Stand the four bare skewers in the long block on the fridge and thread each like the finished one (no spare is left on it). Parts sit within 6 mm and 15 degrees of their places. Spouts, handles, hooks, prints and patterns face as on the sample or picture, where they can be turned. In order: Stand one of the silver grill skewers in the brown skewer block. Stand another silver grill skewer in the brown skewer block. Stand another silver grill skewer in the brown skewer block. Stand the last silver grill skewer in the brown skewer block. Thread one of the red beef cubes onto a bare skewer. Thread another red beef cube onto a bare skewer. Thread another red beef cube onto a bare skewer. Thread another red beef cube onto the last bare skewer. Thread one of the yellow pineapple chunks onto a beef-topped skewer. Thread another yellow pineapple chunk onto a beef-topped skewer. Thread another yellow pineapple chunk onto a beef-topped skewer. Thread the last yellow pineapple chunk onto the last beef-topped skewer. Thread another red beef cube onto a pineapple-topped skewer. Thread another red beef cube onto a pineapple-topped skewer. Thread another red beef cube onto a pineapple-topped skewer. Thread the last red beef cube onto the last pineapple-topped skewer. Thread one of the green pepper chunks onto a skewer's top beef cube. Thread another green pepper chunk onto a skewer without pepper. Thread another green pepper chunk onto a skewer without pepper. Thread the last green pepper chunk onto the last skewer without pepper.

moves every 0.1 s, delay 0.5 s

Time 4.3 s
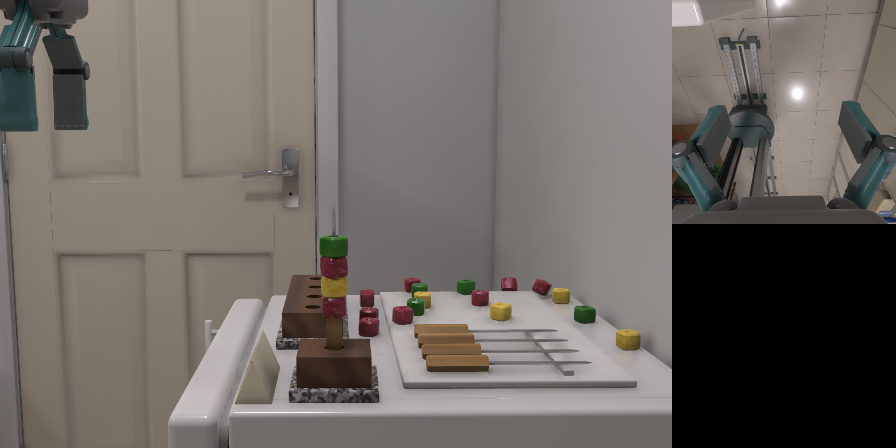C507 R445501396500600500500500400096e423451405

hold
R500501500
Re500501499
Re500500500
Re500499500
Re500498500
Re500499500
Re500498500
Re500499501
Re499497501
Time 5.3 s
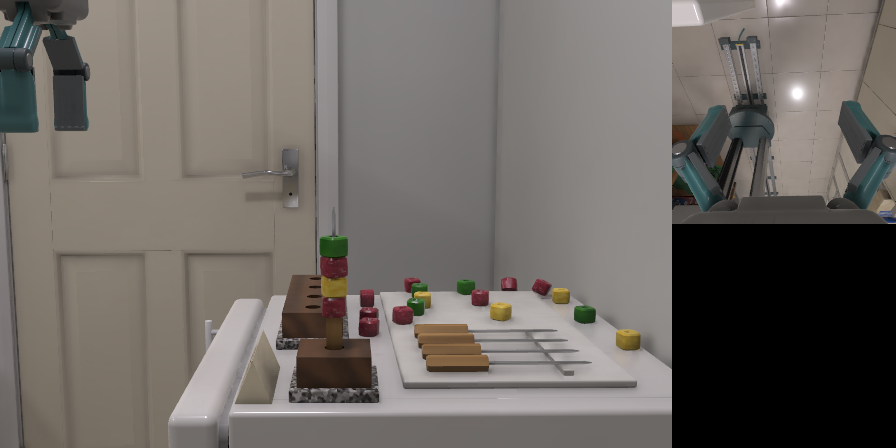C507 R445501396500600500500500400096e423451405

R500499500e500498500
Re499497500
hold
hold
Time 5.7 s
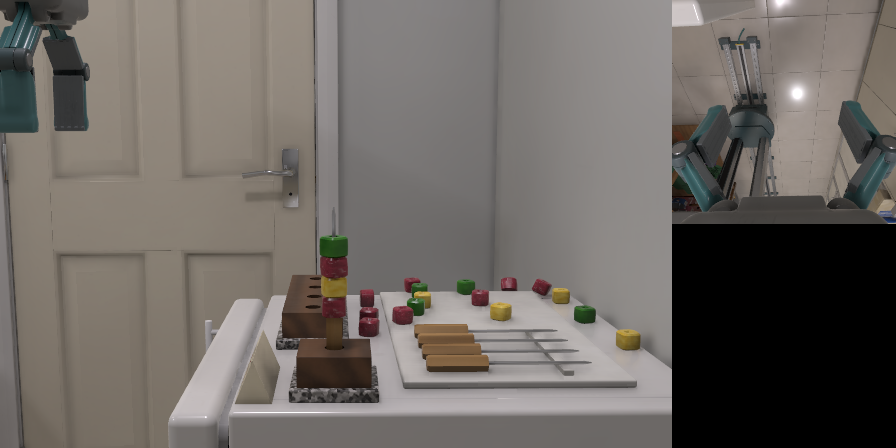C507 R445501396500600500500500400096e423450405

hold
hold
hold
B503500500
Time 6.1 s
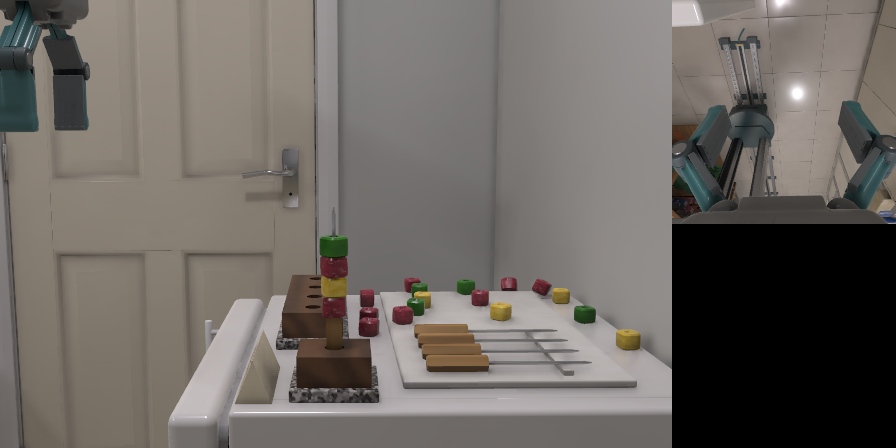C507 R445501396500600500500500400096e423449405

B511500500
B523500500
B536500500
B546500500
B555500500
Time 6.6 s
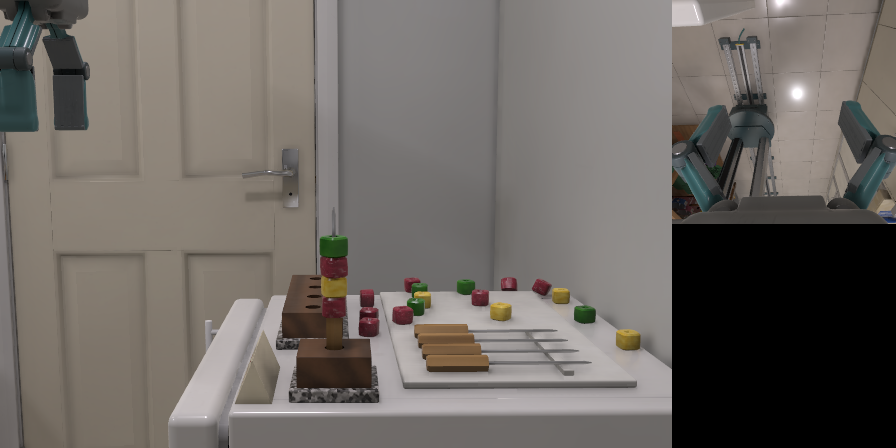C507 R445501396500600500500500400096e423449405

B561500501
B566500501
B569500500
B569500500
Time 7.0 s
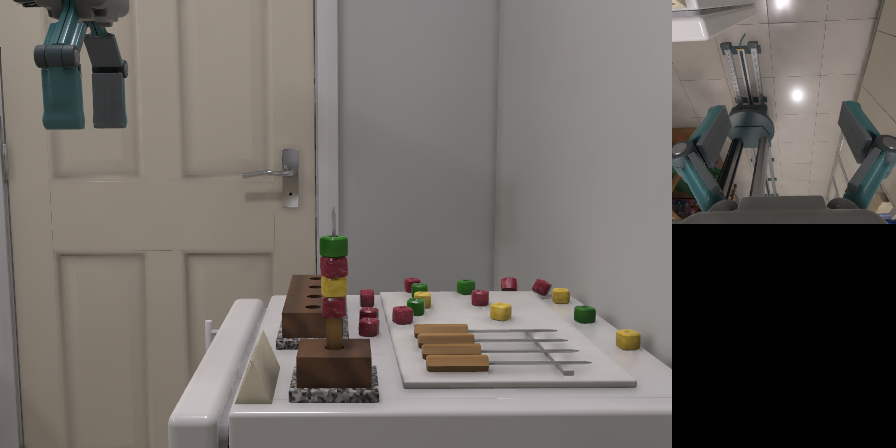C507 R458501396500600500500500400096e436449405

B567500500
B563500501
B558500500
B550500500
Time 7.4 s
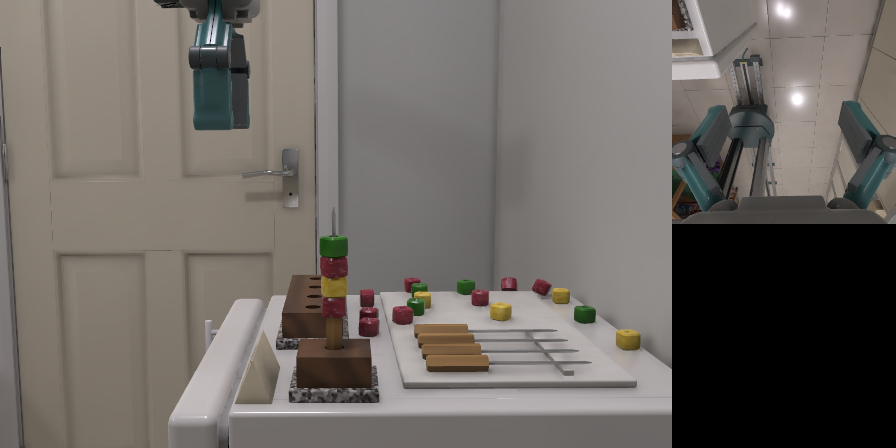C507 R485501396500600500500500400096e463449406

B540500500
B529500501
B517500500
hold
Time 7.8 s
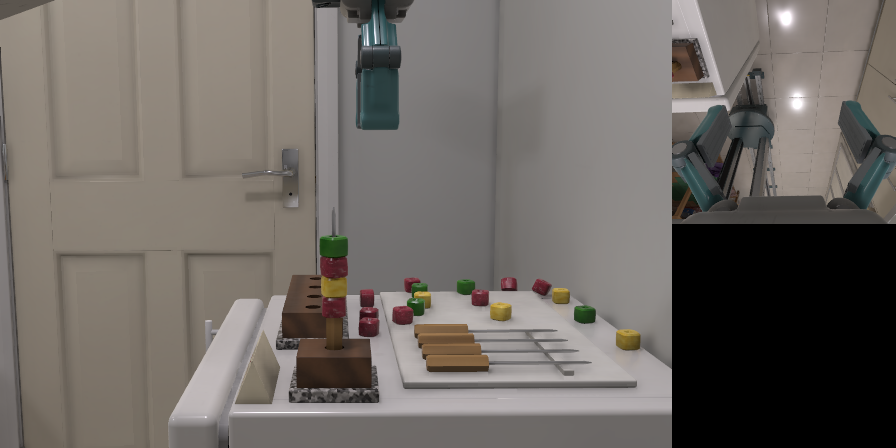C507 R512501396500600500500500400096e490449406

hold
hold
hold
hold
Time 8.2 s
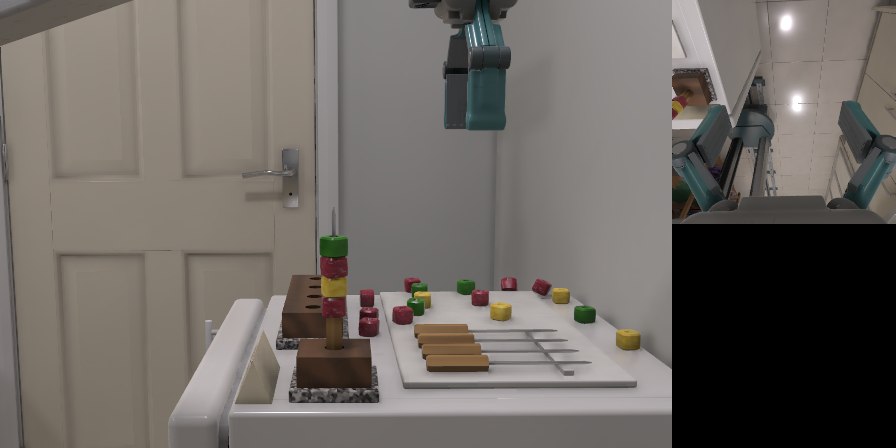C507 R526501397500600500500500400096e503449406

hold
hold
R502503514500500500460
R504506529500500500460
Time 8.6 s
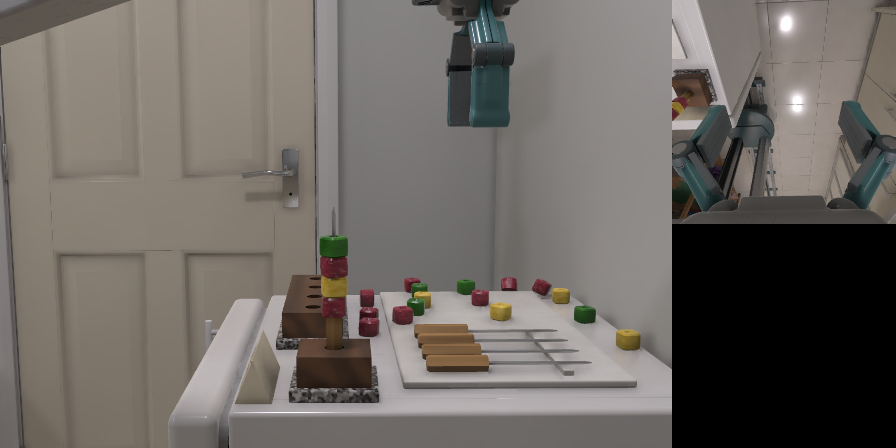C507 R525501396500600500500500400096e503449406

R507512546500500500460
R509517555
R510522558500500500460
R510524560500500500460
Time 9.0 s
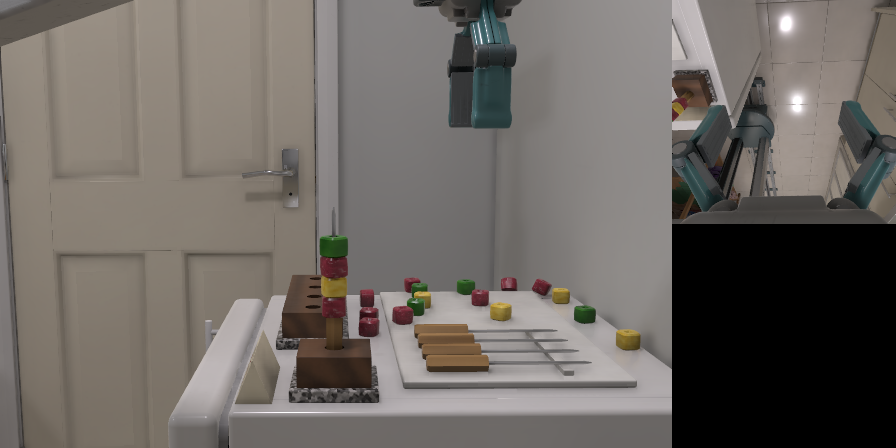C507 R525501397500600500500500400096e503449406

R509525560500500501471
R509525559500500502500
R509525558500500504500
R509526558501500507500
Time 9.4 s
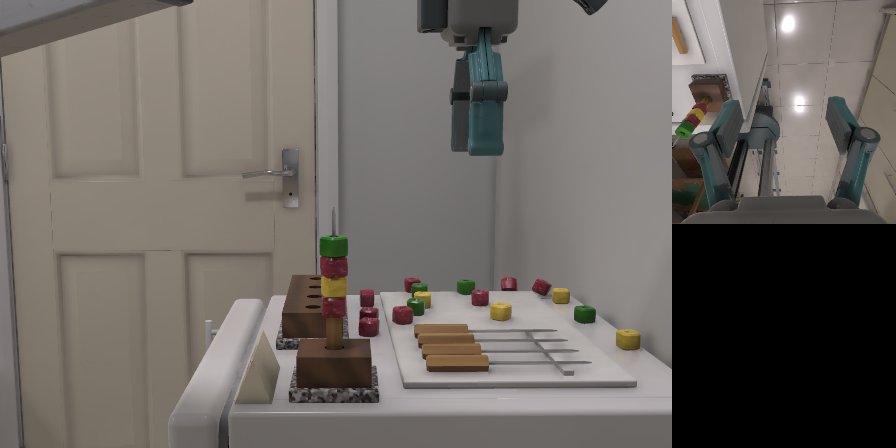C507 R528506414500600500500500400063e505454422

R508526559501500510500
R508526559500500511500
R508526559500500512500
R507526559500500512500
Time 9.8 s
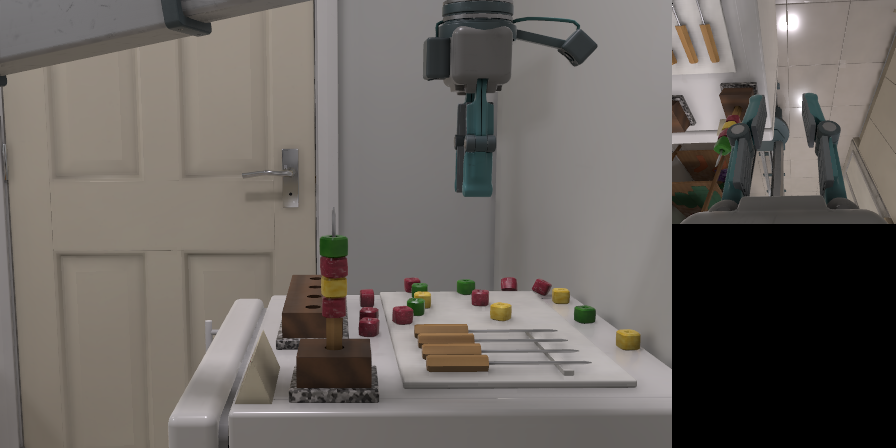C507 R531515435498600499500499400034e509462440

R507526559501500512500
R506527559500500512500
R506526558500500512500
R505526558500500512500
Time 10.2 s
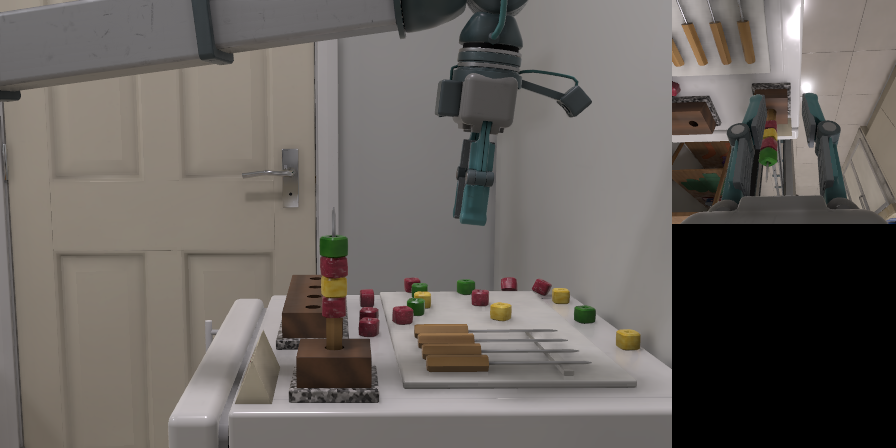C507 R534524455485599499500499400034e518470458

R505526558501500511500
R504526557501500510500
R503524550500500508500
R502519540500500505500
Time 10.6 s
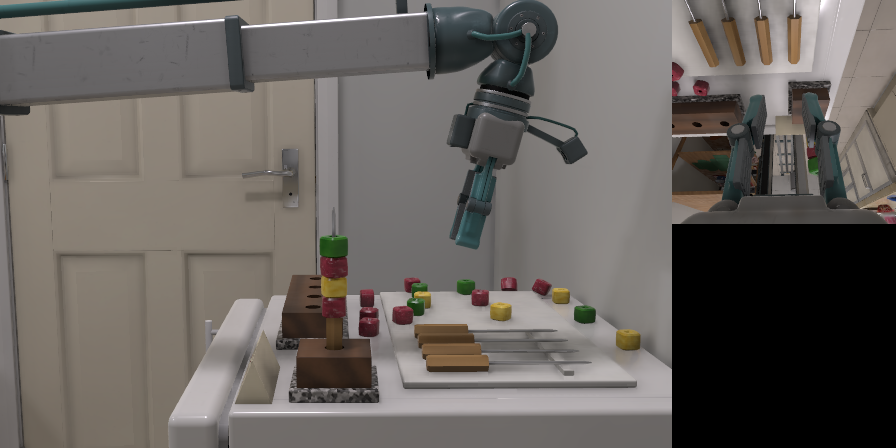C507 R537533476471596499500499400034e528480476

R501513525
hold
hold
hold
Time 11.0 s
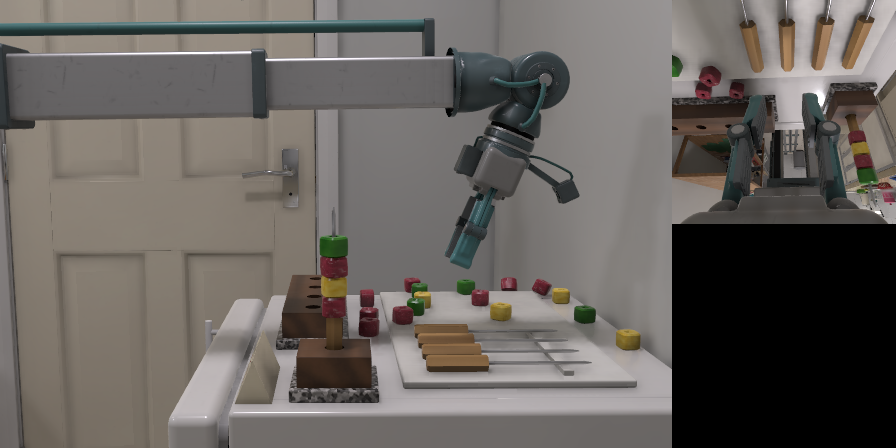C507 R538542495460591500500500400034e536490494

R501509500
R502520499
R503534499
R503541498500501500500
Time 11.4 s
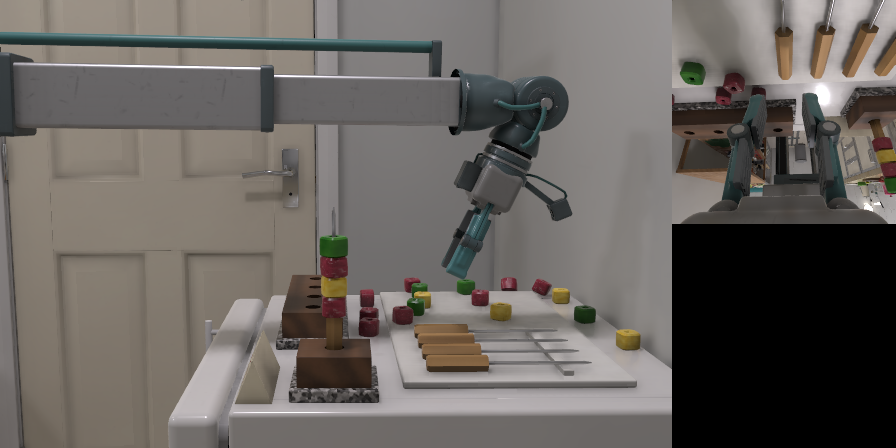C507 R539546501458591500500500400034e538493499

R501541499
R501536499
R500526500
R500516500
hold
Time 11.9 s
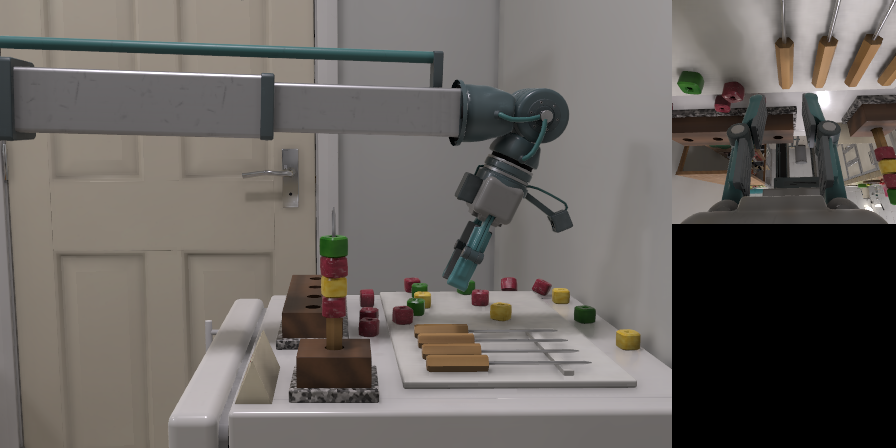C507 R539553501458591500500500400034e539502499

hold
hold
R500500500500500500480
hold
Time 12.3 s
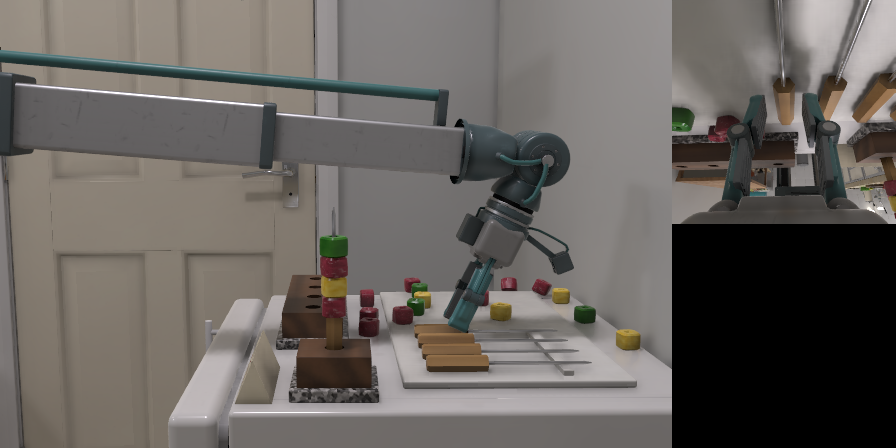C507 R540565501458591500499500400034e539511499

hold
hold
hold
hold
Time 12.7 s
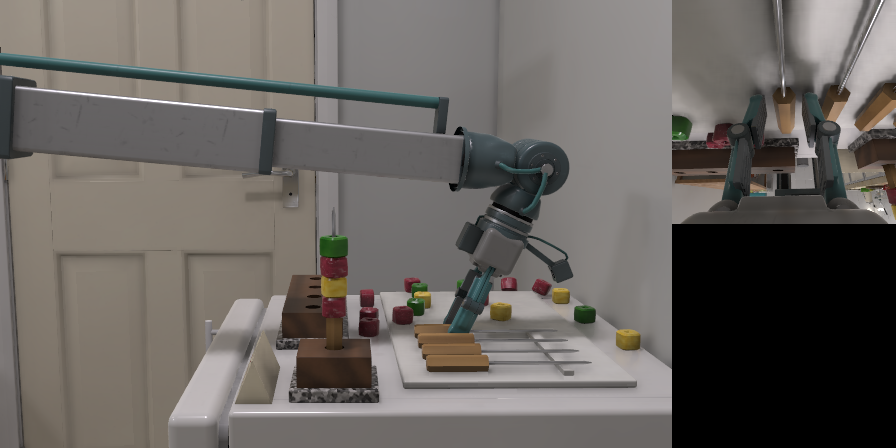C507 R539566501458591500499500400034e539511499

R497497500500500497491
R493492500500500492500
R486486501500501486500
R481482501500502481500
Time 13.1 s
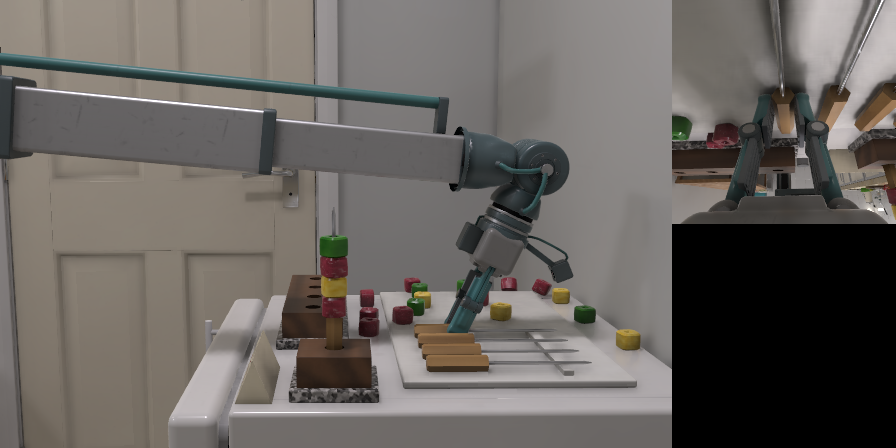C507 R539566501458591500499500400019e539511499

R478480502500502478500
R478479502500502477500
R477480503499503477500
R477481503499503477500
R477481503499503477500
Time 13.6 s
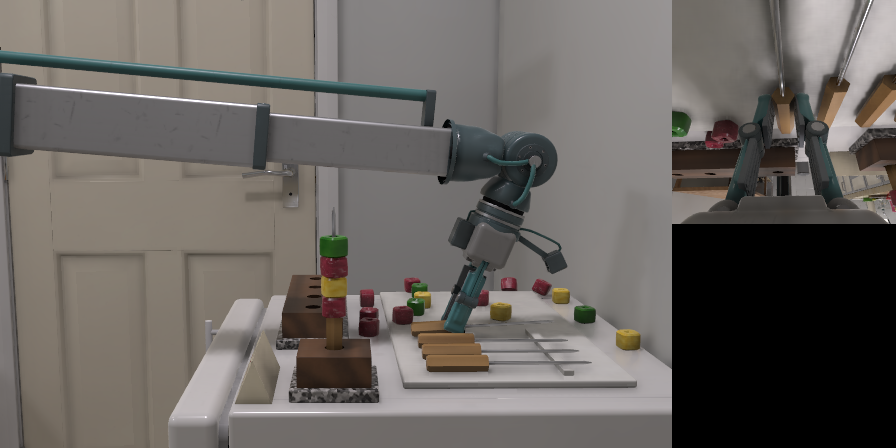C507 R537563501467595500499500400019e528506499

R476482503499502477500
R476483504499502477500
R475484505498503477500
R475485506498503477500
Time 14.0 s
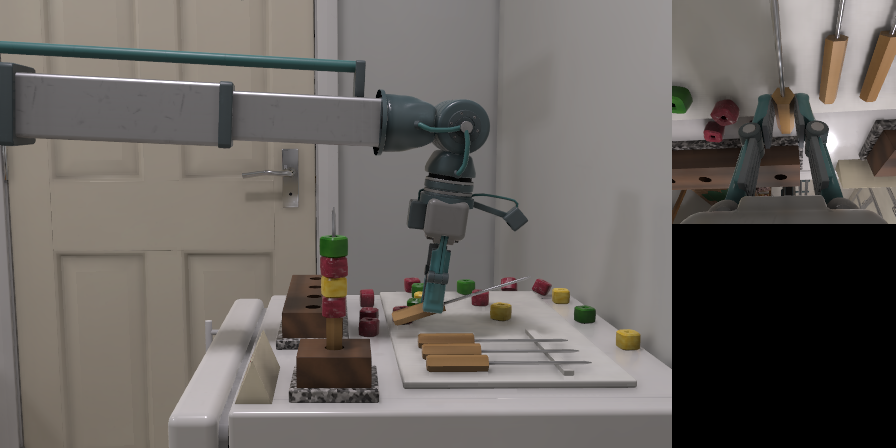C507 R529556502494600500496500400019e505497499

R474486505498503477500
R473487505498502477500
R472489505498502477500
R472491505498502477500
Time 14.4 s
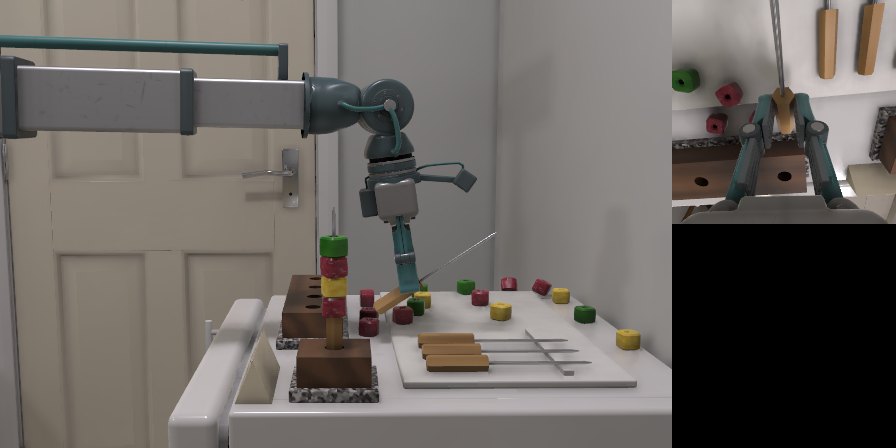C507 R521550503521598499493500400019e481493501

R472494505498503477500
R471496504497503477500
R470498502497502477500
R470500501497501477500
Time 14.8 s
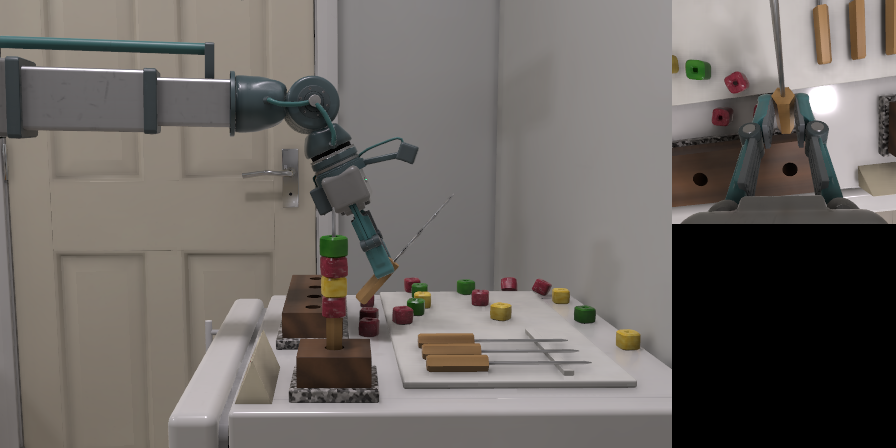C507 R512545505547588495490500401019e457494504

R470502499497501477500
R472503500497500478500
R476503500497500481500
R483502500498500487500
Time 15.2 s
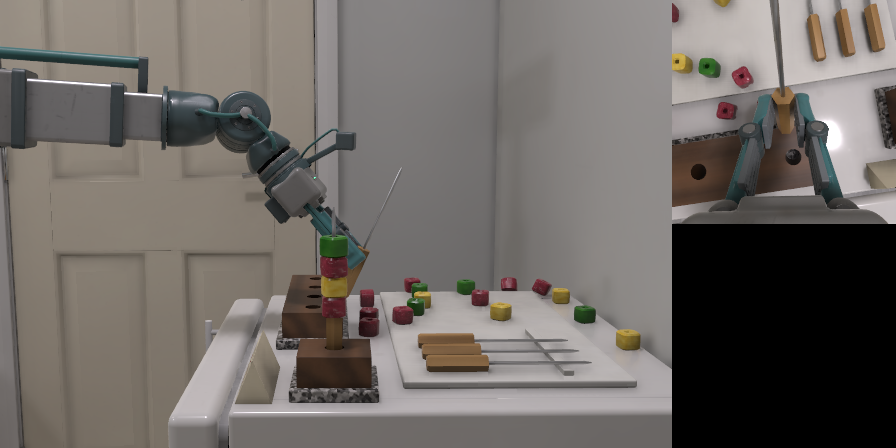C507 R502543506569572490486500401019e436501507

R491501500499500493500
hold
hold
hold
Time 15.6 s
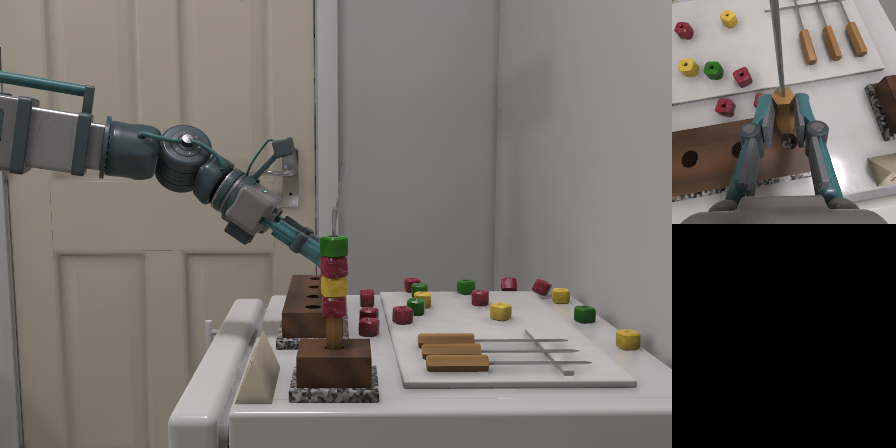C507 R492543506586550487485500401019e418511507

R500504499500497501500
R500508499500494501500
R500513499
R500516499
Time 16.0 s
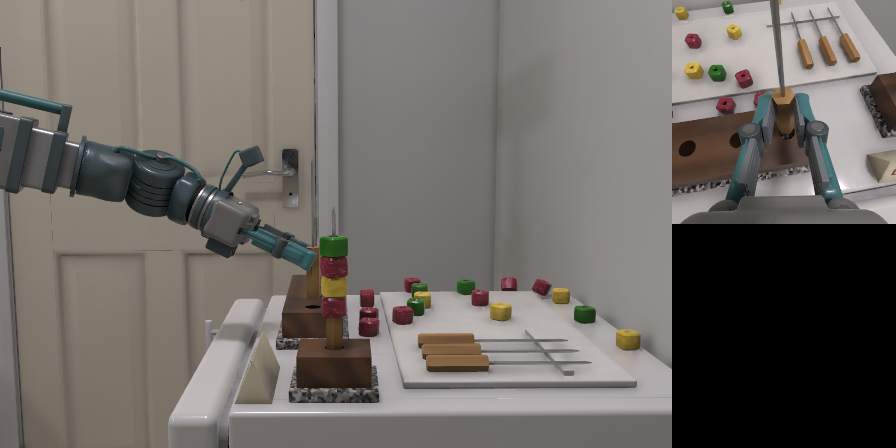C507 R488544506590542487486500401019e414514507

R500520500
R500522500
R500521500
R500517500
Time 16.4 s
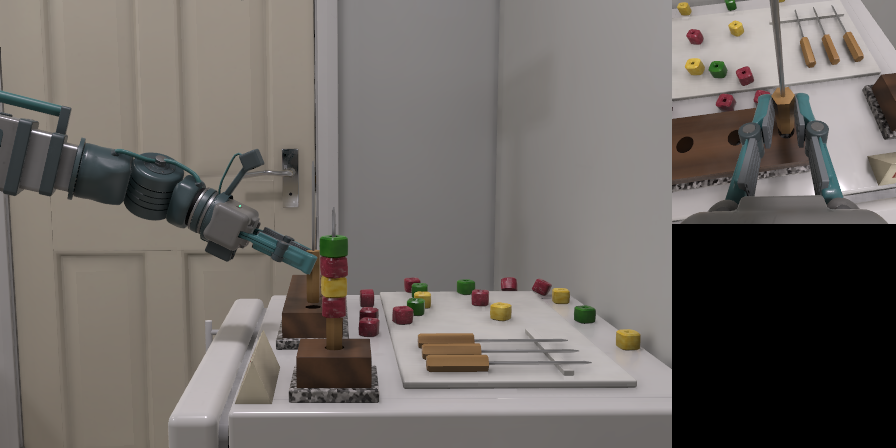C507 R488546506590543491490500400019e414515505

R500511500
hold
hold
hold
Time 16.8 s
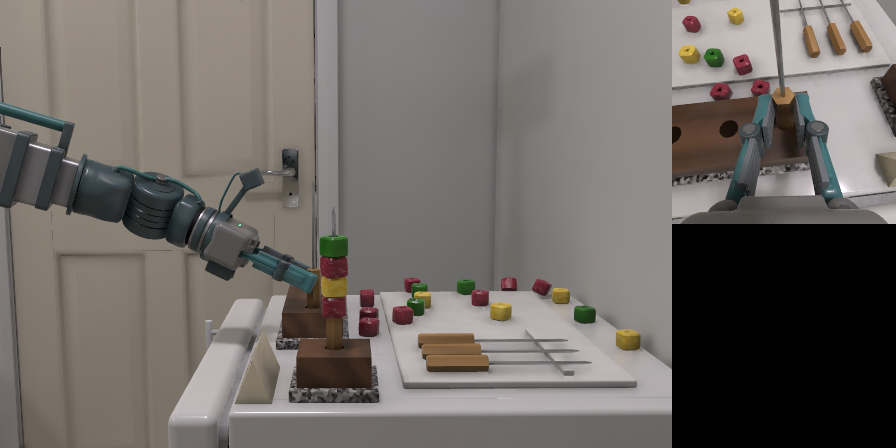C507 R489553506590543492491500400019e415521505

R500502500500500501515
hold
hold
hold
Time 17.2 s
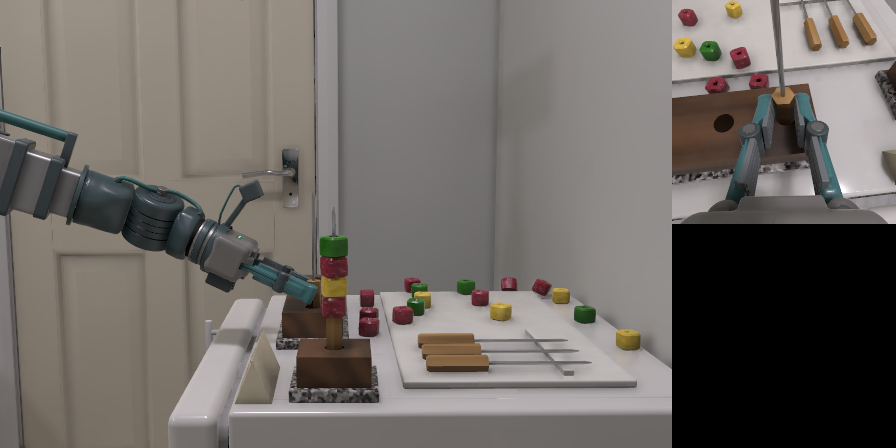C507 R488555506590542492491500400019e415523505

hold
hold
R501496499500500502500
R504487499501500506500
R507478498501500510500
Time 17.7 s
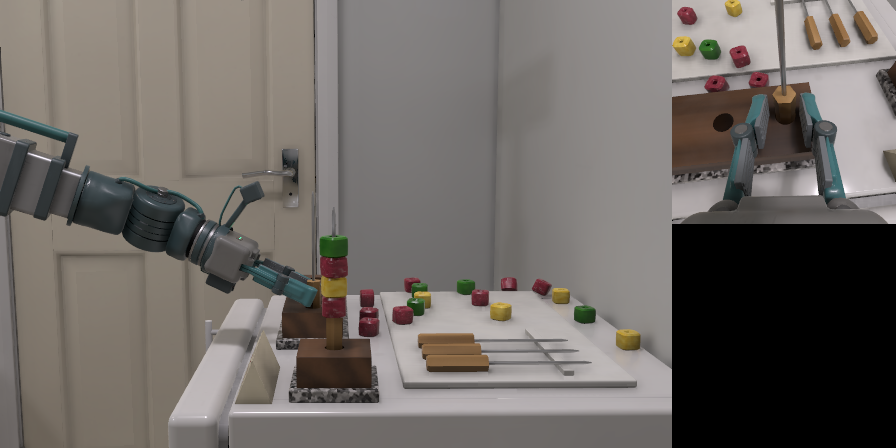C507 R489556506590543492491500400034e415523505

R509469498501500515500
R510463499501500519500
R512459500502499522500
R515457501502498523500
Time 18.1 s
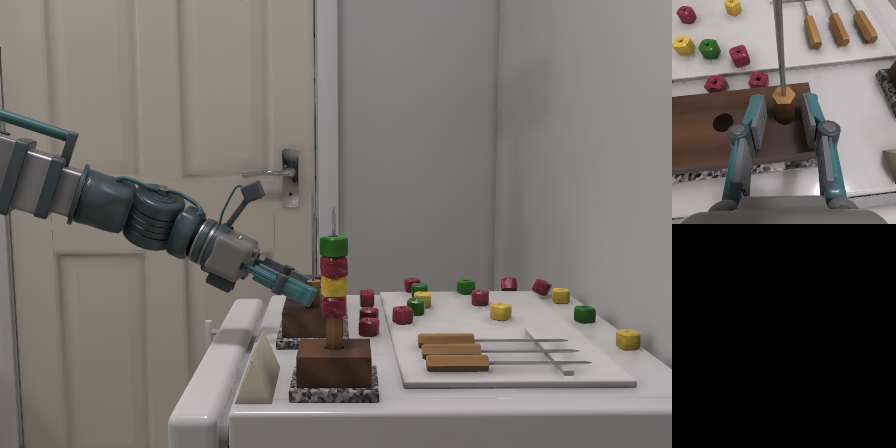C507 R489554506589545492491500400034e415521504

R520458500502497523500
R525461499502497523500
R532469496502497524500
R539480493502498524500
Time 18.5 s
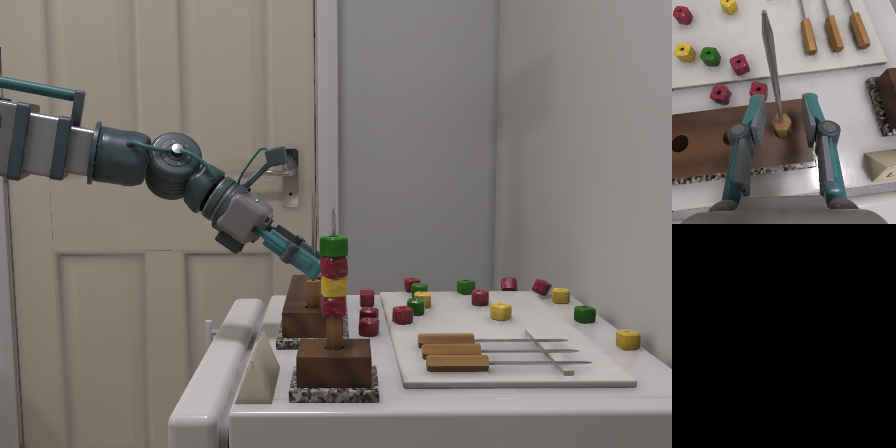C507 R492542505578562492490500400034e424504504

R544492490501498524500
R545504488501498524500
R543513486501498524500
R541519485501498524500
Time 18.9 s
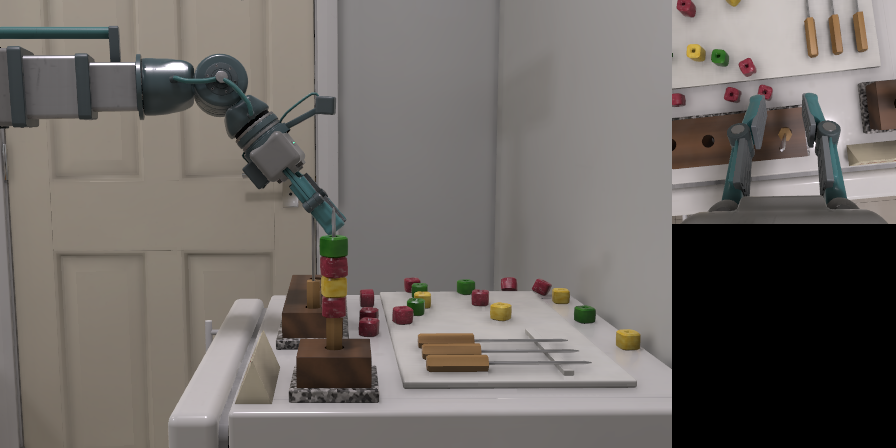C507 R500529505558581496494500400034e443484502

R538523484500498524500
R537526484500498524500
R534529483500498524500
R532531484500498524500
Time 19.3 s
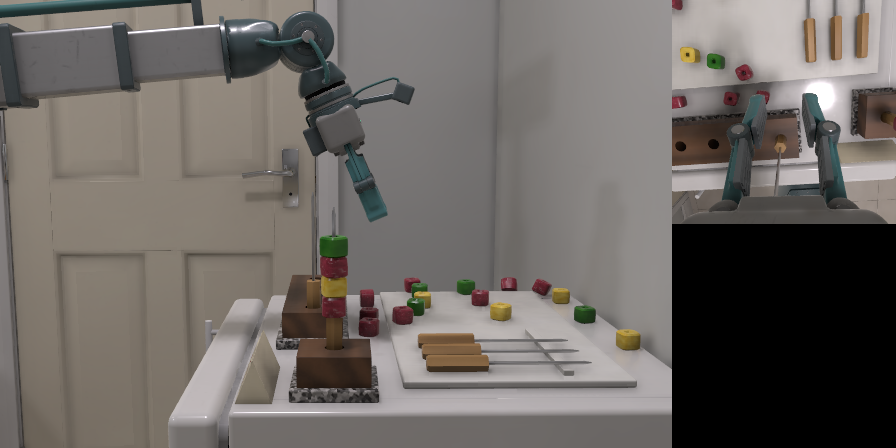C507 R515528501532595499496500400034e472476498

R529534485500498524500
R525537486500499523500
R519538489500499521500
R513535493500500518500
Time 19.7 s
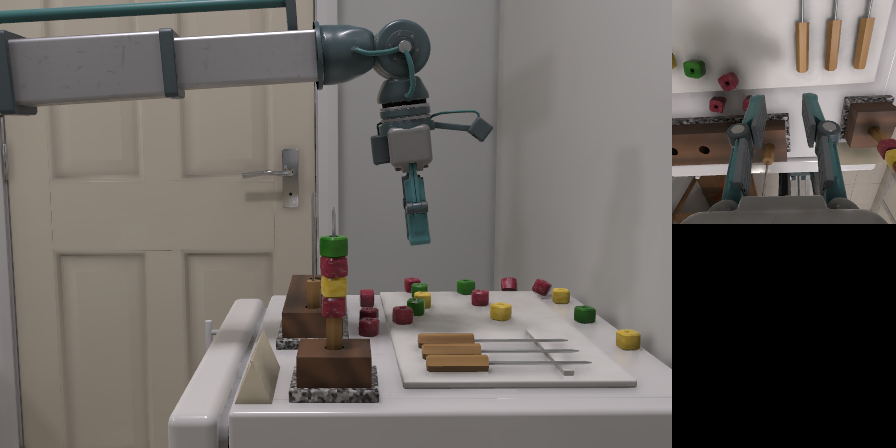C507 R528537495504600500499500400034e501481493

R507525496500500513500
hold
R501504499
hold
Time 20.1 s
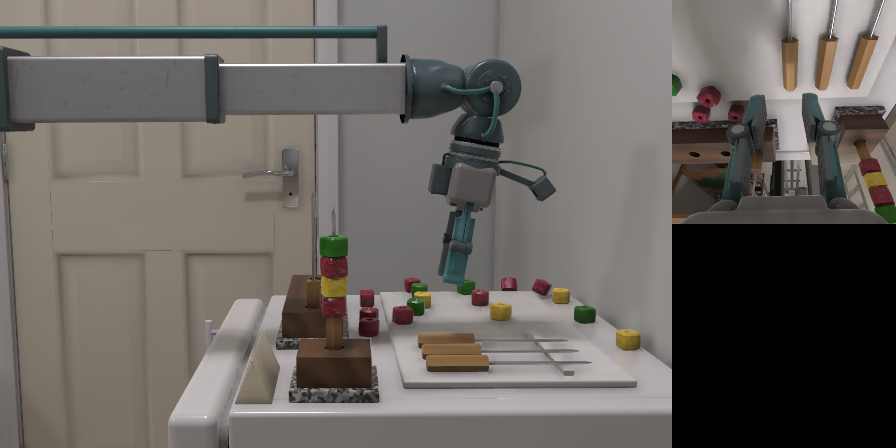C507 R537549490476597500500500400034e526493489

hold
R500509500
R500517500499500499500
R499524500
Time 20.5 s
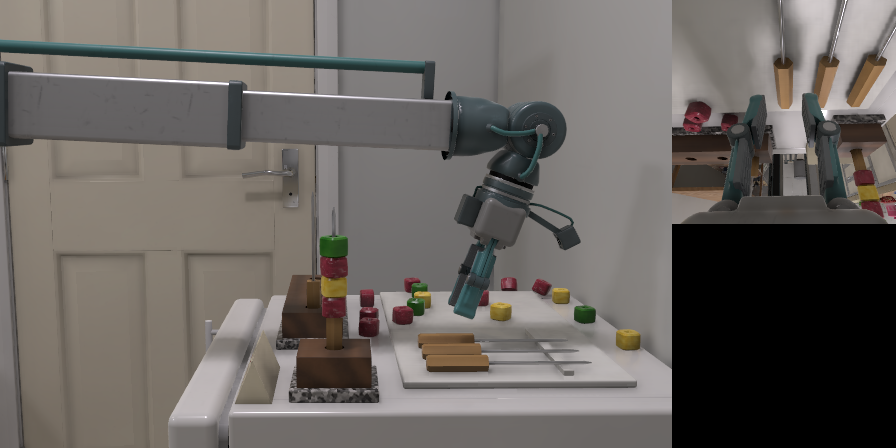C507 R539556489465594500500500400034e534501488

R500525500
R500521500
R500514500
hold
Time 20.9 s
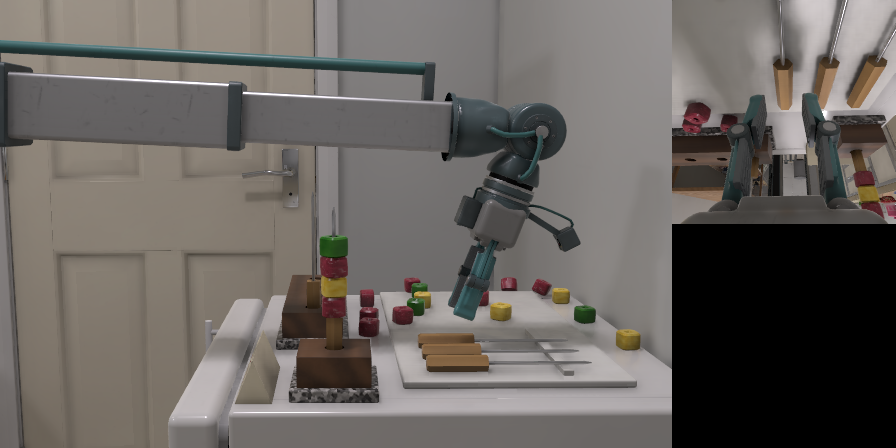C507 R539558489466594500500500400034e534503488

hold
hold
R500500500500501500480
hold
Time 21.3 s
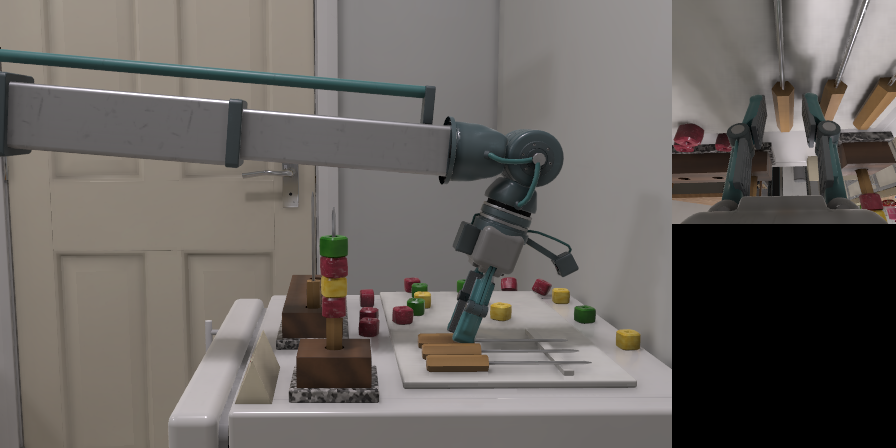C507 R539565489466594499500500400034e533509489

hold
hold
hold
R500500500500500500491
R500495500500500497500
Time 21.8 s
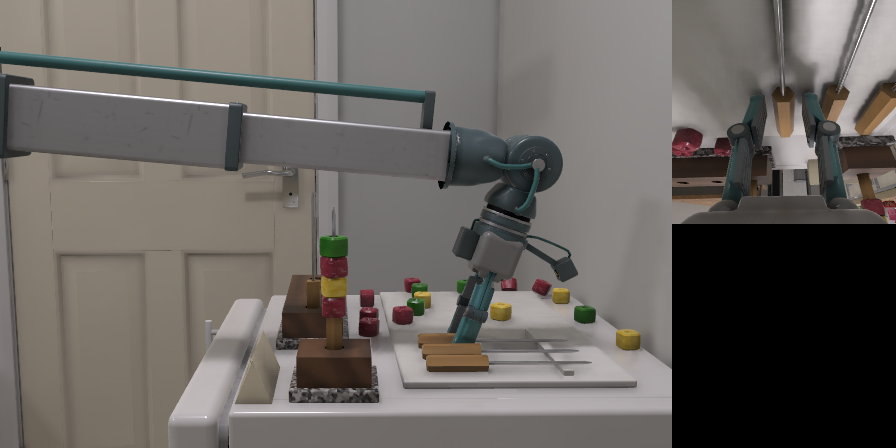C507 R539566489466594500500500400031e533510488

R499485501500500492500
R496473502500501486500
R493464504500502481500
R490460506500503478500
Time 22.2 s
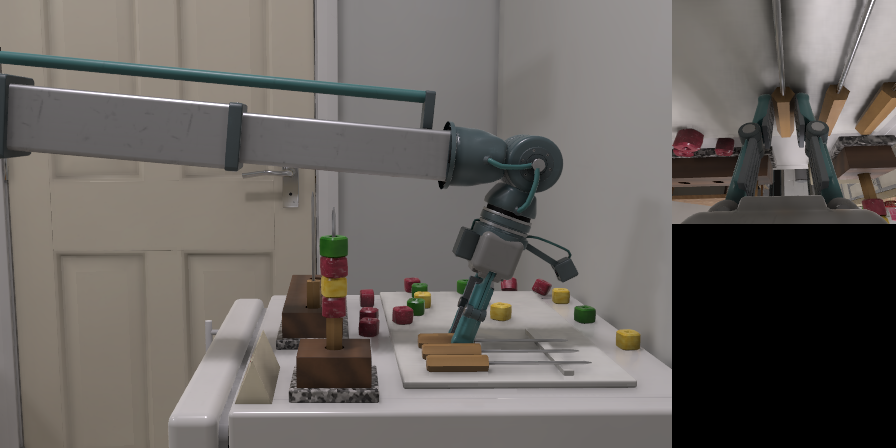C507 R539566489466594500499500400019e533510488

R487461509500503477500
R484462512499502477500
R481464515499502477500
R478466517499502477500
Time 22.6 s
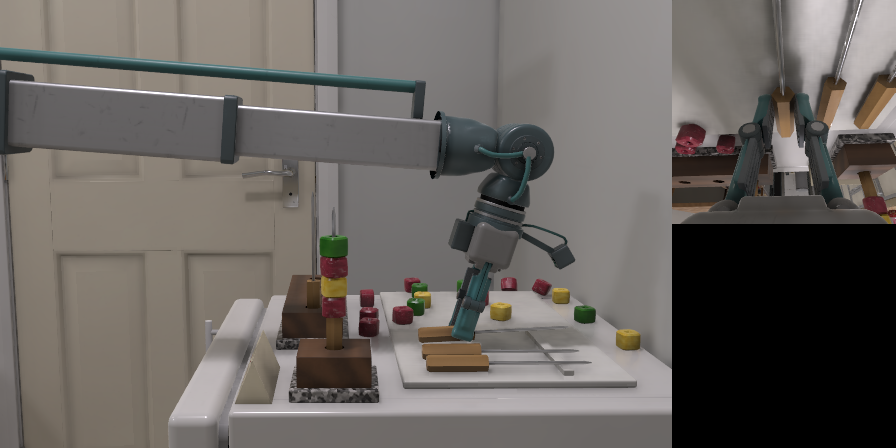C507 R538560490476597500499500400019e525501489

R476470519499503477500
R474473521499503477500
R473477523498503477500
R471480525498502477500
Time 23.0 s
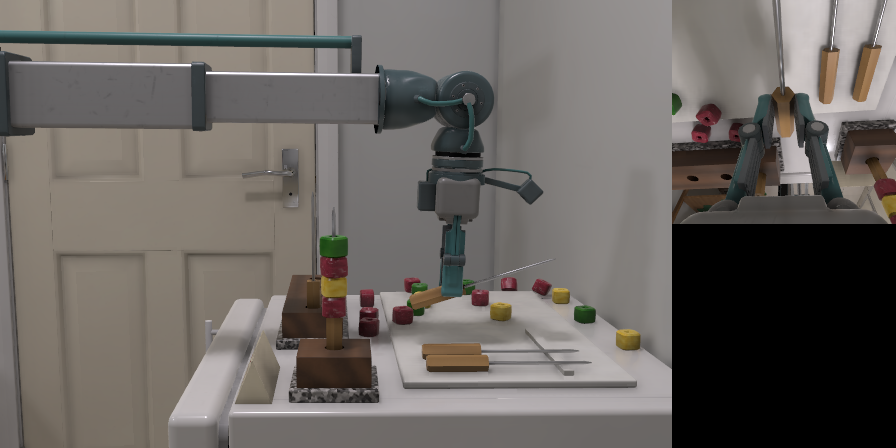C507 R534547493503600500495500400019e504488492

R470483526498502476500
R469488527498502476500
R468493528498503477500
R467500528498503477500
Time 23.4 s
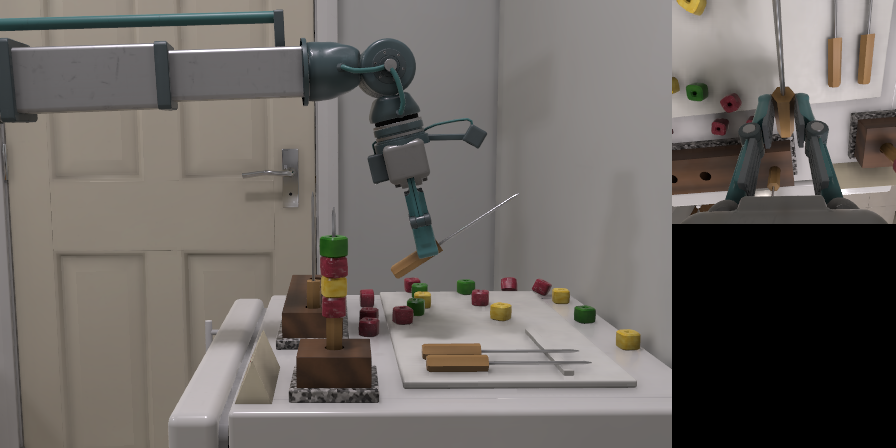C507 R526536500530595498492500400019e481483499

R466506526497503477500
R466512523497502477500
R466516520497501477500
R466521516497500477500
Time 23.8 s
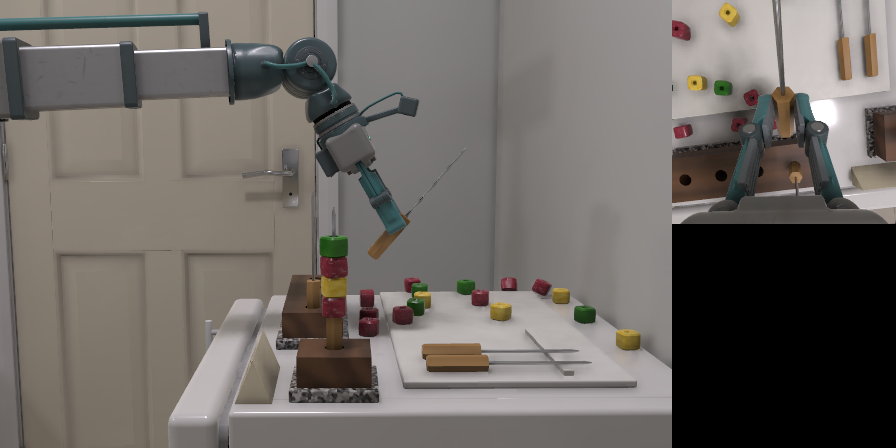C507 R515531508555583494489499401019e456485509

R465524512497500477500
R467524508497499479500
R473522506498499482500
R481517504499500487500
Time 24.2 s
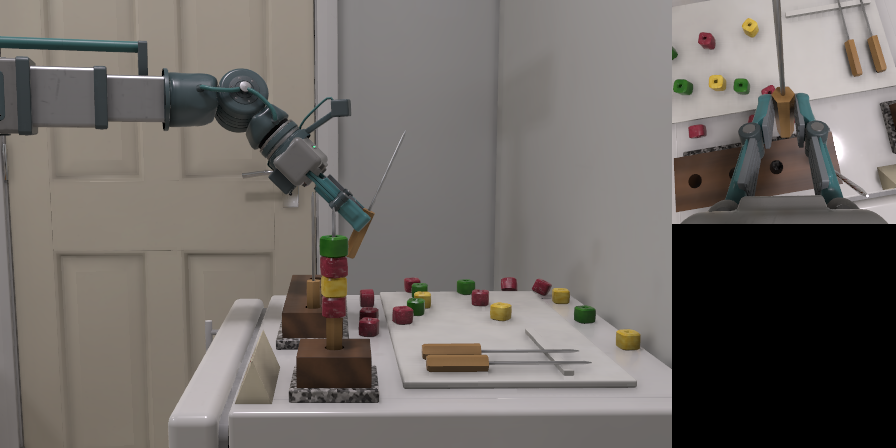C507 R504533517576565489486499401019e434497517

hold
hold
R500500500500500500500
hold
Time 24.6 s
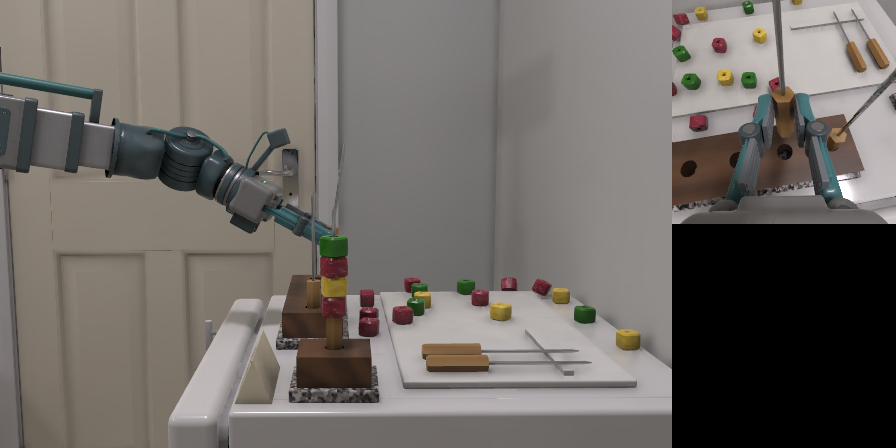C507 R492541521590542487486499401019e417514519

R500500500
R500502500
R500505499
R500509499
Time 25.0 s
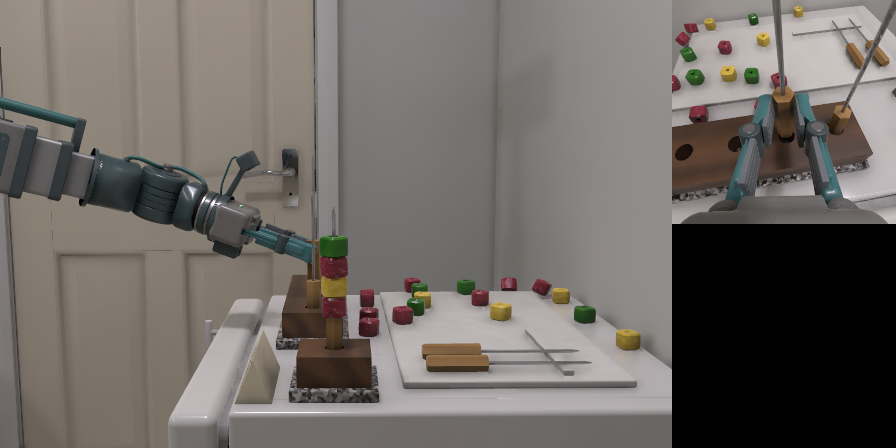C507 R488544522593534487486500401019e414518520

R500513500
R500517500
R501521500
R500523500
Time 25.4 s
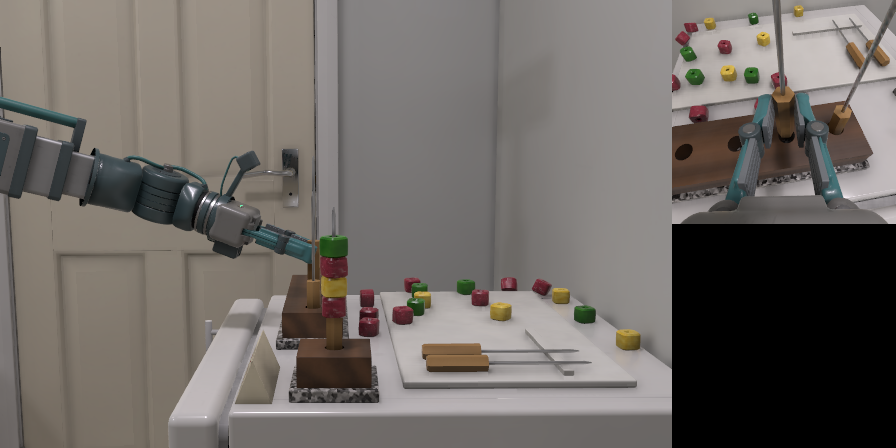C507 R488545522593534487486500401019e414518520

R500520500
R500514500
hold
hold
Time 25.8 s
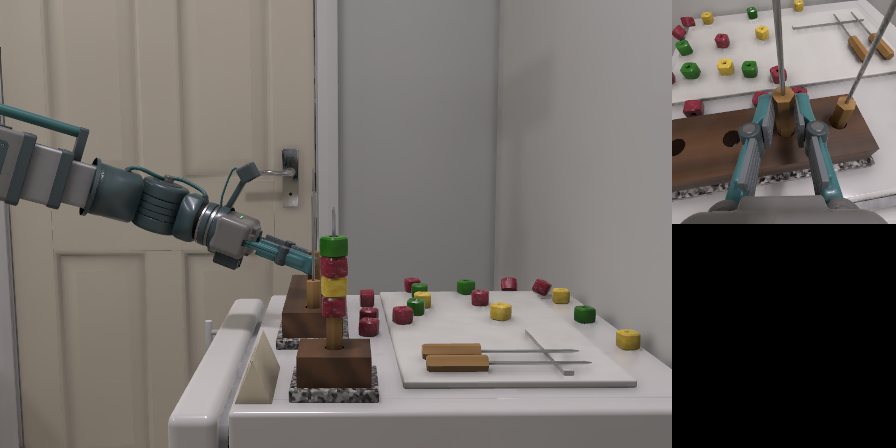C507 R488550522593534487486500401019e414523520

hold
R500501500500500500515
hold
hold
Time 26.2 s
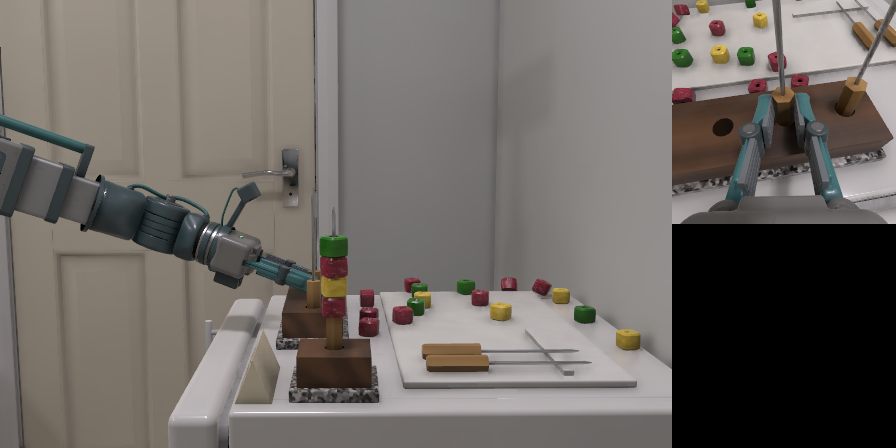C507 R489556522593534487486500401019e414527520

hold
hold
hold
R501493499500500503500
R504481499501500507500
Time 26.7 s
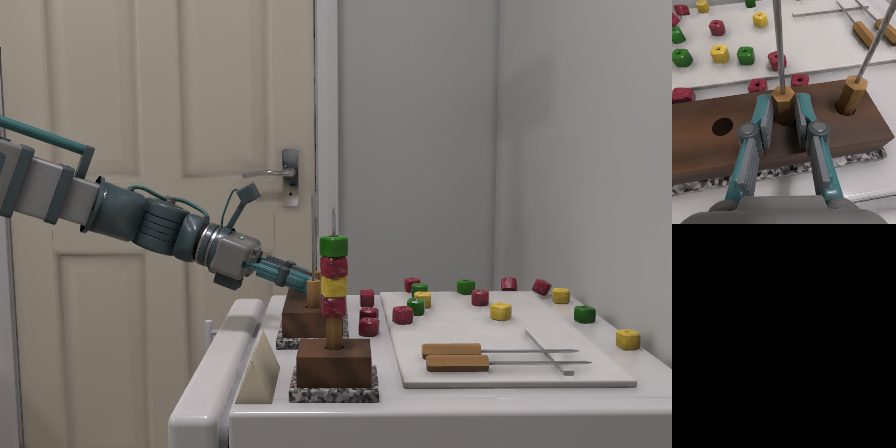C507 R489556522593534487486500401031e414528520

R507466499501500512500
R509456499502500516500
R510450499502500518500
R511447499503499520500
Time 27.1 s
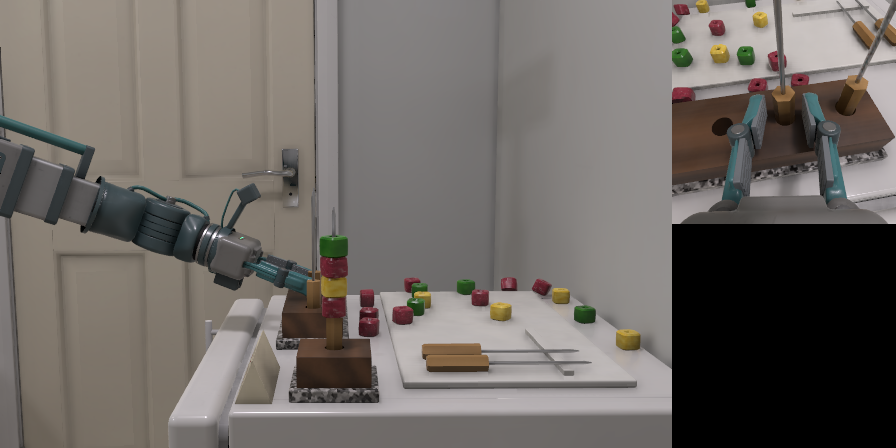C507 R489556522593534487486500401034e414527520

R513446499503498521500
R516445498503497521500
R519447495503496521500
R524450489502496521500
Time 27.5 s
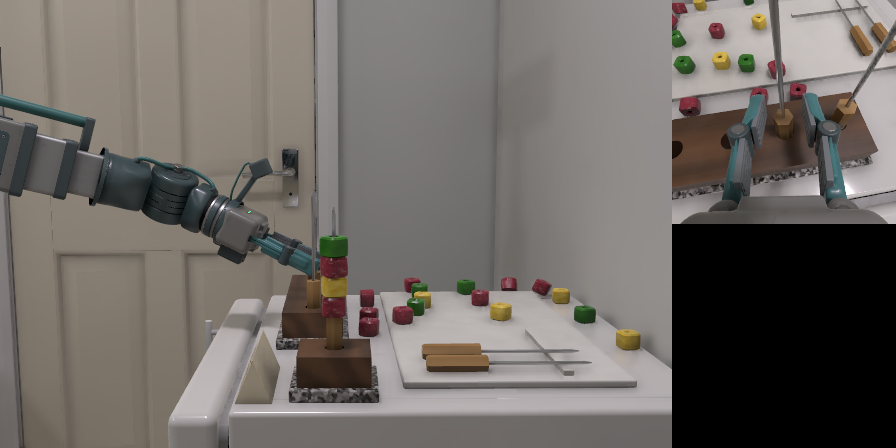C507 R491544522587547487485500401034e420509520

R529458482502496521500
R535470474502497521500
R539484467502497521500
R540499462501497521500
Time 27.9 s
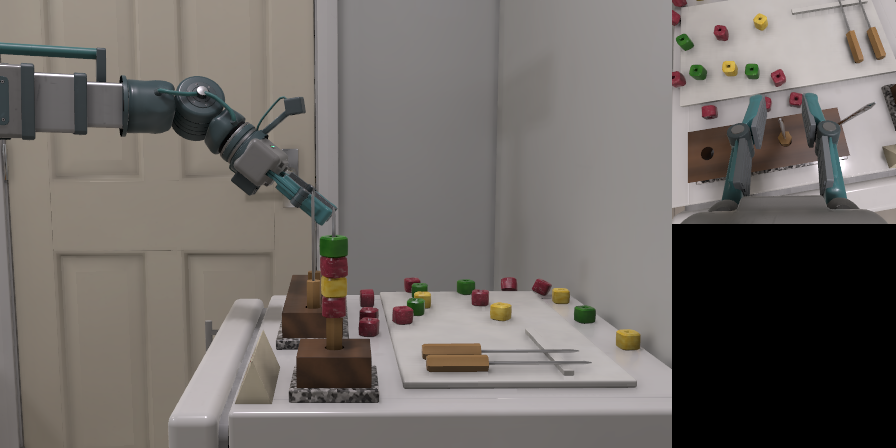C507 R496525521573567490487500401034e433484517

R539511461501497521500
R537521461501497521500
R535527463501497521500
R533531464501497521500
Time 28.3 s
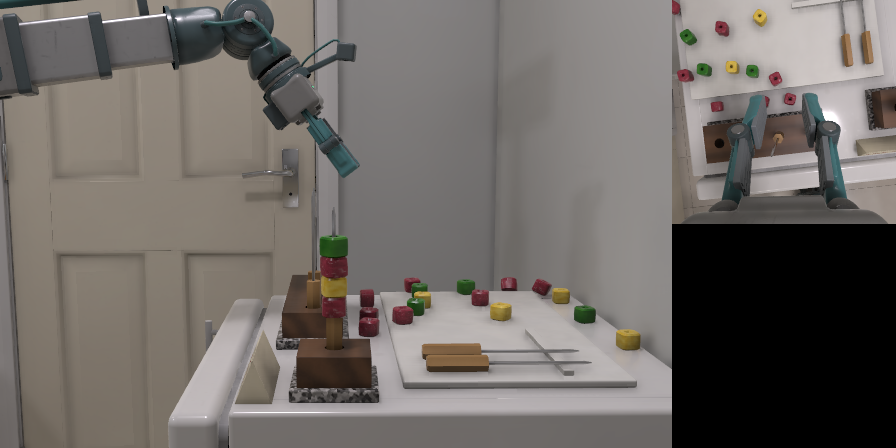C507 R506512514554584495492500400034e454467510

R530535466500497521500
R528538467500498521500
R526541469500498522500
R525544472500498522500
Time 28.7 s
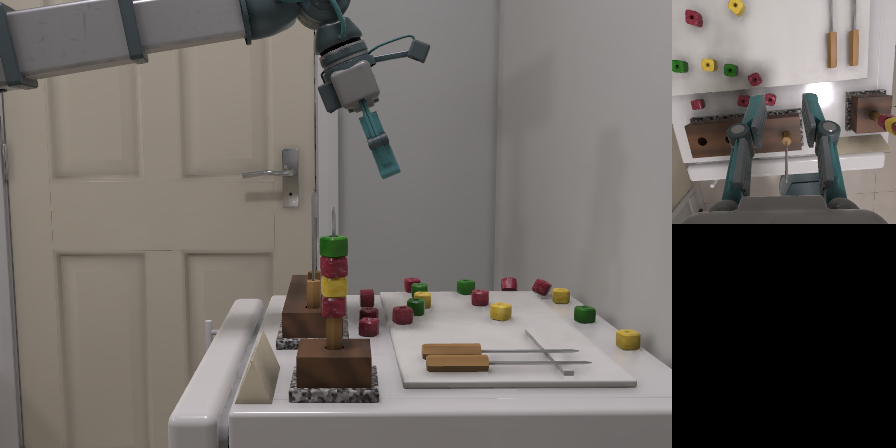C507 R519515501531595499496500400034e480466497

R523547474500499522500
R519550478499499521500
R515549482499500520500
R510545488499500517500
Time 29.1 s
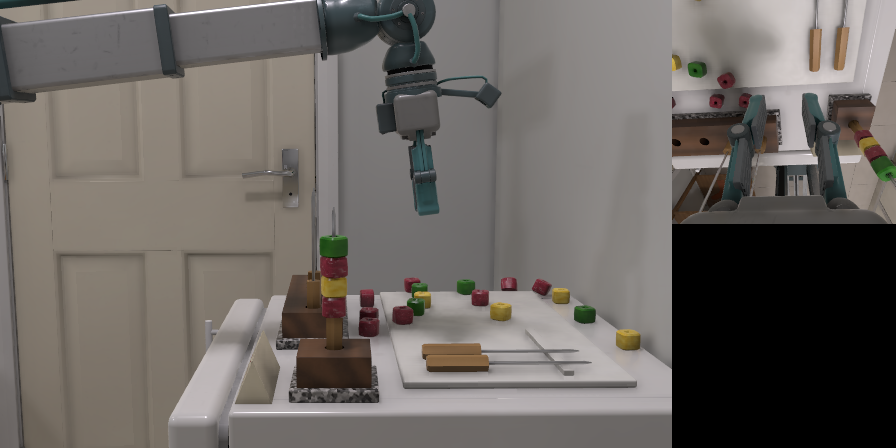C507 R529528489507600500499500400034e504475487

R506534494500500513500
R502520497500500508500
R500508499
hold
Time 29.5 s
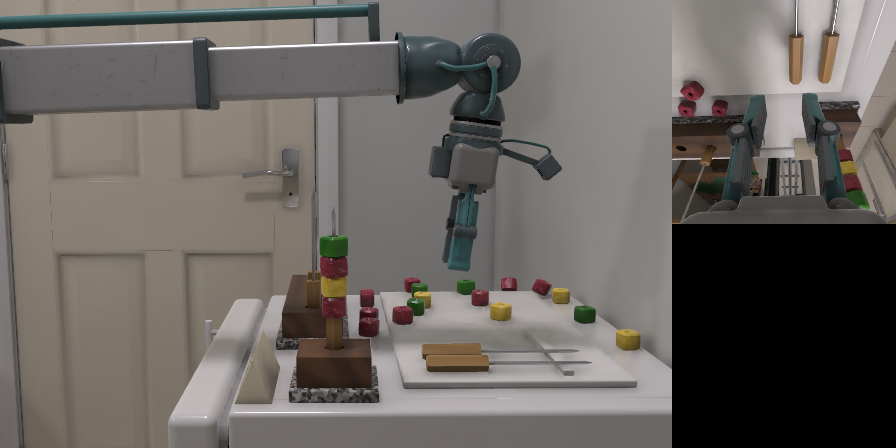C507 R537544480480598500500500400034e525491480

hold
hold
R500509500
R500518500500501499500
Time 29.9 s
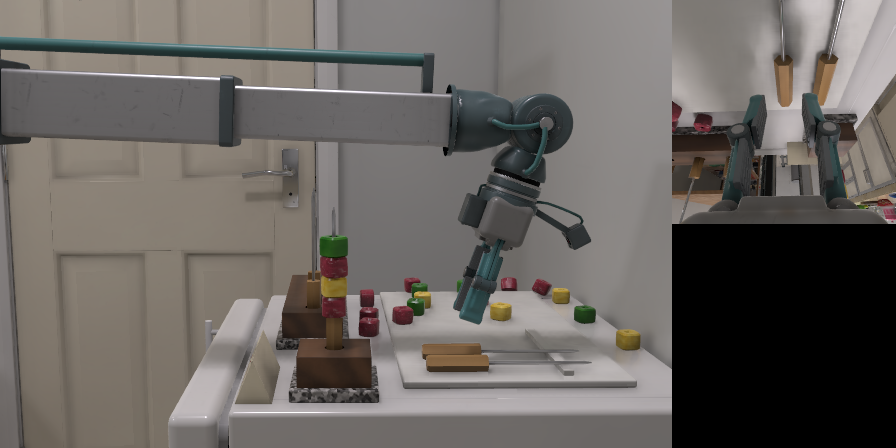C507 R539555478466594500500500400034e534500478

R500525500
R501526500
R500520500
R501513500
R500507500
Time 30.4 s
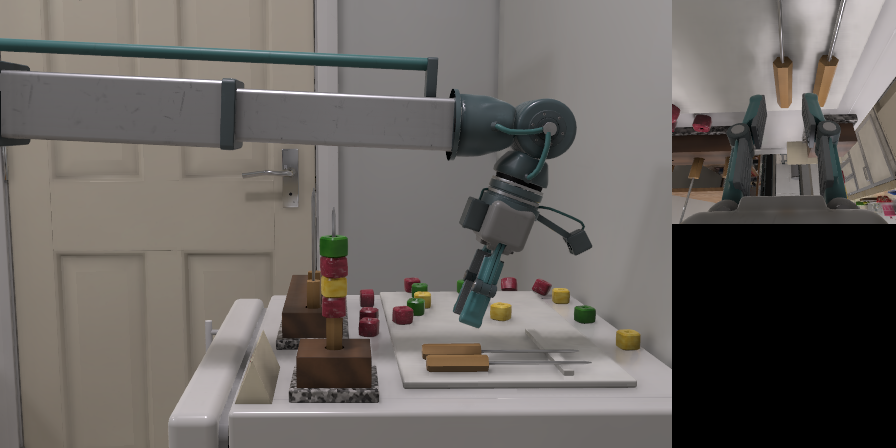C507 R539557478466594500500500400034e533503478

hold
hold
R500500500500500500480
hold
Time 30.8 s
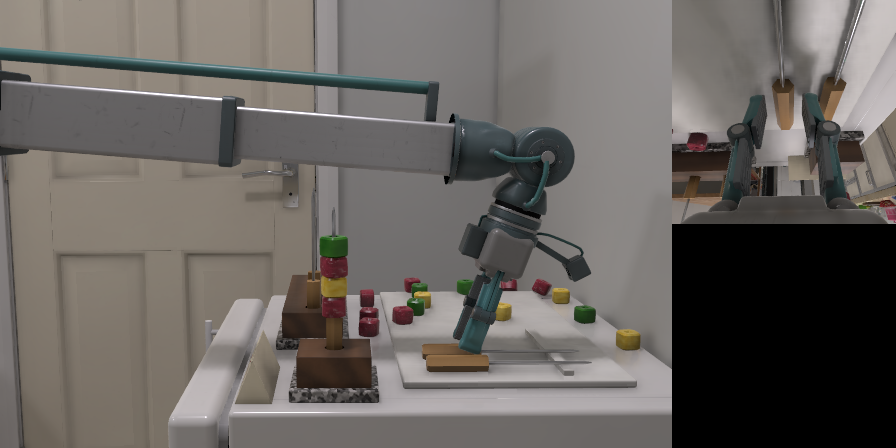C507 R539565478466594500499500400034e533509478

hold
hold
hold
hold
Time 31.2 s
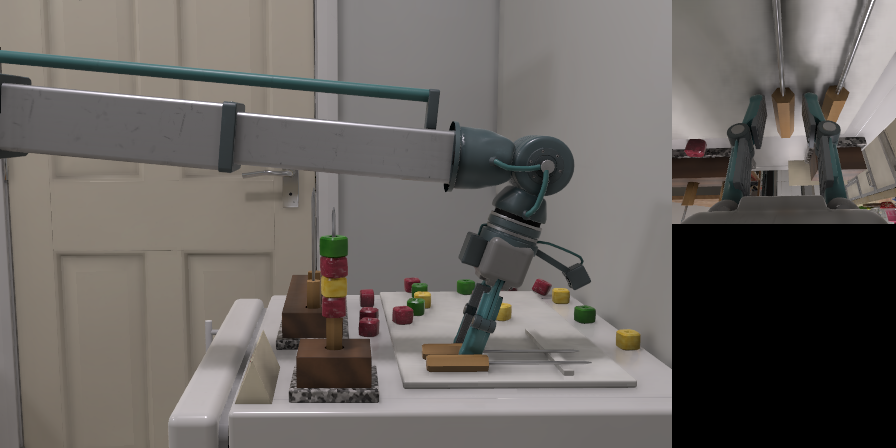C507 R539566478466594500499500400034e533510478

R499498501500500500491
R498487503500500495500
R495474506500500490500
R491461512500500483500
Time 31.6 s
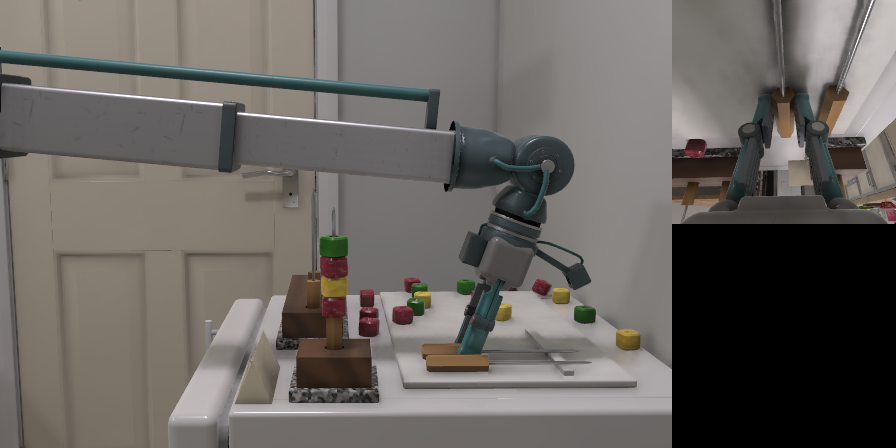C507 R539566478466594500499500400019e533510478

R488454517500500479500
R486453524500500477500
R484455528500500477500
R483459532500500477500
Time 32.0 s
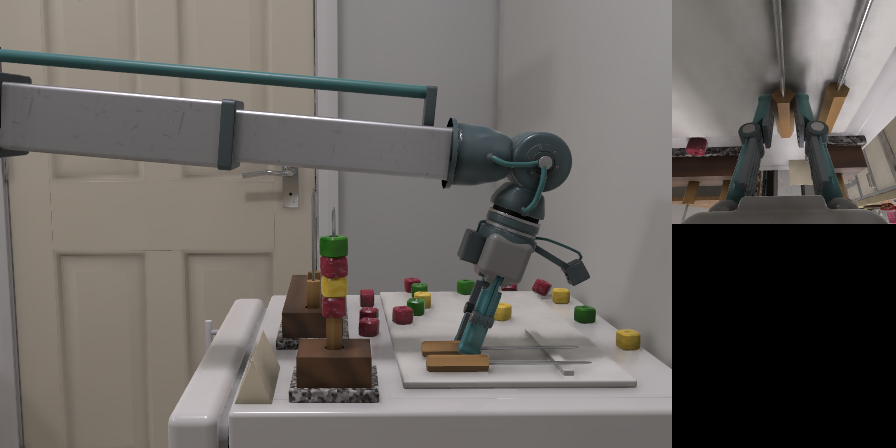C507 R539562478471596500499500400019e530506479

R481463536500500477500
R480467539500500477500
R479472542500500477500
R478476543500500477500
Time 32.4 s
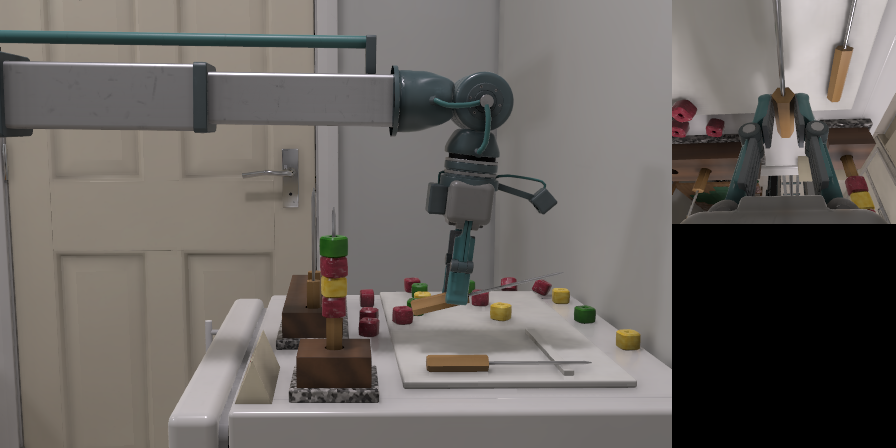C507 R534547486496600500499500400019e511490485

R476480546501499476500
R474484546501499476500
R473488547500500476500
R472493546500500477500
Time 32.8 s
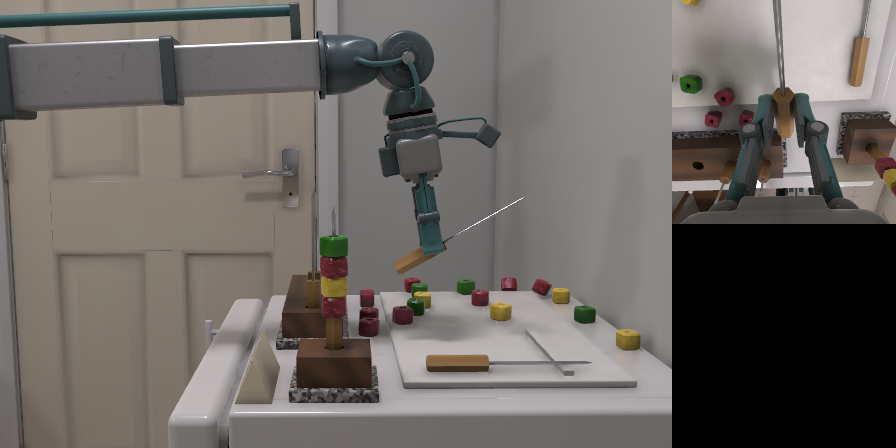C507 R527535499523597499499499400019e489481497

R470497546500500477500
R468502544501500477500
R465505542500500477500
R462511538500500477500
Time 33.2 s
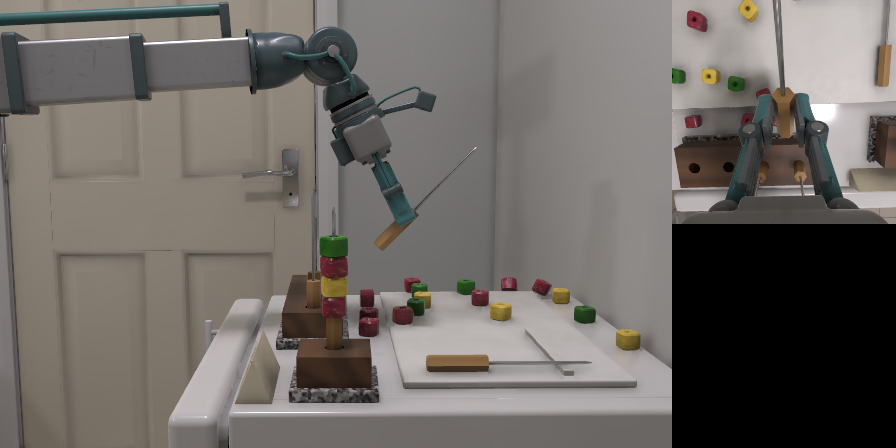C507 R519528515550587500500500400019e466481510

R460516531500499477500
R460523520500499478500
R461529510500499479500
R469532502500500481500
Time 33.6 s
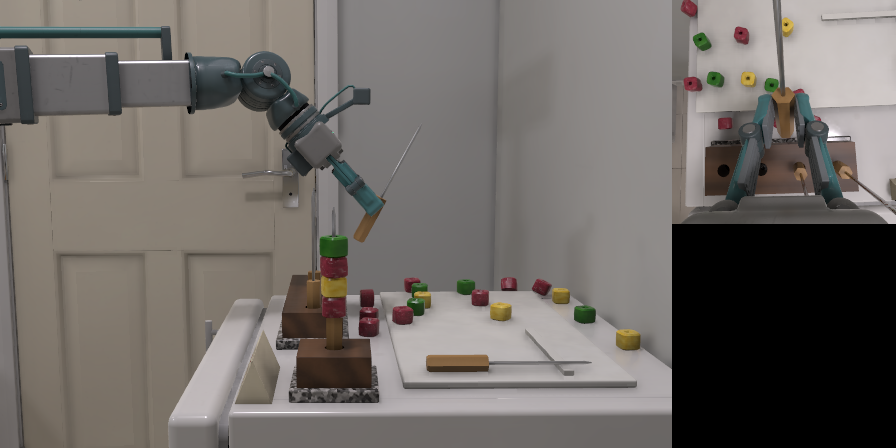C507 R508529530571570499499500400019e444489522

R477531498501500484500
R488522498501500489500
R495512498
R499504499500500498500
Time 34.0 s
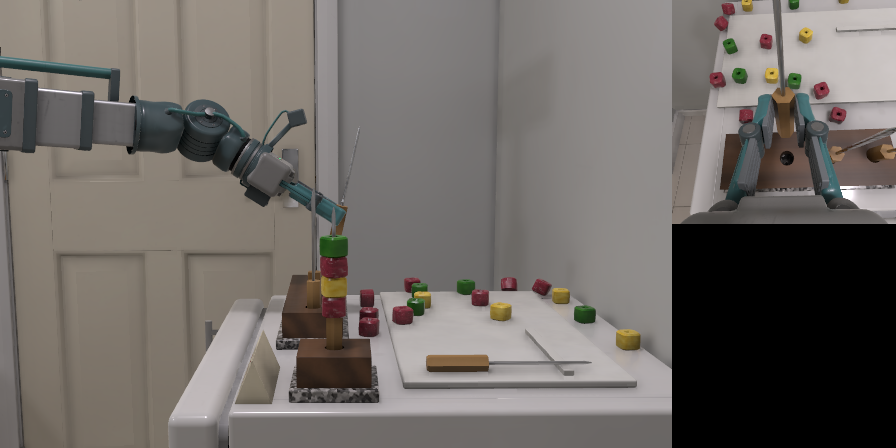C507 R495536539588548499499499400019e423505528

hold
hold
R500503499
R500506499
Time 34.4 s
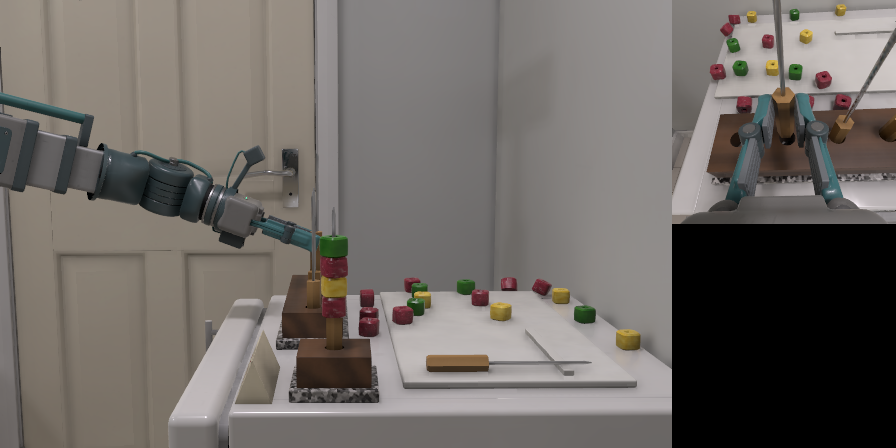C507 R489544538594534500500500400019e414518527

R500511499
R500515500
R500520500
R500522500500500501500
R500521500
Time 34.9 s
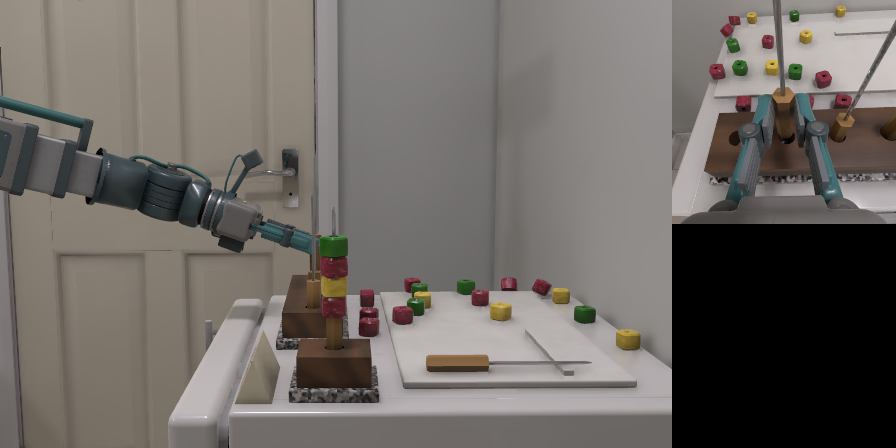C507 R489545538594534500500500400019e414519527

R500517500
R500510500
hold
hold
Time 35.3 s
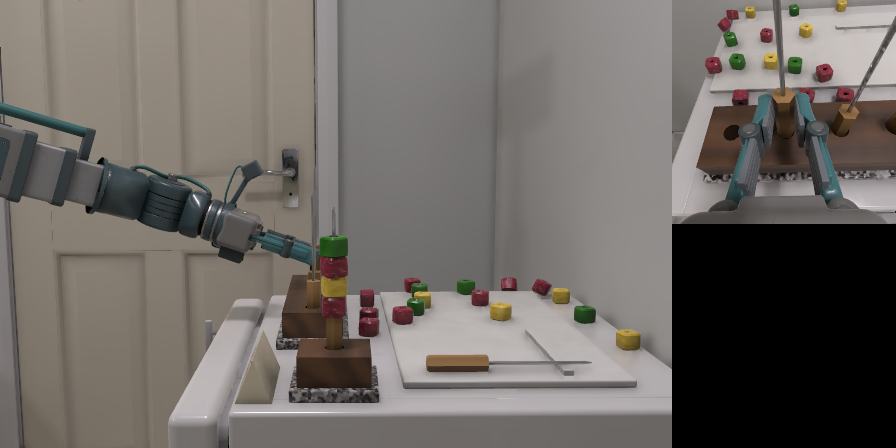C507 R489550538594534500500500400019e414524527

hold
R500501500500500500515
hold
hold
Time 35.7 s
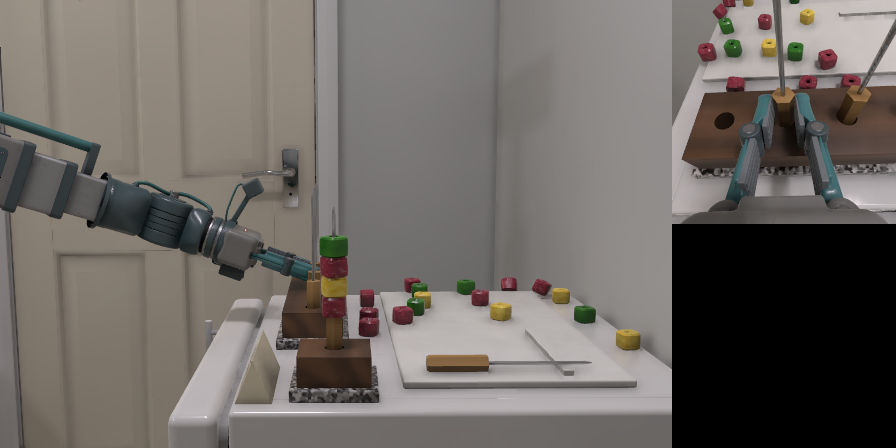C507 R489555538594534500500500400019e414527527

hold
hold
hold
hold
hold
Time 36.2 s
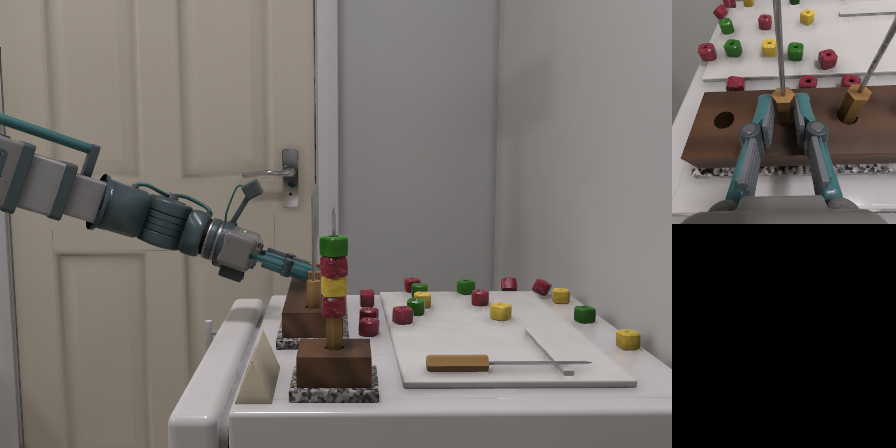C507 R488555538594534500500500400019e414527527

R502492499500500502500
R507477499500500506500
R511463499500500510500
R513455500500500513500
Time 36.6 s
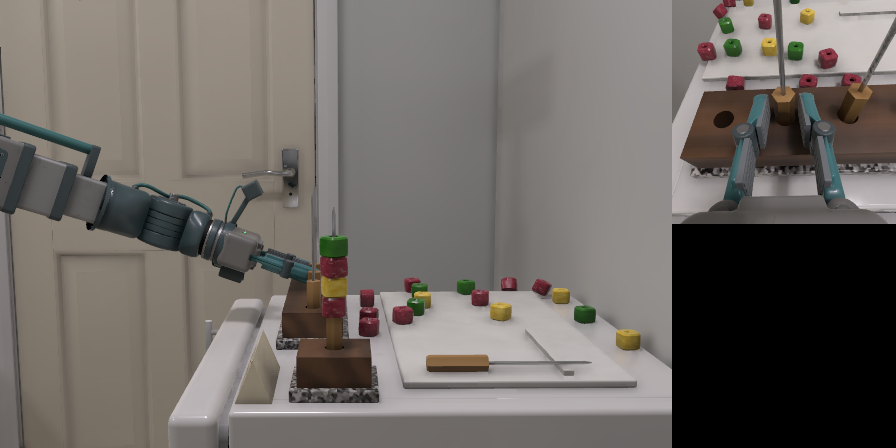C507 R489556538594534500500500400034e414528527

R513452501500500515500
R513448501500500518500
R515443499500500520500
R517440496500499521500
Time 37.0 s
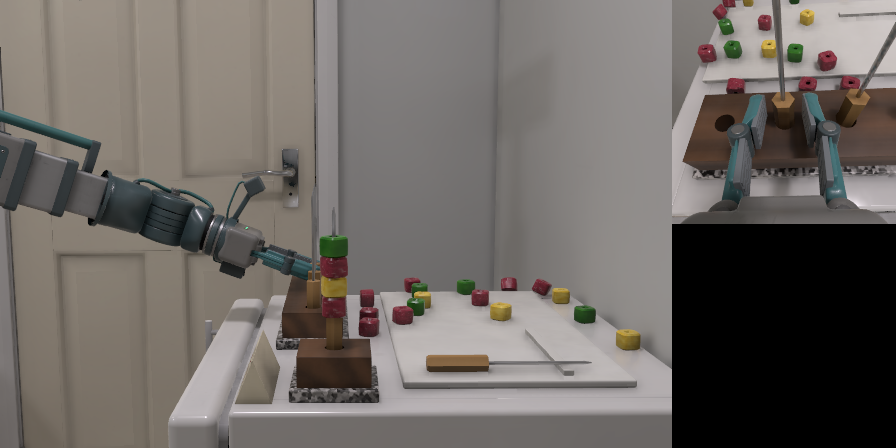C507 R490551538593538499499500400034e417520527

R519441491500499521500
R523449480500499521500
R527460468500499521500
R531478456500500521500
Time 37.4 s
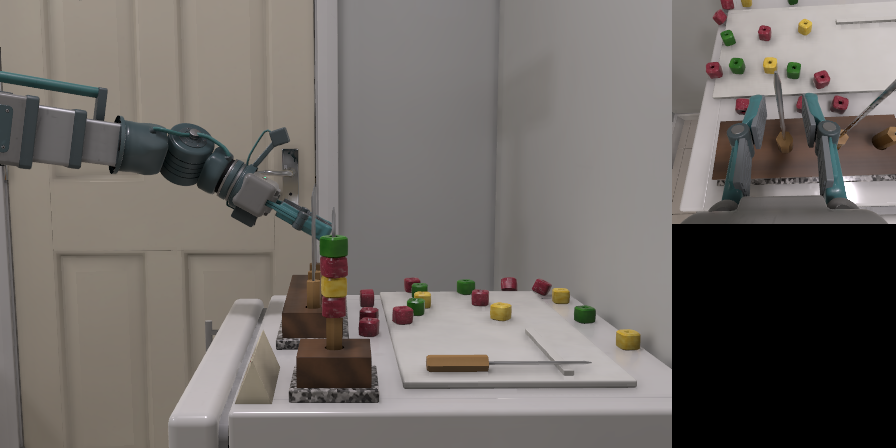C507 R495534537584554499499500400034e426497527

R532495449500500521500
R532509446500500521500
R531518446500500522500
R530524447500500522500
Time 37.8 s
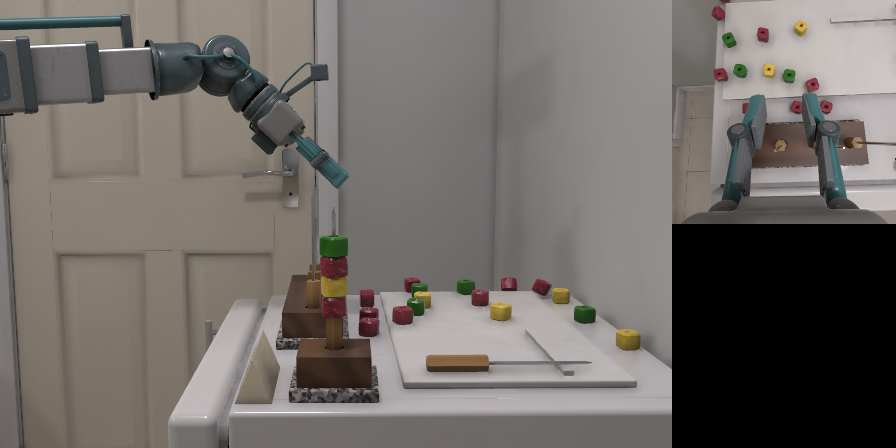C507 R501515533567574500499500400034e442473523

R529528448500500522500
R528531449499500522500
R527532450499500522500
R527534451499500522500
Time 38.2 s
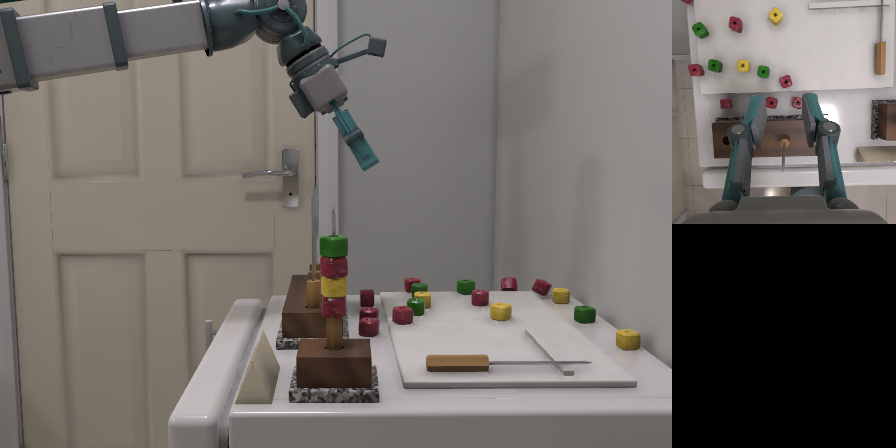C507 R512513516547588500500500400034e465466508

R526536452500500521500
R526538453500500521500
R524540455500500522500
R523542458499500522500
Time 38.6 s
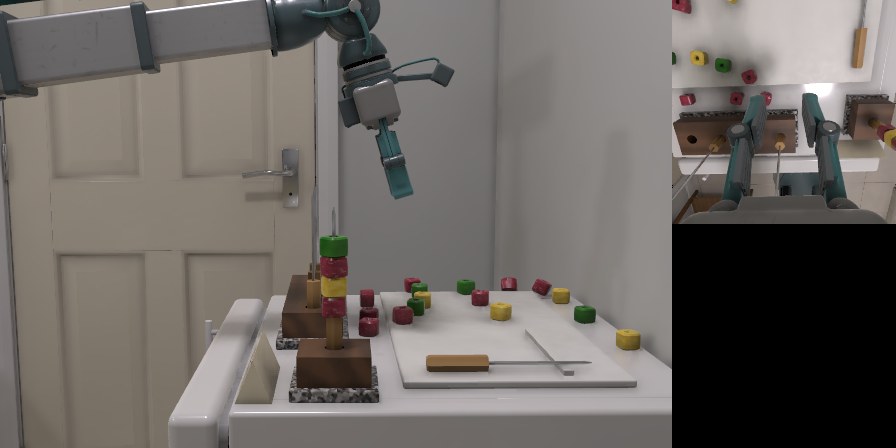C507 R522522498522598500500500400034e488471494

R521545461499500521500
R517544468499500519500
R512540477500500516500
R506527488500500510500
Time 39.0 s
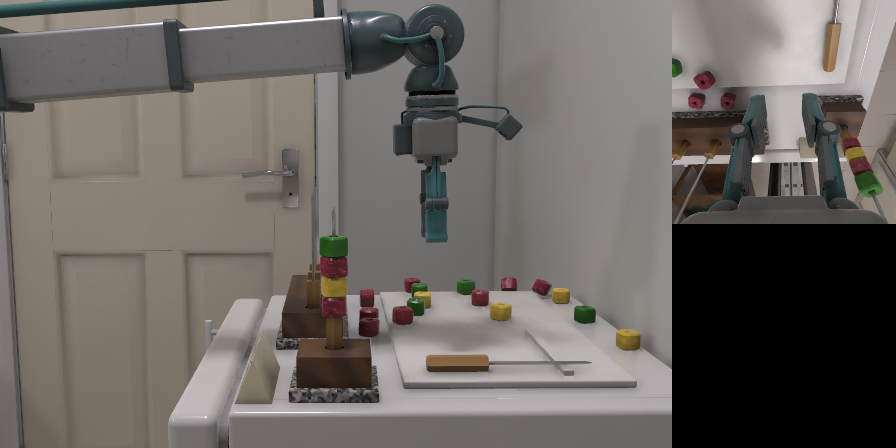C507 R531535481496600500500500400034e511481479

hold
R500503499
hold
hold
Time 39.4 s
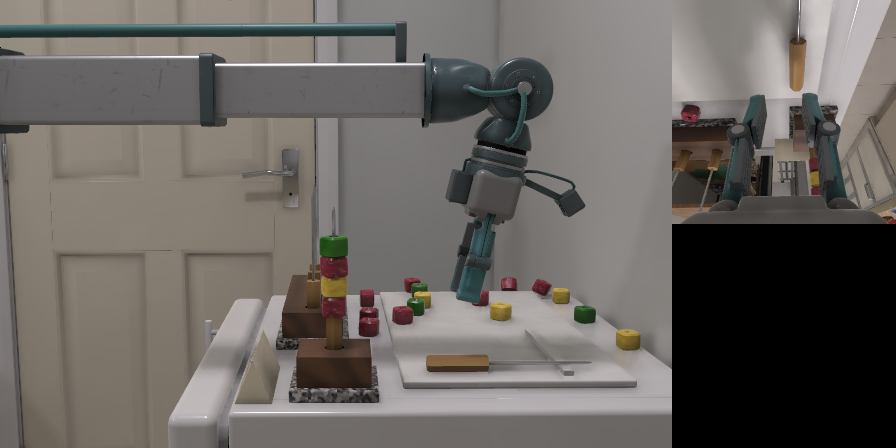C507 R538550468472596500500500400034e531497469

R501509500
R500517500
R500525500499501500500
R500526500
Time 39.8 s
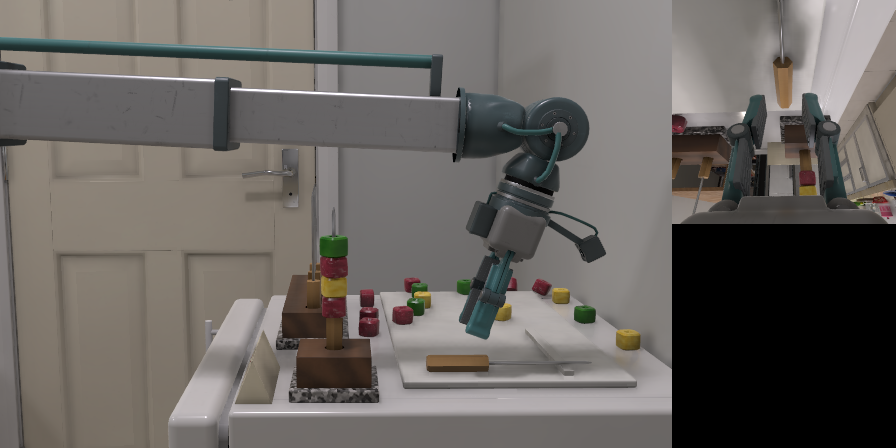C507 R539555466466594500500500400034e533500468

R500521500
R500513500
R500506500
hold
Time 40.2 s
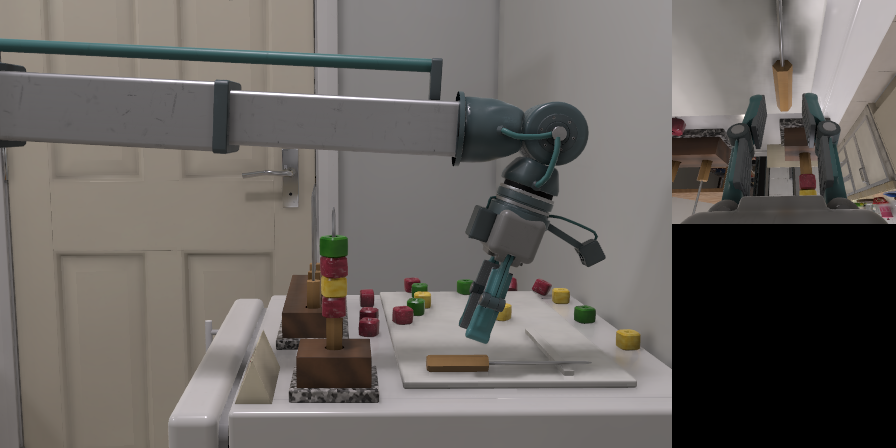C507 R539559466466594500500500400034e533504468

hold
R500501500500500500480
hold
hold
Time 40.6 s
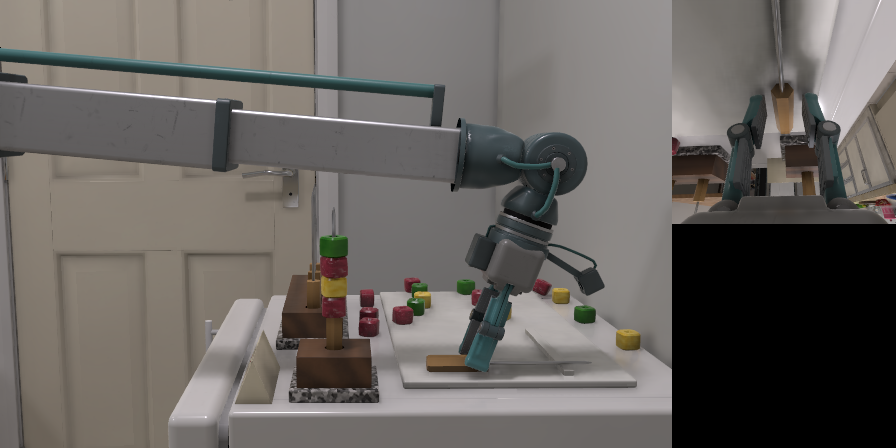C507 R539565466466594500499499400034e534510468

hold
hold
hold
R499492502500500497492
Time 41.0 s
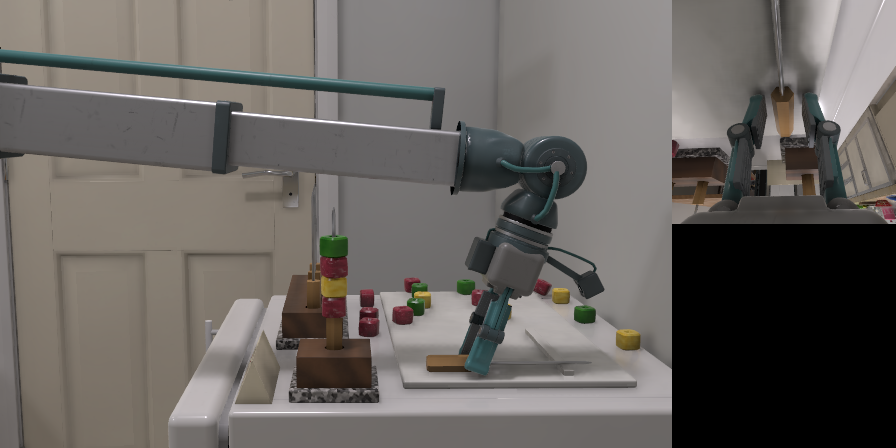C507 R539566466466594500499499400029e534510468

R496477505500500493500
R492461511500500487500
R486450519500499483500
R482447526500499480500
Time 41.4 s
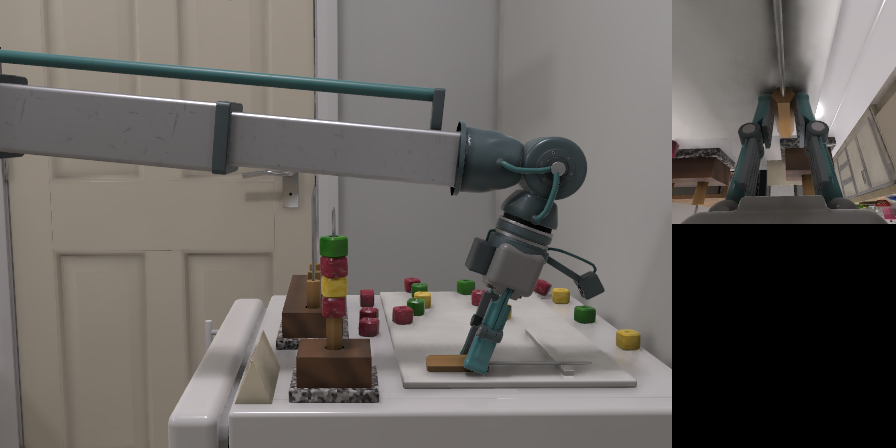C507 R539566466466594500499499400019e534510468

R479448533500500479500
R477452538501500479500
R476455543501500479500
R476459546501499479500
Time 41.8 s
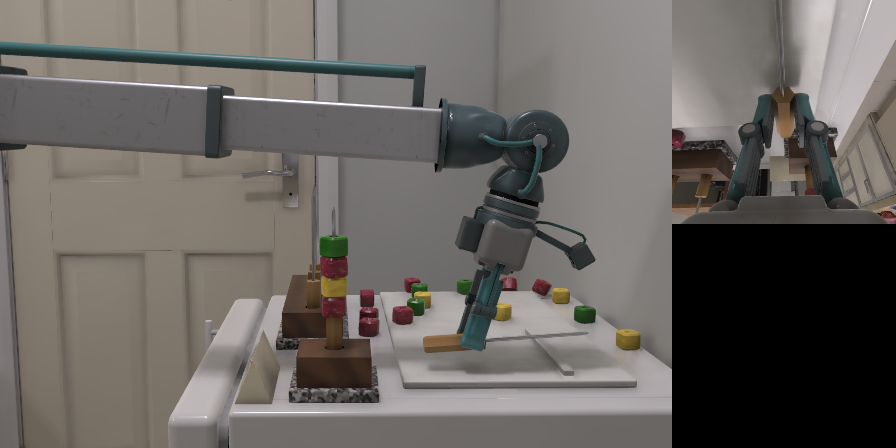C507 R537555469478597499500499400019e525499471

R475463549500498479500
R475467551500498478500
R475470553501498478500
R475474555501497478500
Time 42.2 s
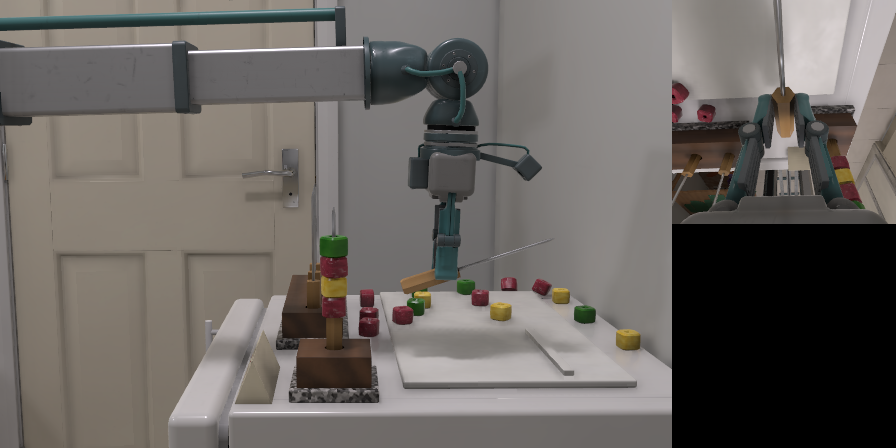C507 R529538482503600500500500400019e503482482

R475477557501497479500
R475481558501497479500
R475485559502497479500
R474490559502497478500
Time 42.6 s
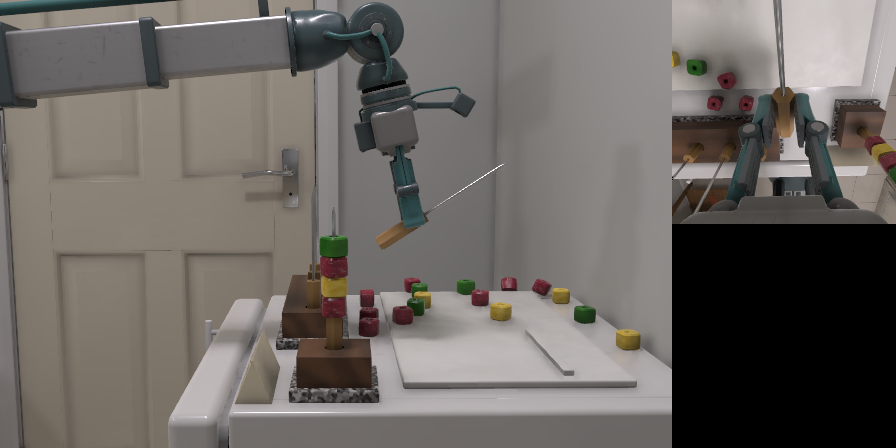C507 R521526499528596500502499400019e480474497

R473494559502497478500
R472500559502497479500
R470506558502497479500
R469516554502497479500
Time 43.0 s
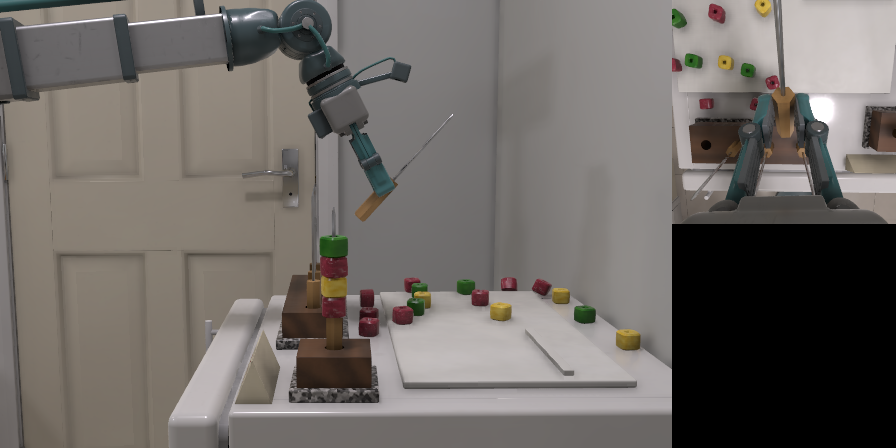C507 R512519519551586502505499400019e459473512

R467527546502497479500
R469538534503497479500
R474547521503497480500
R480551510503497482500
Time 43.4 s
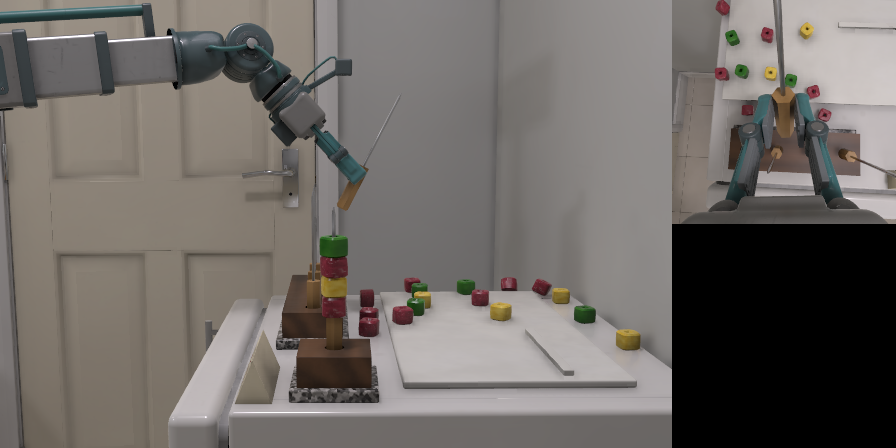C507 R503518539571570505508499400019e439480527

R487549503502497485500
R491539500502498488500
R496524500
hold
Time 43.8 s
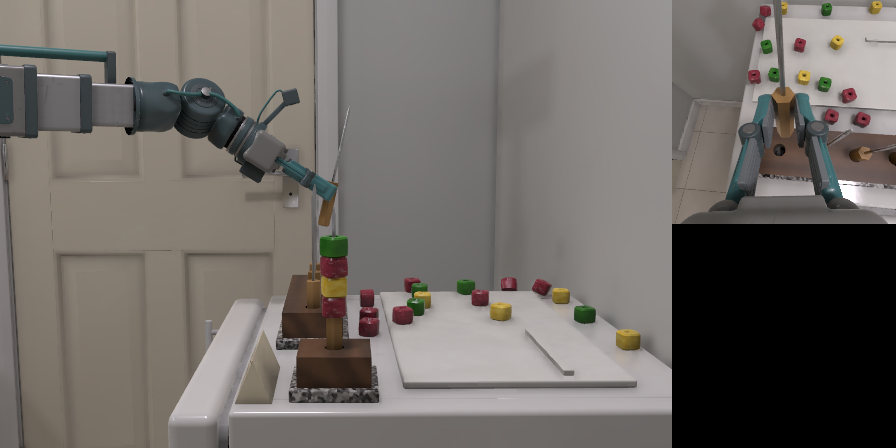C507 R492529553587549509511500401019e422499535

hold
hold
R500499499
hold
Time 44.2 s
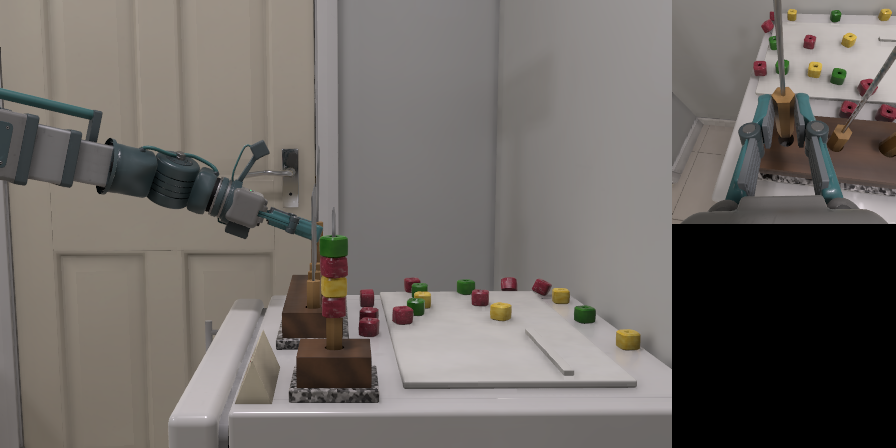C507 R489544554593535513513500401019e415518534

hold
R500499499
hold
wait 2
R500504500
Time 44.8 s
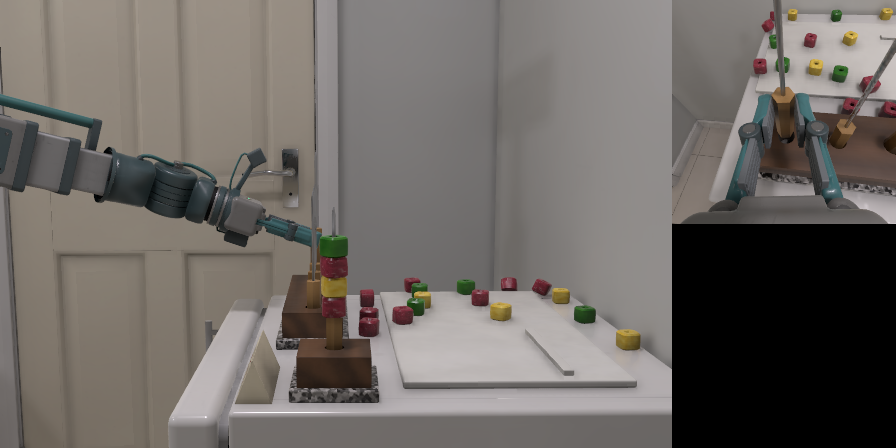C507 R489544553593534512513500401019e415518534

R500508501500502500500
R500513501
R500516501
R500520500
R500522500
R500521500
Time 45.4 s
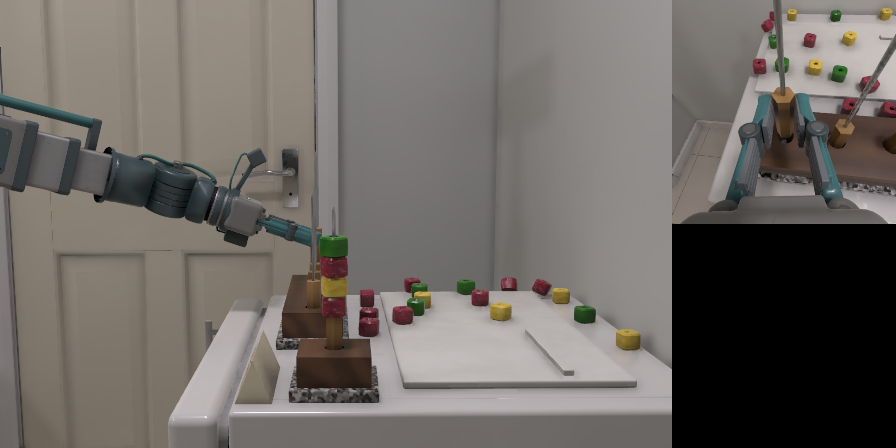C507 R489545553593534512513500401019e415519534

R500517500
R500510500
hold
hold
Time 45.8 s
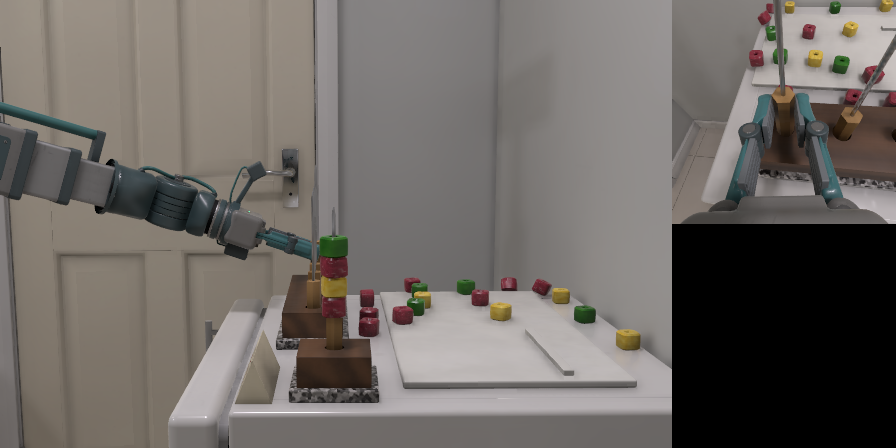C507 R489551554593534511511500401019e415524535

hold
R499501500500500501515
hold
hold
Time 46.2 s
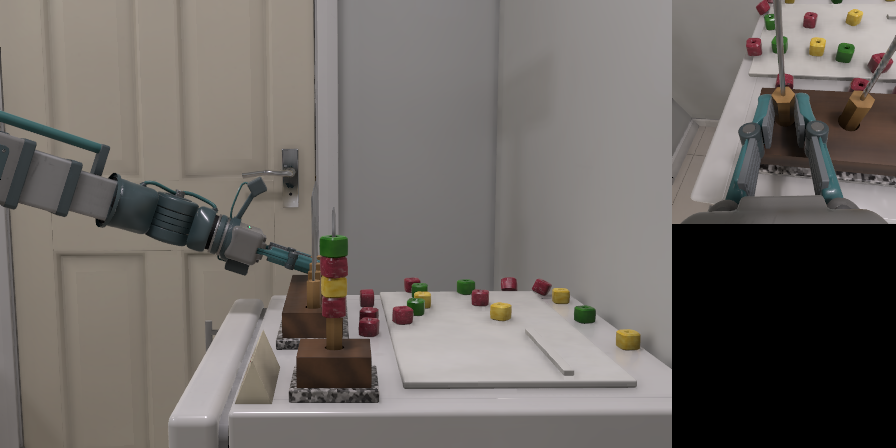C507 R489556554593534511511500401019e416528535

R500501500
hold
hold
R504492500500500501500
R509478500499500503500
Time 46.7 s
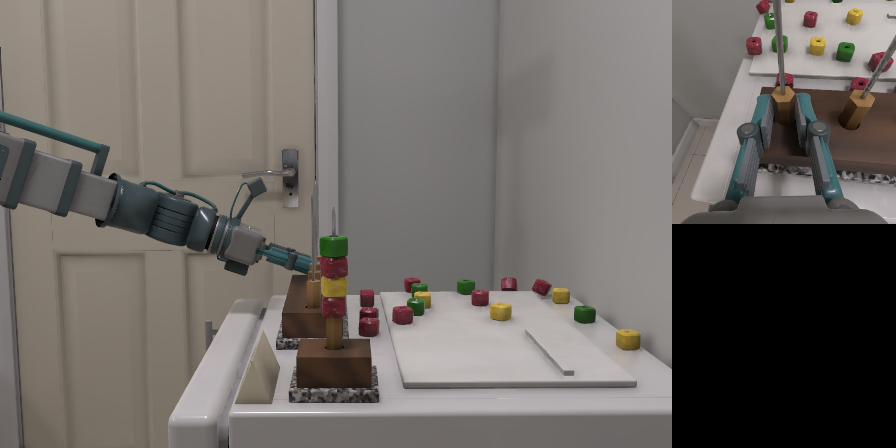C507 R488556554593535511512500401031e415528535

R516462500499500506500
R521448501499500508500
R525441502499499509500
R526438503499499510500
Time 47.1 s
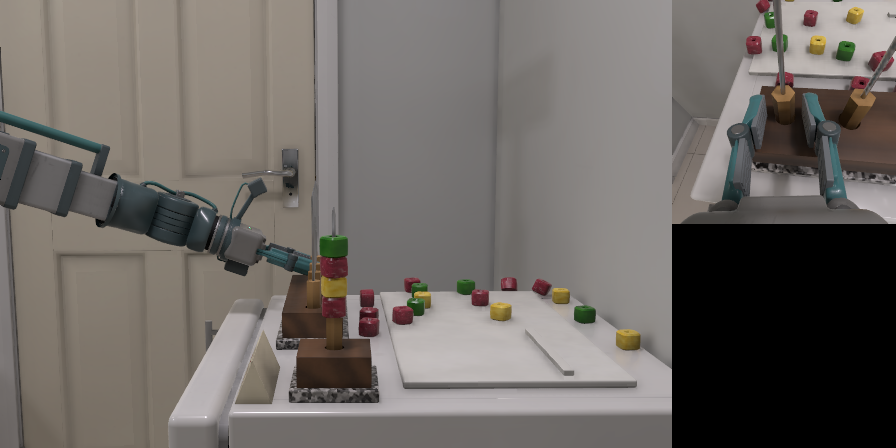C507 R489556554593535511511500401034e416527535

R528439503498495510500
R529442503498490510500
R533448503498484509500
R537455502498481508500
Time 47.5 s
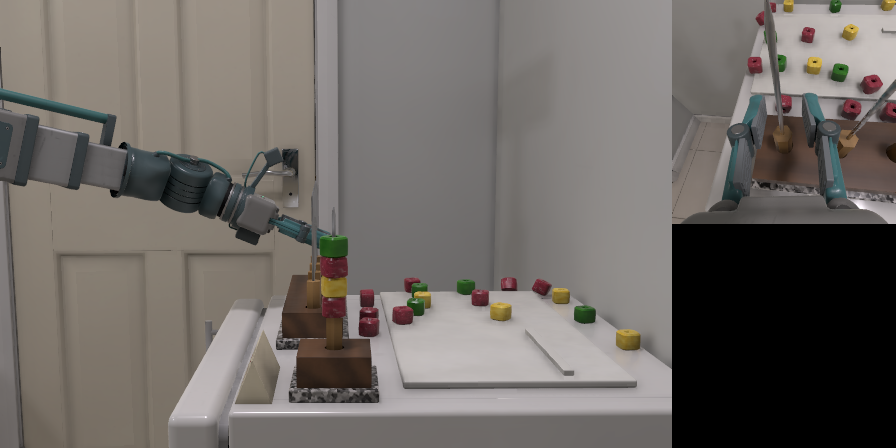C507 R495540554590543510511500401034e423511536

R544467501498479507500
R550482500497479507500
R553499497496478507508
R553513495496478507500
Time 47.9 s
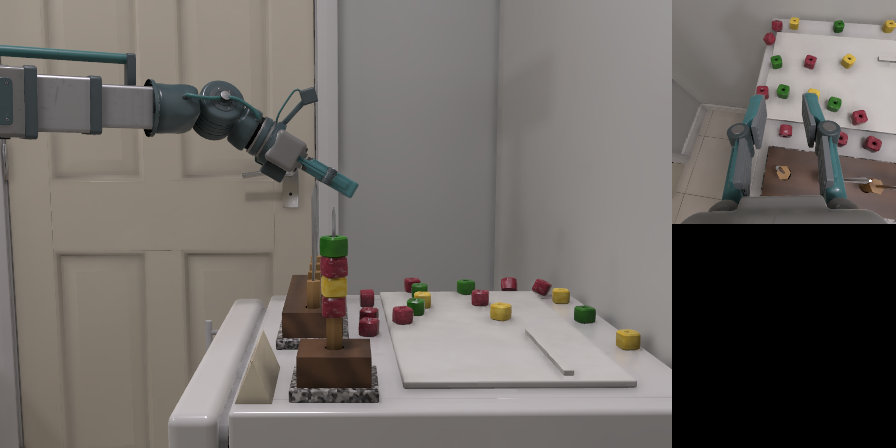C507 R505520554582554517520500402034e436489534

R550524493496478507500
R547531492495478507500
R543537491494479507500
R539541491494479506500
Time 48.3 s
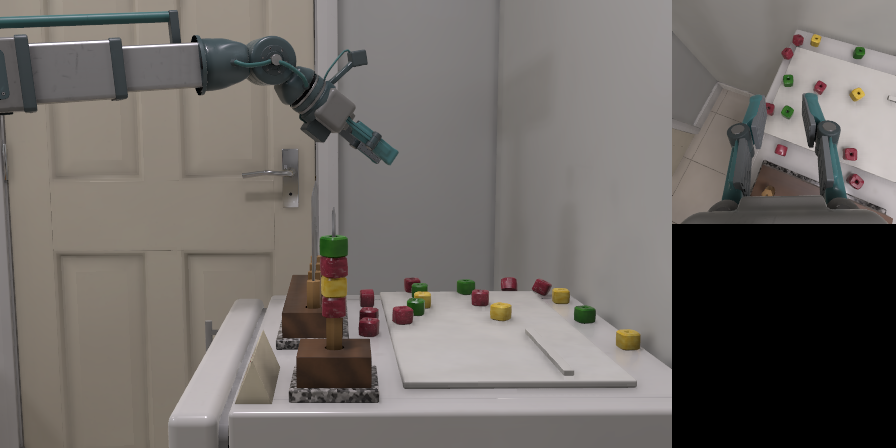C507 R521512554571562534544500410034e458478527

R535543491494479506500
R532546490493478506500
R528548491493478505500
R524551492492478505500
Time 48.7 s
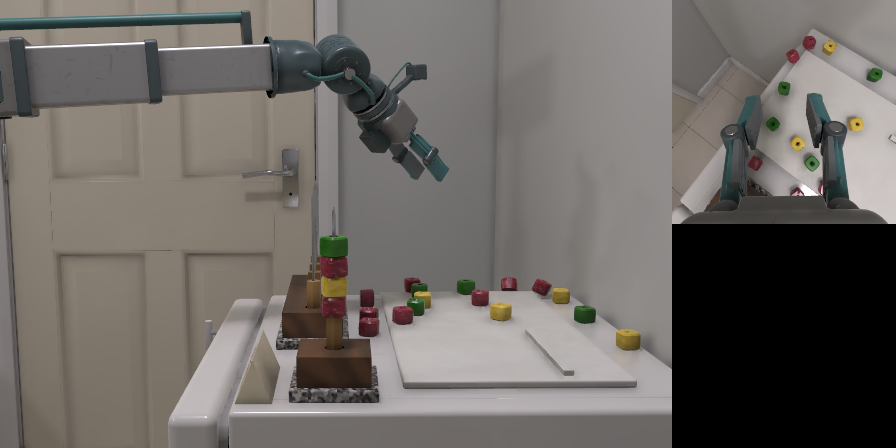C507 R538521552554570547565500424042e483482519

R518550495493480504500
R512546497494483503500
R506534498496488502500
R502519498
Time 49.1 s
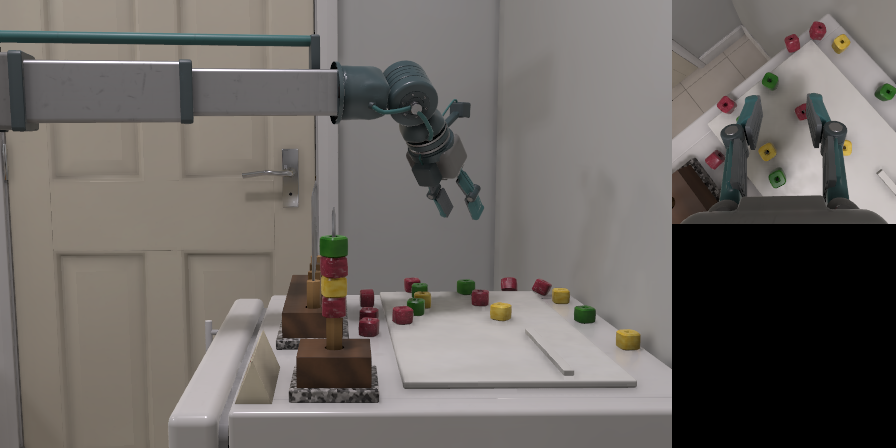C507 R550537548536577553583500444042e505493514

hold
hold
hold
hold
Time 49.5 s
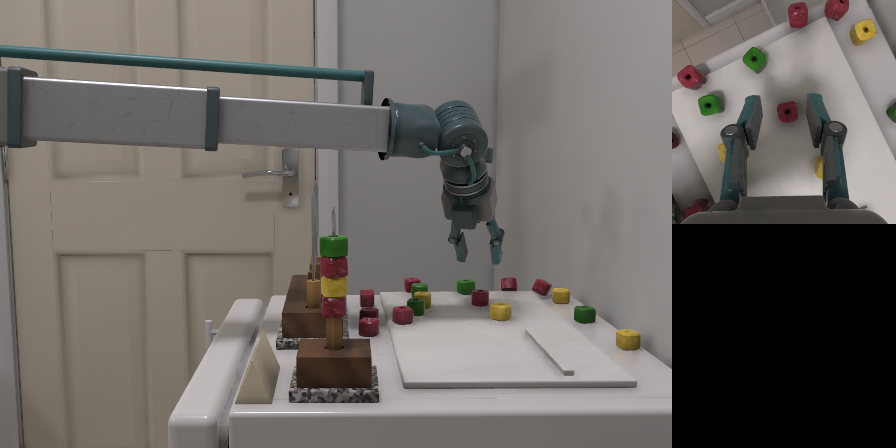C507 R555553547521582554593500463042e518504512

hold
R500500501
hold
hold
R501500501
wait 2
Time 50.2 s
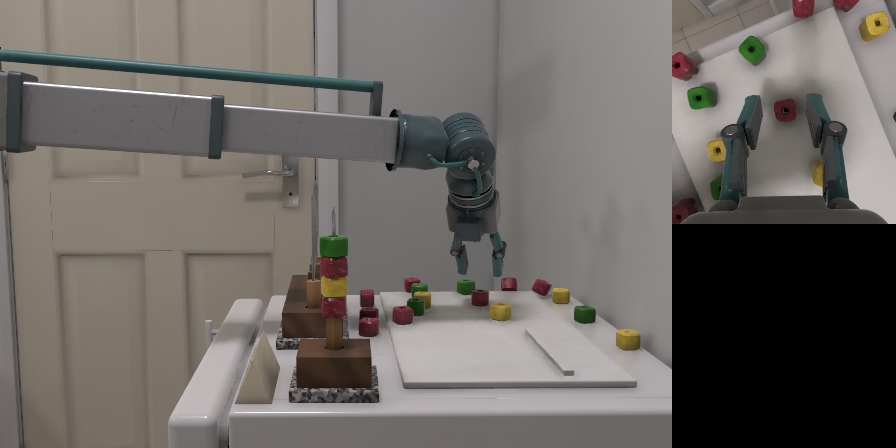C507 R555555547520582553593500464042e519506512

R500500500
R500505499
R500513498501500499500
R500521498
R500526498
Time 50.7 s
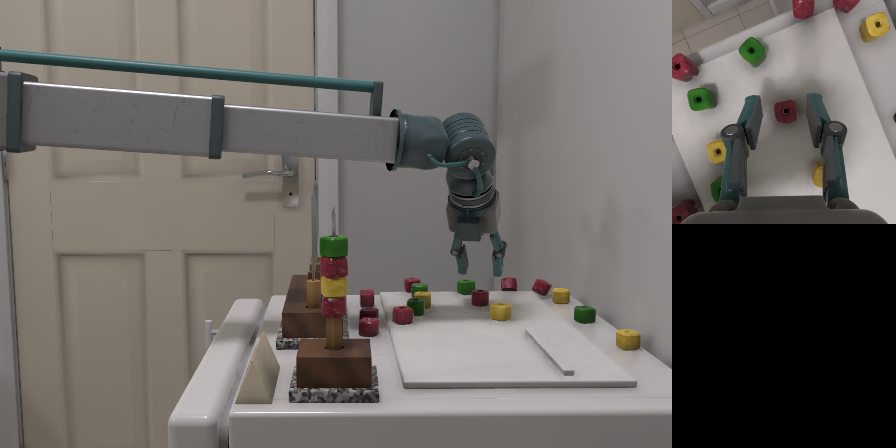C507 R555555547520582553593500464042e519506513

R500524499
R500518500
R500510500
hold
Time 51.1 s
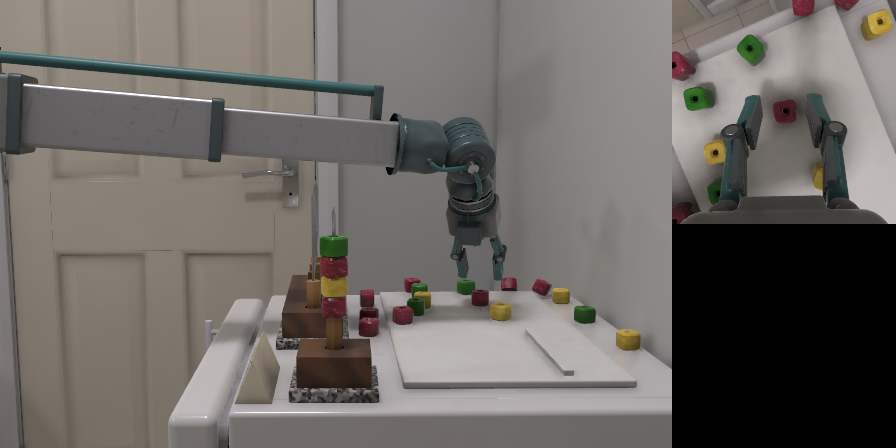C507 R555558547521582554593500464042e519509512

hold
R500500500500500500478
hold
hold
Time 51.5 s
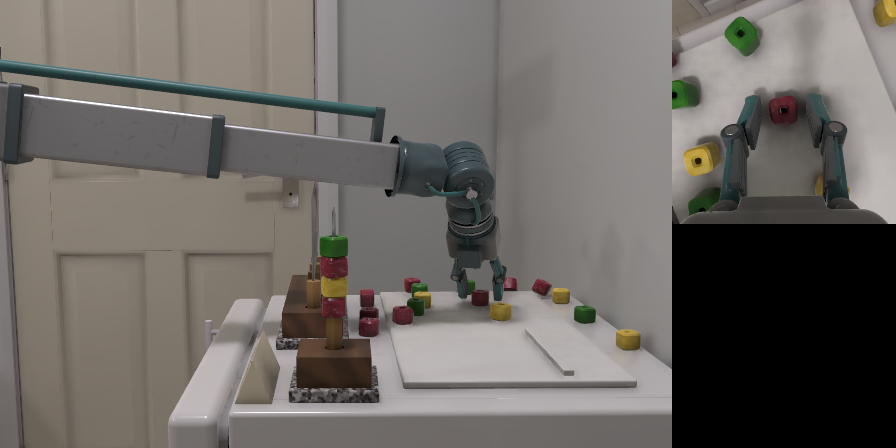C507 R555565546521582554593500464042e519515512

hold
hold
R500500500500500500492
R499498500
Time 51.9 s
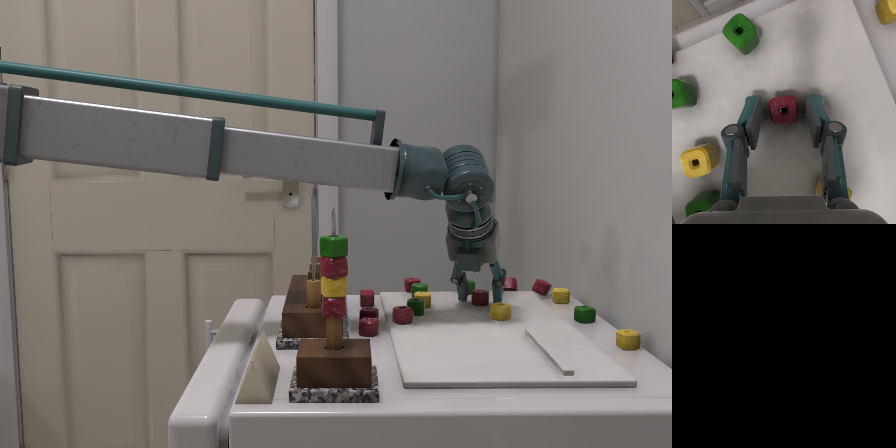C507 R555565546521582554593499464034e519515512

R495486497
R489473493500500500504
R479460486
R470455480
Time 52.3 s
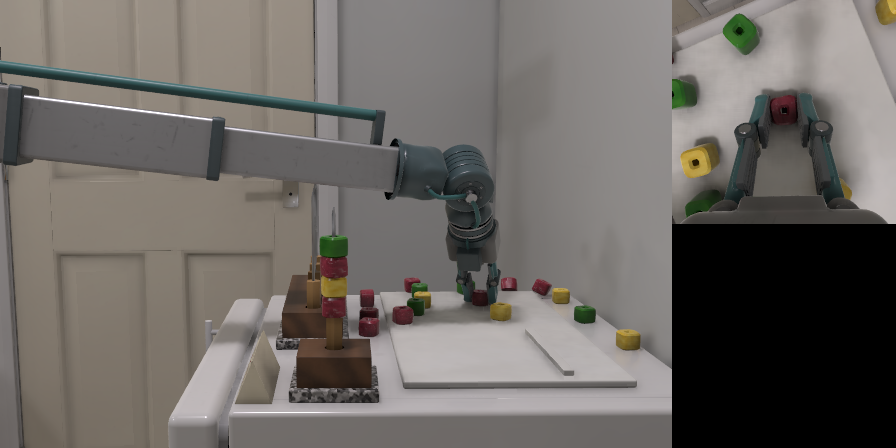C507 R555565546521582554593500464024e519515512

R462454475500499501500
R458456473500498501500
R456459471500497500500
R455461471500495500500
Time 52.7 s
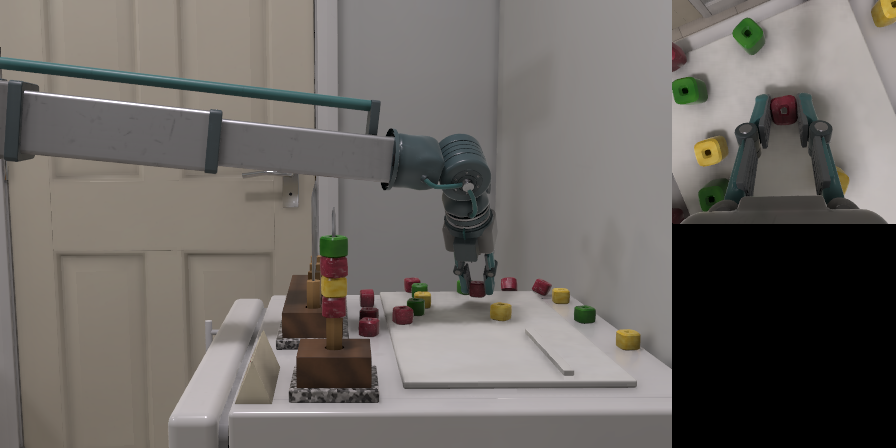C507 R552558544521582554593499464024e516509510

R454463471500494500500
R454464470500493500500
R453466469500493500500
R452467468500493500500
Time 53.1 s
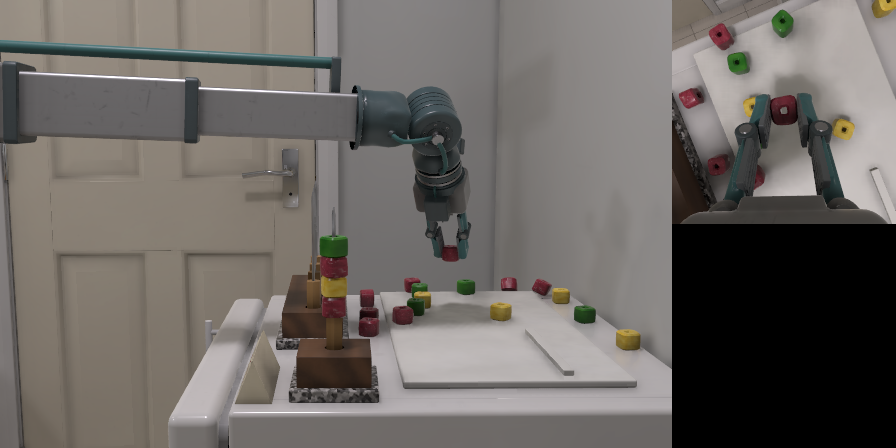C507 R538542535520582554594500466024e502495502

R451469468500494501500
R451469468500494501500
R450472468500495501500
R451474468500495500500
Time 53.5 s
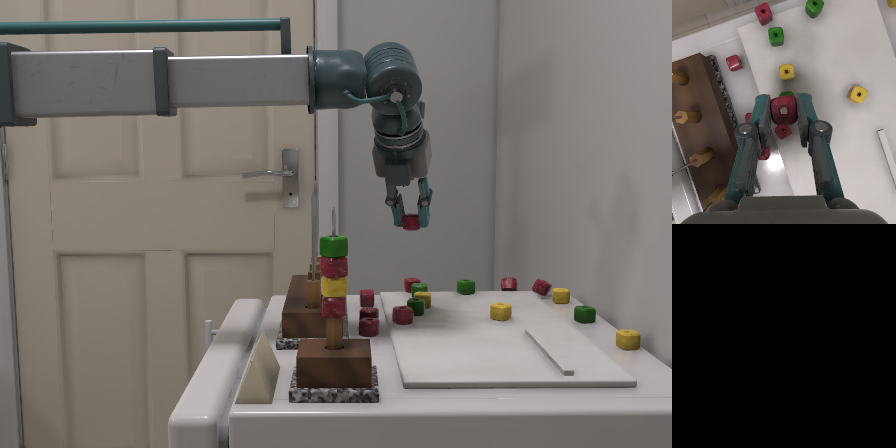C507 R522529525516582555596499473024e488484492

R455481471
R463487477
R477494486
hold
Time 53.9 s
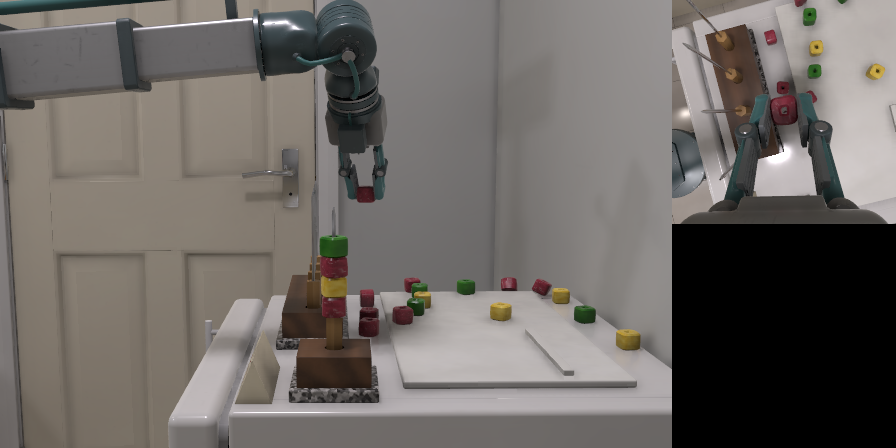C507 R505519514512582556598500480024e473475482

R498500498
hold
hold
hold
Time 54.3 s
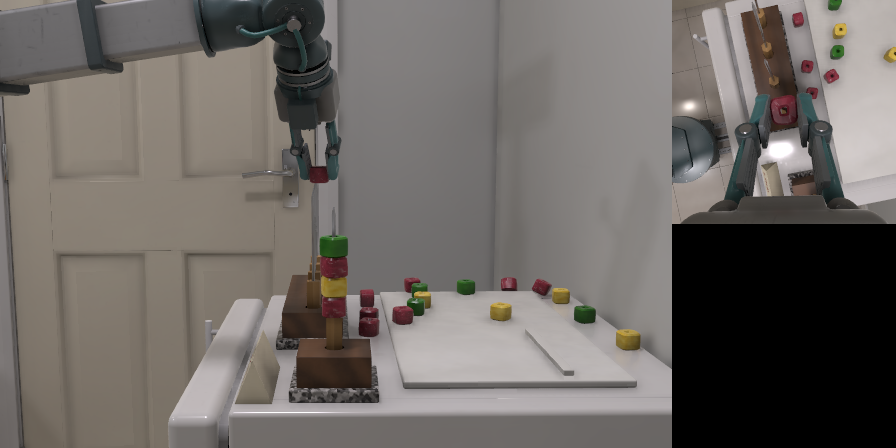C507 R491513505511582557598499482024e461470474

hold
R501504501
R501508501501500500500
R501513501
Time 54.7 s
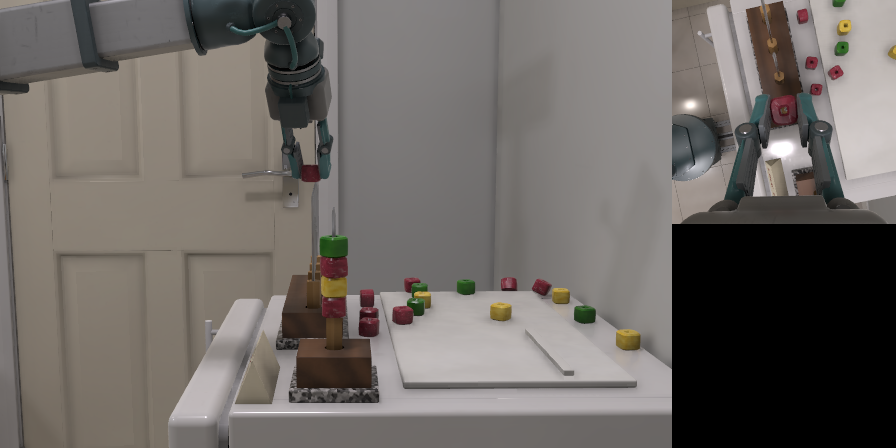C507 R491513505510582557598500482024e460470474

R500516501
R500522500
R499528500
R500541500
R500553500
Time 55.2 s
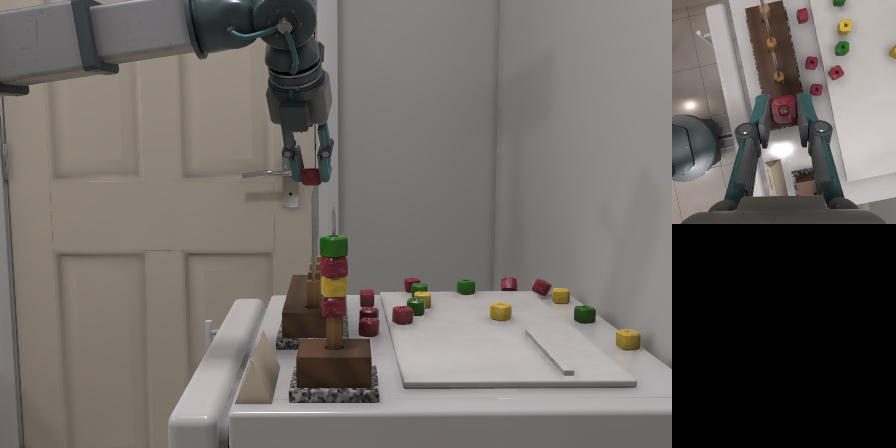C507 R491515505510581557598500482024e460472474

R500561501
R500562500
R500551500
R500537500
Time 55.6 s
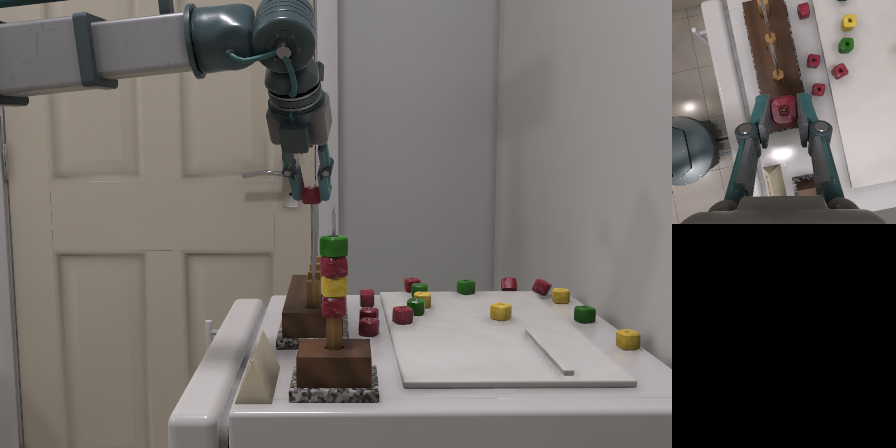C507 R491524505511581558598500482024e460480474

R500521501
hold
R500505501499500501500
hold
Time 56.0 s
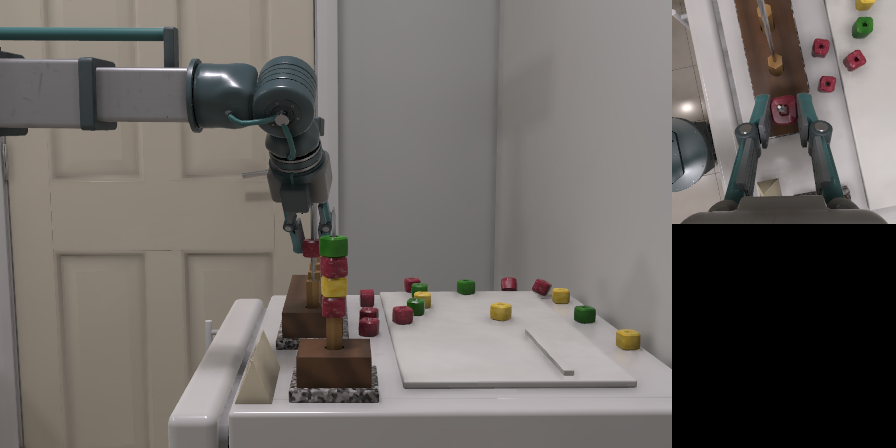C507 R491543505511581558598500482024e460496473

hold
R500505500499500501513
hold
hold
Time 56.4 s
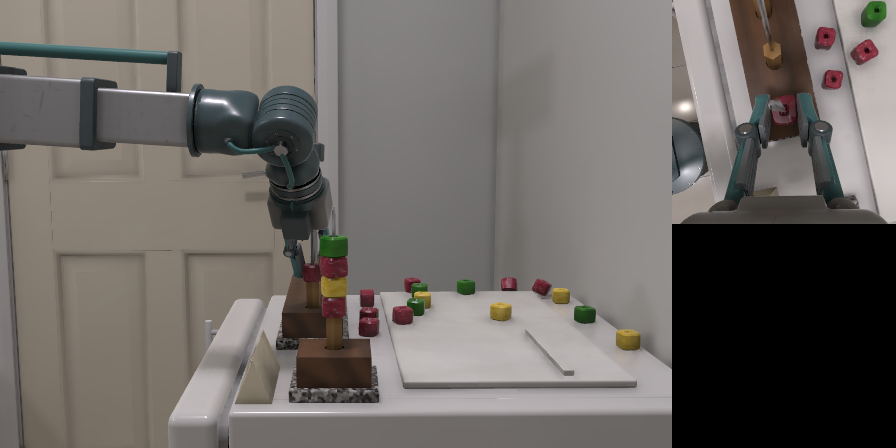C507 R491547505511581558598499482024e460499474

hold
hold
R500503501500500500500
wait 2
R501497501
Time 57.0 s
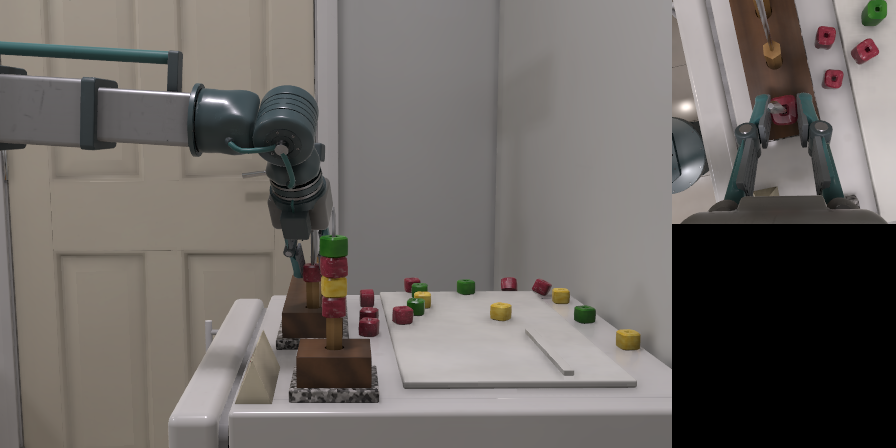C507 R491547505510581557598500482026e460499474

R502484505
R502468509
R503451512
R505440514
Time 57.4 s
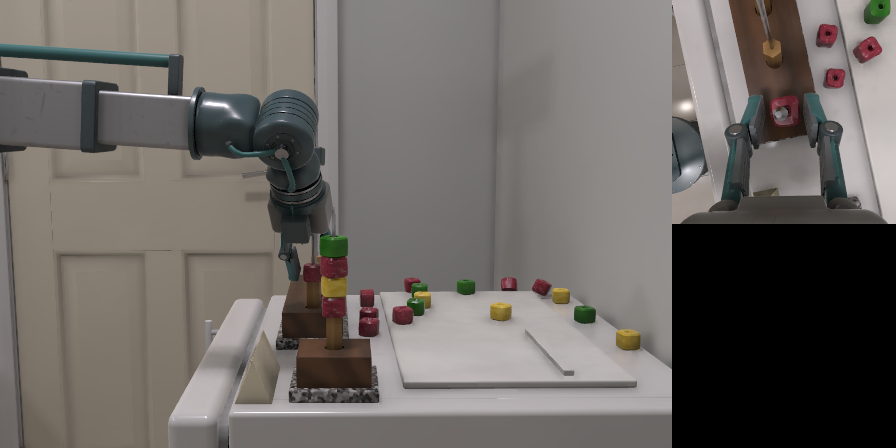C507 R491548505510581557598500482037e460500474

R510436517
R517438521
R528447529
R538459536
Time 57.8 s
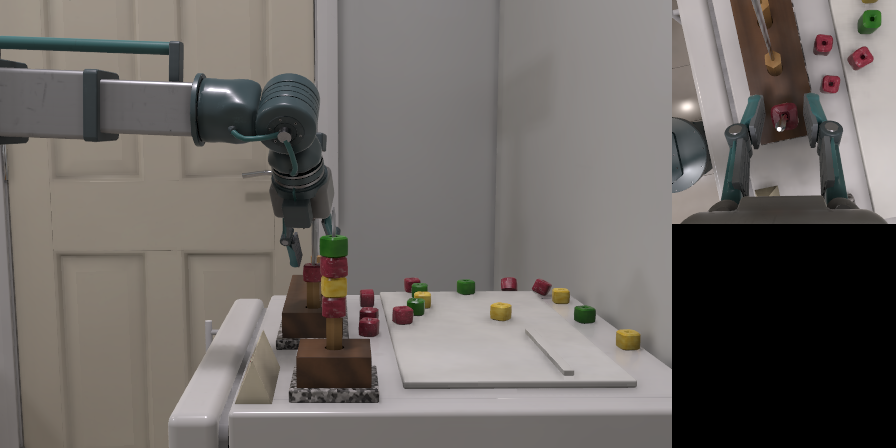C507 R492539508510581557598500482037e461492476

R547474541
R551488544
R554499544500499500500
R554506544499498500505
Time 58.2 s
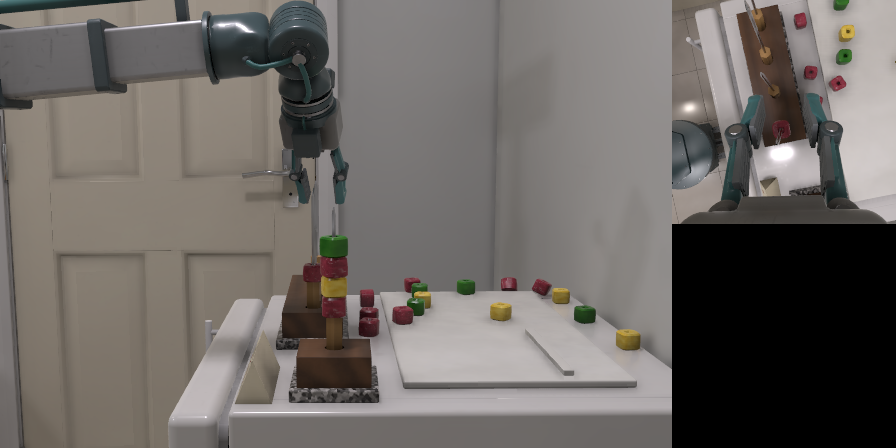C507 R497518514510582557598500482037e466474482

R554512543497498500500
R553516542496498500500
R552520542496499500500
R552523541496499501500
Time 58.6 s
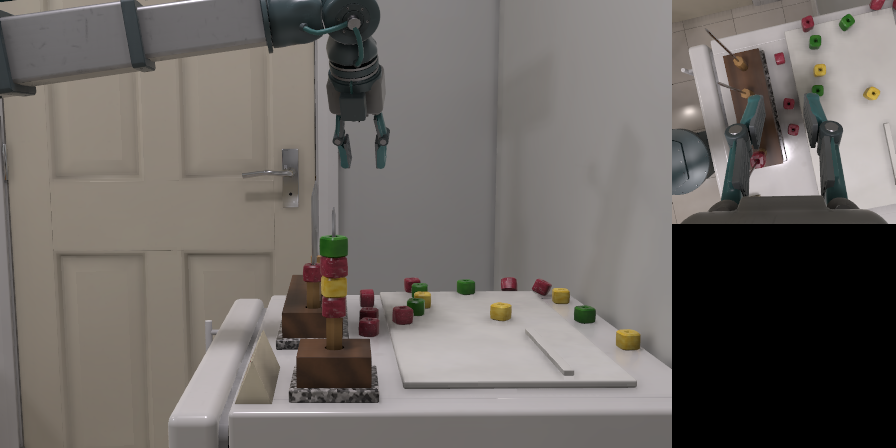C507 R513511529510582557598500482037e483468494

R551526540495498501500
R550529539495498501500
R549532539495498500500
R548534537495498500500
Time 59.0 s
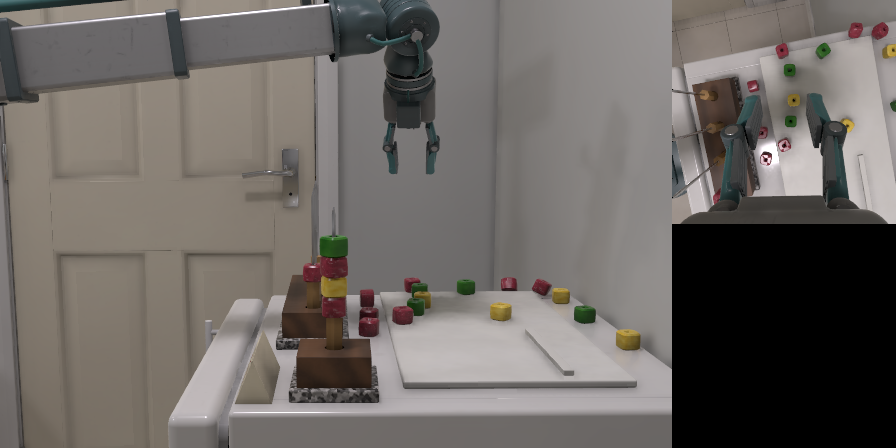C507 R532516544508584554599500485042e503471509

R546538536495498500500
R544541534495498500500
R541546532495499500500
R536549529495499500500
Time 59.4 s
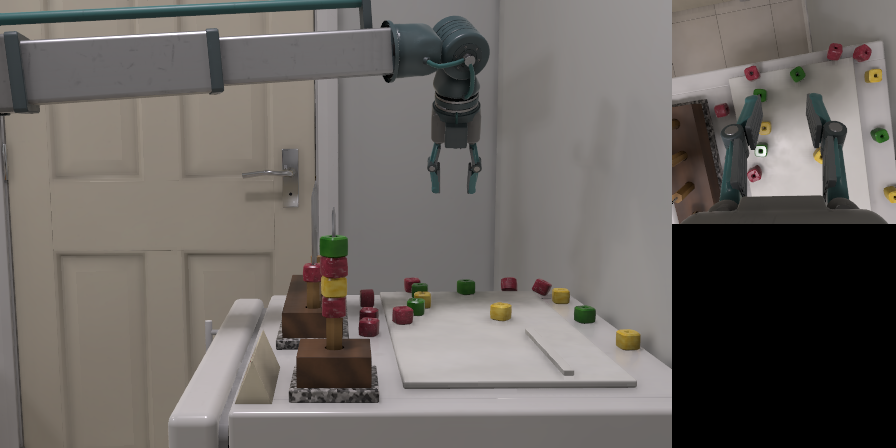C507 R550526557506587549599501487042e522478524

R528548522495499500500
R518543515
R509528508498499500500
hold
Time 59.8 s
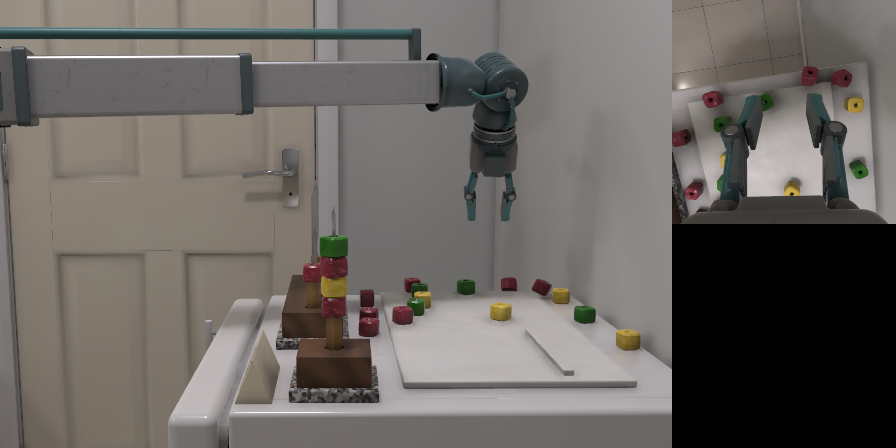C507 R565540569504590544599501490042e539489538

hold
hold
R500508499503506499500
R500517499505512499500
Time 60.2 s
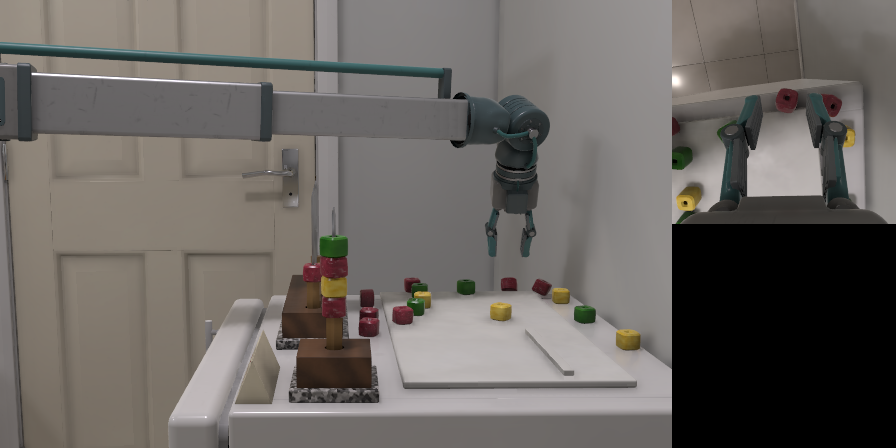C507 R573555576503592540600500491042e547501546

R500525499505511499500
R500526500
R500521500501502500500
R500514500
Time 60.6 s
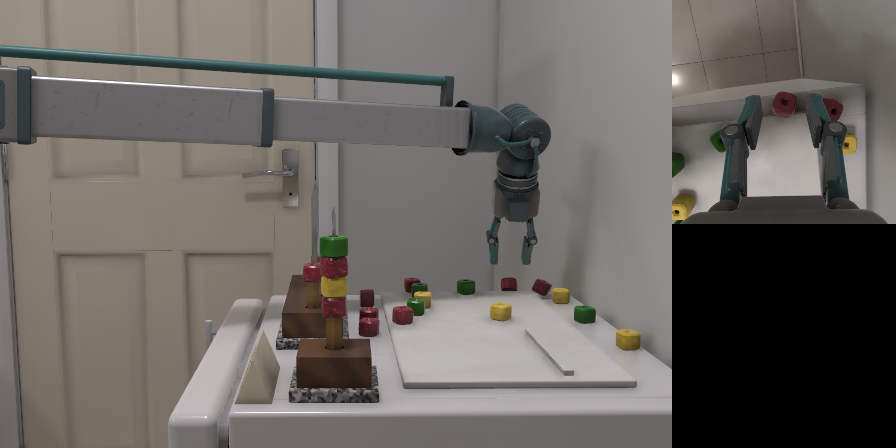C507 R573556576504592540599500490042e547502546

hold
hold
R500501500
R500500500500500500478
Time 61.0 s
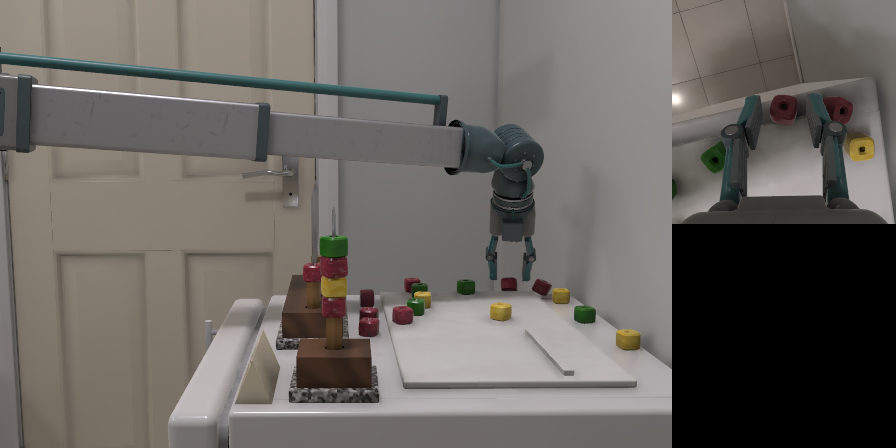C507 R573564576509590543598500480042e545511544

hold
R500500500
hold
hold
hold
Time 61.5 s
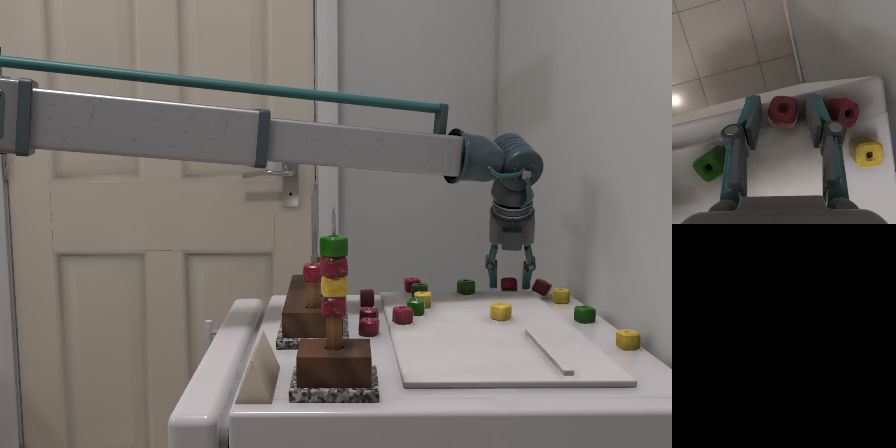C507 R573566576509590543598500480042e545512544

hold
R500500500500500500493
R497492498500502500504
R493479495502506499500
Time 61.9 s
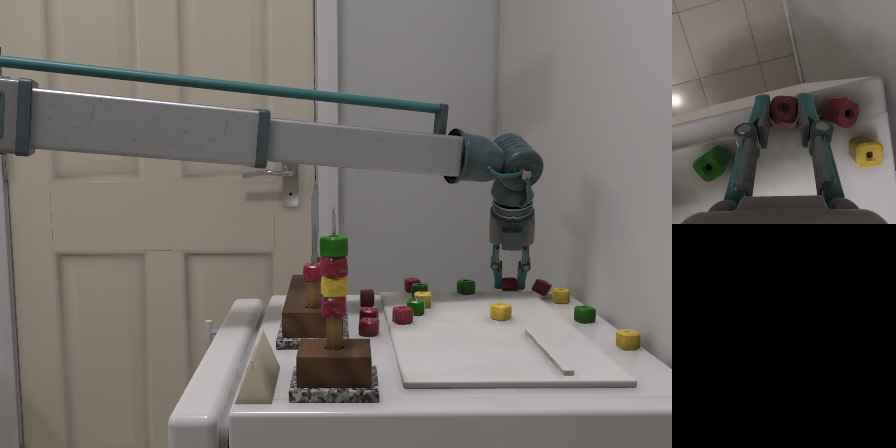C507 R573566576509590543598500480024e545512544

R485464490504510499500
R476454484507514498500
R468450480508516497500
R462451476509517496500
R459454474509517496500
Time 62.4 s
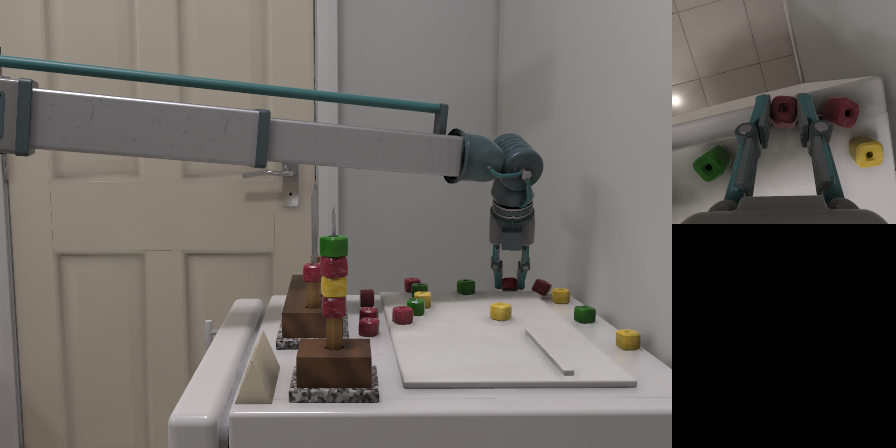C507 R573565575509590543598500479024e543510543

R458457472509517496500
R456460471509517495500
R454462471509517495500
R452465470508517494500
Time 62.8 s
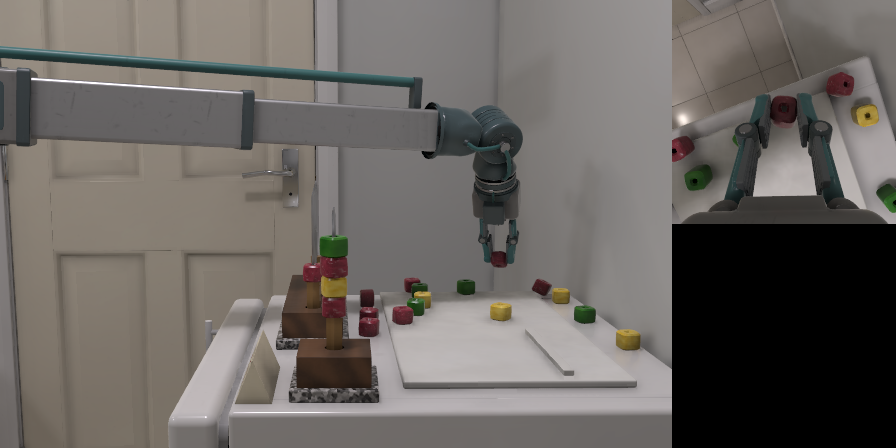C507 R565550570519586548593500463024e527498535

R451468470508517494500
R450470469507517493500
R449472468507517493500
R448475467506517493500
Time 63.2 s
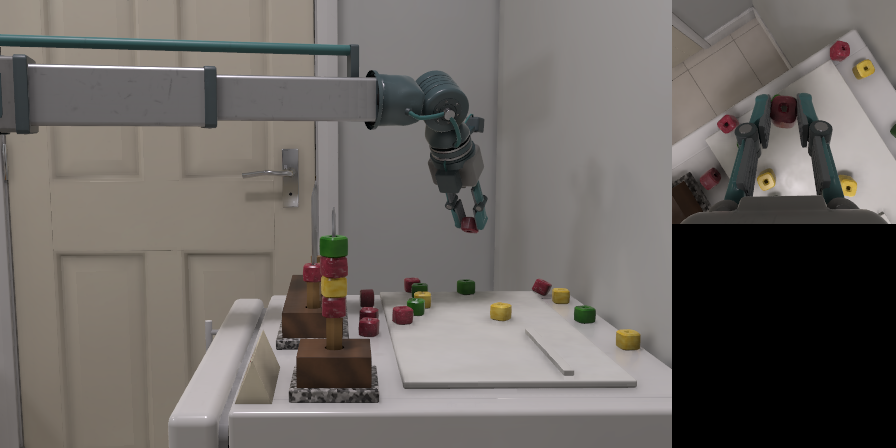C507 R550535560534579551583500445024e503489524

R448478466506517493500
R447481466506517492500
R446484466505517492500
R445488465505517491500
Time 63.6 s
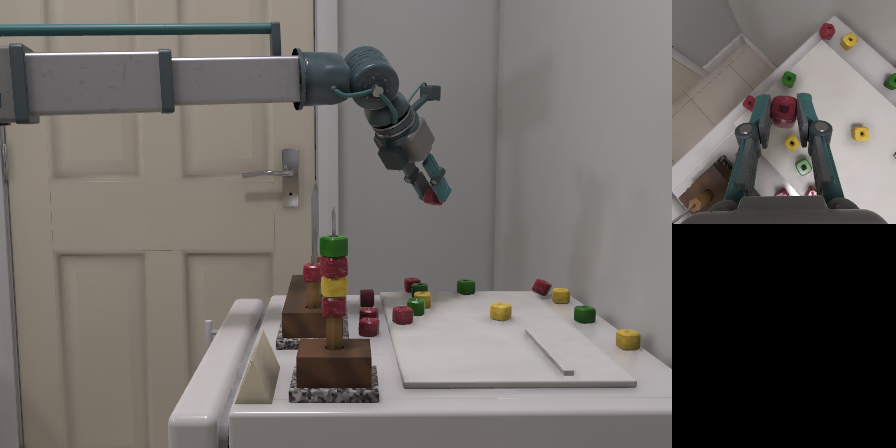C507 R533523550550571549570500429024e476483515

R445492464504517491500
R449496465504516491500
R457498469503514493500
R470500477502510495500
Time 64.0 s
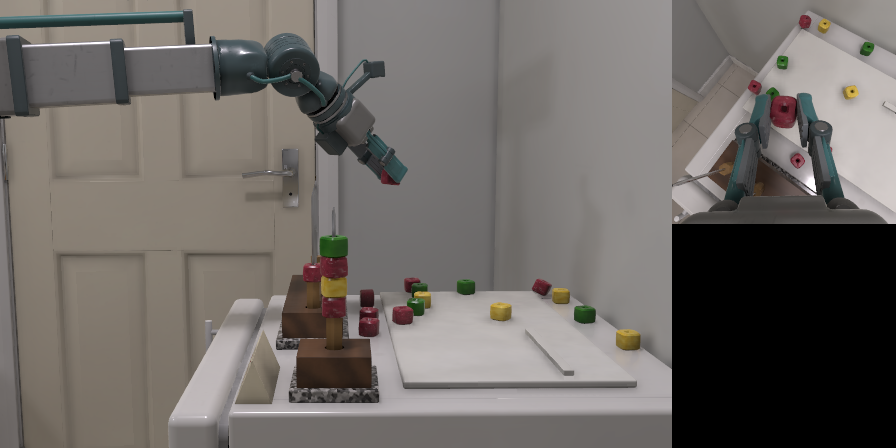C507 R514516538565563542554500416024e449482508

R484500487
hold
hold
hold
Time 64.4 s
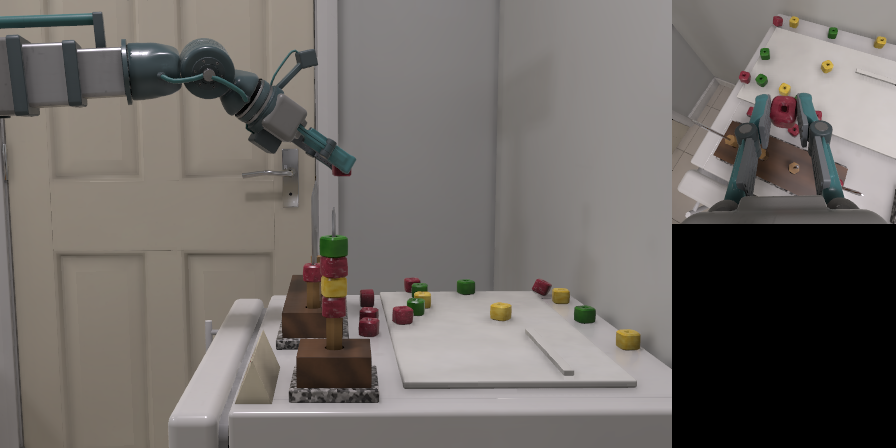C507 R496513526579553531537500407024e424485502

hold
R500505500501505498500
R500510501501509497500
R500515501501508497500
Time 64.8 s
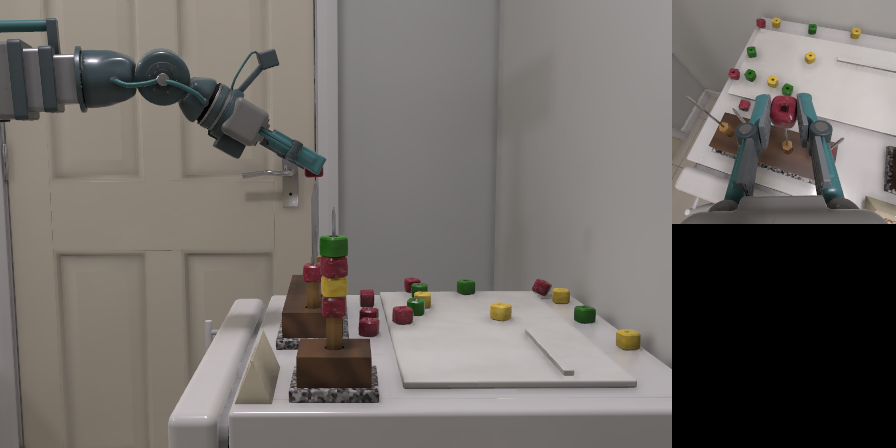C507 R490513521582550526530500405024e419485501

R500517501
R500522500
R500529500
R500541500
R501554500
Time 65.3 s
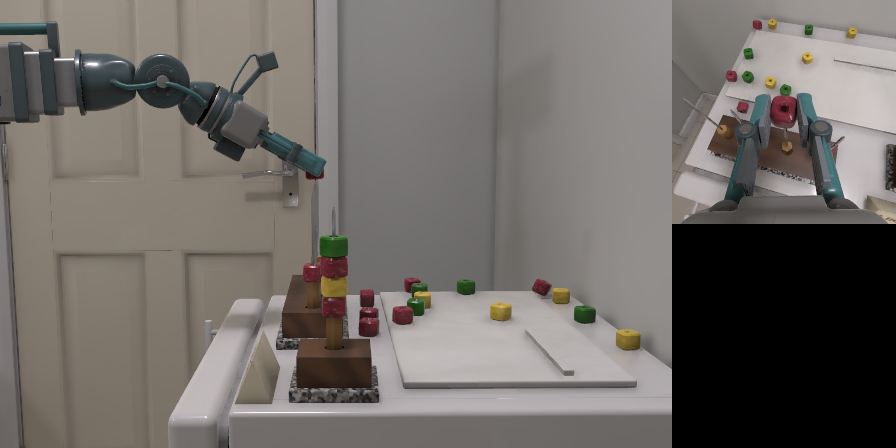C507 R490515522585548522524500403024e417489504

R501561500
R500562500
R500551500
R501537500
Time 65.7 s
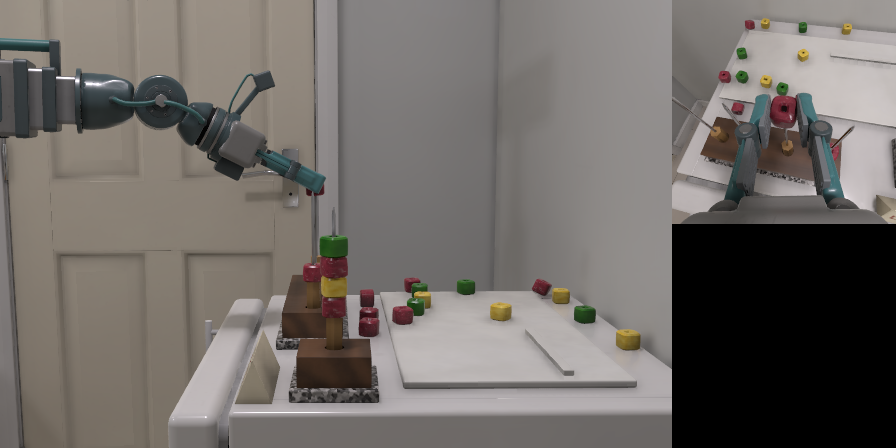C507 R490522522586546520522500403024e417496504

R501521500
R501511500
hold
hold
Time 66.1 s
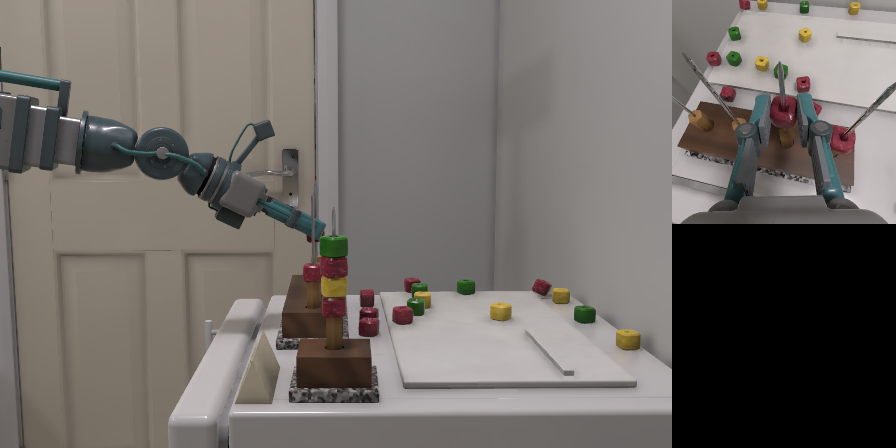C507 R490541522587546520523500403024e417511504

hold
R501505500500500501513
hold
hold
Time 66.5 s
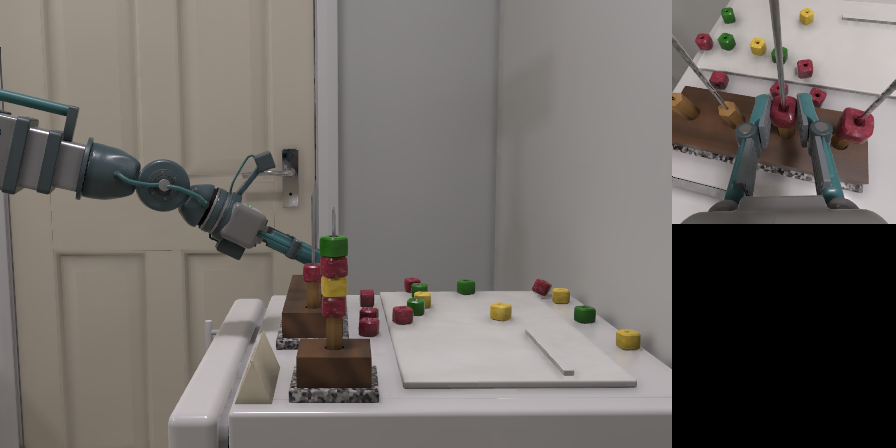C507 R490547522586546520523500403024e417514504

hold
hold
hold
R505494501499500502500
R513483503498500505500
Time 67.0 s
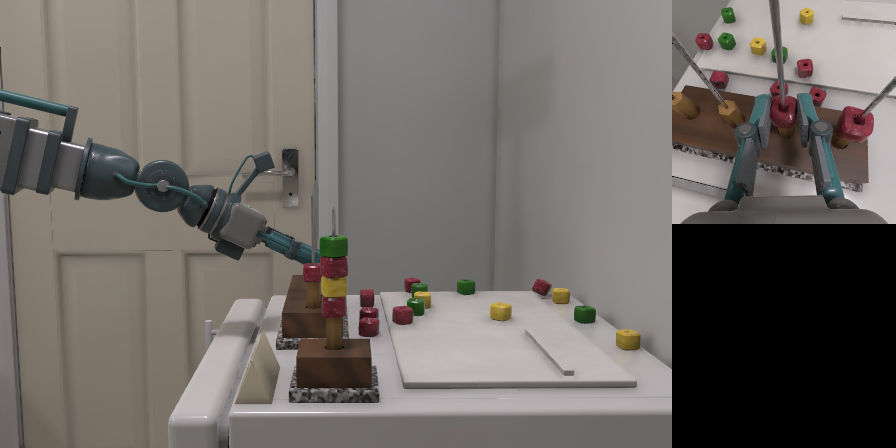C507 R490548522586547520523500403030e417515504

R523468505498500508500
R531456507498500511500
R537452511497500512500
R542454516497500513500
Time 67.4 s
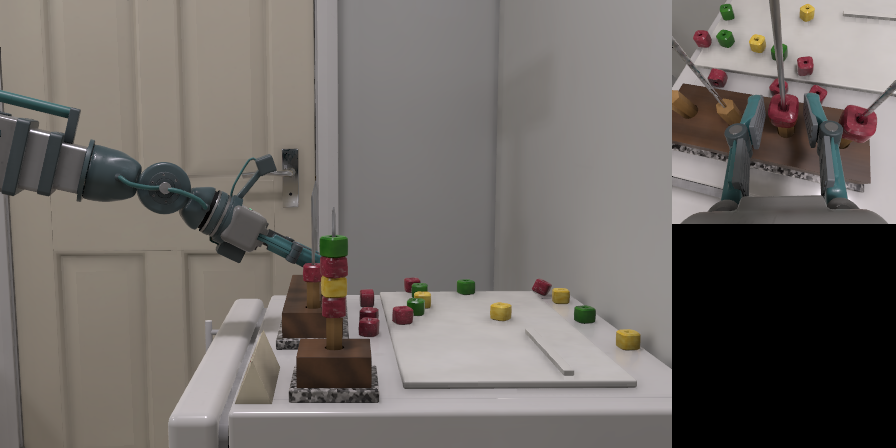C507 R490548522586547520523500403037e418514504

R546462522497500513500
R551473527497499513500
R554484531497499513500
R556494534497499513500
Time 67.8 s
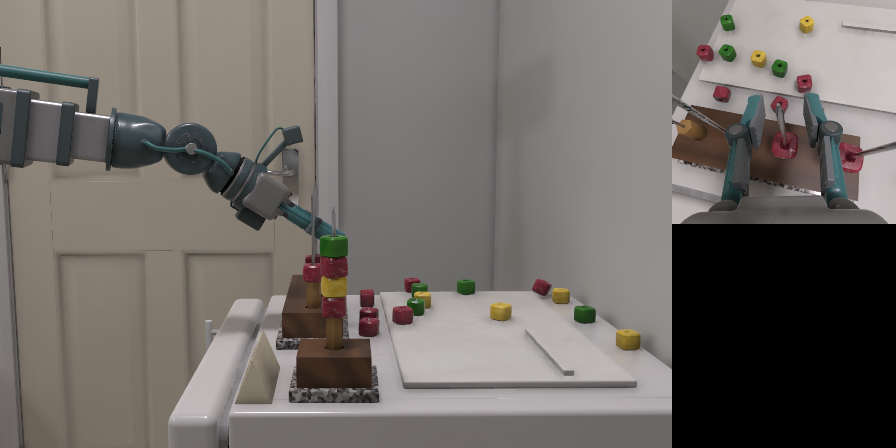C507 R500535524580558519522500403037e430500507

R556501535497500513500
R556506535497500512500
R555511534497499513496
R555515533497499513500
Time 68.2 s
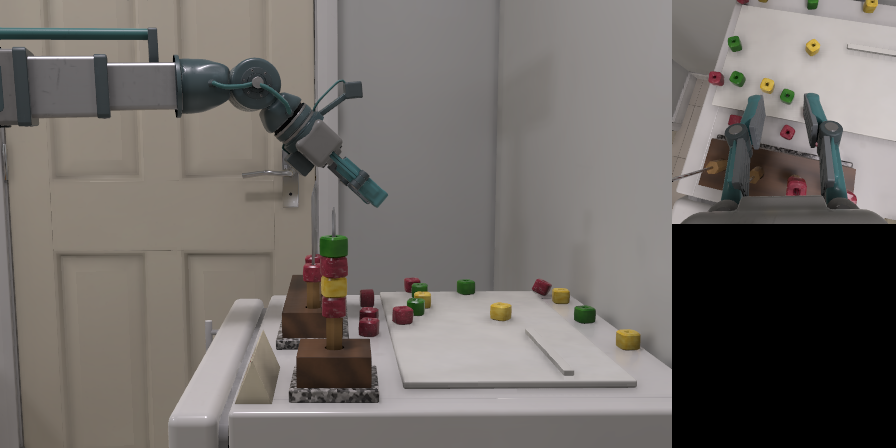C507 R516524532569570517523500403037e453485516

R555518532497499513500
R554520532496499513500
R554521531497499512500
R553523531497499510500
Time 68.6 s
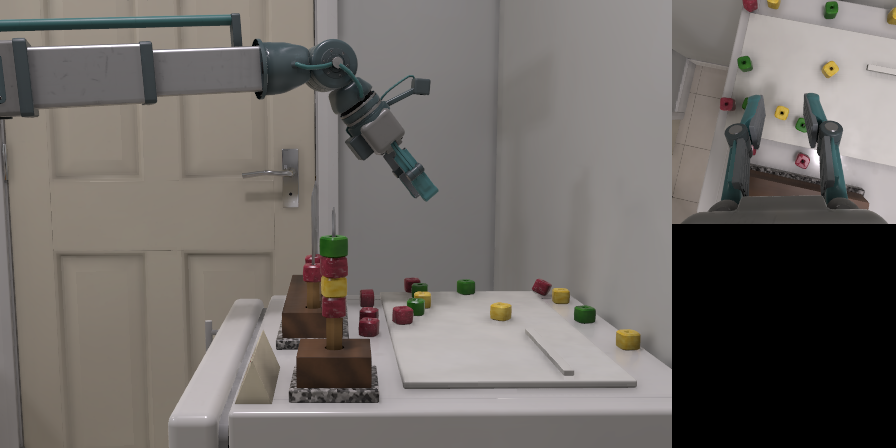C507 R536525544558581514523500403037e479481529

R553526529498500507500
R552529529499500504500
R551533528
R549536526500499500500
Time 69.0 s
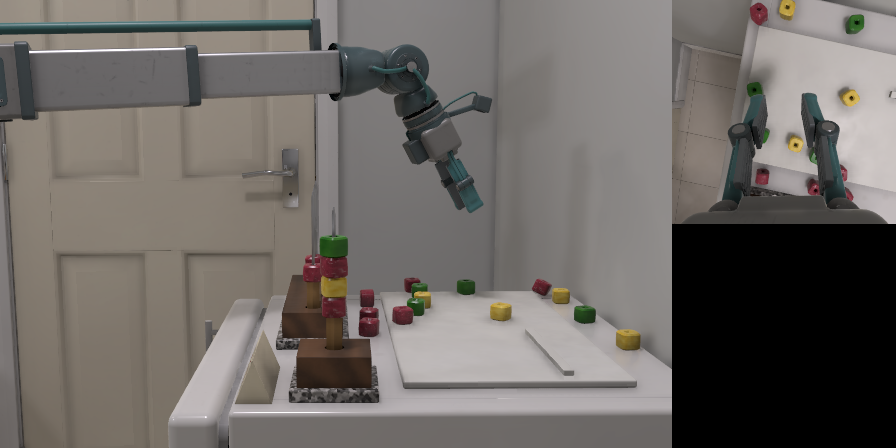C507 R555532555544589511525500403033e506482541

R543537522
R533537516
R521528510
R509517505
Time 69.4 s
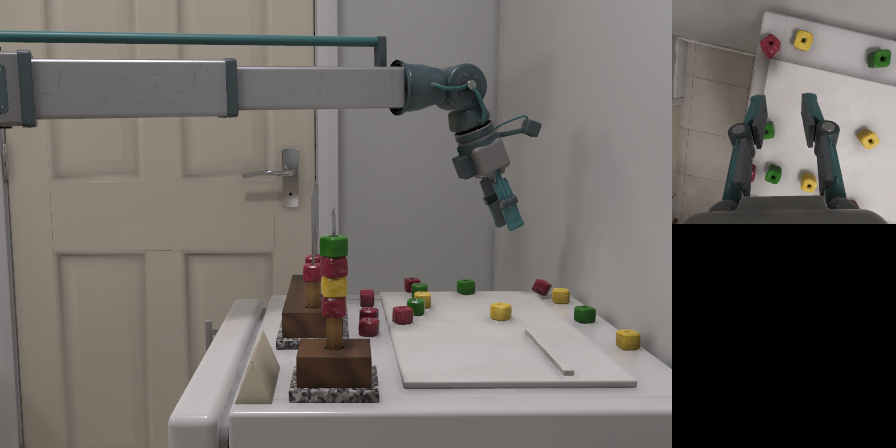C507 R573541565538592510525500403033e528489551

hold
hold
hold
hold
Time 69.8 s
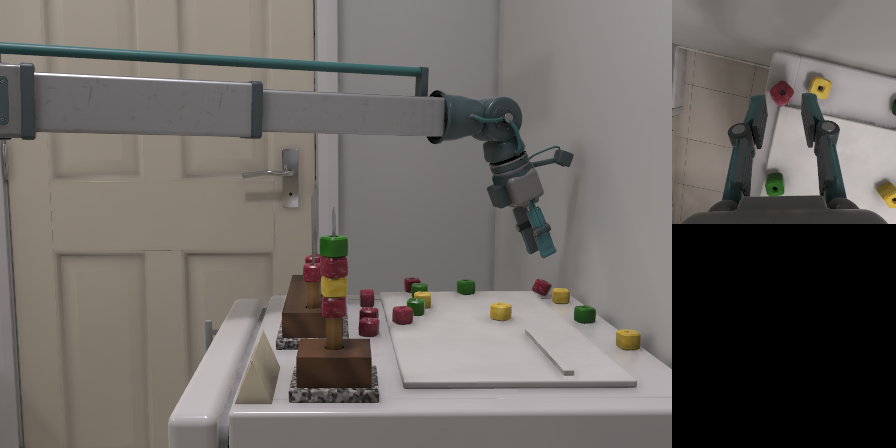C507 R586554572538592510526500403033e541500558

R501500500501504500500
R501499500501509499500
R501499501501514499500
R500499501500517498500
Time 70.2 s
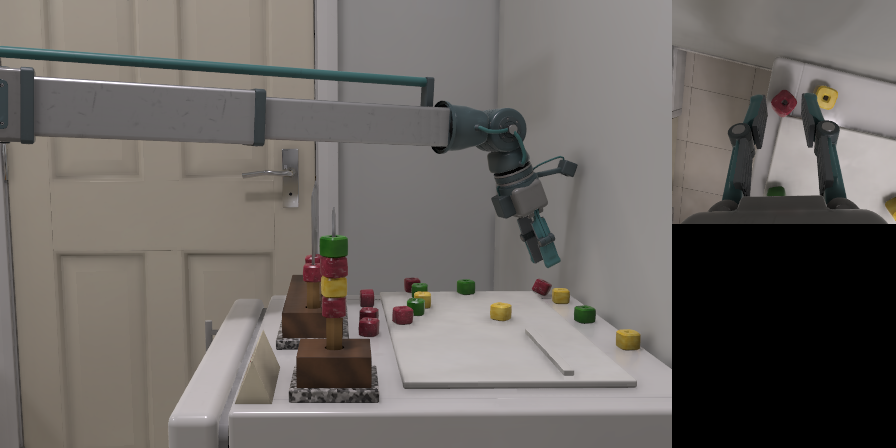C507 R587555572538592510526500403033e541502558

R500500500500519498500
R499501499500520498500
R499502499500517498500
R499501500500514499500
R500501501500508499500
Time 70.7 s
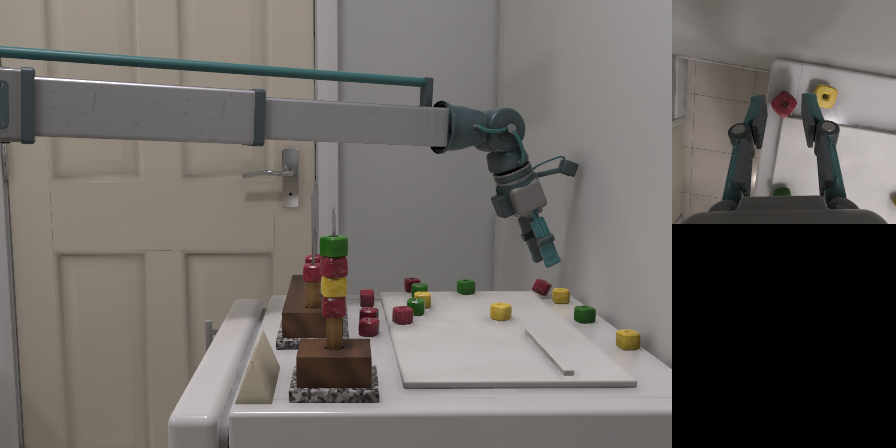C507 R587555572540592507515501401033e541502560

hold
hold
hold
R499509500499499501500
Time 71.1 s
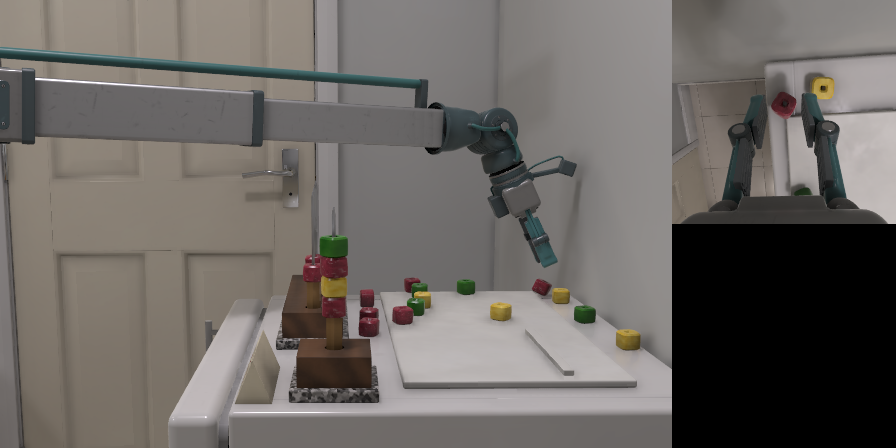C507 R587556572542591498493501400033e539503565

R499518500499498502500
R499525500
R500526500
R500520500
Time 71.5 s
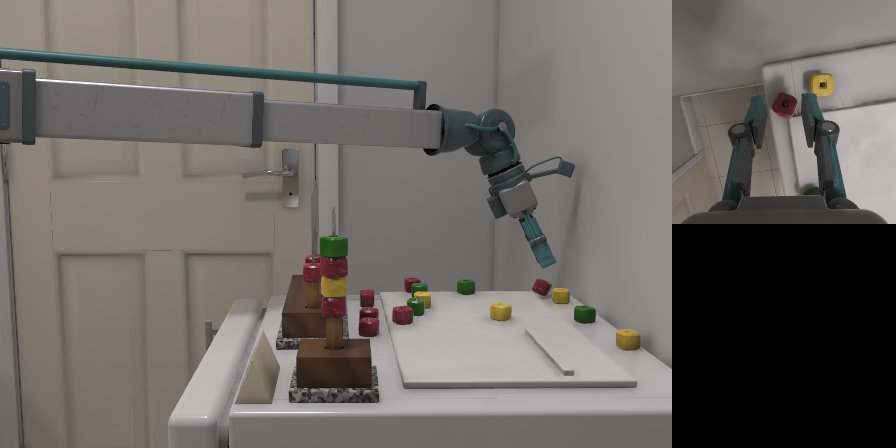C507 R587556572543590495488501401033e539503566

R500513500
R500507500
hold
hold
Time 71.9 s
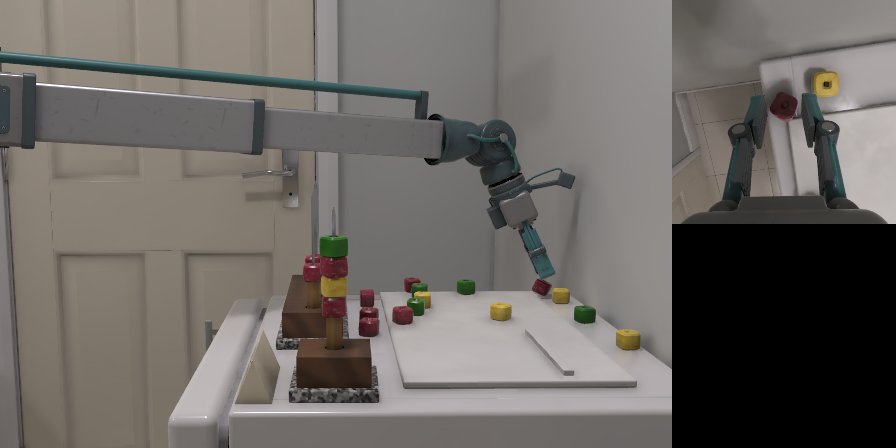C507 R586563572541591495490500401033e540509566

R500500500500500500487
hold
hold
hold
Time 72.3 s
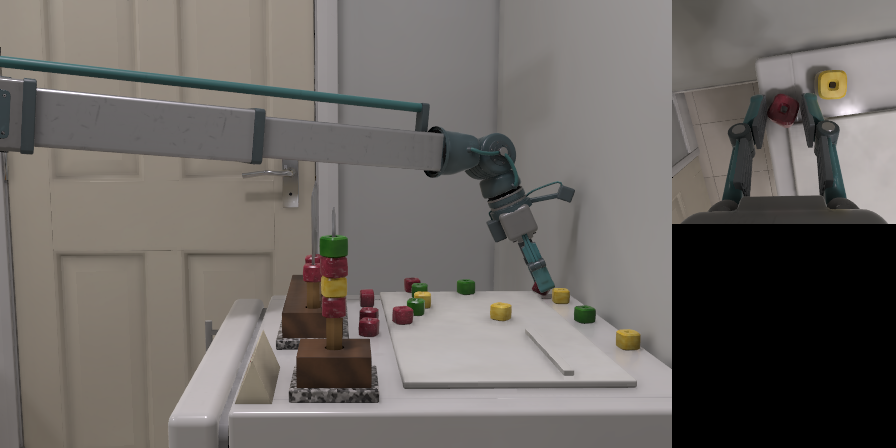C507 R586566572541591495490500401033e540512566

hold
hold
R499498499
R493487497500499499493
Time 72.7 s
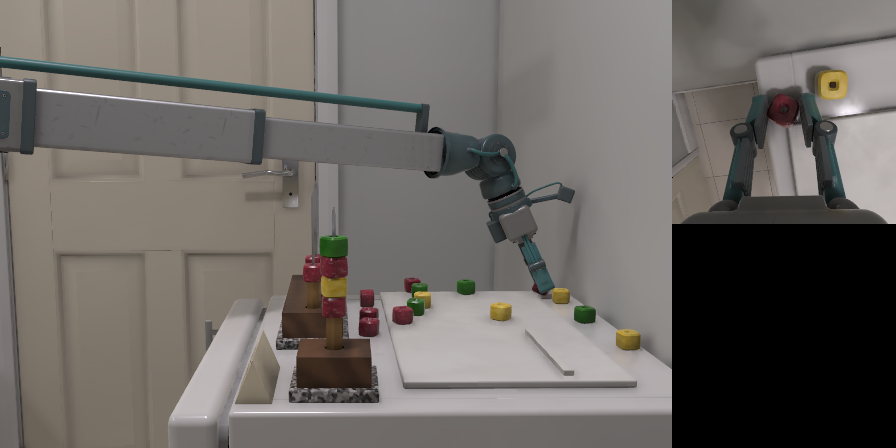C507 R586566572541591495490500401028e540512566

R485474495500498497504
R472462490500495495500
R461457487500492493500
R453458484500489493500
R450460482500488493500
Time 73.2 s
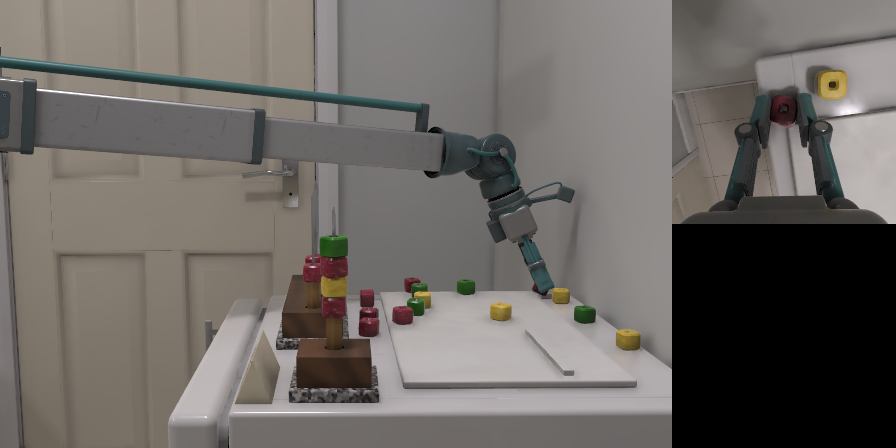C507 R586565572541591495490500401024e539511565

R449462482500487493500
R448463481500488493500
R447466481501488493500
R446467481501488493500
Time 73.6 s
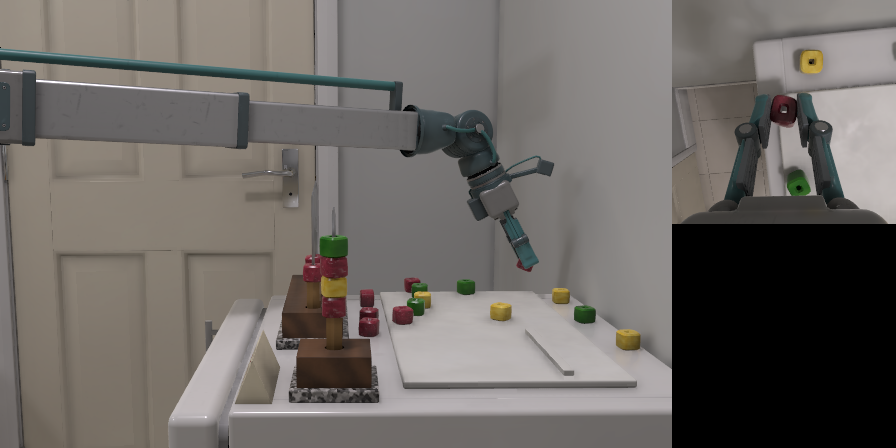C507 R574552568548588499498500400024e524500559

R446469481501487493500
R445470481501487493500
R444471480502487493500
R444472479503488493500
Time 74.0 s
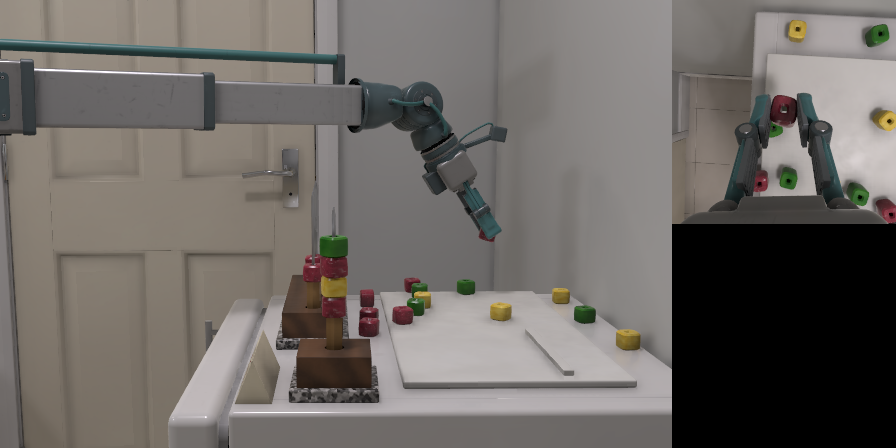C507 R556539562555583507513500401024e502491549

R443474479503488493500
R442475479503488493500
R441477479503488494500
R441480478503488494500
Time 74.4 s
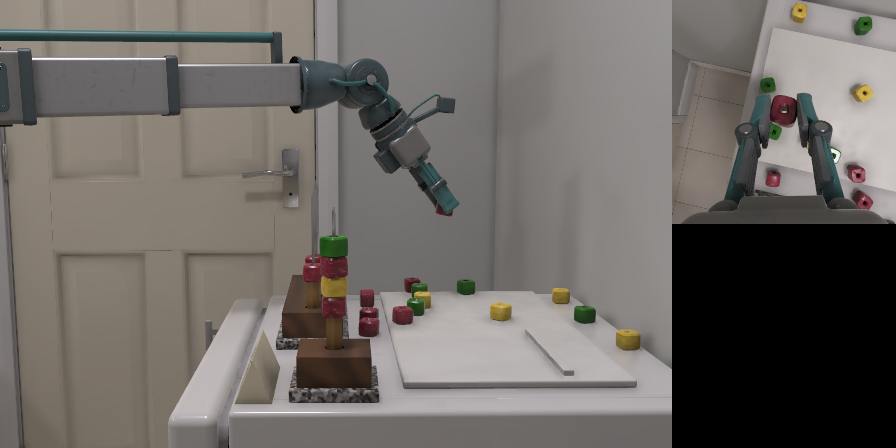C507 R537528555560578517528499404024e480484537

R441482477503491494500
R442485478503494494500
R448489479503497495500
R458493483502499496500
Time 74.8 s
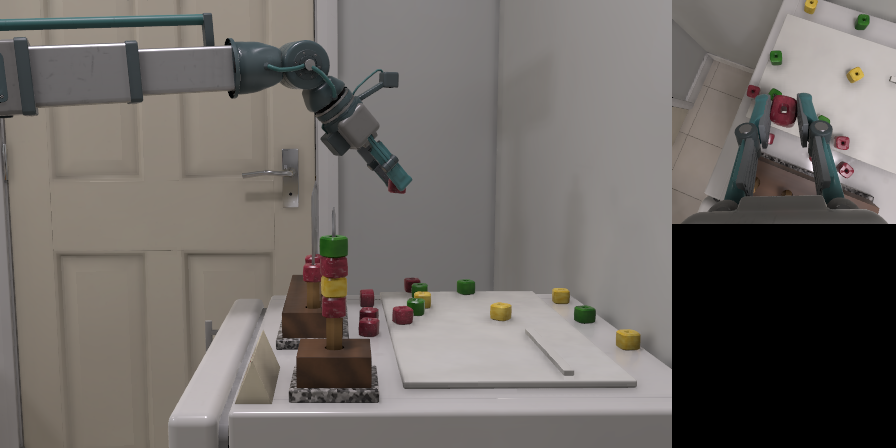C507 R517519548563572528541500409024e458480524

R474496490502500497500
hold
R497500499
hold
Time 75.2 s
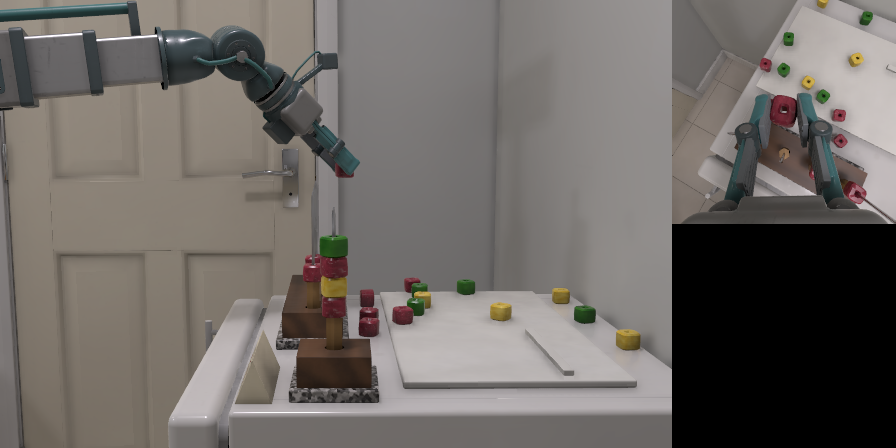C507 R497513540565567537549500413024e436478513

hold
R501505500
R501510499500499500500
R501515499
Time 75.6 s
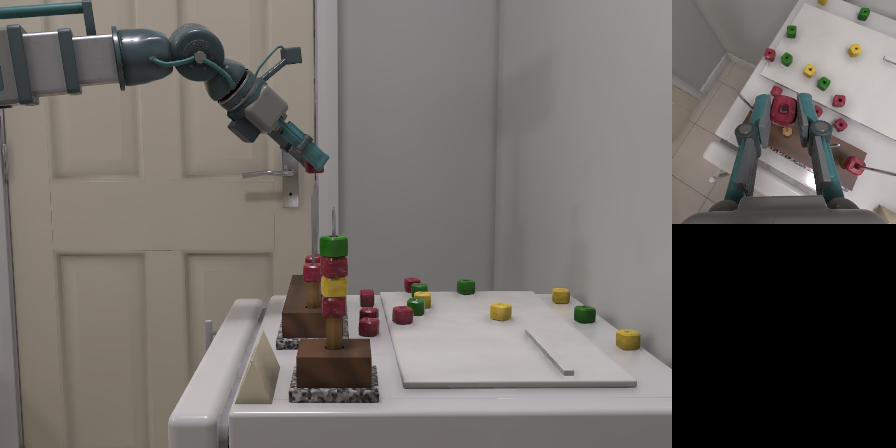C507 R490513538567564538549500413024e428478509

R500518499
R500522500
R500528500
R500541500
R500554500
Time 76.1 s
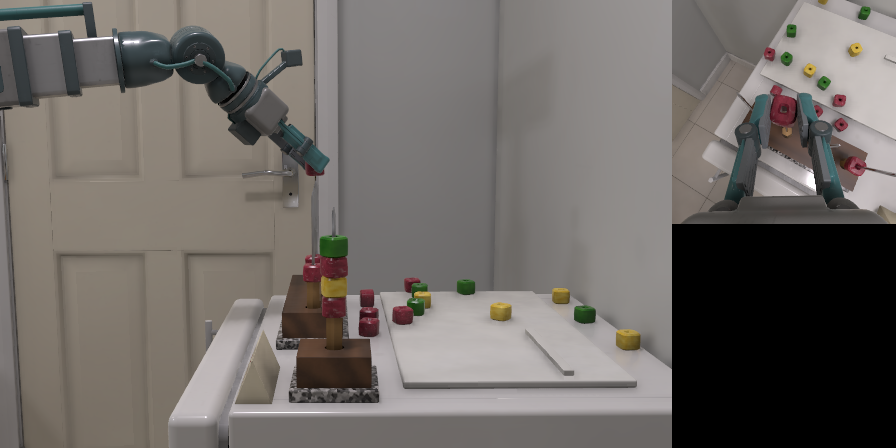C507 R490515537566564538550500413024e429481509

R500562500
R500562500499500502500
R500551500
R501537500
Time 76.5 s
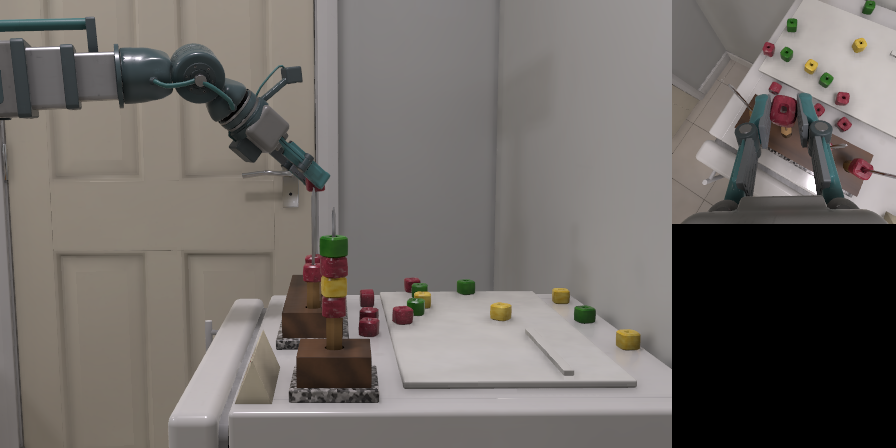C507 R490522537567564539550500413024e428488509

R501521500
hold
hold
hold
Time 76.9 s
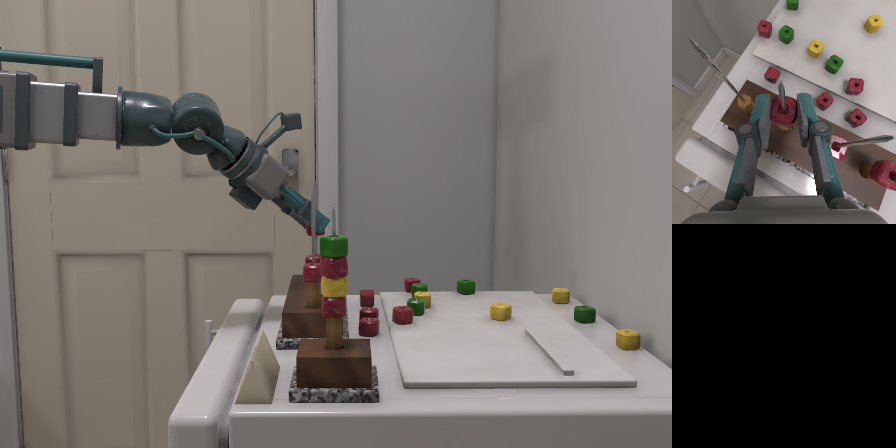C507 R490540537567563539550500413024e429503509

R501505501499500501513
hold
hold
hold
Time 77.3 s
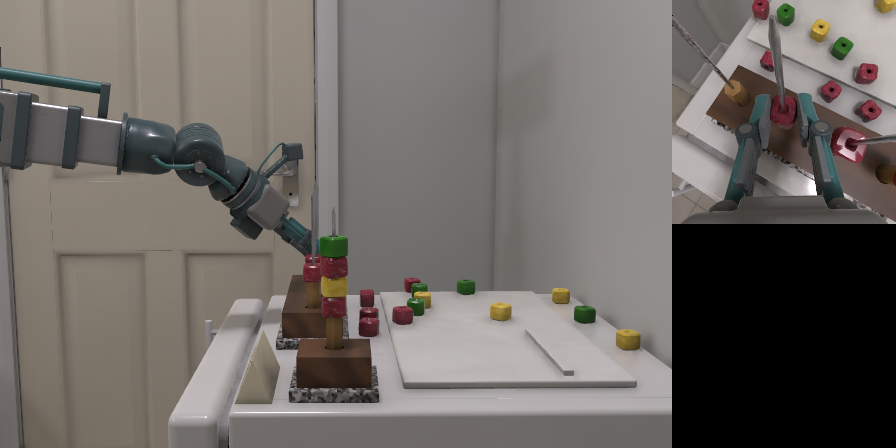C507 R490546537566564539550500413024e429506509

hold
hold
R501494501499498502500
R505484503497495505500
R510473505494492509500
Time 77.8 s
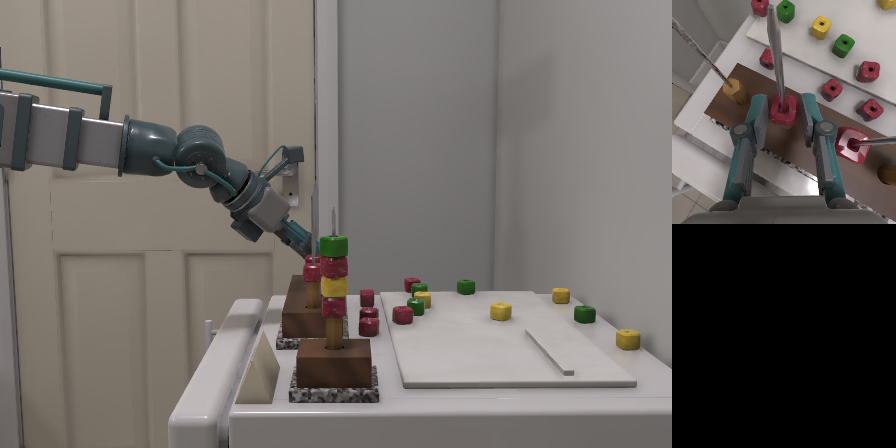C507 R491548537566565538550500413037e429507509

R513465508491489512500
R515463510490486514500
R517462512489485514500
R519464515488485514500
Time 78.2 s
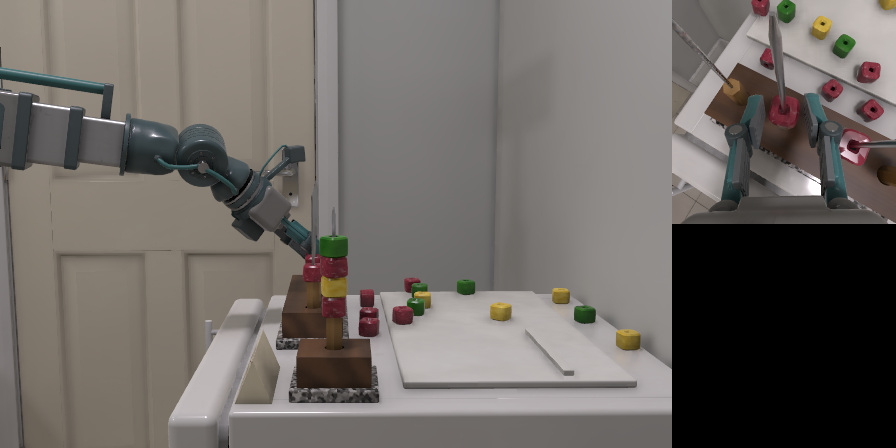C507 R491546538564567539552500414037e431505509

R522468519487485514500
R525474522487485513500
R528480525486485512500
R530488527486486511500
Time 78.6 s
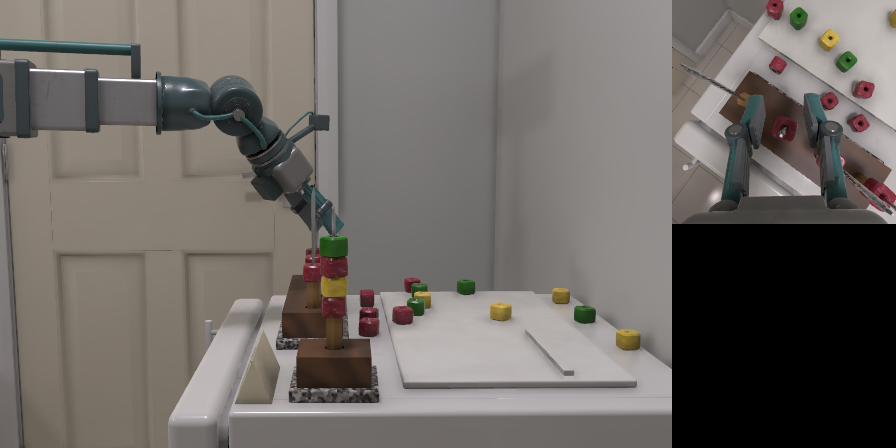C507 R496534541547579539564500423037e445489512

R531496529485486511500
R531504529485486511505
R531511528484485510500
R529517526484485509500
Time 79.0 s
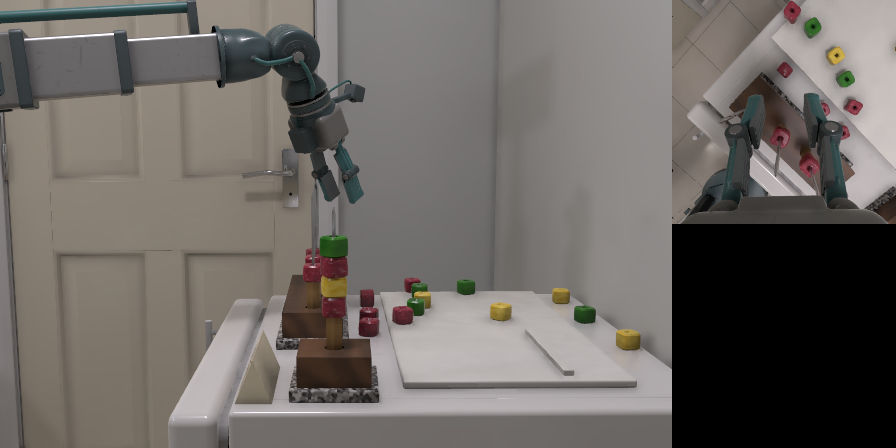C507 R504524548527591532577500436037e465474523

R528522525484485508500
R525526523483485507500
R523530521483485507500
R521532519482485506500
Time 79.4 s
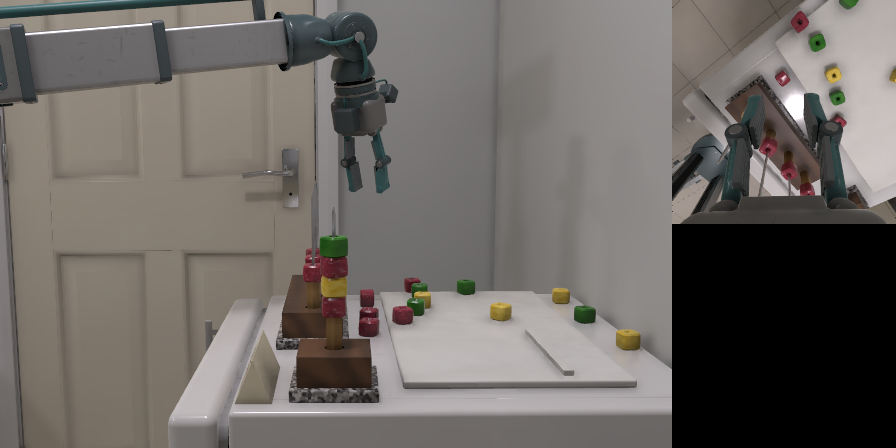C507 R515524558510598518587500450039e486471539

R518535517482486505500
R516537514482486504500
R512539511482485503500
R509538508483486502500
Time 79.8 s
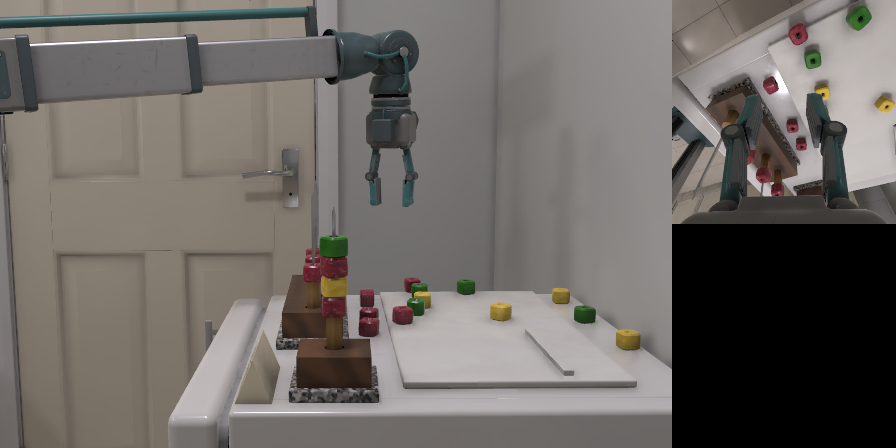C507 R524532566499600498594500466042e501477557

R505534505486488501500
R503525503490492501500
hold
R501505500498498500500
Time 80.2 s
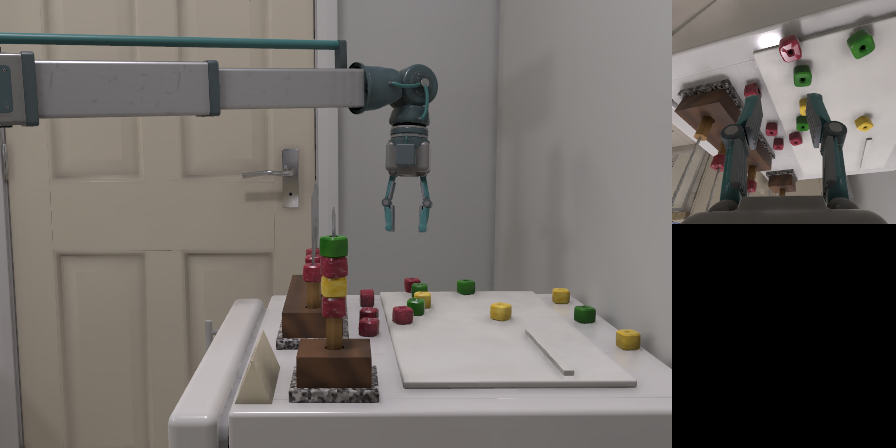C507 R530545571496597477599500483042e510489573

hold
hold
R500509500500495500500
R500517500500492500500
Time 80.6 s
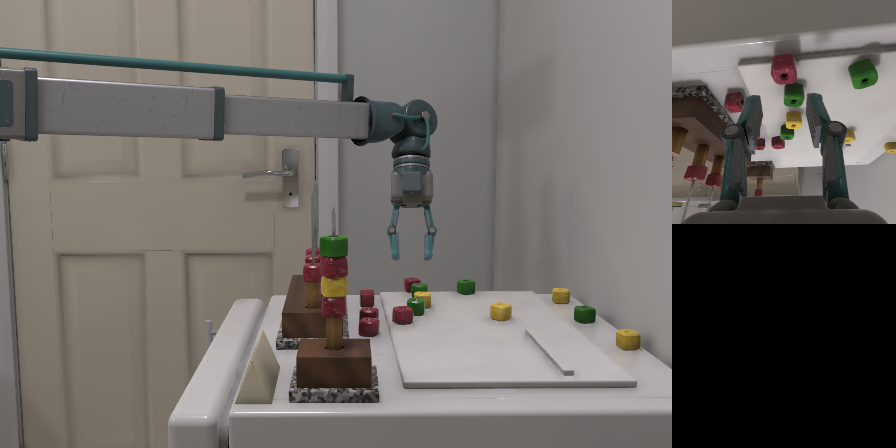C507 R531555572498593463600500495042e511500581

R499525500500492500500
R500526500
R500521500
R501513500
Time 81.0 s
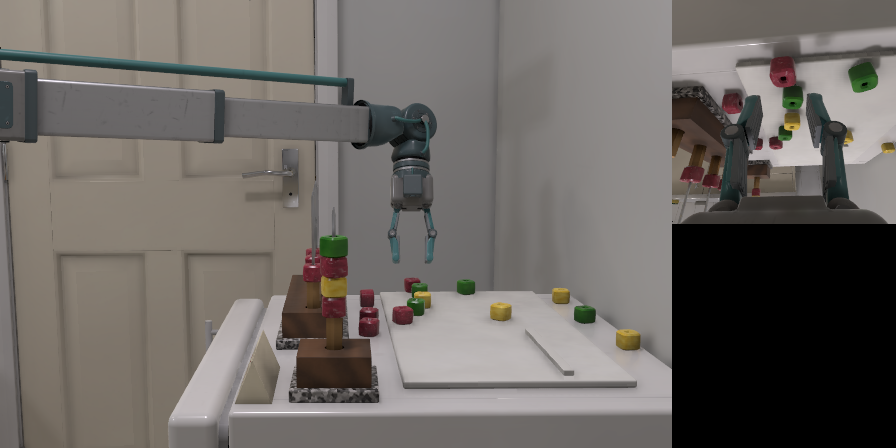C507 R531555572499593463600500496042e510501581

R500506500
hold
hold
R500501500500500500478
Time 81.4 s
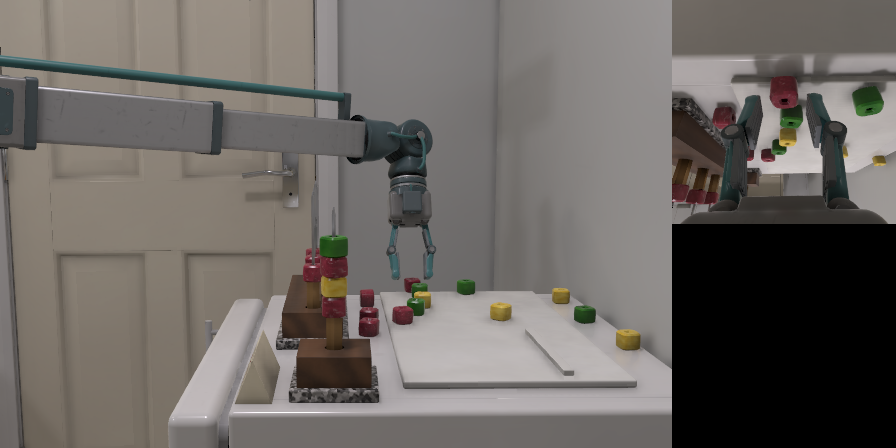C507 R531564572501593463600500504042e509508581

hold
hold
hold
hold
hold
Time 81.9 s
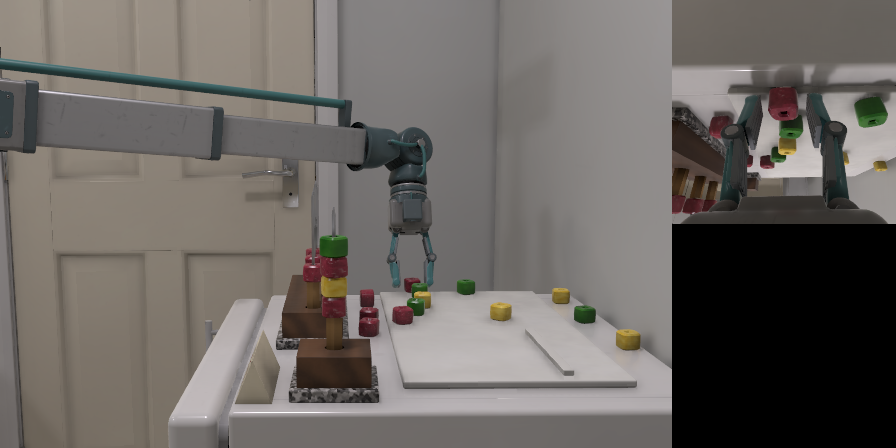C507 R531565572501593463600500503042e509510581

R498492500
R496478499500500500493
R491461496500500500504
R485449492
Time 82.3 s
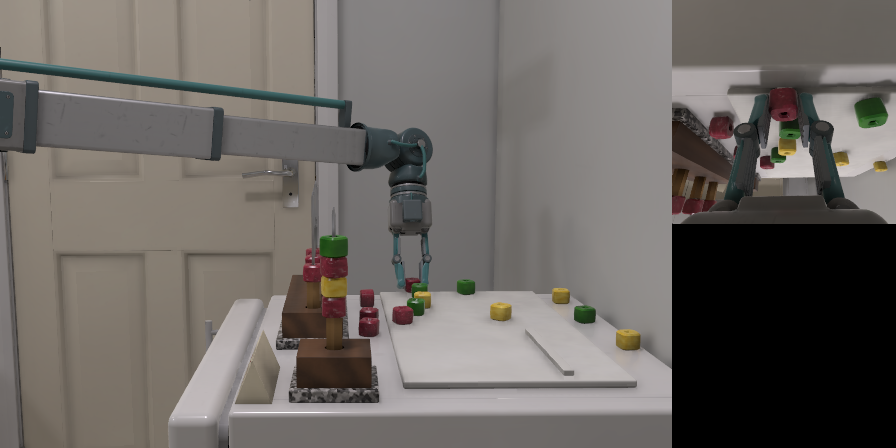C507 R531565572501593463600500503024e509510581

R478443488500501500500
R472443485499504500500
R468444483499507500500
R466447482500509500500
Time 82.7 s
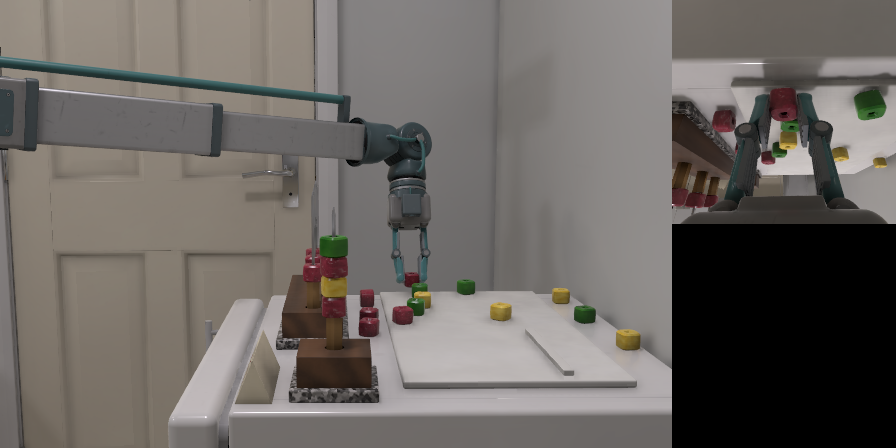C507 R530559572501593463600500504024e508505581

R463449482500509500500
R460452481500509500500
R456455481499509500500
R453459481499509501500
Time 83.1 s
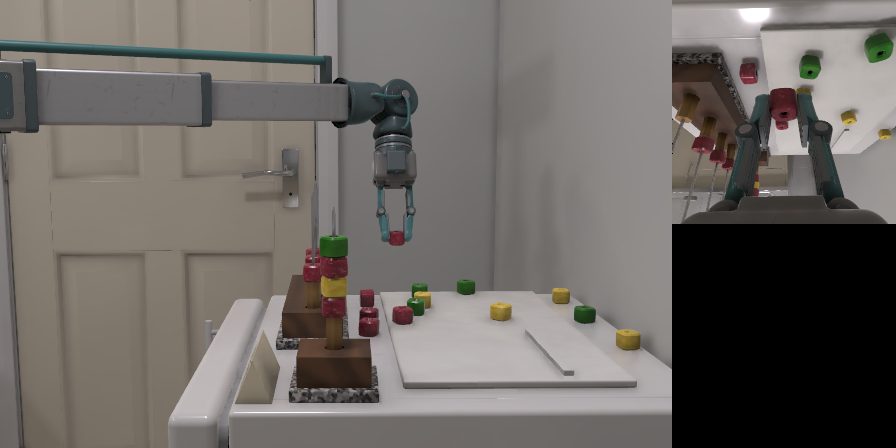C507 R521540567500593462600500500024e499487576

R453467482500507501500
R457477483
R468488487500502500500
R482495493
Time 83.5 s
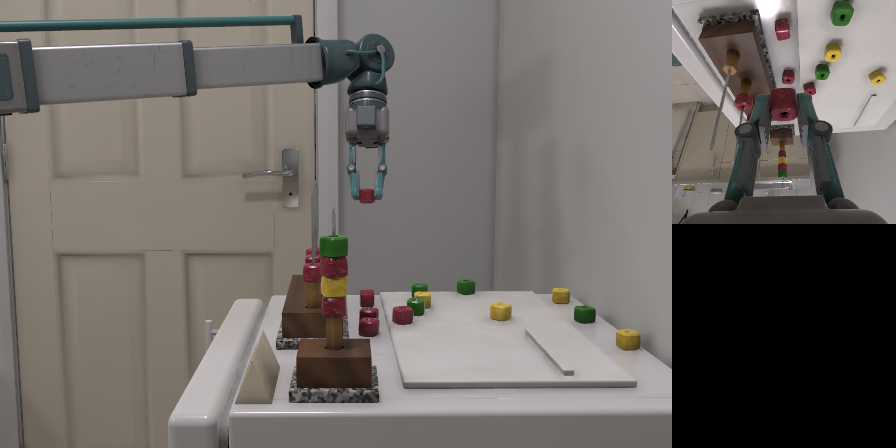C507 R508523561497593463599499489024e488472570

hold
hold
hold
hold
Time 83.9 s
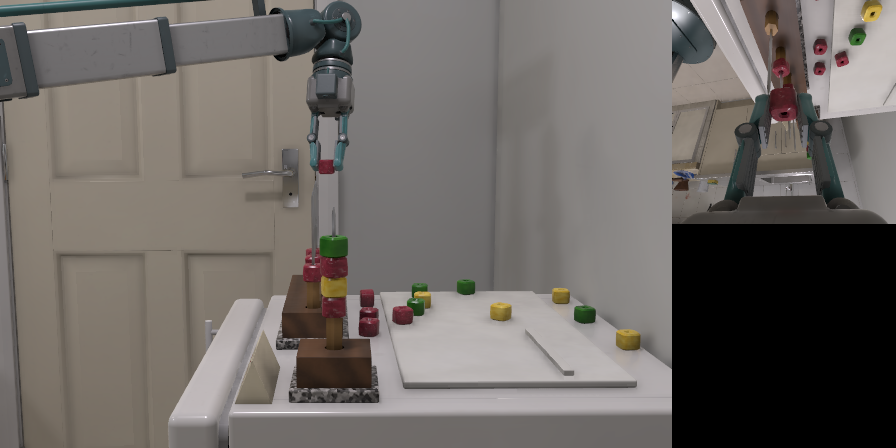C507 R493513555494593463599500483024e475464564

R500505499
R500511499500500501500
R500515499
R500517500
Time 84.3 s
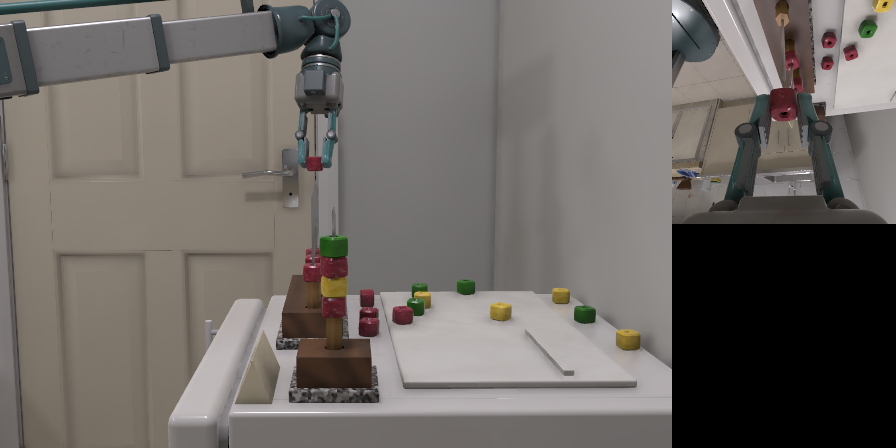C507 R491513554494593463598500483024e473464563

R500522500
R500529500
R500541501
R501553501
R500561500
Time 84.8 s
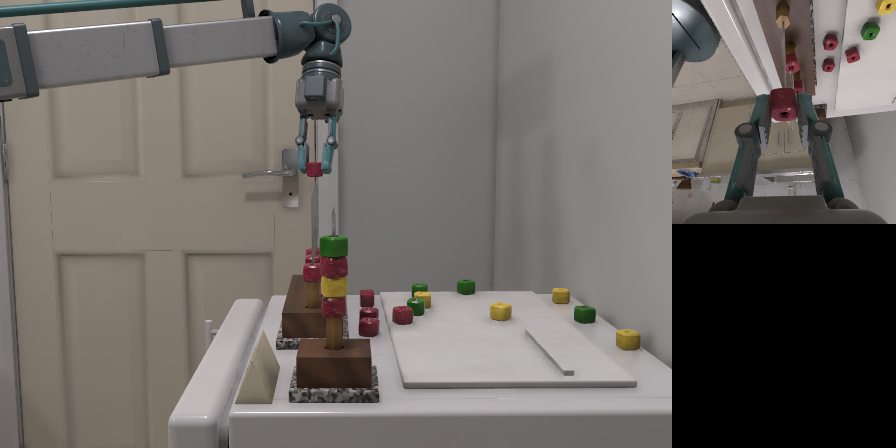C507 R491516554493593463598501483024e474468563

R500562500
R500551500
R500537500
R500521500
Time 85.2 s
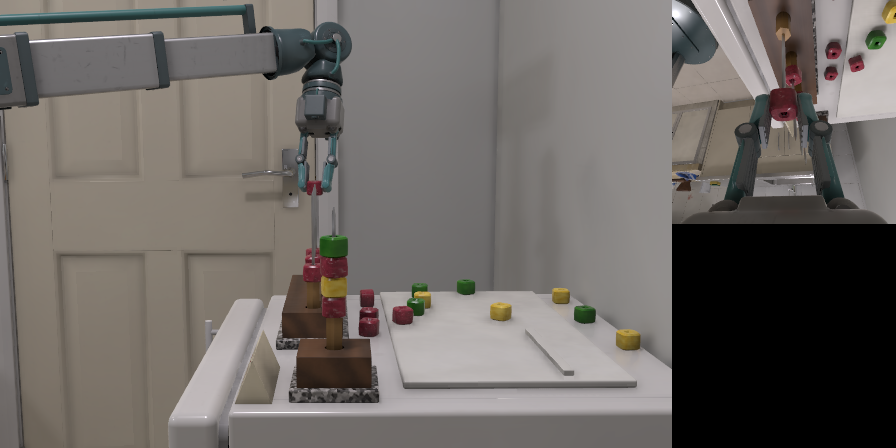C507 R491526554493592463598500483024e474478564

hold
hold
hold
R500506500500500500513
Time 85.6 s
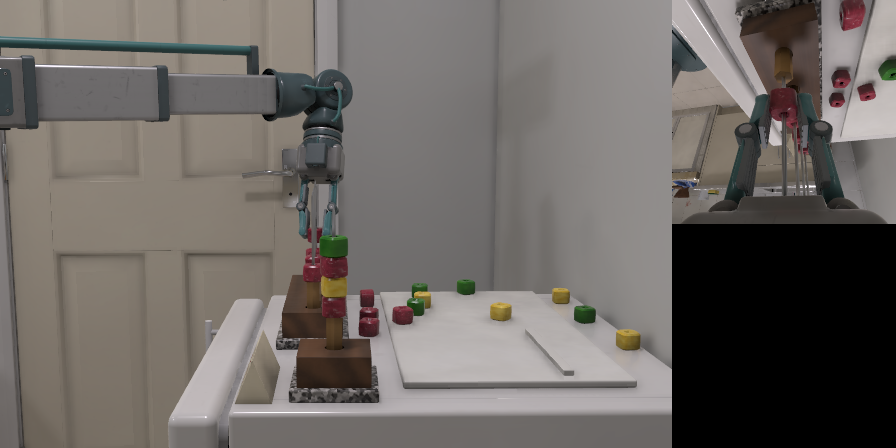C507 R491544554493592463598501483024e474493563

hold
hold
hold
hold
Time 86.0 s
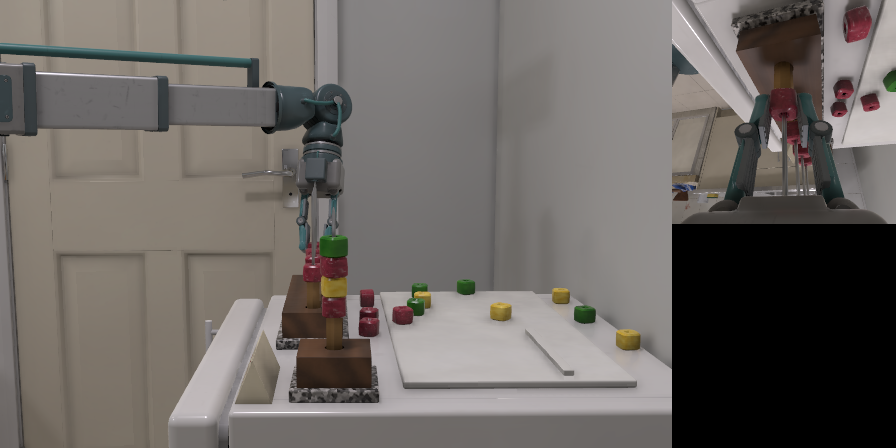C507 R491547554493592463598500482024e474494563

hold
R500491501
R499475501
R498456501
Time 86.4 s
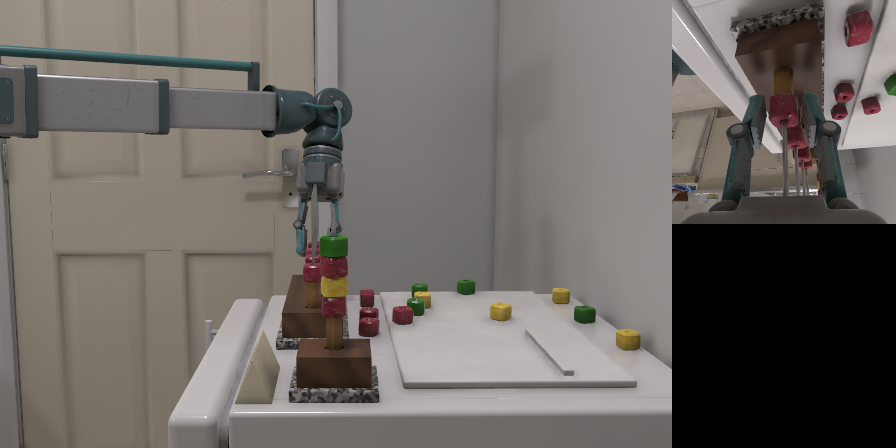C507 R491549554493592462598500483037e473495563

R498442499
R500435496503500500500
R504433492507501499500
R516441487512501498500
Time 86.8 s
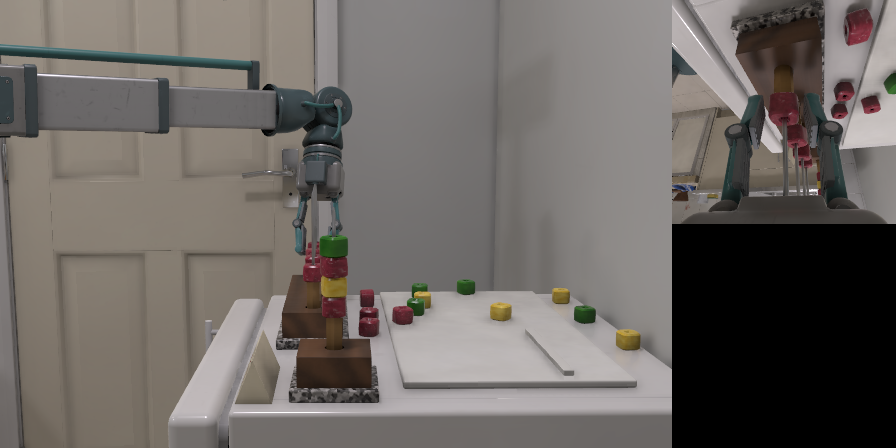C507 R491546554493592463598500483037e473492564

R533457484516501497500
R548481483518502497505
R556506485519502497500
R556527487519503496500
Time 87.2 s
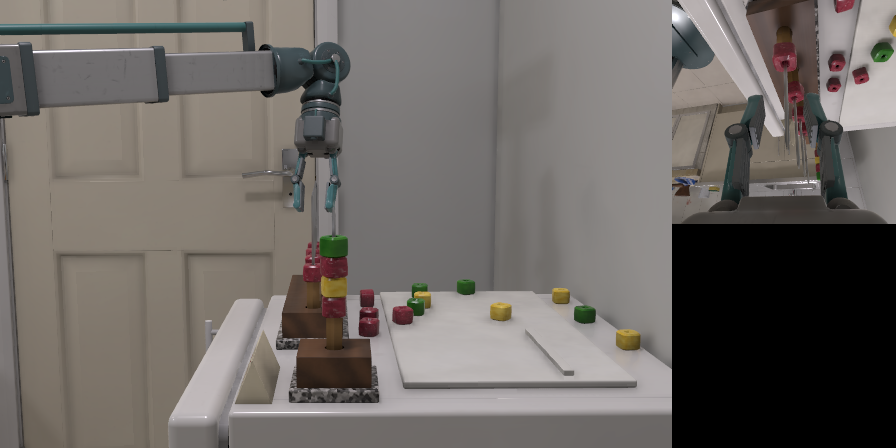C507 R491525554494594466598500482037e473473561

R552540490519503496500
R547548492519503495500
R542552493520503495500
R537556494520503495500
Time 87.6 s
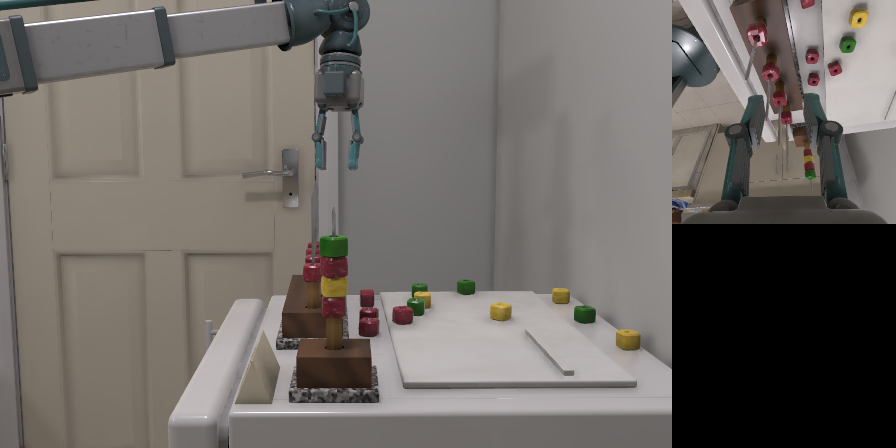C507 R505515548496599485598501480038e484462547

R532559496519503495500
R525558497517503495500
R517552498514502496500
R509538499510501497500
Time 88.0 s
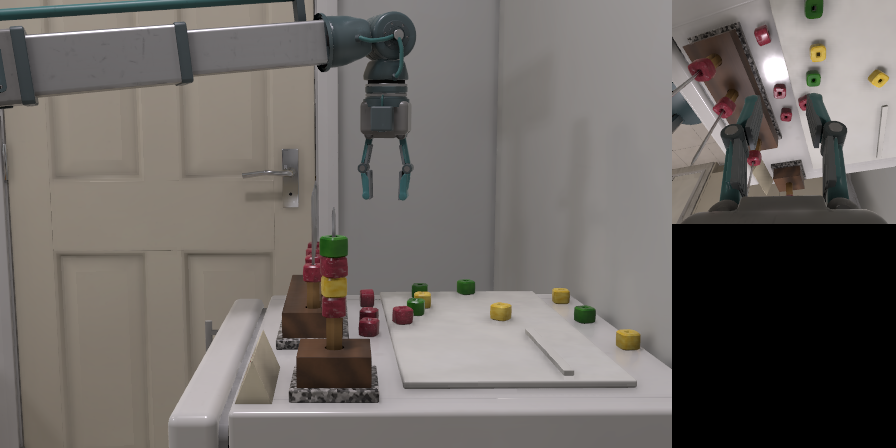C507 R522530545501600508597501477042e497475533

R504521499
R501508500
hold
hold
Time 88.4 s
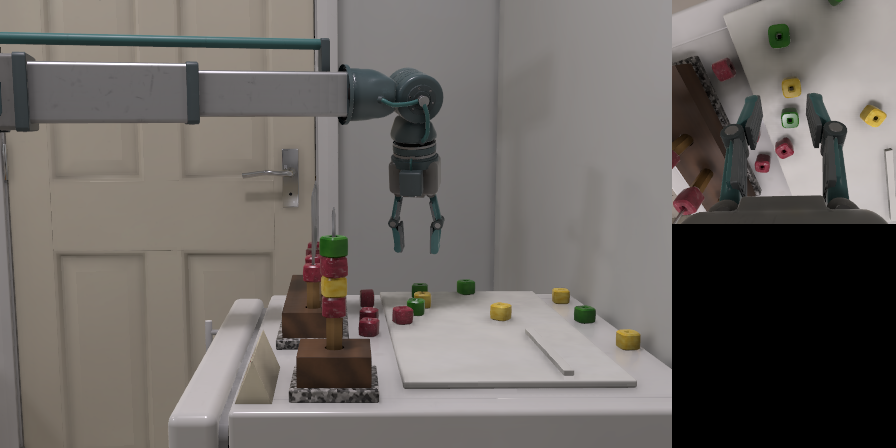C507 R531550544507596529597501474042e503494522

hold
R499508501
R499516501501500499500
R499524501
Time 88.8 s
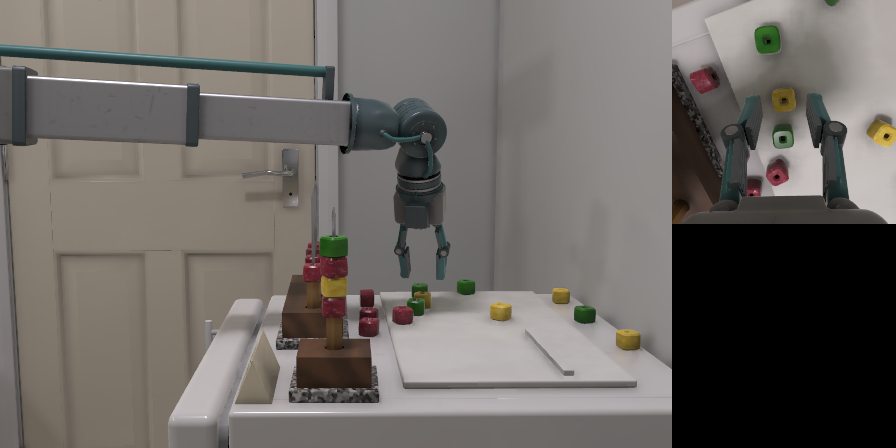C507 R532555543508594533597500474042e503500519

R500526500
R500521500
R501514500
hold
R500502500
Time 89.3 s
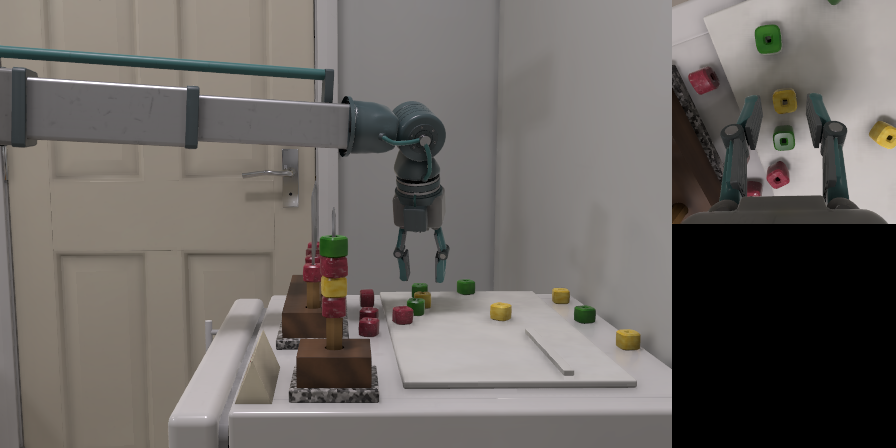C507 R532558544509594533597500474042e503504519

hold
R500500500500500500478
R500500500
hold
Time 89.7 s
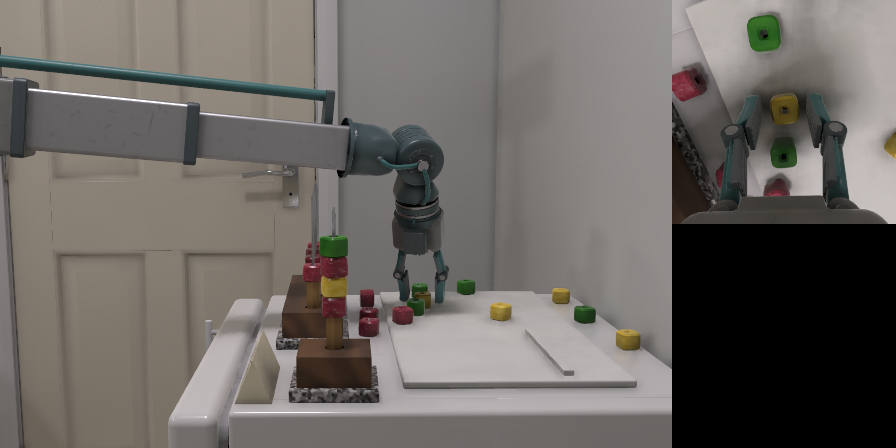C507 R532565544509594534597500474042e503509519

hold
hold
hold
R498493498500500500493
R496479496
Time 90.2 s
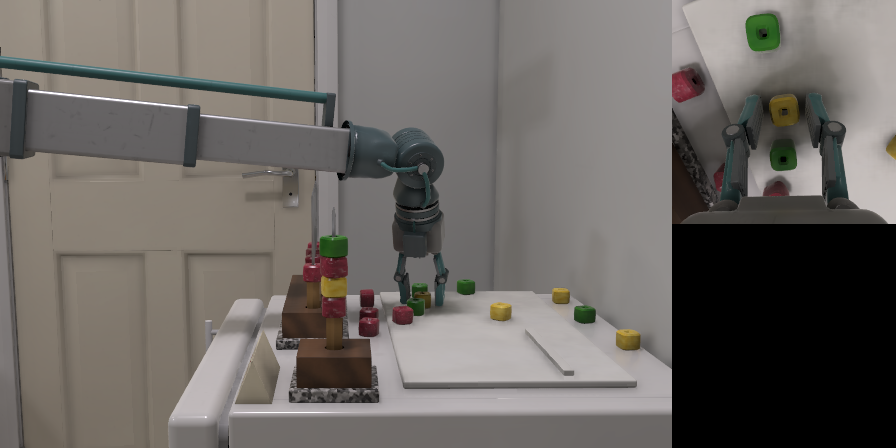C507 R532565544509594534597500474031e503509519

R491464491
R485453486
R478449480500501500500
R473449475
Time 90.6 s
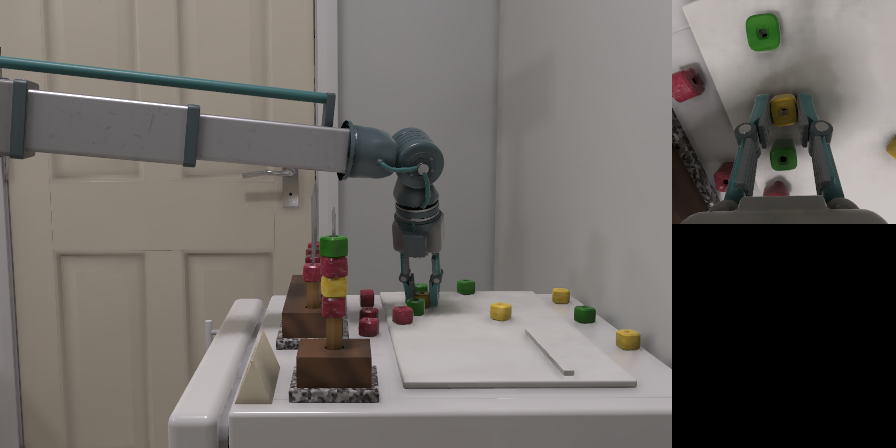C507 R532565544509594534597500474024e503509519

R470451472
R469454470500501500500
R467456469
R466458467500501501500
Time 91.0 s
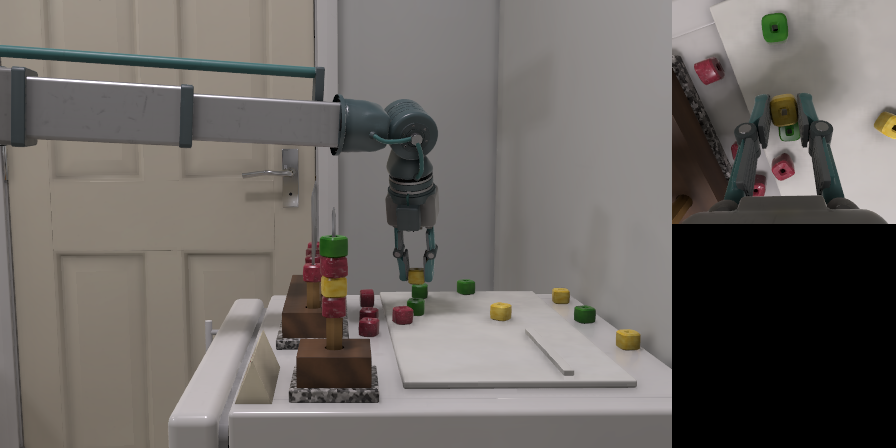C507 R528551540510594534596500474025e498496515

R464460465500501501500
R464462465
R462465463500501500500
R461468463
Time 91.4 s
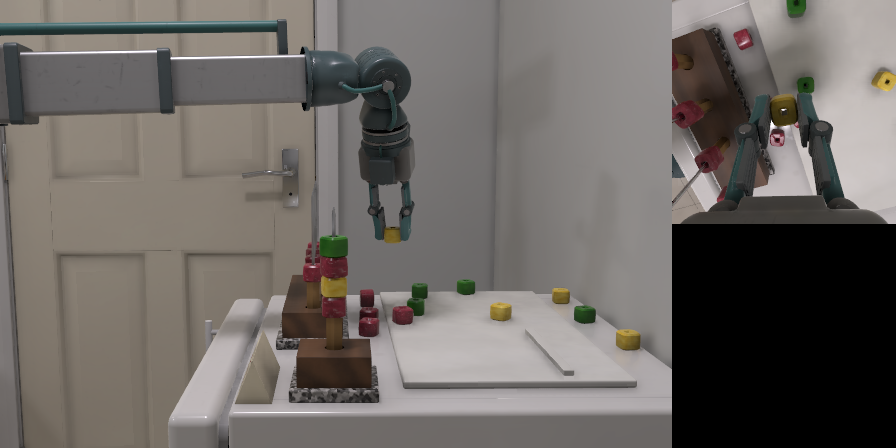C507 R517534529510594533596499472024e487482506

R462475464
R466483470
R474491479
R485496489
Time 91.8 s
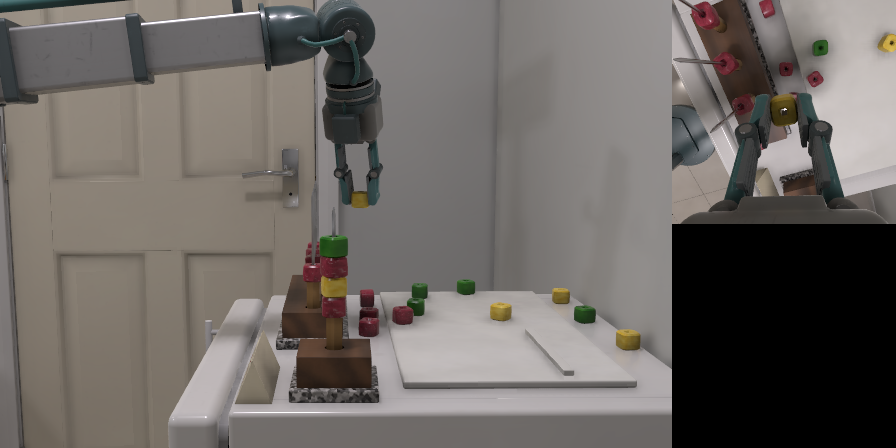C507 R504520517510594534596500471024e474470496

hold
hold
R501501500
hold
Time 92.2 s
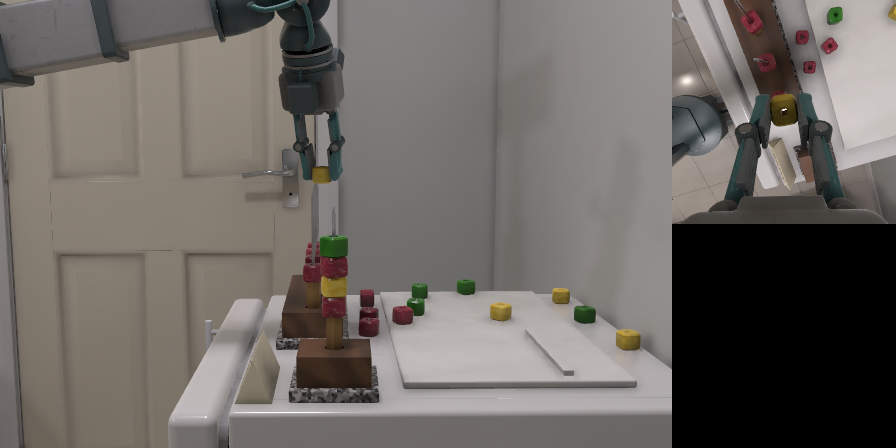C507 R492513506510594534596500471024e462465486

hold
R501505501
R501509501
R501514501
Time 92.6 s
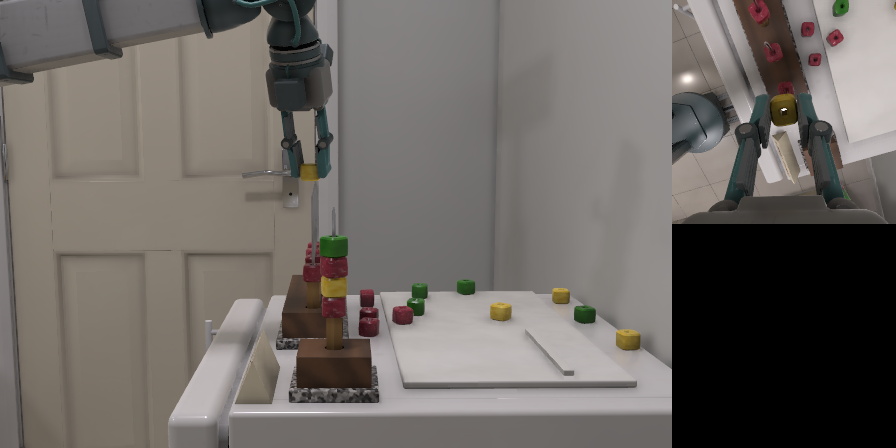C507 R491513505510594533596500471024e460464485

R501516500
R500521500
R500527500
R500536500
R501543500
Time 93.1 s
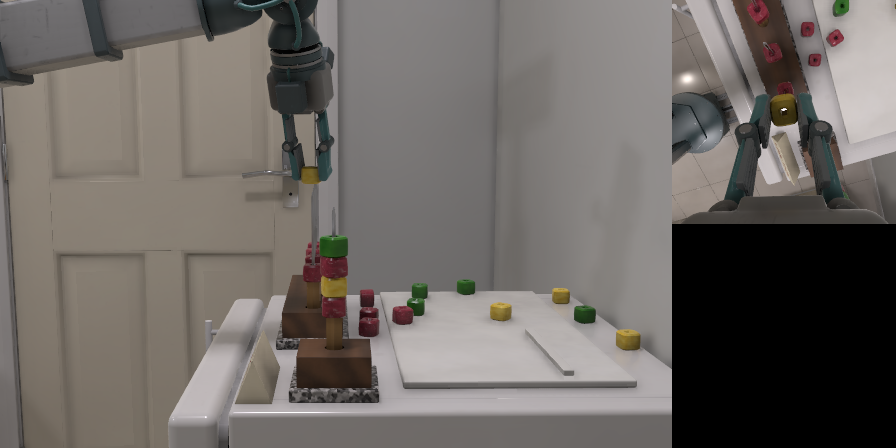C507 R491515506510594533596500471024e461467486

R501547500
R500546499
R500539500
R500530500
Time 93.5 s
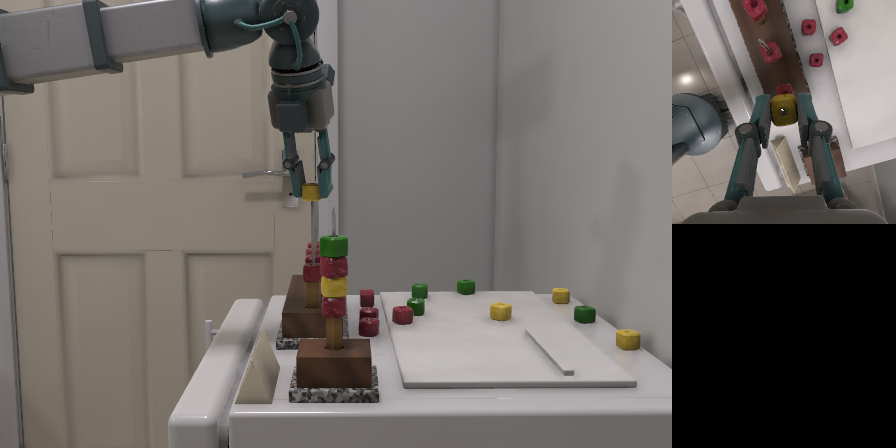C507 R491522506510594534596500471024e461473486

R500518500
hold
hold
hold
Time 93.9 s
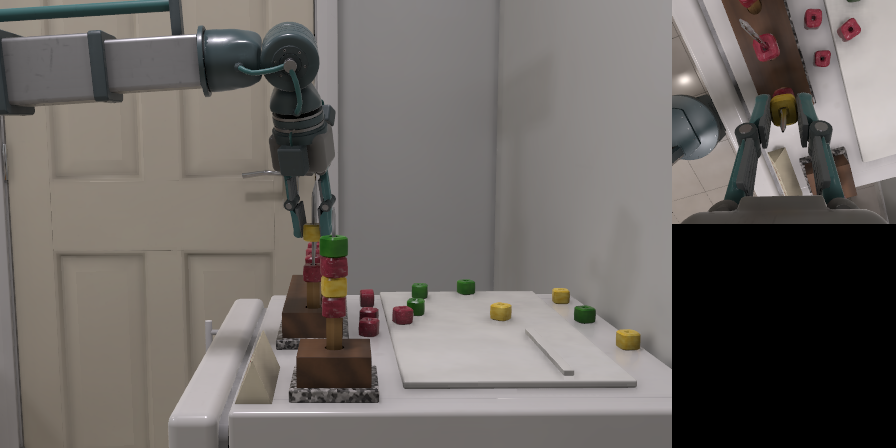C507 R491537505510594534596500471024e461486485

R500505500499500501513
hold
hold
hold
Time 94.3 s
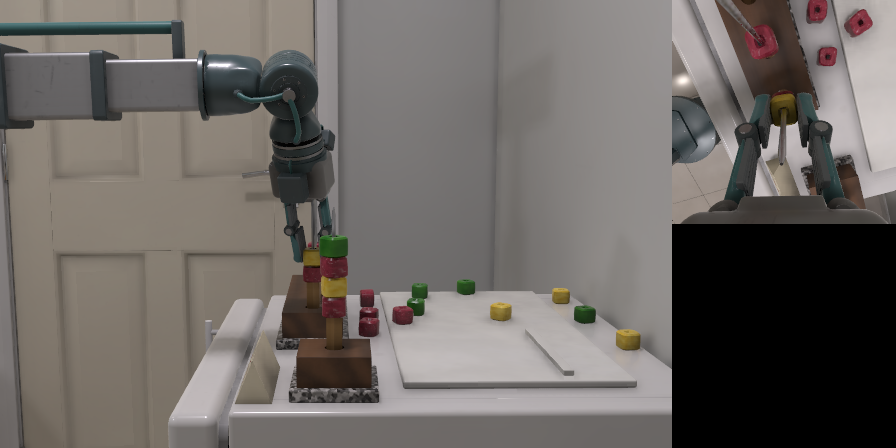C507 R491541505511593534596500471024e460489485

R500505501500500500500
hold
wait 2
R501498501
R502486507
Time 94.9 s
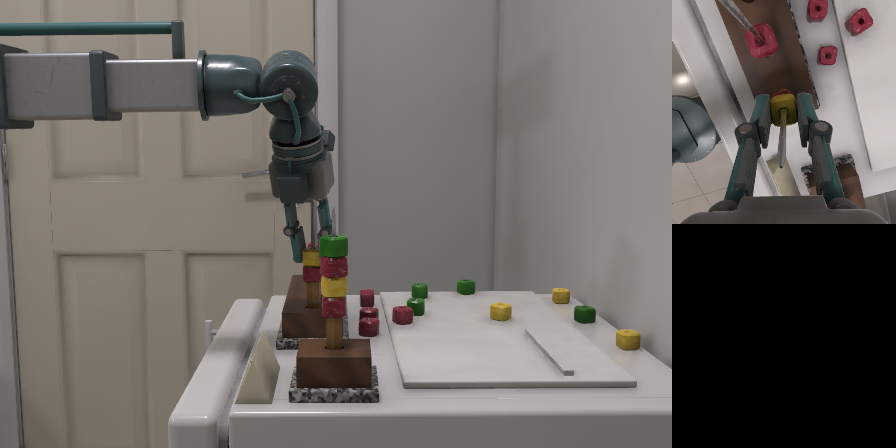C507 R491542505510594533596500471030e460489485

R503470513
R506452516
R510442515
R520439513
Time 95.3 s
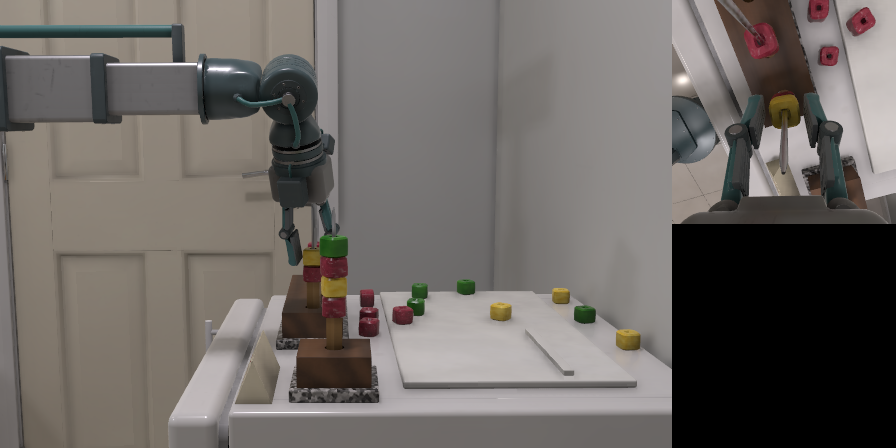C507 R491543506510594534596500471037e460489486

R531444511
R546460510500501500500
R557478511500504501500
R563498512500509501500
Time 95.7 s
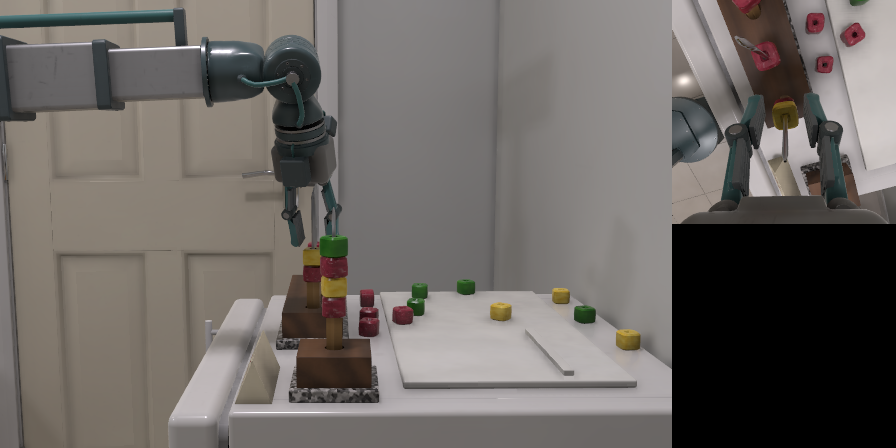C507 R492532510511594533596500471037e462478489

R564512514500514500505
R562523513500517500500
R559530513500519499500
R556535511500520499500
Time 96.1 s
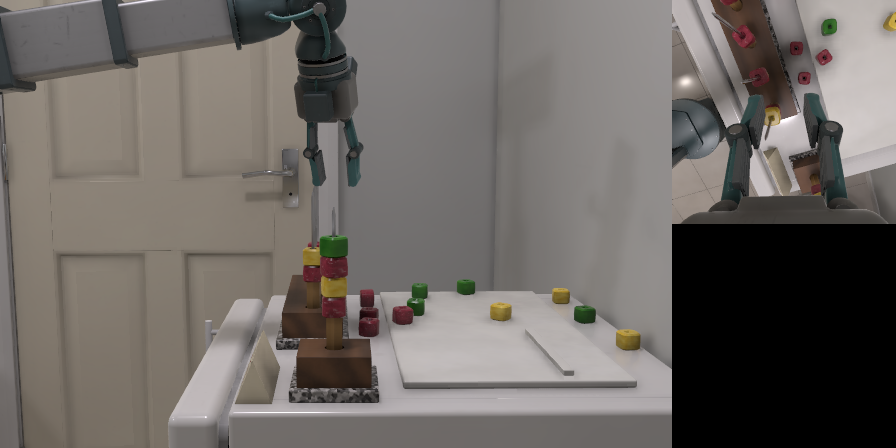C507 R504514513511594533595500470037e476464493

R553540511500521499500
R550543510500521500500
R547547509500520500500
R543551508500518500500
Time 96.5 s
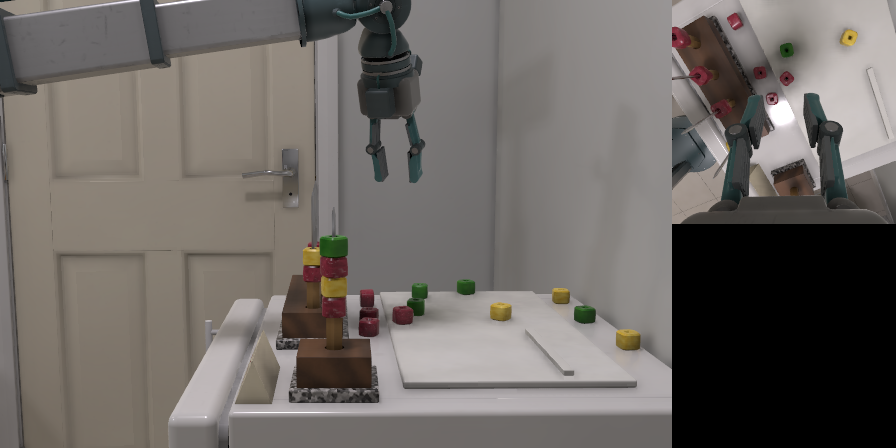C507 R526518518515594531589501455038e495469498

R539553507499516500500
R529550506499511500500
R520543504
R510528502500502499500
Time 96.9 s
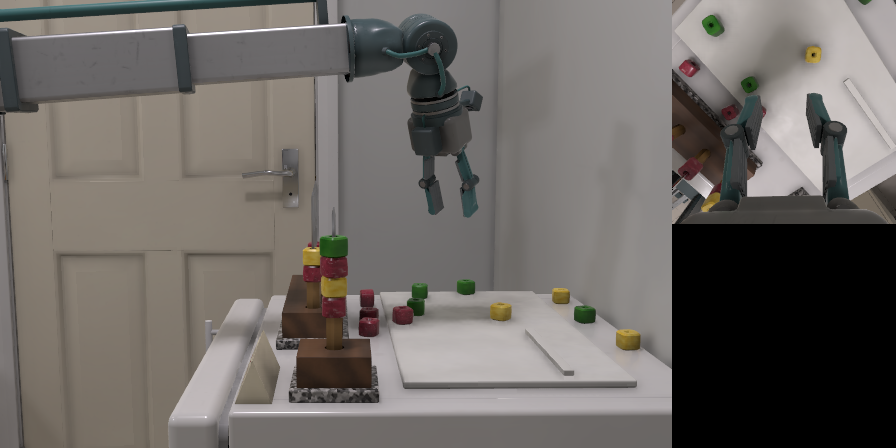C507 R544532521522594526576500435042e508482504

hold
hold
hold
R499508500
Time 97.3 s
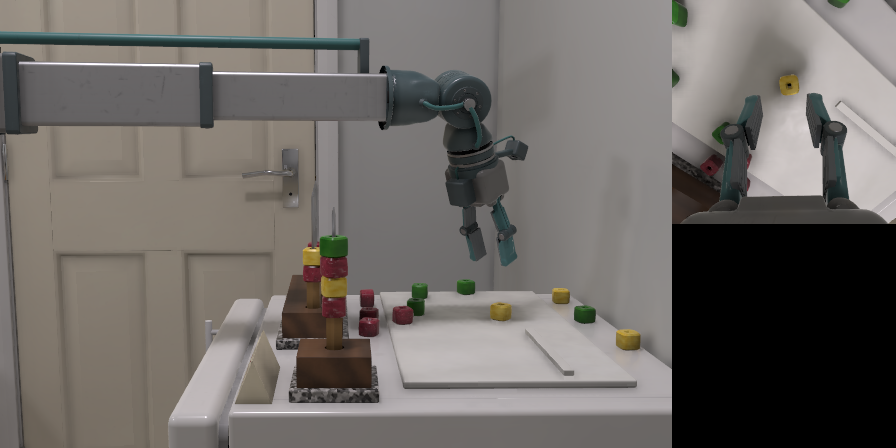C507 R557550524526594521563500423042e518497508

R499517501
R499524501
R499525501
R500520500
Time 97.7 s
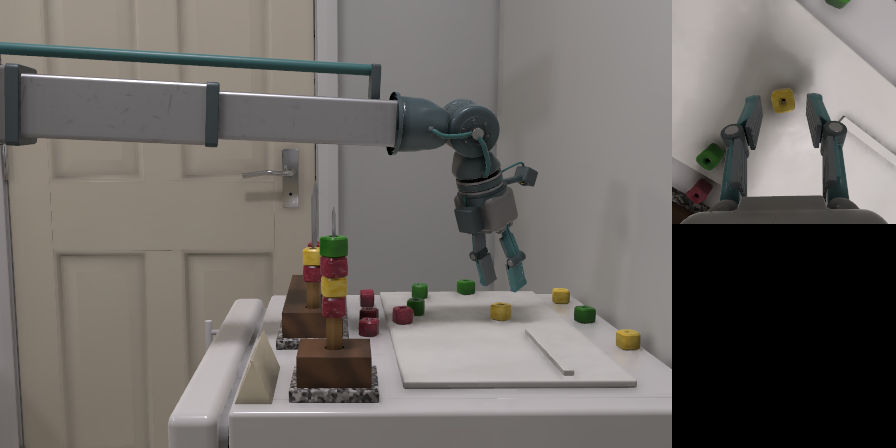C507 R558555524527594521562500422042e519500509

R500513500
R500507500
hold
hold
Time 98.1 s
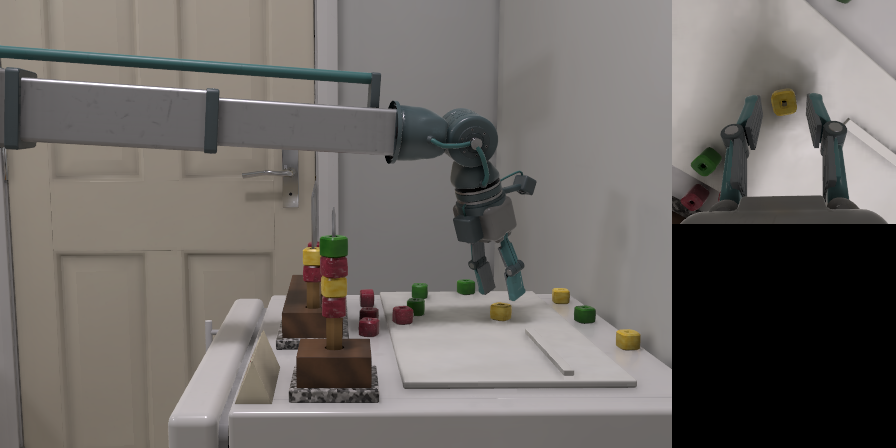C507 R558561524527594521563500422042e518506509

R500500500500500500478
hold
hold
hold
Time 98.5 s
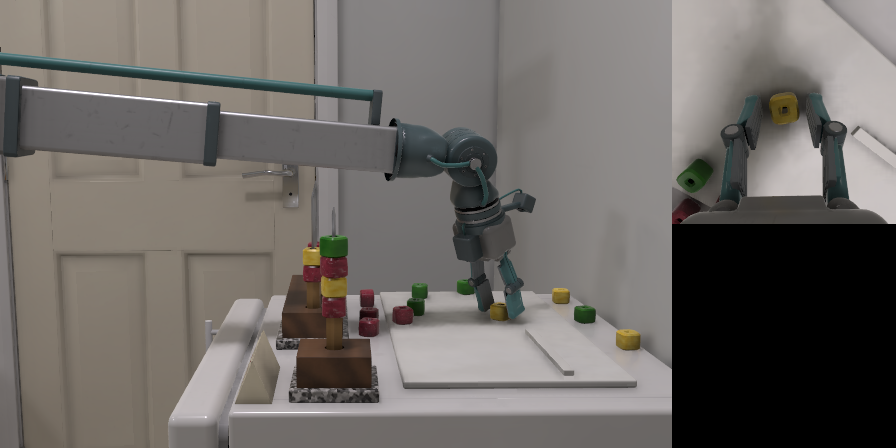C507 R558565524527594521563500422042e518509509

hold
hold
R499498500
R493486499500503500493
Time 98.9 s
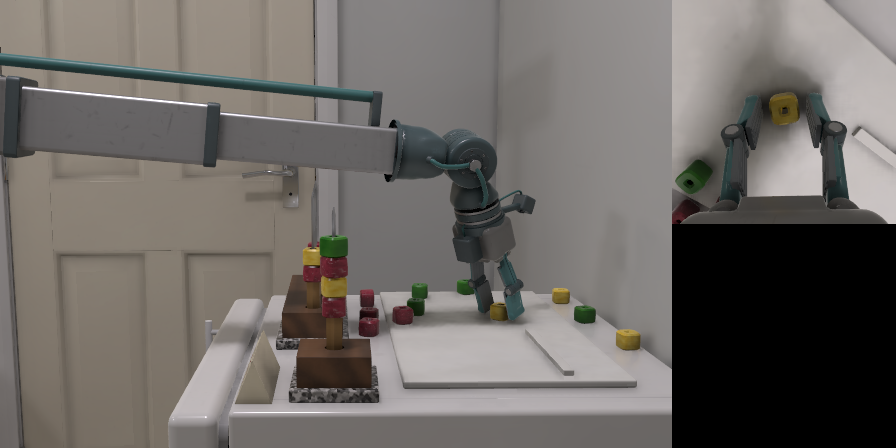C507 R558565524527594521563500422035e518509509

R485471499500506500504
R472458498500510500500
R461452498500514500500
R454452498500516500500
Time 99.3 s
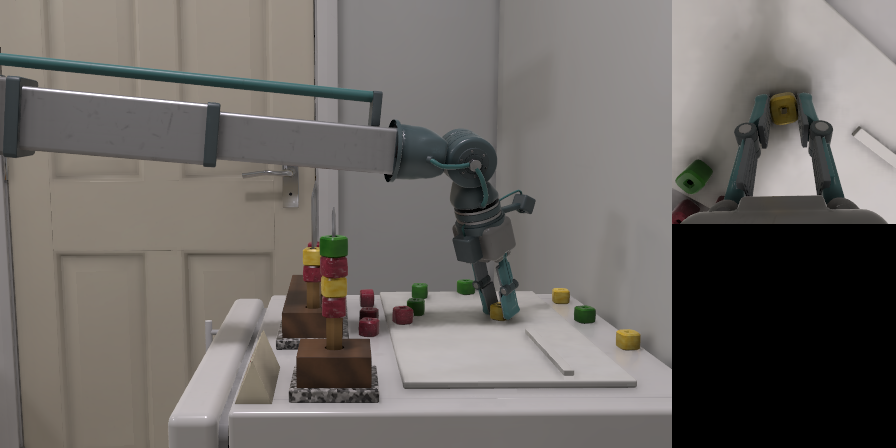C507 R558565524527594521563500422024e518509509

R450453498500517500500
R448455497500517501500
R446457497500518500500
R445459498500518500500
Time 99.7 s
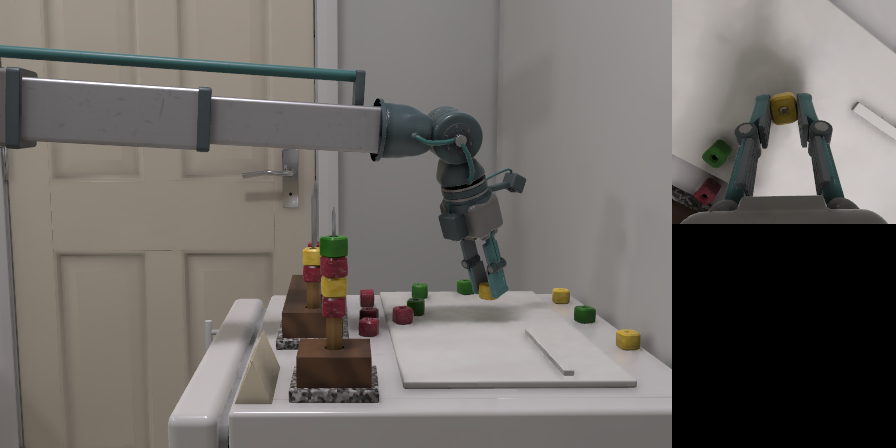C507 R550553524529594518554500416024e509498509

R444460498500518500500
R444461498500517500500
R443463498500517501500
R441465499500517501500
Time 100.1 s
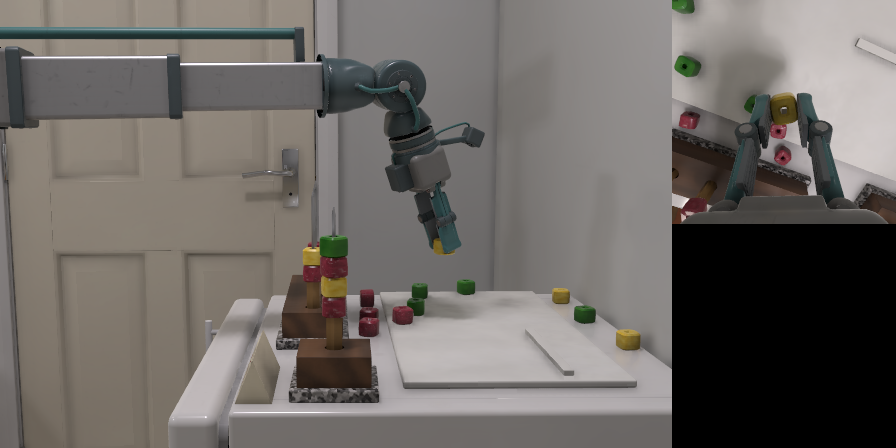C507 R533537523532594512536500407024e490484511

R441467499500517500500
R446475498500514500500
R455483498500510500500
R472491498
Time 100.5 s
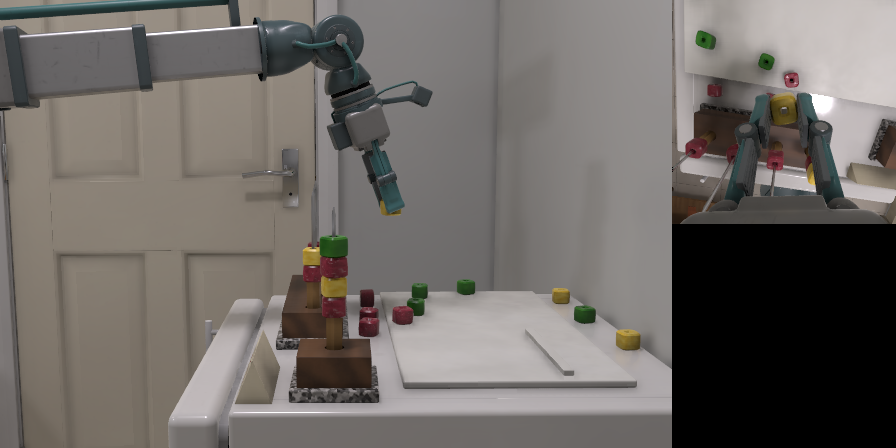C507 R513523522534594505515500401024e469473514

R487497499
hold
hold
hold
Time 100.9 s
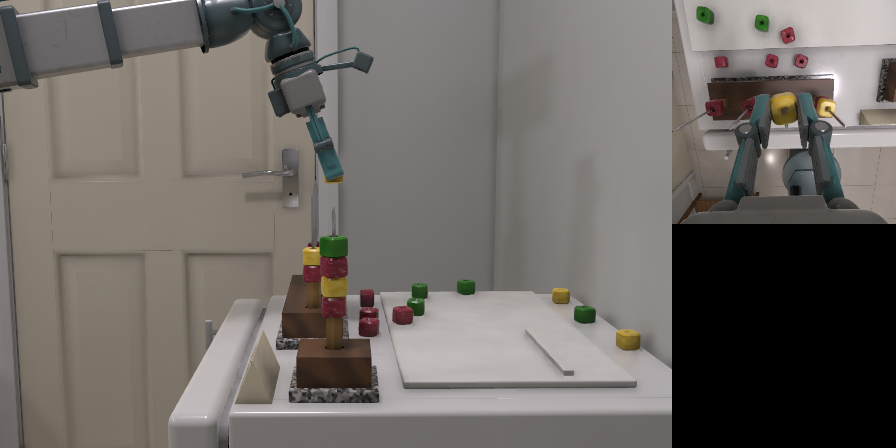C507 R494514522534594499498500400024e451465516

R501505500500502500500
R502510500500503500500
R502515501500503500500
R501517501
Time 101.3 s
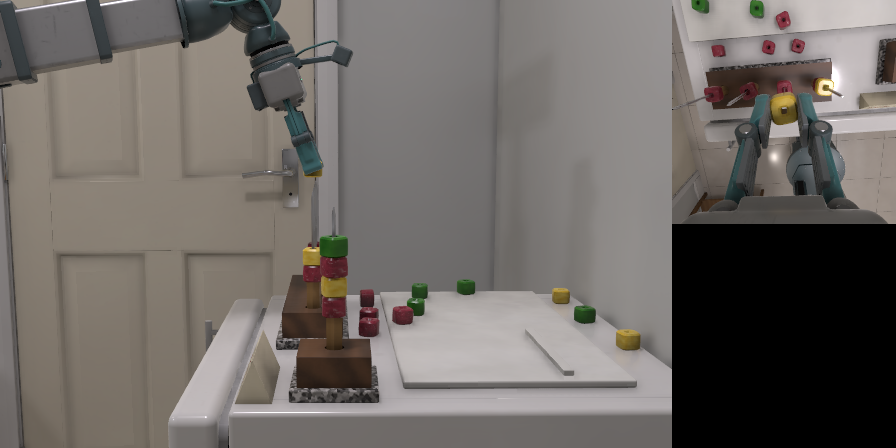C507 R491513522534594499496500400024e448464516

R500522500
R500527500
R500536500
R500543500
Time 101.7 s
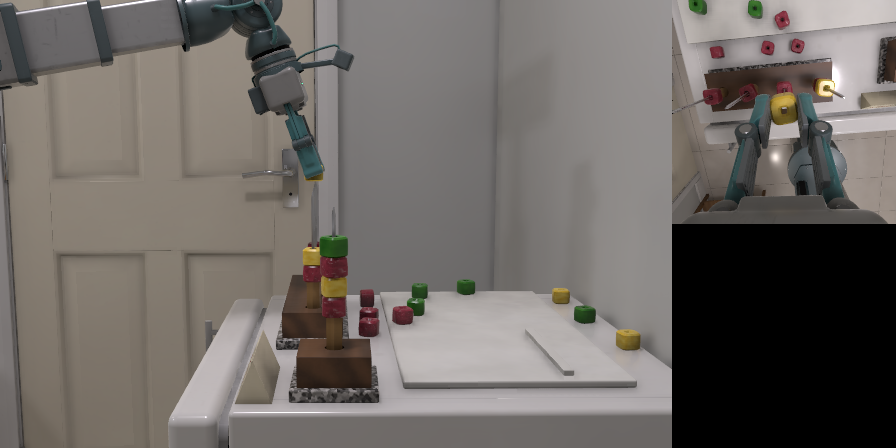C507 R491516522534594498493500400024e448466516

R500547500
R500546500
R500539500
R500530500
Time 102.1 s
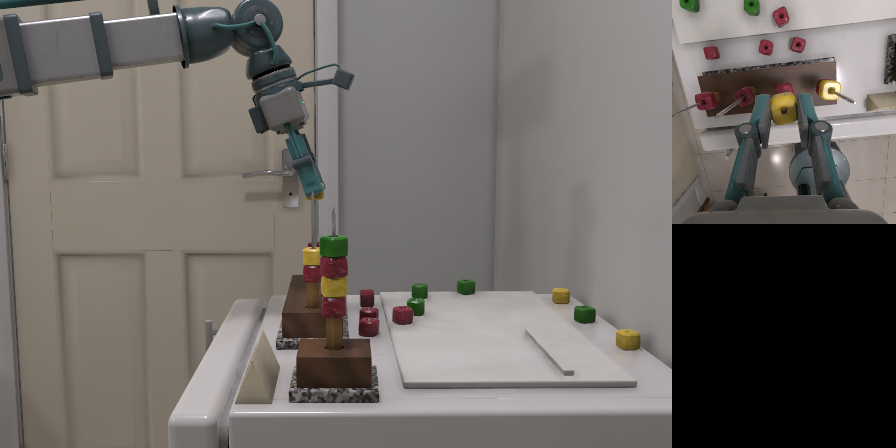C507 R491524522534594498493500400024e448473516

R500518500
hold
R500506500
hold
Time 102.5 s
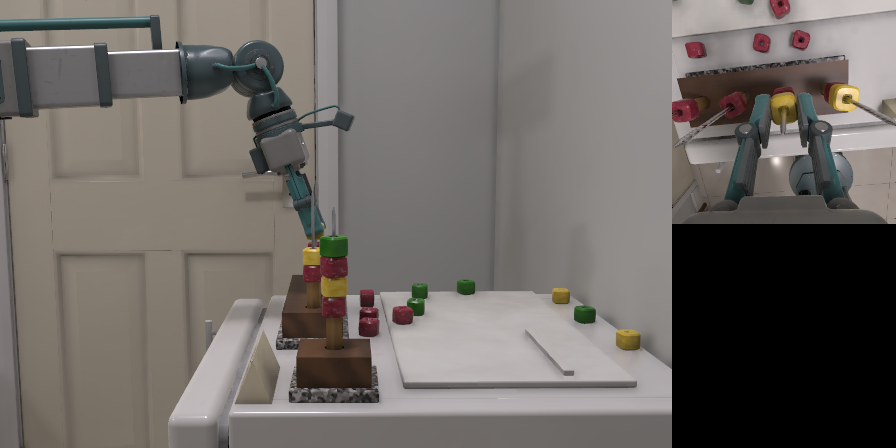C507 R491538522534594498493500400024e448485516

hold
R501506500500500501513
hold
hold
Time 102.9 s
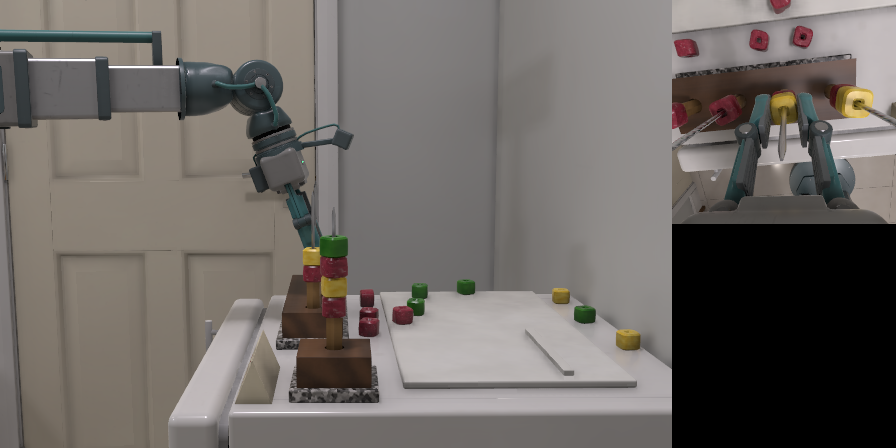C507 R491541522535594498493500400024e447488516

hold
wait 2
R505494500
R516484499
R530475496
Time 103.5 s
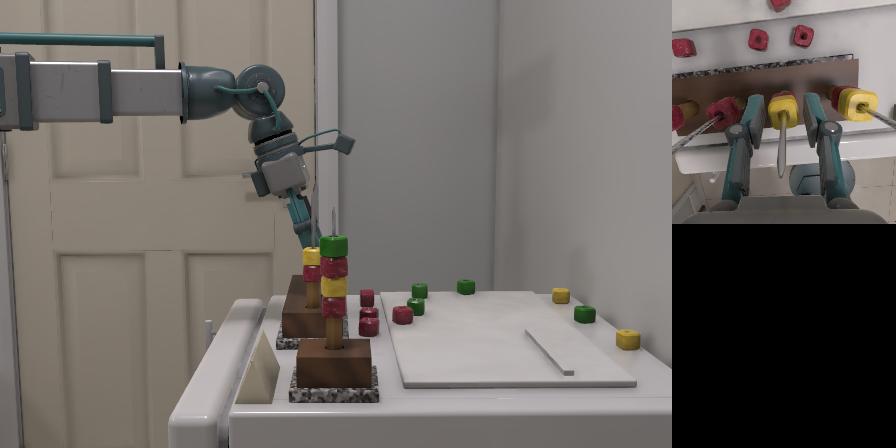C507 R491543522534594498493500400037e448489516

R544471492
R553474487
R559479482
R561487480
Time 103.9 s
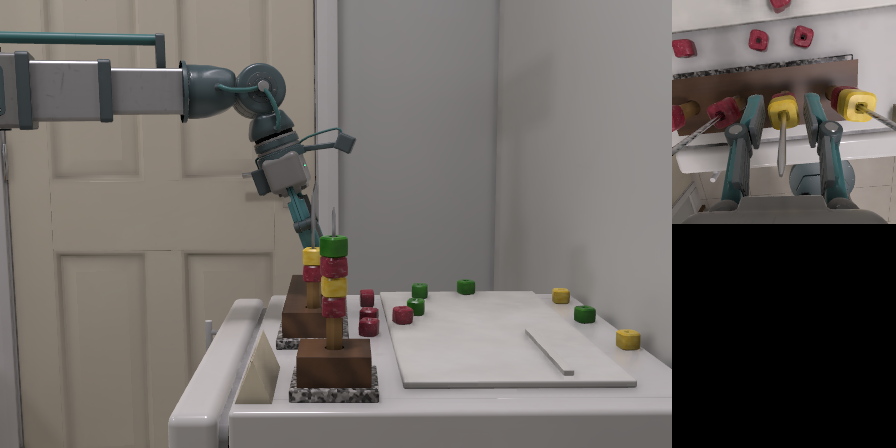C507 R493541522534594498493500400037e449488516

R562494480
R563500481
R563504481
R563508482500500500505
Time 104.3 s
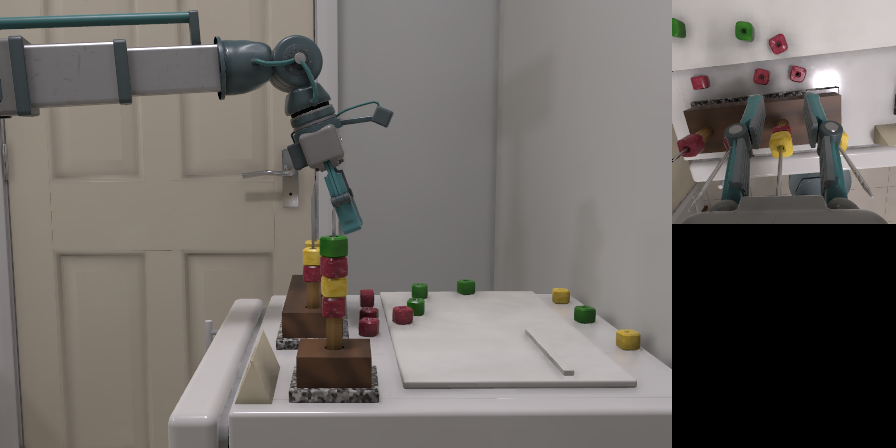C507 R509532518534594498493500400037e466480514

R563510483500499500500
R563513484
R563514484
R562516485
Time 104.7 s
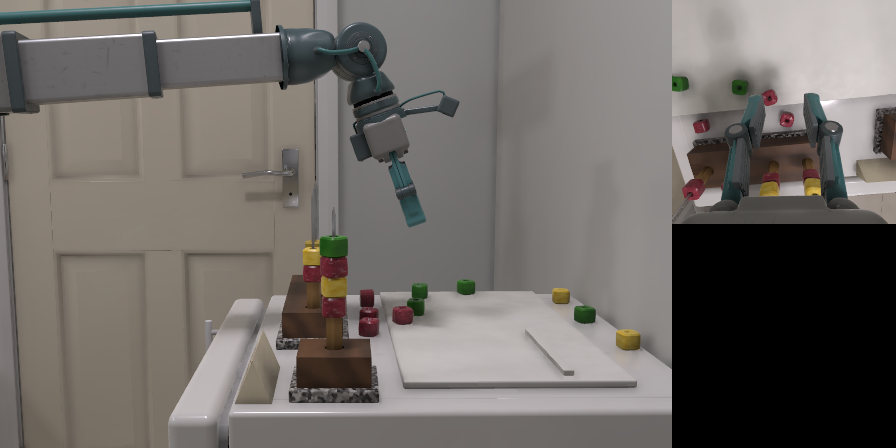C507 R531531511534594498493500400037e487479508

R562518486
R561521487500499499500
R561524487
R559527488
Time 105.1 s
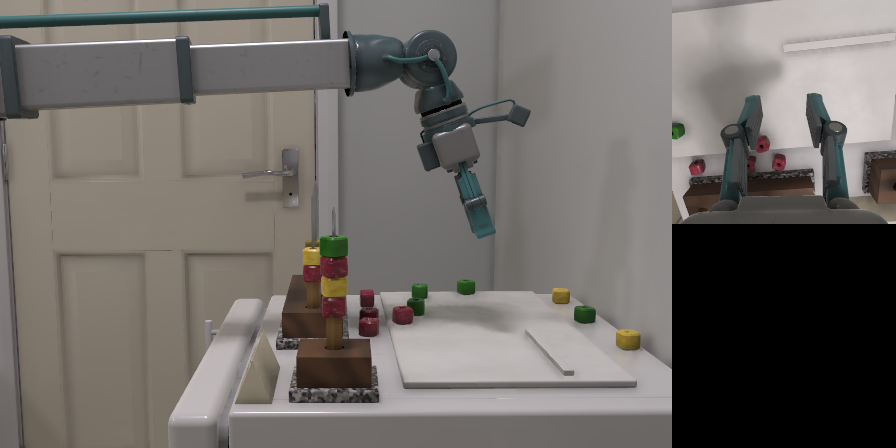C507 R553535505533594498494500400042e509482503

R556531489
R547535491
R534536492
R520529495
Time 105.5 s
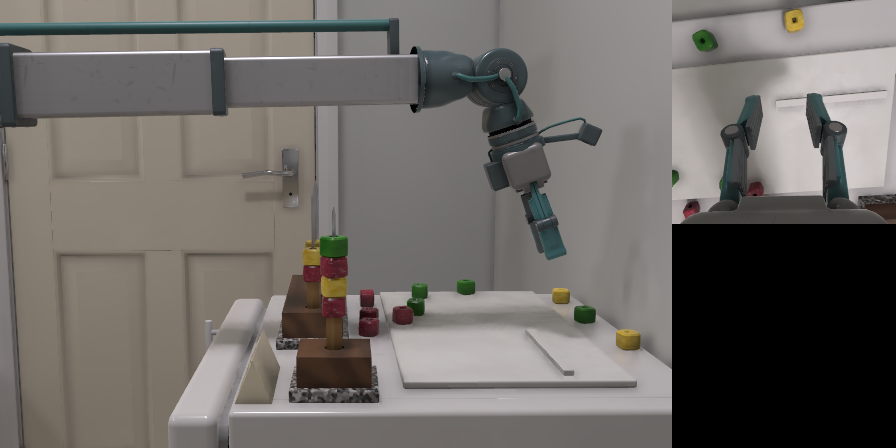C507 R574542500534594498495500400042e530488499

R508517497
R503506499
hold
R500500500
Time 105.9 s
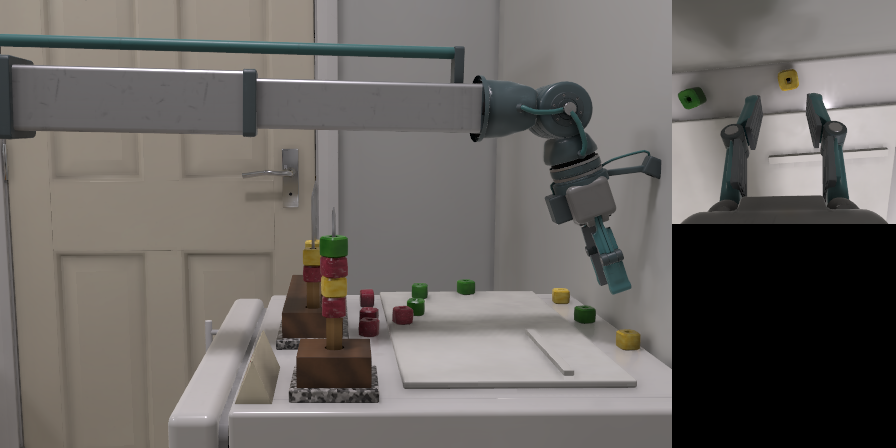C507 R591553497534594498495500400042e547498496

hold
R499504500
R500512500
R500521500
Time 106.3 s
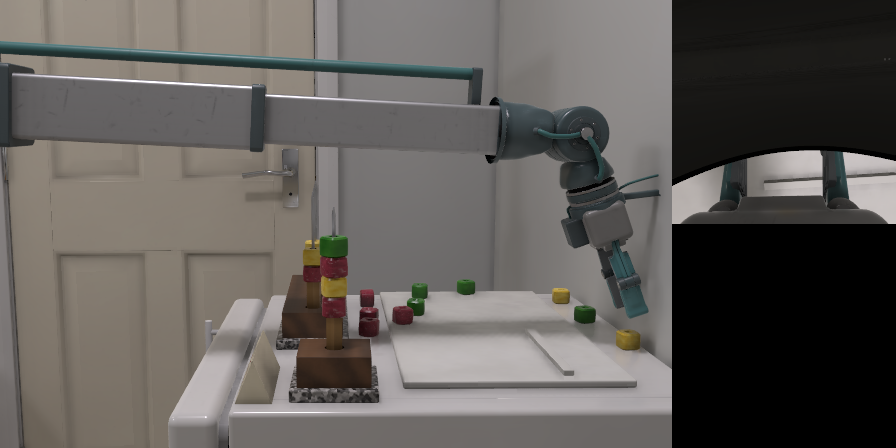C507 R594557496534594498495500400042e549502495

R500526500
R500524500
R500517500
R500510500
hold
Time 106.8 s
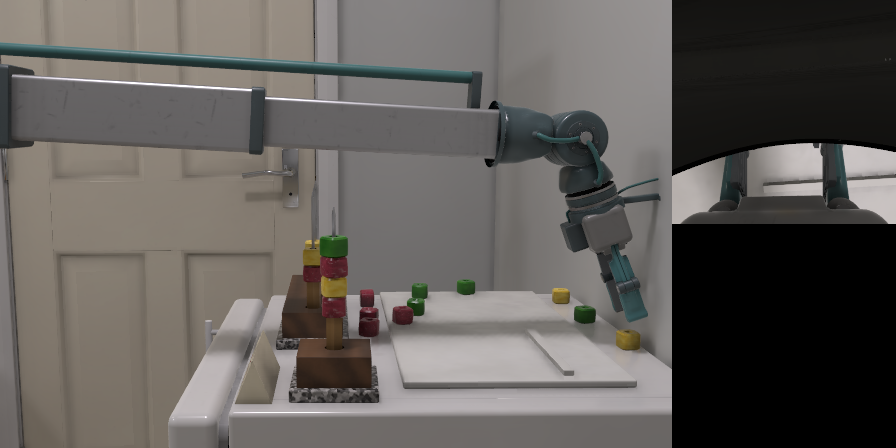C507 R594561496534594498495500400042e549505495

hold
R500500500500500500478
hold
hold
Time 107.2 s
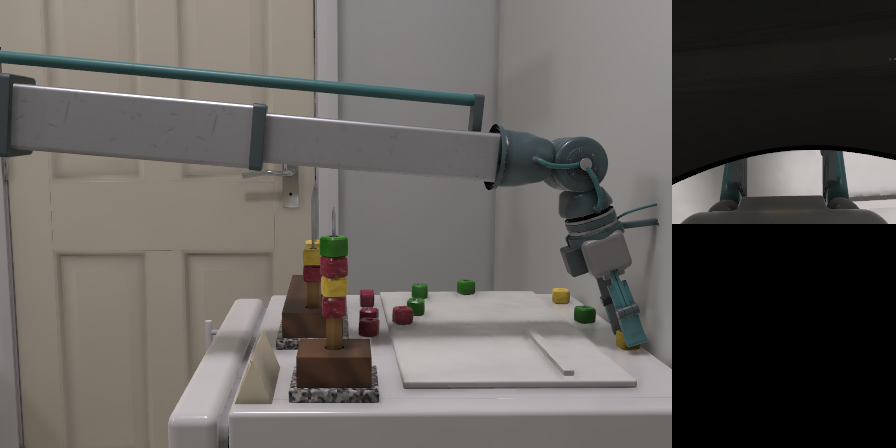C507 R594567496534594498495500400042e549511495

hold
hold
hold
R498498500
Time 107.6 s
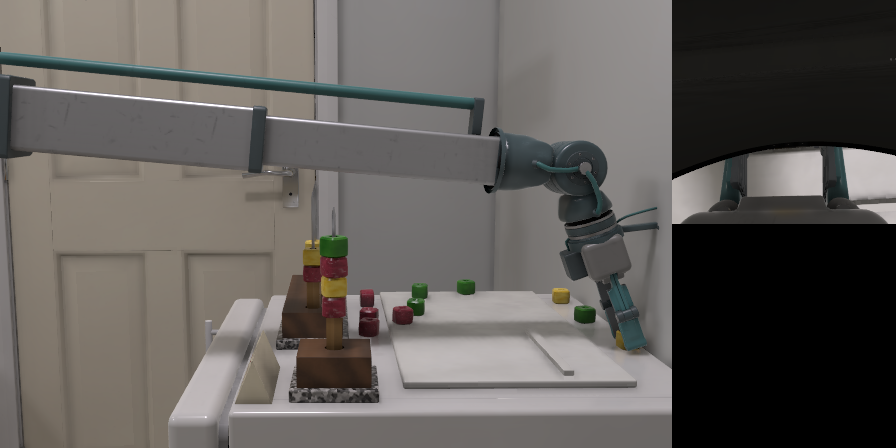C507 R594568496534594498495500400038e549512495

R488490504500500500493
R476480510500500500504
R462470516
R452465520
R446464522
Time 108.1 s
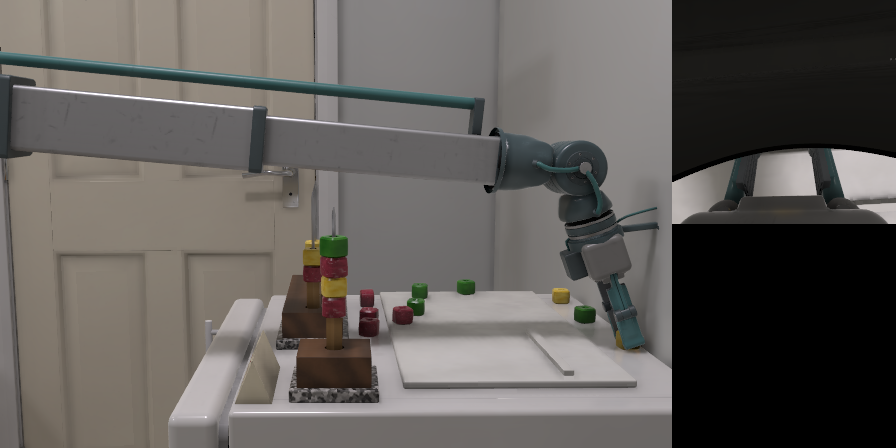C507 R594568496534594498495500400024e549512495

R444465523
R444467523
R444467523
R443468524
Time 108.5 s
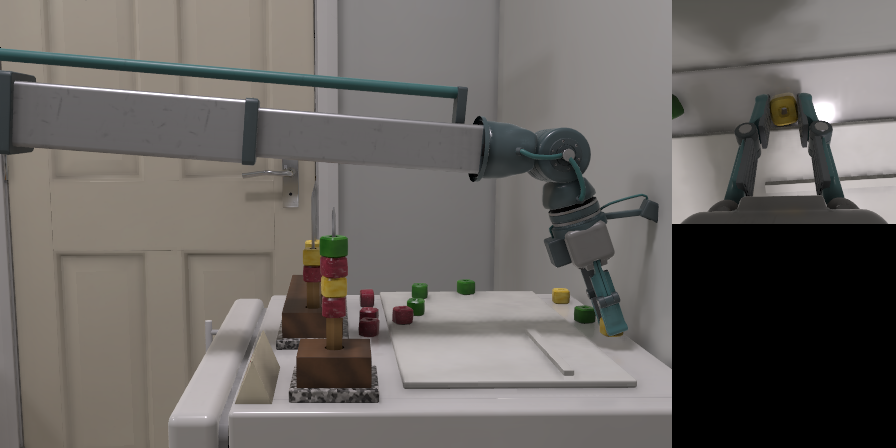C507 R585561500534594498495500400024e538504499

R442468524
R442469523
R442470523500499501500
R442470523
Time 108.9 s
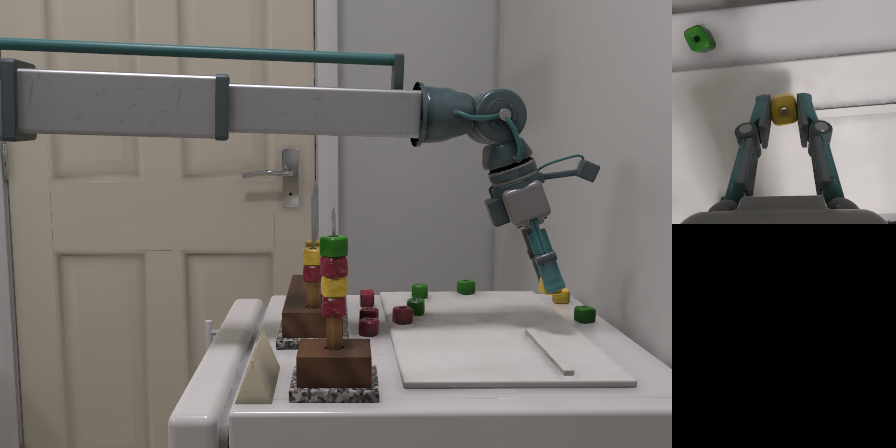C507 R566549507535594498495500400024e519493506

R442470524
R442471524
R441472524500499500500
R441472524
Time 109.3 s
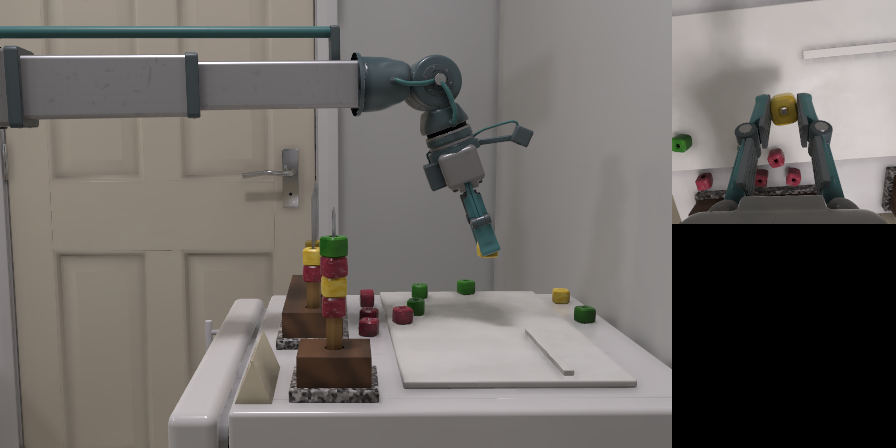C507 R546538516535594498495500400024e499484513

R440472524
R441473523
R442475522
R448480520
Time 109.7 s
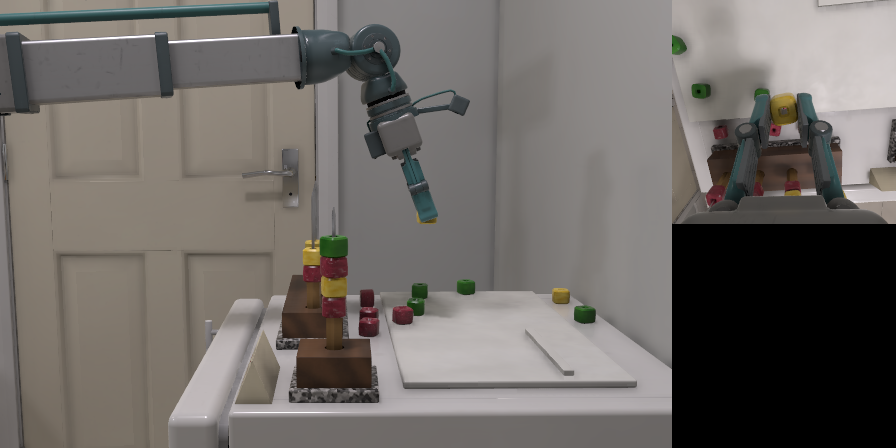C507 R525527524534594498496500400024e480475520

R457487518
R473493512500499500500
hold
hold
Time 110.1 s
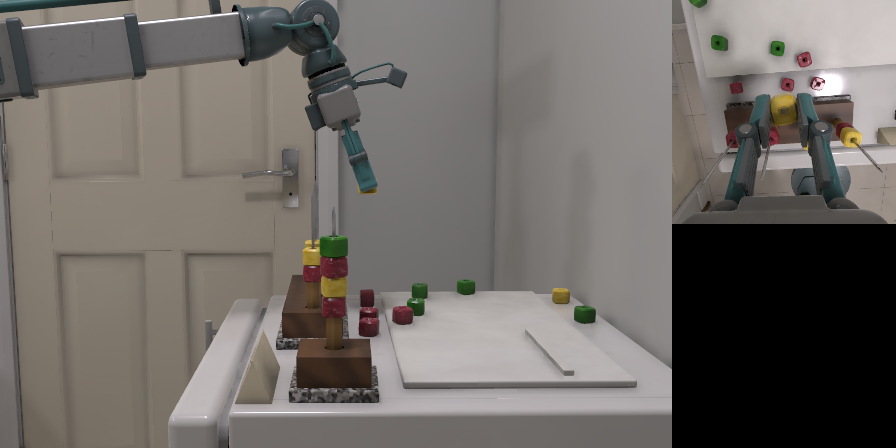C507 R505518532534594499496500400024e460467526

R500500500
hold
R500501500
R500505499500503501500
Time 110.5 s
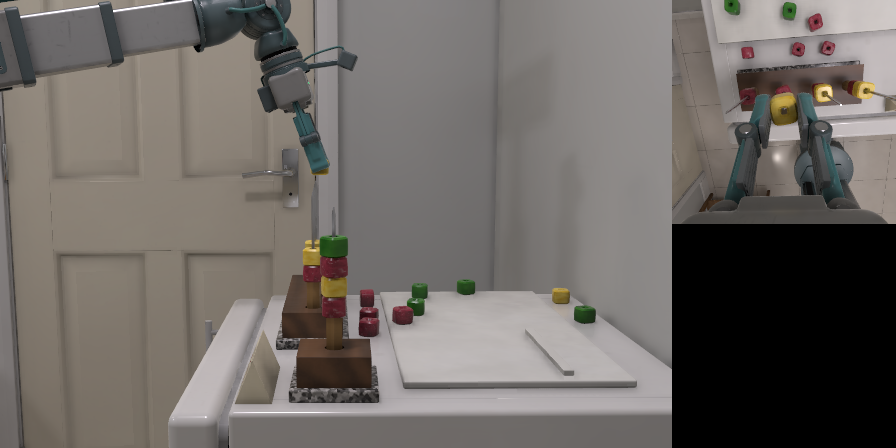C507 R491513538534594499497500400024e448464530

R500511499500506502500
R500515499
R500518500
R500522500
R500527500
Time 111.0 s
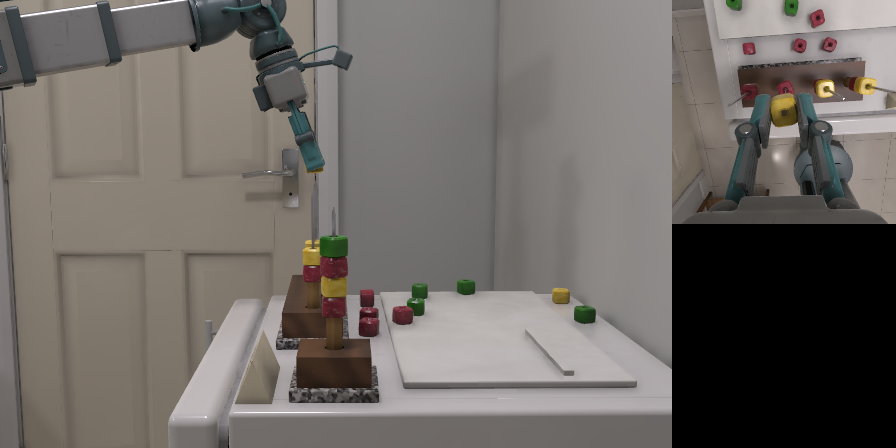C507 R491513538534594499497500400024e449464530

R500535500
R500542500
R500546500
R500546500
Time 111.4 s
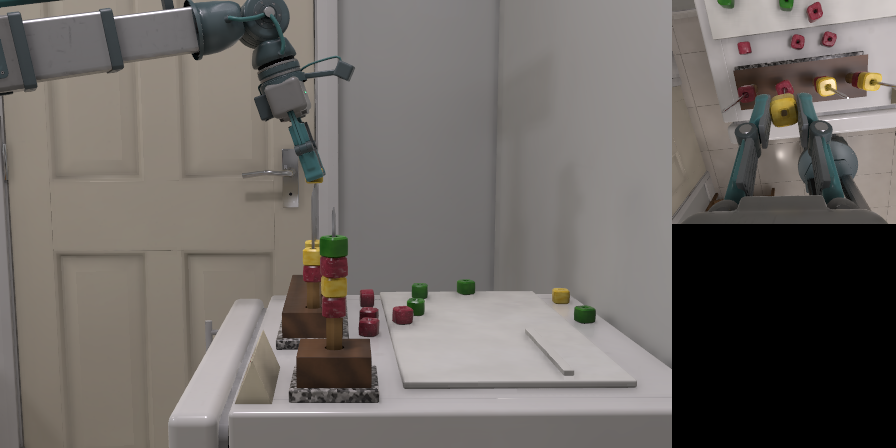C507 R491518538533595497492500400024e449469530

R500539501
R500530500
R500518500
hold
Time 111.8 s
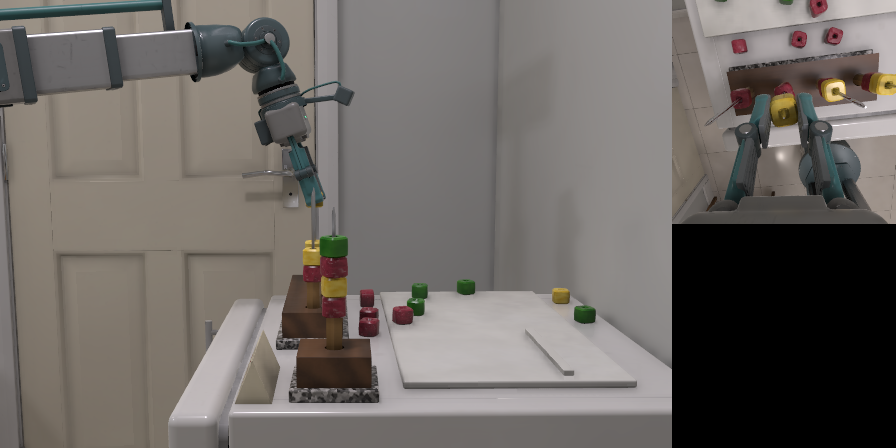C507 R491529538533594497492500400024e449479530

hold
hold
R500505500500501501513
hold
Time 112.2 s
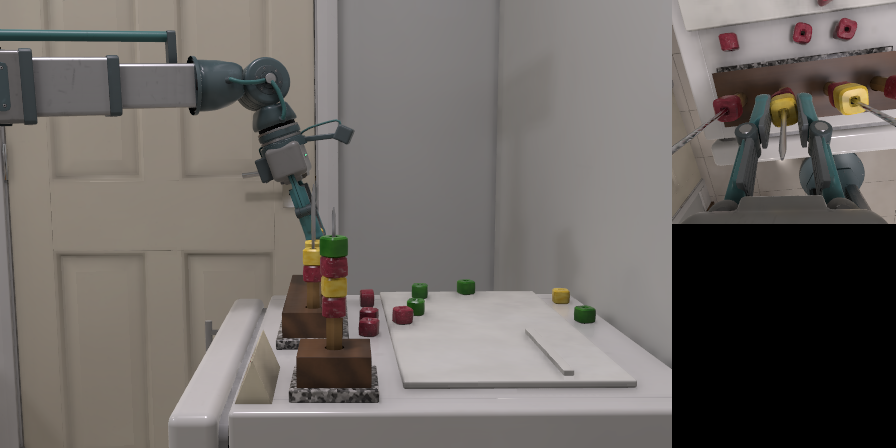C507 R491541538533594497492500400024e449488530

hold
hold
R505492500
R514480499
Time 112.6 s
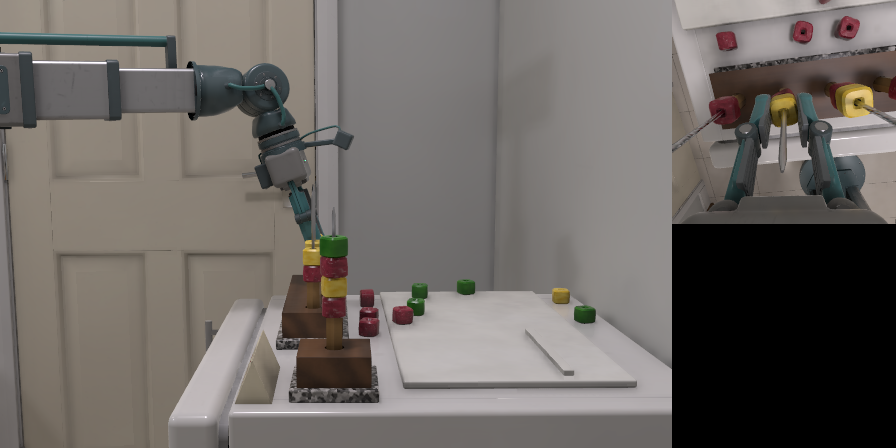C507 R491542538533594497492500400025e449488530

R529471500500499500500
R545470503500498500500
R558478508500497500500
R566489512500497499500
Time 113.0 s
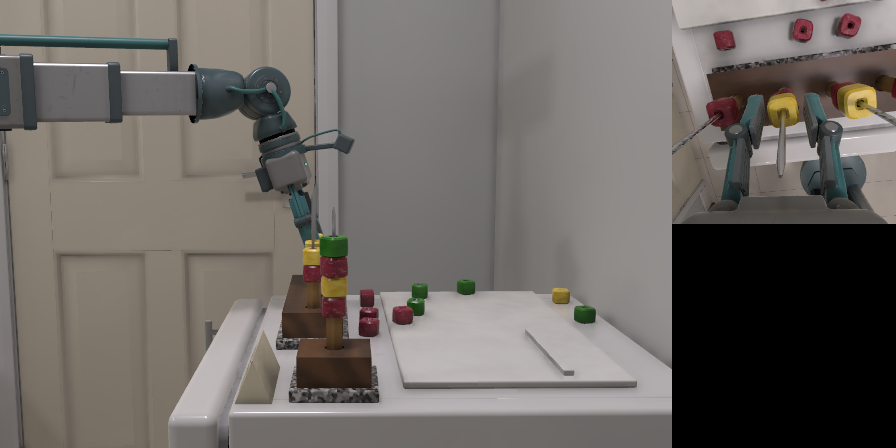C507 R491542538532595497491500400037e449489530

R568498514500496499500
R568505516500496499500
R567509517500496499500
R567512518500496499500
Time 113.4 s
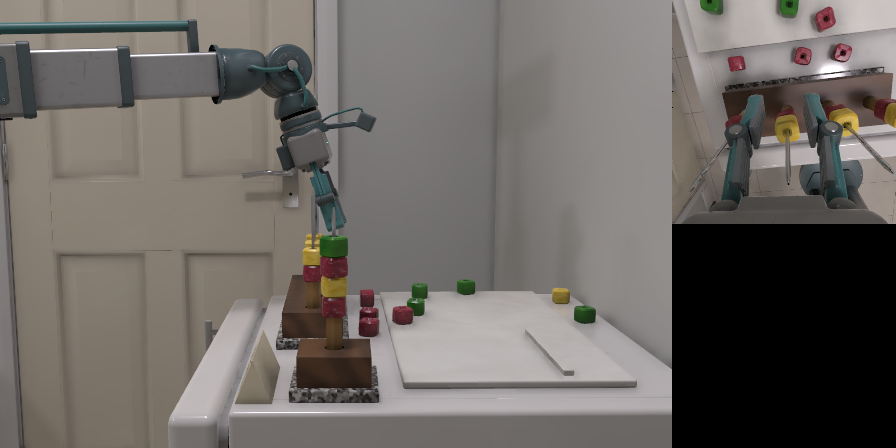C507 R504533539532595498493500400037e462481531

R566514517500496499505
R566515517501495499500
R566516517
R565518517500496499500
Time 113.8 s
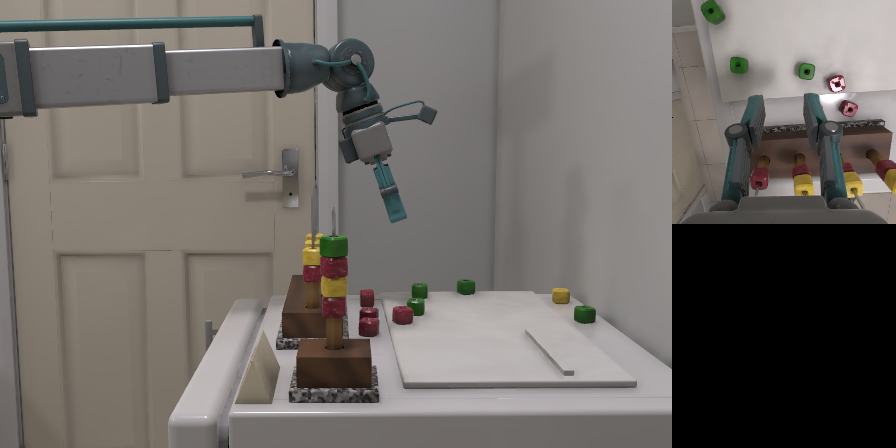C507 R528534544533594499497500400037e485481536

R565519518
R564521518
R563524518
R562527517
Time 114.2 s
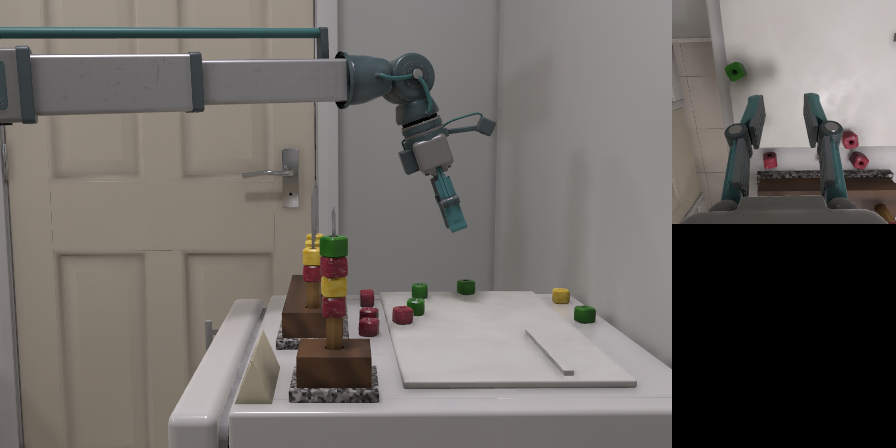C507 R550539550534594501503500400042e508485541

R555530515
R543531512
R527526508
R513515504
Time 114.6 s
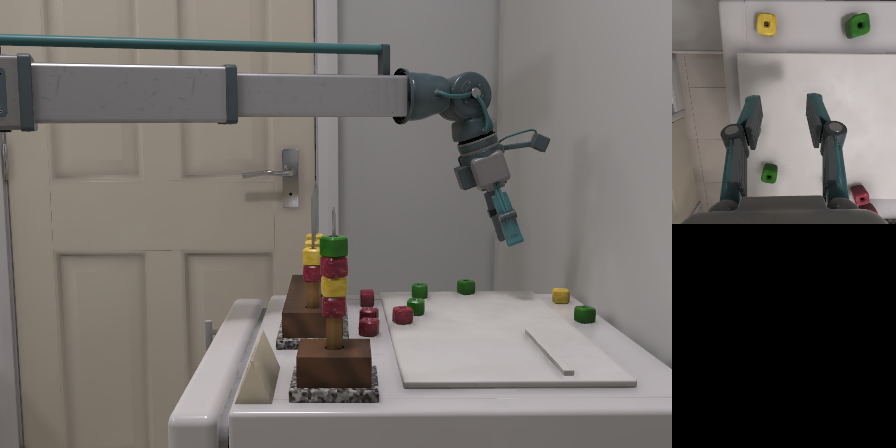C507 R573546556534594501505500400042e530492547

R504505502
hold
hold
hold
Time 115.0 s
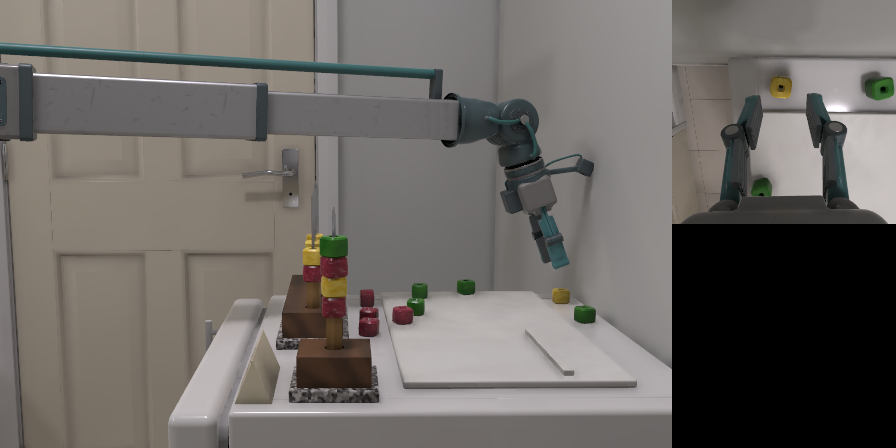C507 R589556560534594501505500400042e546501552

R500508500
R500516500
R500524500500500501500
R500526500
R500521500
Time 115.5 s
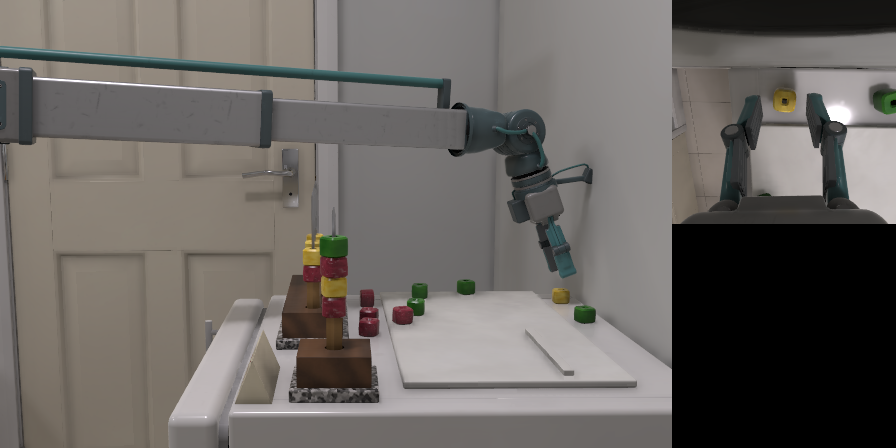C507 R590558561534594502505500400042e547503552

R500513500
R500506500
hold
R500501500500500500478
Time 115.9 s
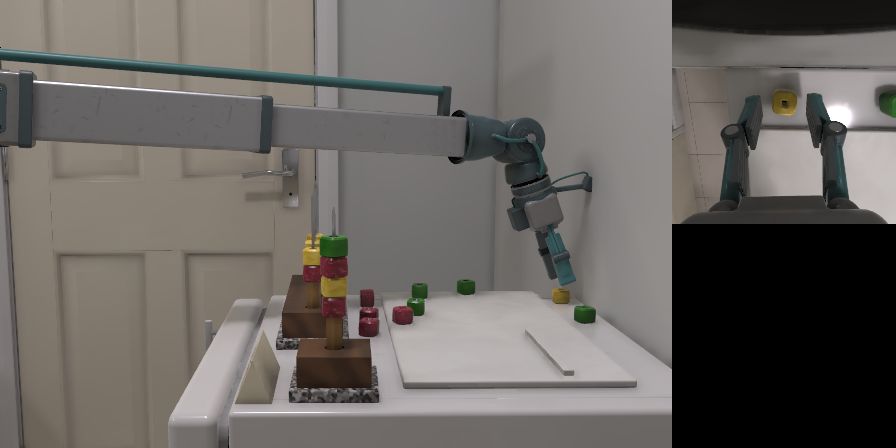C507 R590563561534594501505500400042e548509552

hold
hold
hold
hold
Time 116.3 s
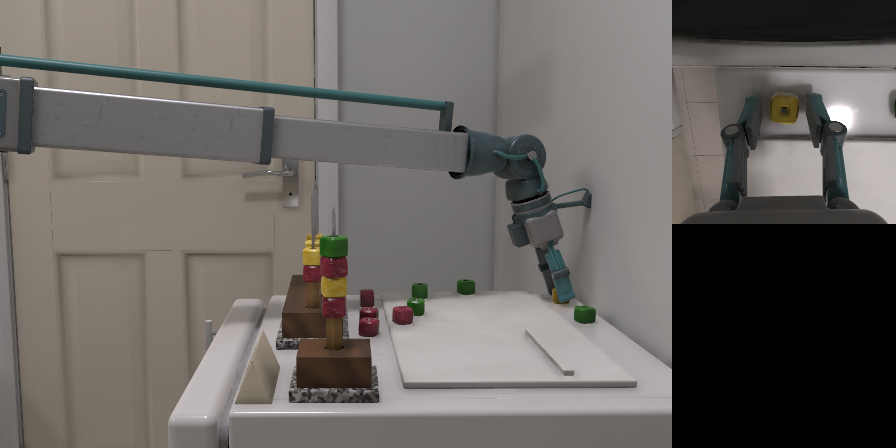C507 R590568561534594502505500400042e548512552

hold
R499498500
R493487499500500500493
R486474498500500500504
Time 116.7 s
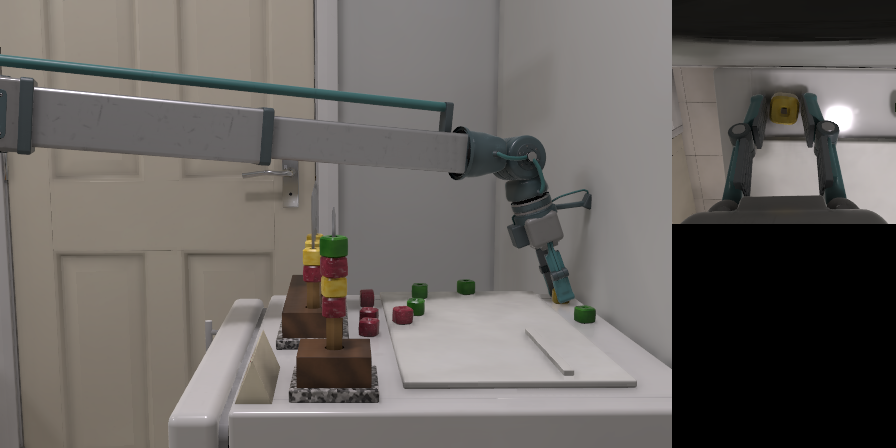C507 R590568561534594502505500400025e548512552

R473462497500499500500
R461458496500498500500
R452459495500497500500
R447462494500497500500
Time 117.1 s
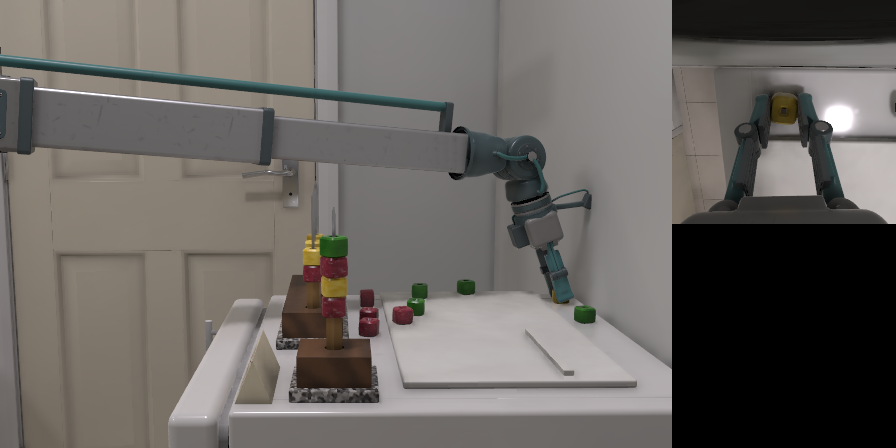C507 R590568561534594502505500400024e547511552

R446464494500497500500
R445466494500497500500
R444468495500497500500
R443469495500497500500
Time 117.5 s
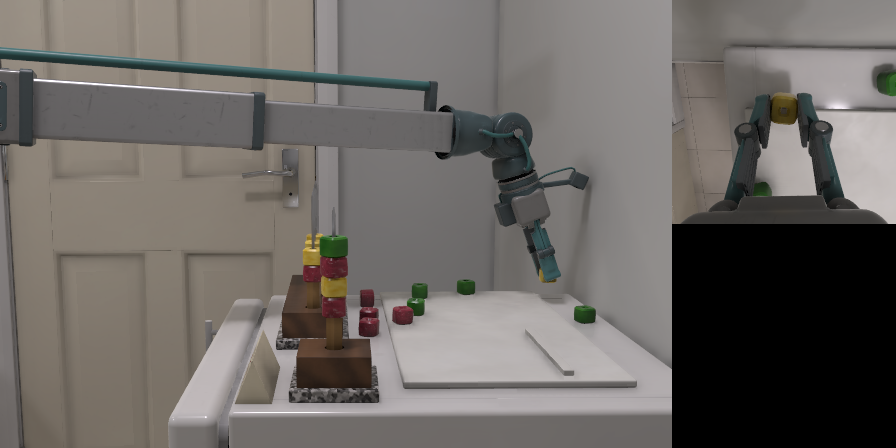C507 R581555560534594502506500400025e535499550

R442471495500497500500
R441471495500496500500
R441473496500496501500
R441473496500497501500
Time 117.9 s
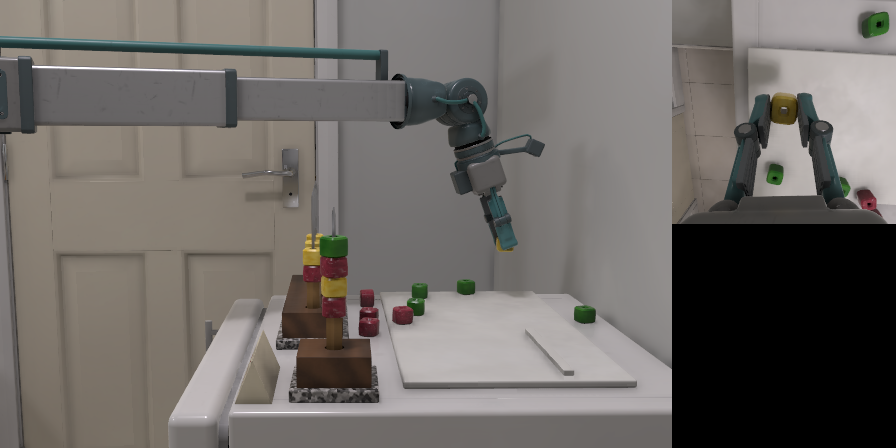C507 R562543558534594503510500400024e516488547

R441474496500498501500
R440475496500498500500
R439475496
R439476496
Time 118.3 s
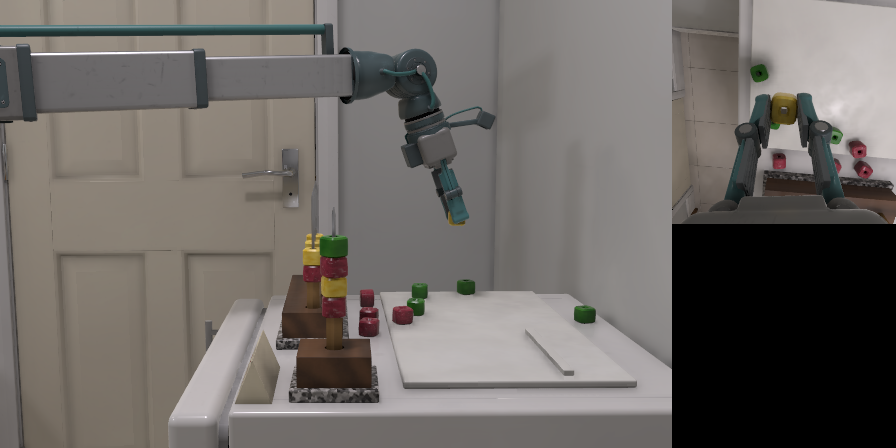C507 R541532556534594505514500401024e496479544

R439477496
R441478496
R448482498
R458487498
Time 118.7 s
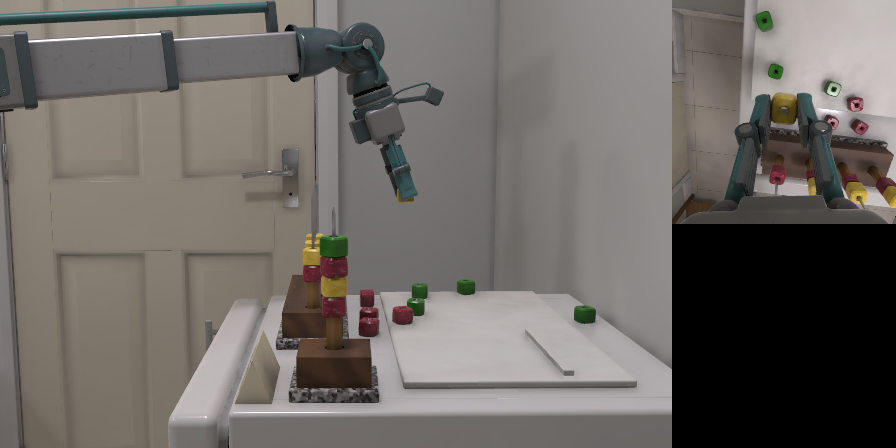C507 R521523555534594506517500401024e476471542

R474493499
hold
R497500501
hold
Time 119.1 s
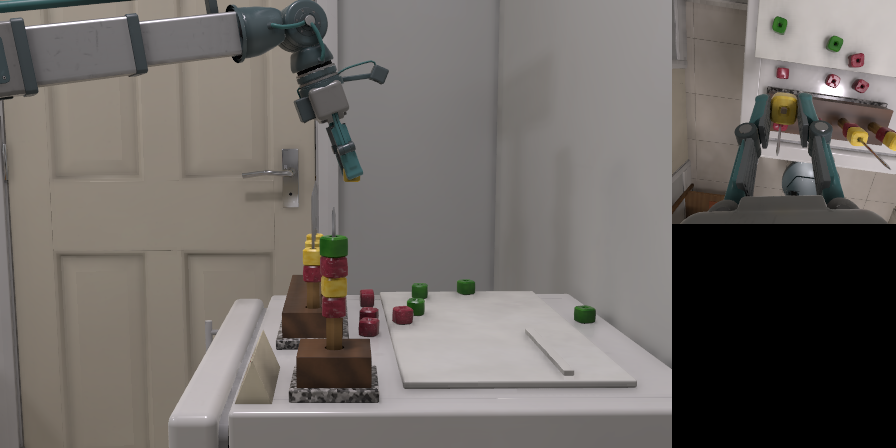C507 R500515554534594506517500402024e456465540

hold
R499506501
R499511501
R499516501
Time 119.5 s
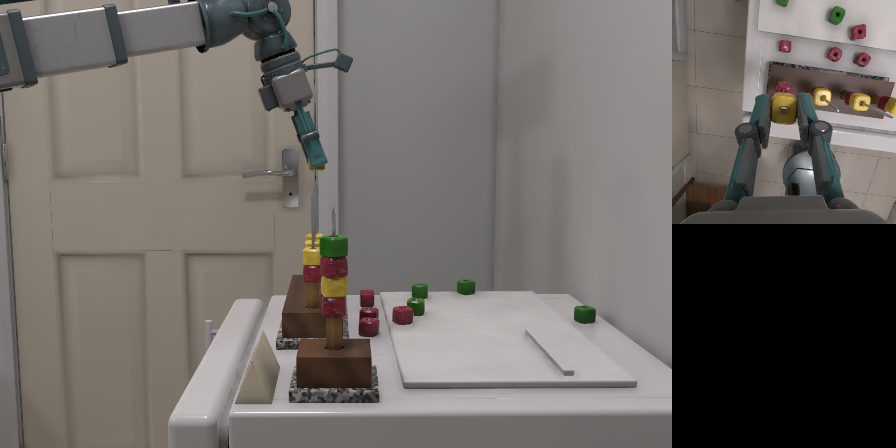C507 R491512553534594506517500402024e450464539

R499518501
R499522500
R500528500
R500536500
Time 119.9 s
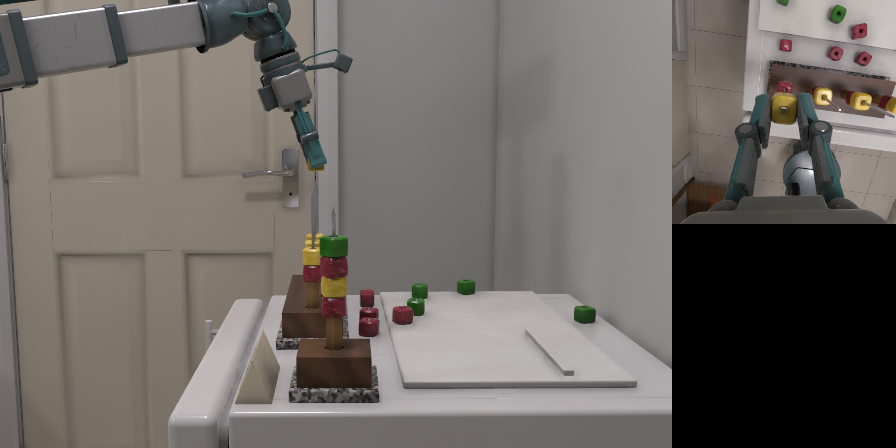C507 R491514554533594506517500402024e450465540

R501542500500500500500
R500546500
R500546500
R500539500
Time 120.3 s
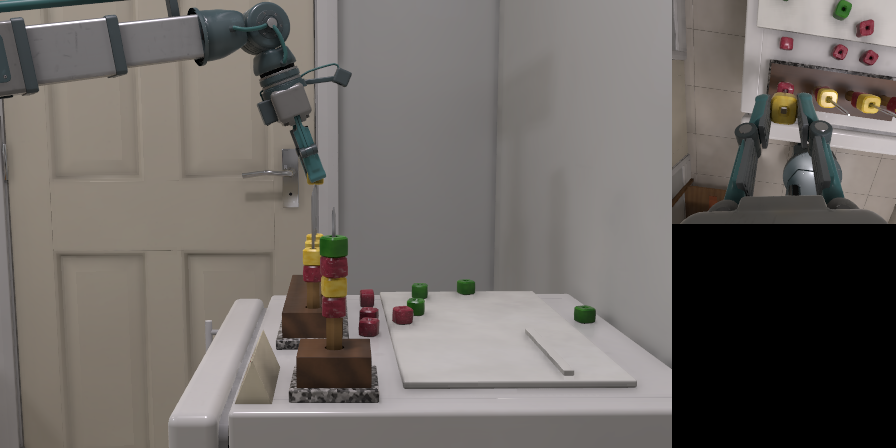C507 R490520554534594506517500402024e449471540

R500530500
R500518500
hold
hold
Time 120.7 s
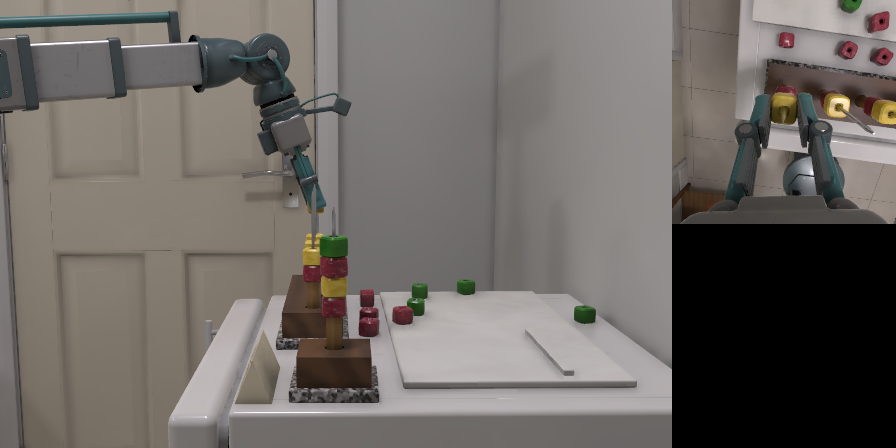C507 R490533554534594506517500401024e449483540

hold
R501505500500500501513
hold
hold
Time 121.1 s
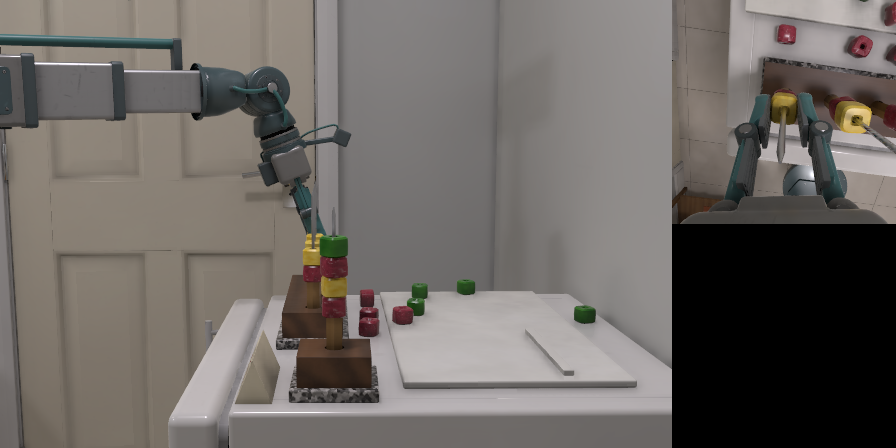C507 R490541554534594506517500402024e448488540

hold
hold
hold
R502498501
R508486502500500502500
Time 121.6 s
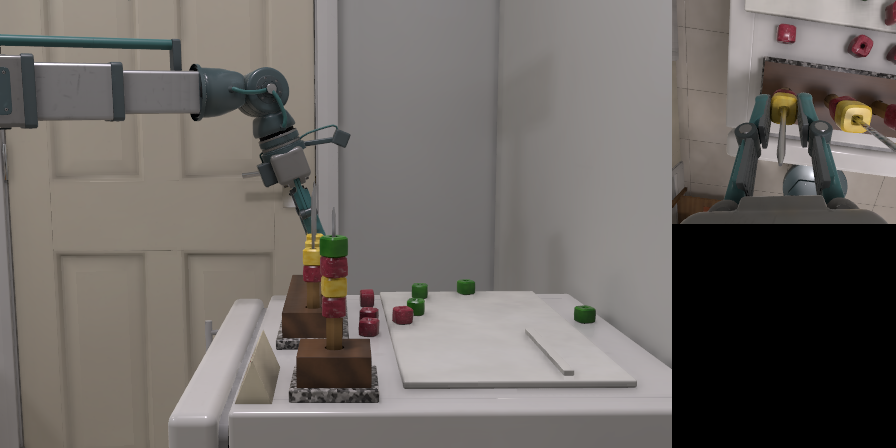C507 R490542554534594506517500401028e449489540

R516471502499500504500
R526457497498499509500
R533453489497498513500
R540461476497496515500
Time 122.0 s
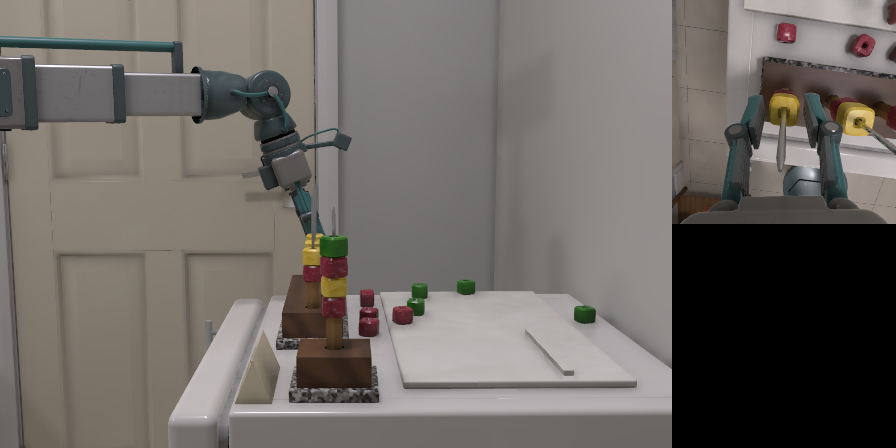C507 R491543554534594506517500401037e449489540

R544476464497496516505
R543499455497495516500
R539517452497496516500
R533534452497496512500
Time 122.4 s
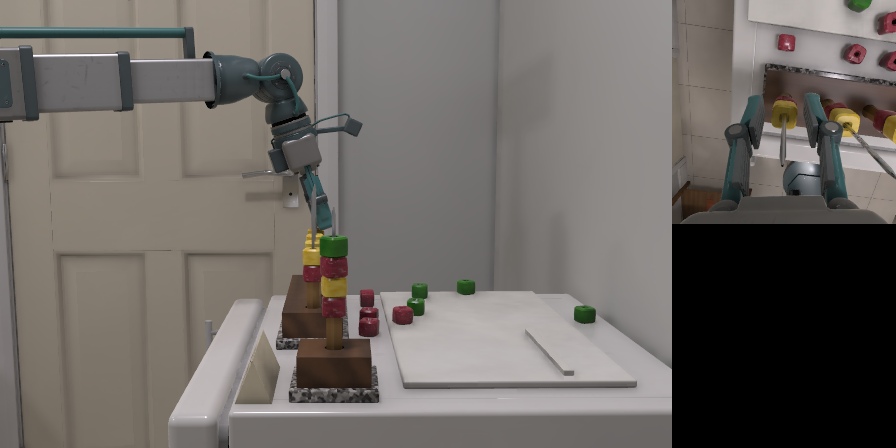C507 R496533554528596505518500402037e461478540

R527544455498497507500
R521552460
R517556465
R512553475
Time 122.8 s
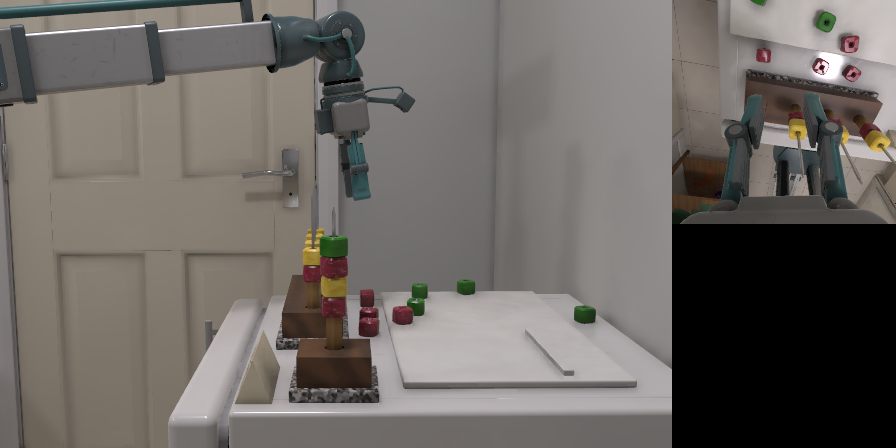C507 R511526541509600503523501403042e485473531

R507546483
R503529492
R501514496
hold
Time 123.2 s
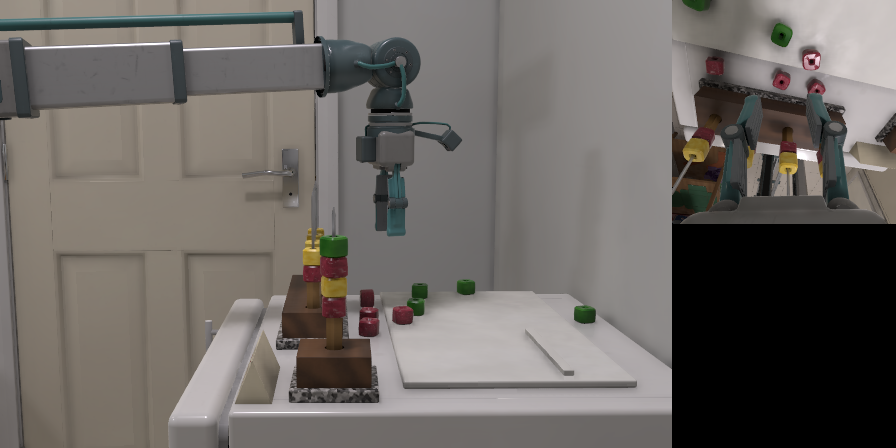C507 R520541526500600501526501403042e497487519

hold
hold
R500508501499500500500
R500516500
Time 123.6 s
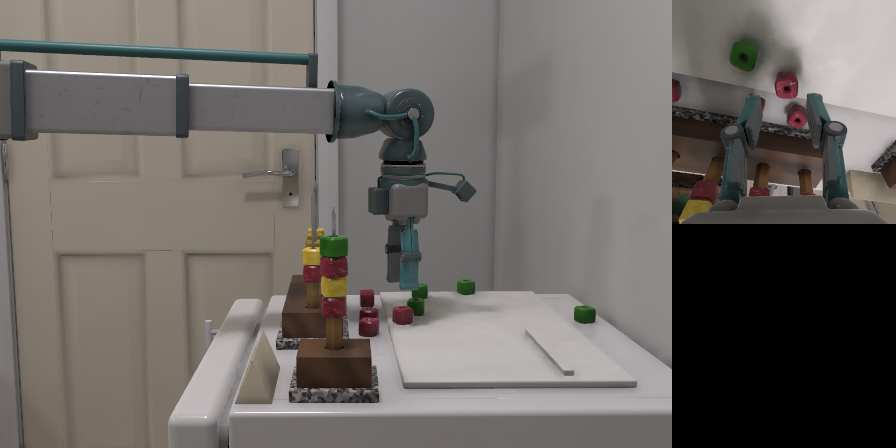C507 R523555520500600501526501403042e498498515

R500524500
R500525500
R500521500
R500513500
R500506500
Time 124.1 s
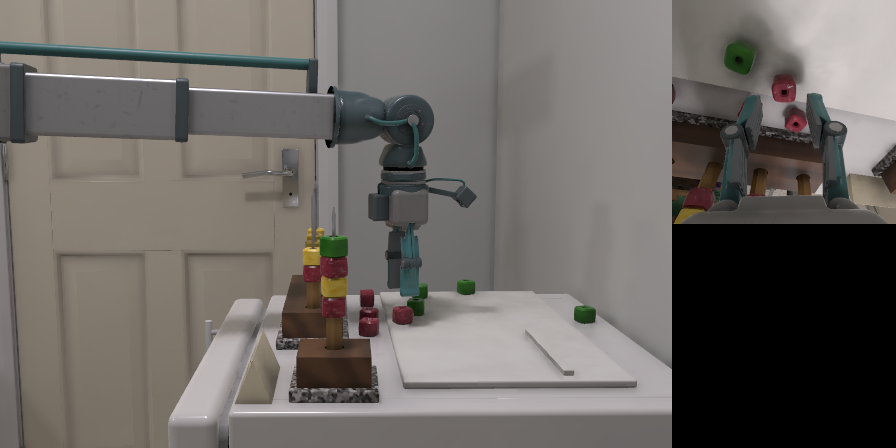C507 R523557520500600500526500403042e498500515

hold
hold
R500500500500500500478
hold
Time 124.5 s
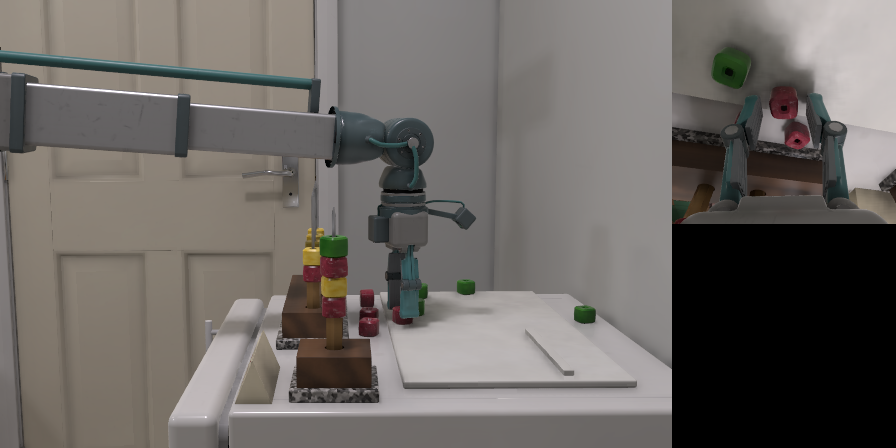C507 R523565520500600500526500403042e498506516

hold
hold
hold
hold
R500501500500500500492
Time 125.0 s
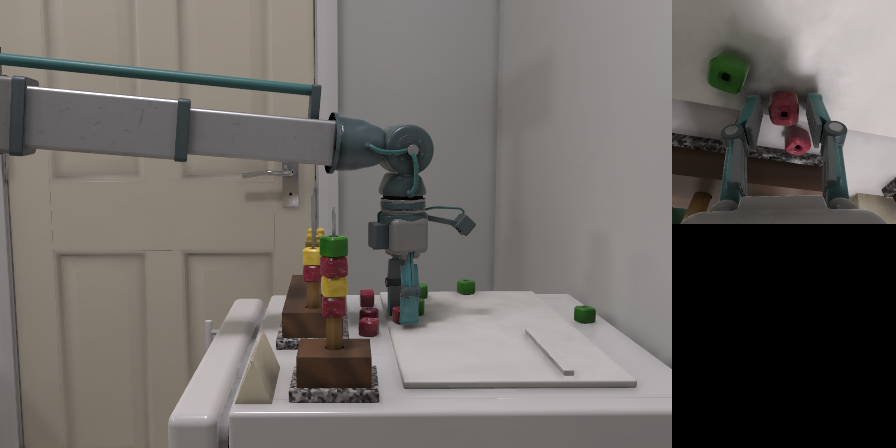C507 R523566520500600500526500403042e498506515

hold
R499493500
R498480499500500500504
R496463497500501500500
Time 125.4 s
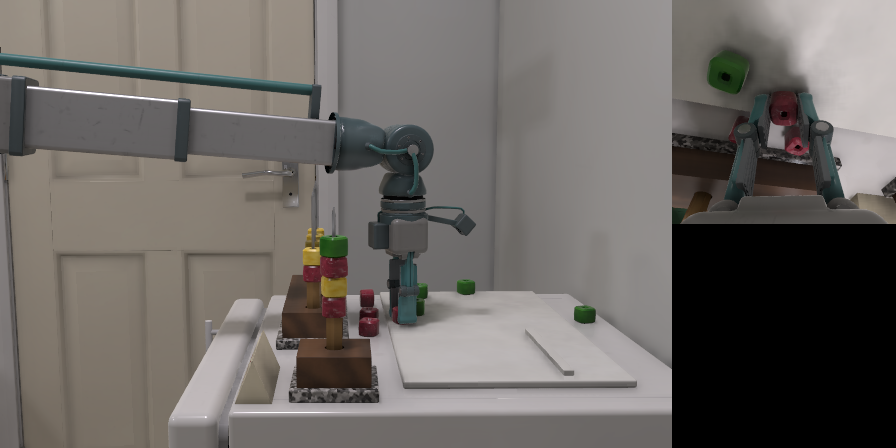C507 R523566520500600500526500403024e498506515

R492450494500502500500
R487444491500505500500
R482443489500509500500
R478444487500513500500
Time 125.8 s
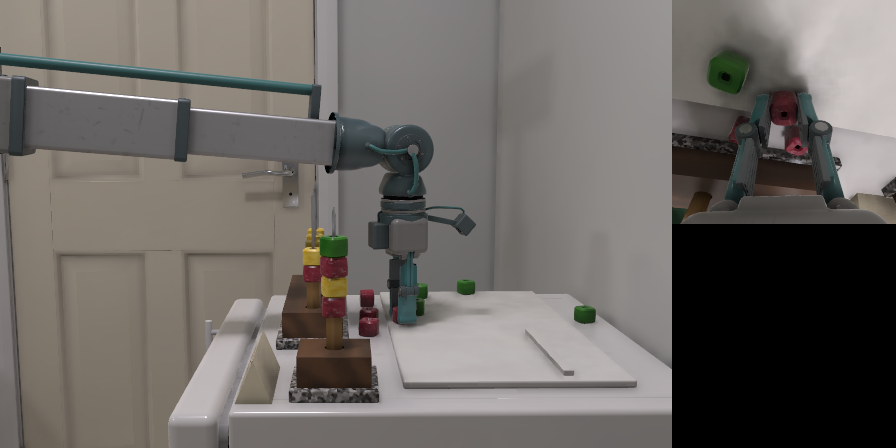C507 R522565520500600500526500403024e498505515

R475446486500516501500
R472448485500517501500
R468450485500517500500
R464453485500516500500
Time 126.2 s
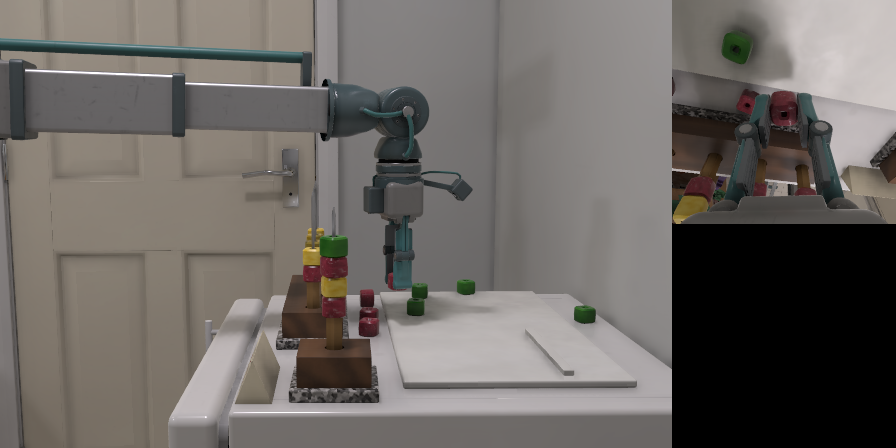C507 R519548518500600500523500403024e494489513

R460457484500516500500
R459467485500514501500
R462479487500511500500
R471490491
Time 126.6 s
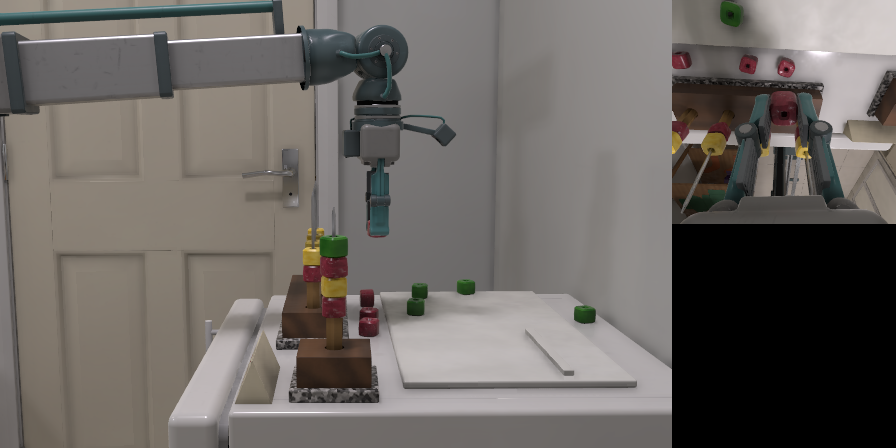C507 R511529513500600500504500400024e485473508

R483496495
hold
hold
hold
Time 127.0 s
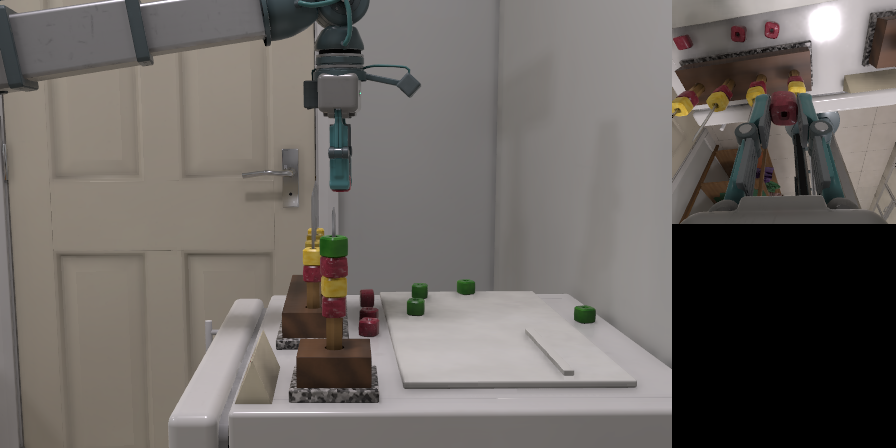C507 R497515508500600500486500401024e471462504

R501505499500500501500
R501511498
R501516498
R500518499
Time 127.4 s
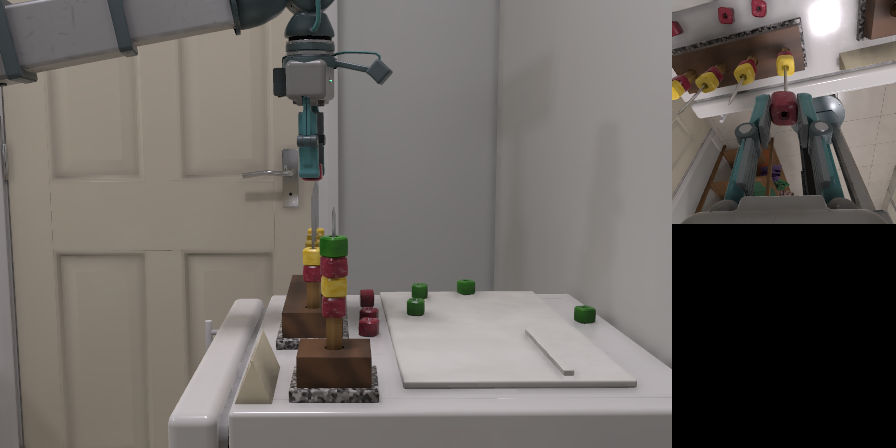C507 R491514506500600500482500402024e467461502

R500522500
R500527500
R500540500
R500550500
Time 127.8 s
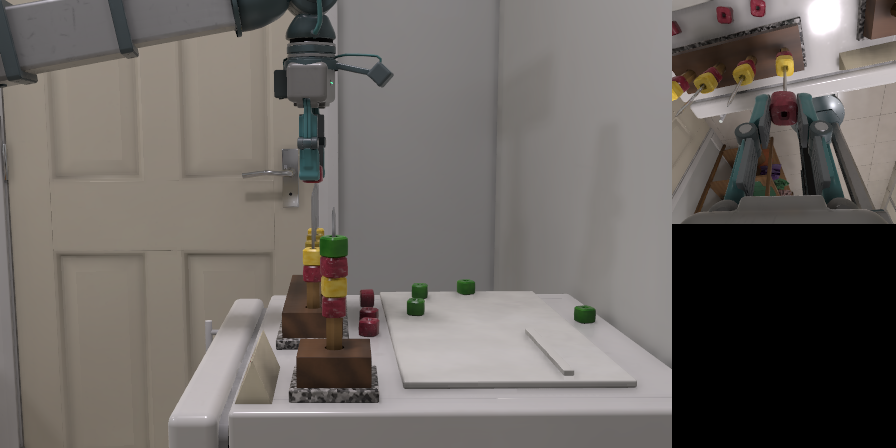C507 R491516506499600500482500402024e468464502

R500546500
R500535500
R500520500
R500511500
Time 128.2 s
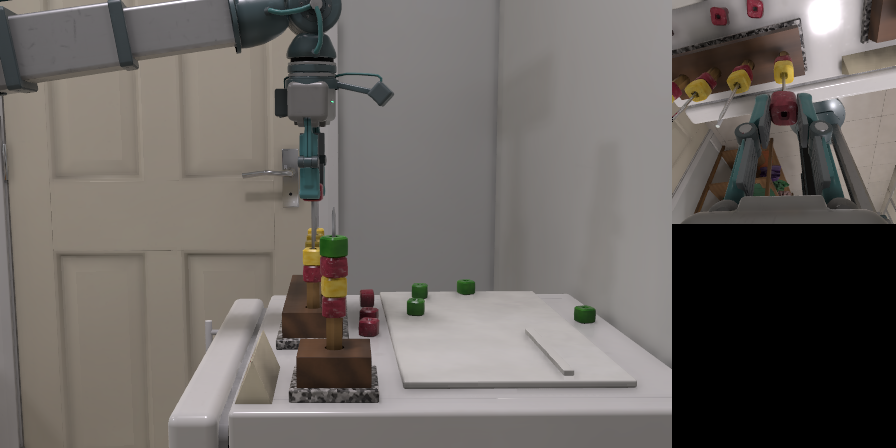C507 R491523506500600500482500402024e467471502

hold
hold
R500506500500500500513
hold
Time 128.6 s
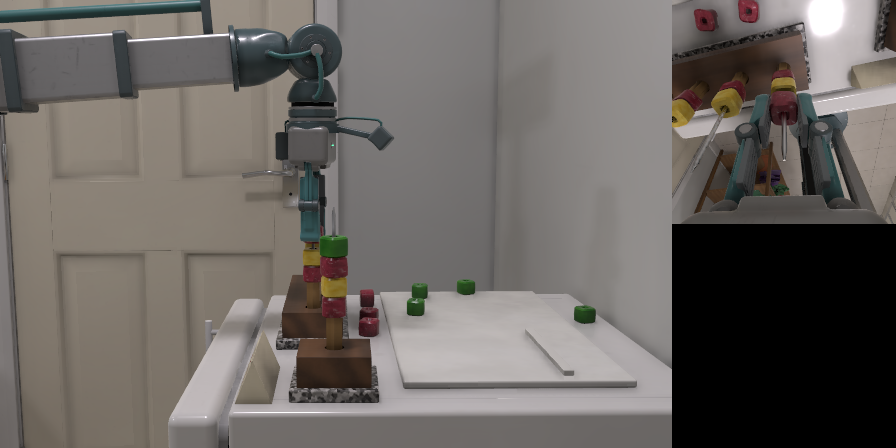C507 R491536506499600500482500402024e467481502

hold
R501505500
hold
hold
R501497500
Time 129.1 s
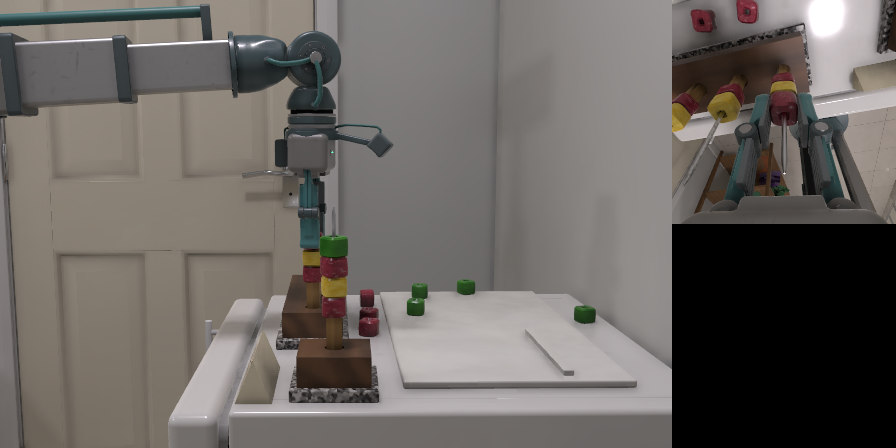C507 R491537506500600500482500402025e467481502

R505487499
R511474498500500501500
R524467500500500503500
R537470503501501506500
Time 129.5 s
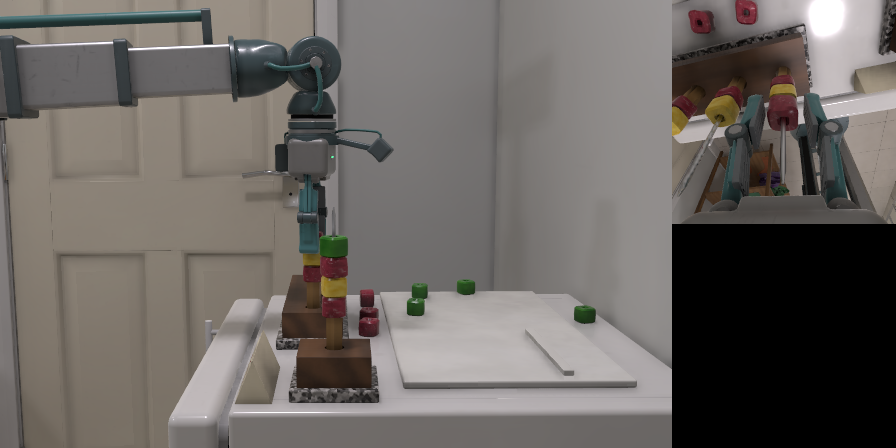C507 R491538506500600500482500402037e467482502

R544491510502502510500
R544515515502504513505
R533536516503509514500
R522547515503513514500
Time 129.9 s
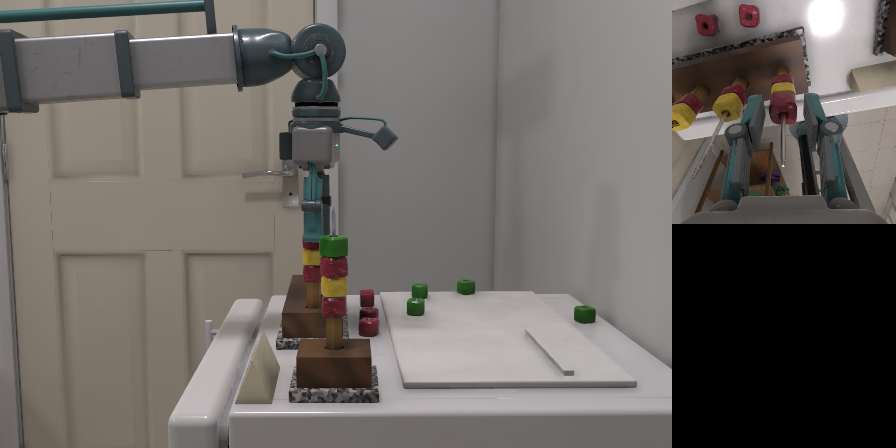C507 R495531505499600500482500402037e471476502

R509553510503516512500
R503555508503516509500
R498550505502515505500
R497541504501512502500
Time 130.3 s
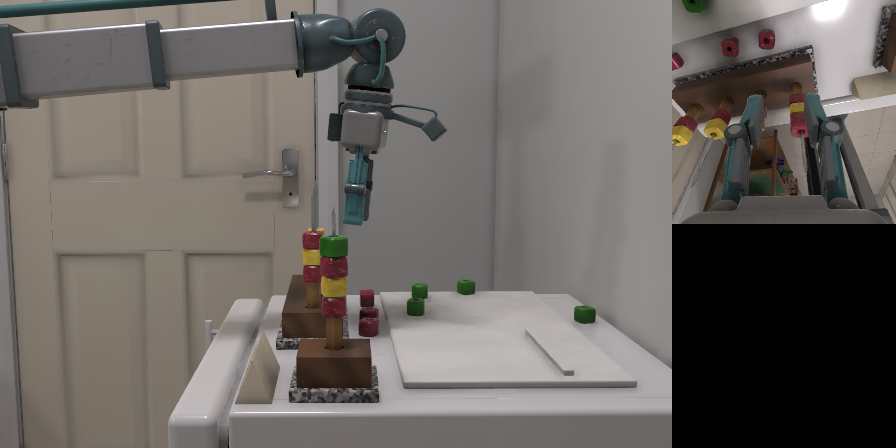C507 R509533509485599503478500402042e493478504

R497525502501508500500
R499512501
hold
R500501500500500500500
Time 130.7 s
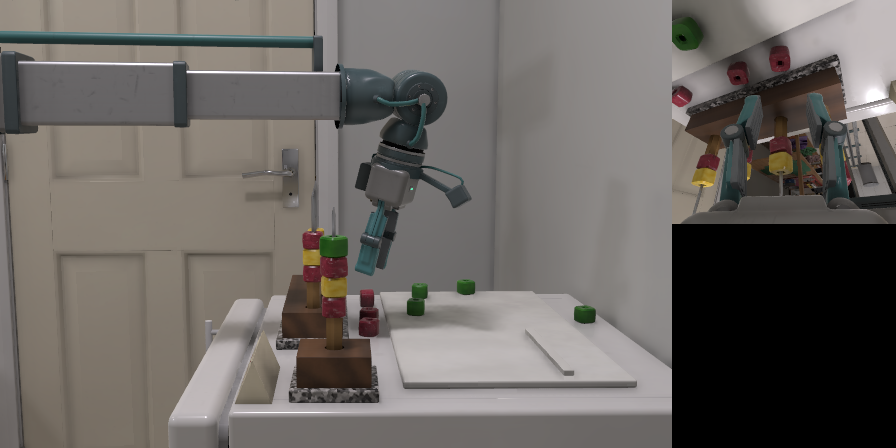C507 R511551513475596510460499408042e501495504

hold
hold
hold
R504507499502494505500
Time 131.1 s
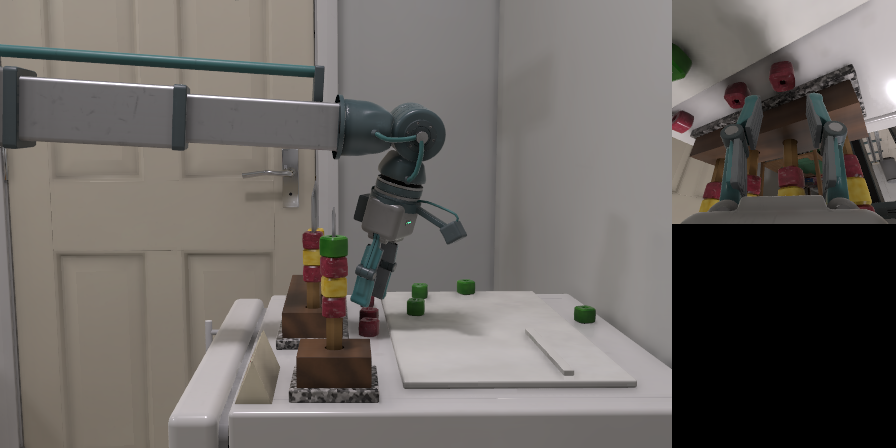C507 R511558513475596513454500411042e500501503

R508516499504489510500
R508524498505486512500
R505525499505488510500
R500519500503493506500
R499513500
R500506500
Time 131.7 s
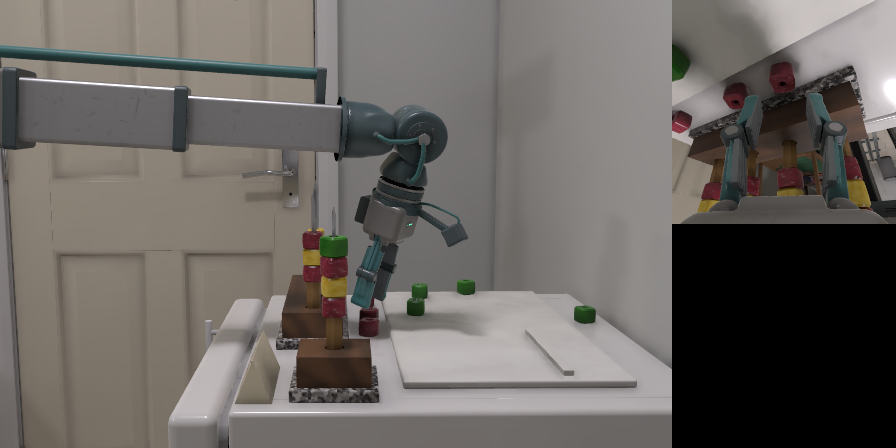C507 R512560513470595513459499409042e504504503

hold
hold
R500500500500500500478
hold
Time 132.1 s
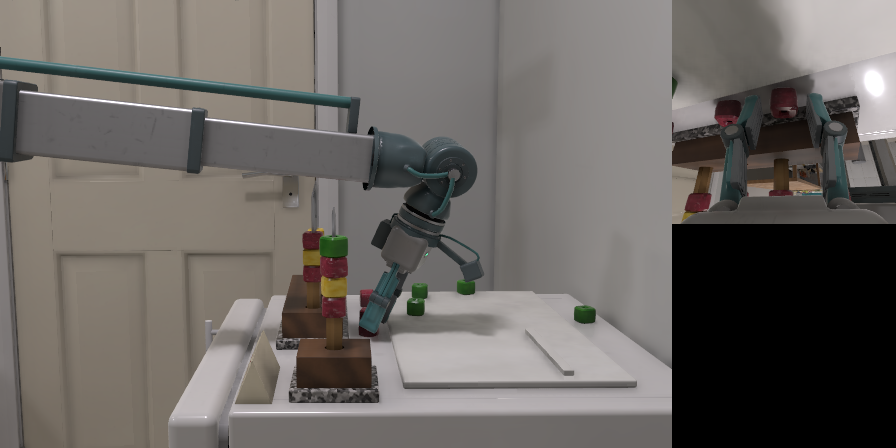C507 R513567513460591513469500405042e511512502

hold
hold
hold
hold
R500500500500500500492
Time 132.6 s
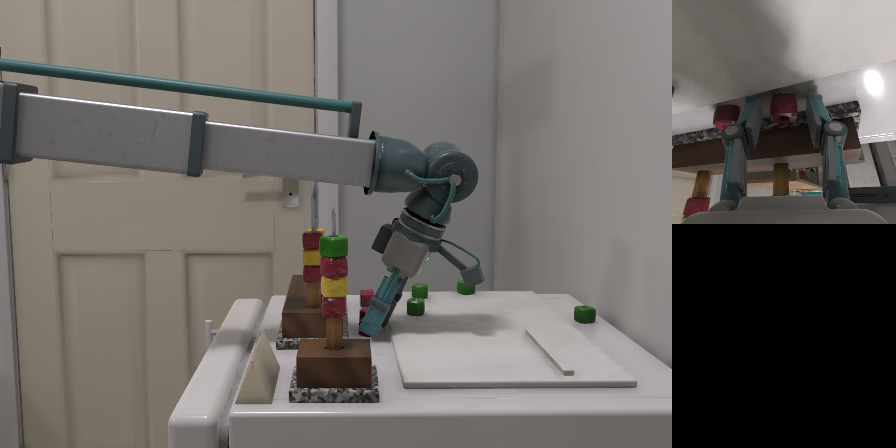C507 R513568513460591513469500405042e511513502

hold
R500493500499500498500
R500480500498500494504
R500468500496500489500
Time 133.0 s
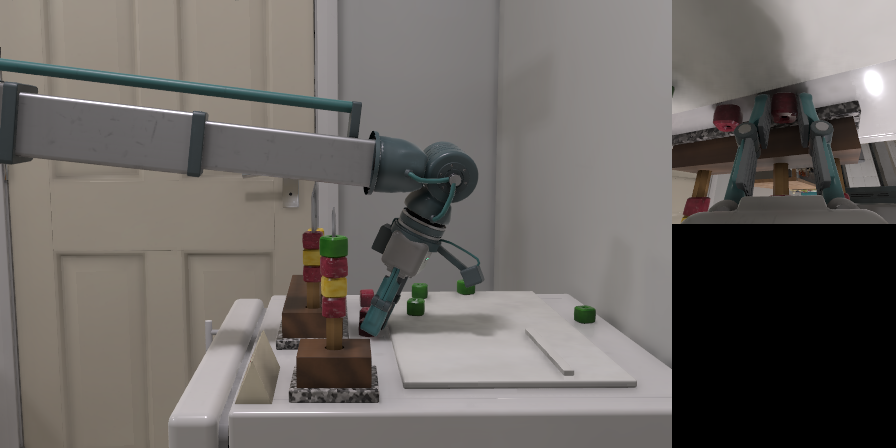C507 R513568513460591513469500405024e511513502

R500462500495500483500
R500462501493500480500
R501463501493500478500
R501463500493500478500
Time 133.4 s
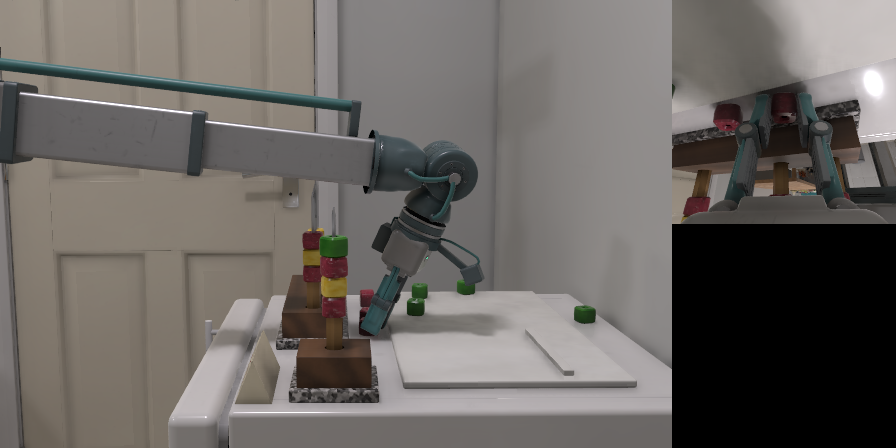C507 R513565513462592512469500405024e510510503

R501463500493500477500
R501463501493500477500
R501464501492500477500
R501464501492500478500
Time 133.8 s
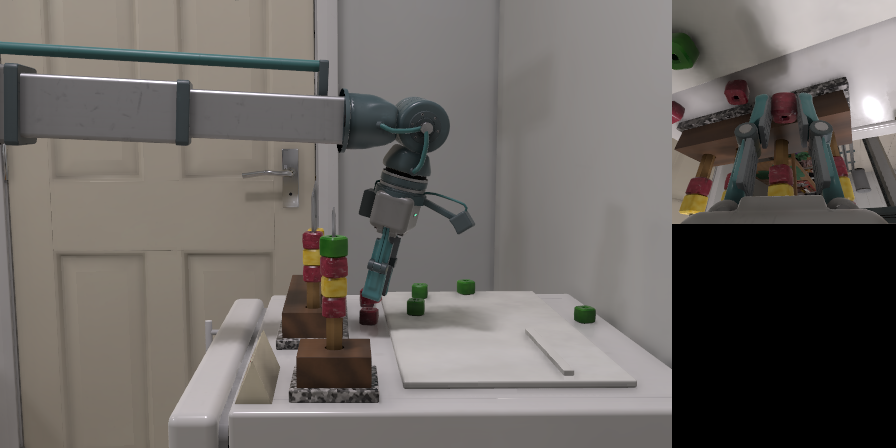C507 R513552513483598505469500405024e498495506

R500464501493500478500
R499463502493500478500
R498464503493500477500
R495465505493500477500
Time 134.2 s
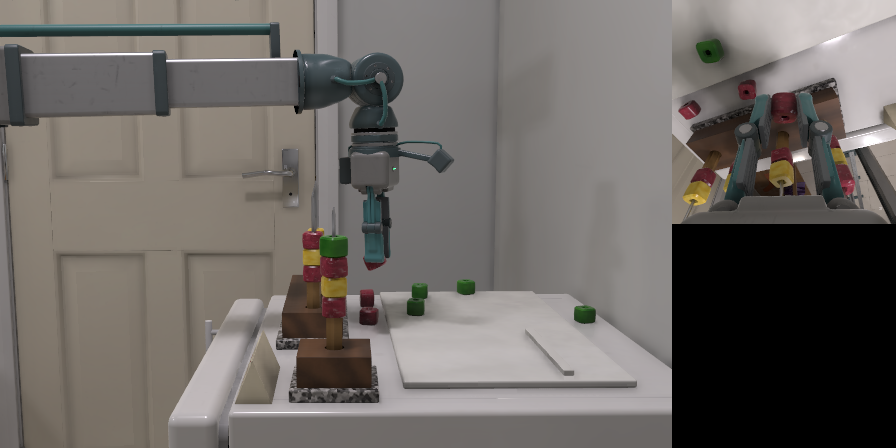C507 R513539513510599497469500405024e483484510

R492466506493500477500
R486470509492500478500
R479475511492500478500
R472483514492500478500
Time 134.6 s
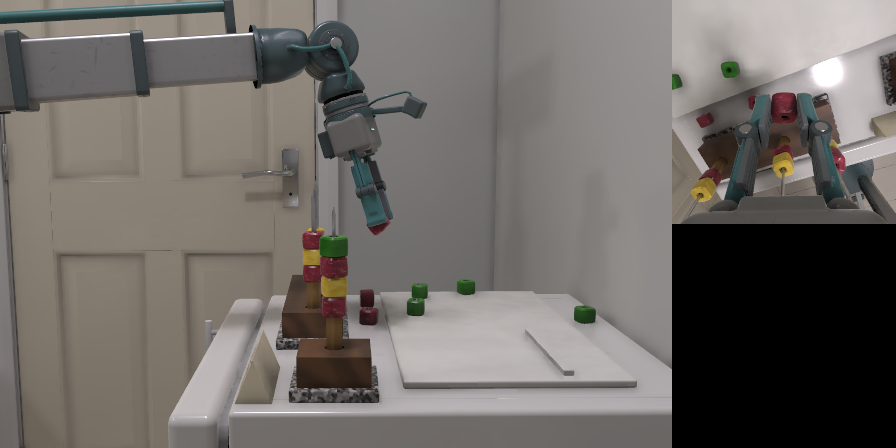C507 R513527514535593488469500405024e469476515

R468490514493500477500
R465494513493500477500
R465497512493500477500
R466499509493500480500
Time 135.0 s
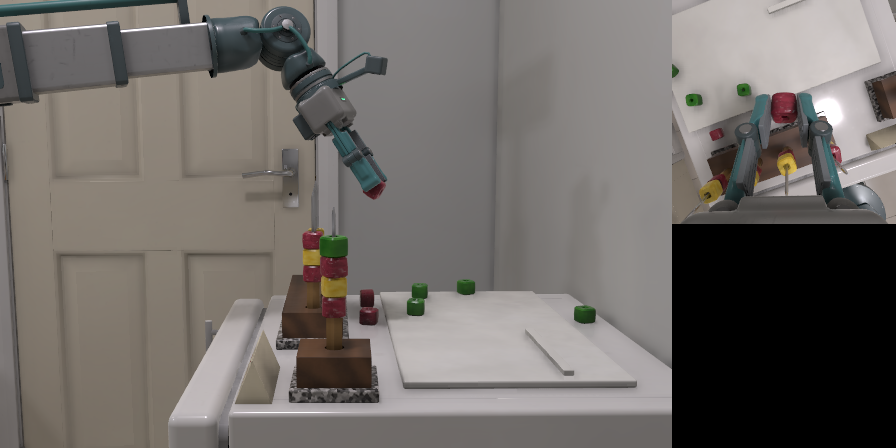C507 R509516516558579480468499405024e452474520

R471500506494500483500
R479500503496500488500
R489501502498500493500
R496500501
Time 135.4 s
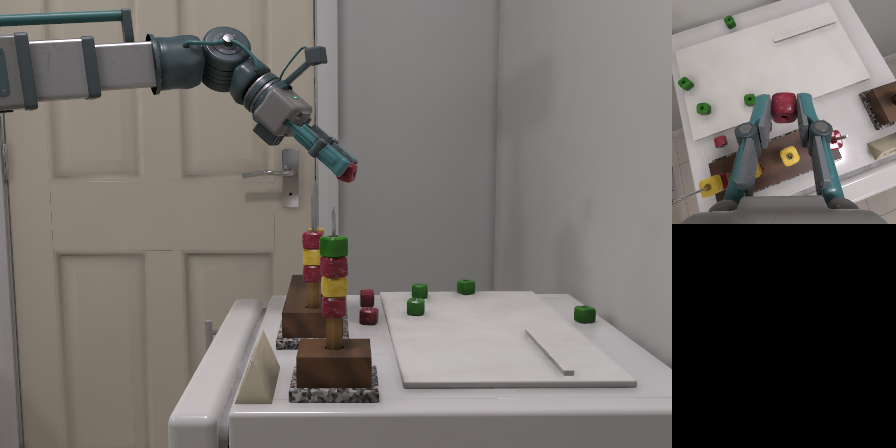C507 R498513521577558474468500405024e431482526

hold
hold
hold
hold
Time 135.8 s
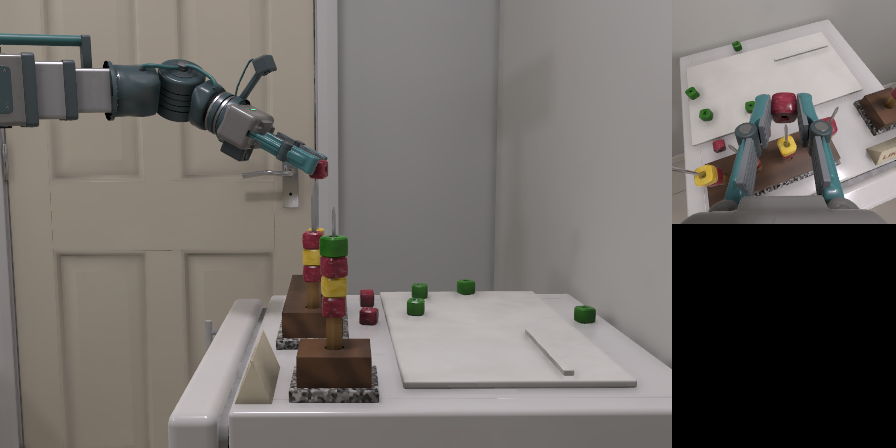C507 R489513523586543471468500405024e418489528

R500501499
hold
R500501499
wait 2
R500505500499500497500
R499510500498501494500
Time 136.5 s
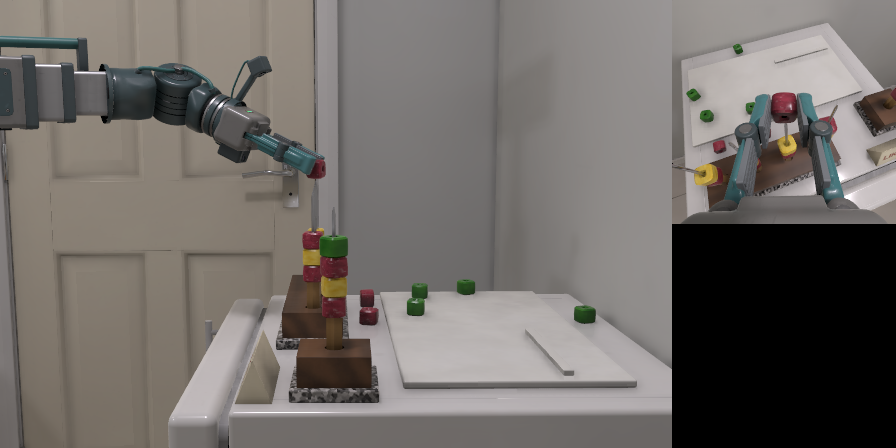C507 R489513523586542471468500405024e418489528

R499515501
R499517501
R500522500500500499500
R500532499
R502545500
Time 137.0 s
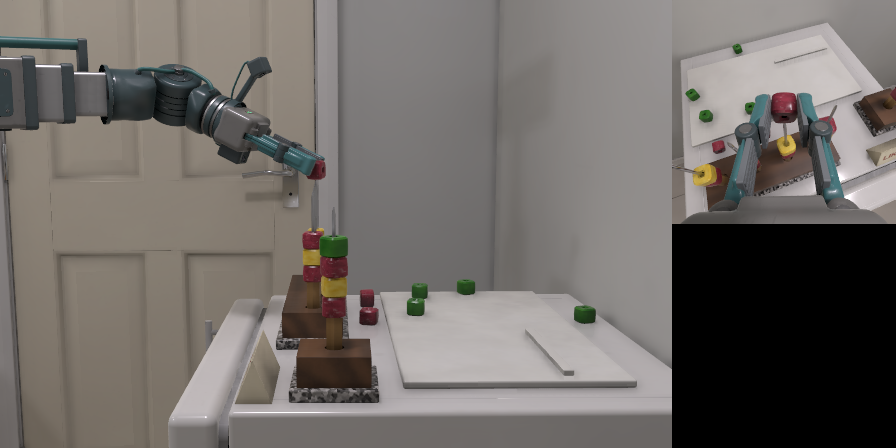C507 R489514522586541471468500405024e418492528

R502548500
R500540500
R499529500
R500516500
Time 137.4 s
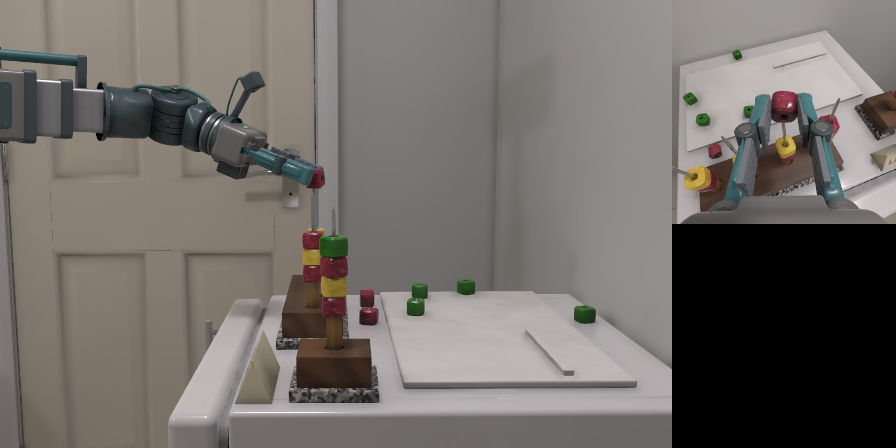C507 R488519523588535470467500405024e417499528

hold
hold
hold
R500510500501500501490
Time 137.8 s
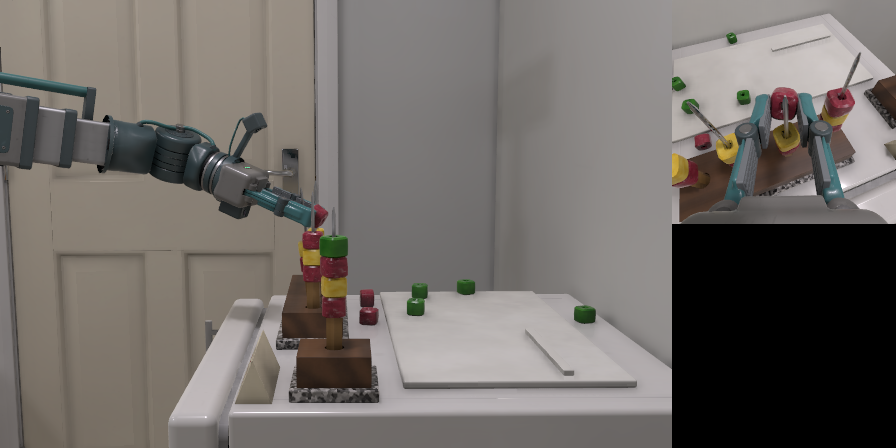C507 R489535523588536470467500405024e417510528

R500517500
R500518500
R501516501
R501513501
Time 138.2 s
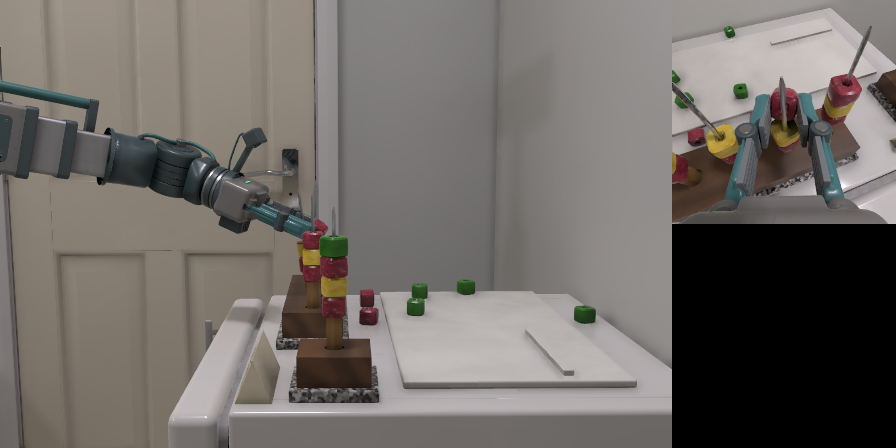C507 R489537522588536470467500405024e417511528

hold
hold
hold
hold
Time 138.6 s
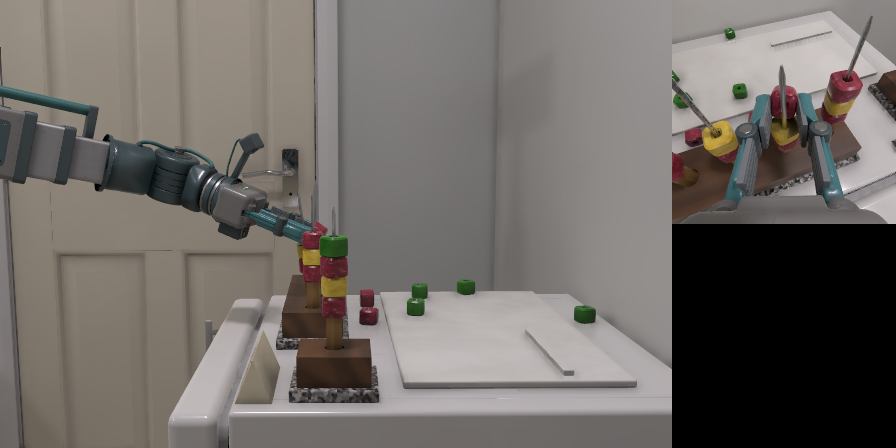C507 R489538522589533470468500405023e417514528

R502517501
R502521501
R502522501
hold
R503502501500500500500
hold
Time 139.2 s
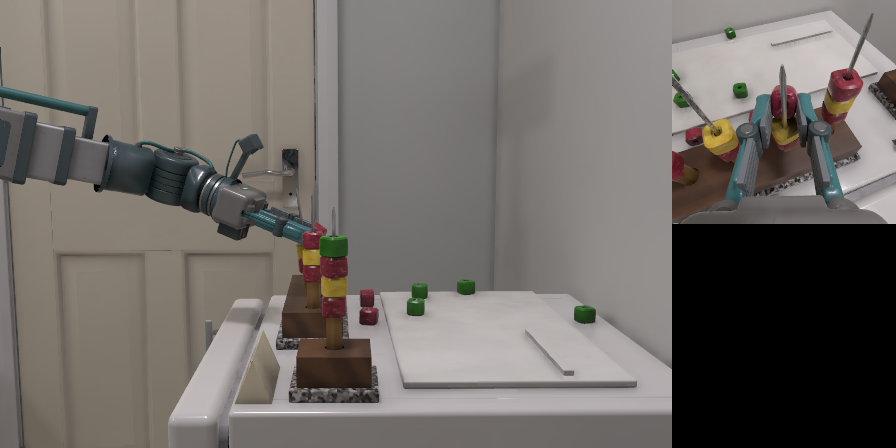C507 R489539522589533470468500405022e417514528

hold
hold
R501503500
hold
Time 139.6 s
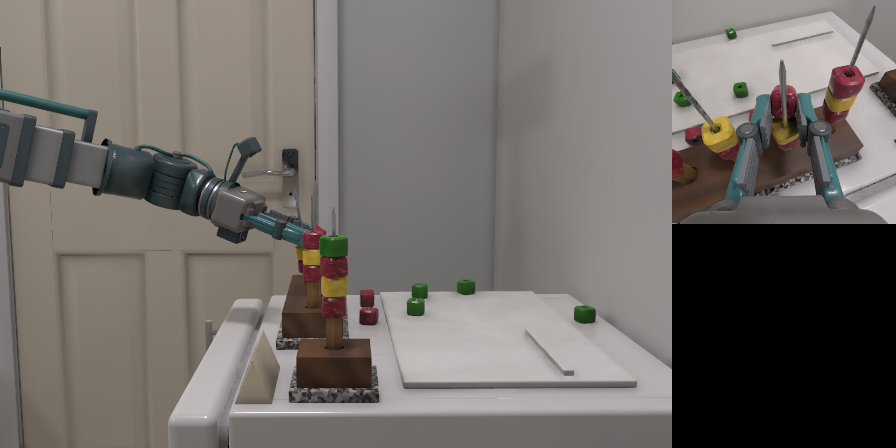C507 R488539523590532470468500405022e417515529

R502498500501500503500
R503493499502500506500
R503485499504500512500
R501477499505500517500
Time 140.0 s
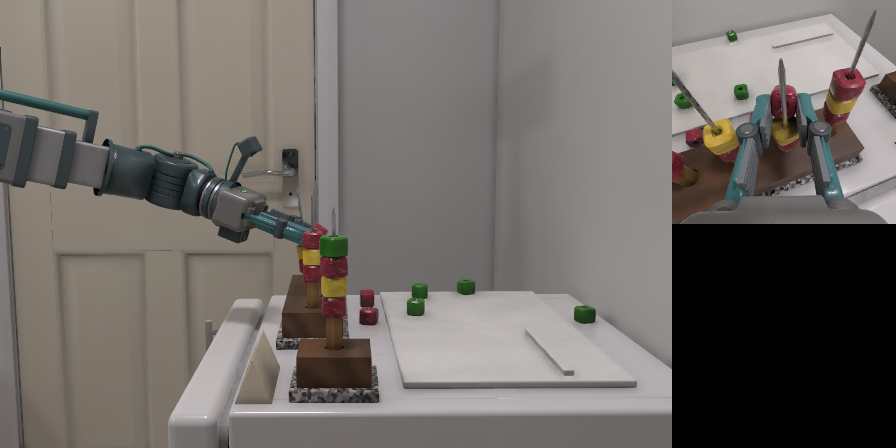C507 R489539523590531470468500405022e416515529

R500472500507500520500
R500471501507500522500
R501471501507499523500
R500471500507498523500
R500473500507495523500
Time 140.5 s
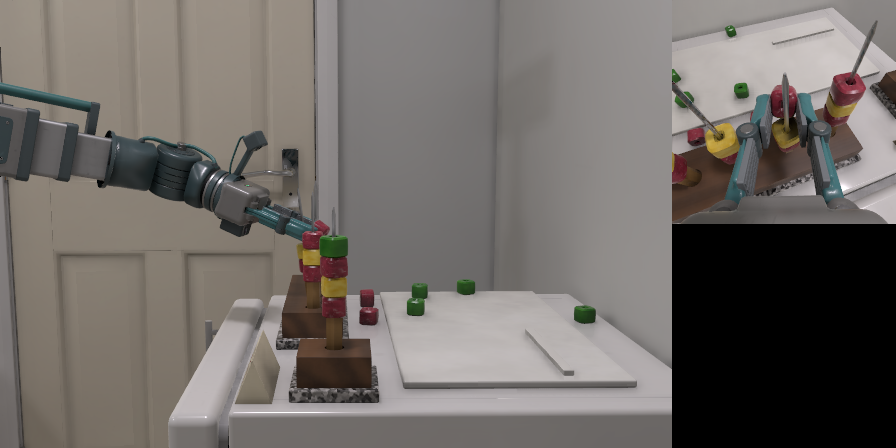C507 R490536522587540471468500405022e419506528

R499475500507494522500
R499478500506492522500
R499481500506492522500
R499484500505492522500
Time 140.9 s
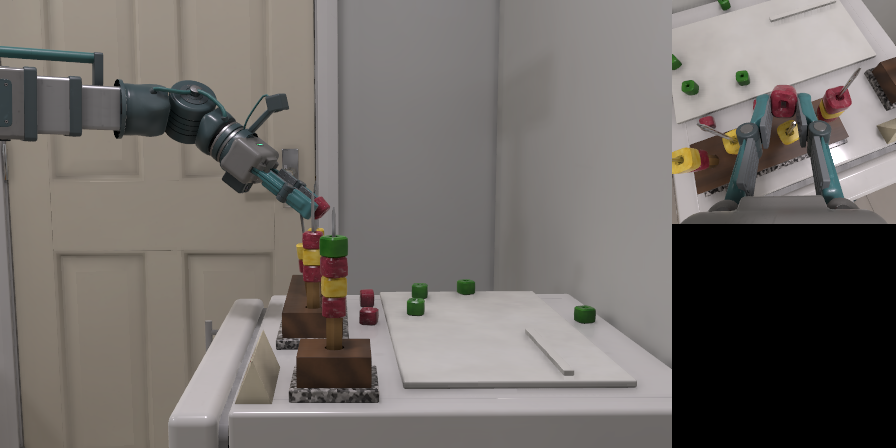C507 R490526522573564475468500405022e427487526

R500487499505493522500
R500491499504494521500
R500494499503495519500
R500497500502497513500
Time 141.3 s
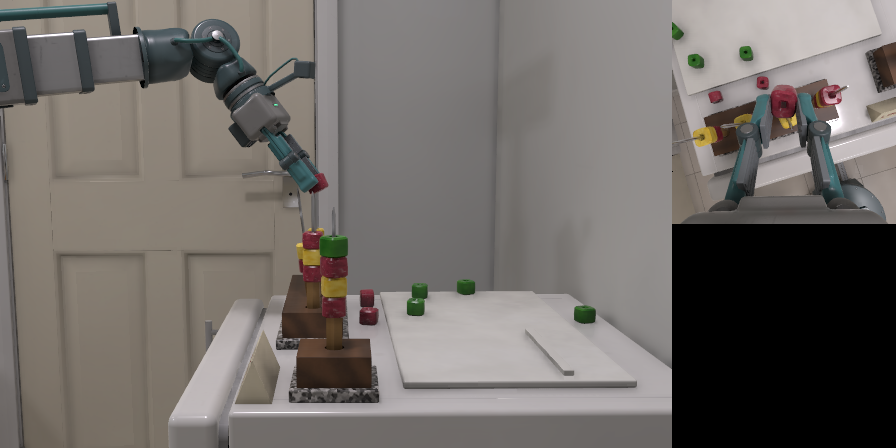C507 R489517522555582486476500403022e436472521

hold
hold
hold
hold
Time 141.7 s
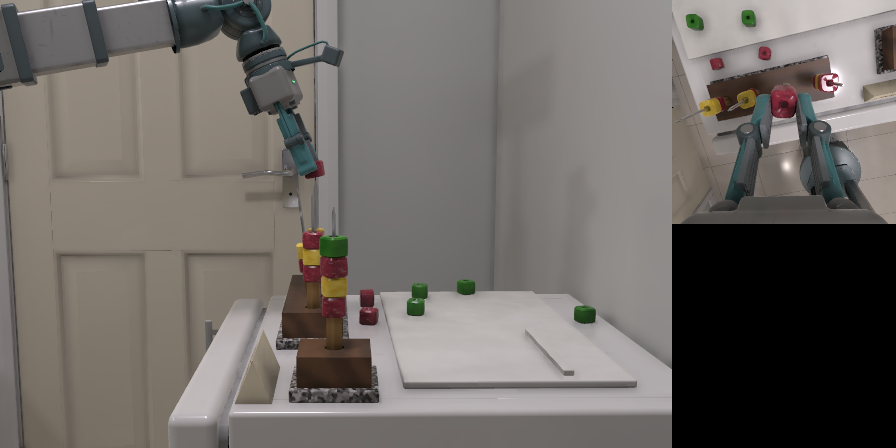C507 R489513522533594495484500401022e449463518

hold
R501501500
hold
hold
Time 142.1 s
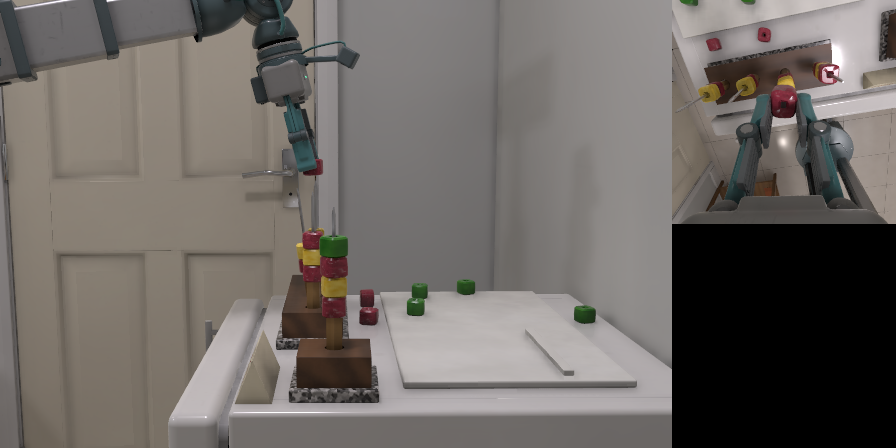C507 R489512522525597497486500401022e452462517

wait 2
R493501500499495498500
R487502499499490495500
R483505499499487494500
R484508498500488494500
R490510499500492496500
R495511500
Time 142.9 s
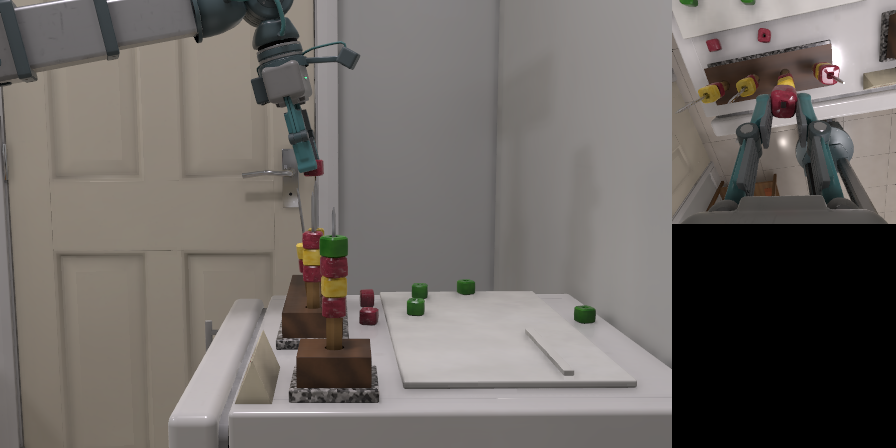C507 R489512522525597497486500401022e451462517

R499512500
R501514500
R503515500
R504516500500500501500
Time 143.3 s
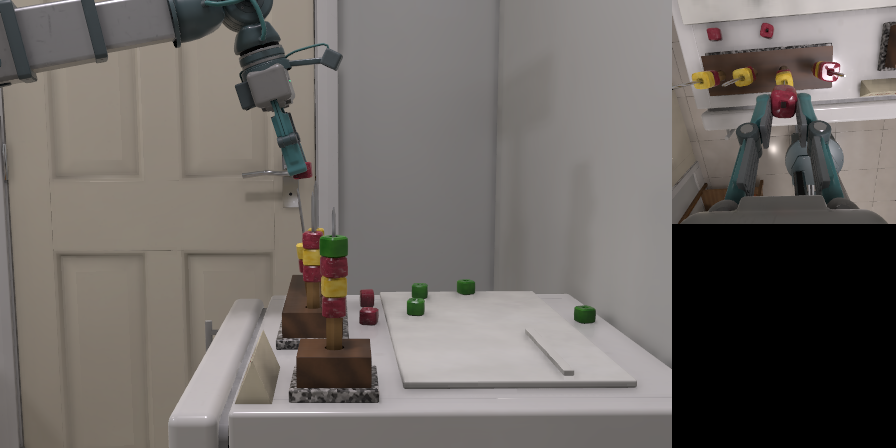C507 R484514522531595500499500400022e442466515

R508520500500500503500
R511524500500500505500
R513527500500500506500
R512527501500500507500
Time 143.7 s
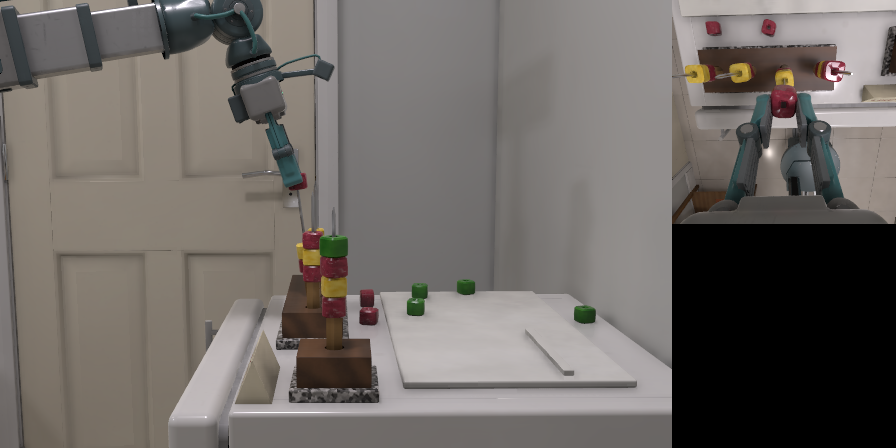C507 R484518522533595500501500400022e442469515

R510526501
R507525500500500504500
R504524500
R501522500
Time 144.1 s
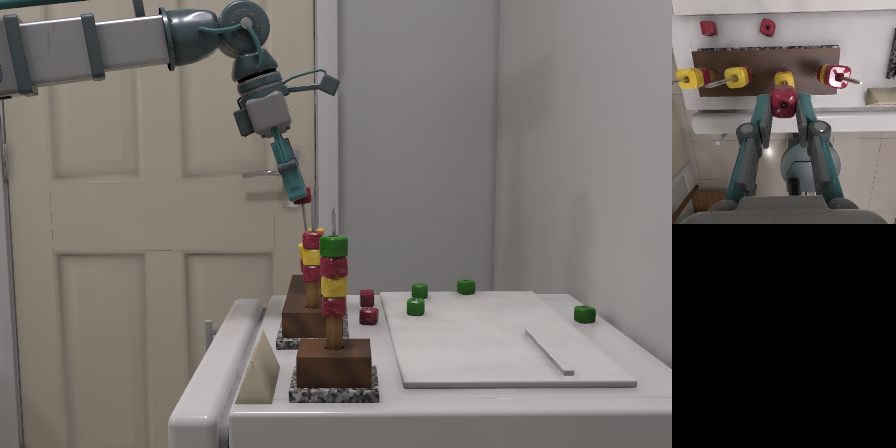C507 R486524522530595500502500400022e446474515

R500516500
hold
hold
hold
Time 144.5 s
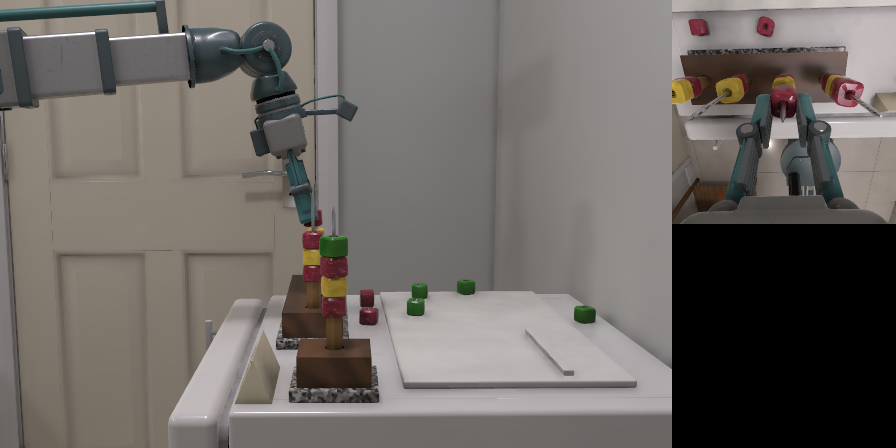C507 R489532522525597500502500400022e451480515

hold
R501503500500500501515
hold
hold
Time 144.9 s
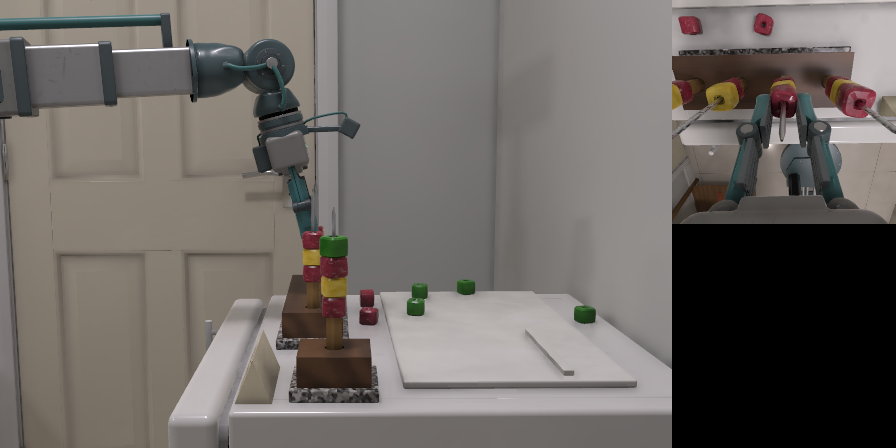C507 R489536522525597500502500400022e451482515

hold
hold
hold
R505494500500500502500
R514483500500500506500
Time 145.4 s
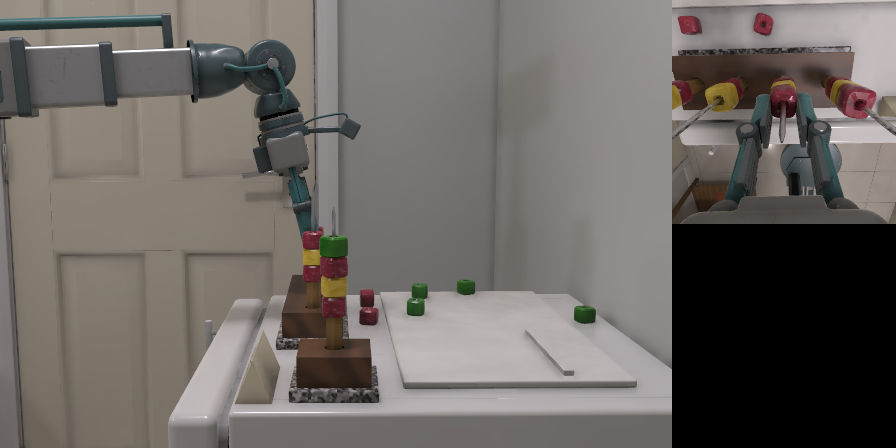C507 R489537522524597500502500400029e452483515

R526474502500501512500
R537471504500503517500
R543481508500506519500
R543500513500509520500
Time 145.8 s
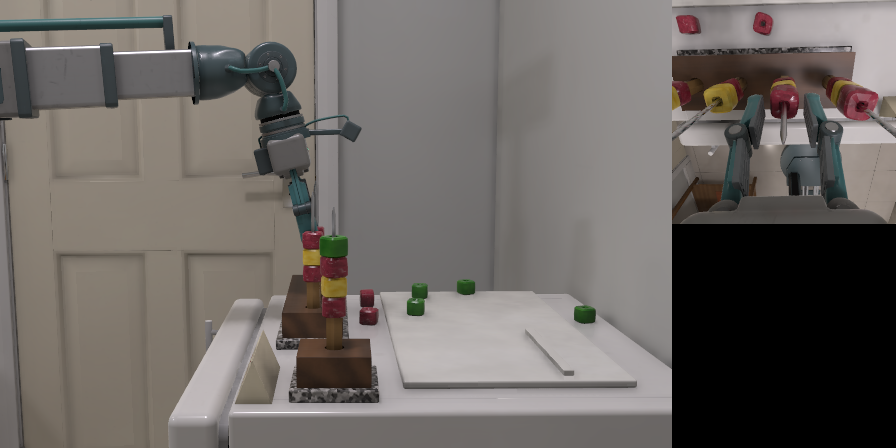C507 R490537522523597500502500400037e452483515

R537521514501511520505
R527537513502513520500
R516548510502513518500
R507554507503514516500
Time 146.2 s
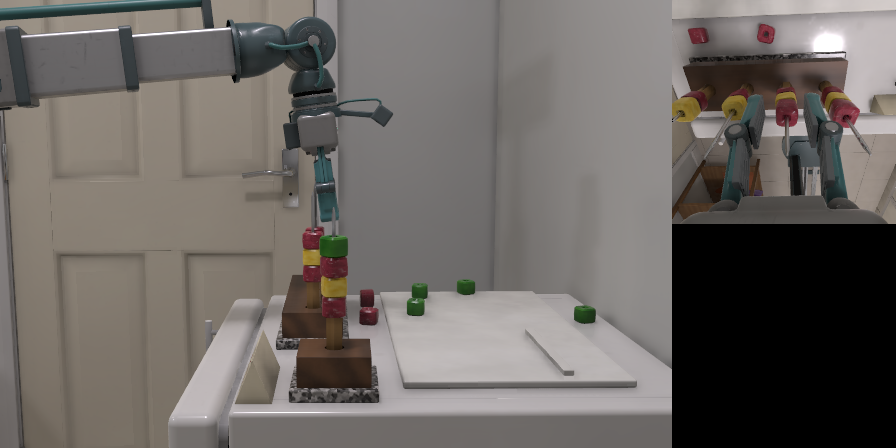C507 R501528523507600500498500400037e473474517

R502555505502513512500
R499551503502512507500
R498538503501508503500
R498521502
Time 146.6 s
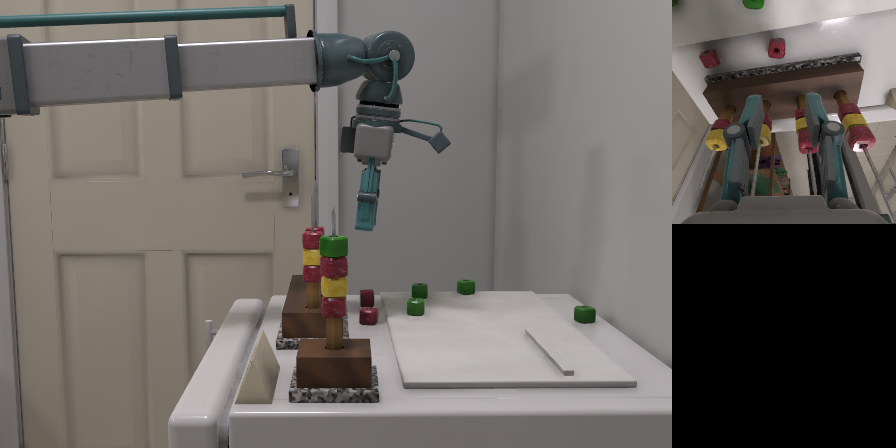C507 R511538527483599503484500401042e496483520

hold
hold
hold
hold
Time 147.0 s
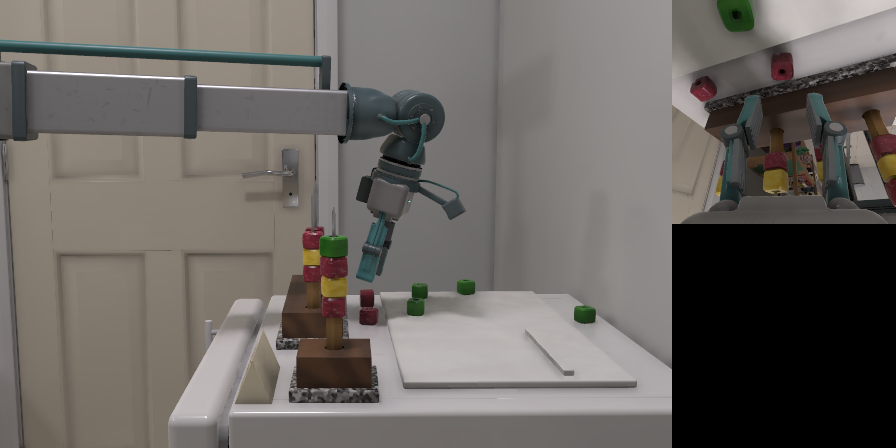C507 R511556529473596508470500404042e502500519

hold
hold
R500499500
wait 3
R500509500
R501519499500500499500
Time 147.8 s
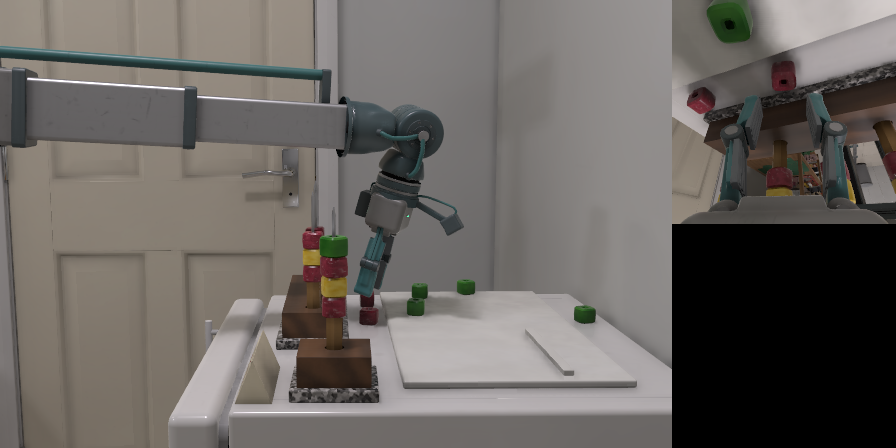C507 R511557529473596509469500405042e502501519

R501526499
R501526499
R500520500
R500514500
hold
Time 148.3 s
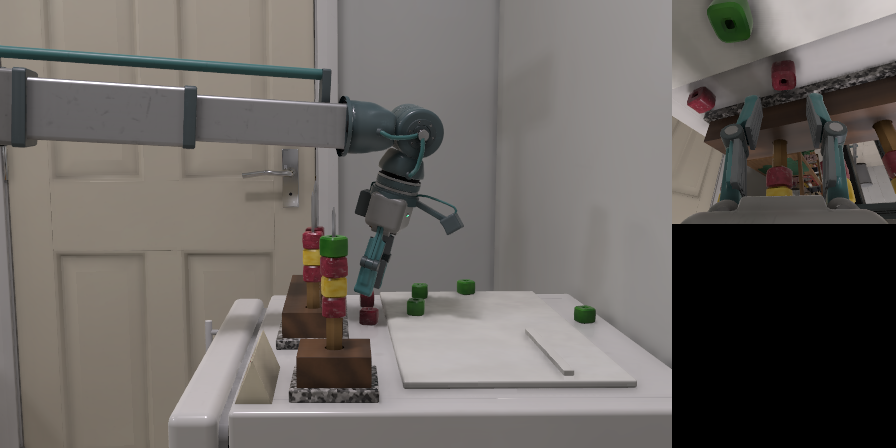C507 R511559529473596509469500405042e502503519

hold
R500500500
R500500500500500500478
hold
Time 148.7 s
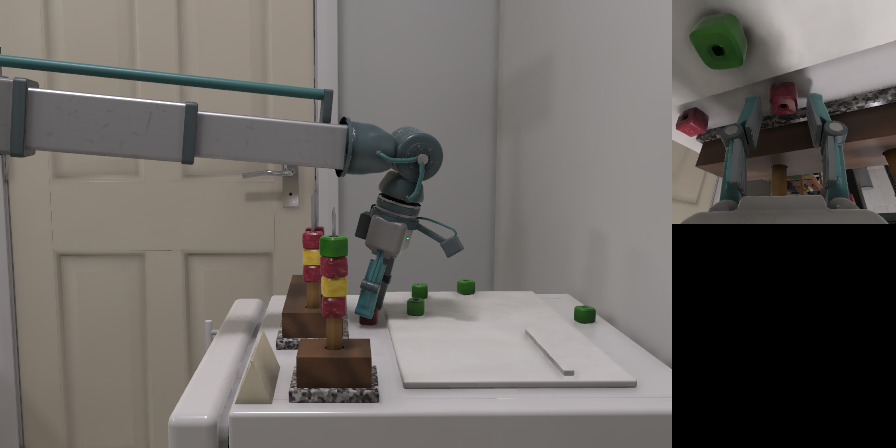C507 R511567529474596509469500405042e502510519

hold
hold
hold
R500500500500500500491
R499491500
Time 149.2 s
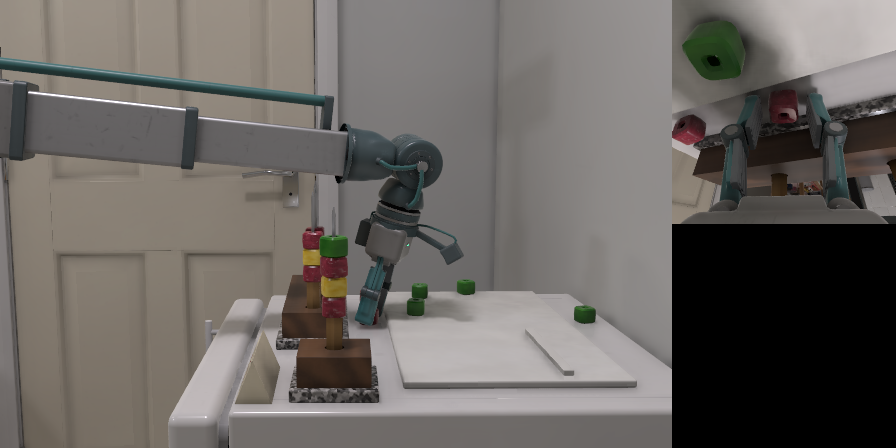C507 R512568529474596509469500405040e502510519

R499476501
R497458502500500500504
R495444503
R492436505500498500500
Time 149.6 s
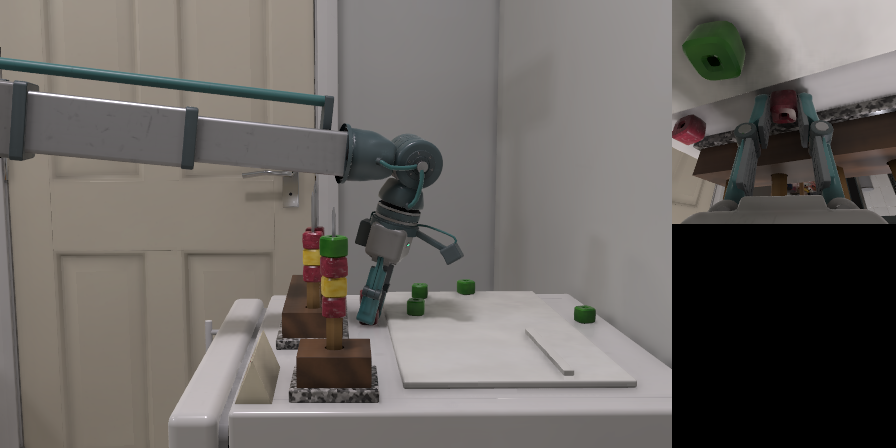C507 R512568529474596509469500405024e502510519

R490433506500496500500
R487433508500495500500
R483434509500494501500
R478436511500494501500
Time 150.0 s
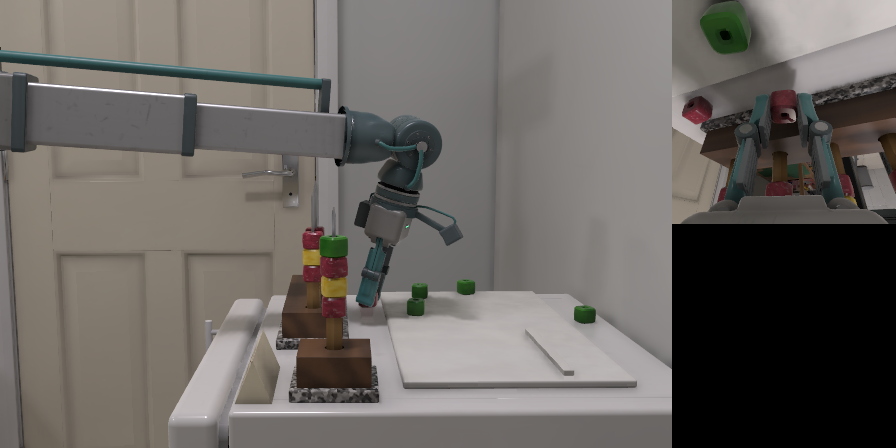C507 R511556529474596509469500405024e501500519

R472439513500493501500
R467450514500494500500
R464467513
R469484510500498500500
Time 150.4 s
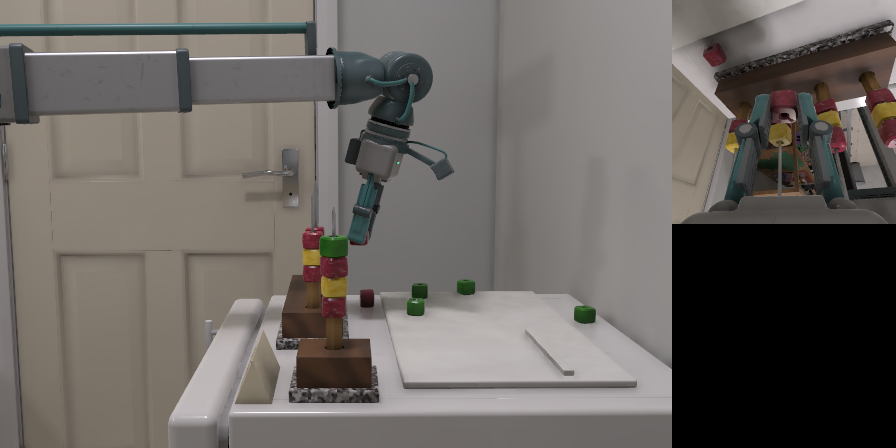C507 R507533532474596507474500403024e497479522

R481494506500499501500
hold
hold
hold
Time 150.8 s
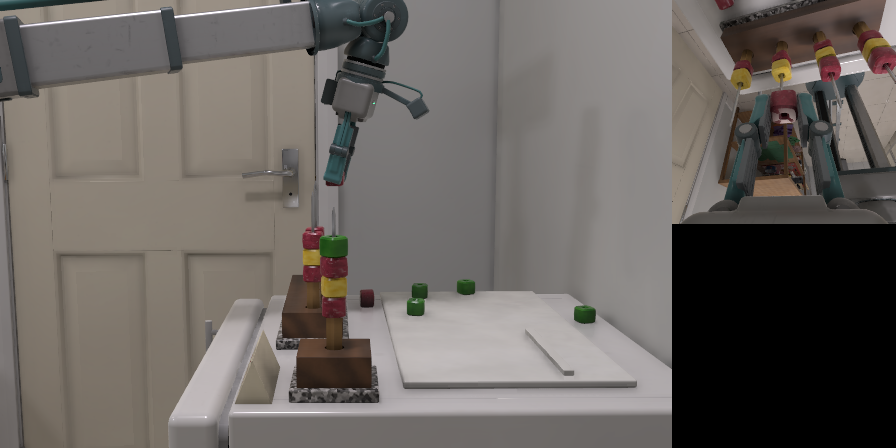C507 R496515536474596505481500402024e487464527

hold
R501505500500495500500
R502510500500490499500
R502515500
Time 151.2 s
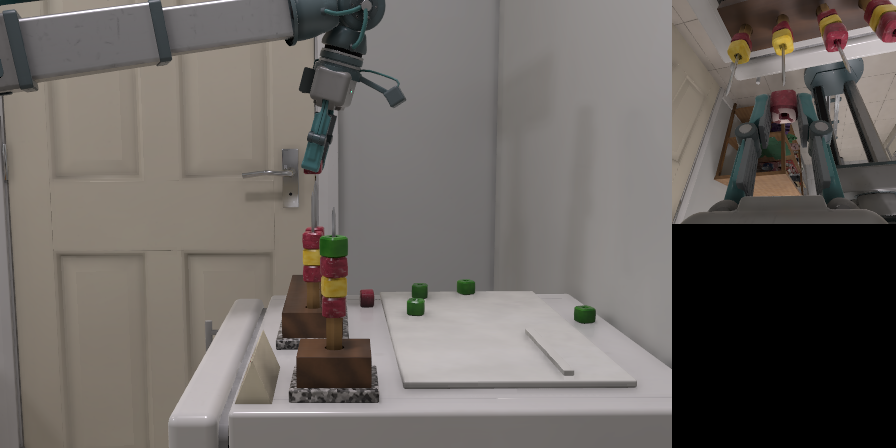C507 R491513538473596505482500402024e483462528

R501518500
R500522499
R500528500500499500500
R500540500
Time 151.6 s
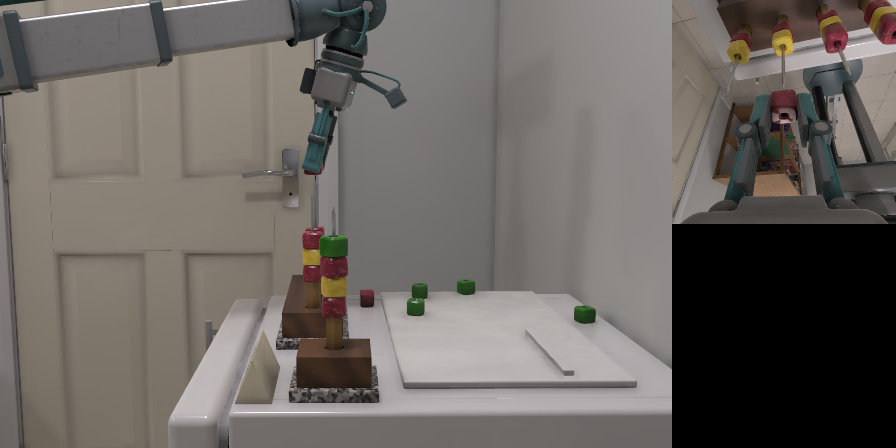C507 R492514538473596504487500401024e484464529

R500550500
R500546500
R500535500
R501521500
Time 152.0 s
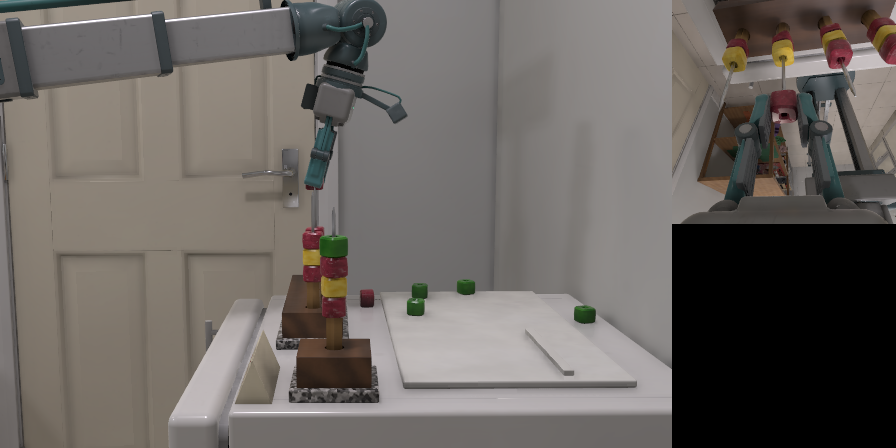C507 R492521538473596503491500400024e484469529

hold
hold
R500506500500501500513
hold
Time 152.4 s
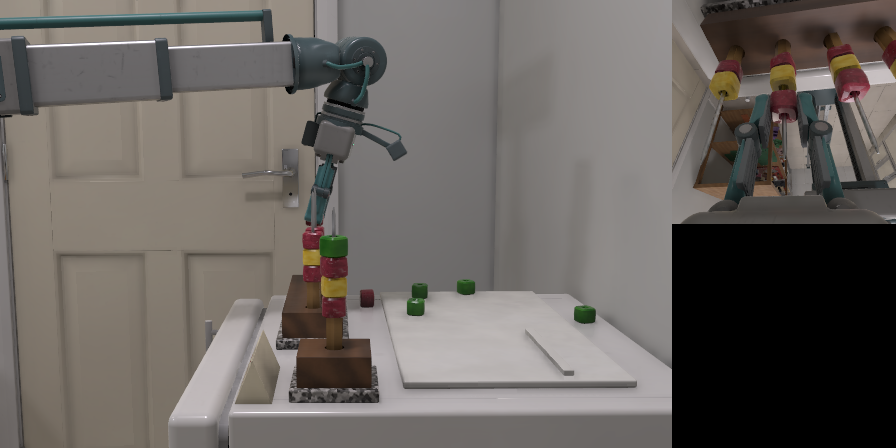C507 R492535538473596502492500400024e484481529

R500505500
hold
R501496500
R508487500
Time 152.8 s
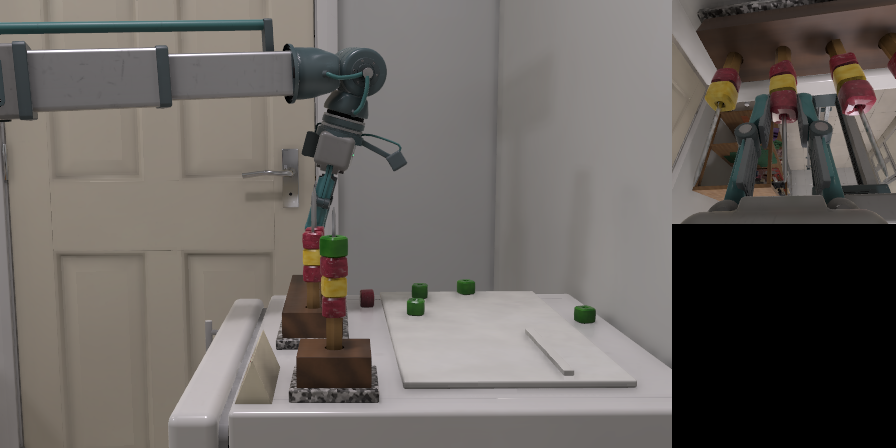C507 R492536538473596502492500400024e484483529

R516475501
R529466506
R538467513
R544486525500499503500
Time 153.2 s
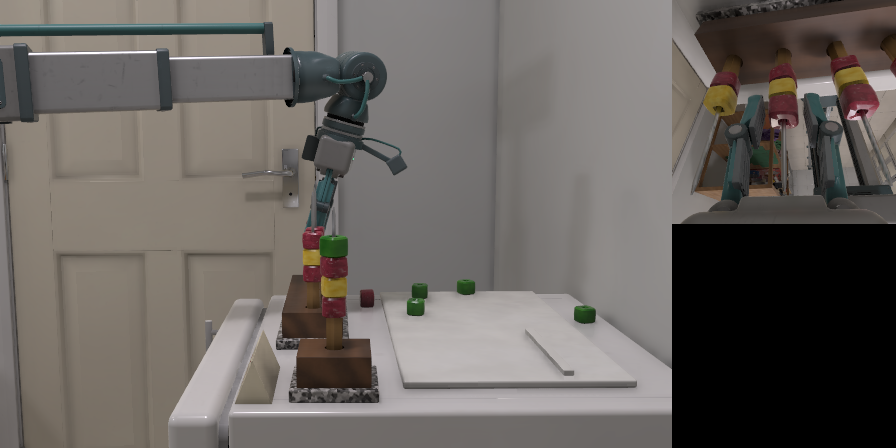C507 R492537538473596503491500400037e483483529

R542509533500499505505
R534533535500497508500
R525547533500496509500
R514556526501495509500
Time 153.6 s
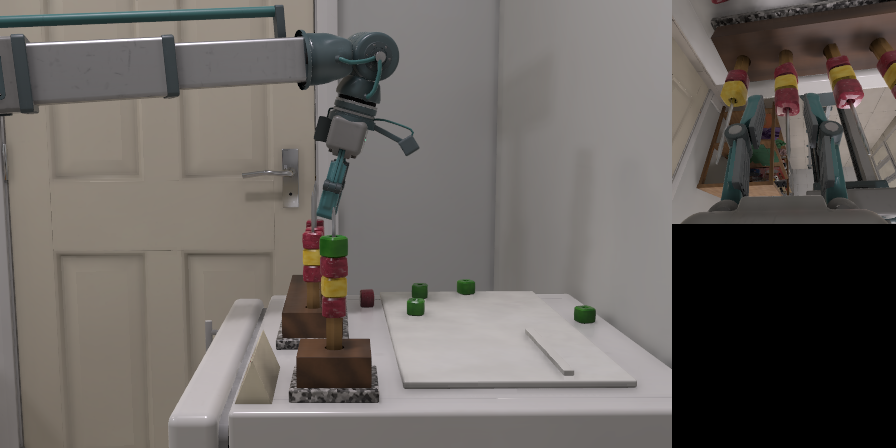C507 R500528539473596503491500400037e492475531

R507560520501495508500
R501555512500495506500
R499546508
R498528504500498501500
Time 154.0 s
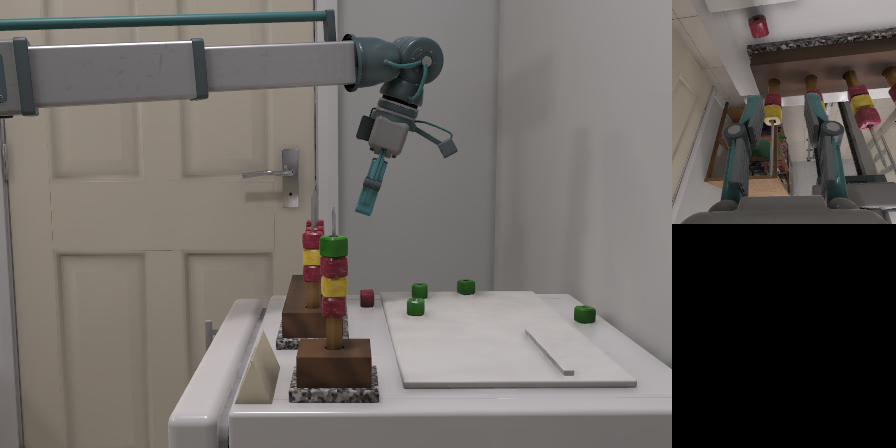C507 R513535550465594502494499400042e509482542

R499513501
hold
hold
R500500500
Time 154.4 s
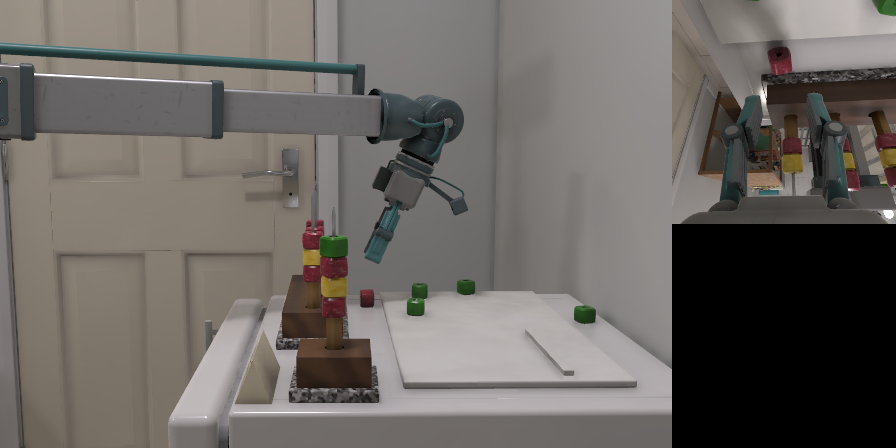C507 R514554556458591500499499400042e515501548

R500501500
R500508500500498500500
R500517500500497500500
R500524500500497500500
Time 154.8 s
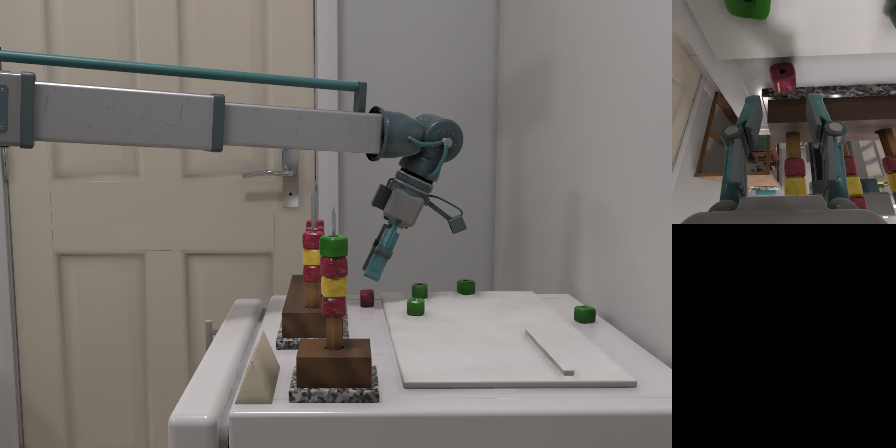C507 R514557556458591500500500400042e515504548

R500525500
R500520500
R500514500
hold
hold
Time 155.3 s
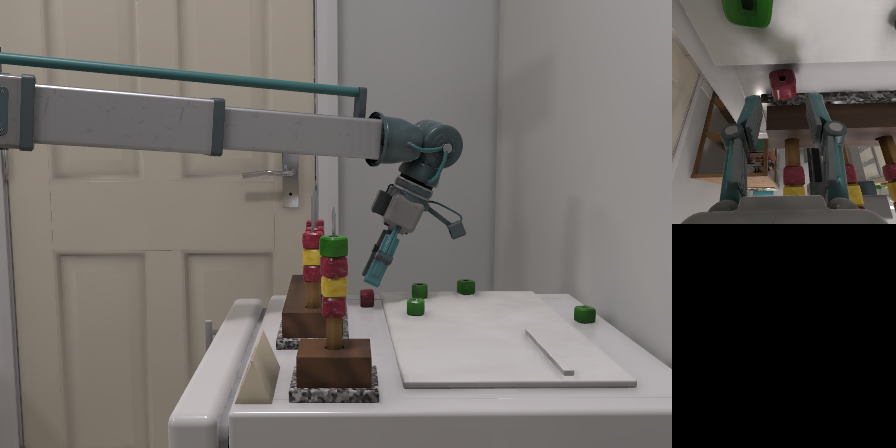C507 R514562556458591499503500400042e515508549

hold
R500500500500500500478
hold
hold
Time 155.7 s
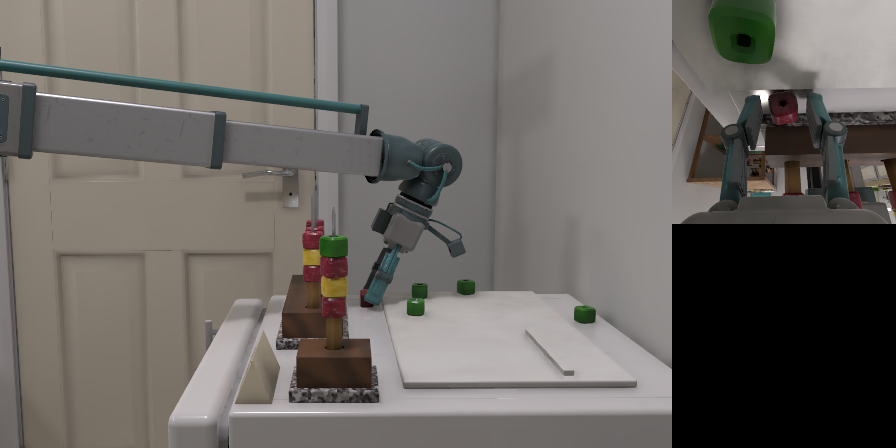C507 R514568556458591498503500400042e515513549

hold
hold
R500500500500500500493
R500493500500500498500
R500479500501500494500
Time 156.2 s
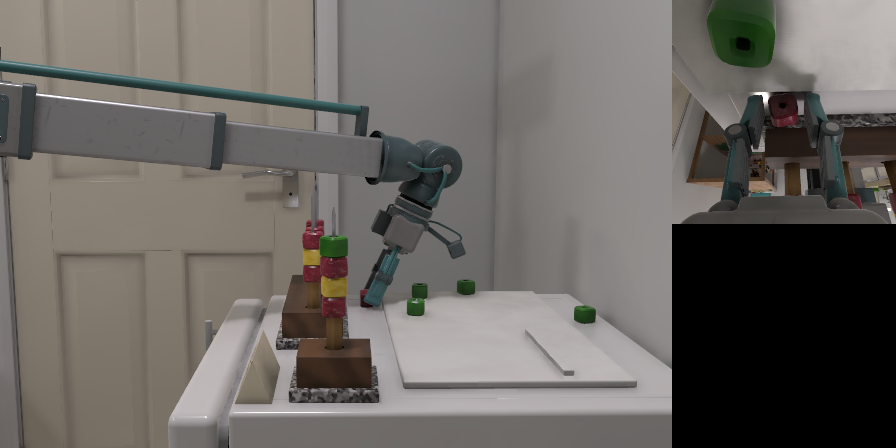C507 R514568556458591498503500400027e515513549

R500467500501500488500
R500461499501501483500
R500462499500501479500
R500463499500502477500
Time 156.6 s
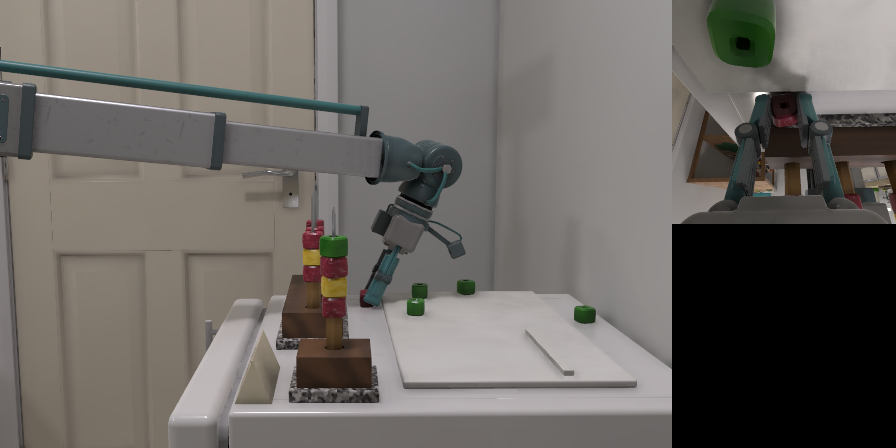C507 R514567556458591498503500400024e515513549

R501464499501501476500
R501464499501501476500
R501464498500501476500
R501464498500502476500
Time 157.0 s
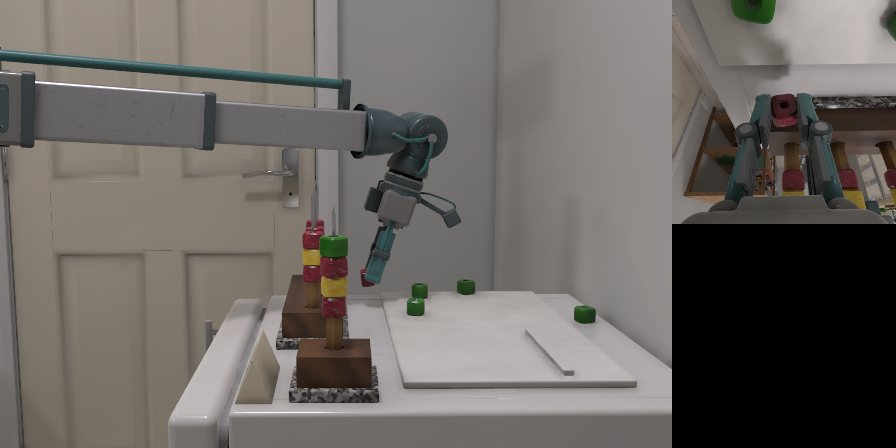C507 R514555556474597499502500400024e505499548

R501464498500502476500
R500464498500501477500
R499464499500501477500
R498465499500501476500
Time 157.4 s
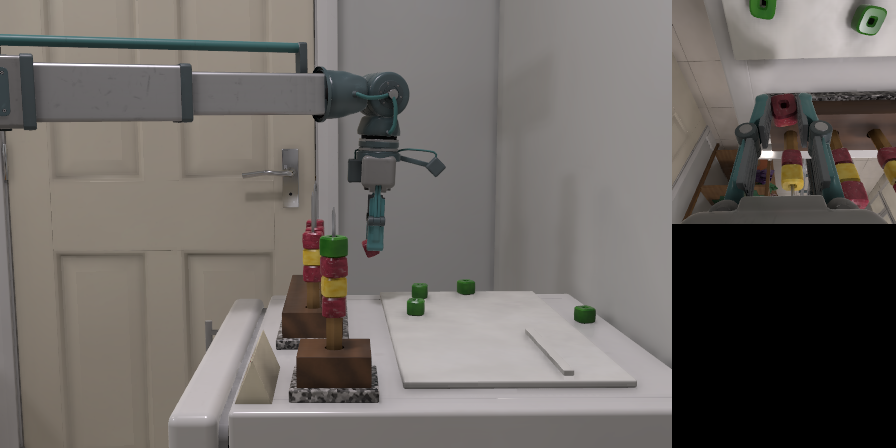C507 R514543556503600500501500400024e490486546

R495466499500502476500
R491466498500501476500
R483471499500501476500
R475477501499501476500
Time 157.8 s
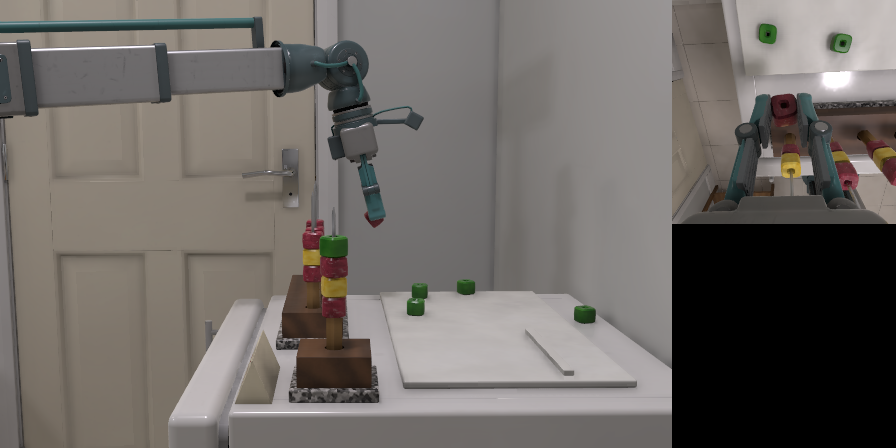C507 R515530555530595500499500400024e475478545

R469485501499502476500
R465490502499502476500
R464494500499501477500
R463496499499501477500
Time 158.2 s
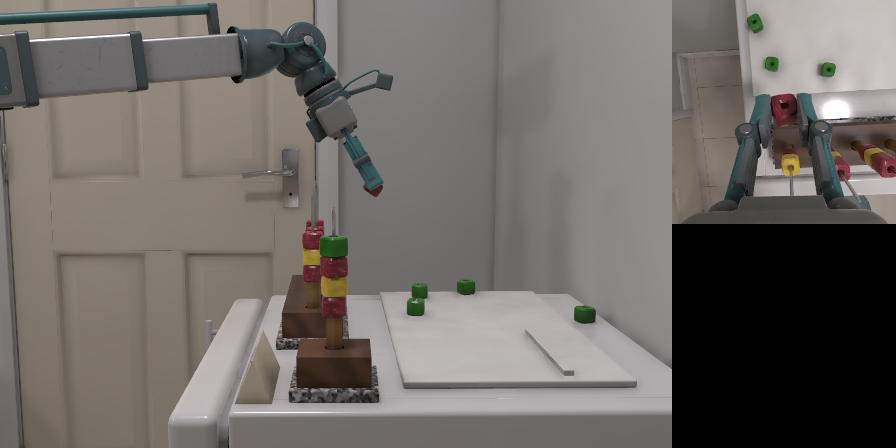C507 R512519555556583499498500400024e458474544

R466497498499500478500
R470498497500500481500
R478499498500500486500
R488500498
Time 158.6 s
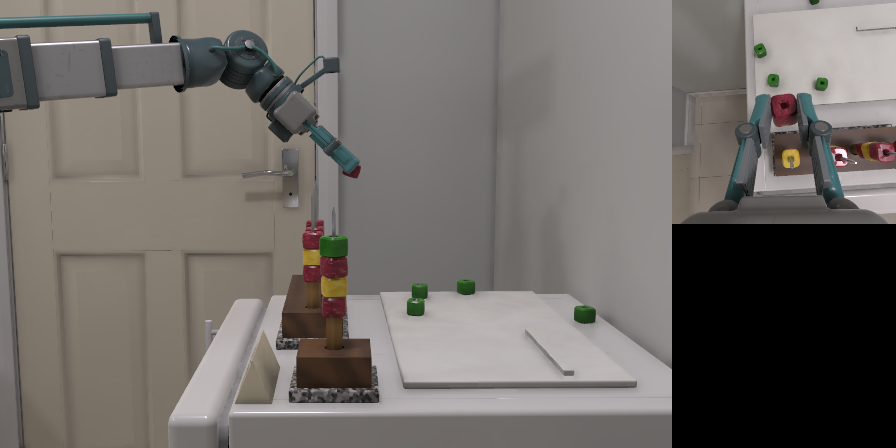C507 R501514555577564496495500400024e435480545

hold
hold
hold
R500504500499504501500
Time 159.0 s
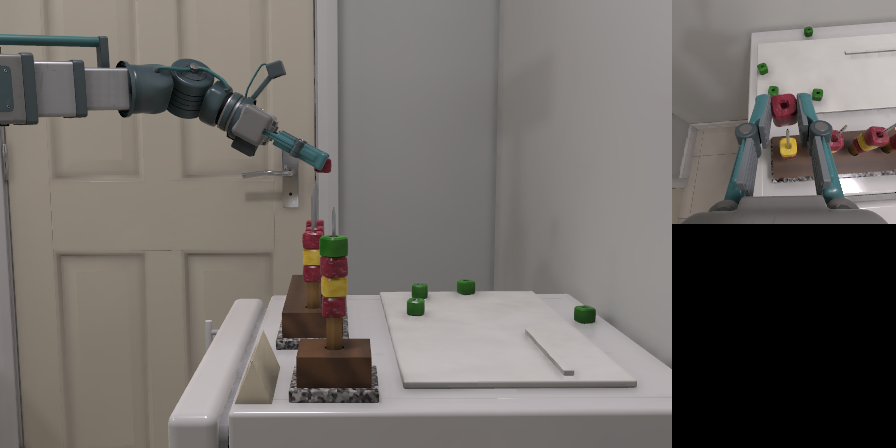C507 R490513554590544496495500400024e418488543

R500509500499508502500
R500514501
R501517500
R500522500
R500528499
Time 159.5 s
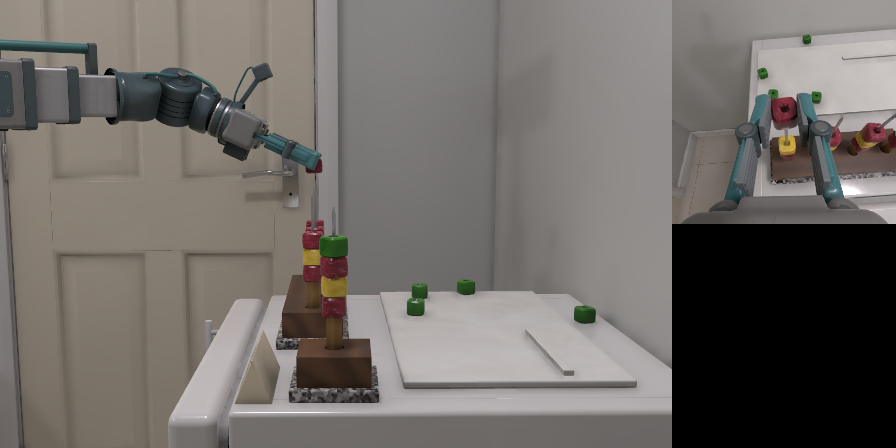C507 R489513554591542495495500400023e417490543

R500541500
R501548500
R500545500
R500534500
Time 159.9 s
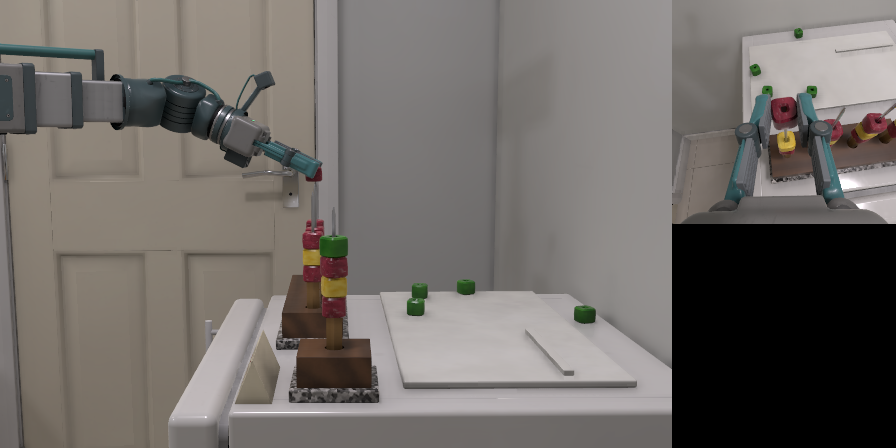C507 R489518554590543489488499401023e418493546

R500520500
hold
hold
hold
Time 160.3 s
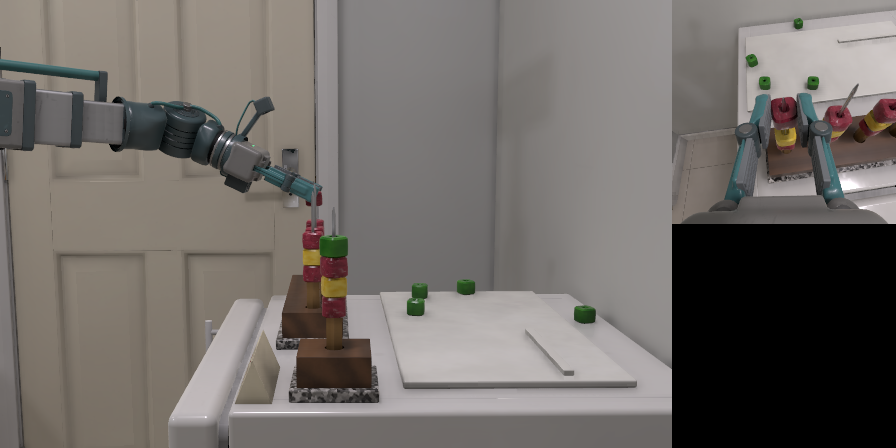C507 R489530554590542489488499401023e418505546

R501506500500501502513
hold
hold
hold
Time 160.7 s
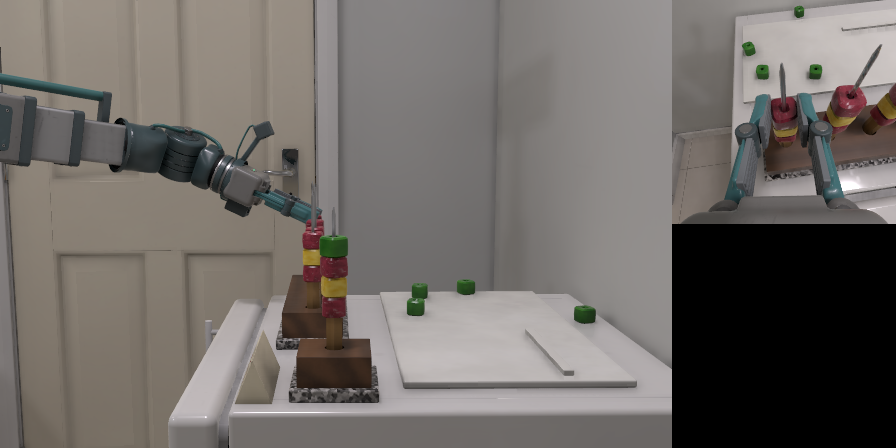C507 R489536554590542489488500401024e417508546

R501497500
R507487499501500504500
R516475498501499508500
R528464497502497512500
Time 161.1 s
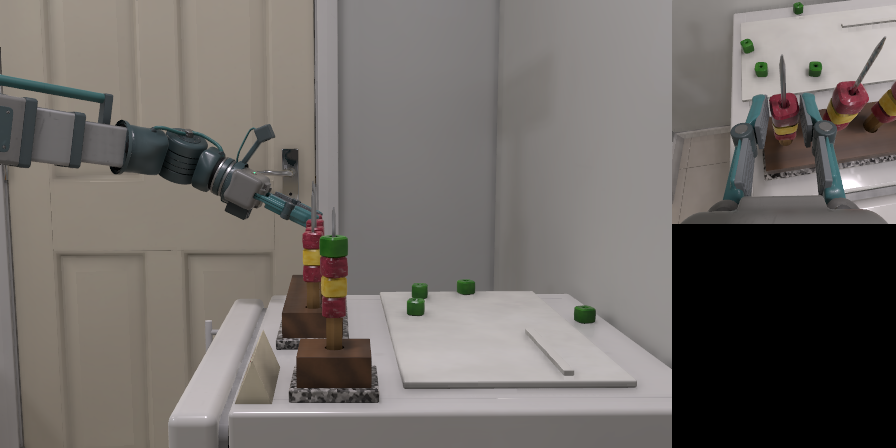C507 R489537554589543488487499401037e418509546

R538461498501495515500
R548467502501492516500
R554477505501489516500
R558491509501488516500
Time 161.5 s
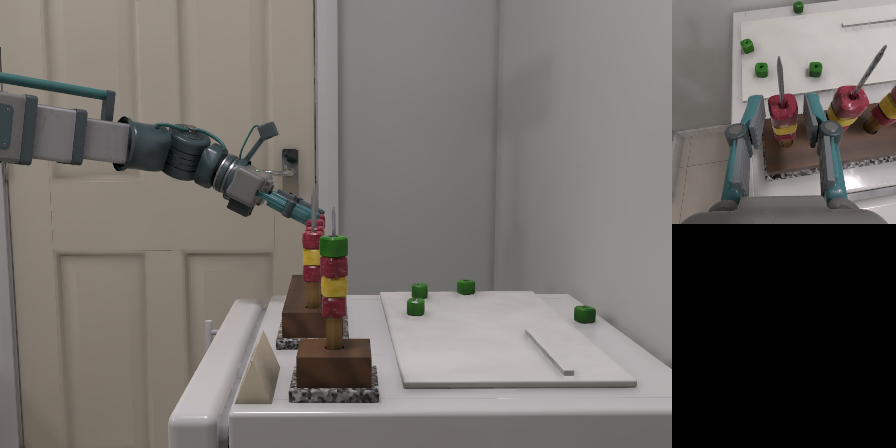C507 R491534554588547489487500401037e421504546

R559501512500487516506
R557512515499487517500
R555518517498487517500
R553525516498488516500
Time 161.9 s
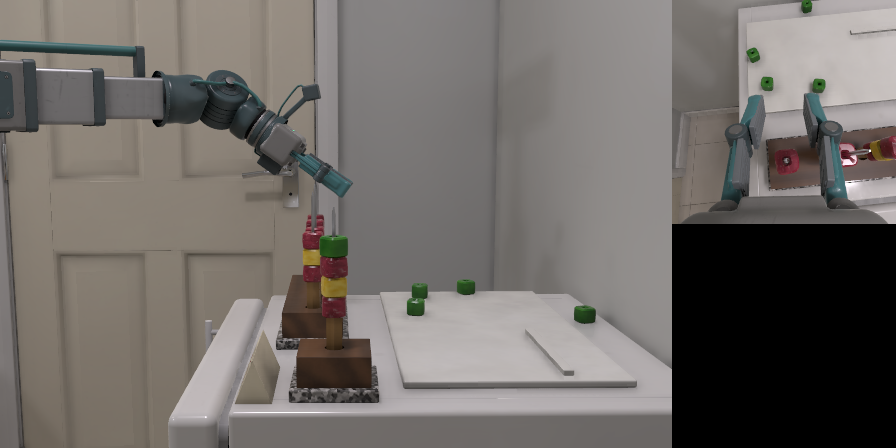C507 R506522554578562496495499400037e440487544

R550530516497488516500
R547536515497488516500
R543540516496487516500
R539545514496487516500
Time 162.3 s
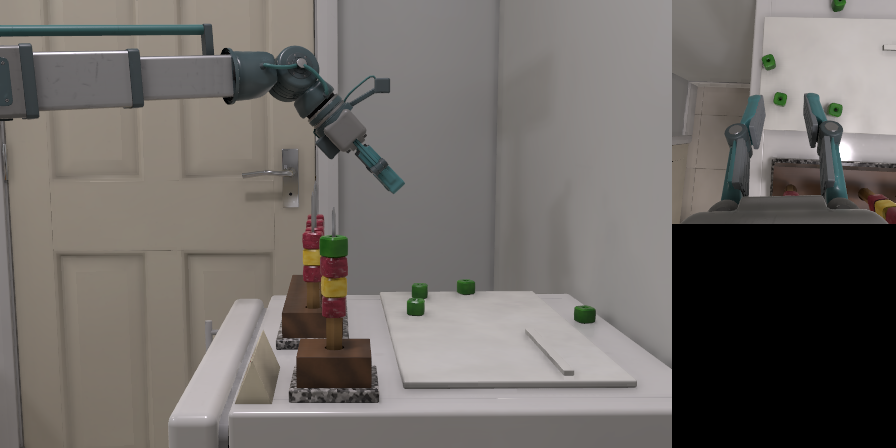C507 R526524558564577507511500401043e467482544

R534548511496488515500
R524546507497489511500
R515541504498491506500
R506526502499494502500
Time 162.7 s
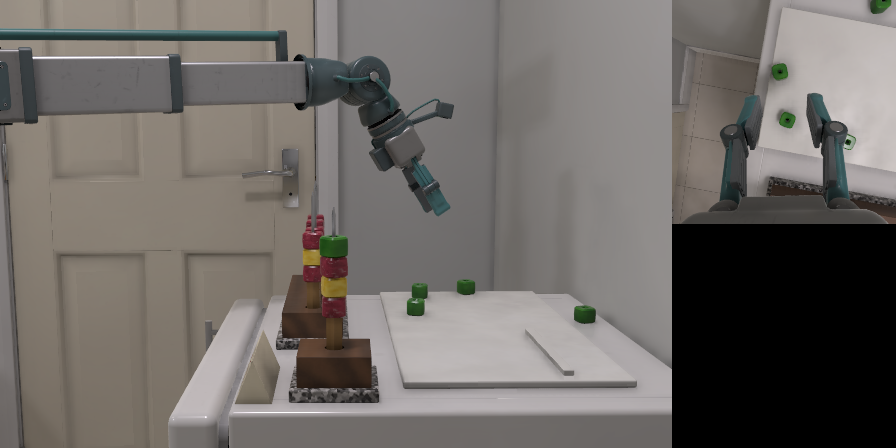C507 R543536564547588512525499403043e493486548

R502513500
hold
hold
hold
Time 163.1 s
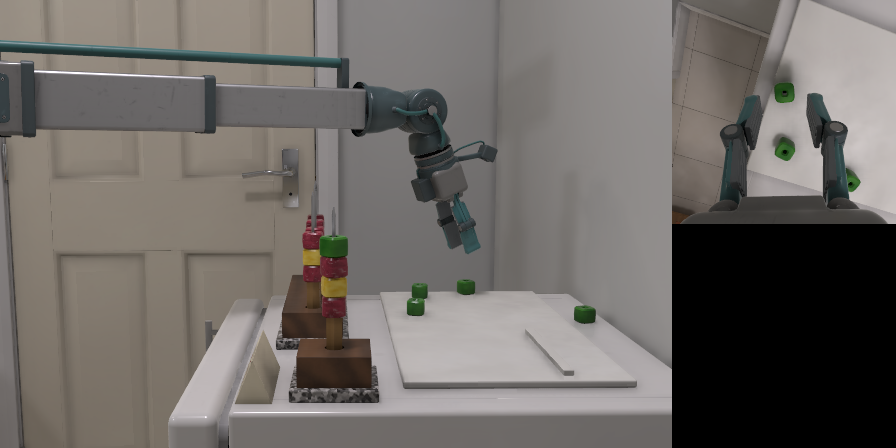C507 R552552567532594513538500408043e511497550

R500508500
R500516501
R500524501
R501525500
R500520500
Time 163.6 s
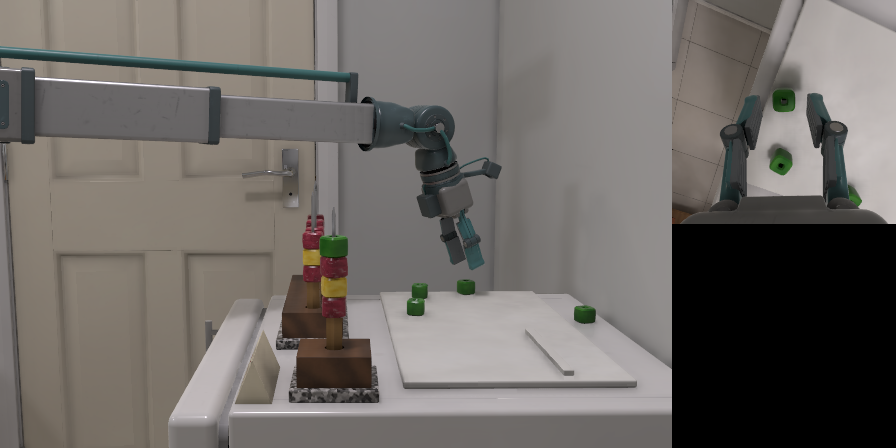C507 R553555567531594514541500409043e512500550

R500513500
R500507500
hold
hold
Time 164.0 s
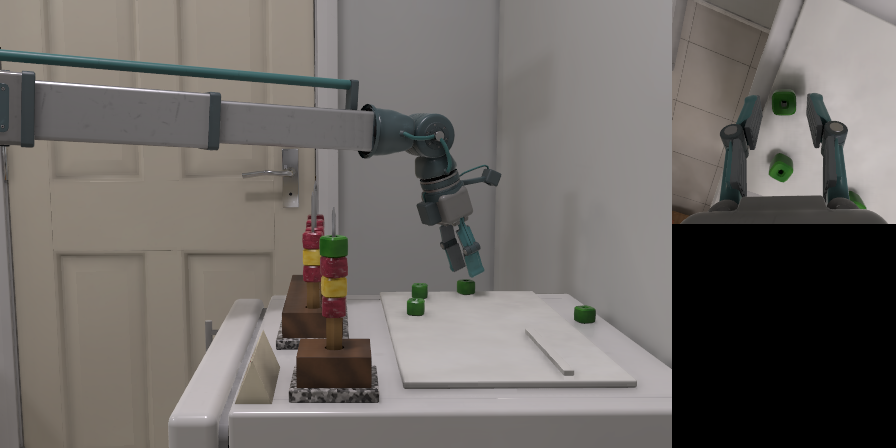C507 R553561567531594514541500409043e512506551

R500500500500500500477
hold
hold
hold
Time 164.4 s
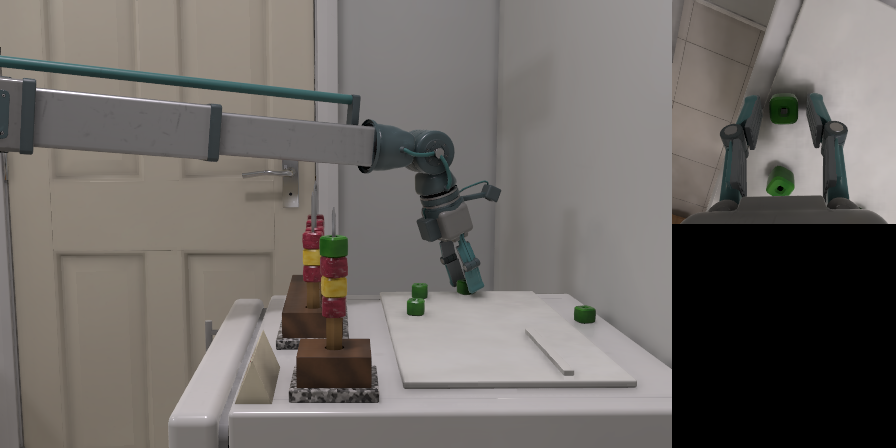C507 R553565567531594514541500409043e512509551

hold
hold
R499498499
R495488495500500500493
R488476488500500500504
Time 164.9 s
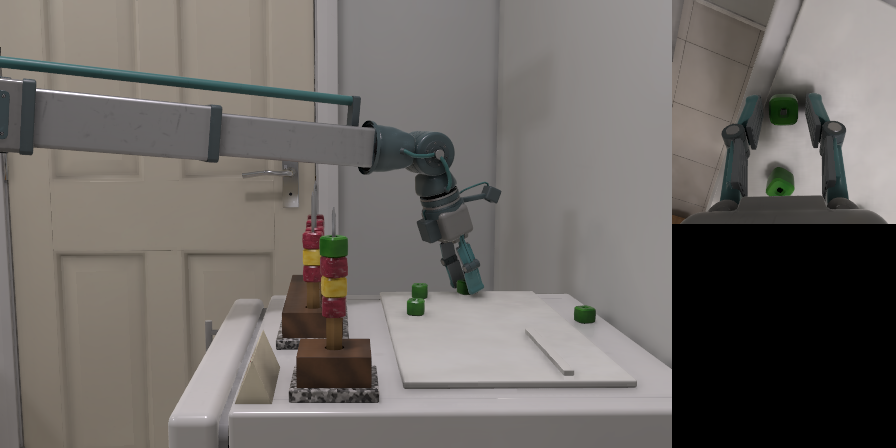C507 R553565567531594514541500409031e512509551

R479465479
R472459472500501500500
R467458467500503500500
R464460464500505500500
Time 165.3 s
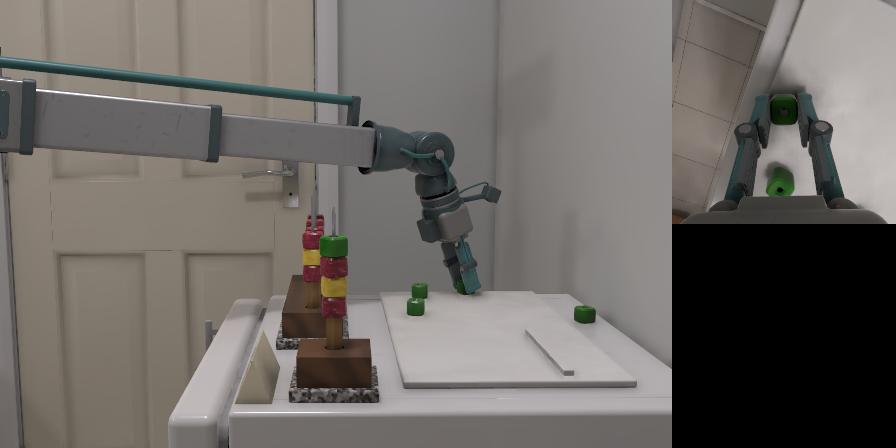C507 R553565567531594514541500409024e511508550

R463462463500506500500
R462464462500506500500
R462466461500506500500
R461467461500507500500
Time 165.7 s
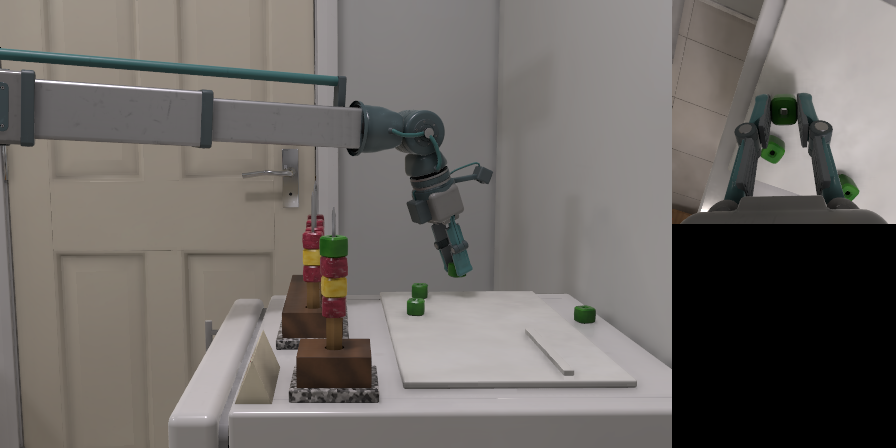C507 R546553560531594514540500408024e503497542

R461468460500507500500
R461469459499507501500
R460470459499507501500
R460471459500507500500
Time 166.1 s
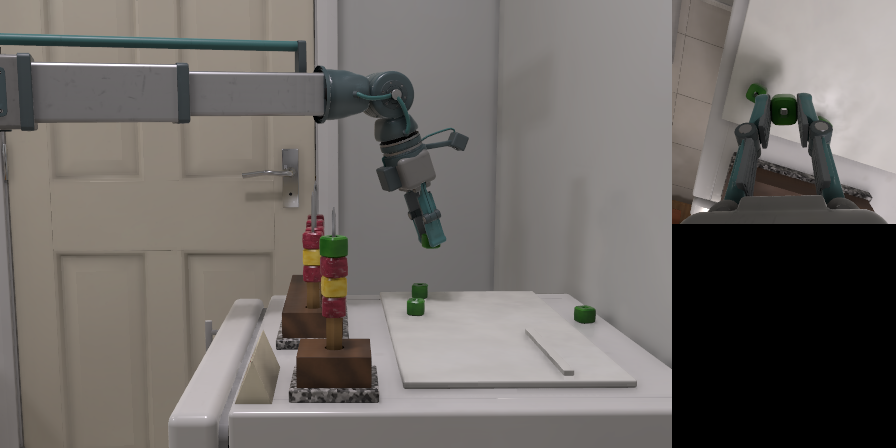C507 R533540547532594512534500406024e489486531

R459472459500507500500
R459473458500506500500
R458475458
R459477459500502500500
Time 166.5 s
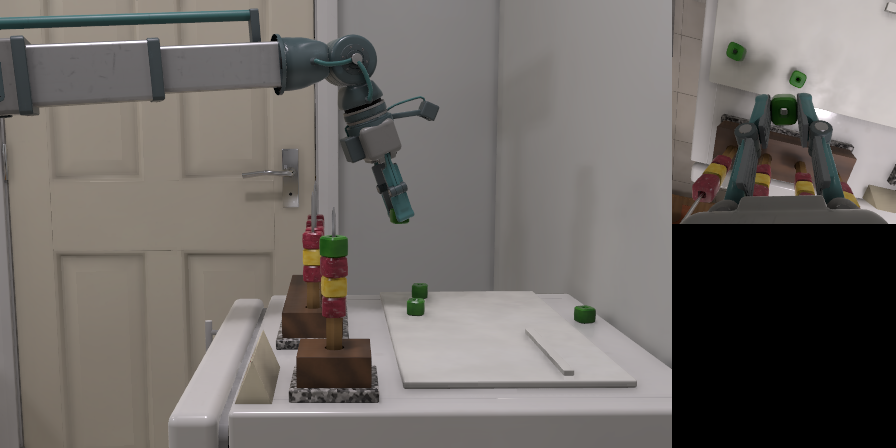C507 R519529533533594509526500403024e474476520

R462483465
R469489472500501500500
R480495483
hold
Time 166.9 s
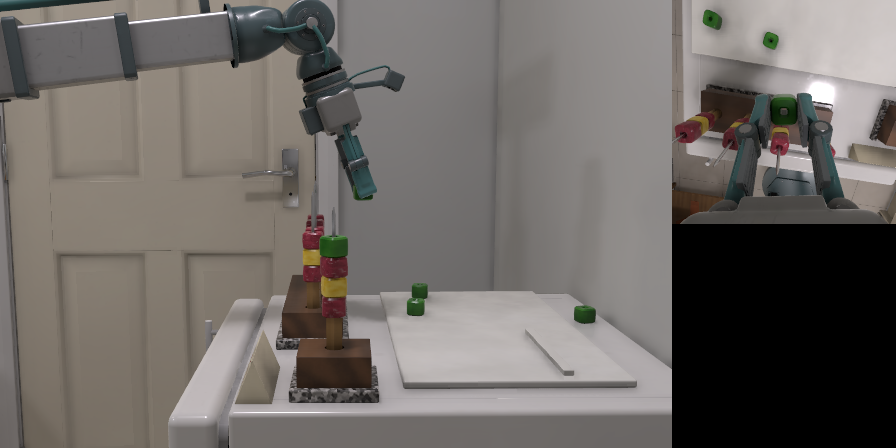C507 R505519519534594506518500402024e460468508

hold
hold
hold
R500500500
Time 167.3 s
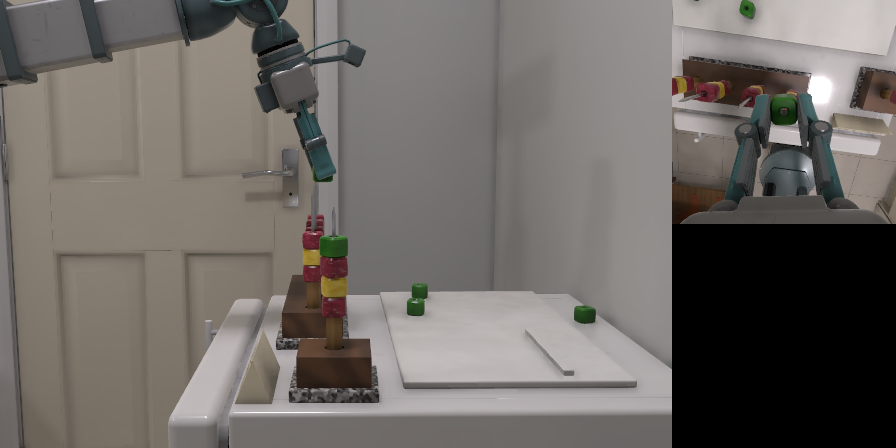C507 R492513507534594506517500401024e448465499

R500503499
R500507499
R501512499
R501515499
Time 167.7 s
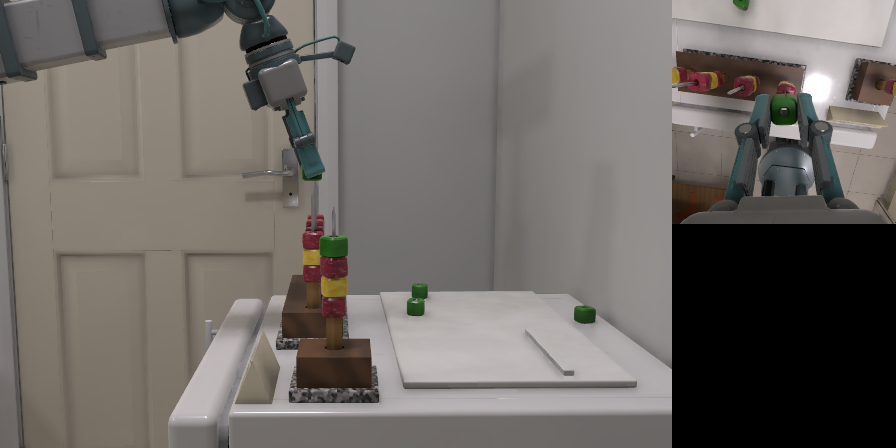C507 R491513506534594506517500401024e447464499

R500520500
R500525500
R499528500
R500530500
R500529500
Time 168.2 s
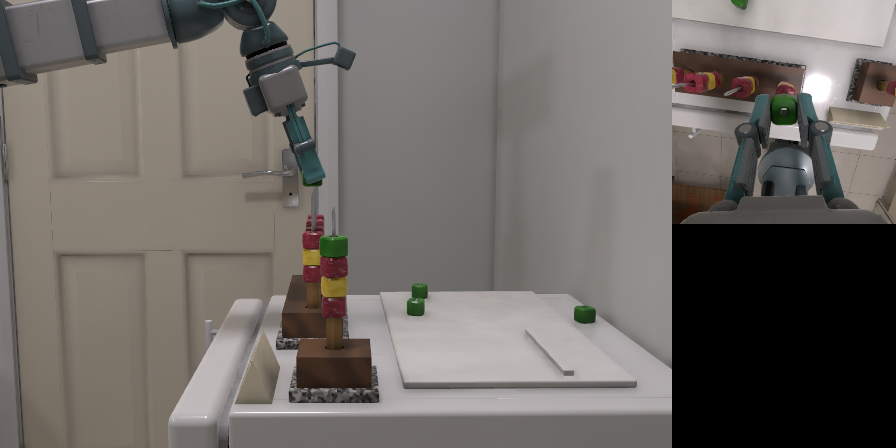C507 R491516506534594506517500401024e448467499

R500526500
R500520500
hold
R500507500
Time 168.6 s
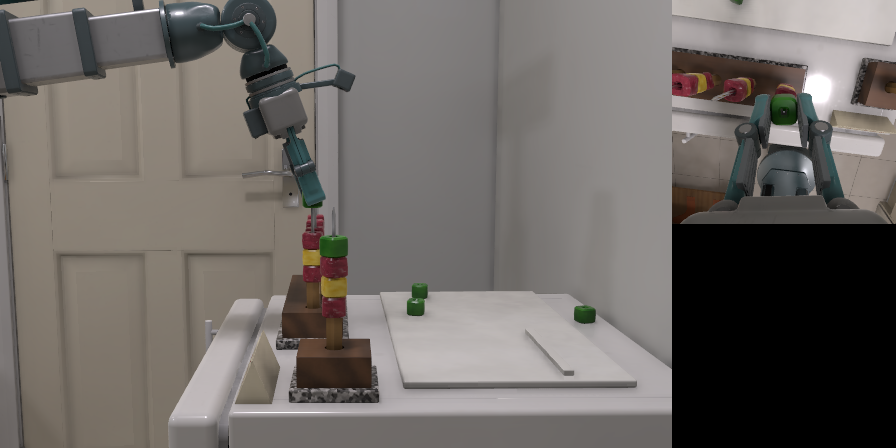C507 R491524506534594506517500401024e447474499

hold
hold
R501505500499500501513
hold
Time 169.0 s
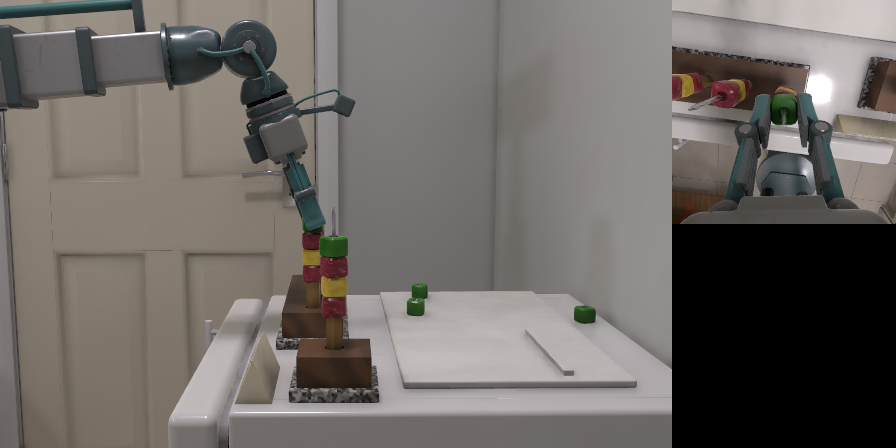C507 R491530506534594506517500401024e447479498

hold
hold
hold
hold
R508500501
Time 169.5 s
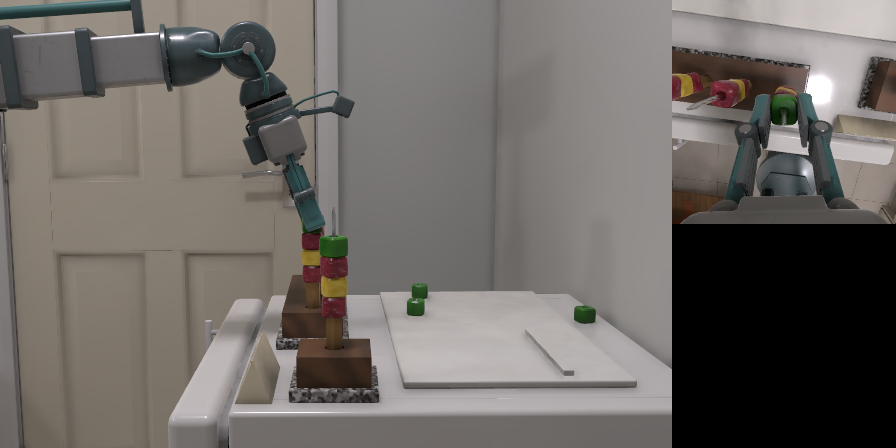C507 R491530505534594506517500401024e447480499

R522500503
R539501506
R554503510
R561506514
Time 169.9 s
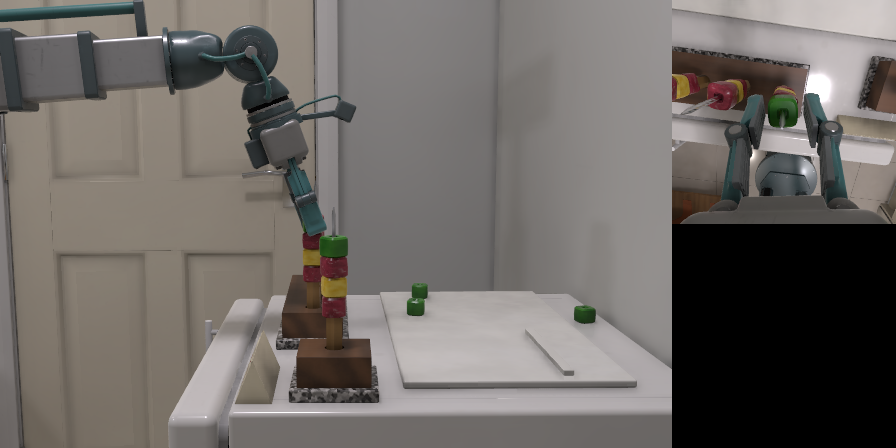C507 R491532505534594505517499401037e447480499

R563509518
R562512519
R562514519
R562515518
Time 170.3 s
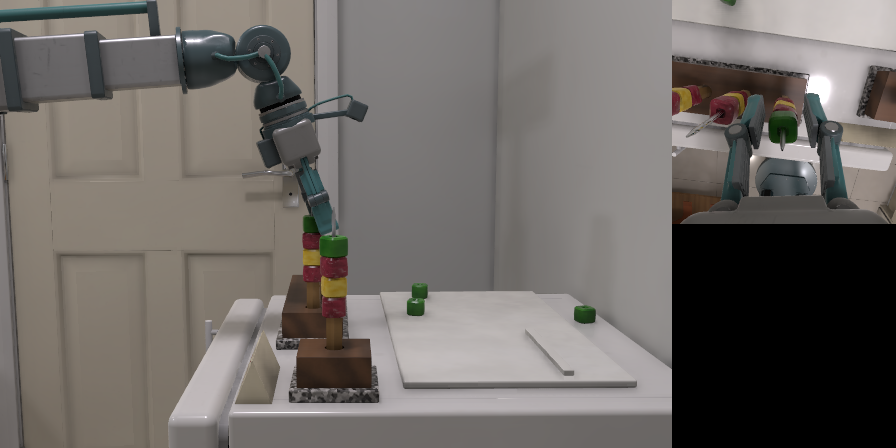C507 R499532507534594505517499401037e458480500

R562516518
R562516517500501500505
R562517517
R562516516
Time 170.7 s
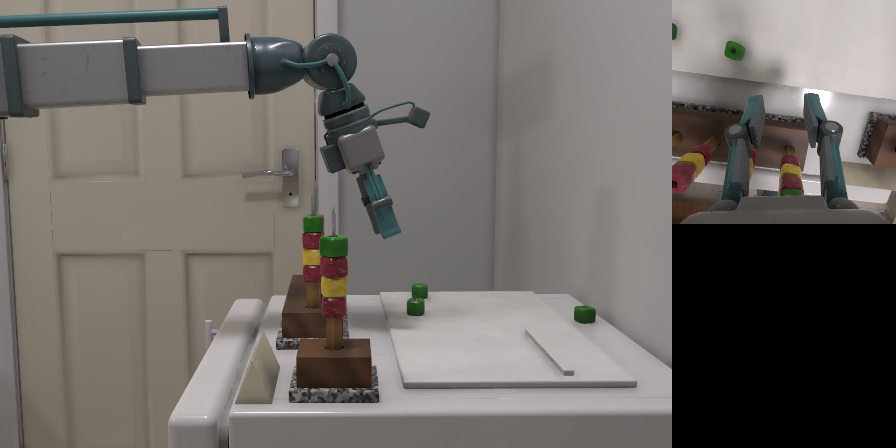C507 R521535513533594505517499401037e480483506

R562517515
R562518515
R562519514
R562519514
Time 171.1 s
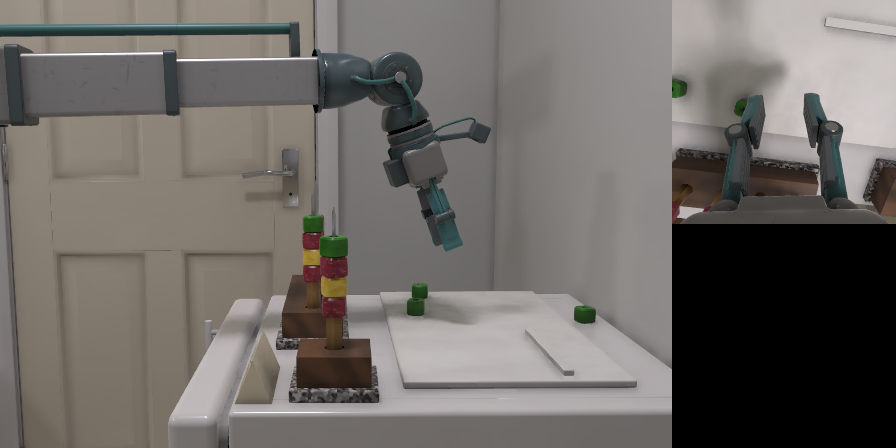C507 R542541519533594505516499401037e502488512

R561520513
R555521512
R546522510
R531518507
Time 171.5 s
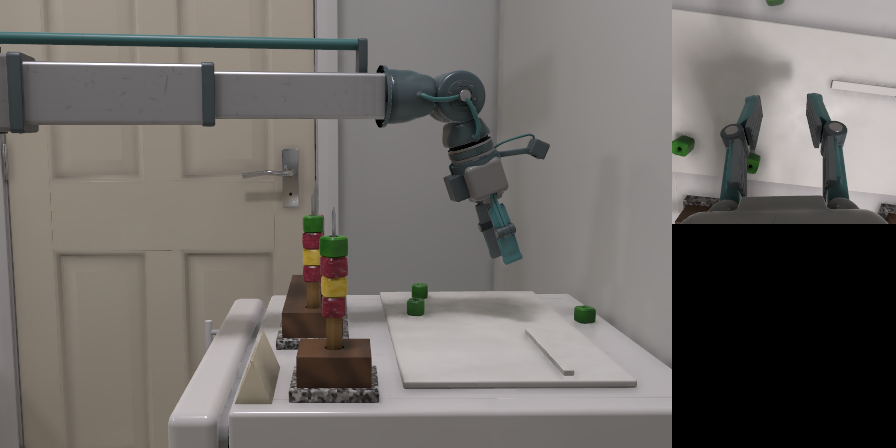C507 R564547524533594505516499401042e523493517

R516510504
R505504501
hold
hold
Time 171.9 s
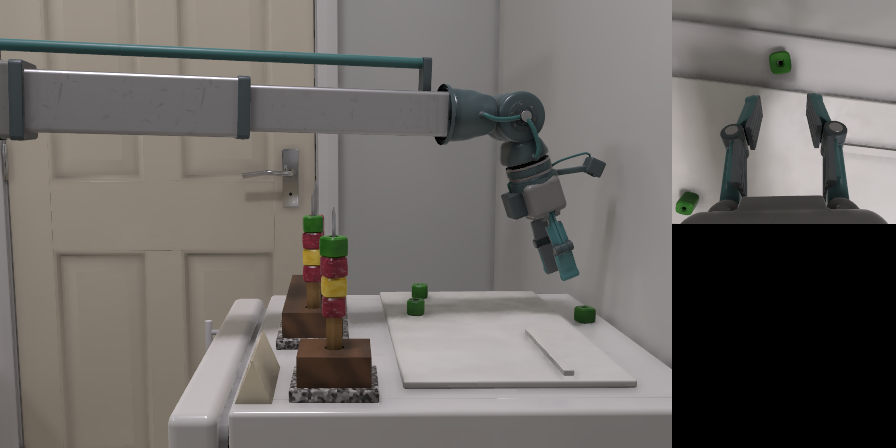C507 R584554528533594505516499401042e543500521

hold
R500508500501500499500
R500517501
R500525501
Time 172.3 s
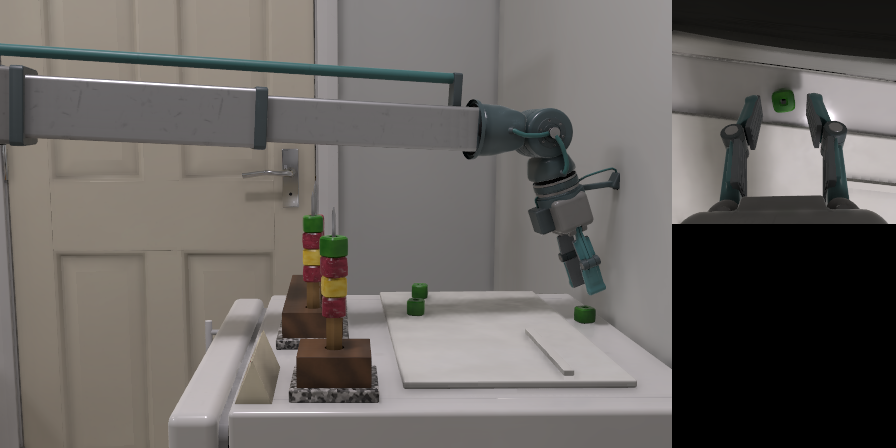C507 R590557529533594505516499401042e547502522

R500526501
R500520500
R500513500
hold
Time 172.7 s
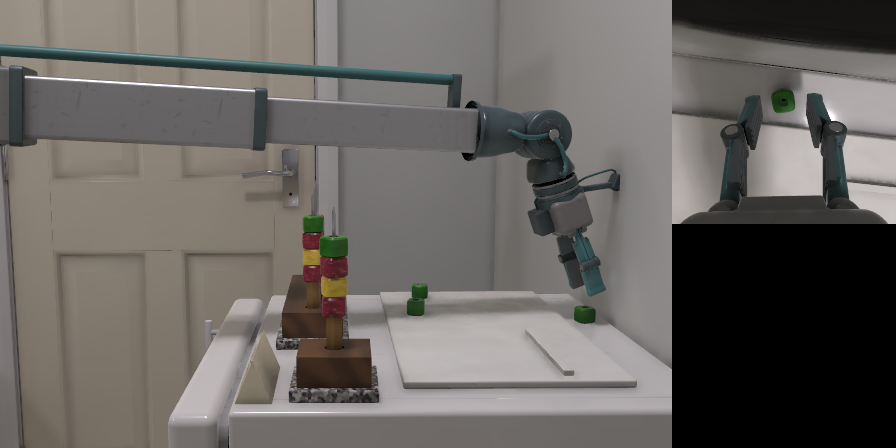C507 R590560529534594505516500401042e547504522

hold
hold
R499500500500500500478
hold
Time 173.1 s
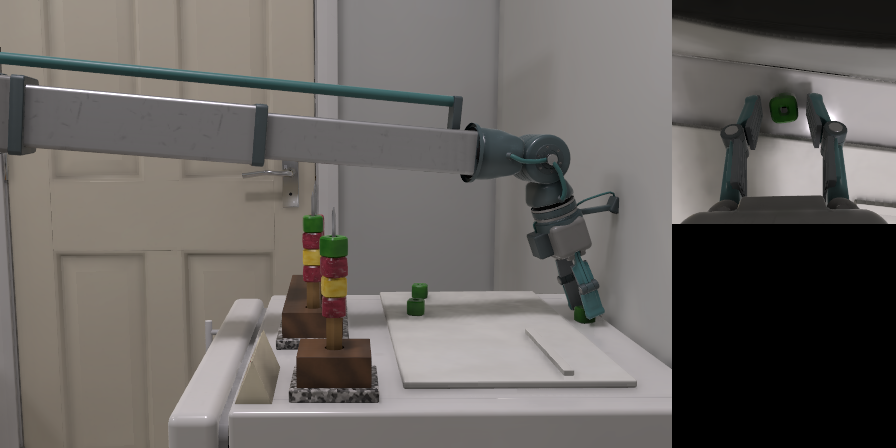C507 R590567530534594506516500401042e547511522

hold
hold
hold
R500500500500500500492
R497493500
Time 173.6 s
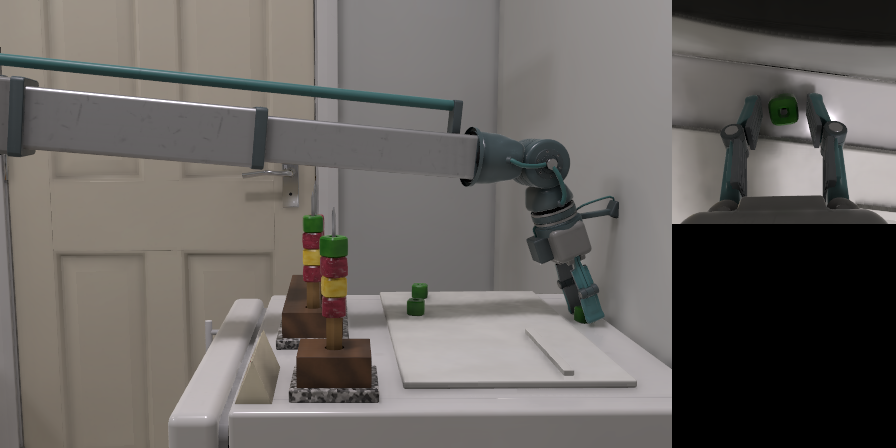C507 R590568530534594506516500401041e546512522

R491481499
R480467498500501500504
R467459497
R457457496500501500500
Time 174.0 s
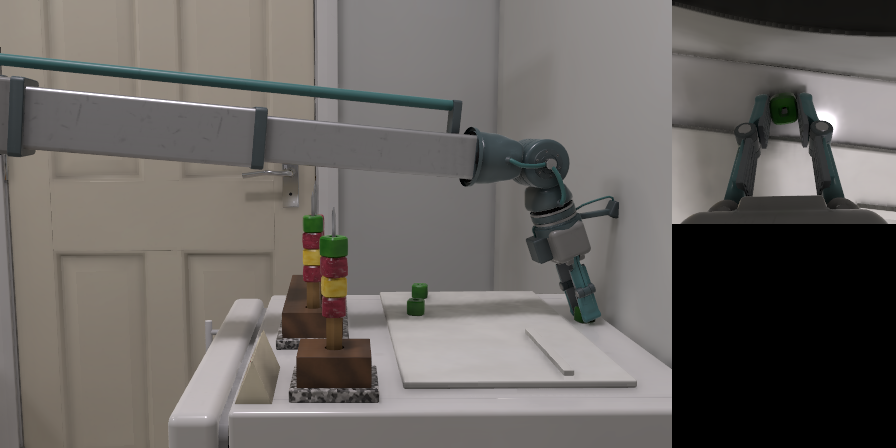C507 R590568530534594506516500401024e546512522

R450459495500502500500
R448461495500503500500
R446464495500504500500
R445466495500504501500
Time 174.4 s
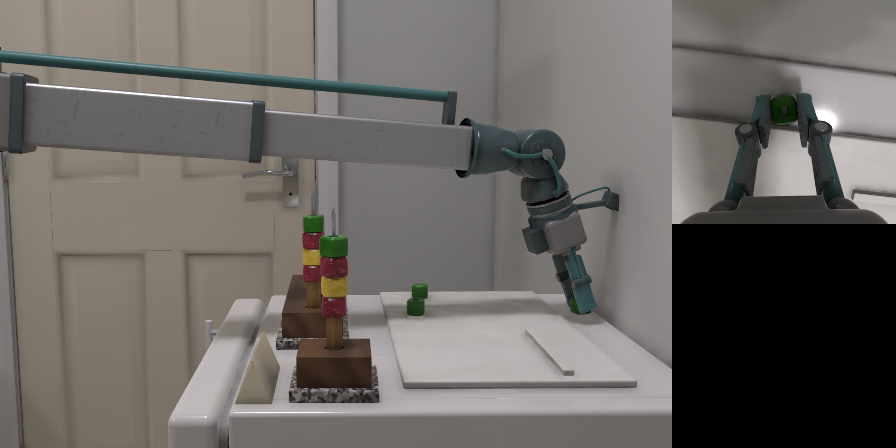C507 R586561529534594506515500401024e541504521

R443468495500504501500
R442470495500504501500
R442471496500504500500
R441472496500504500500
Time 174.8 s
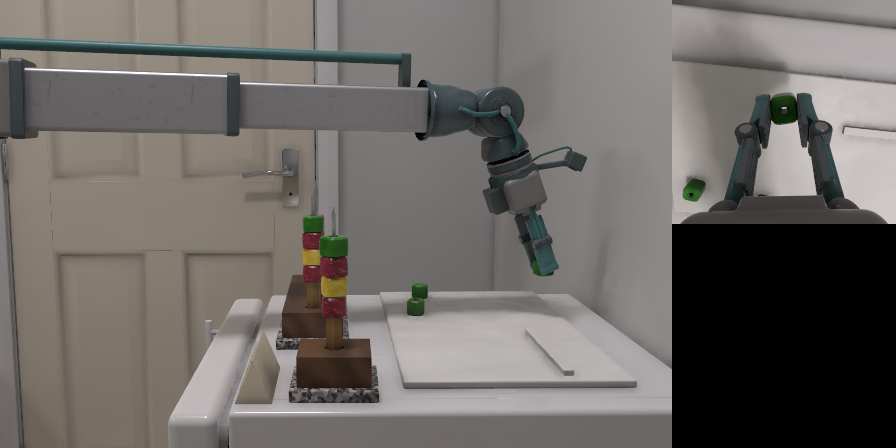C507 R569547528535594505513500401024e523491520

R441473496500505500500
R440474496500505500500
R440476496500504500500
R439477496500503500500
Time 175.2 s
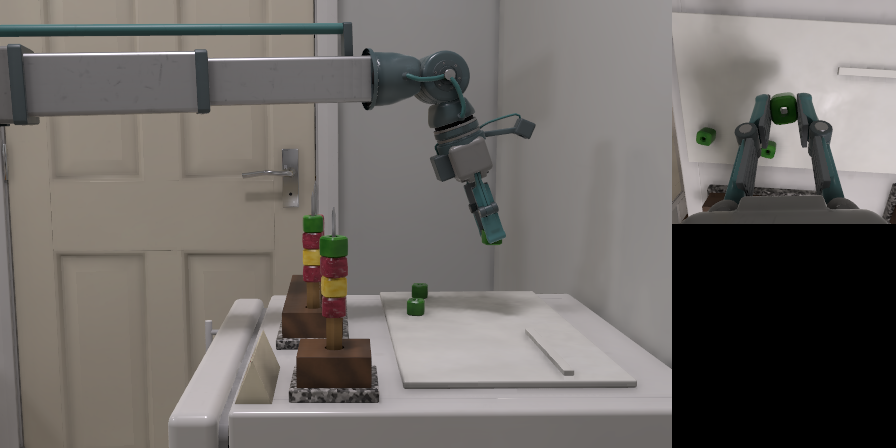C507 R550535526534594503508500400024e503482519

R439478496500503501500
R439478496
R439479496
R443482495500500500500
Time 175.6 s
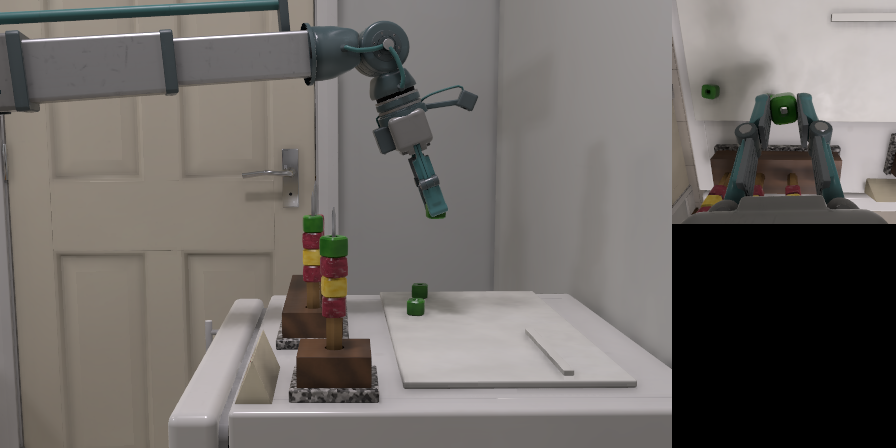C507 R529526525535594501502500400024e482474518

R451487495
R465492495
R481497497
R493499499
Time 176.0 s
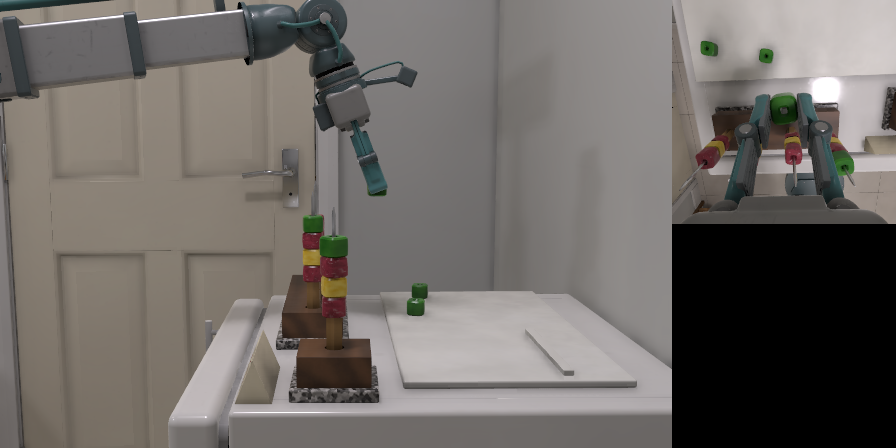C507 R508518524535594500499500400024e462467517

hold
hold
hold
R501504500500502500500
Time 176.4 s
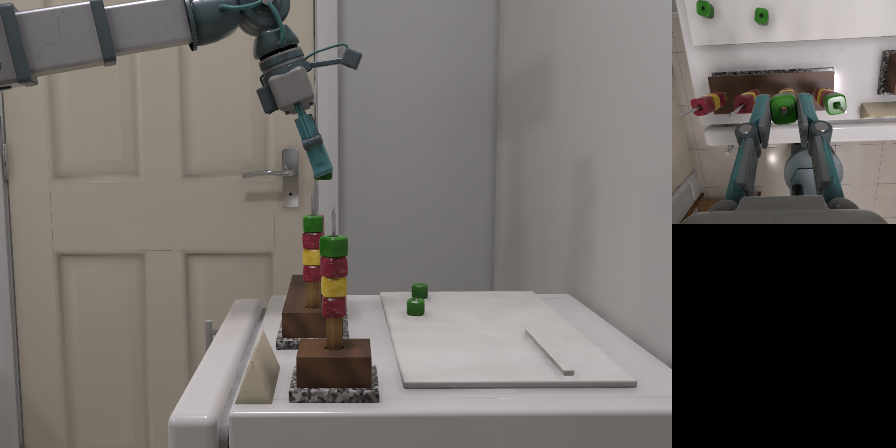C507 R492513522535594500499500400024e448465515

R501509500500503500500
R501514500
R500517500
R500522500
R500526500
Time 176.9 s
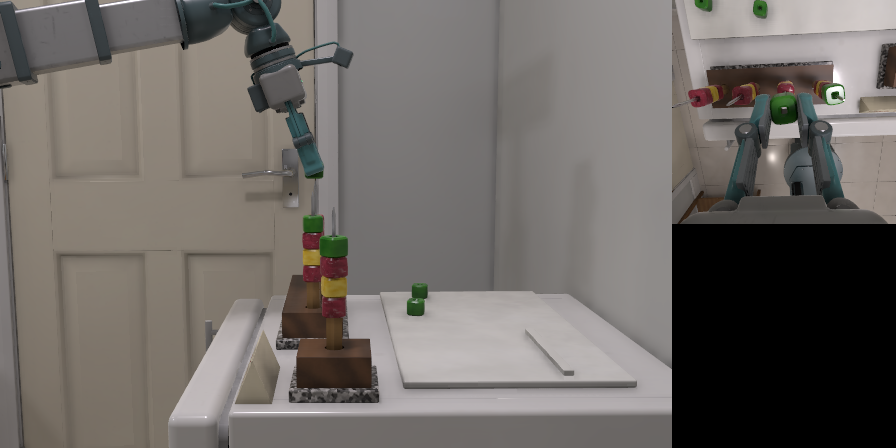C507 R491513522535594500499500400024e448465515

R500529500
R500530500
R500527500
R500523500
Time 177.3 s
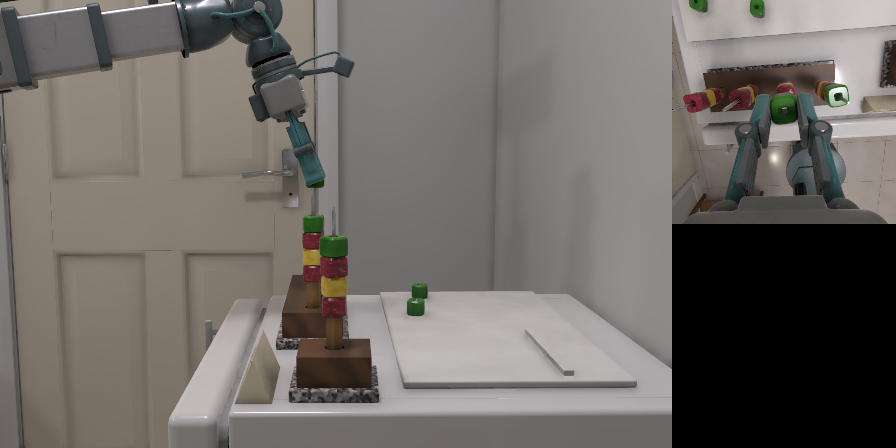C507 R491518522535594499497500400024e448469515

R500516500
hold
hold
hold
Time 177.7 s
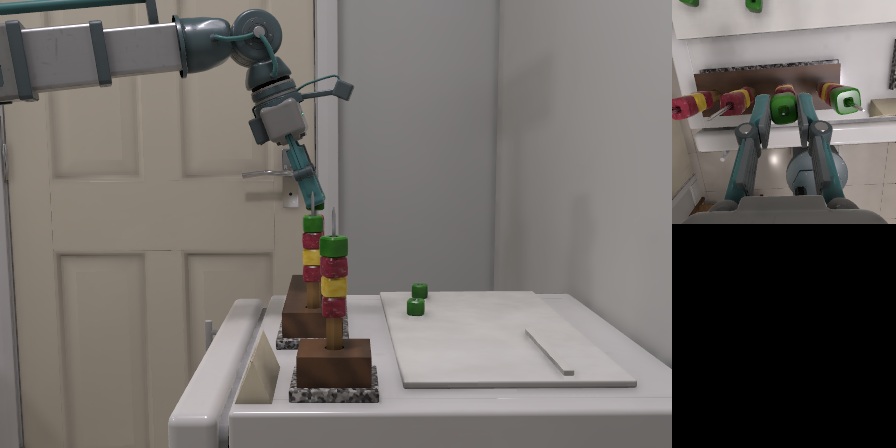C507 R491527522535594499497501400024e447477515

hold
R501504500499500501513
hold
hold
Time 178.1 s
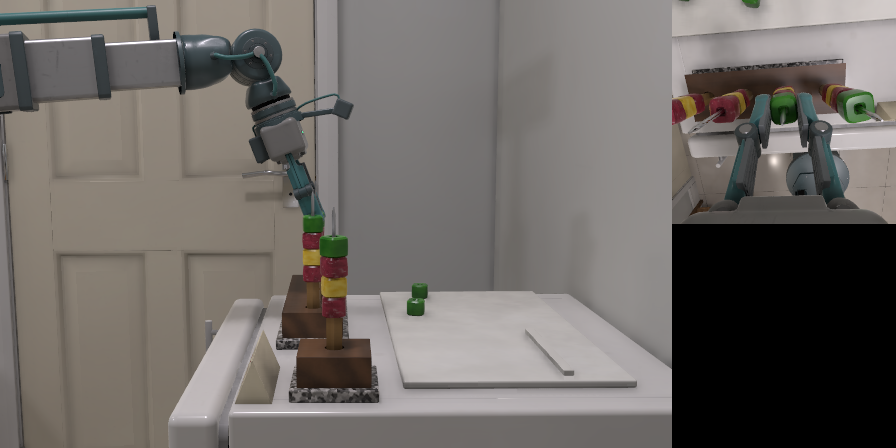C507 R491531522535594499497501400024e447480515

hold
hold
hold
R505495500500500501500
R515487499501500503500
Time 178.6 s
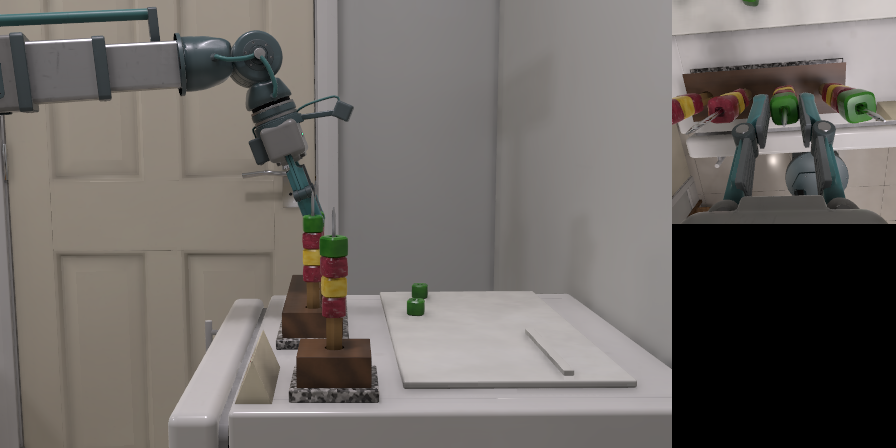C507 R491532522535594499497500400037e447480516

R530484501501500506500
R544488505501500509500
R552501511500501511500
R554514515500501511500
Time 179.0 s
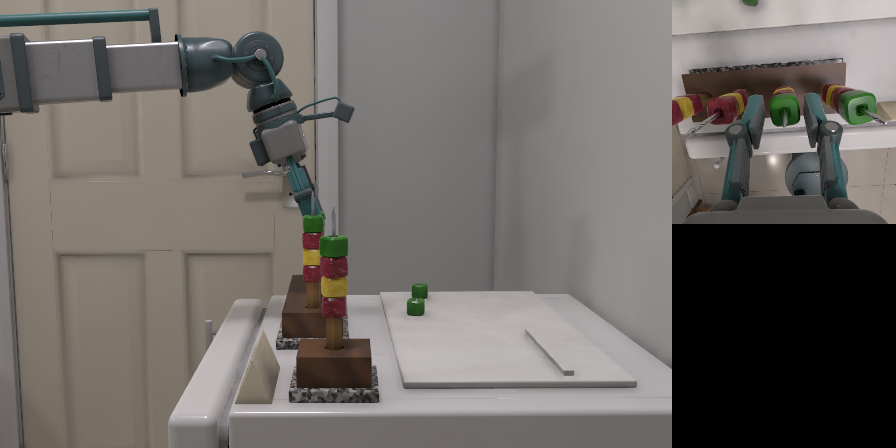C507 R491532522534594498497500400037e448480516

R551527518500501509505
R547536518500501506500
R541542518
R535547516
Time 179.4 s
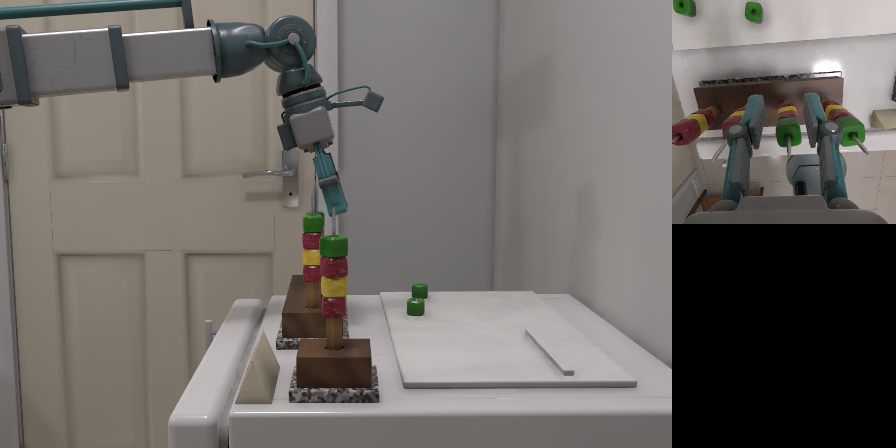C507 R504528523526597499496500400037e465475517

R527547512
R517544508
R509532504
R503517502
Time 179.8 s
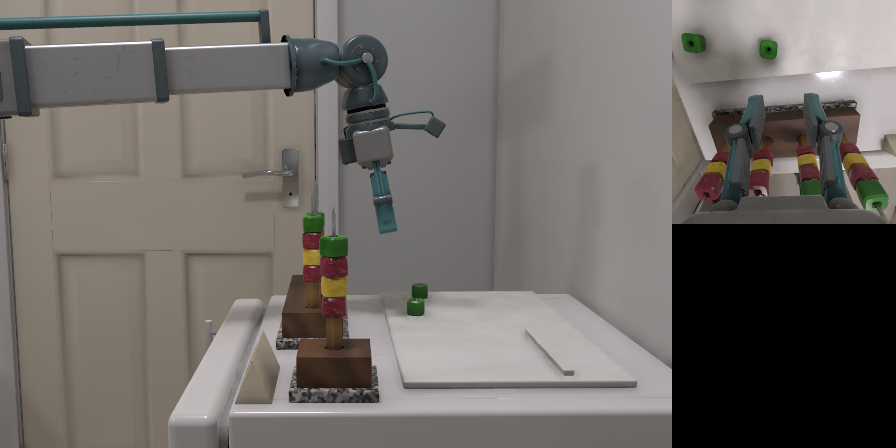C507 R521539529517599499495500400037e487483523

R501506500
R500501500
hold
hold
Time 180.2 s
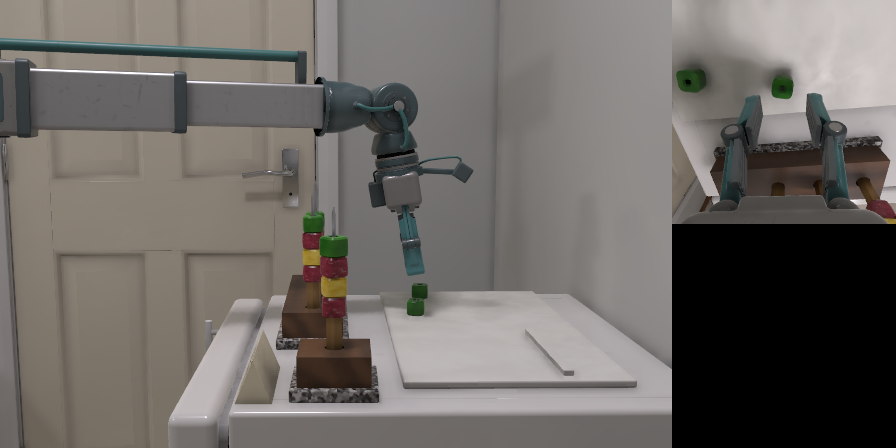C507 R528554533517599499495500400042e495496527

R500508500
R500516500
R500524500
R500526500
R500521500500501500500
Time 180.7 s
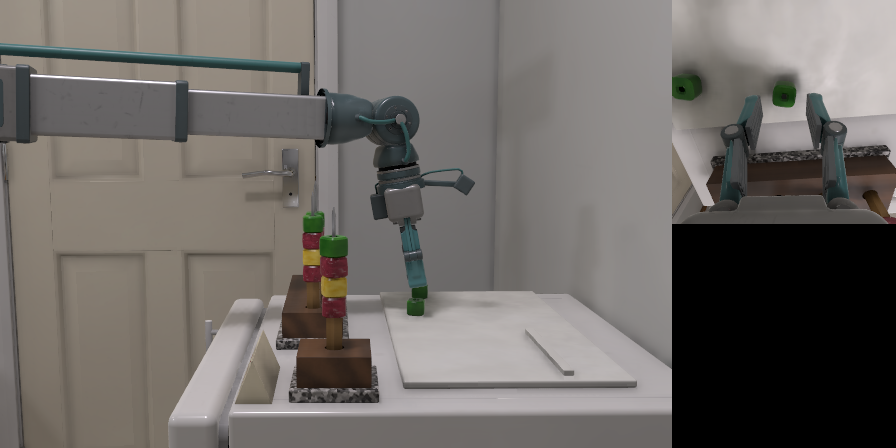C507 R528555533517599499495500400042e495498527

R500513500
R500506500
hold
hold
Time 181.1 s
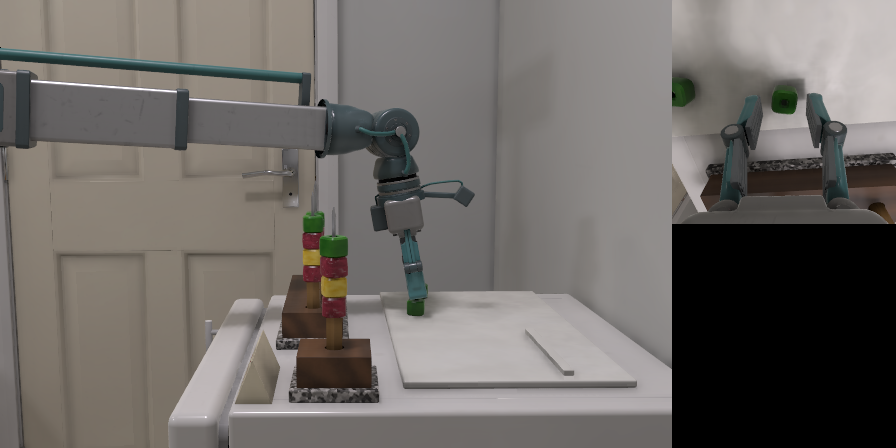C507 R528562533517599499495500400042e495504527

R500500500500500500478
hold
hold
hold
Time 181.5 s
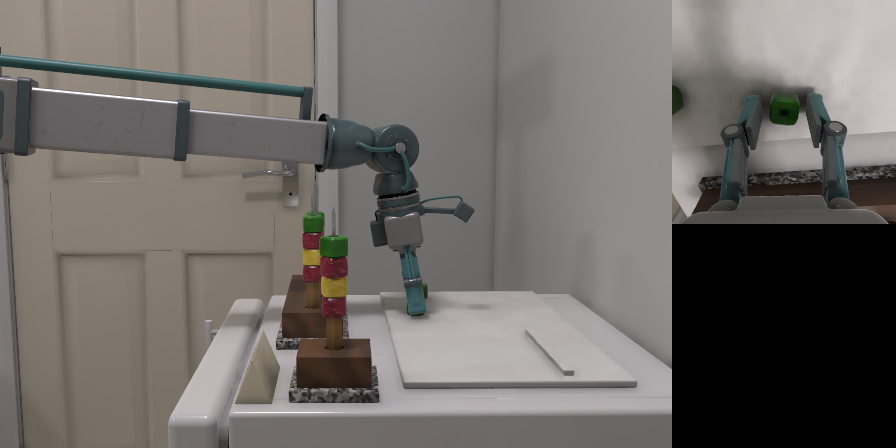C507 R529566533517598499494500400042e495507527

hold
hold
hold
R500500500500500500493
R499493500500500500504
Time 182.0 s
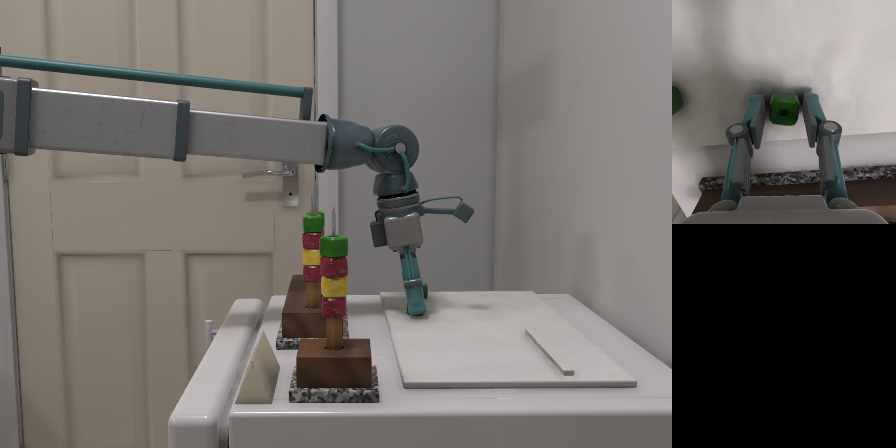C507 R529565533517598499494500400025e495507527

R498479500
R495462500500499500500
R492448500501498500500
R486441501500497500500
R481439502500497500500
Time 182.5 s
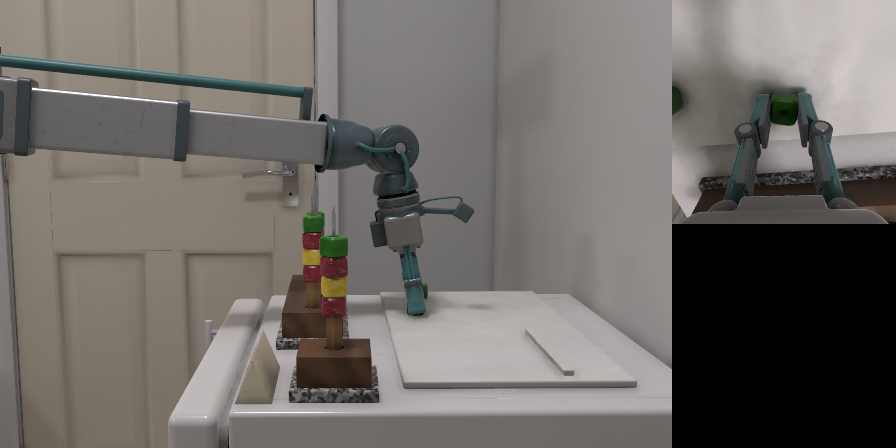C507 R529565533517598499494500400024e495507527

R475441503500496500500
R470444504500496500500
R464448505
R459452506500497500500
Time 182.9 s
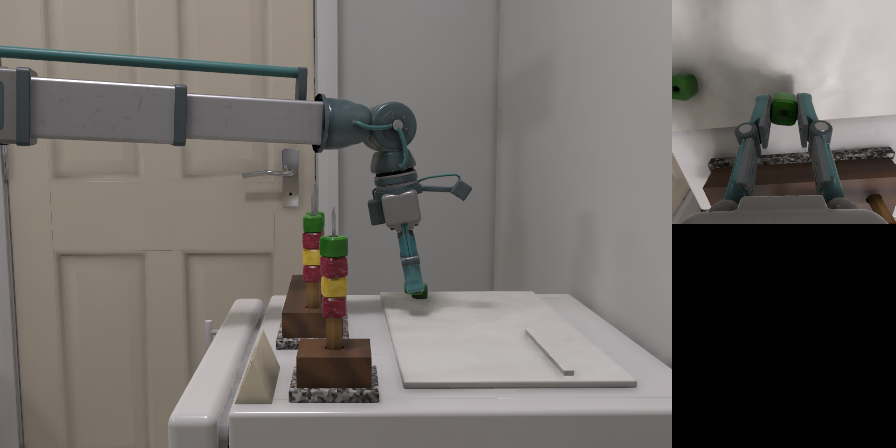C507 R527552533517598500496500400024e492493526

R454457507
R450463507
R450472508
R455481507
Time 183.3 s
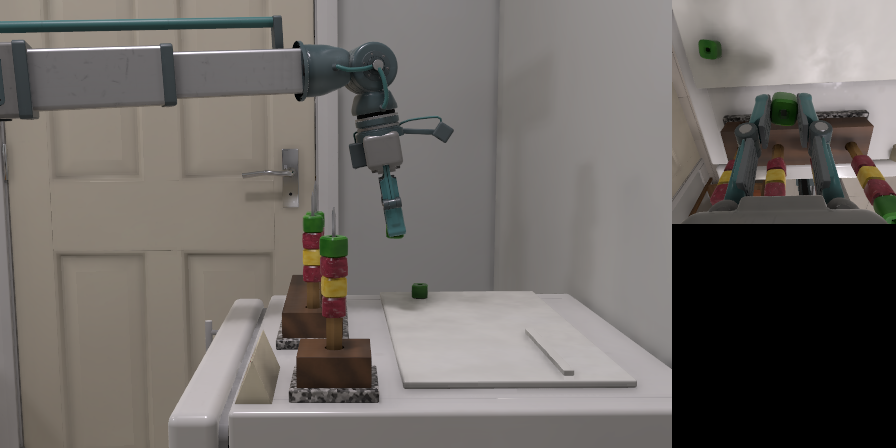C507 R518532534518598500500500400024e482476527

R467490504
R481496502
R493499501
hold
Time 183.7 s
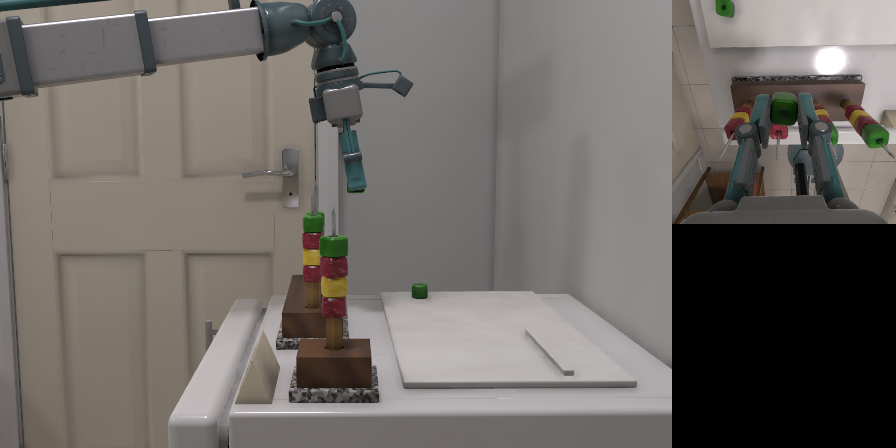C507 R502517536518598501502500400024e466464528

hold
hold
R500505500500498499500
R501510499500497499500
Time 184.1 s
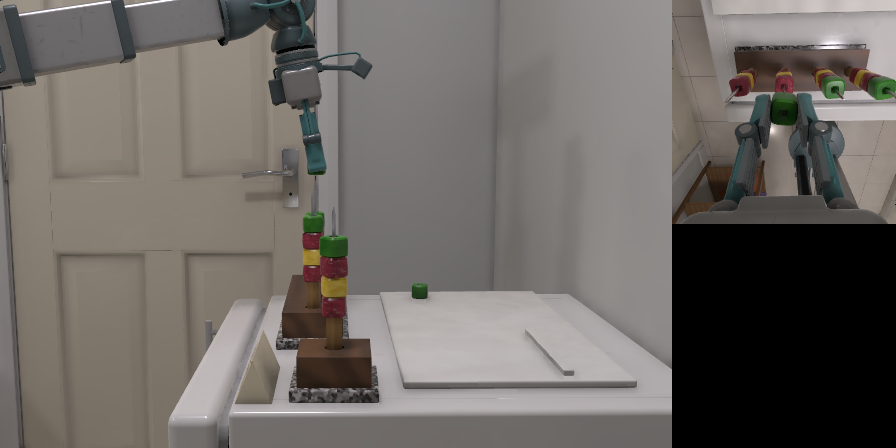C507 R491513538518598501502500400024e458462529

R500515499500497499500
R501517499
R500522500
R500526500
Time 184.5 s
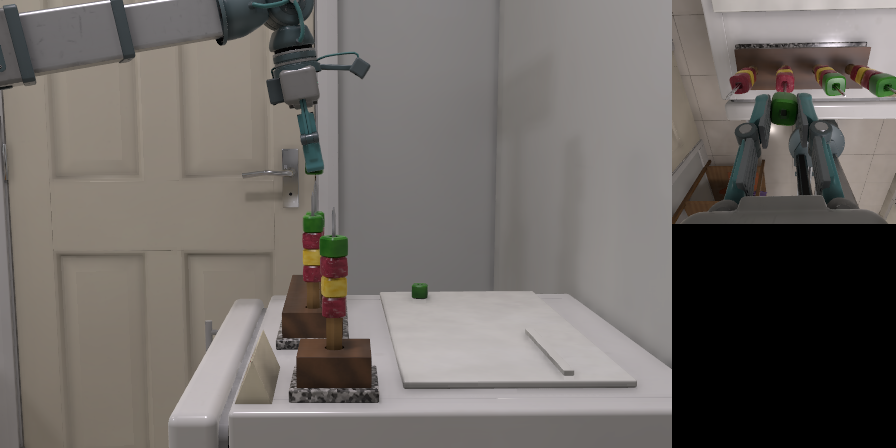C507 R491513538518598501502500400024e458462529

R500530500
R500530500
R500527500
R500523500
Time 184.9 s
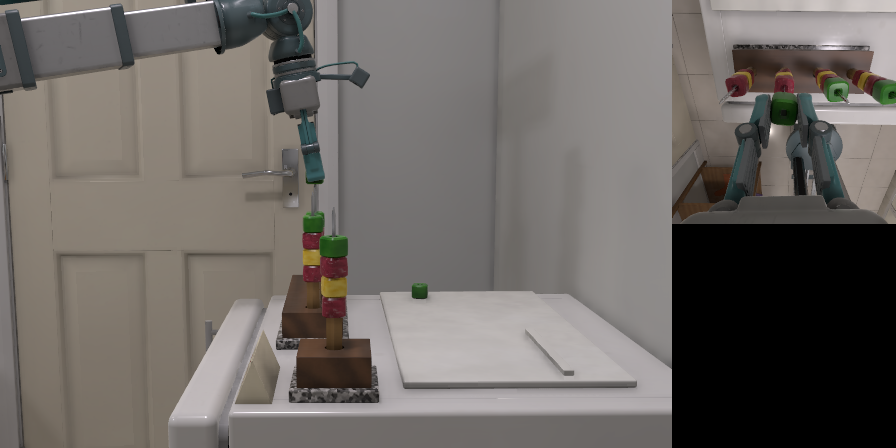C507 R491518538519598501505500400024e458467529

R500516501
hold
hold
R501506500
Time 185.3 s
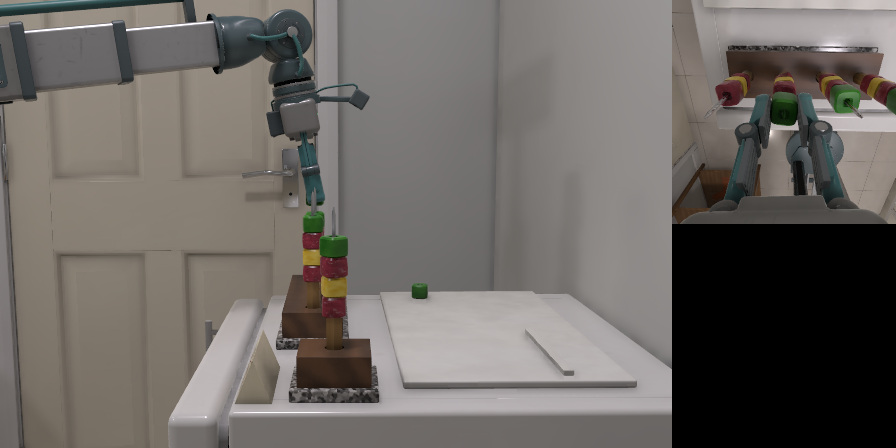C507 R491527538519598501505500400024e457475528

hold
R501506500500500501513
hold
hold
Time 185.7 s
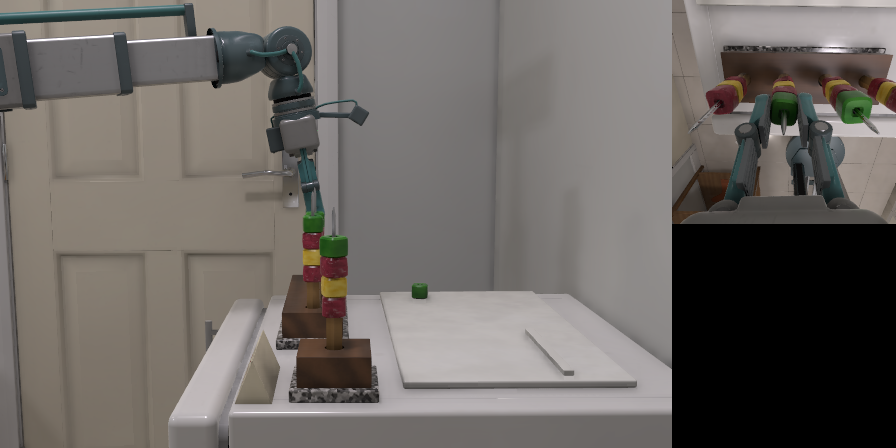C507 R491531538519598501505500400024e457477529

hold
hold
hold
R502498500
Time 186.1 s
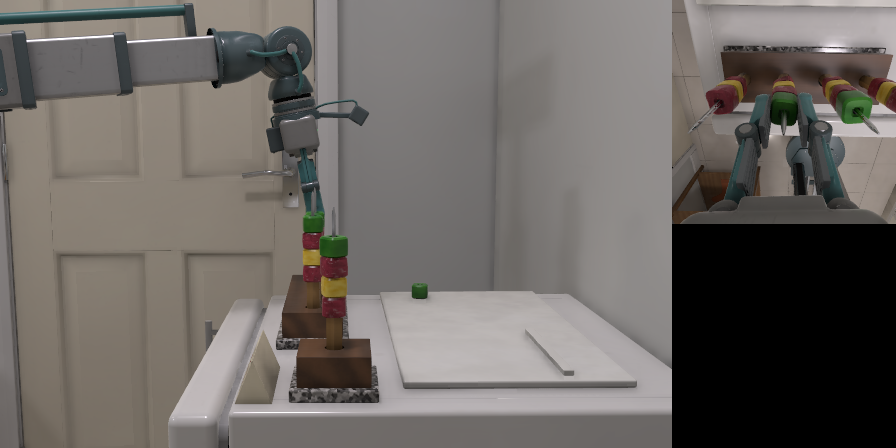C507 R491531538519598501505500400024e457477529

R511492500
R523484502
R536478507
R545479514
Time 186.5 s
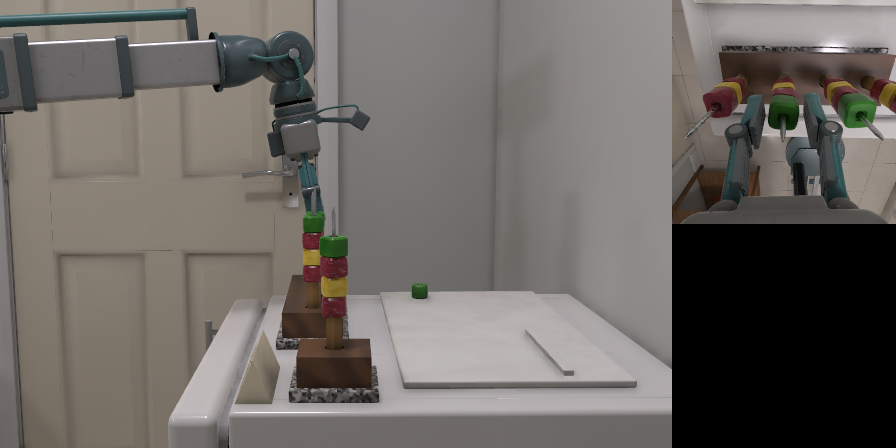C507 R491532538518598501505500400037e457478529

R549489522500501500500
R550503528500502500505
R547519531500503500500
R544529532500504500500
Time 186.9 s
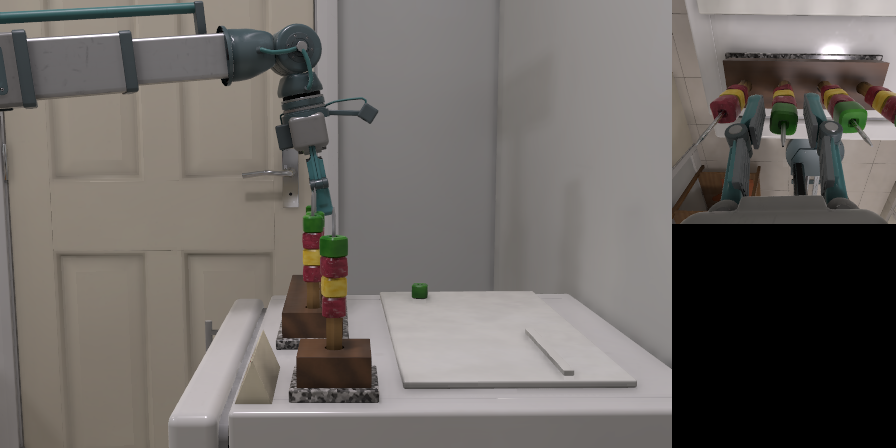C507 R497528538518598501505500400037e464474529

R539536529500504500500
R536541527500504500500
R532546524500504500500
R527549520500504500500
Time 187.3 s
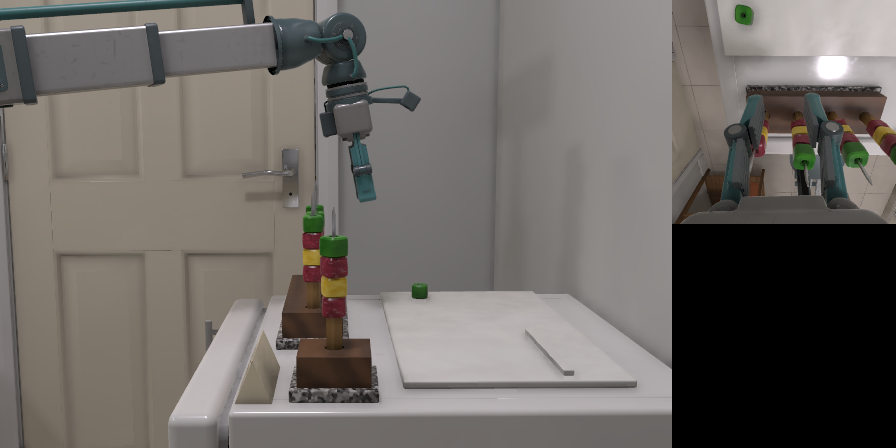C507 R514527547518598501503500400042e481473538

R519546514
R512538509500502500500
R506524504
hold
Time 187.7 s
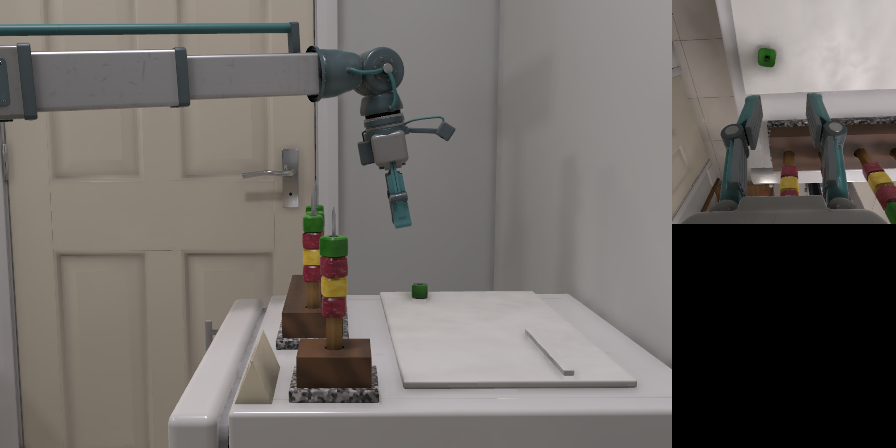C507 R528541556518598500498500400042e494485547

hold
hold
R499508499
R499517499
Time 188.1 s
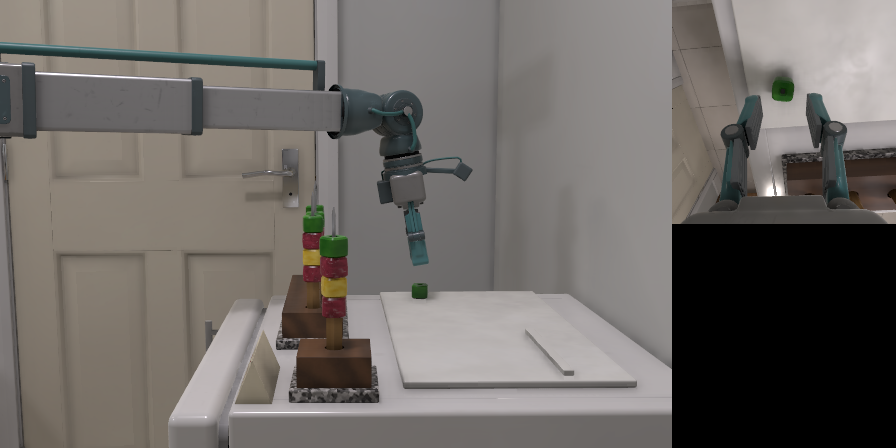C507 R533555561517599499495500400042e500497552

R499524500
R500525500
R500520500
R500514500
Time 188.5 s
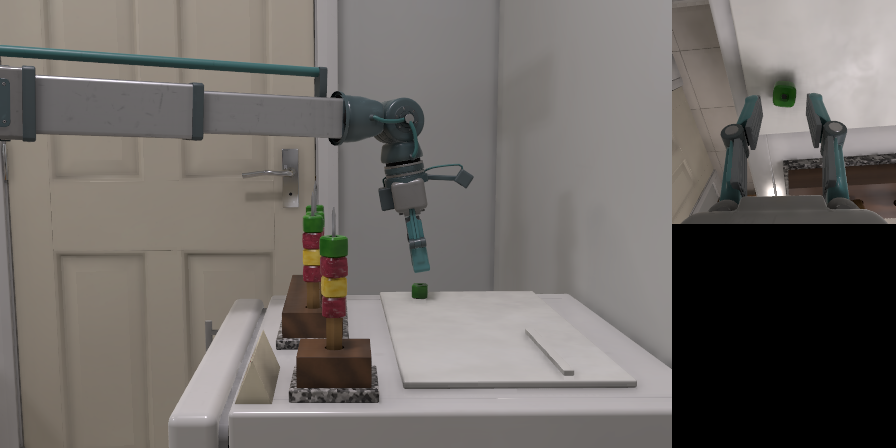C507 R533556560517598499495500400042e500498552

hold
hold
hold
R499500500500500500478
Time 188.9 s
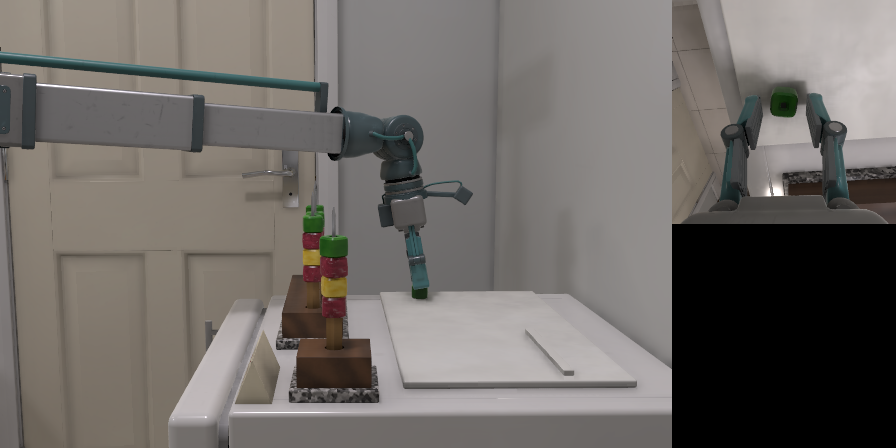C507 R533564560517599499495500400042e500506552

hold
hold
hold
hold
hold
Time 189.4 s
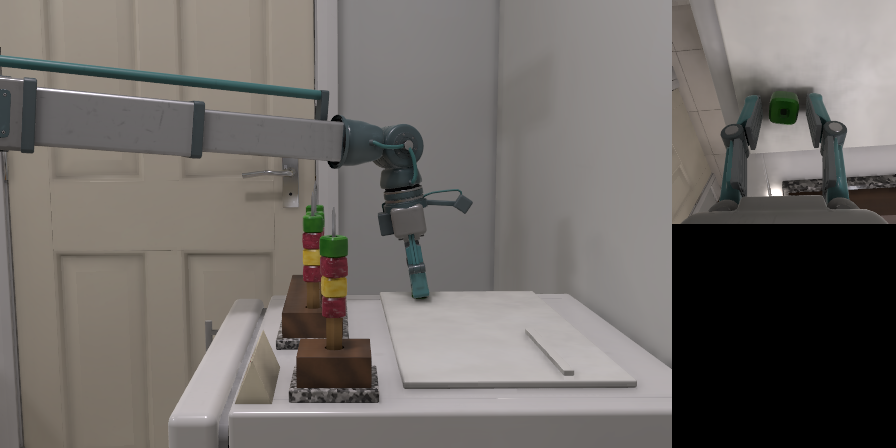C507 R533565560517598499495500400042e500507552

R499493499
R497479499500500500493
R492462498500499500504
R485449497
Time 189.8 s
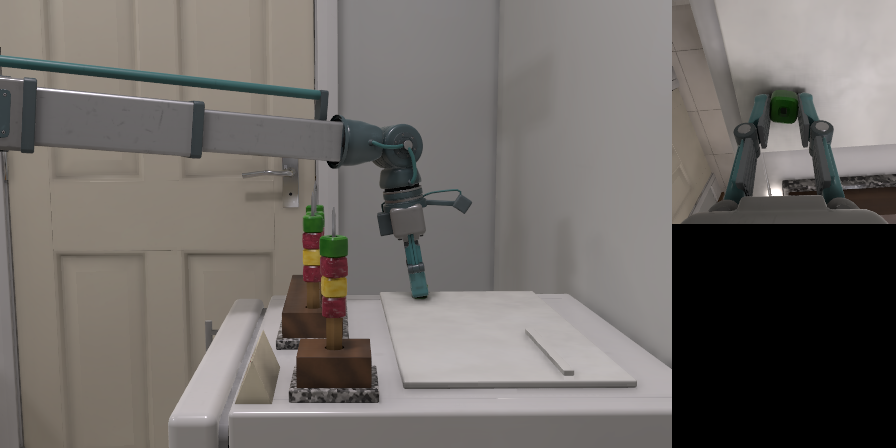C507 R533565560517598499495500400024e500507552

R477443496500498500500
R471442495
R466444494
R463447493500499500500
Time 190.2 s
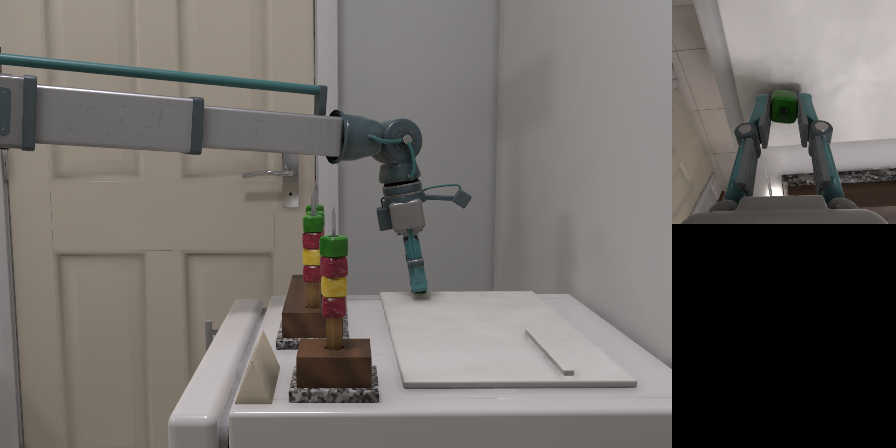C507 R532560560517598499495500400024e499502551

R460449493500498500500
R457451493
R454455493
R450460492500499501500
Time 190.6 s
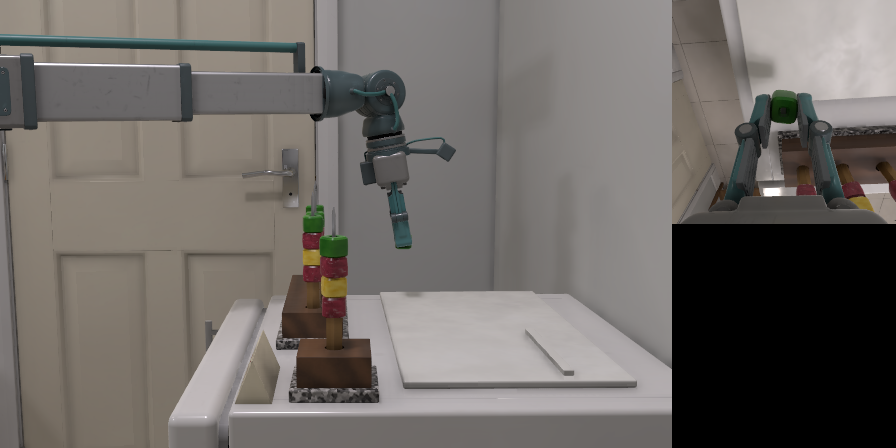C507 R523540559518598499497500400024e490484549

R451468492
R455479493
R466489496500500500500
R481496498
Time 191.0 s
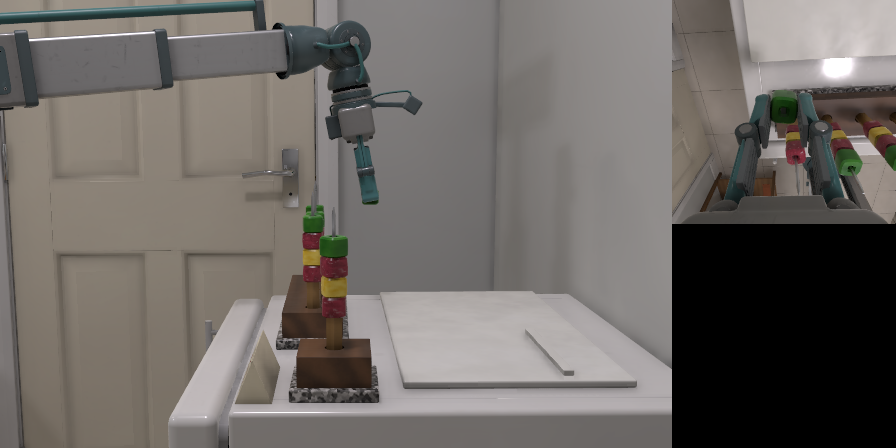C507 R508523556518598500499500400024e475469546

hold
hold
hold
hold
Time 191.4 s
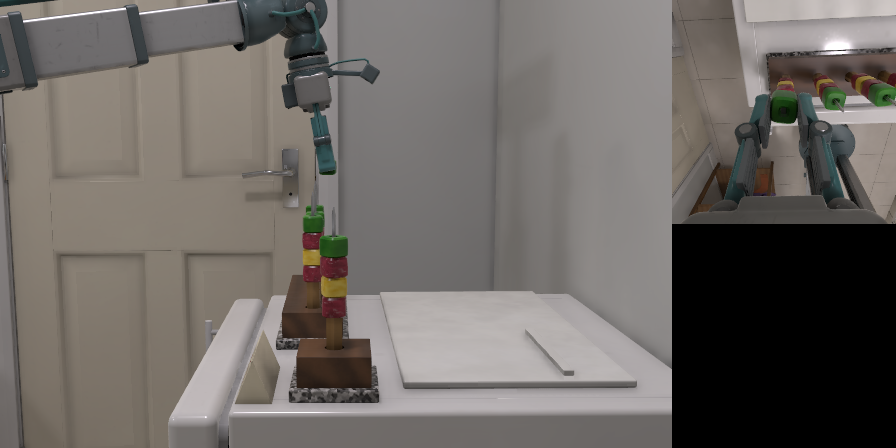C507 R492514554518598500500500400024e460462543

R501505501500498500500
R501510501500496500500
R501515501
R500517500
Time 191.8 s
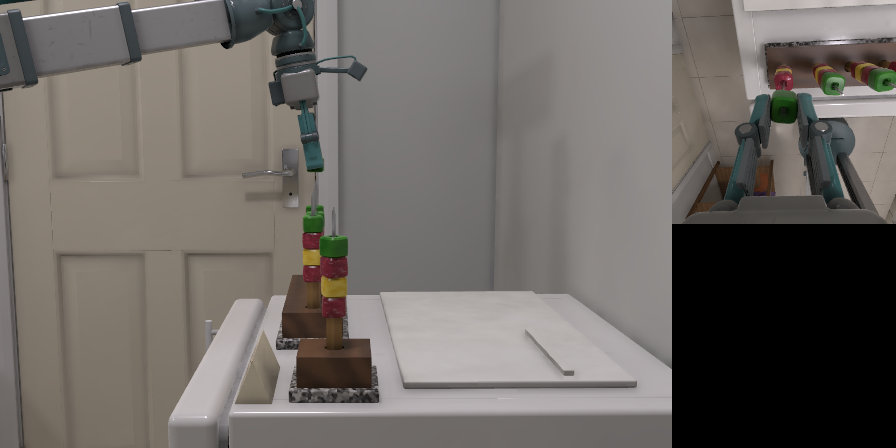C507 R491513554518598500500500400024e459462543

R500521500
R500526500
R500530500
R500531501
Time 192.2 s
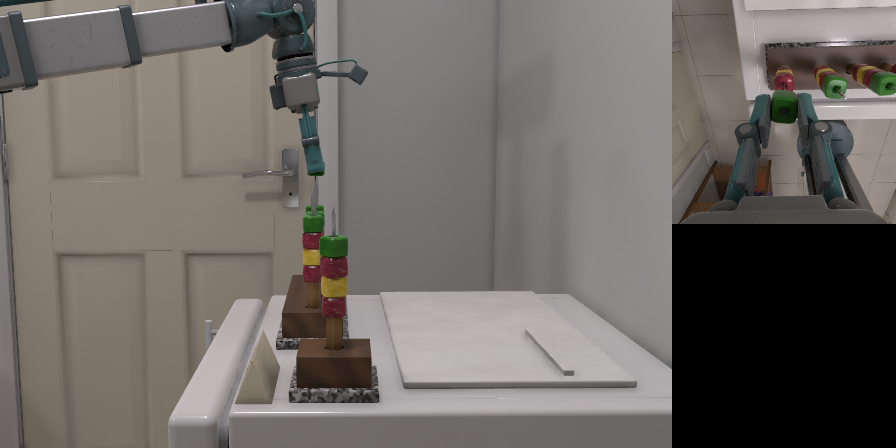C507 R491516554517598500503500400024e459464543

R500528500
R500524500
R501516500
hold
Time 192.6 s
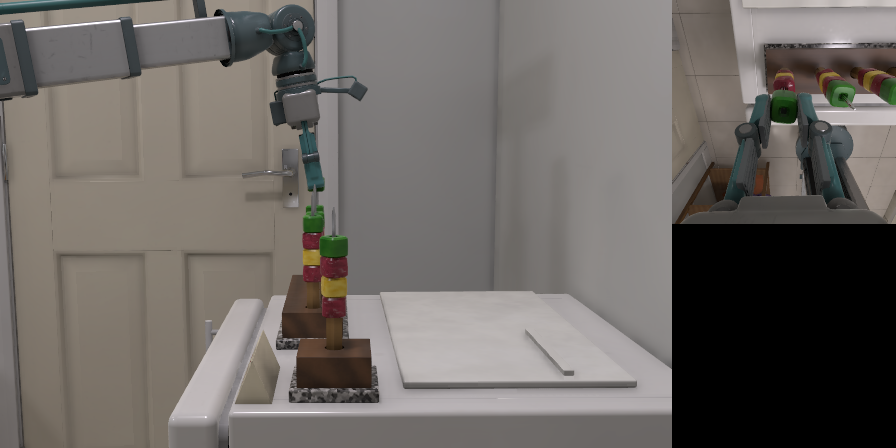C507 R491523554518598501503500400024e459471543

hold
hold
R500506501500500501513
hold
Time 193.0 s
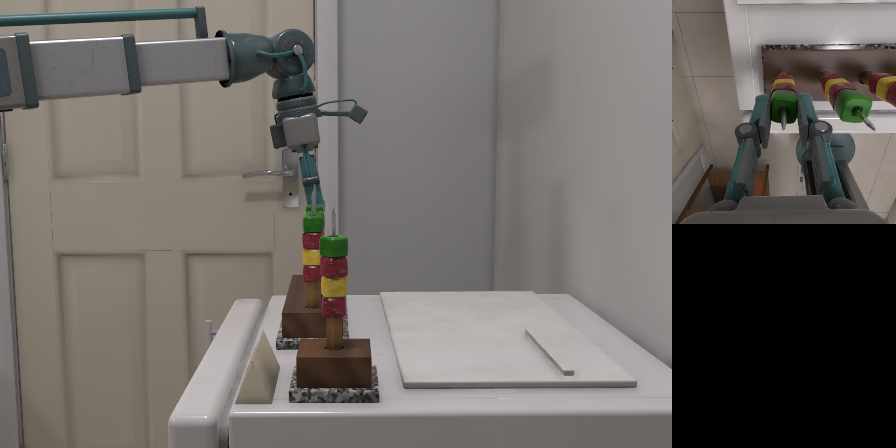C507 R491531554518598501503500400024e458477543

hold
R501505500
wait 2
R500492500
R500480500
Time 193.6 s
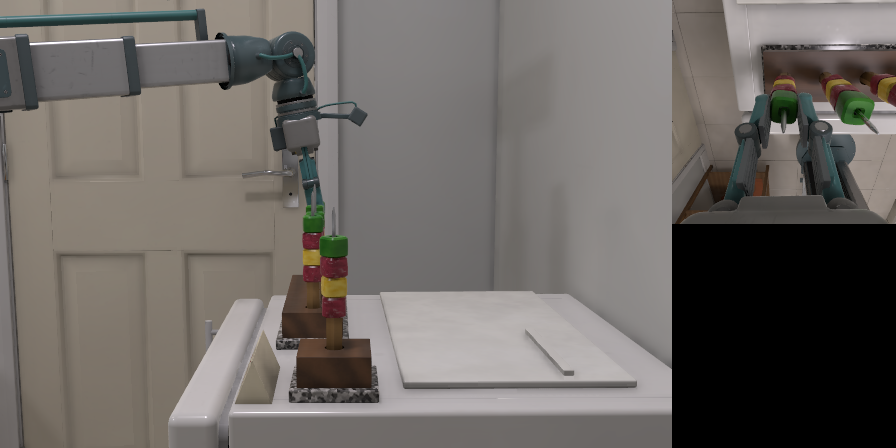C507 R491532554517598501503500400028e458478543

R500464500
R500452499
R501444499
R501441499
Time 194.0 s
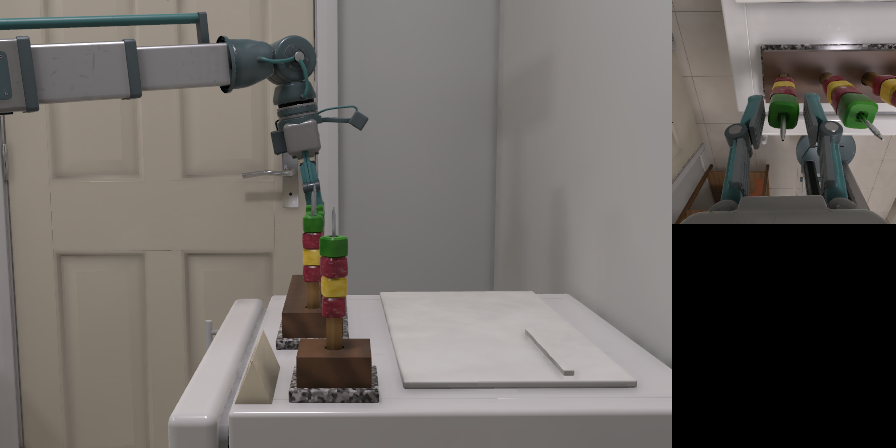C507 R491532554517599501503500400037e459478543

R500446500500500500540
R499454501500500500540
R498468501500500500540
R499482501500500500540
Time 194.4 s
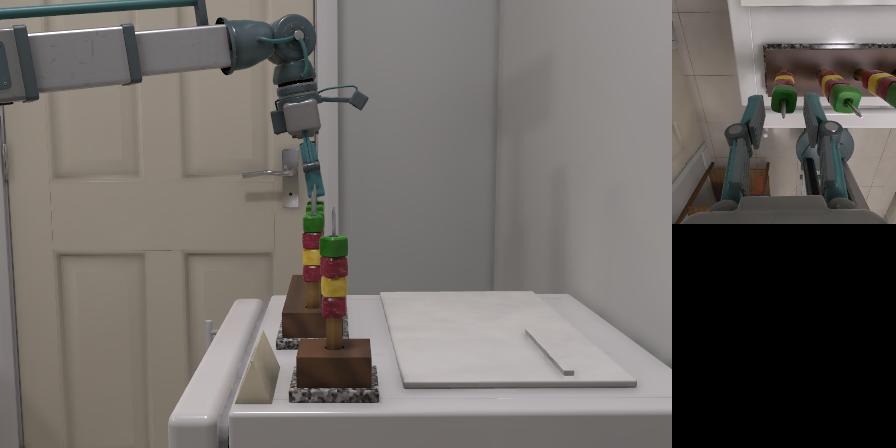C507 R491520554517598501503500400037e459465543

R500494500500500500540
R500499500500500500530
hold
hold
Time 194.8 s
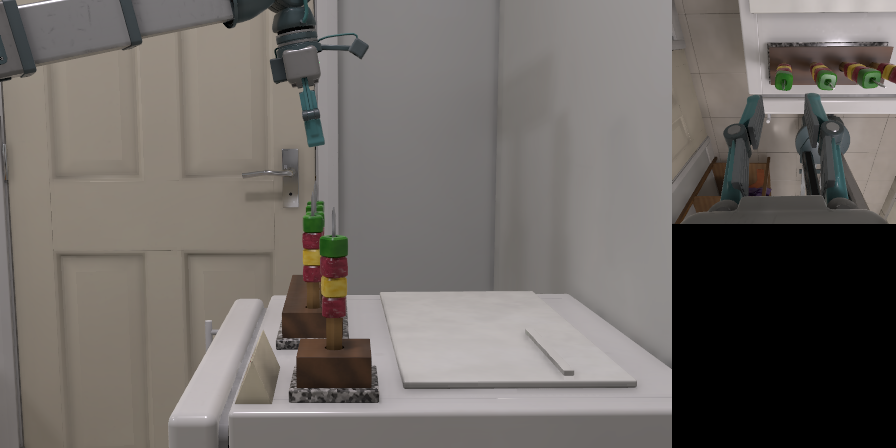C507 R491501554517598501503500400047e459450543

hold
hold
hold
hold
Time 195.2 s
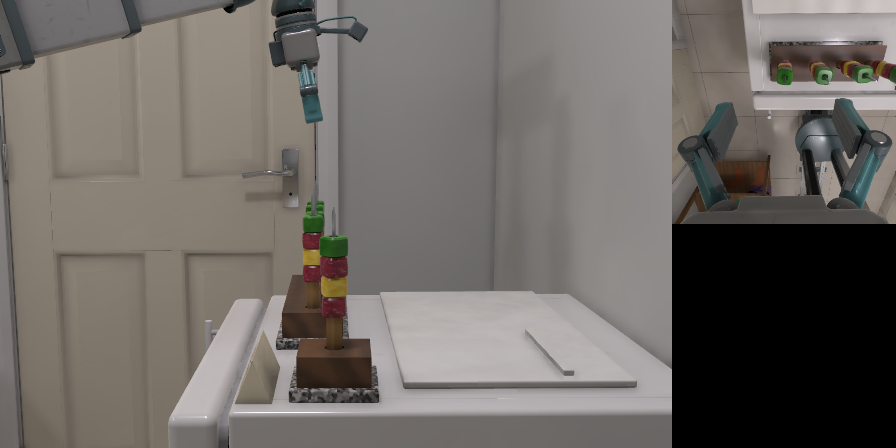C507 R491499554517598501503500400096e459449543

hold
hold
hold
hold
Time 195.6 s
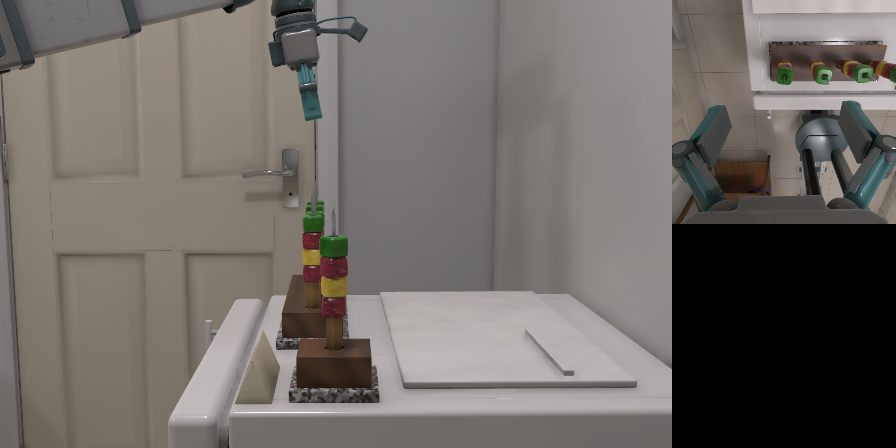C507 R491499554517598501503500400096e459449543

hold
hold
hold
hold
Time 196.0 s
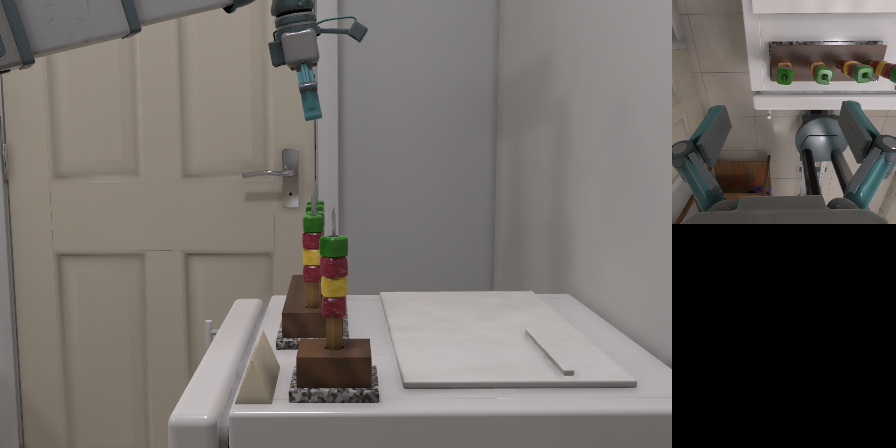C507 R491499554517598501503500400096e459449543

done
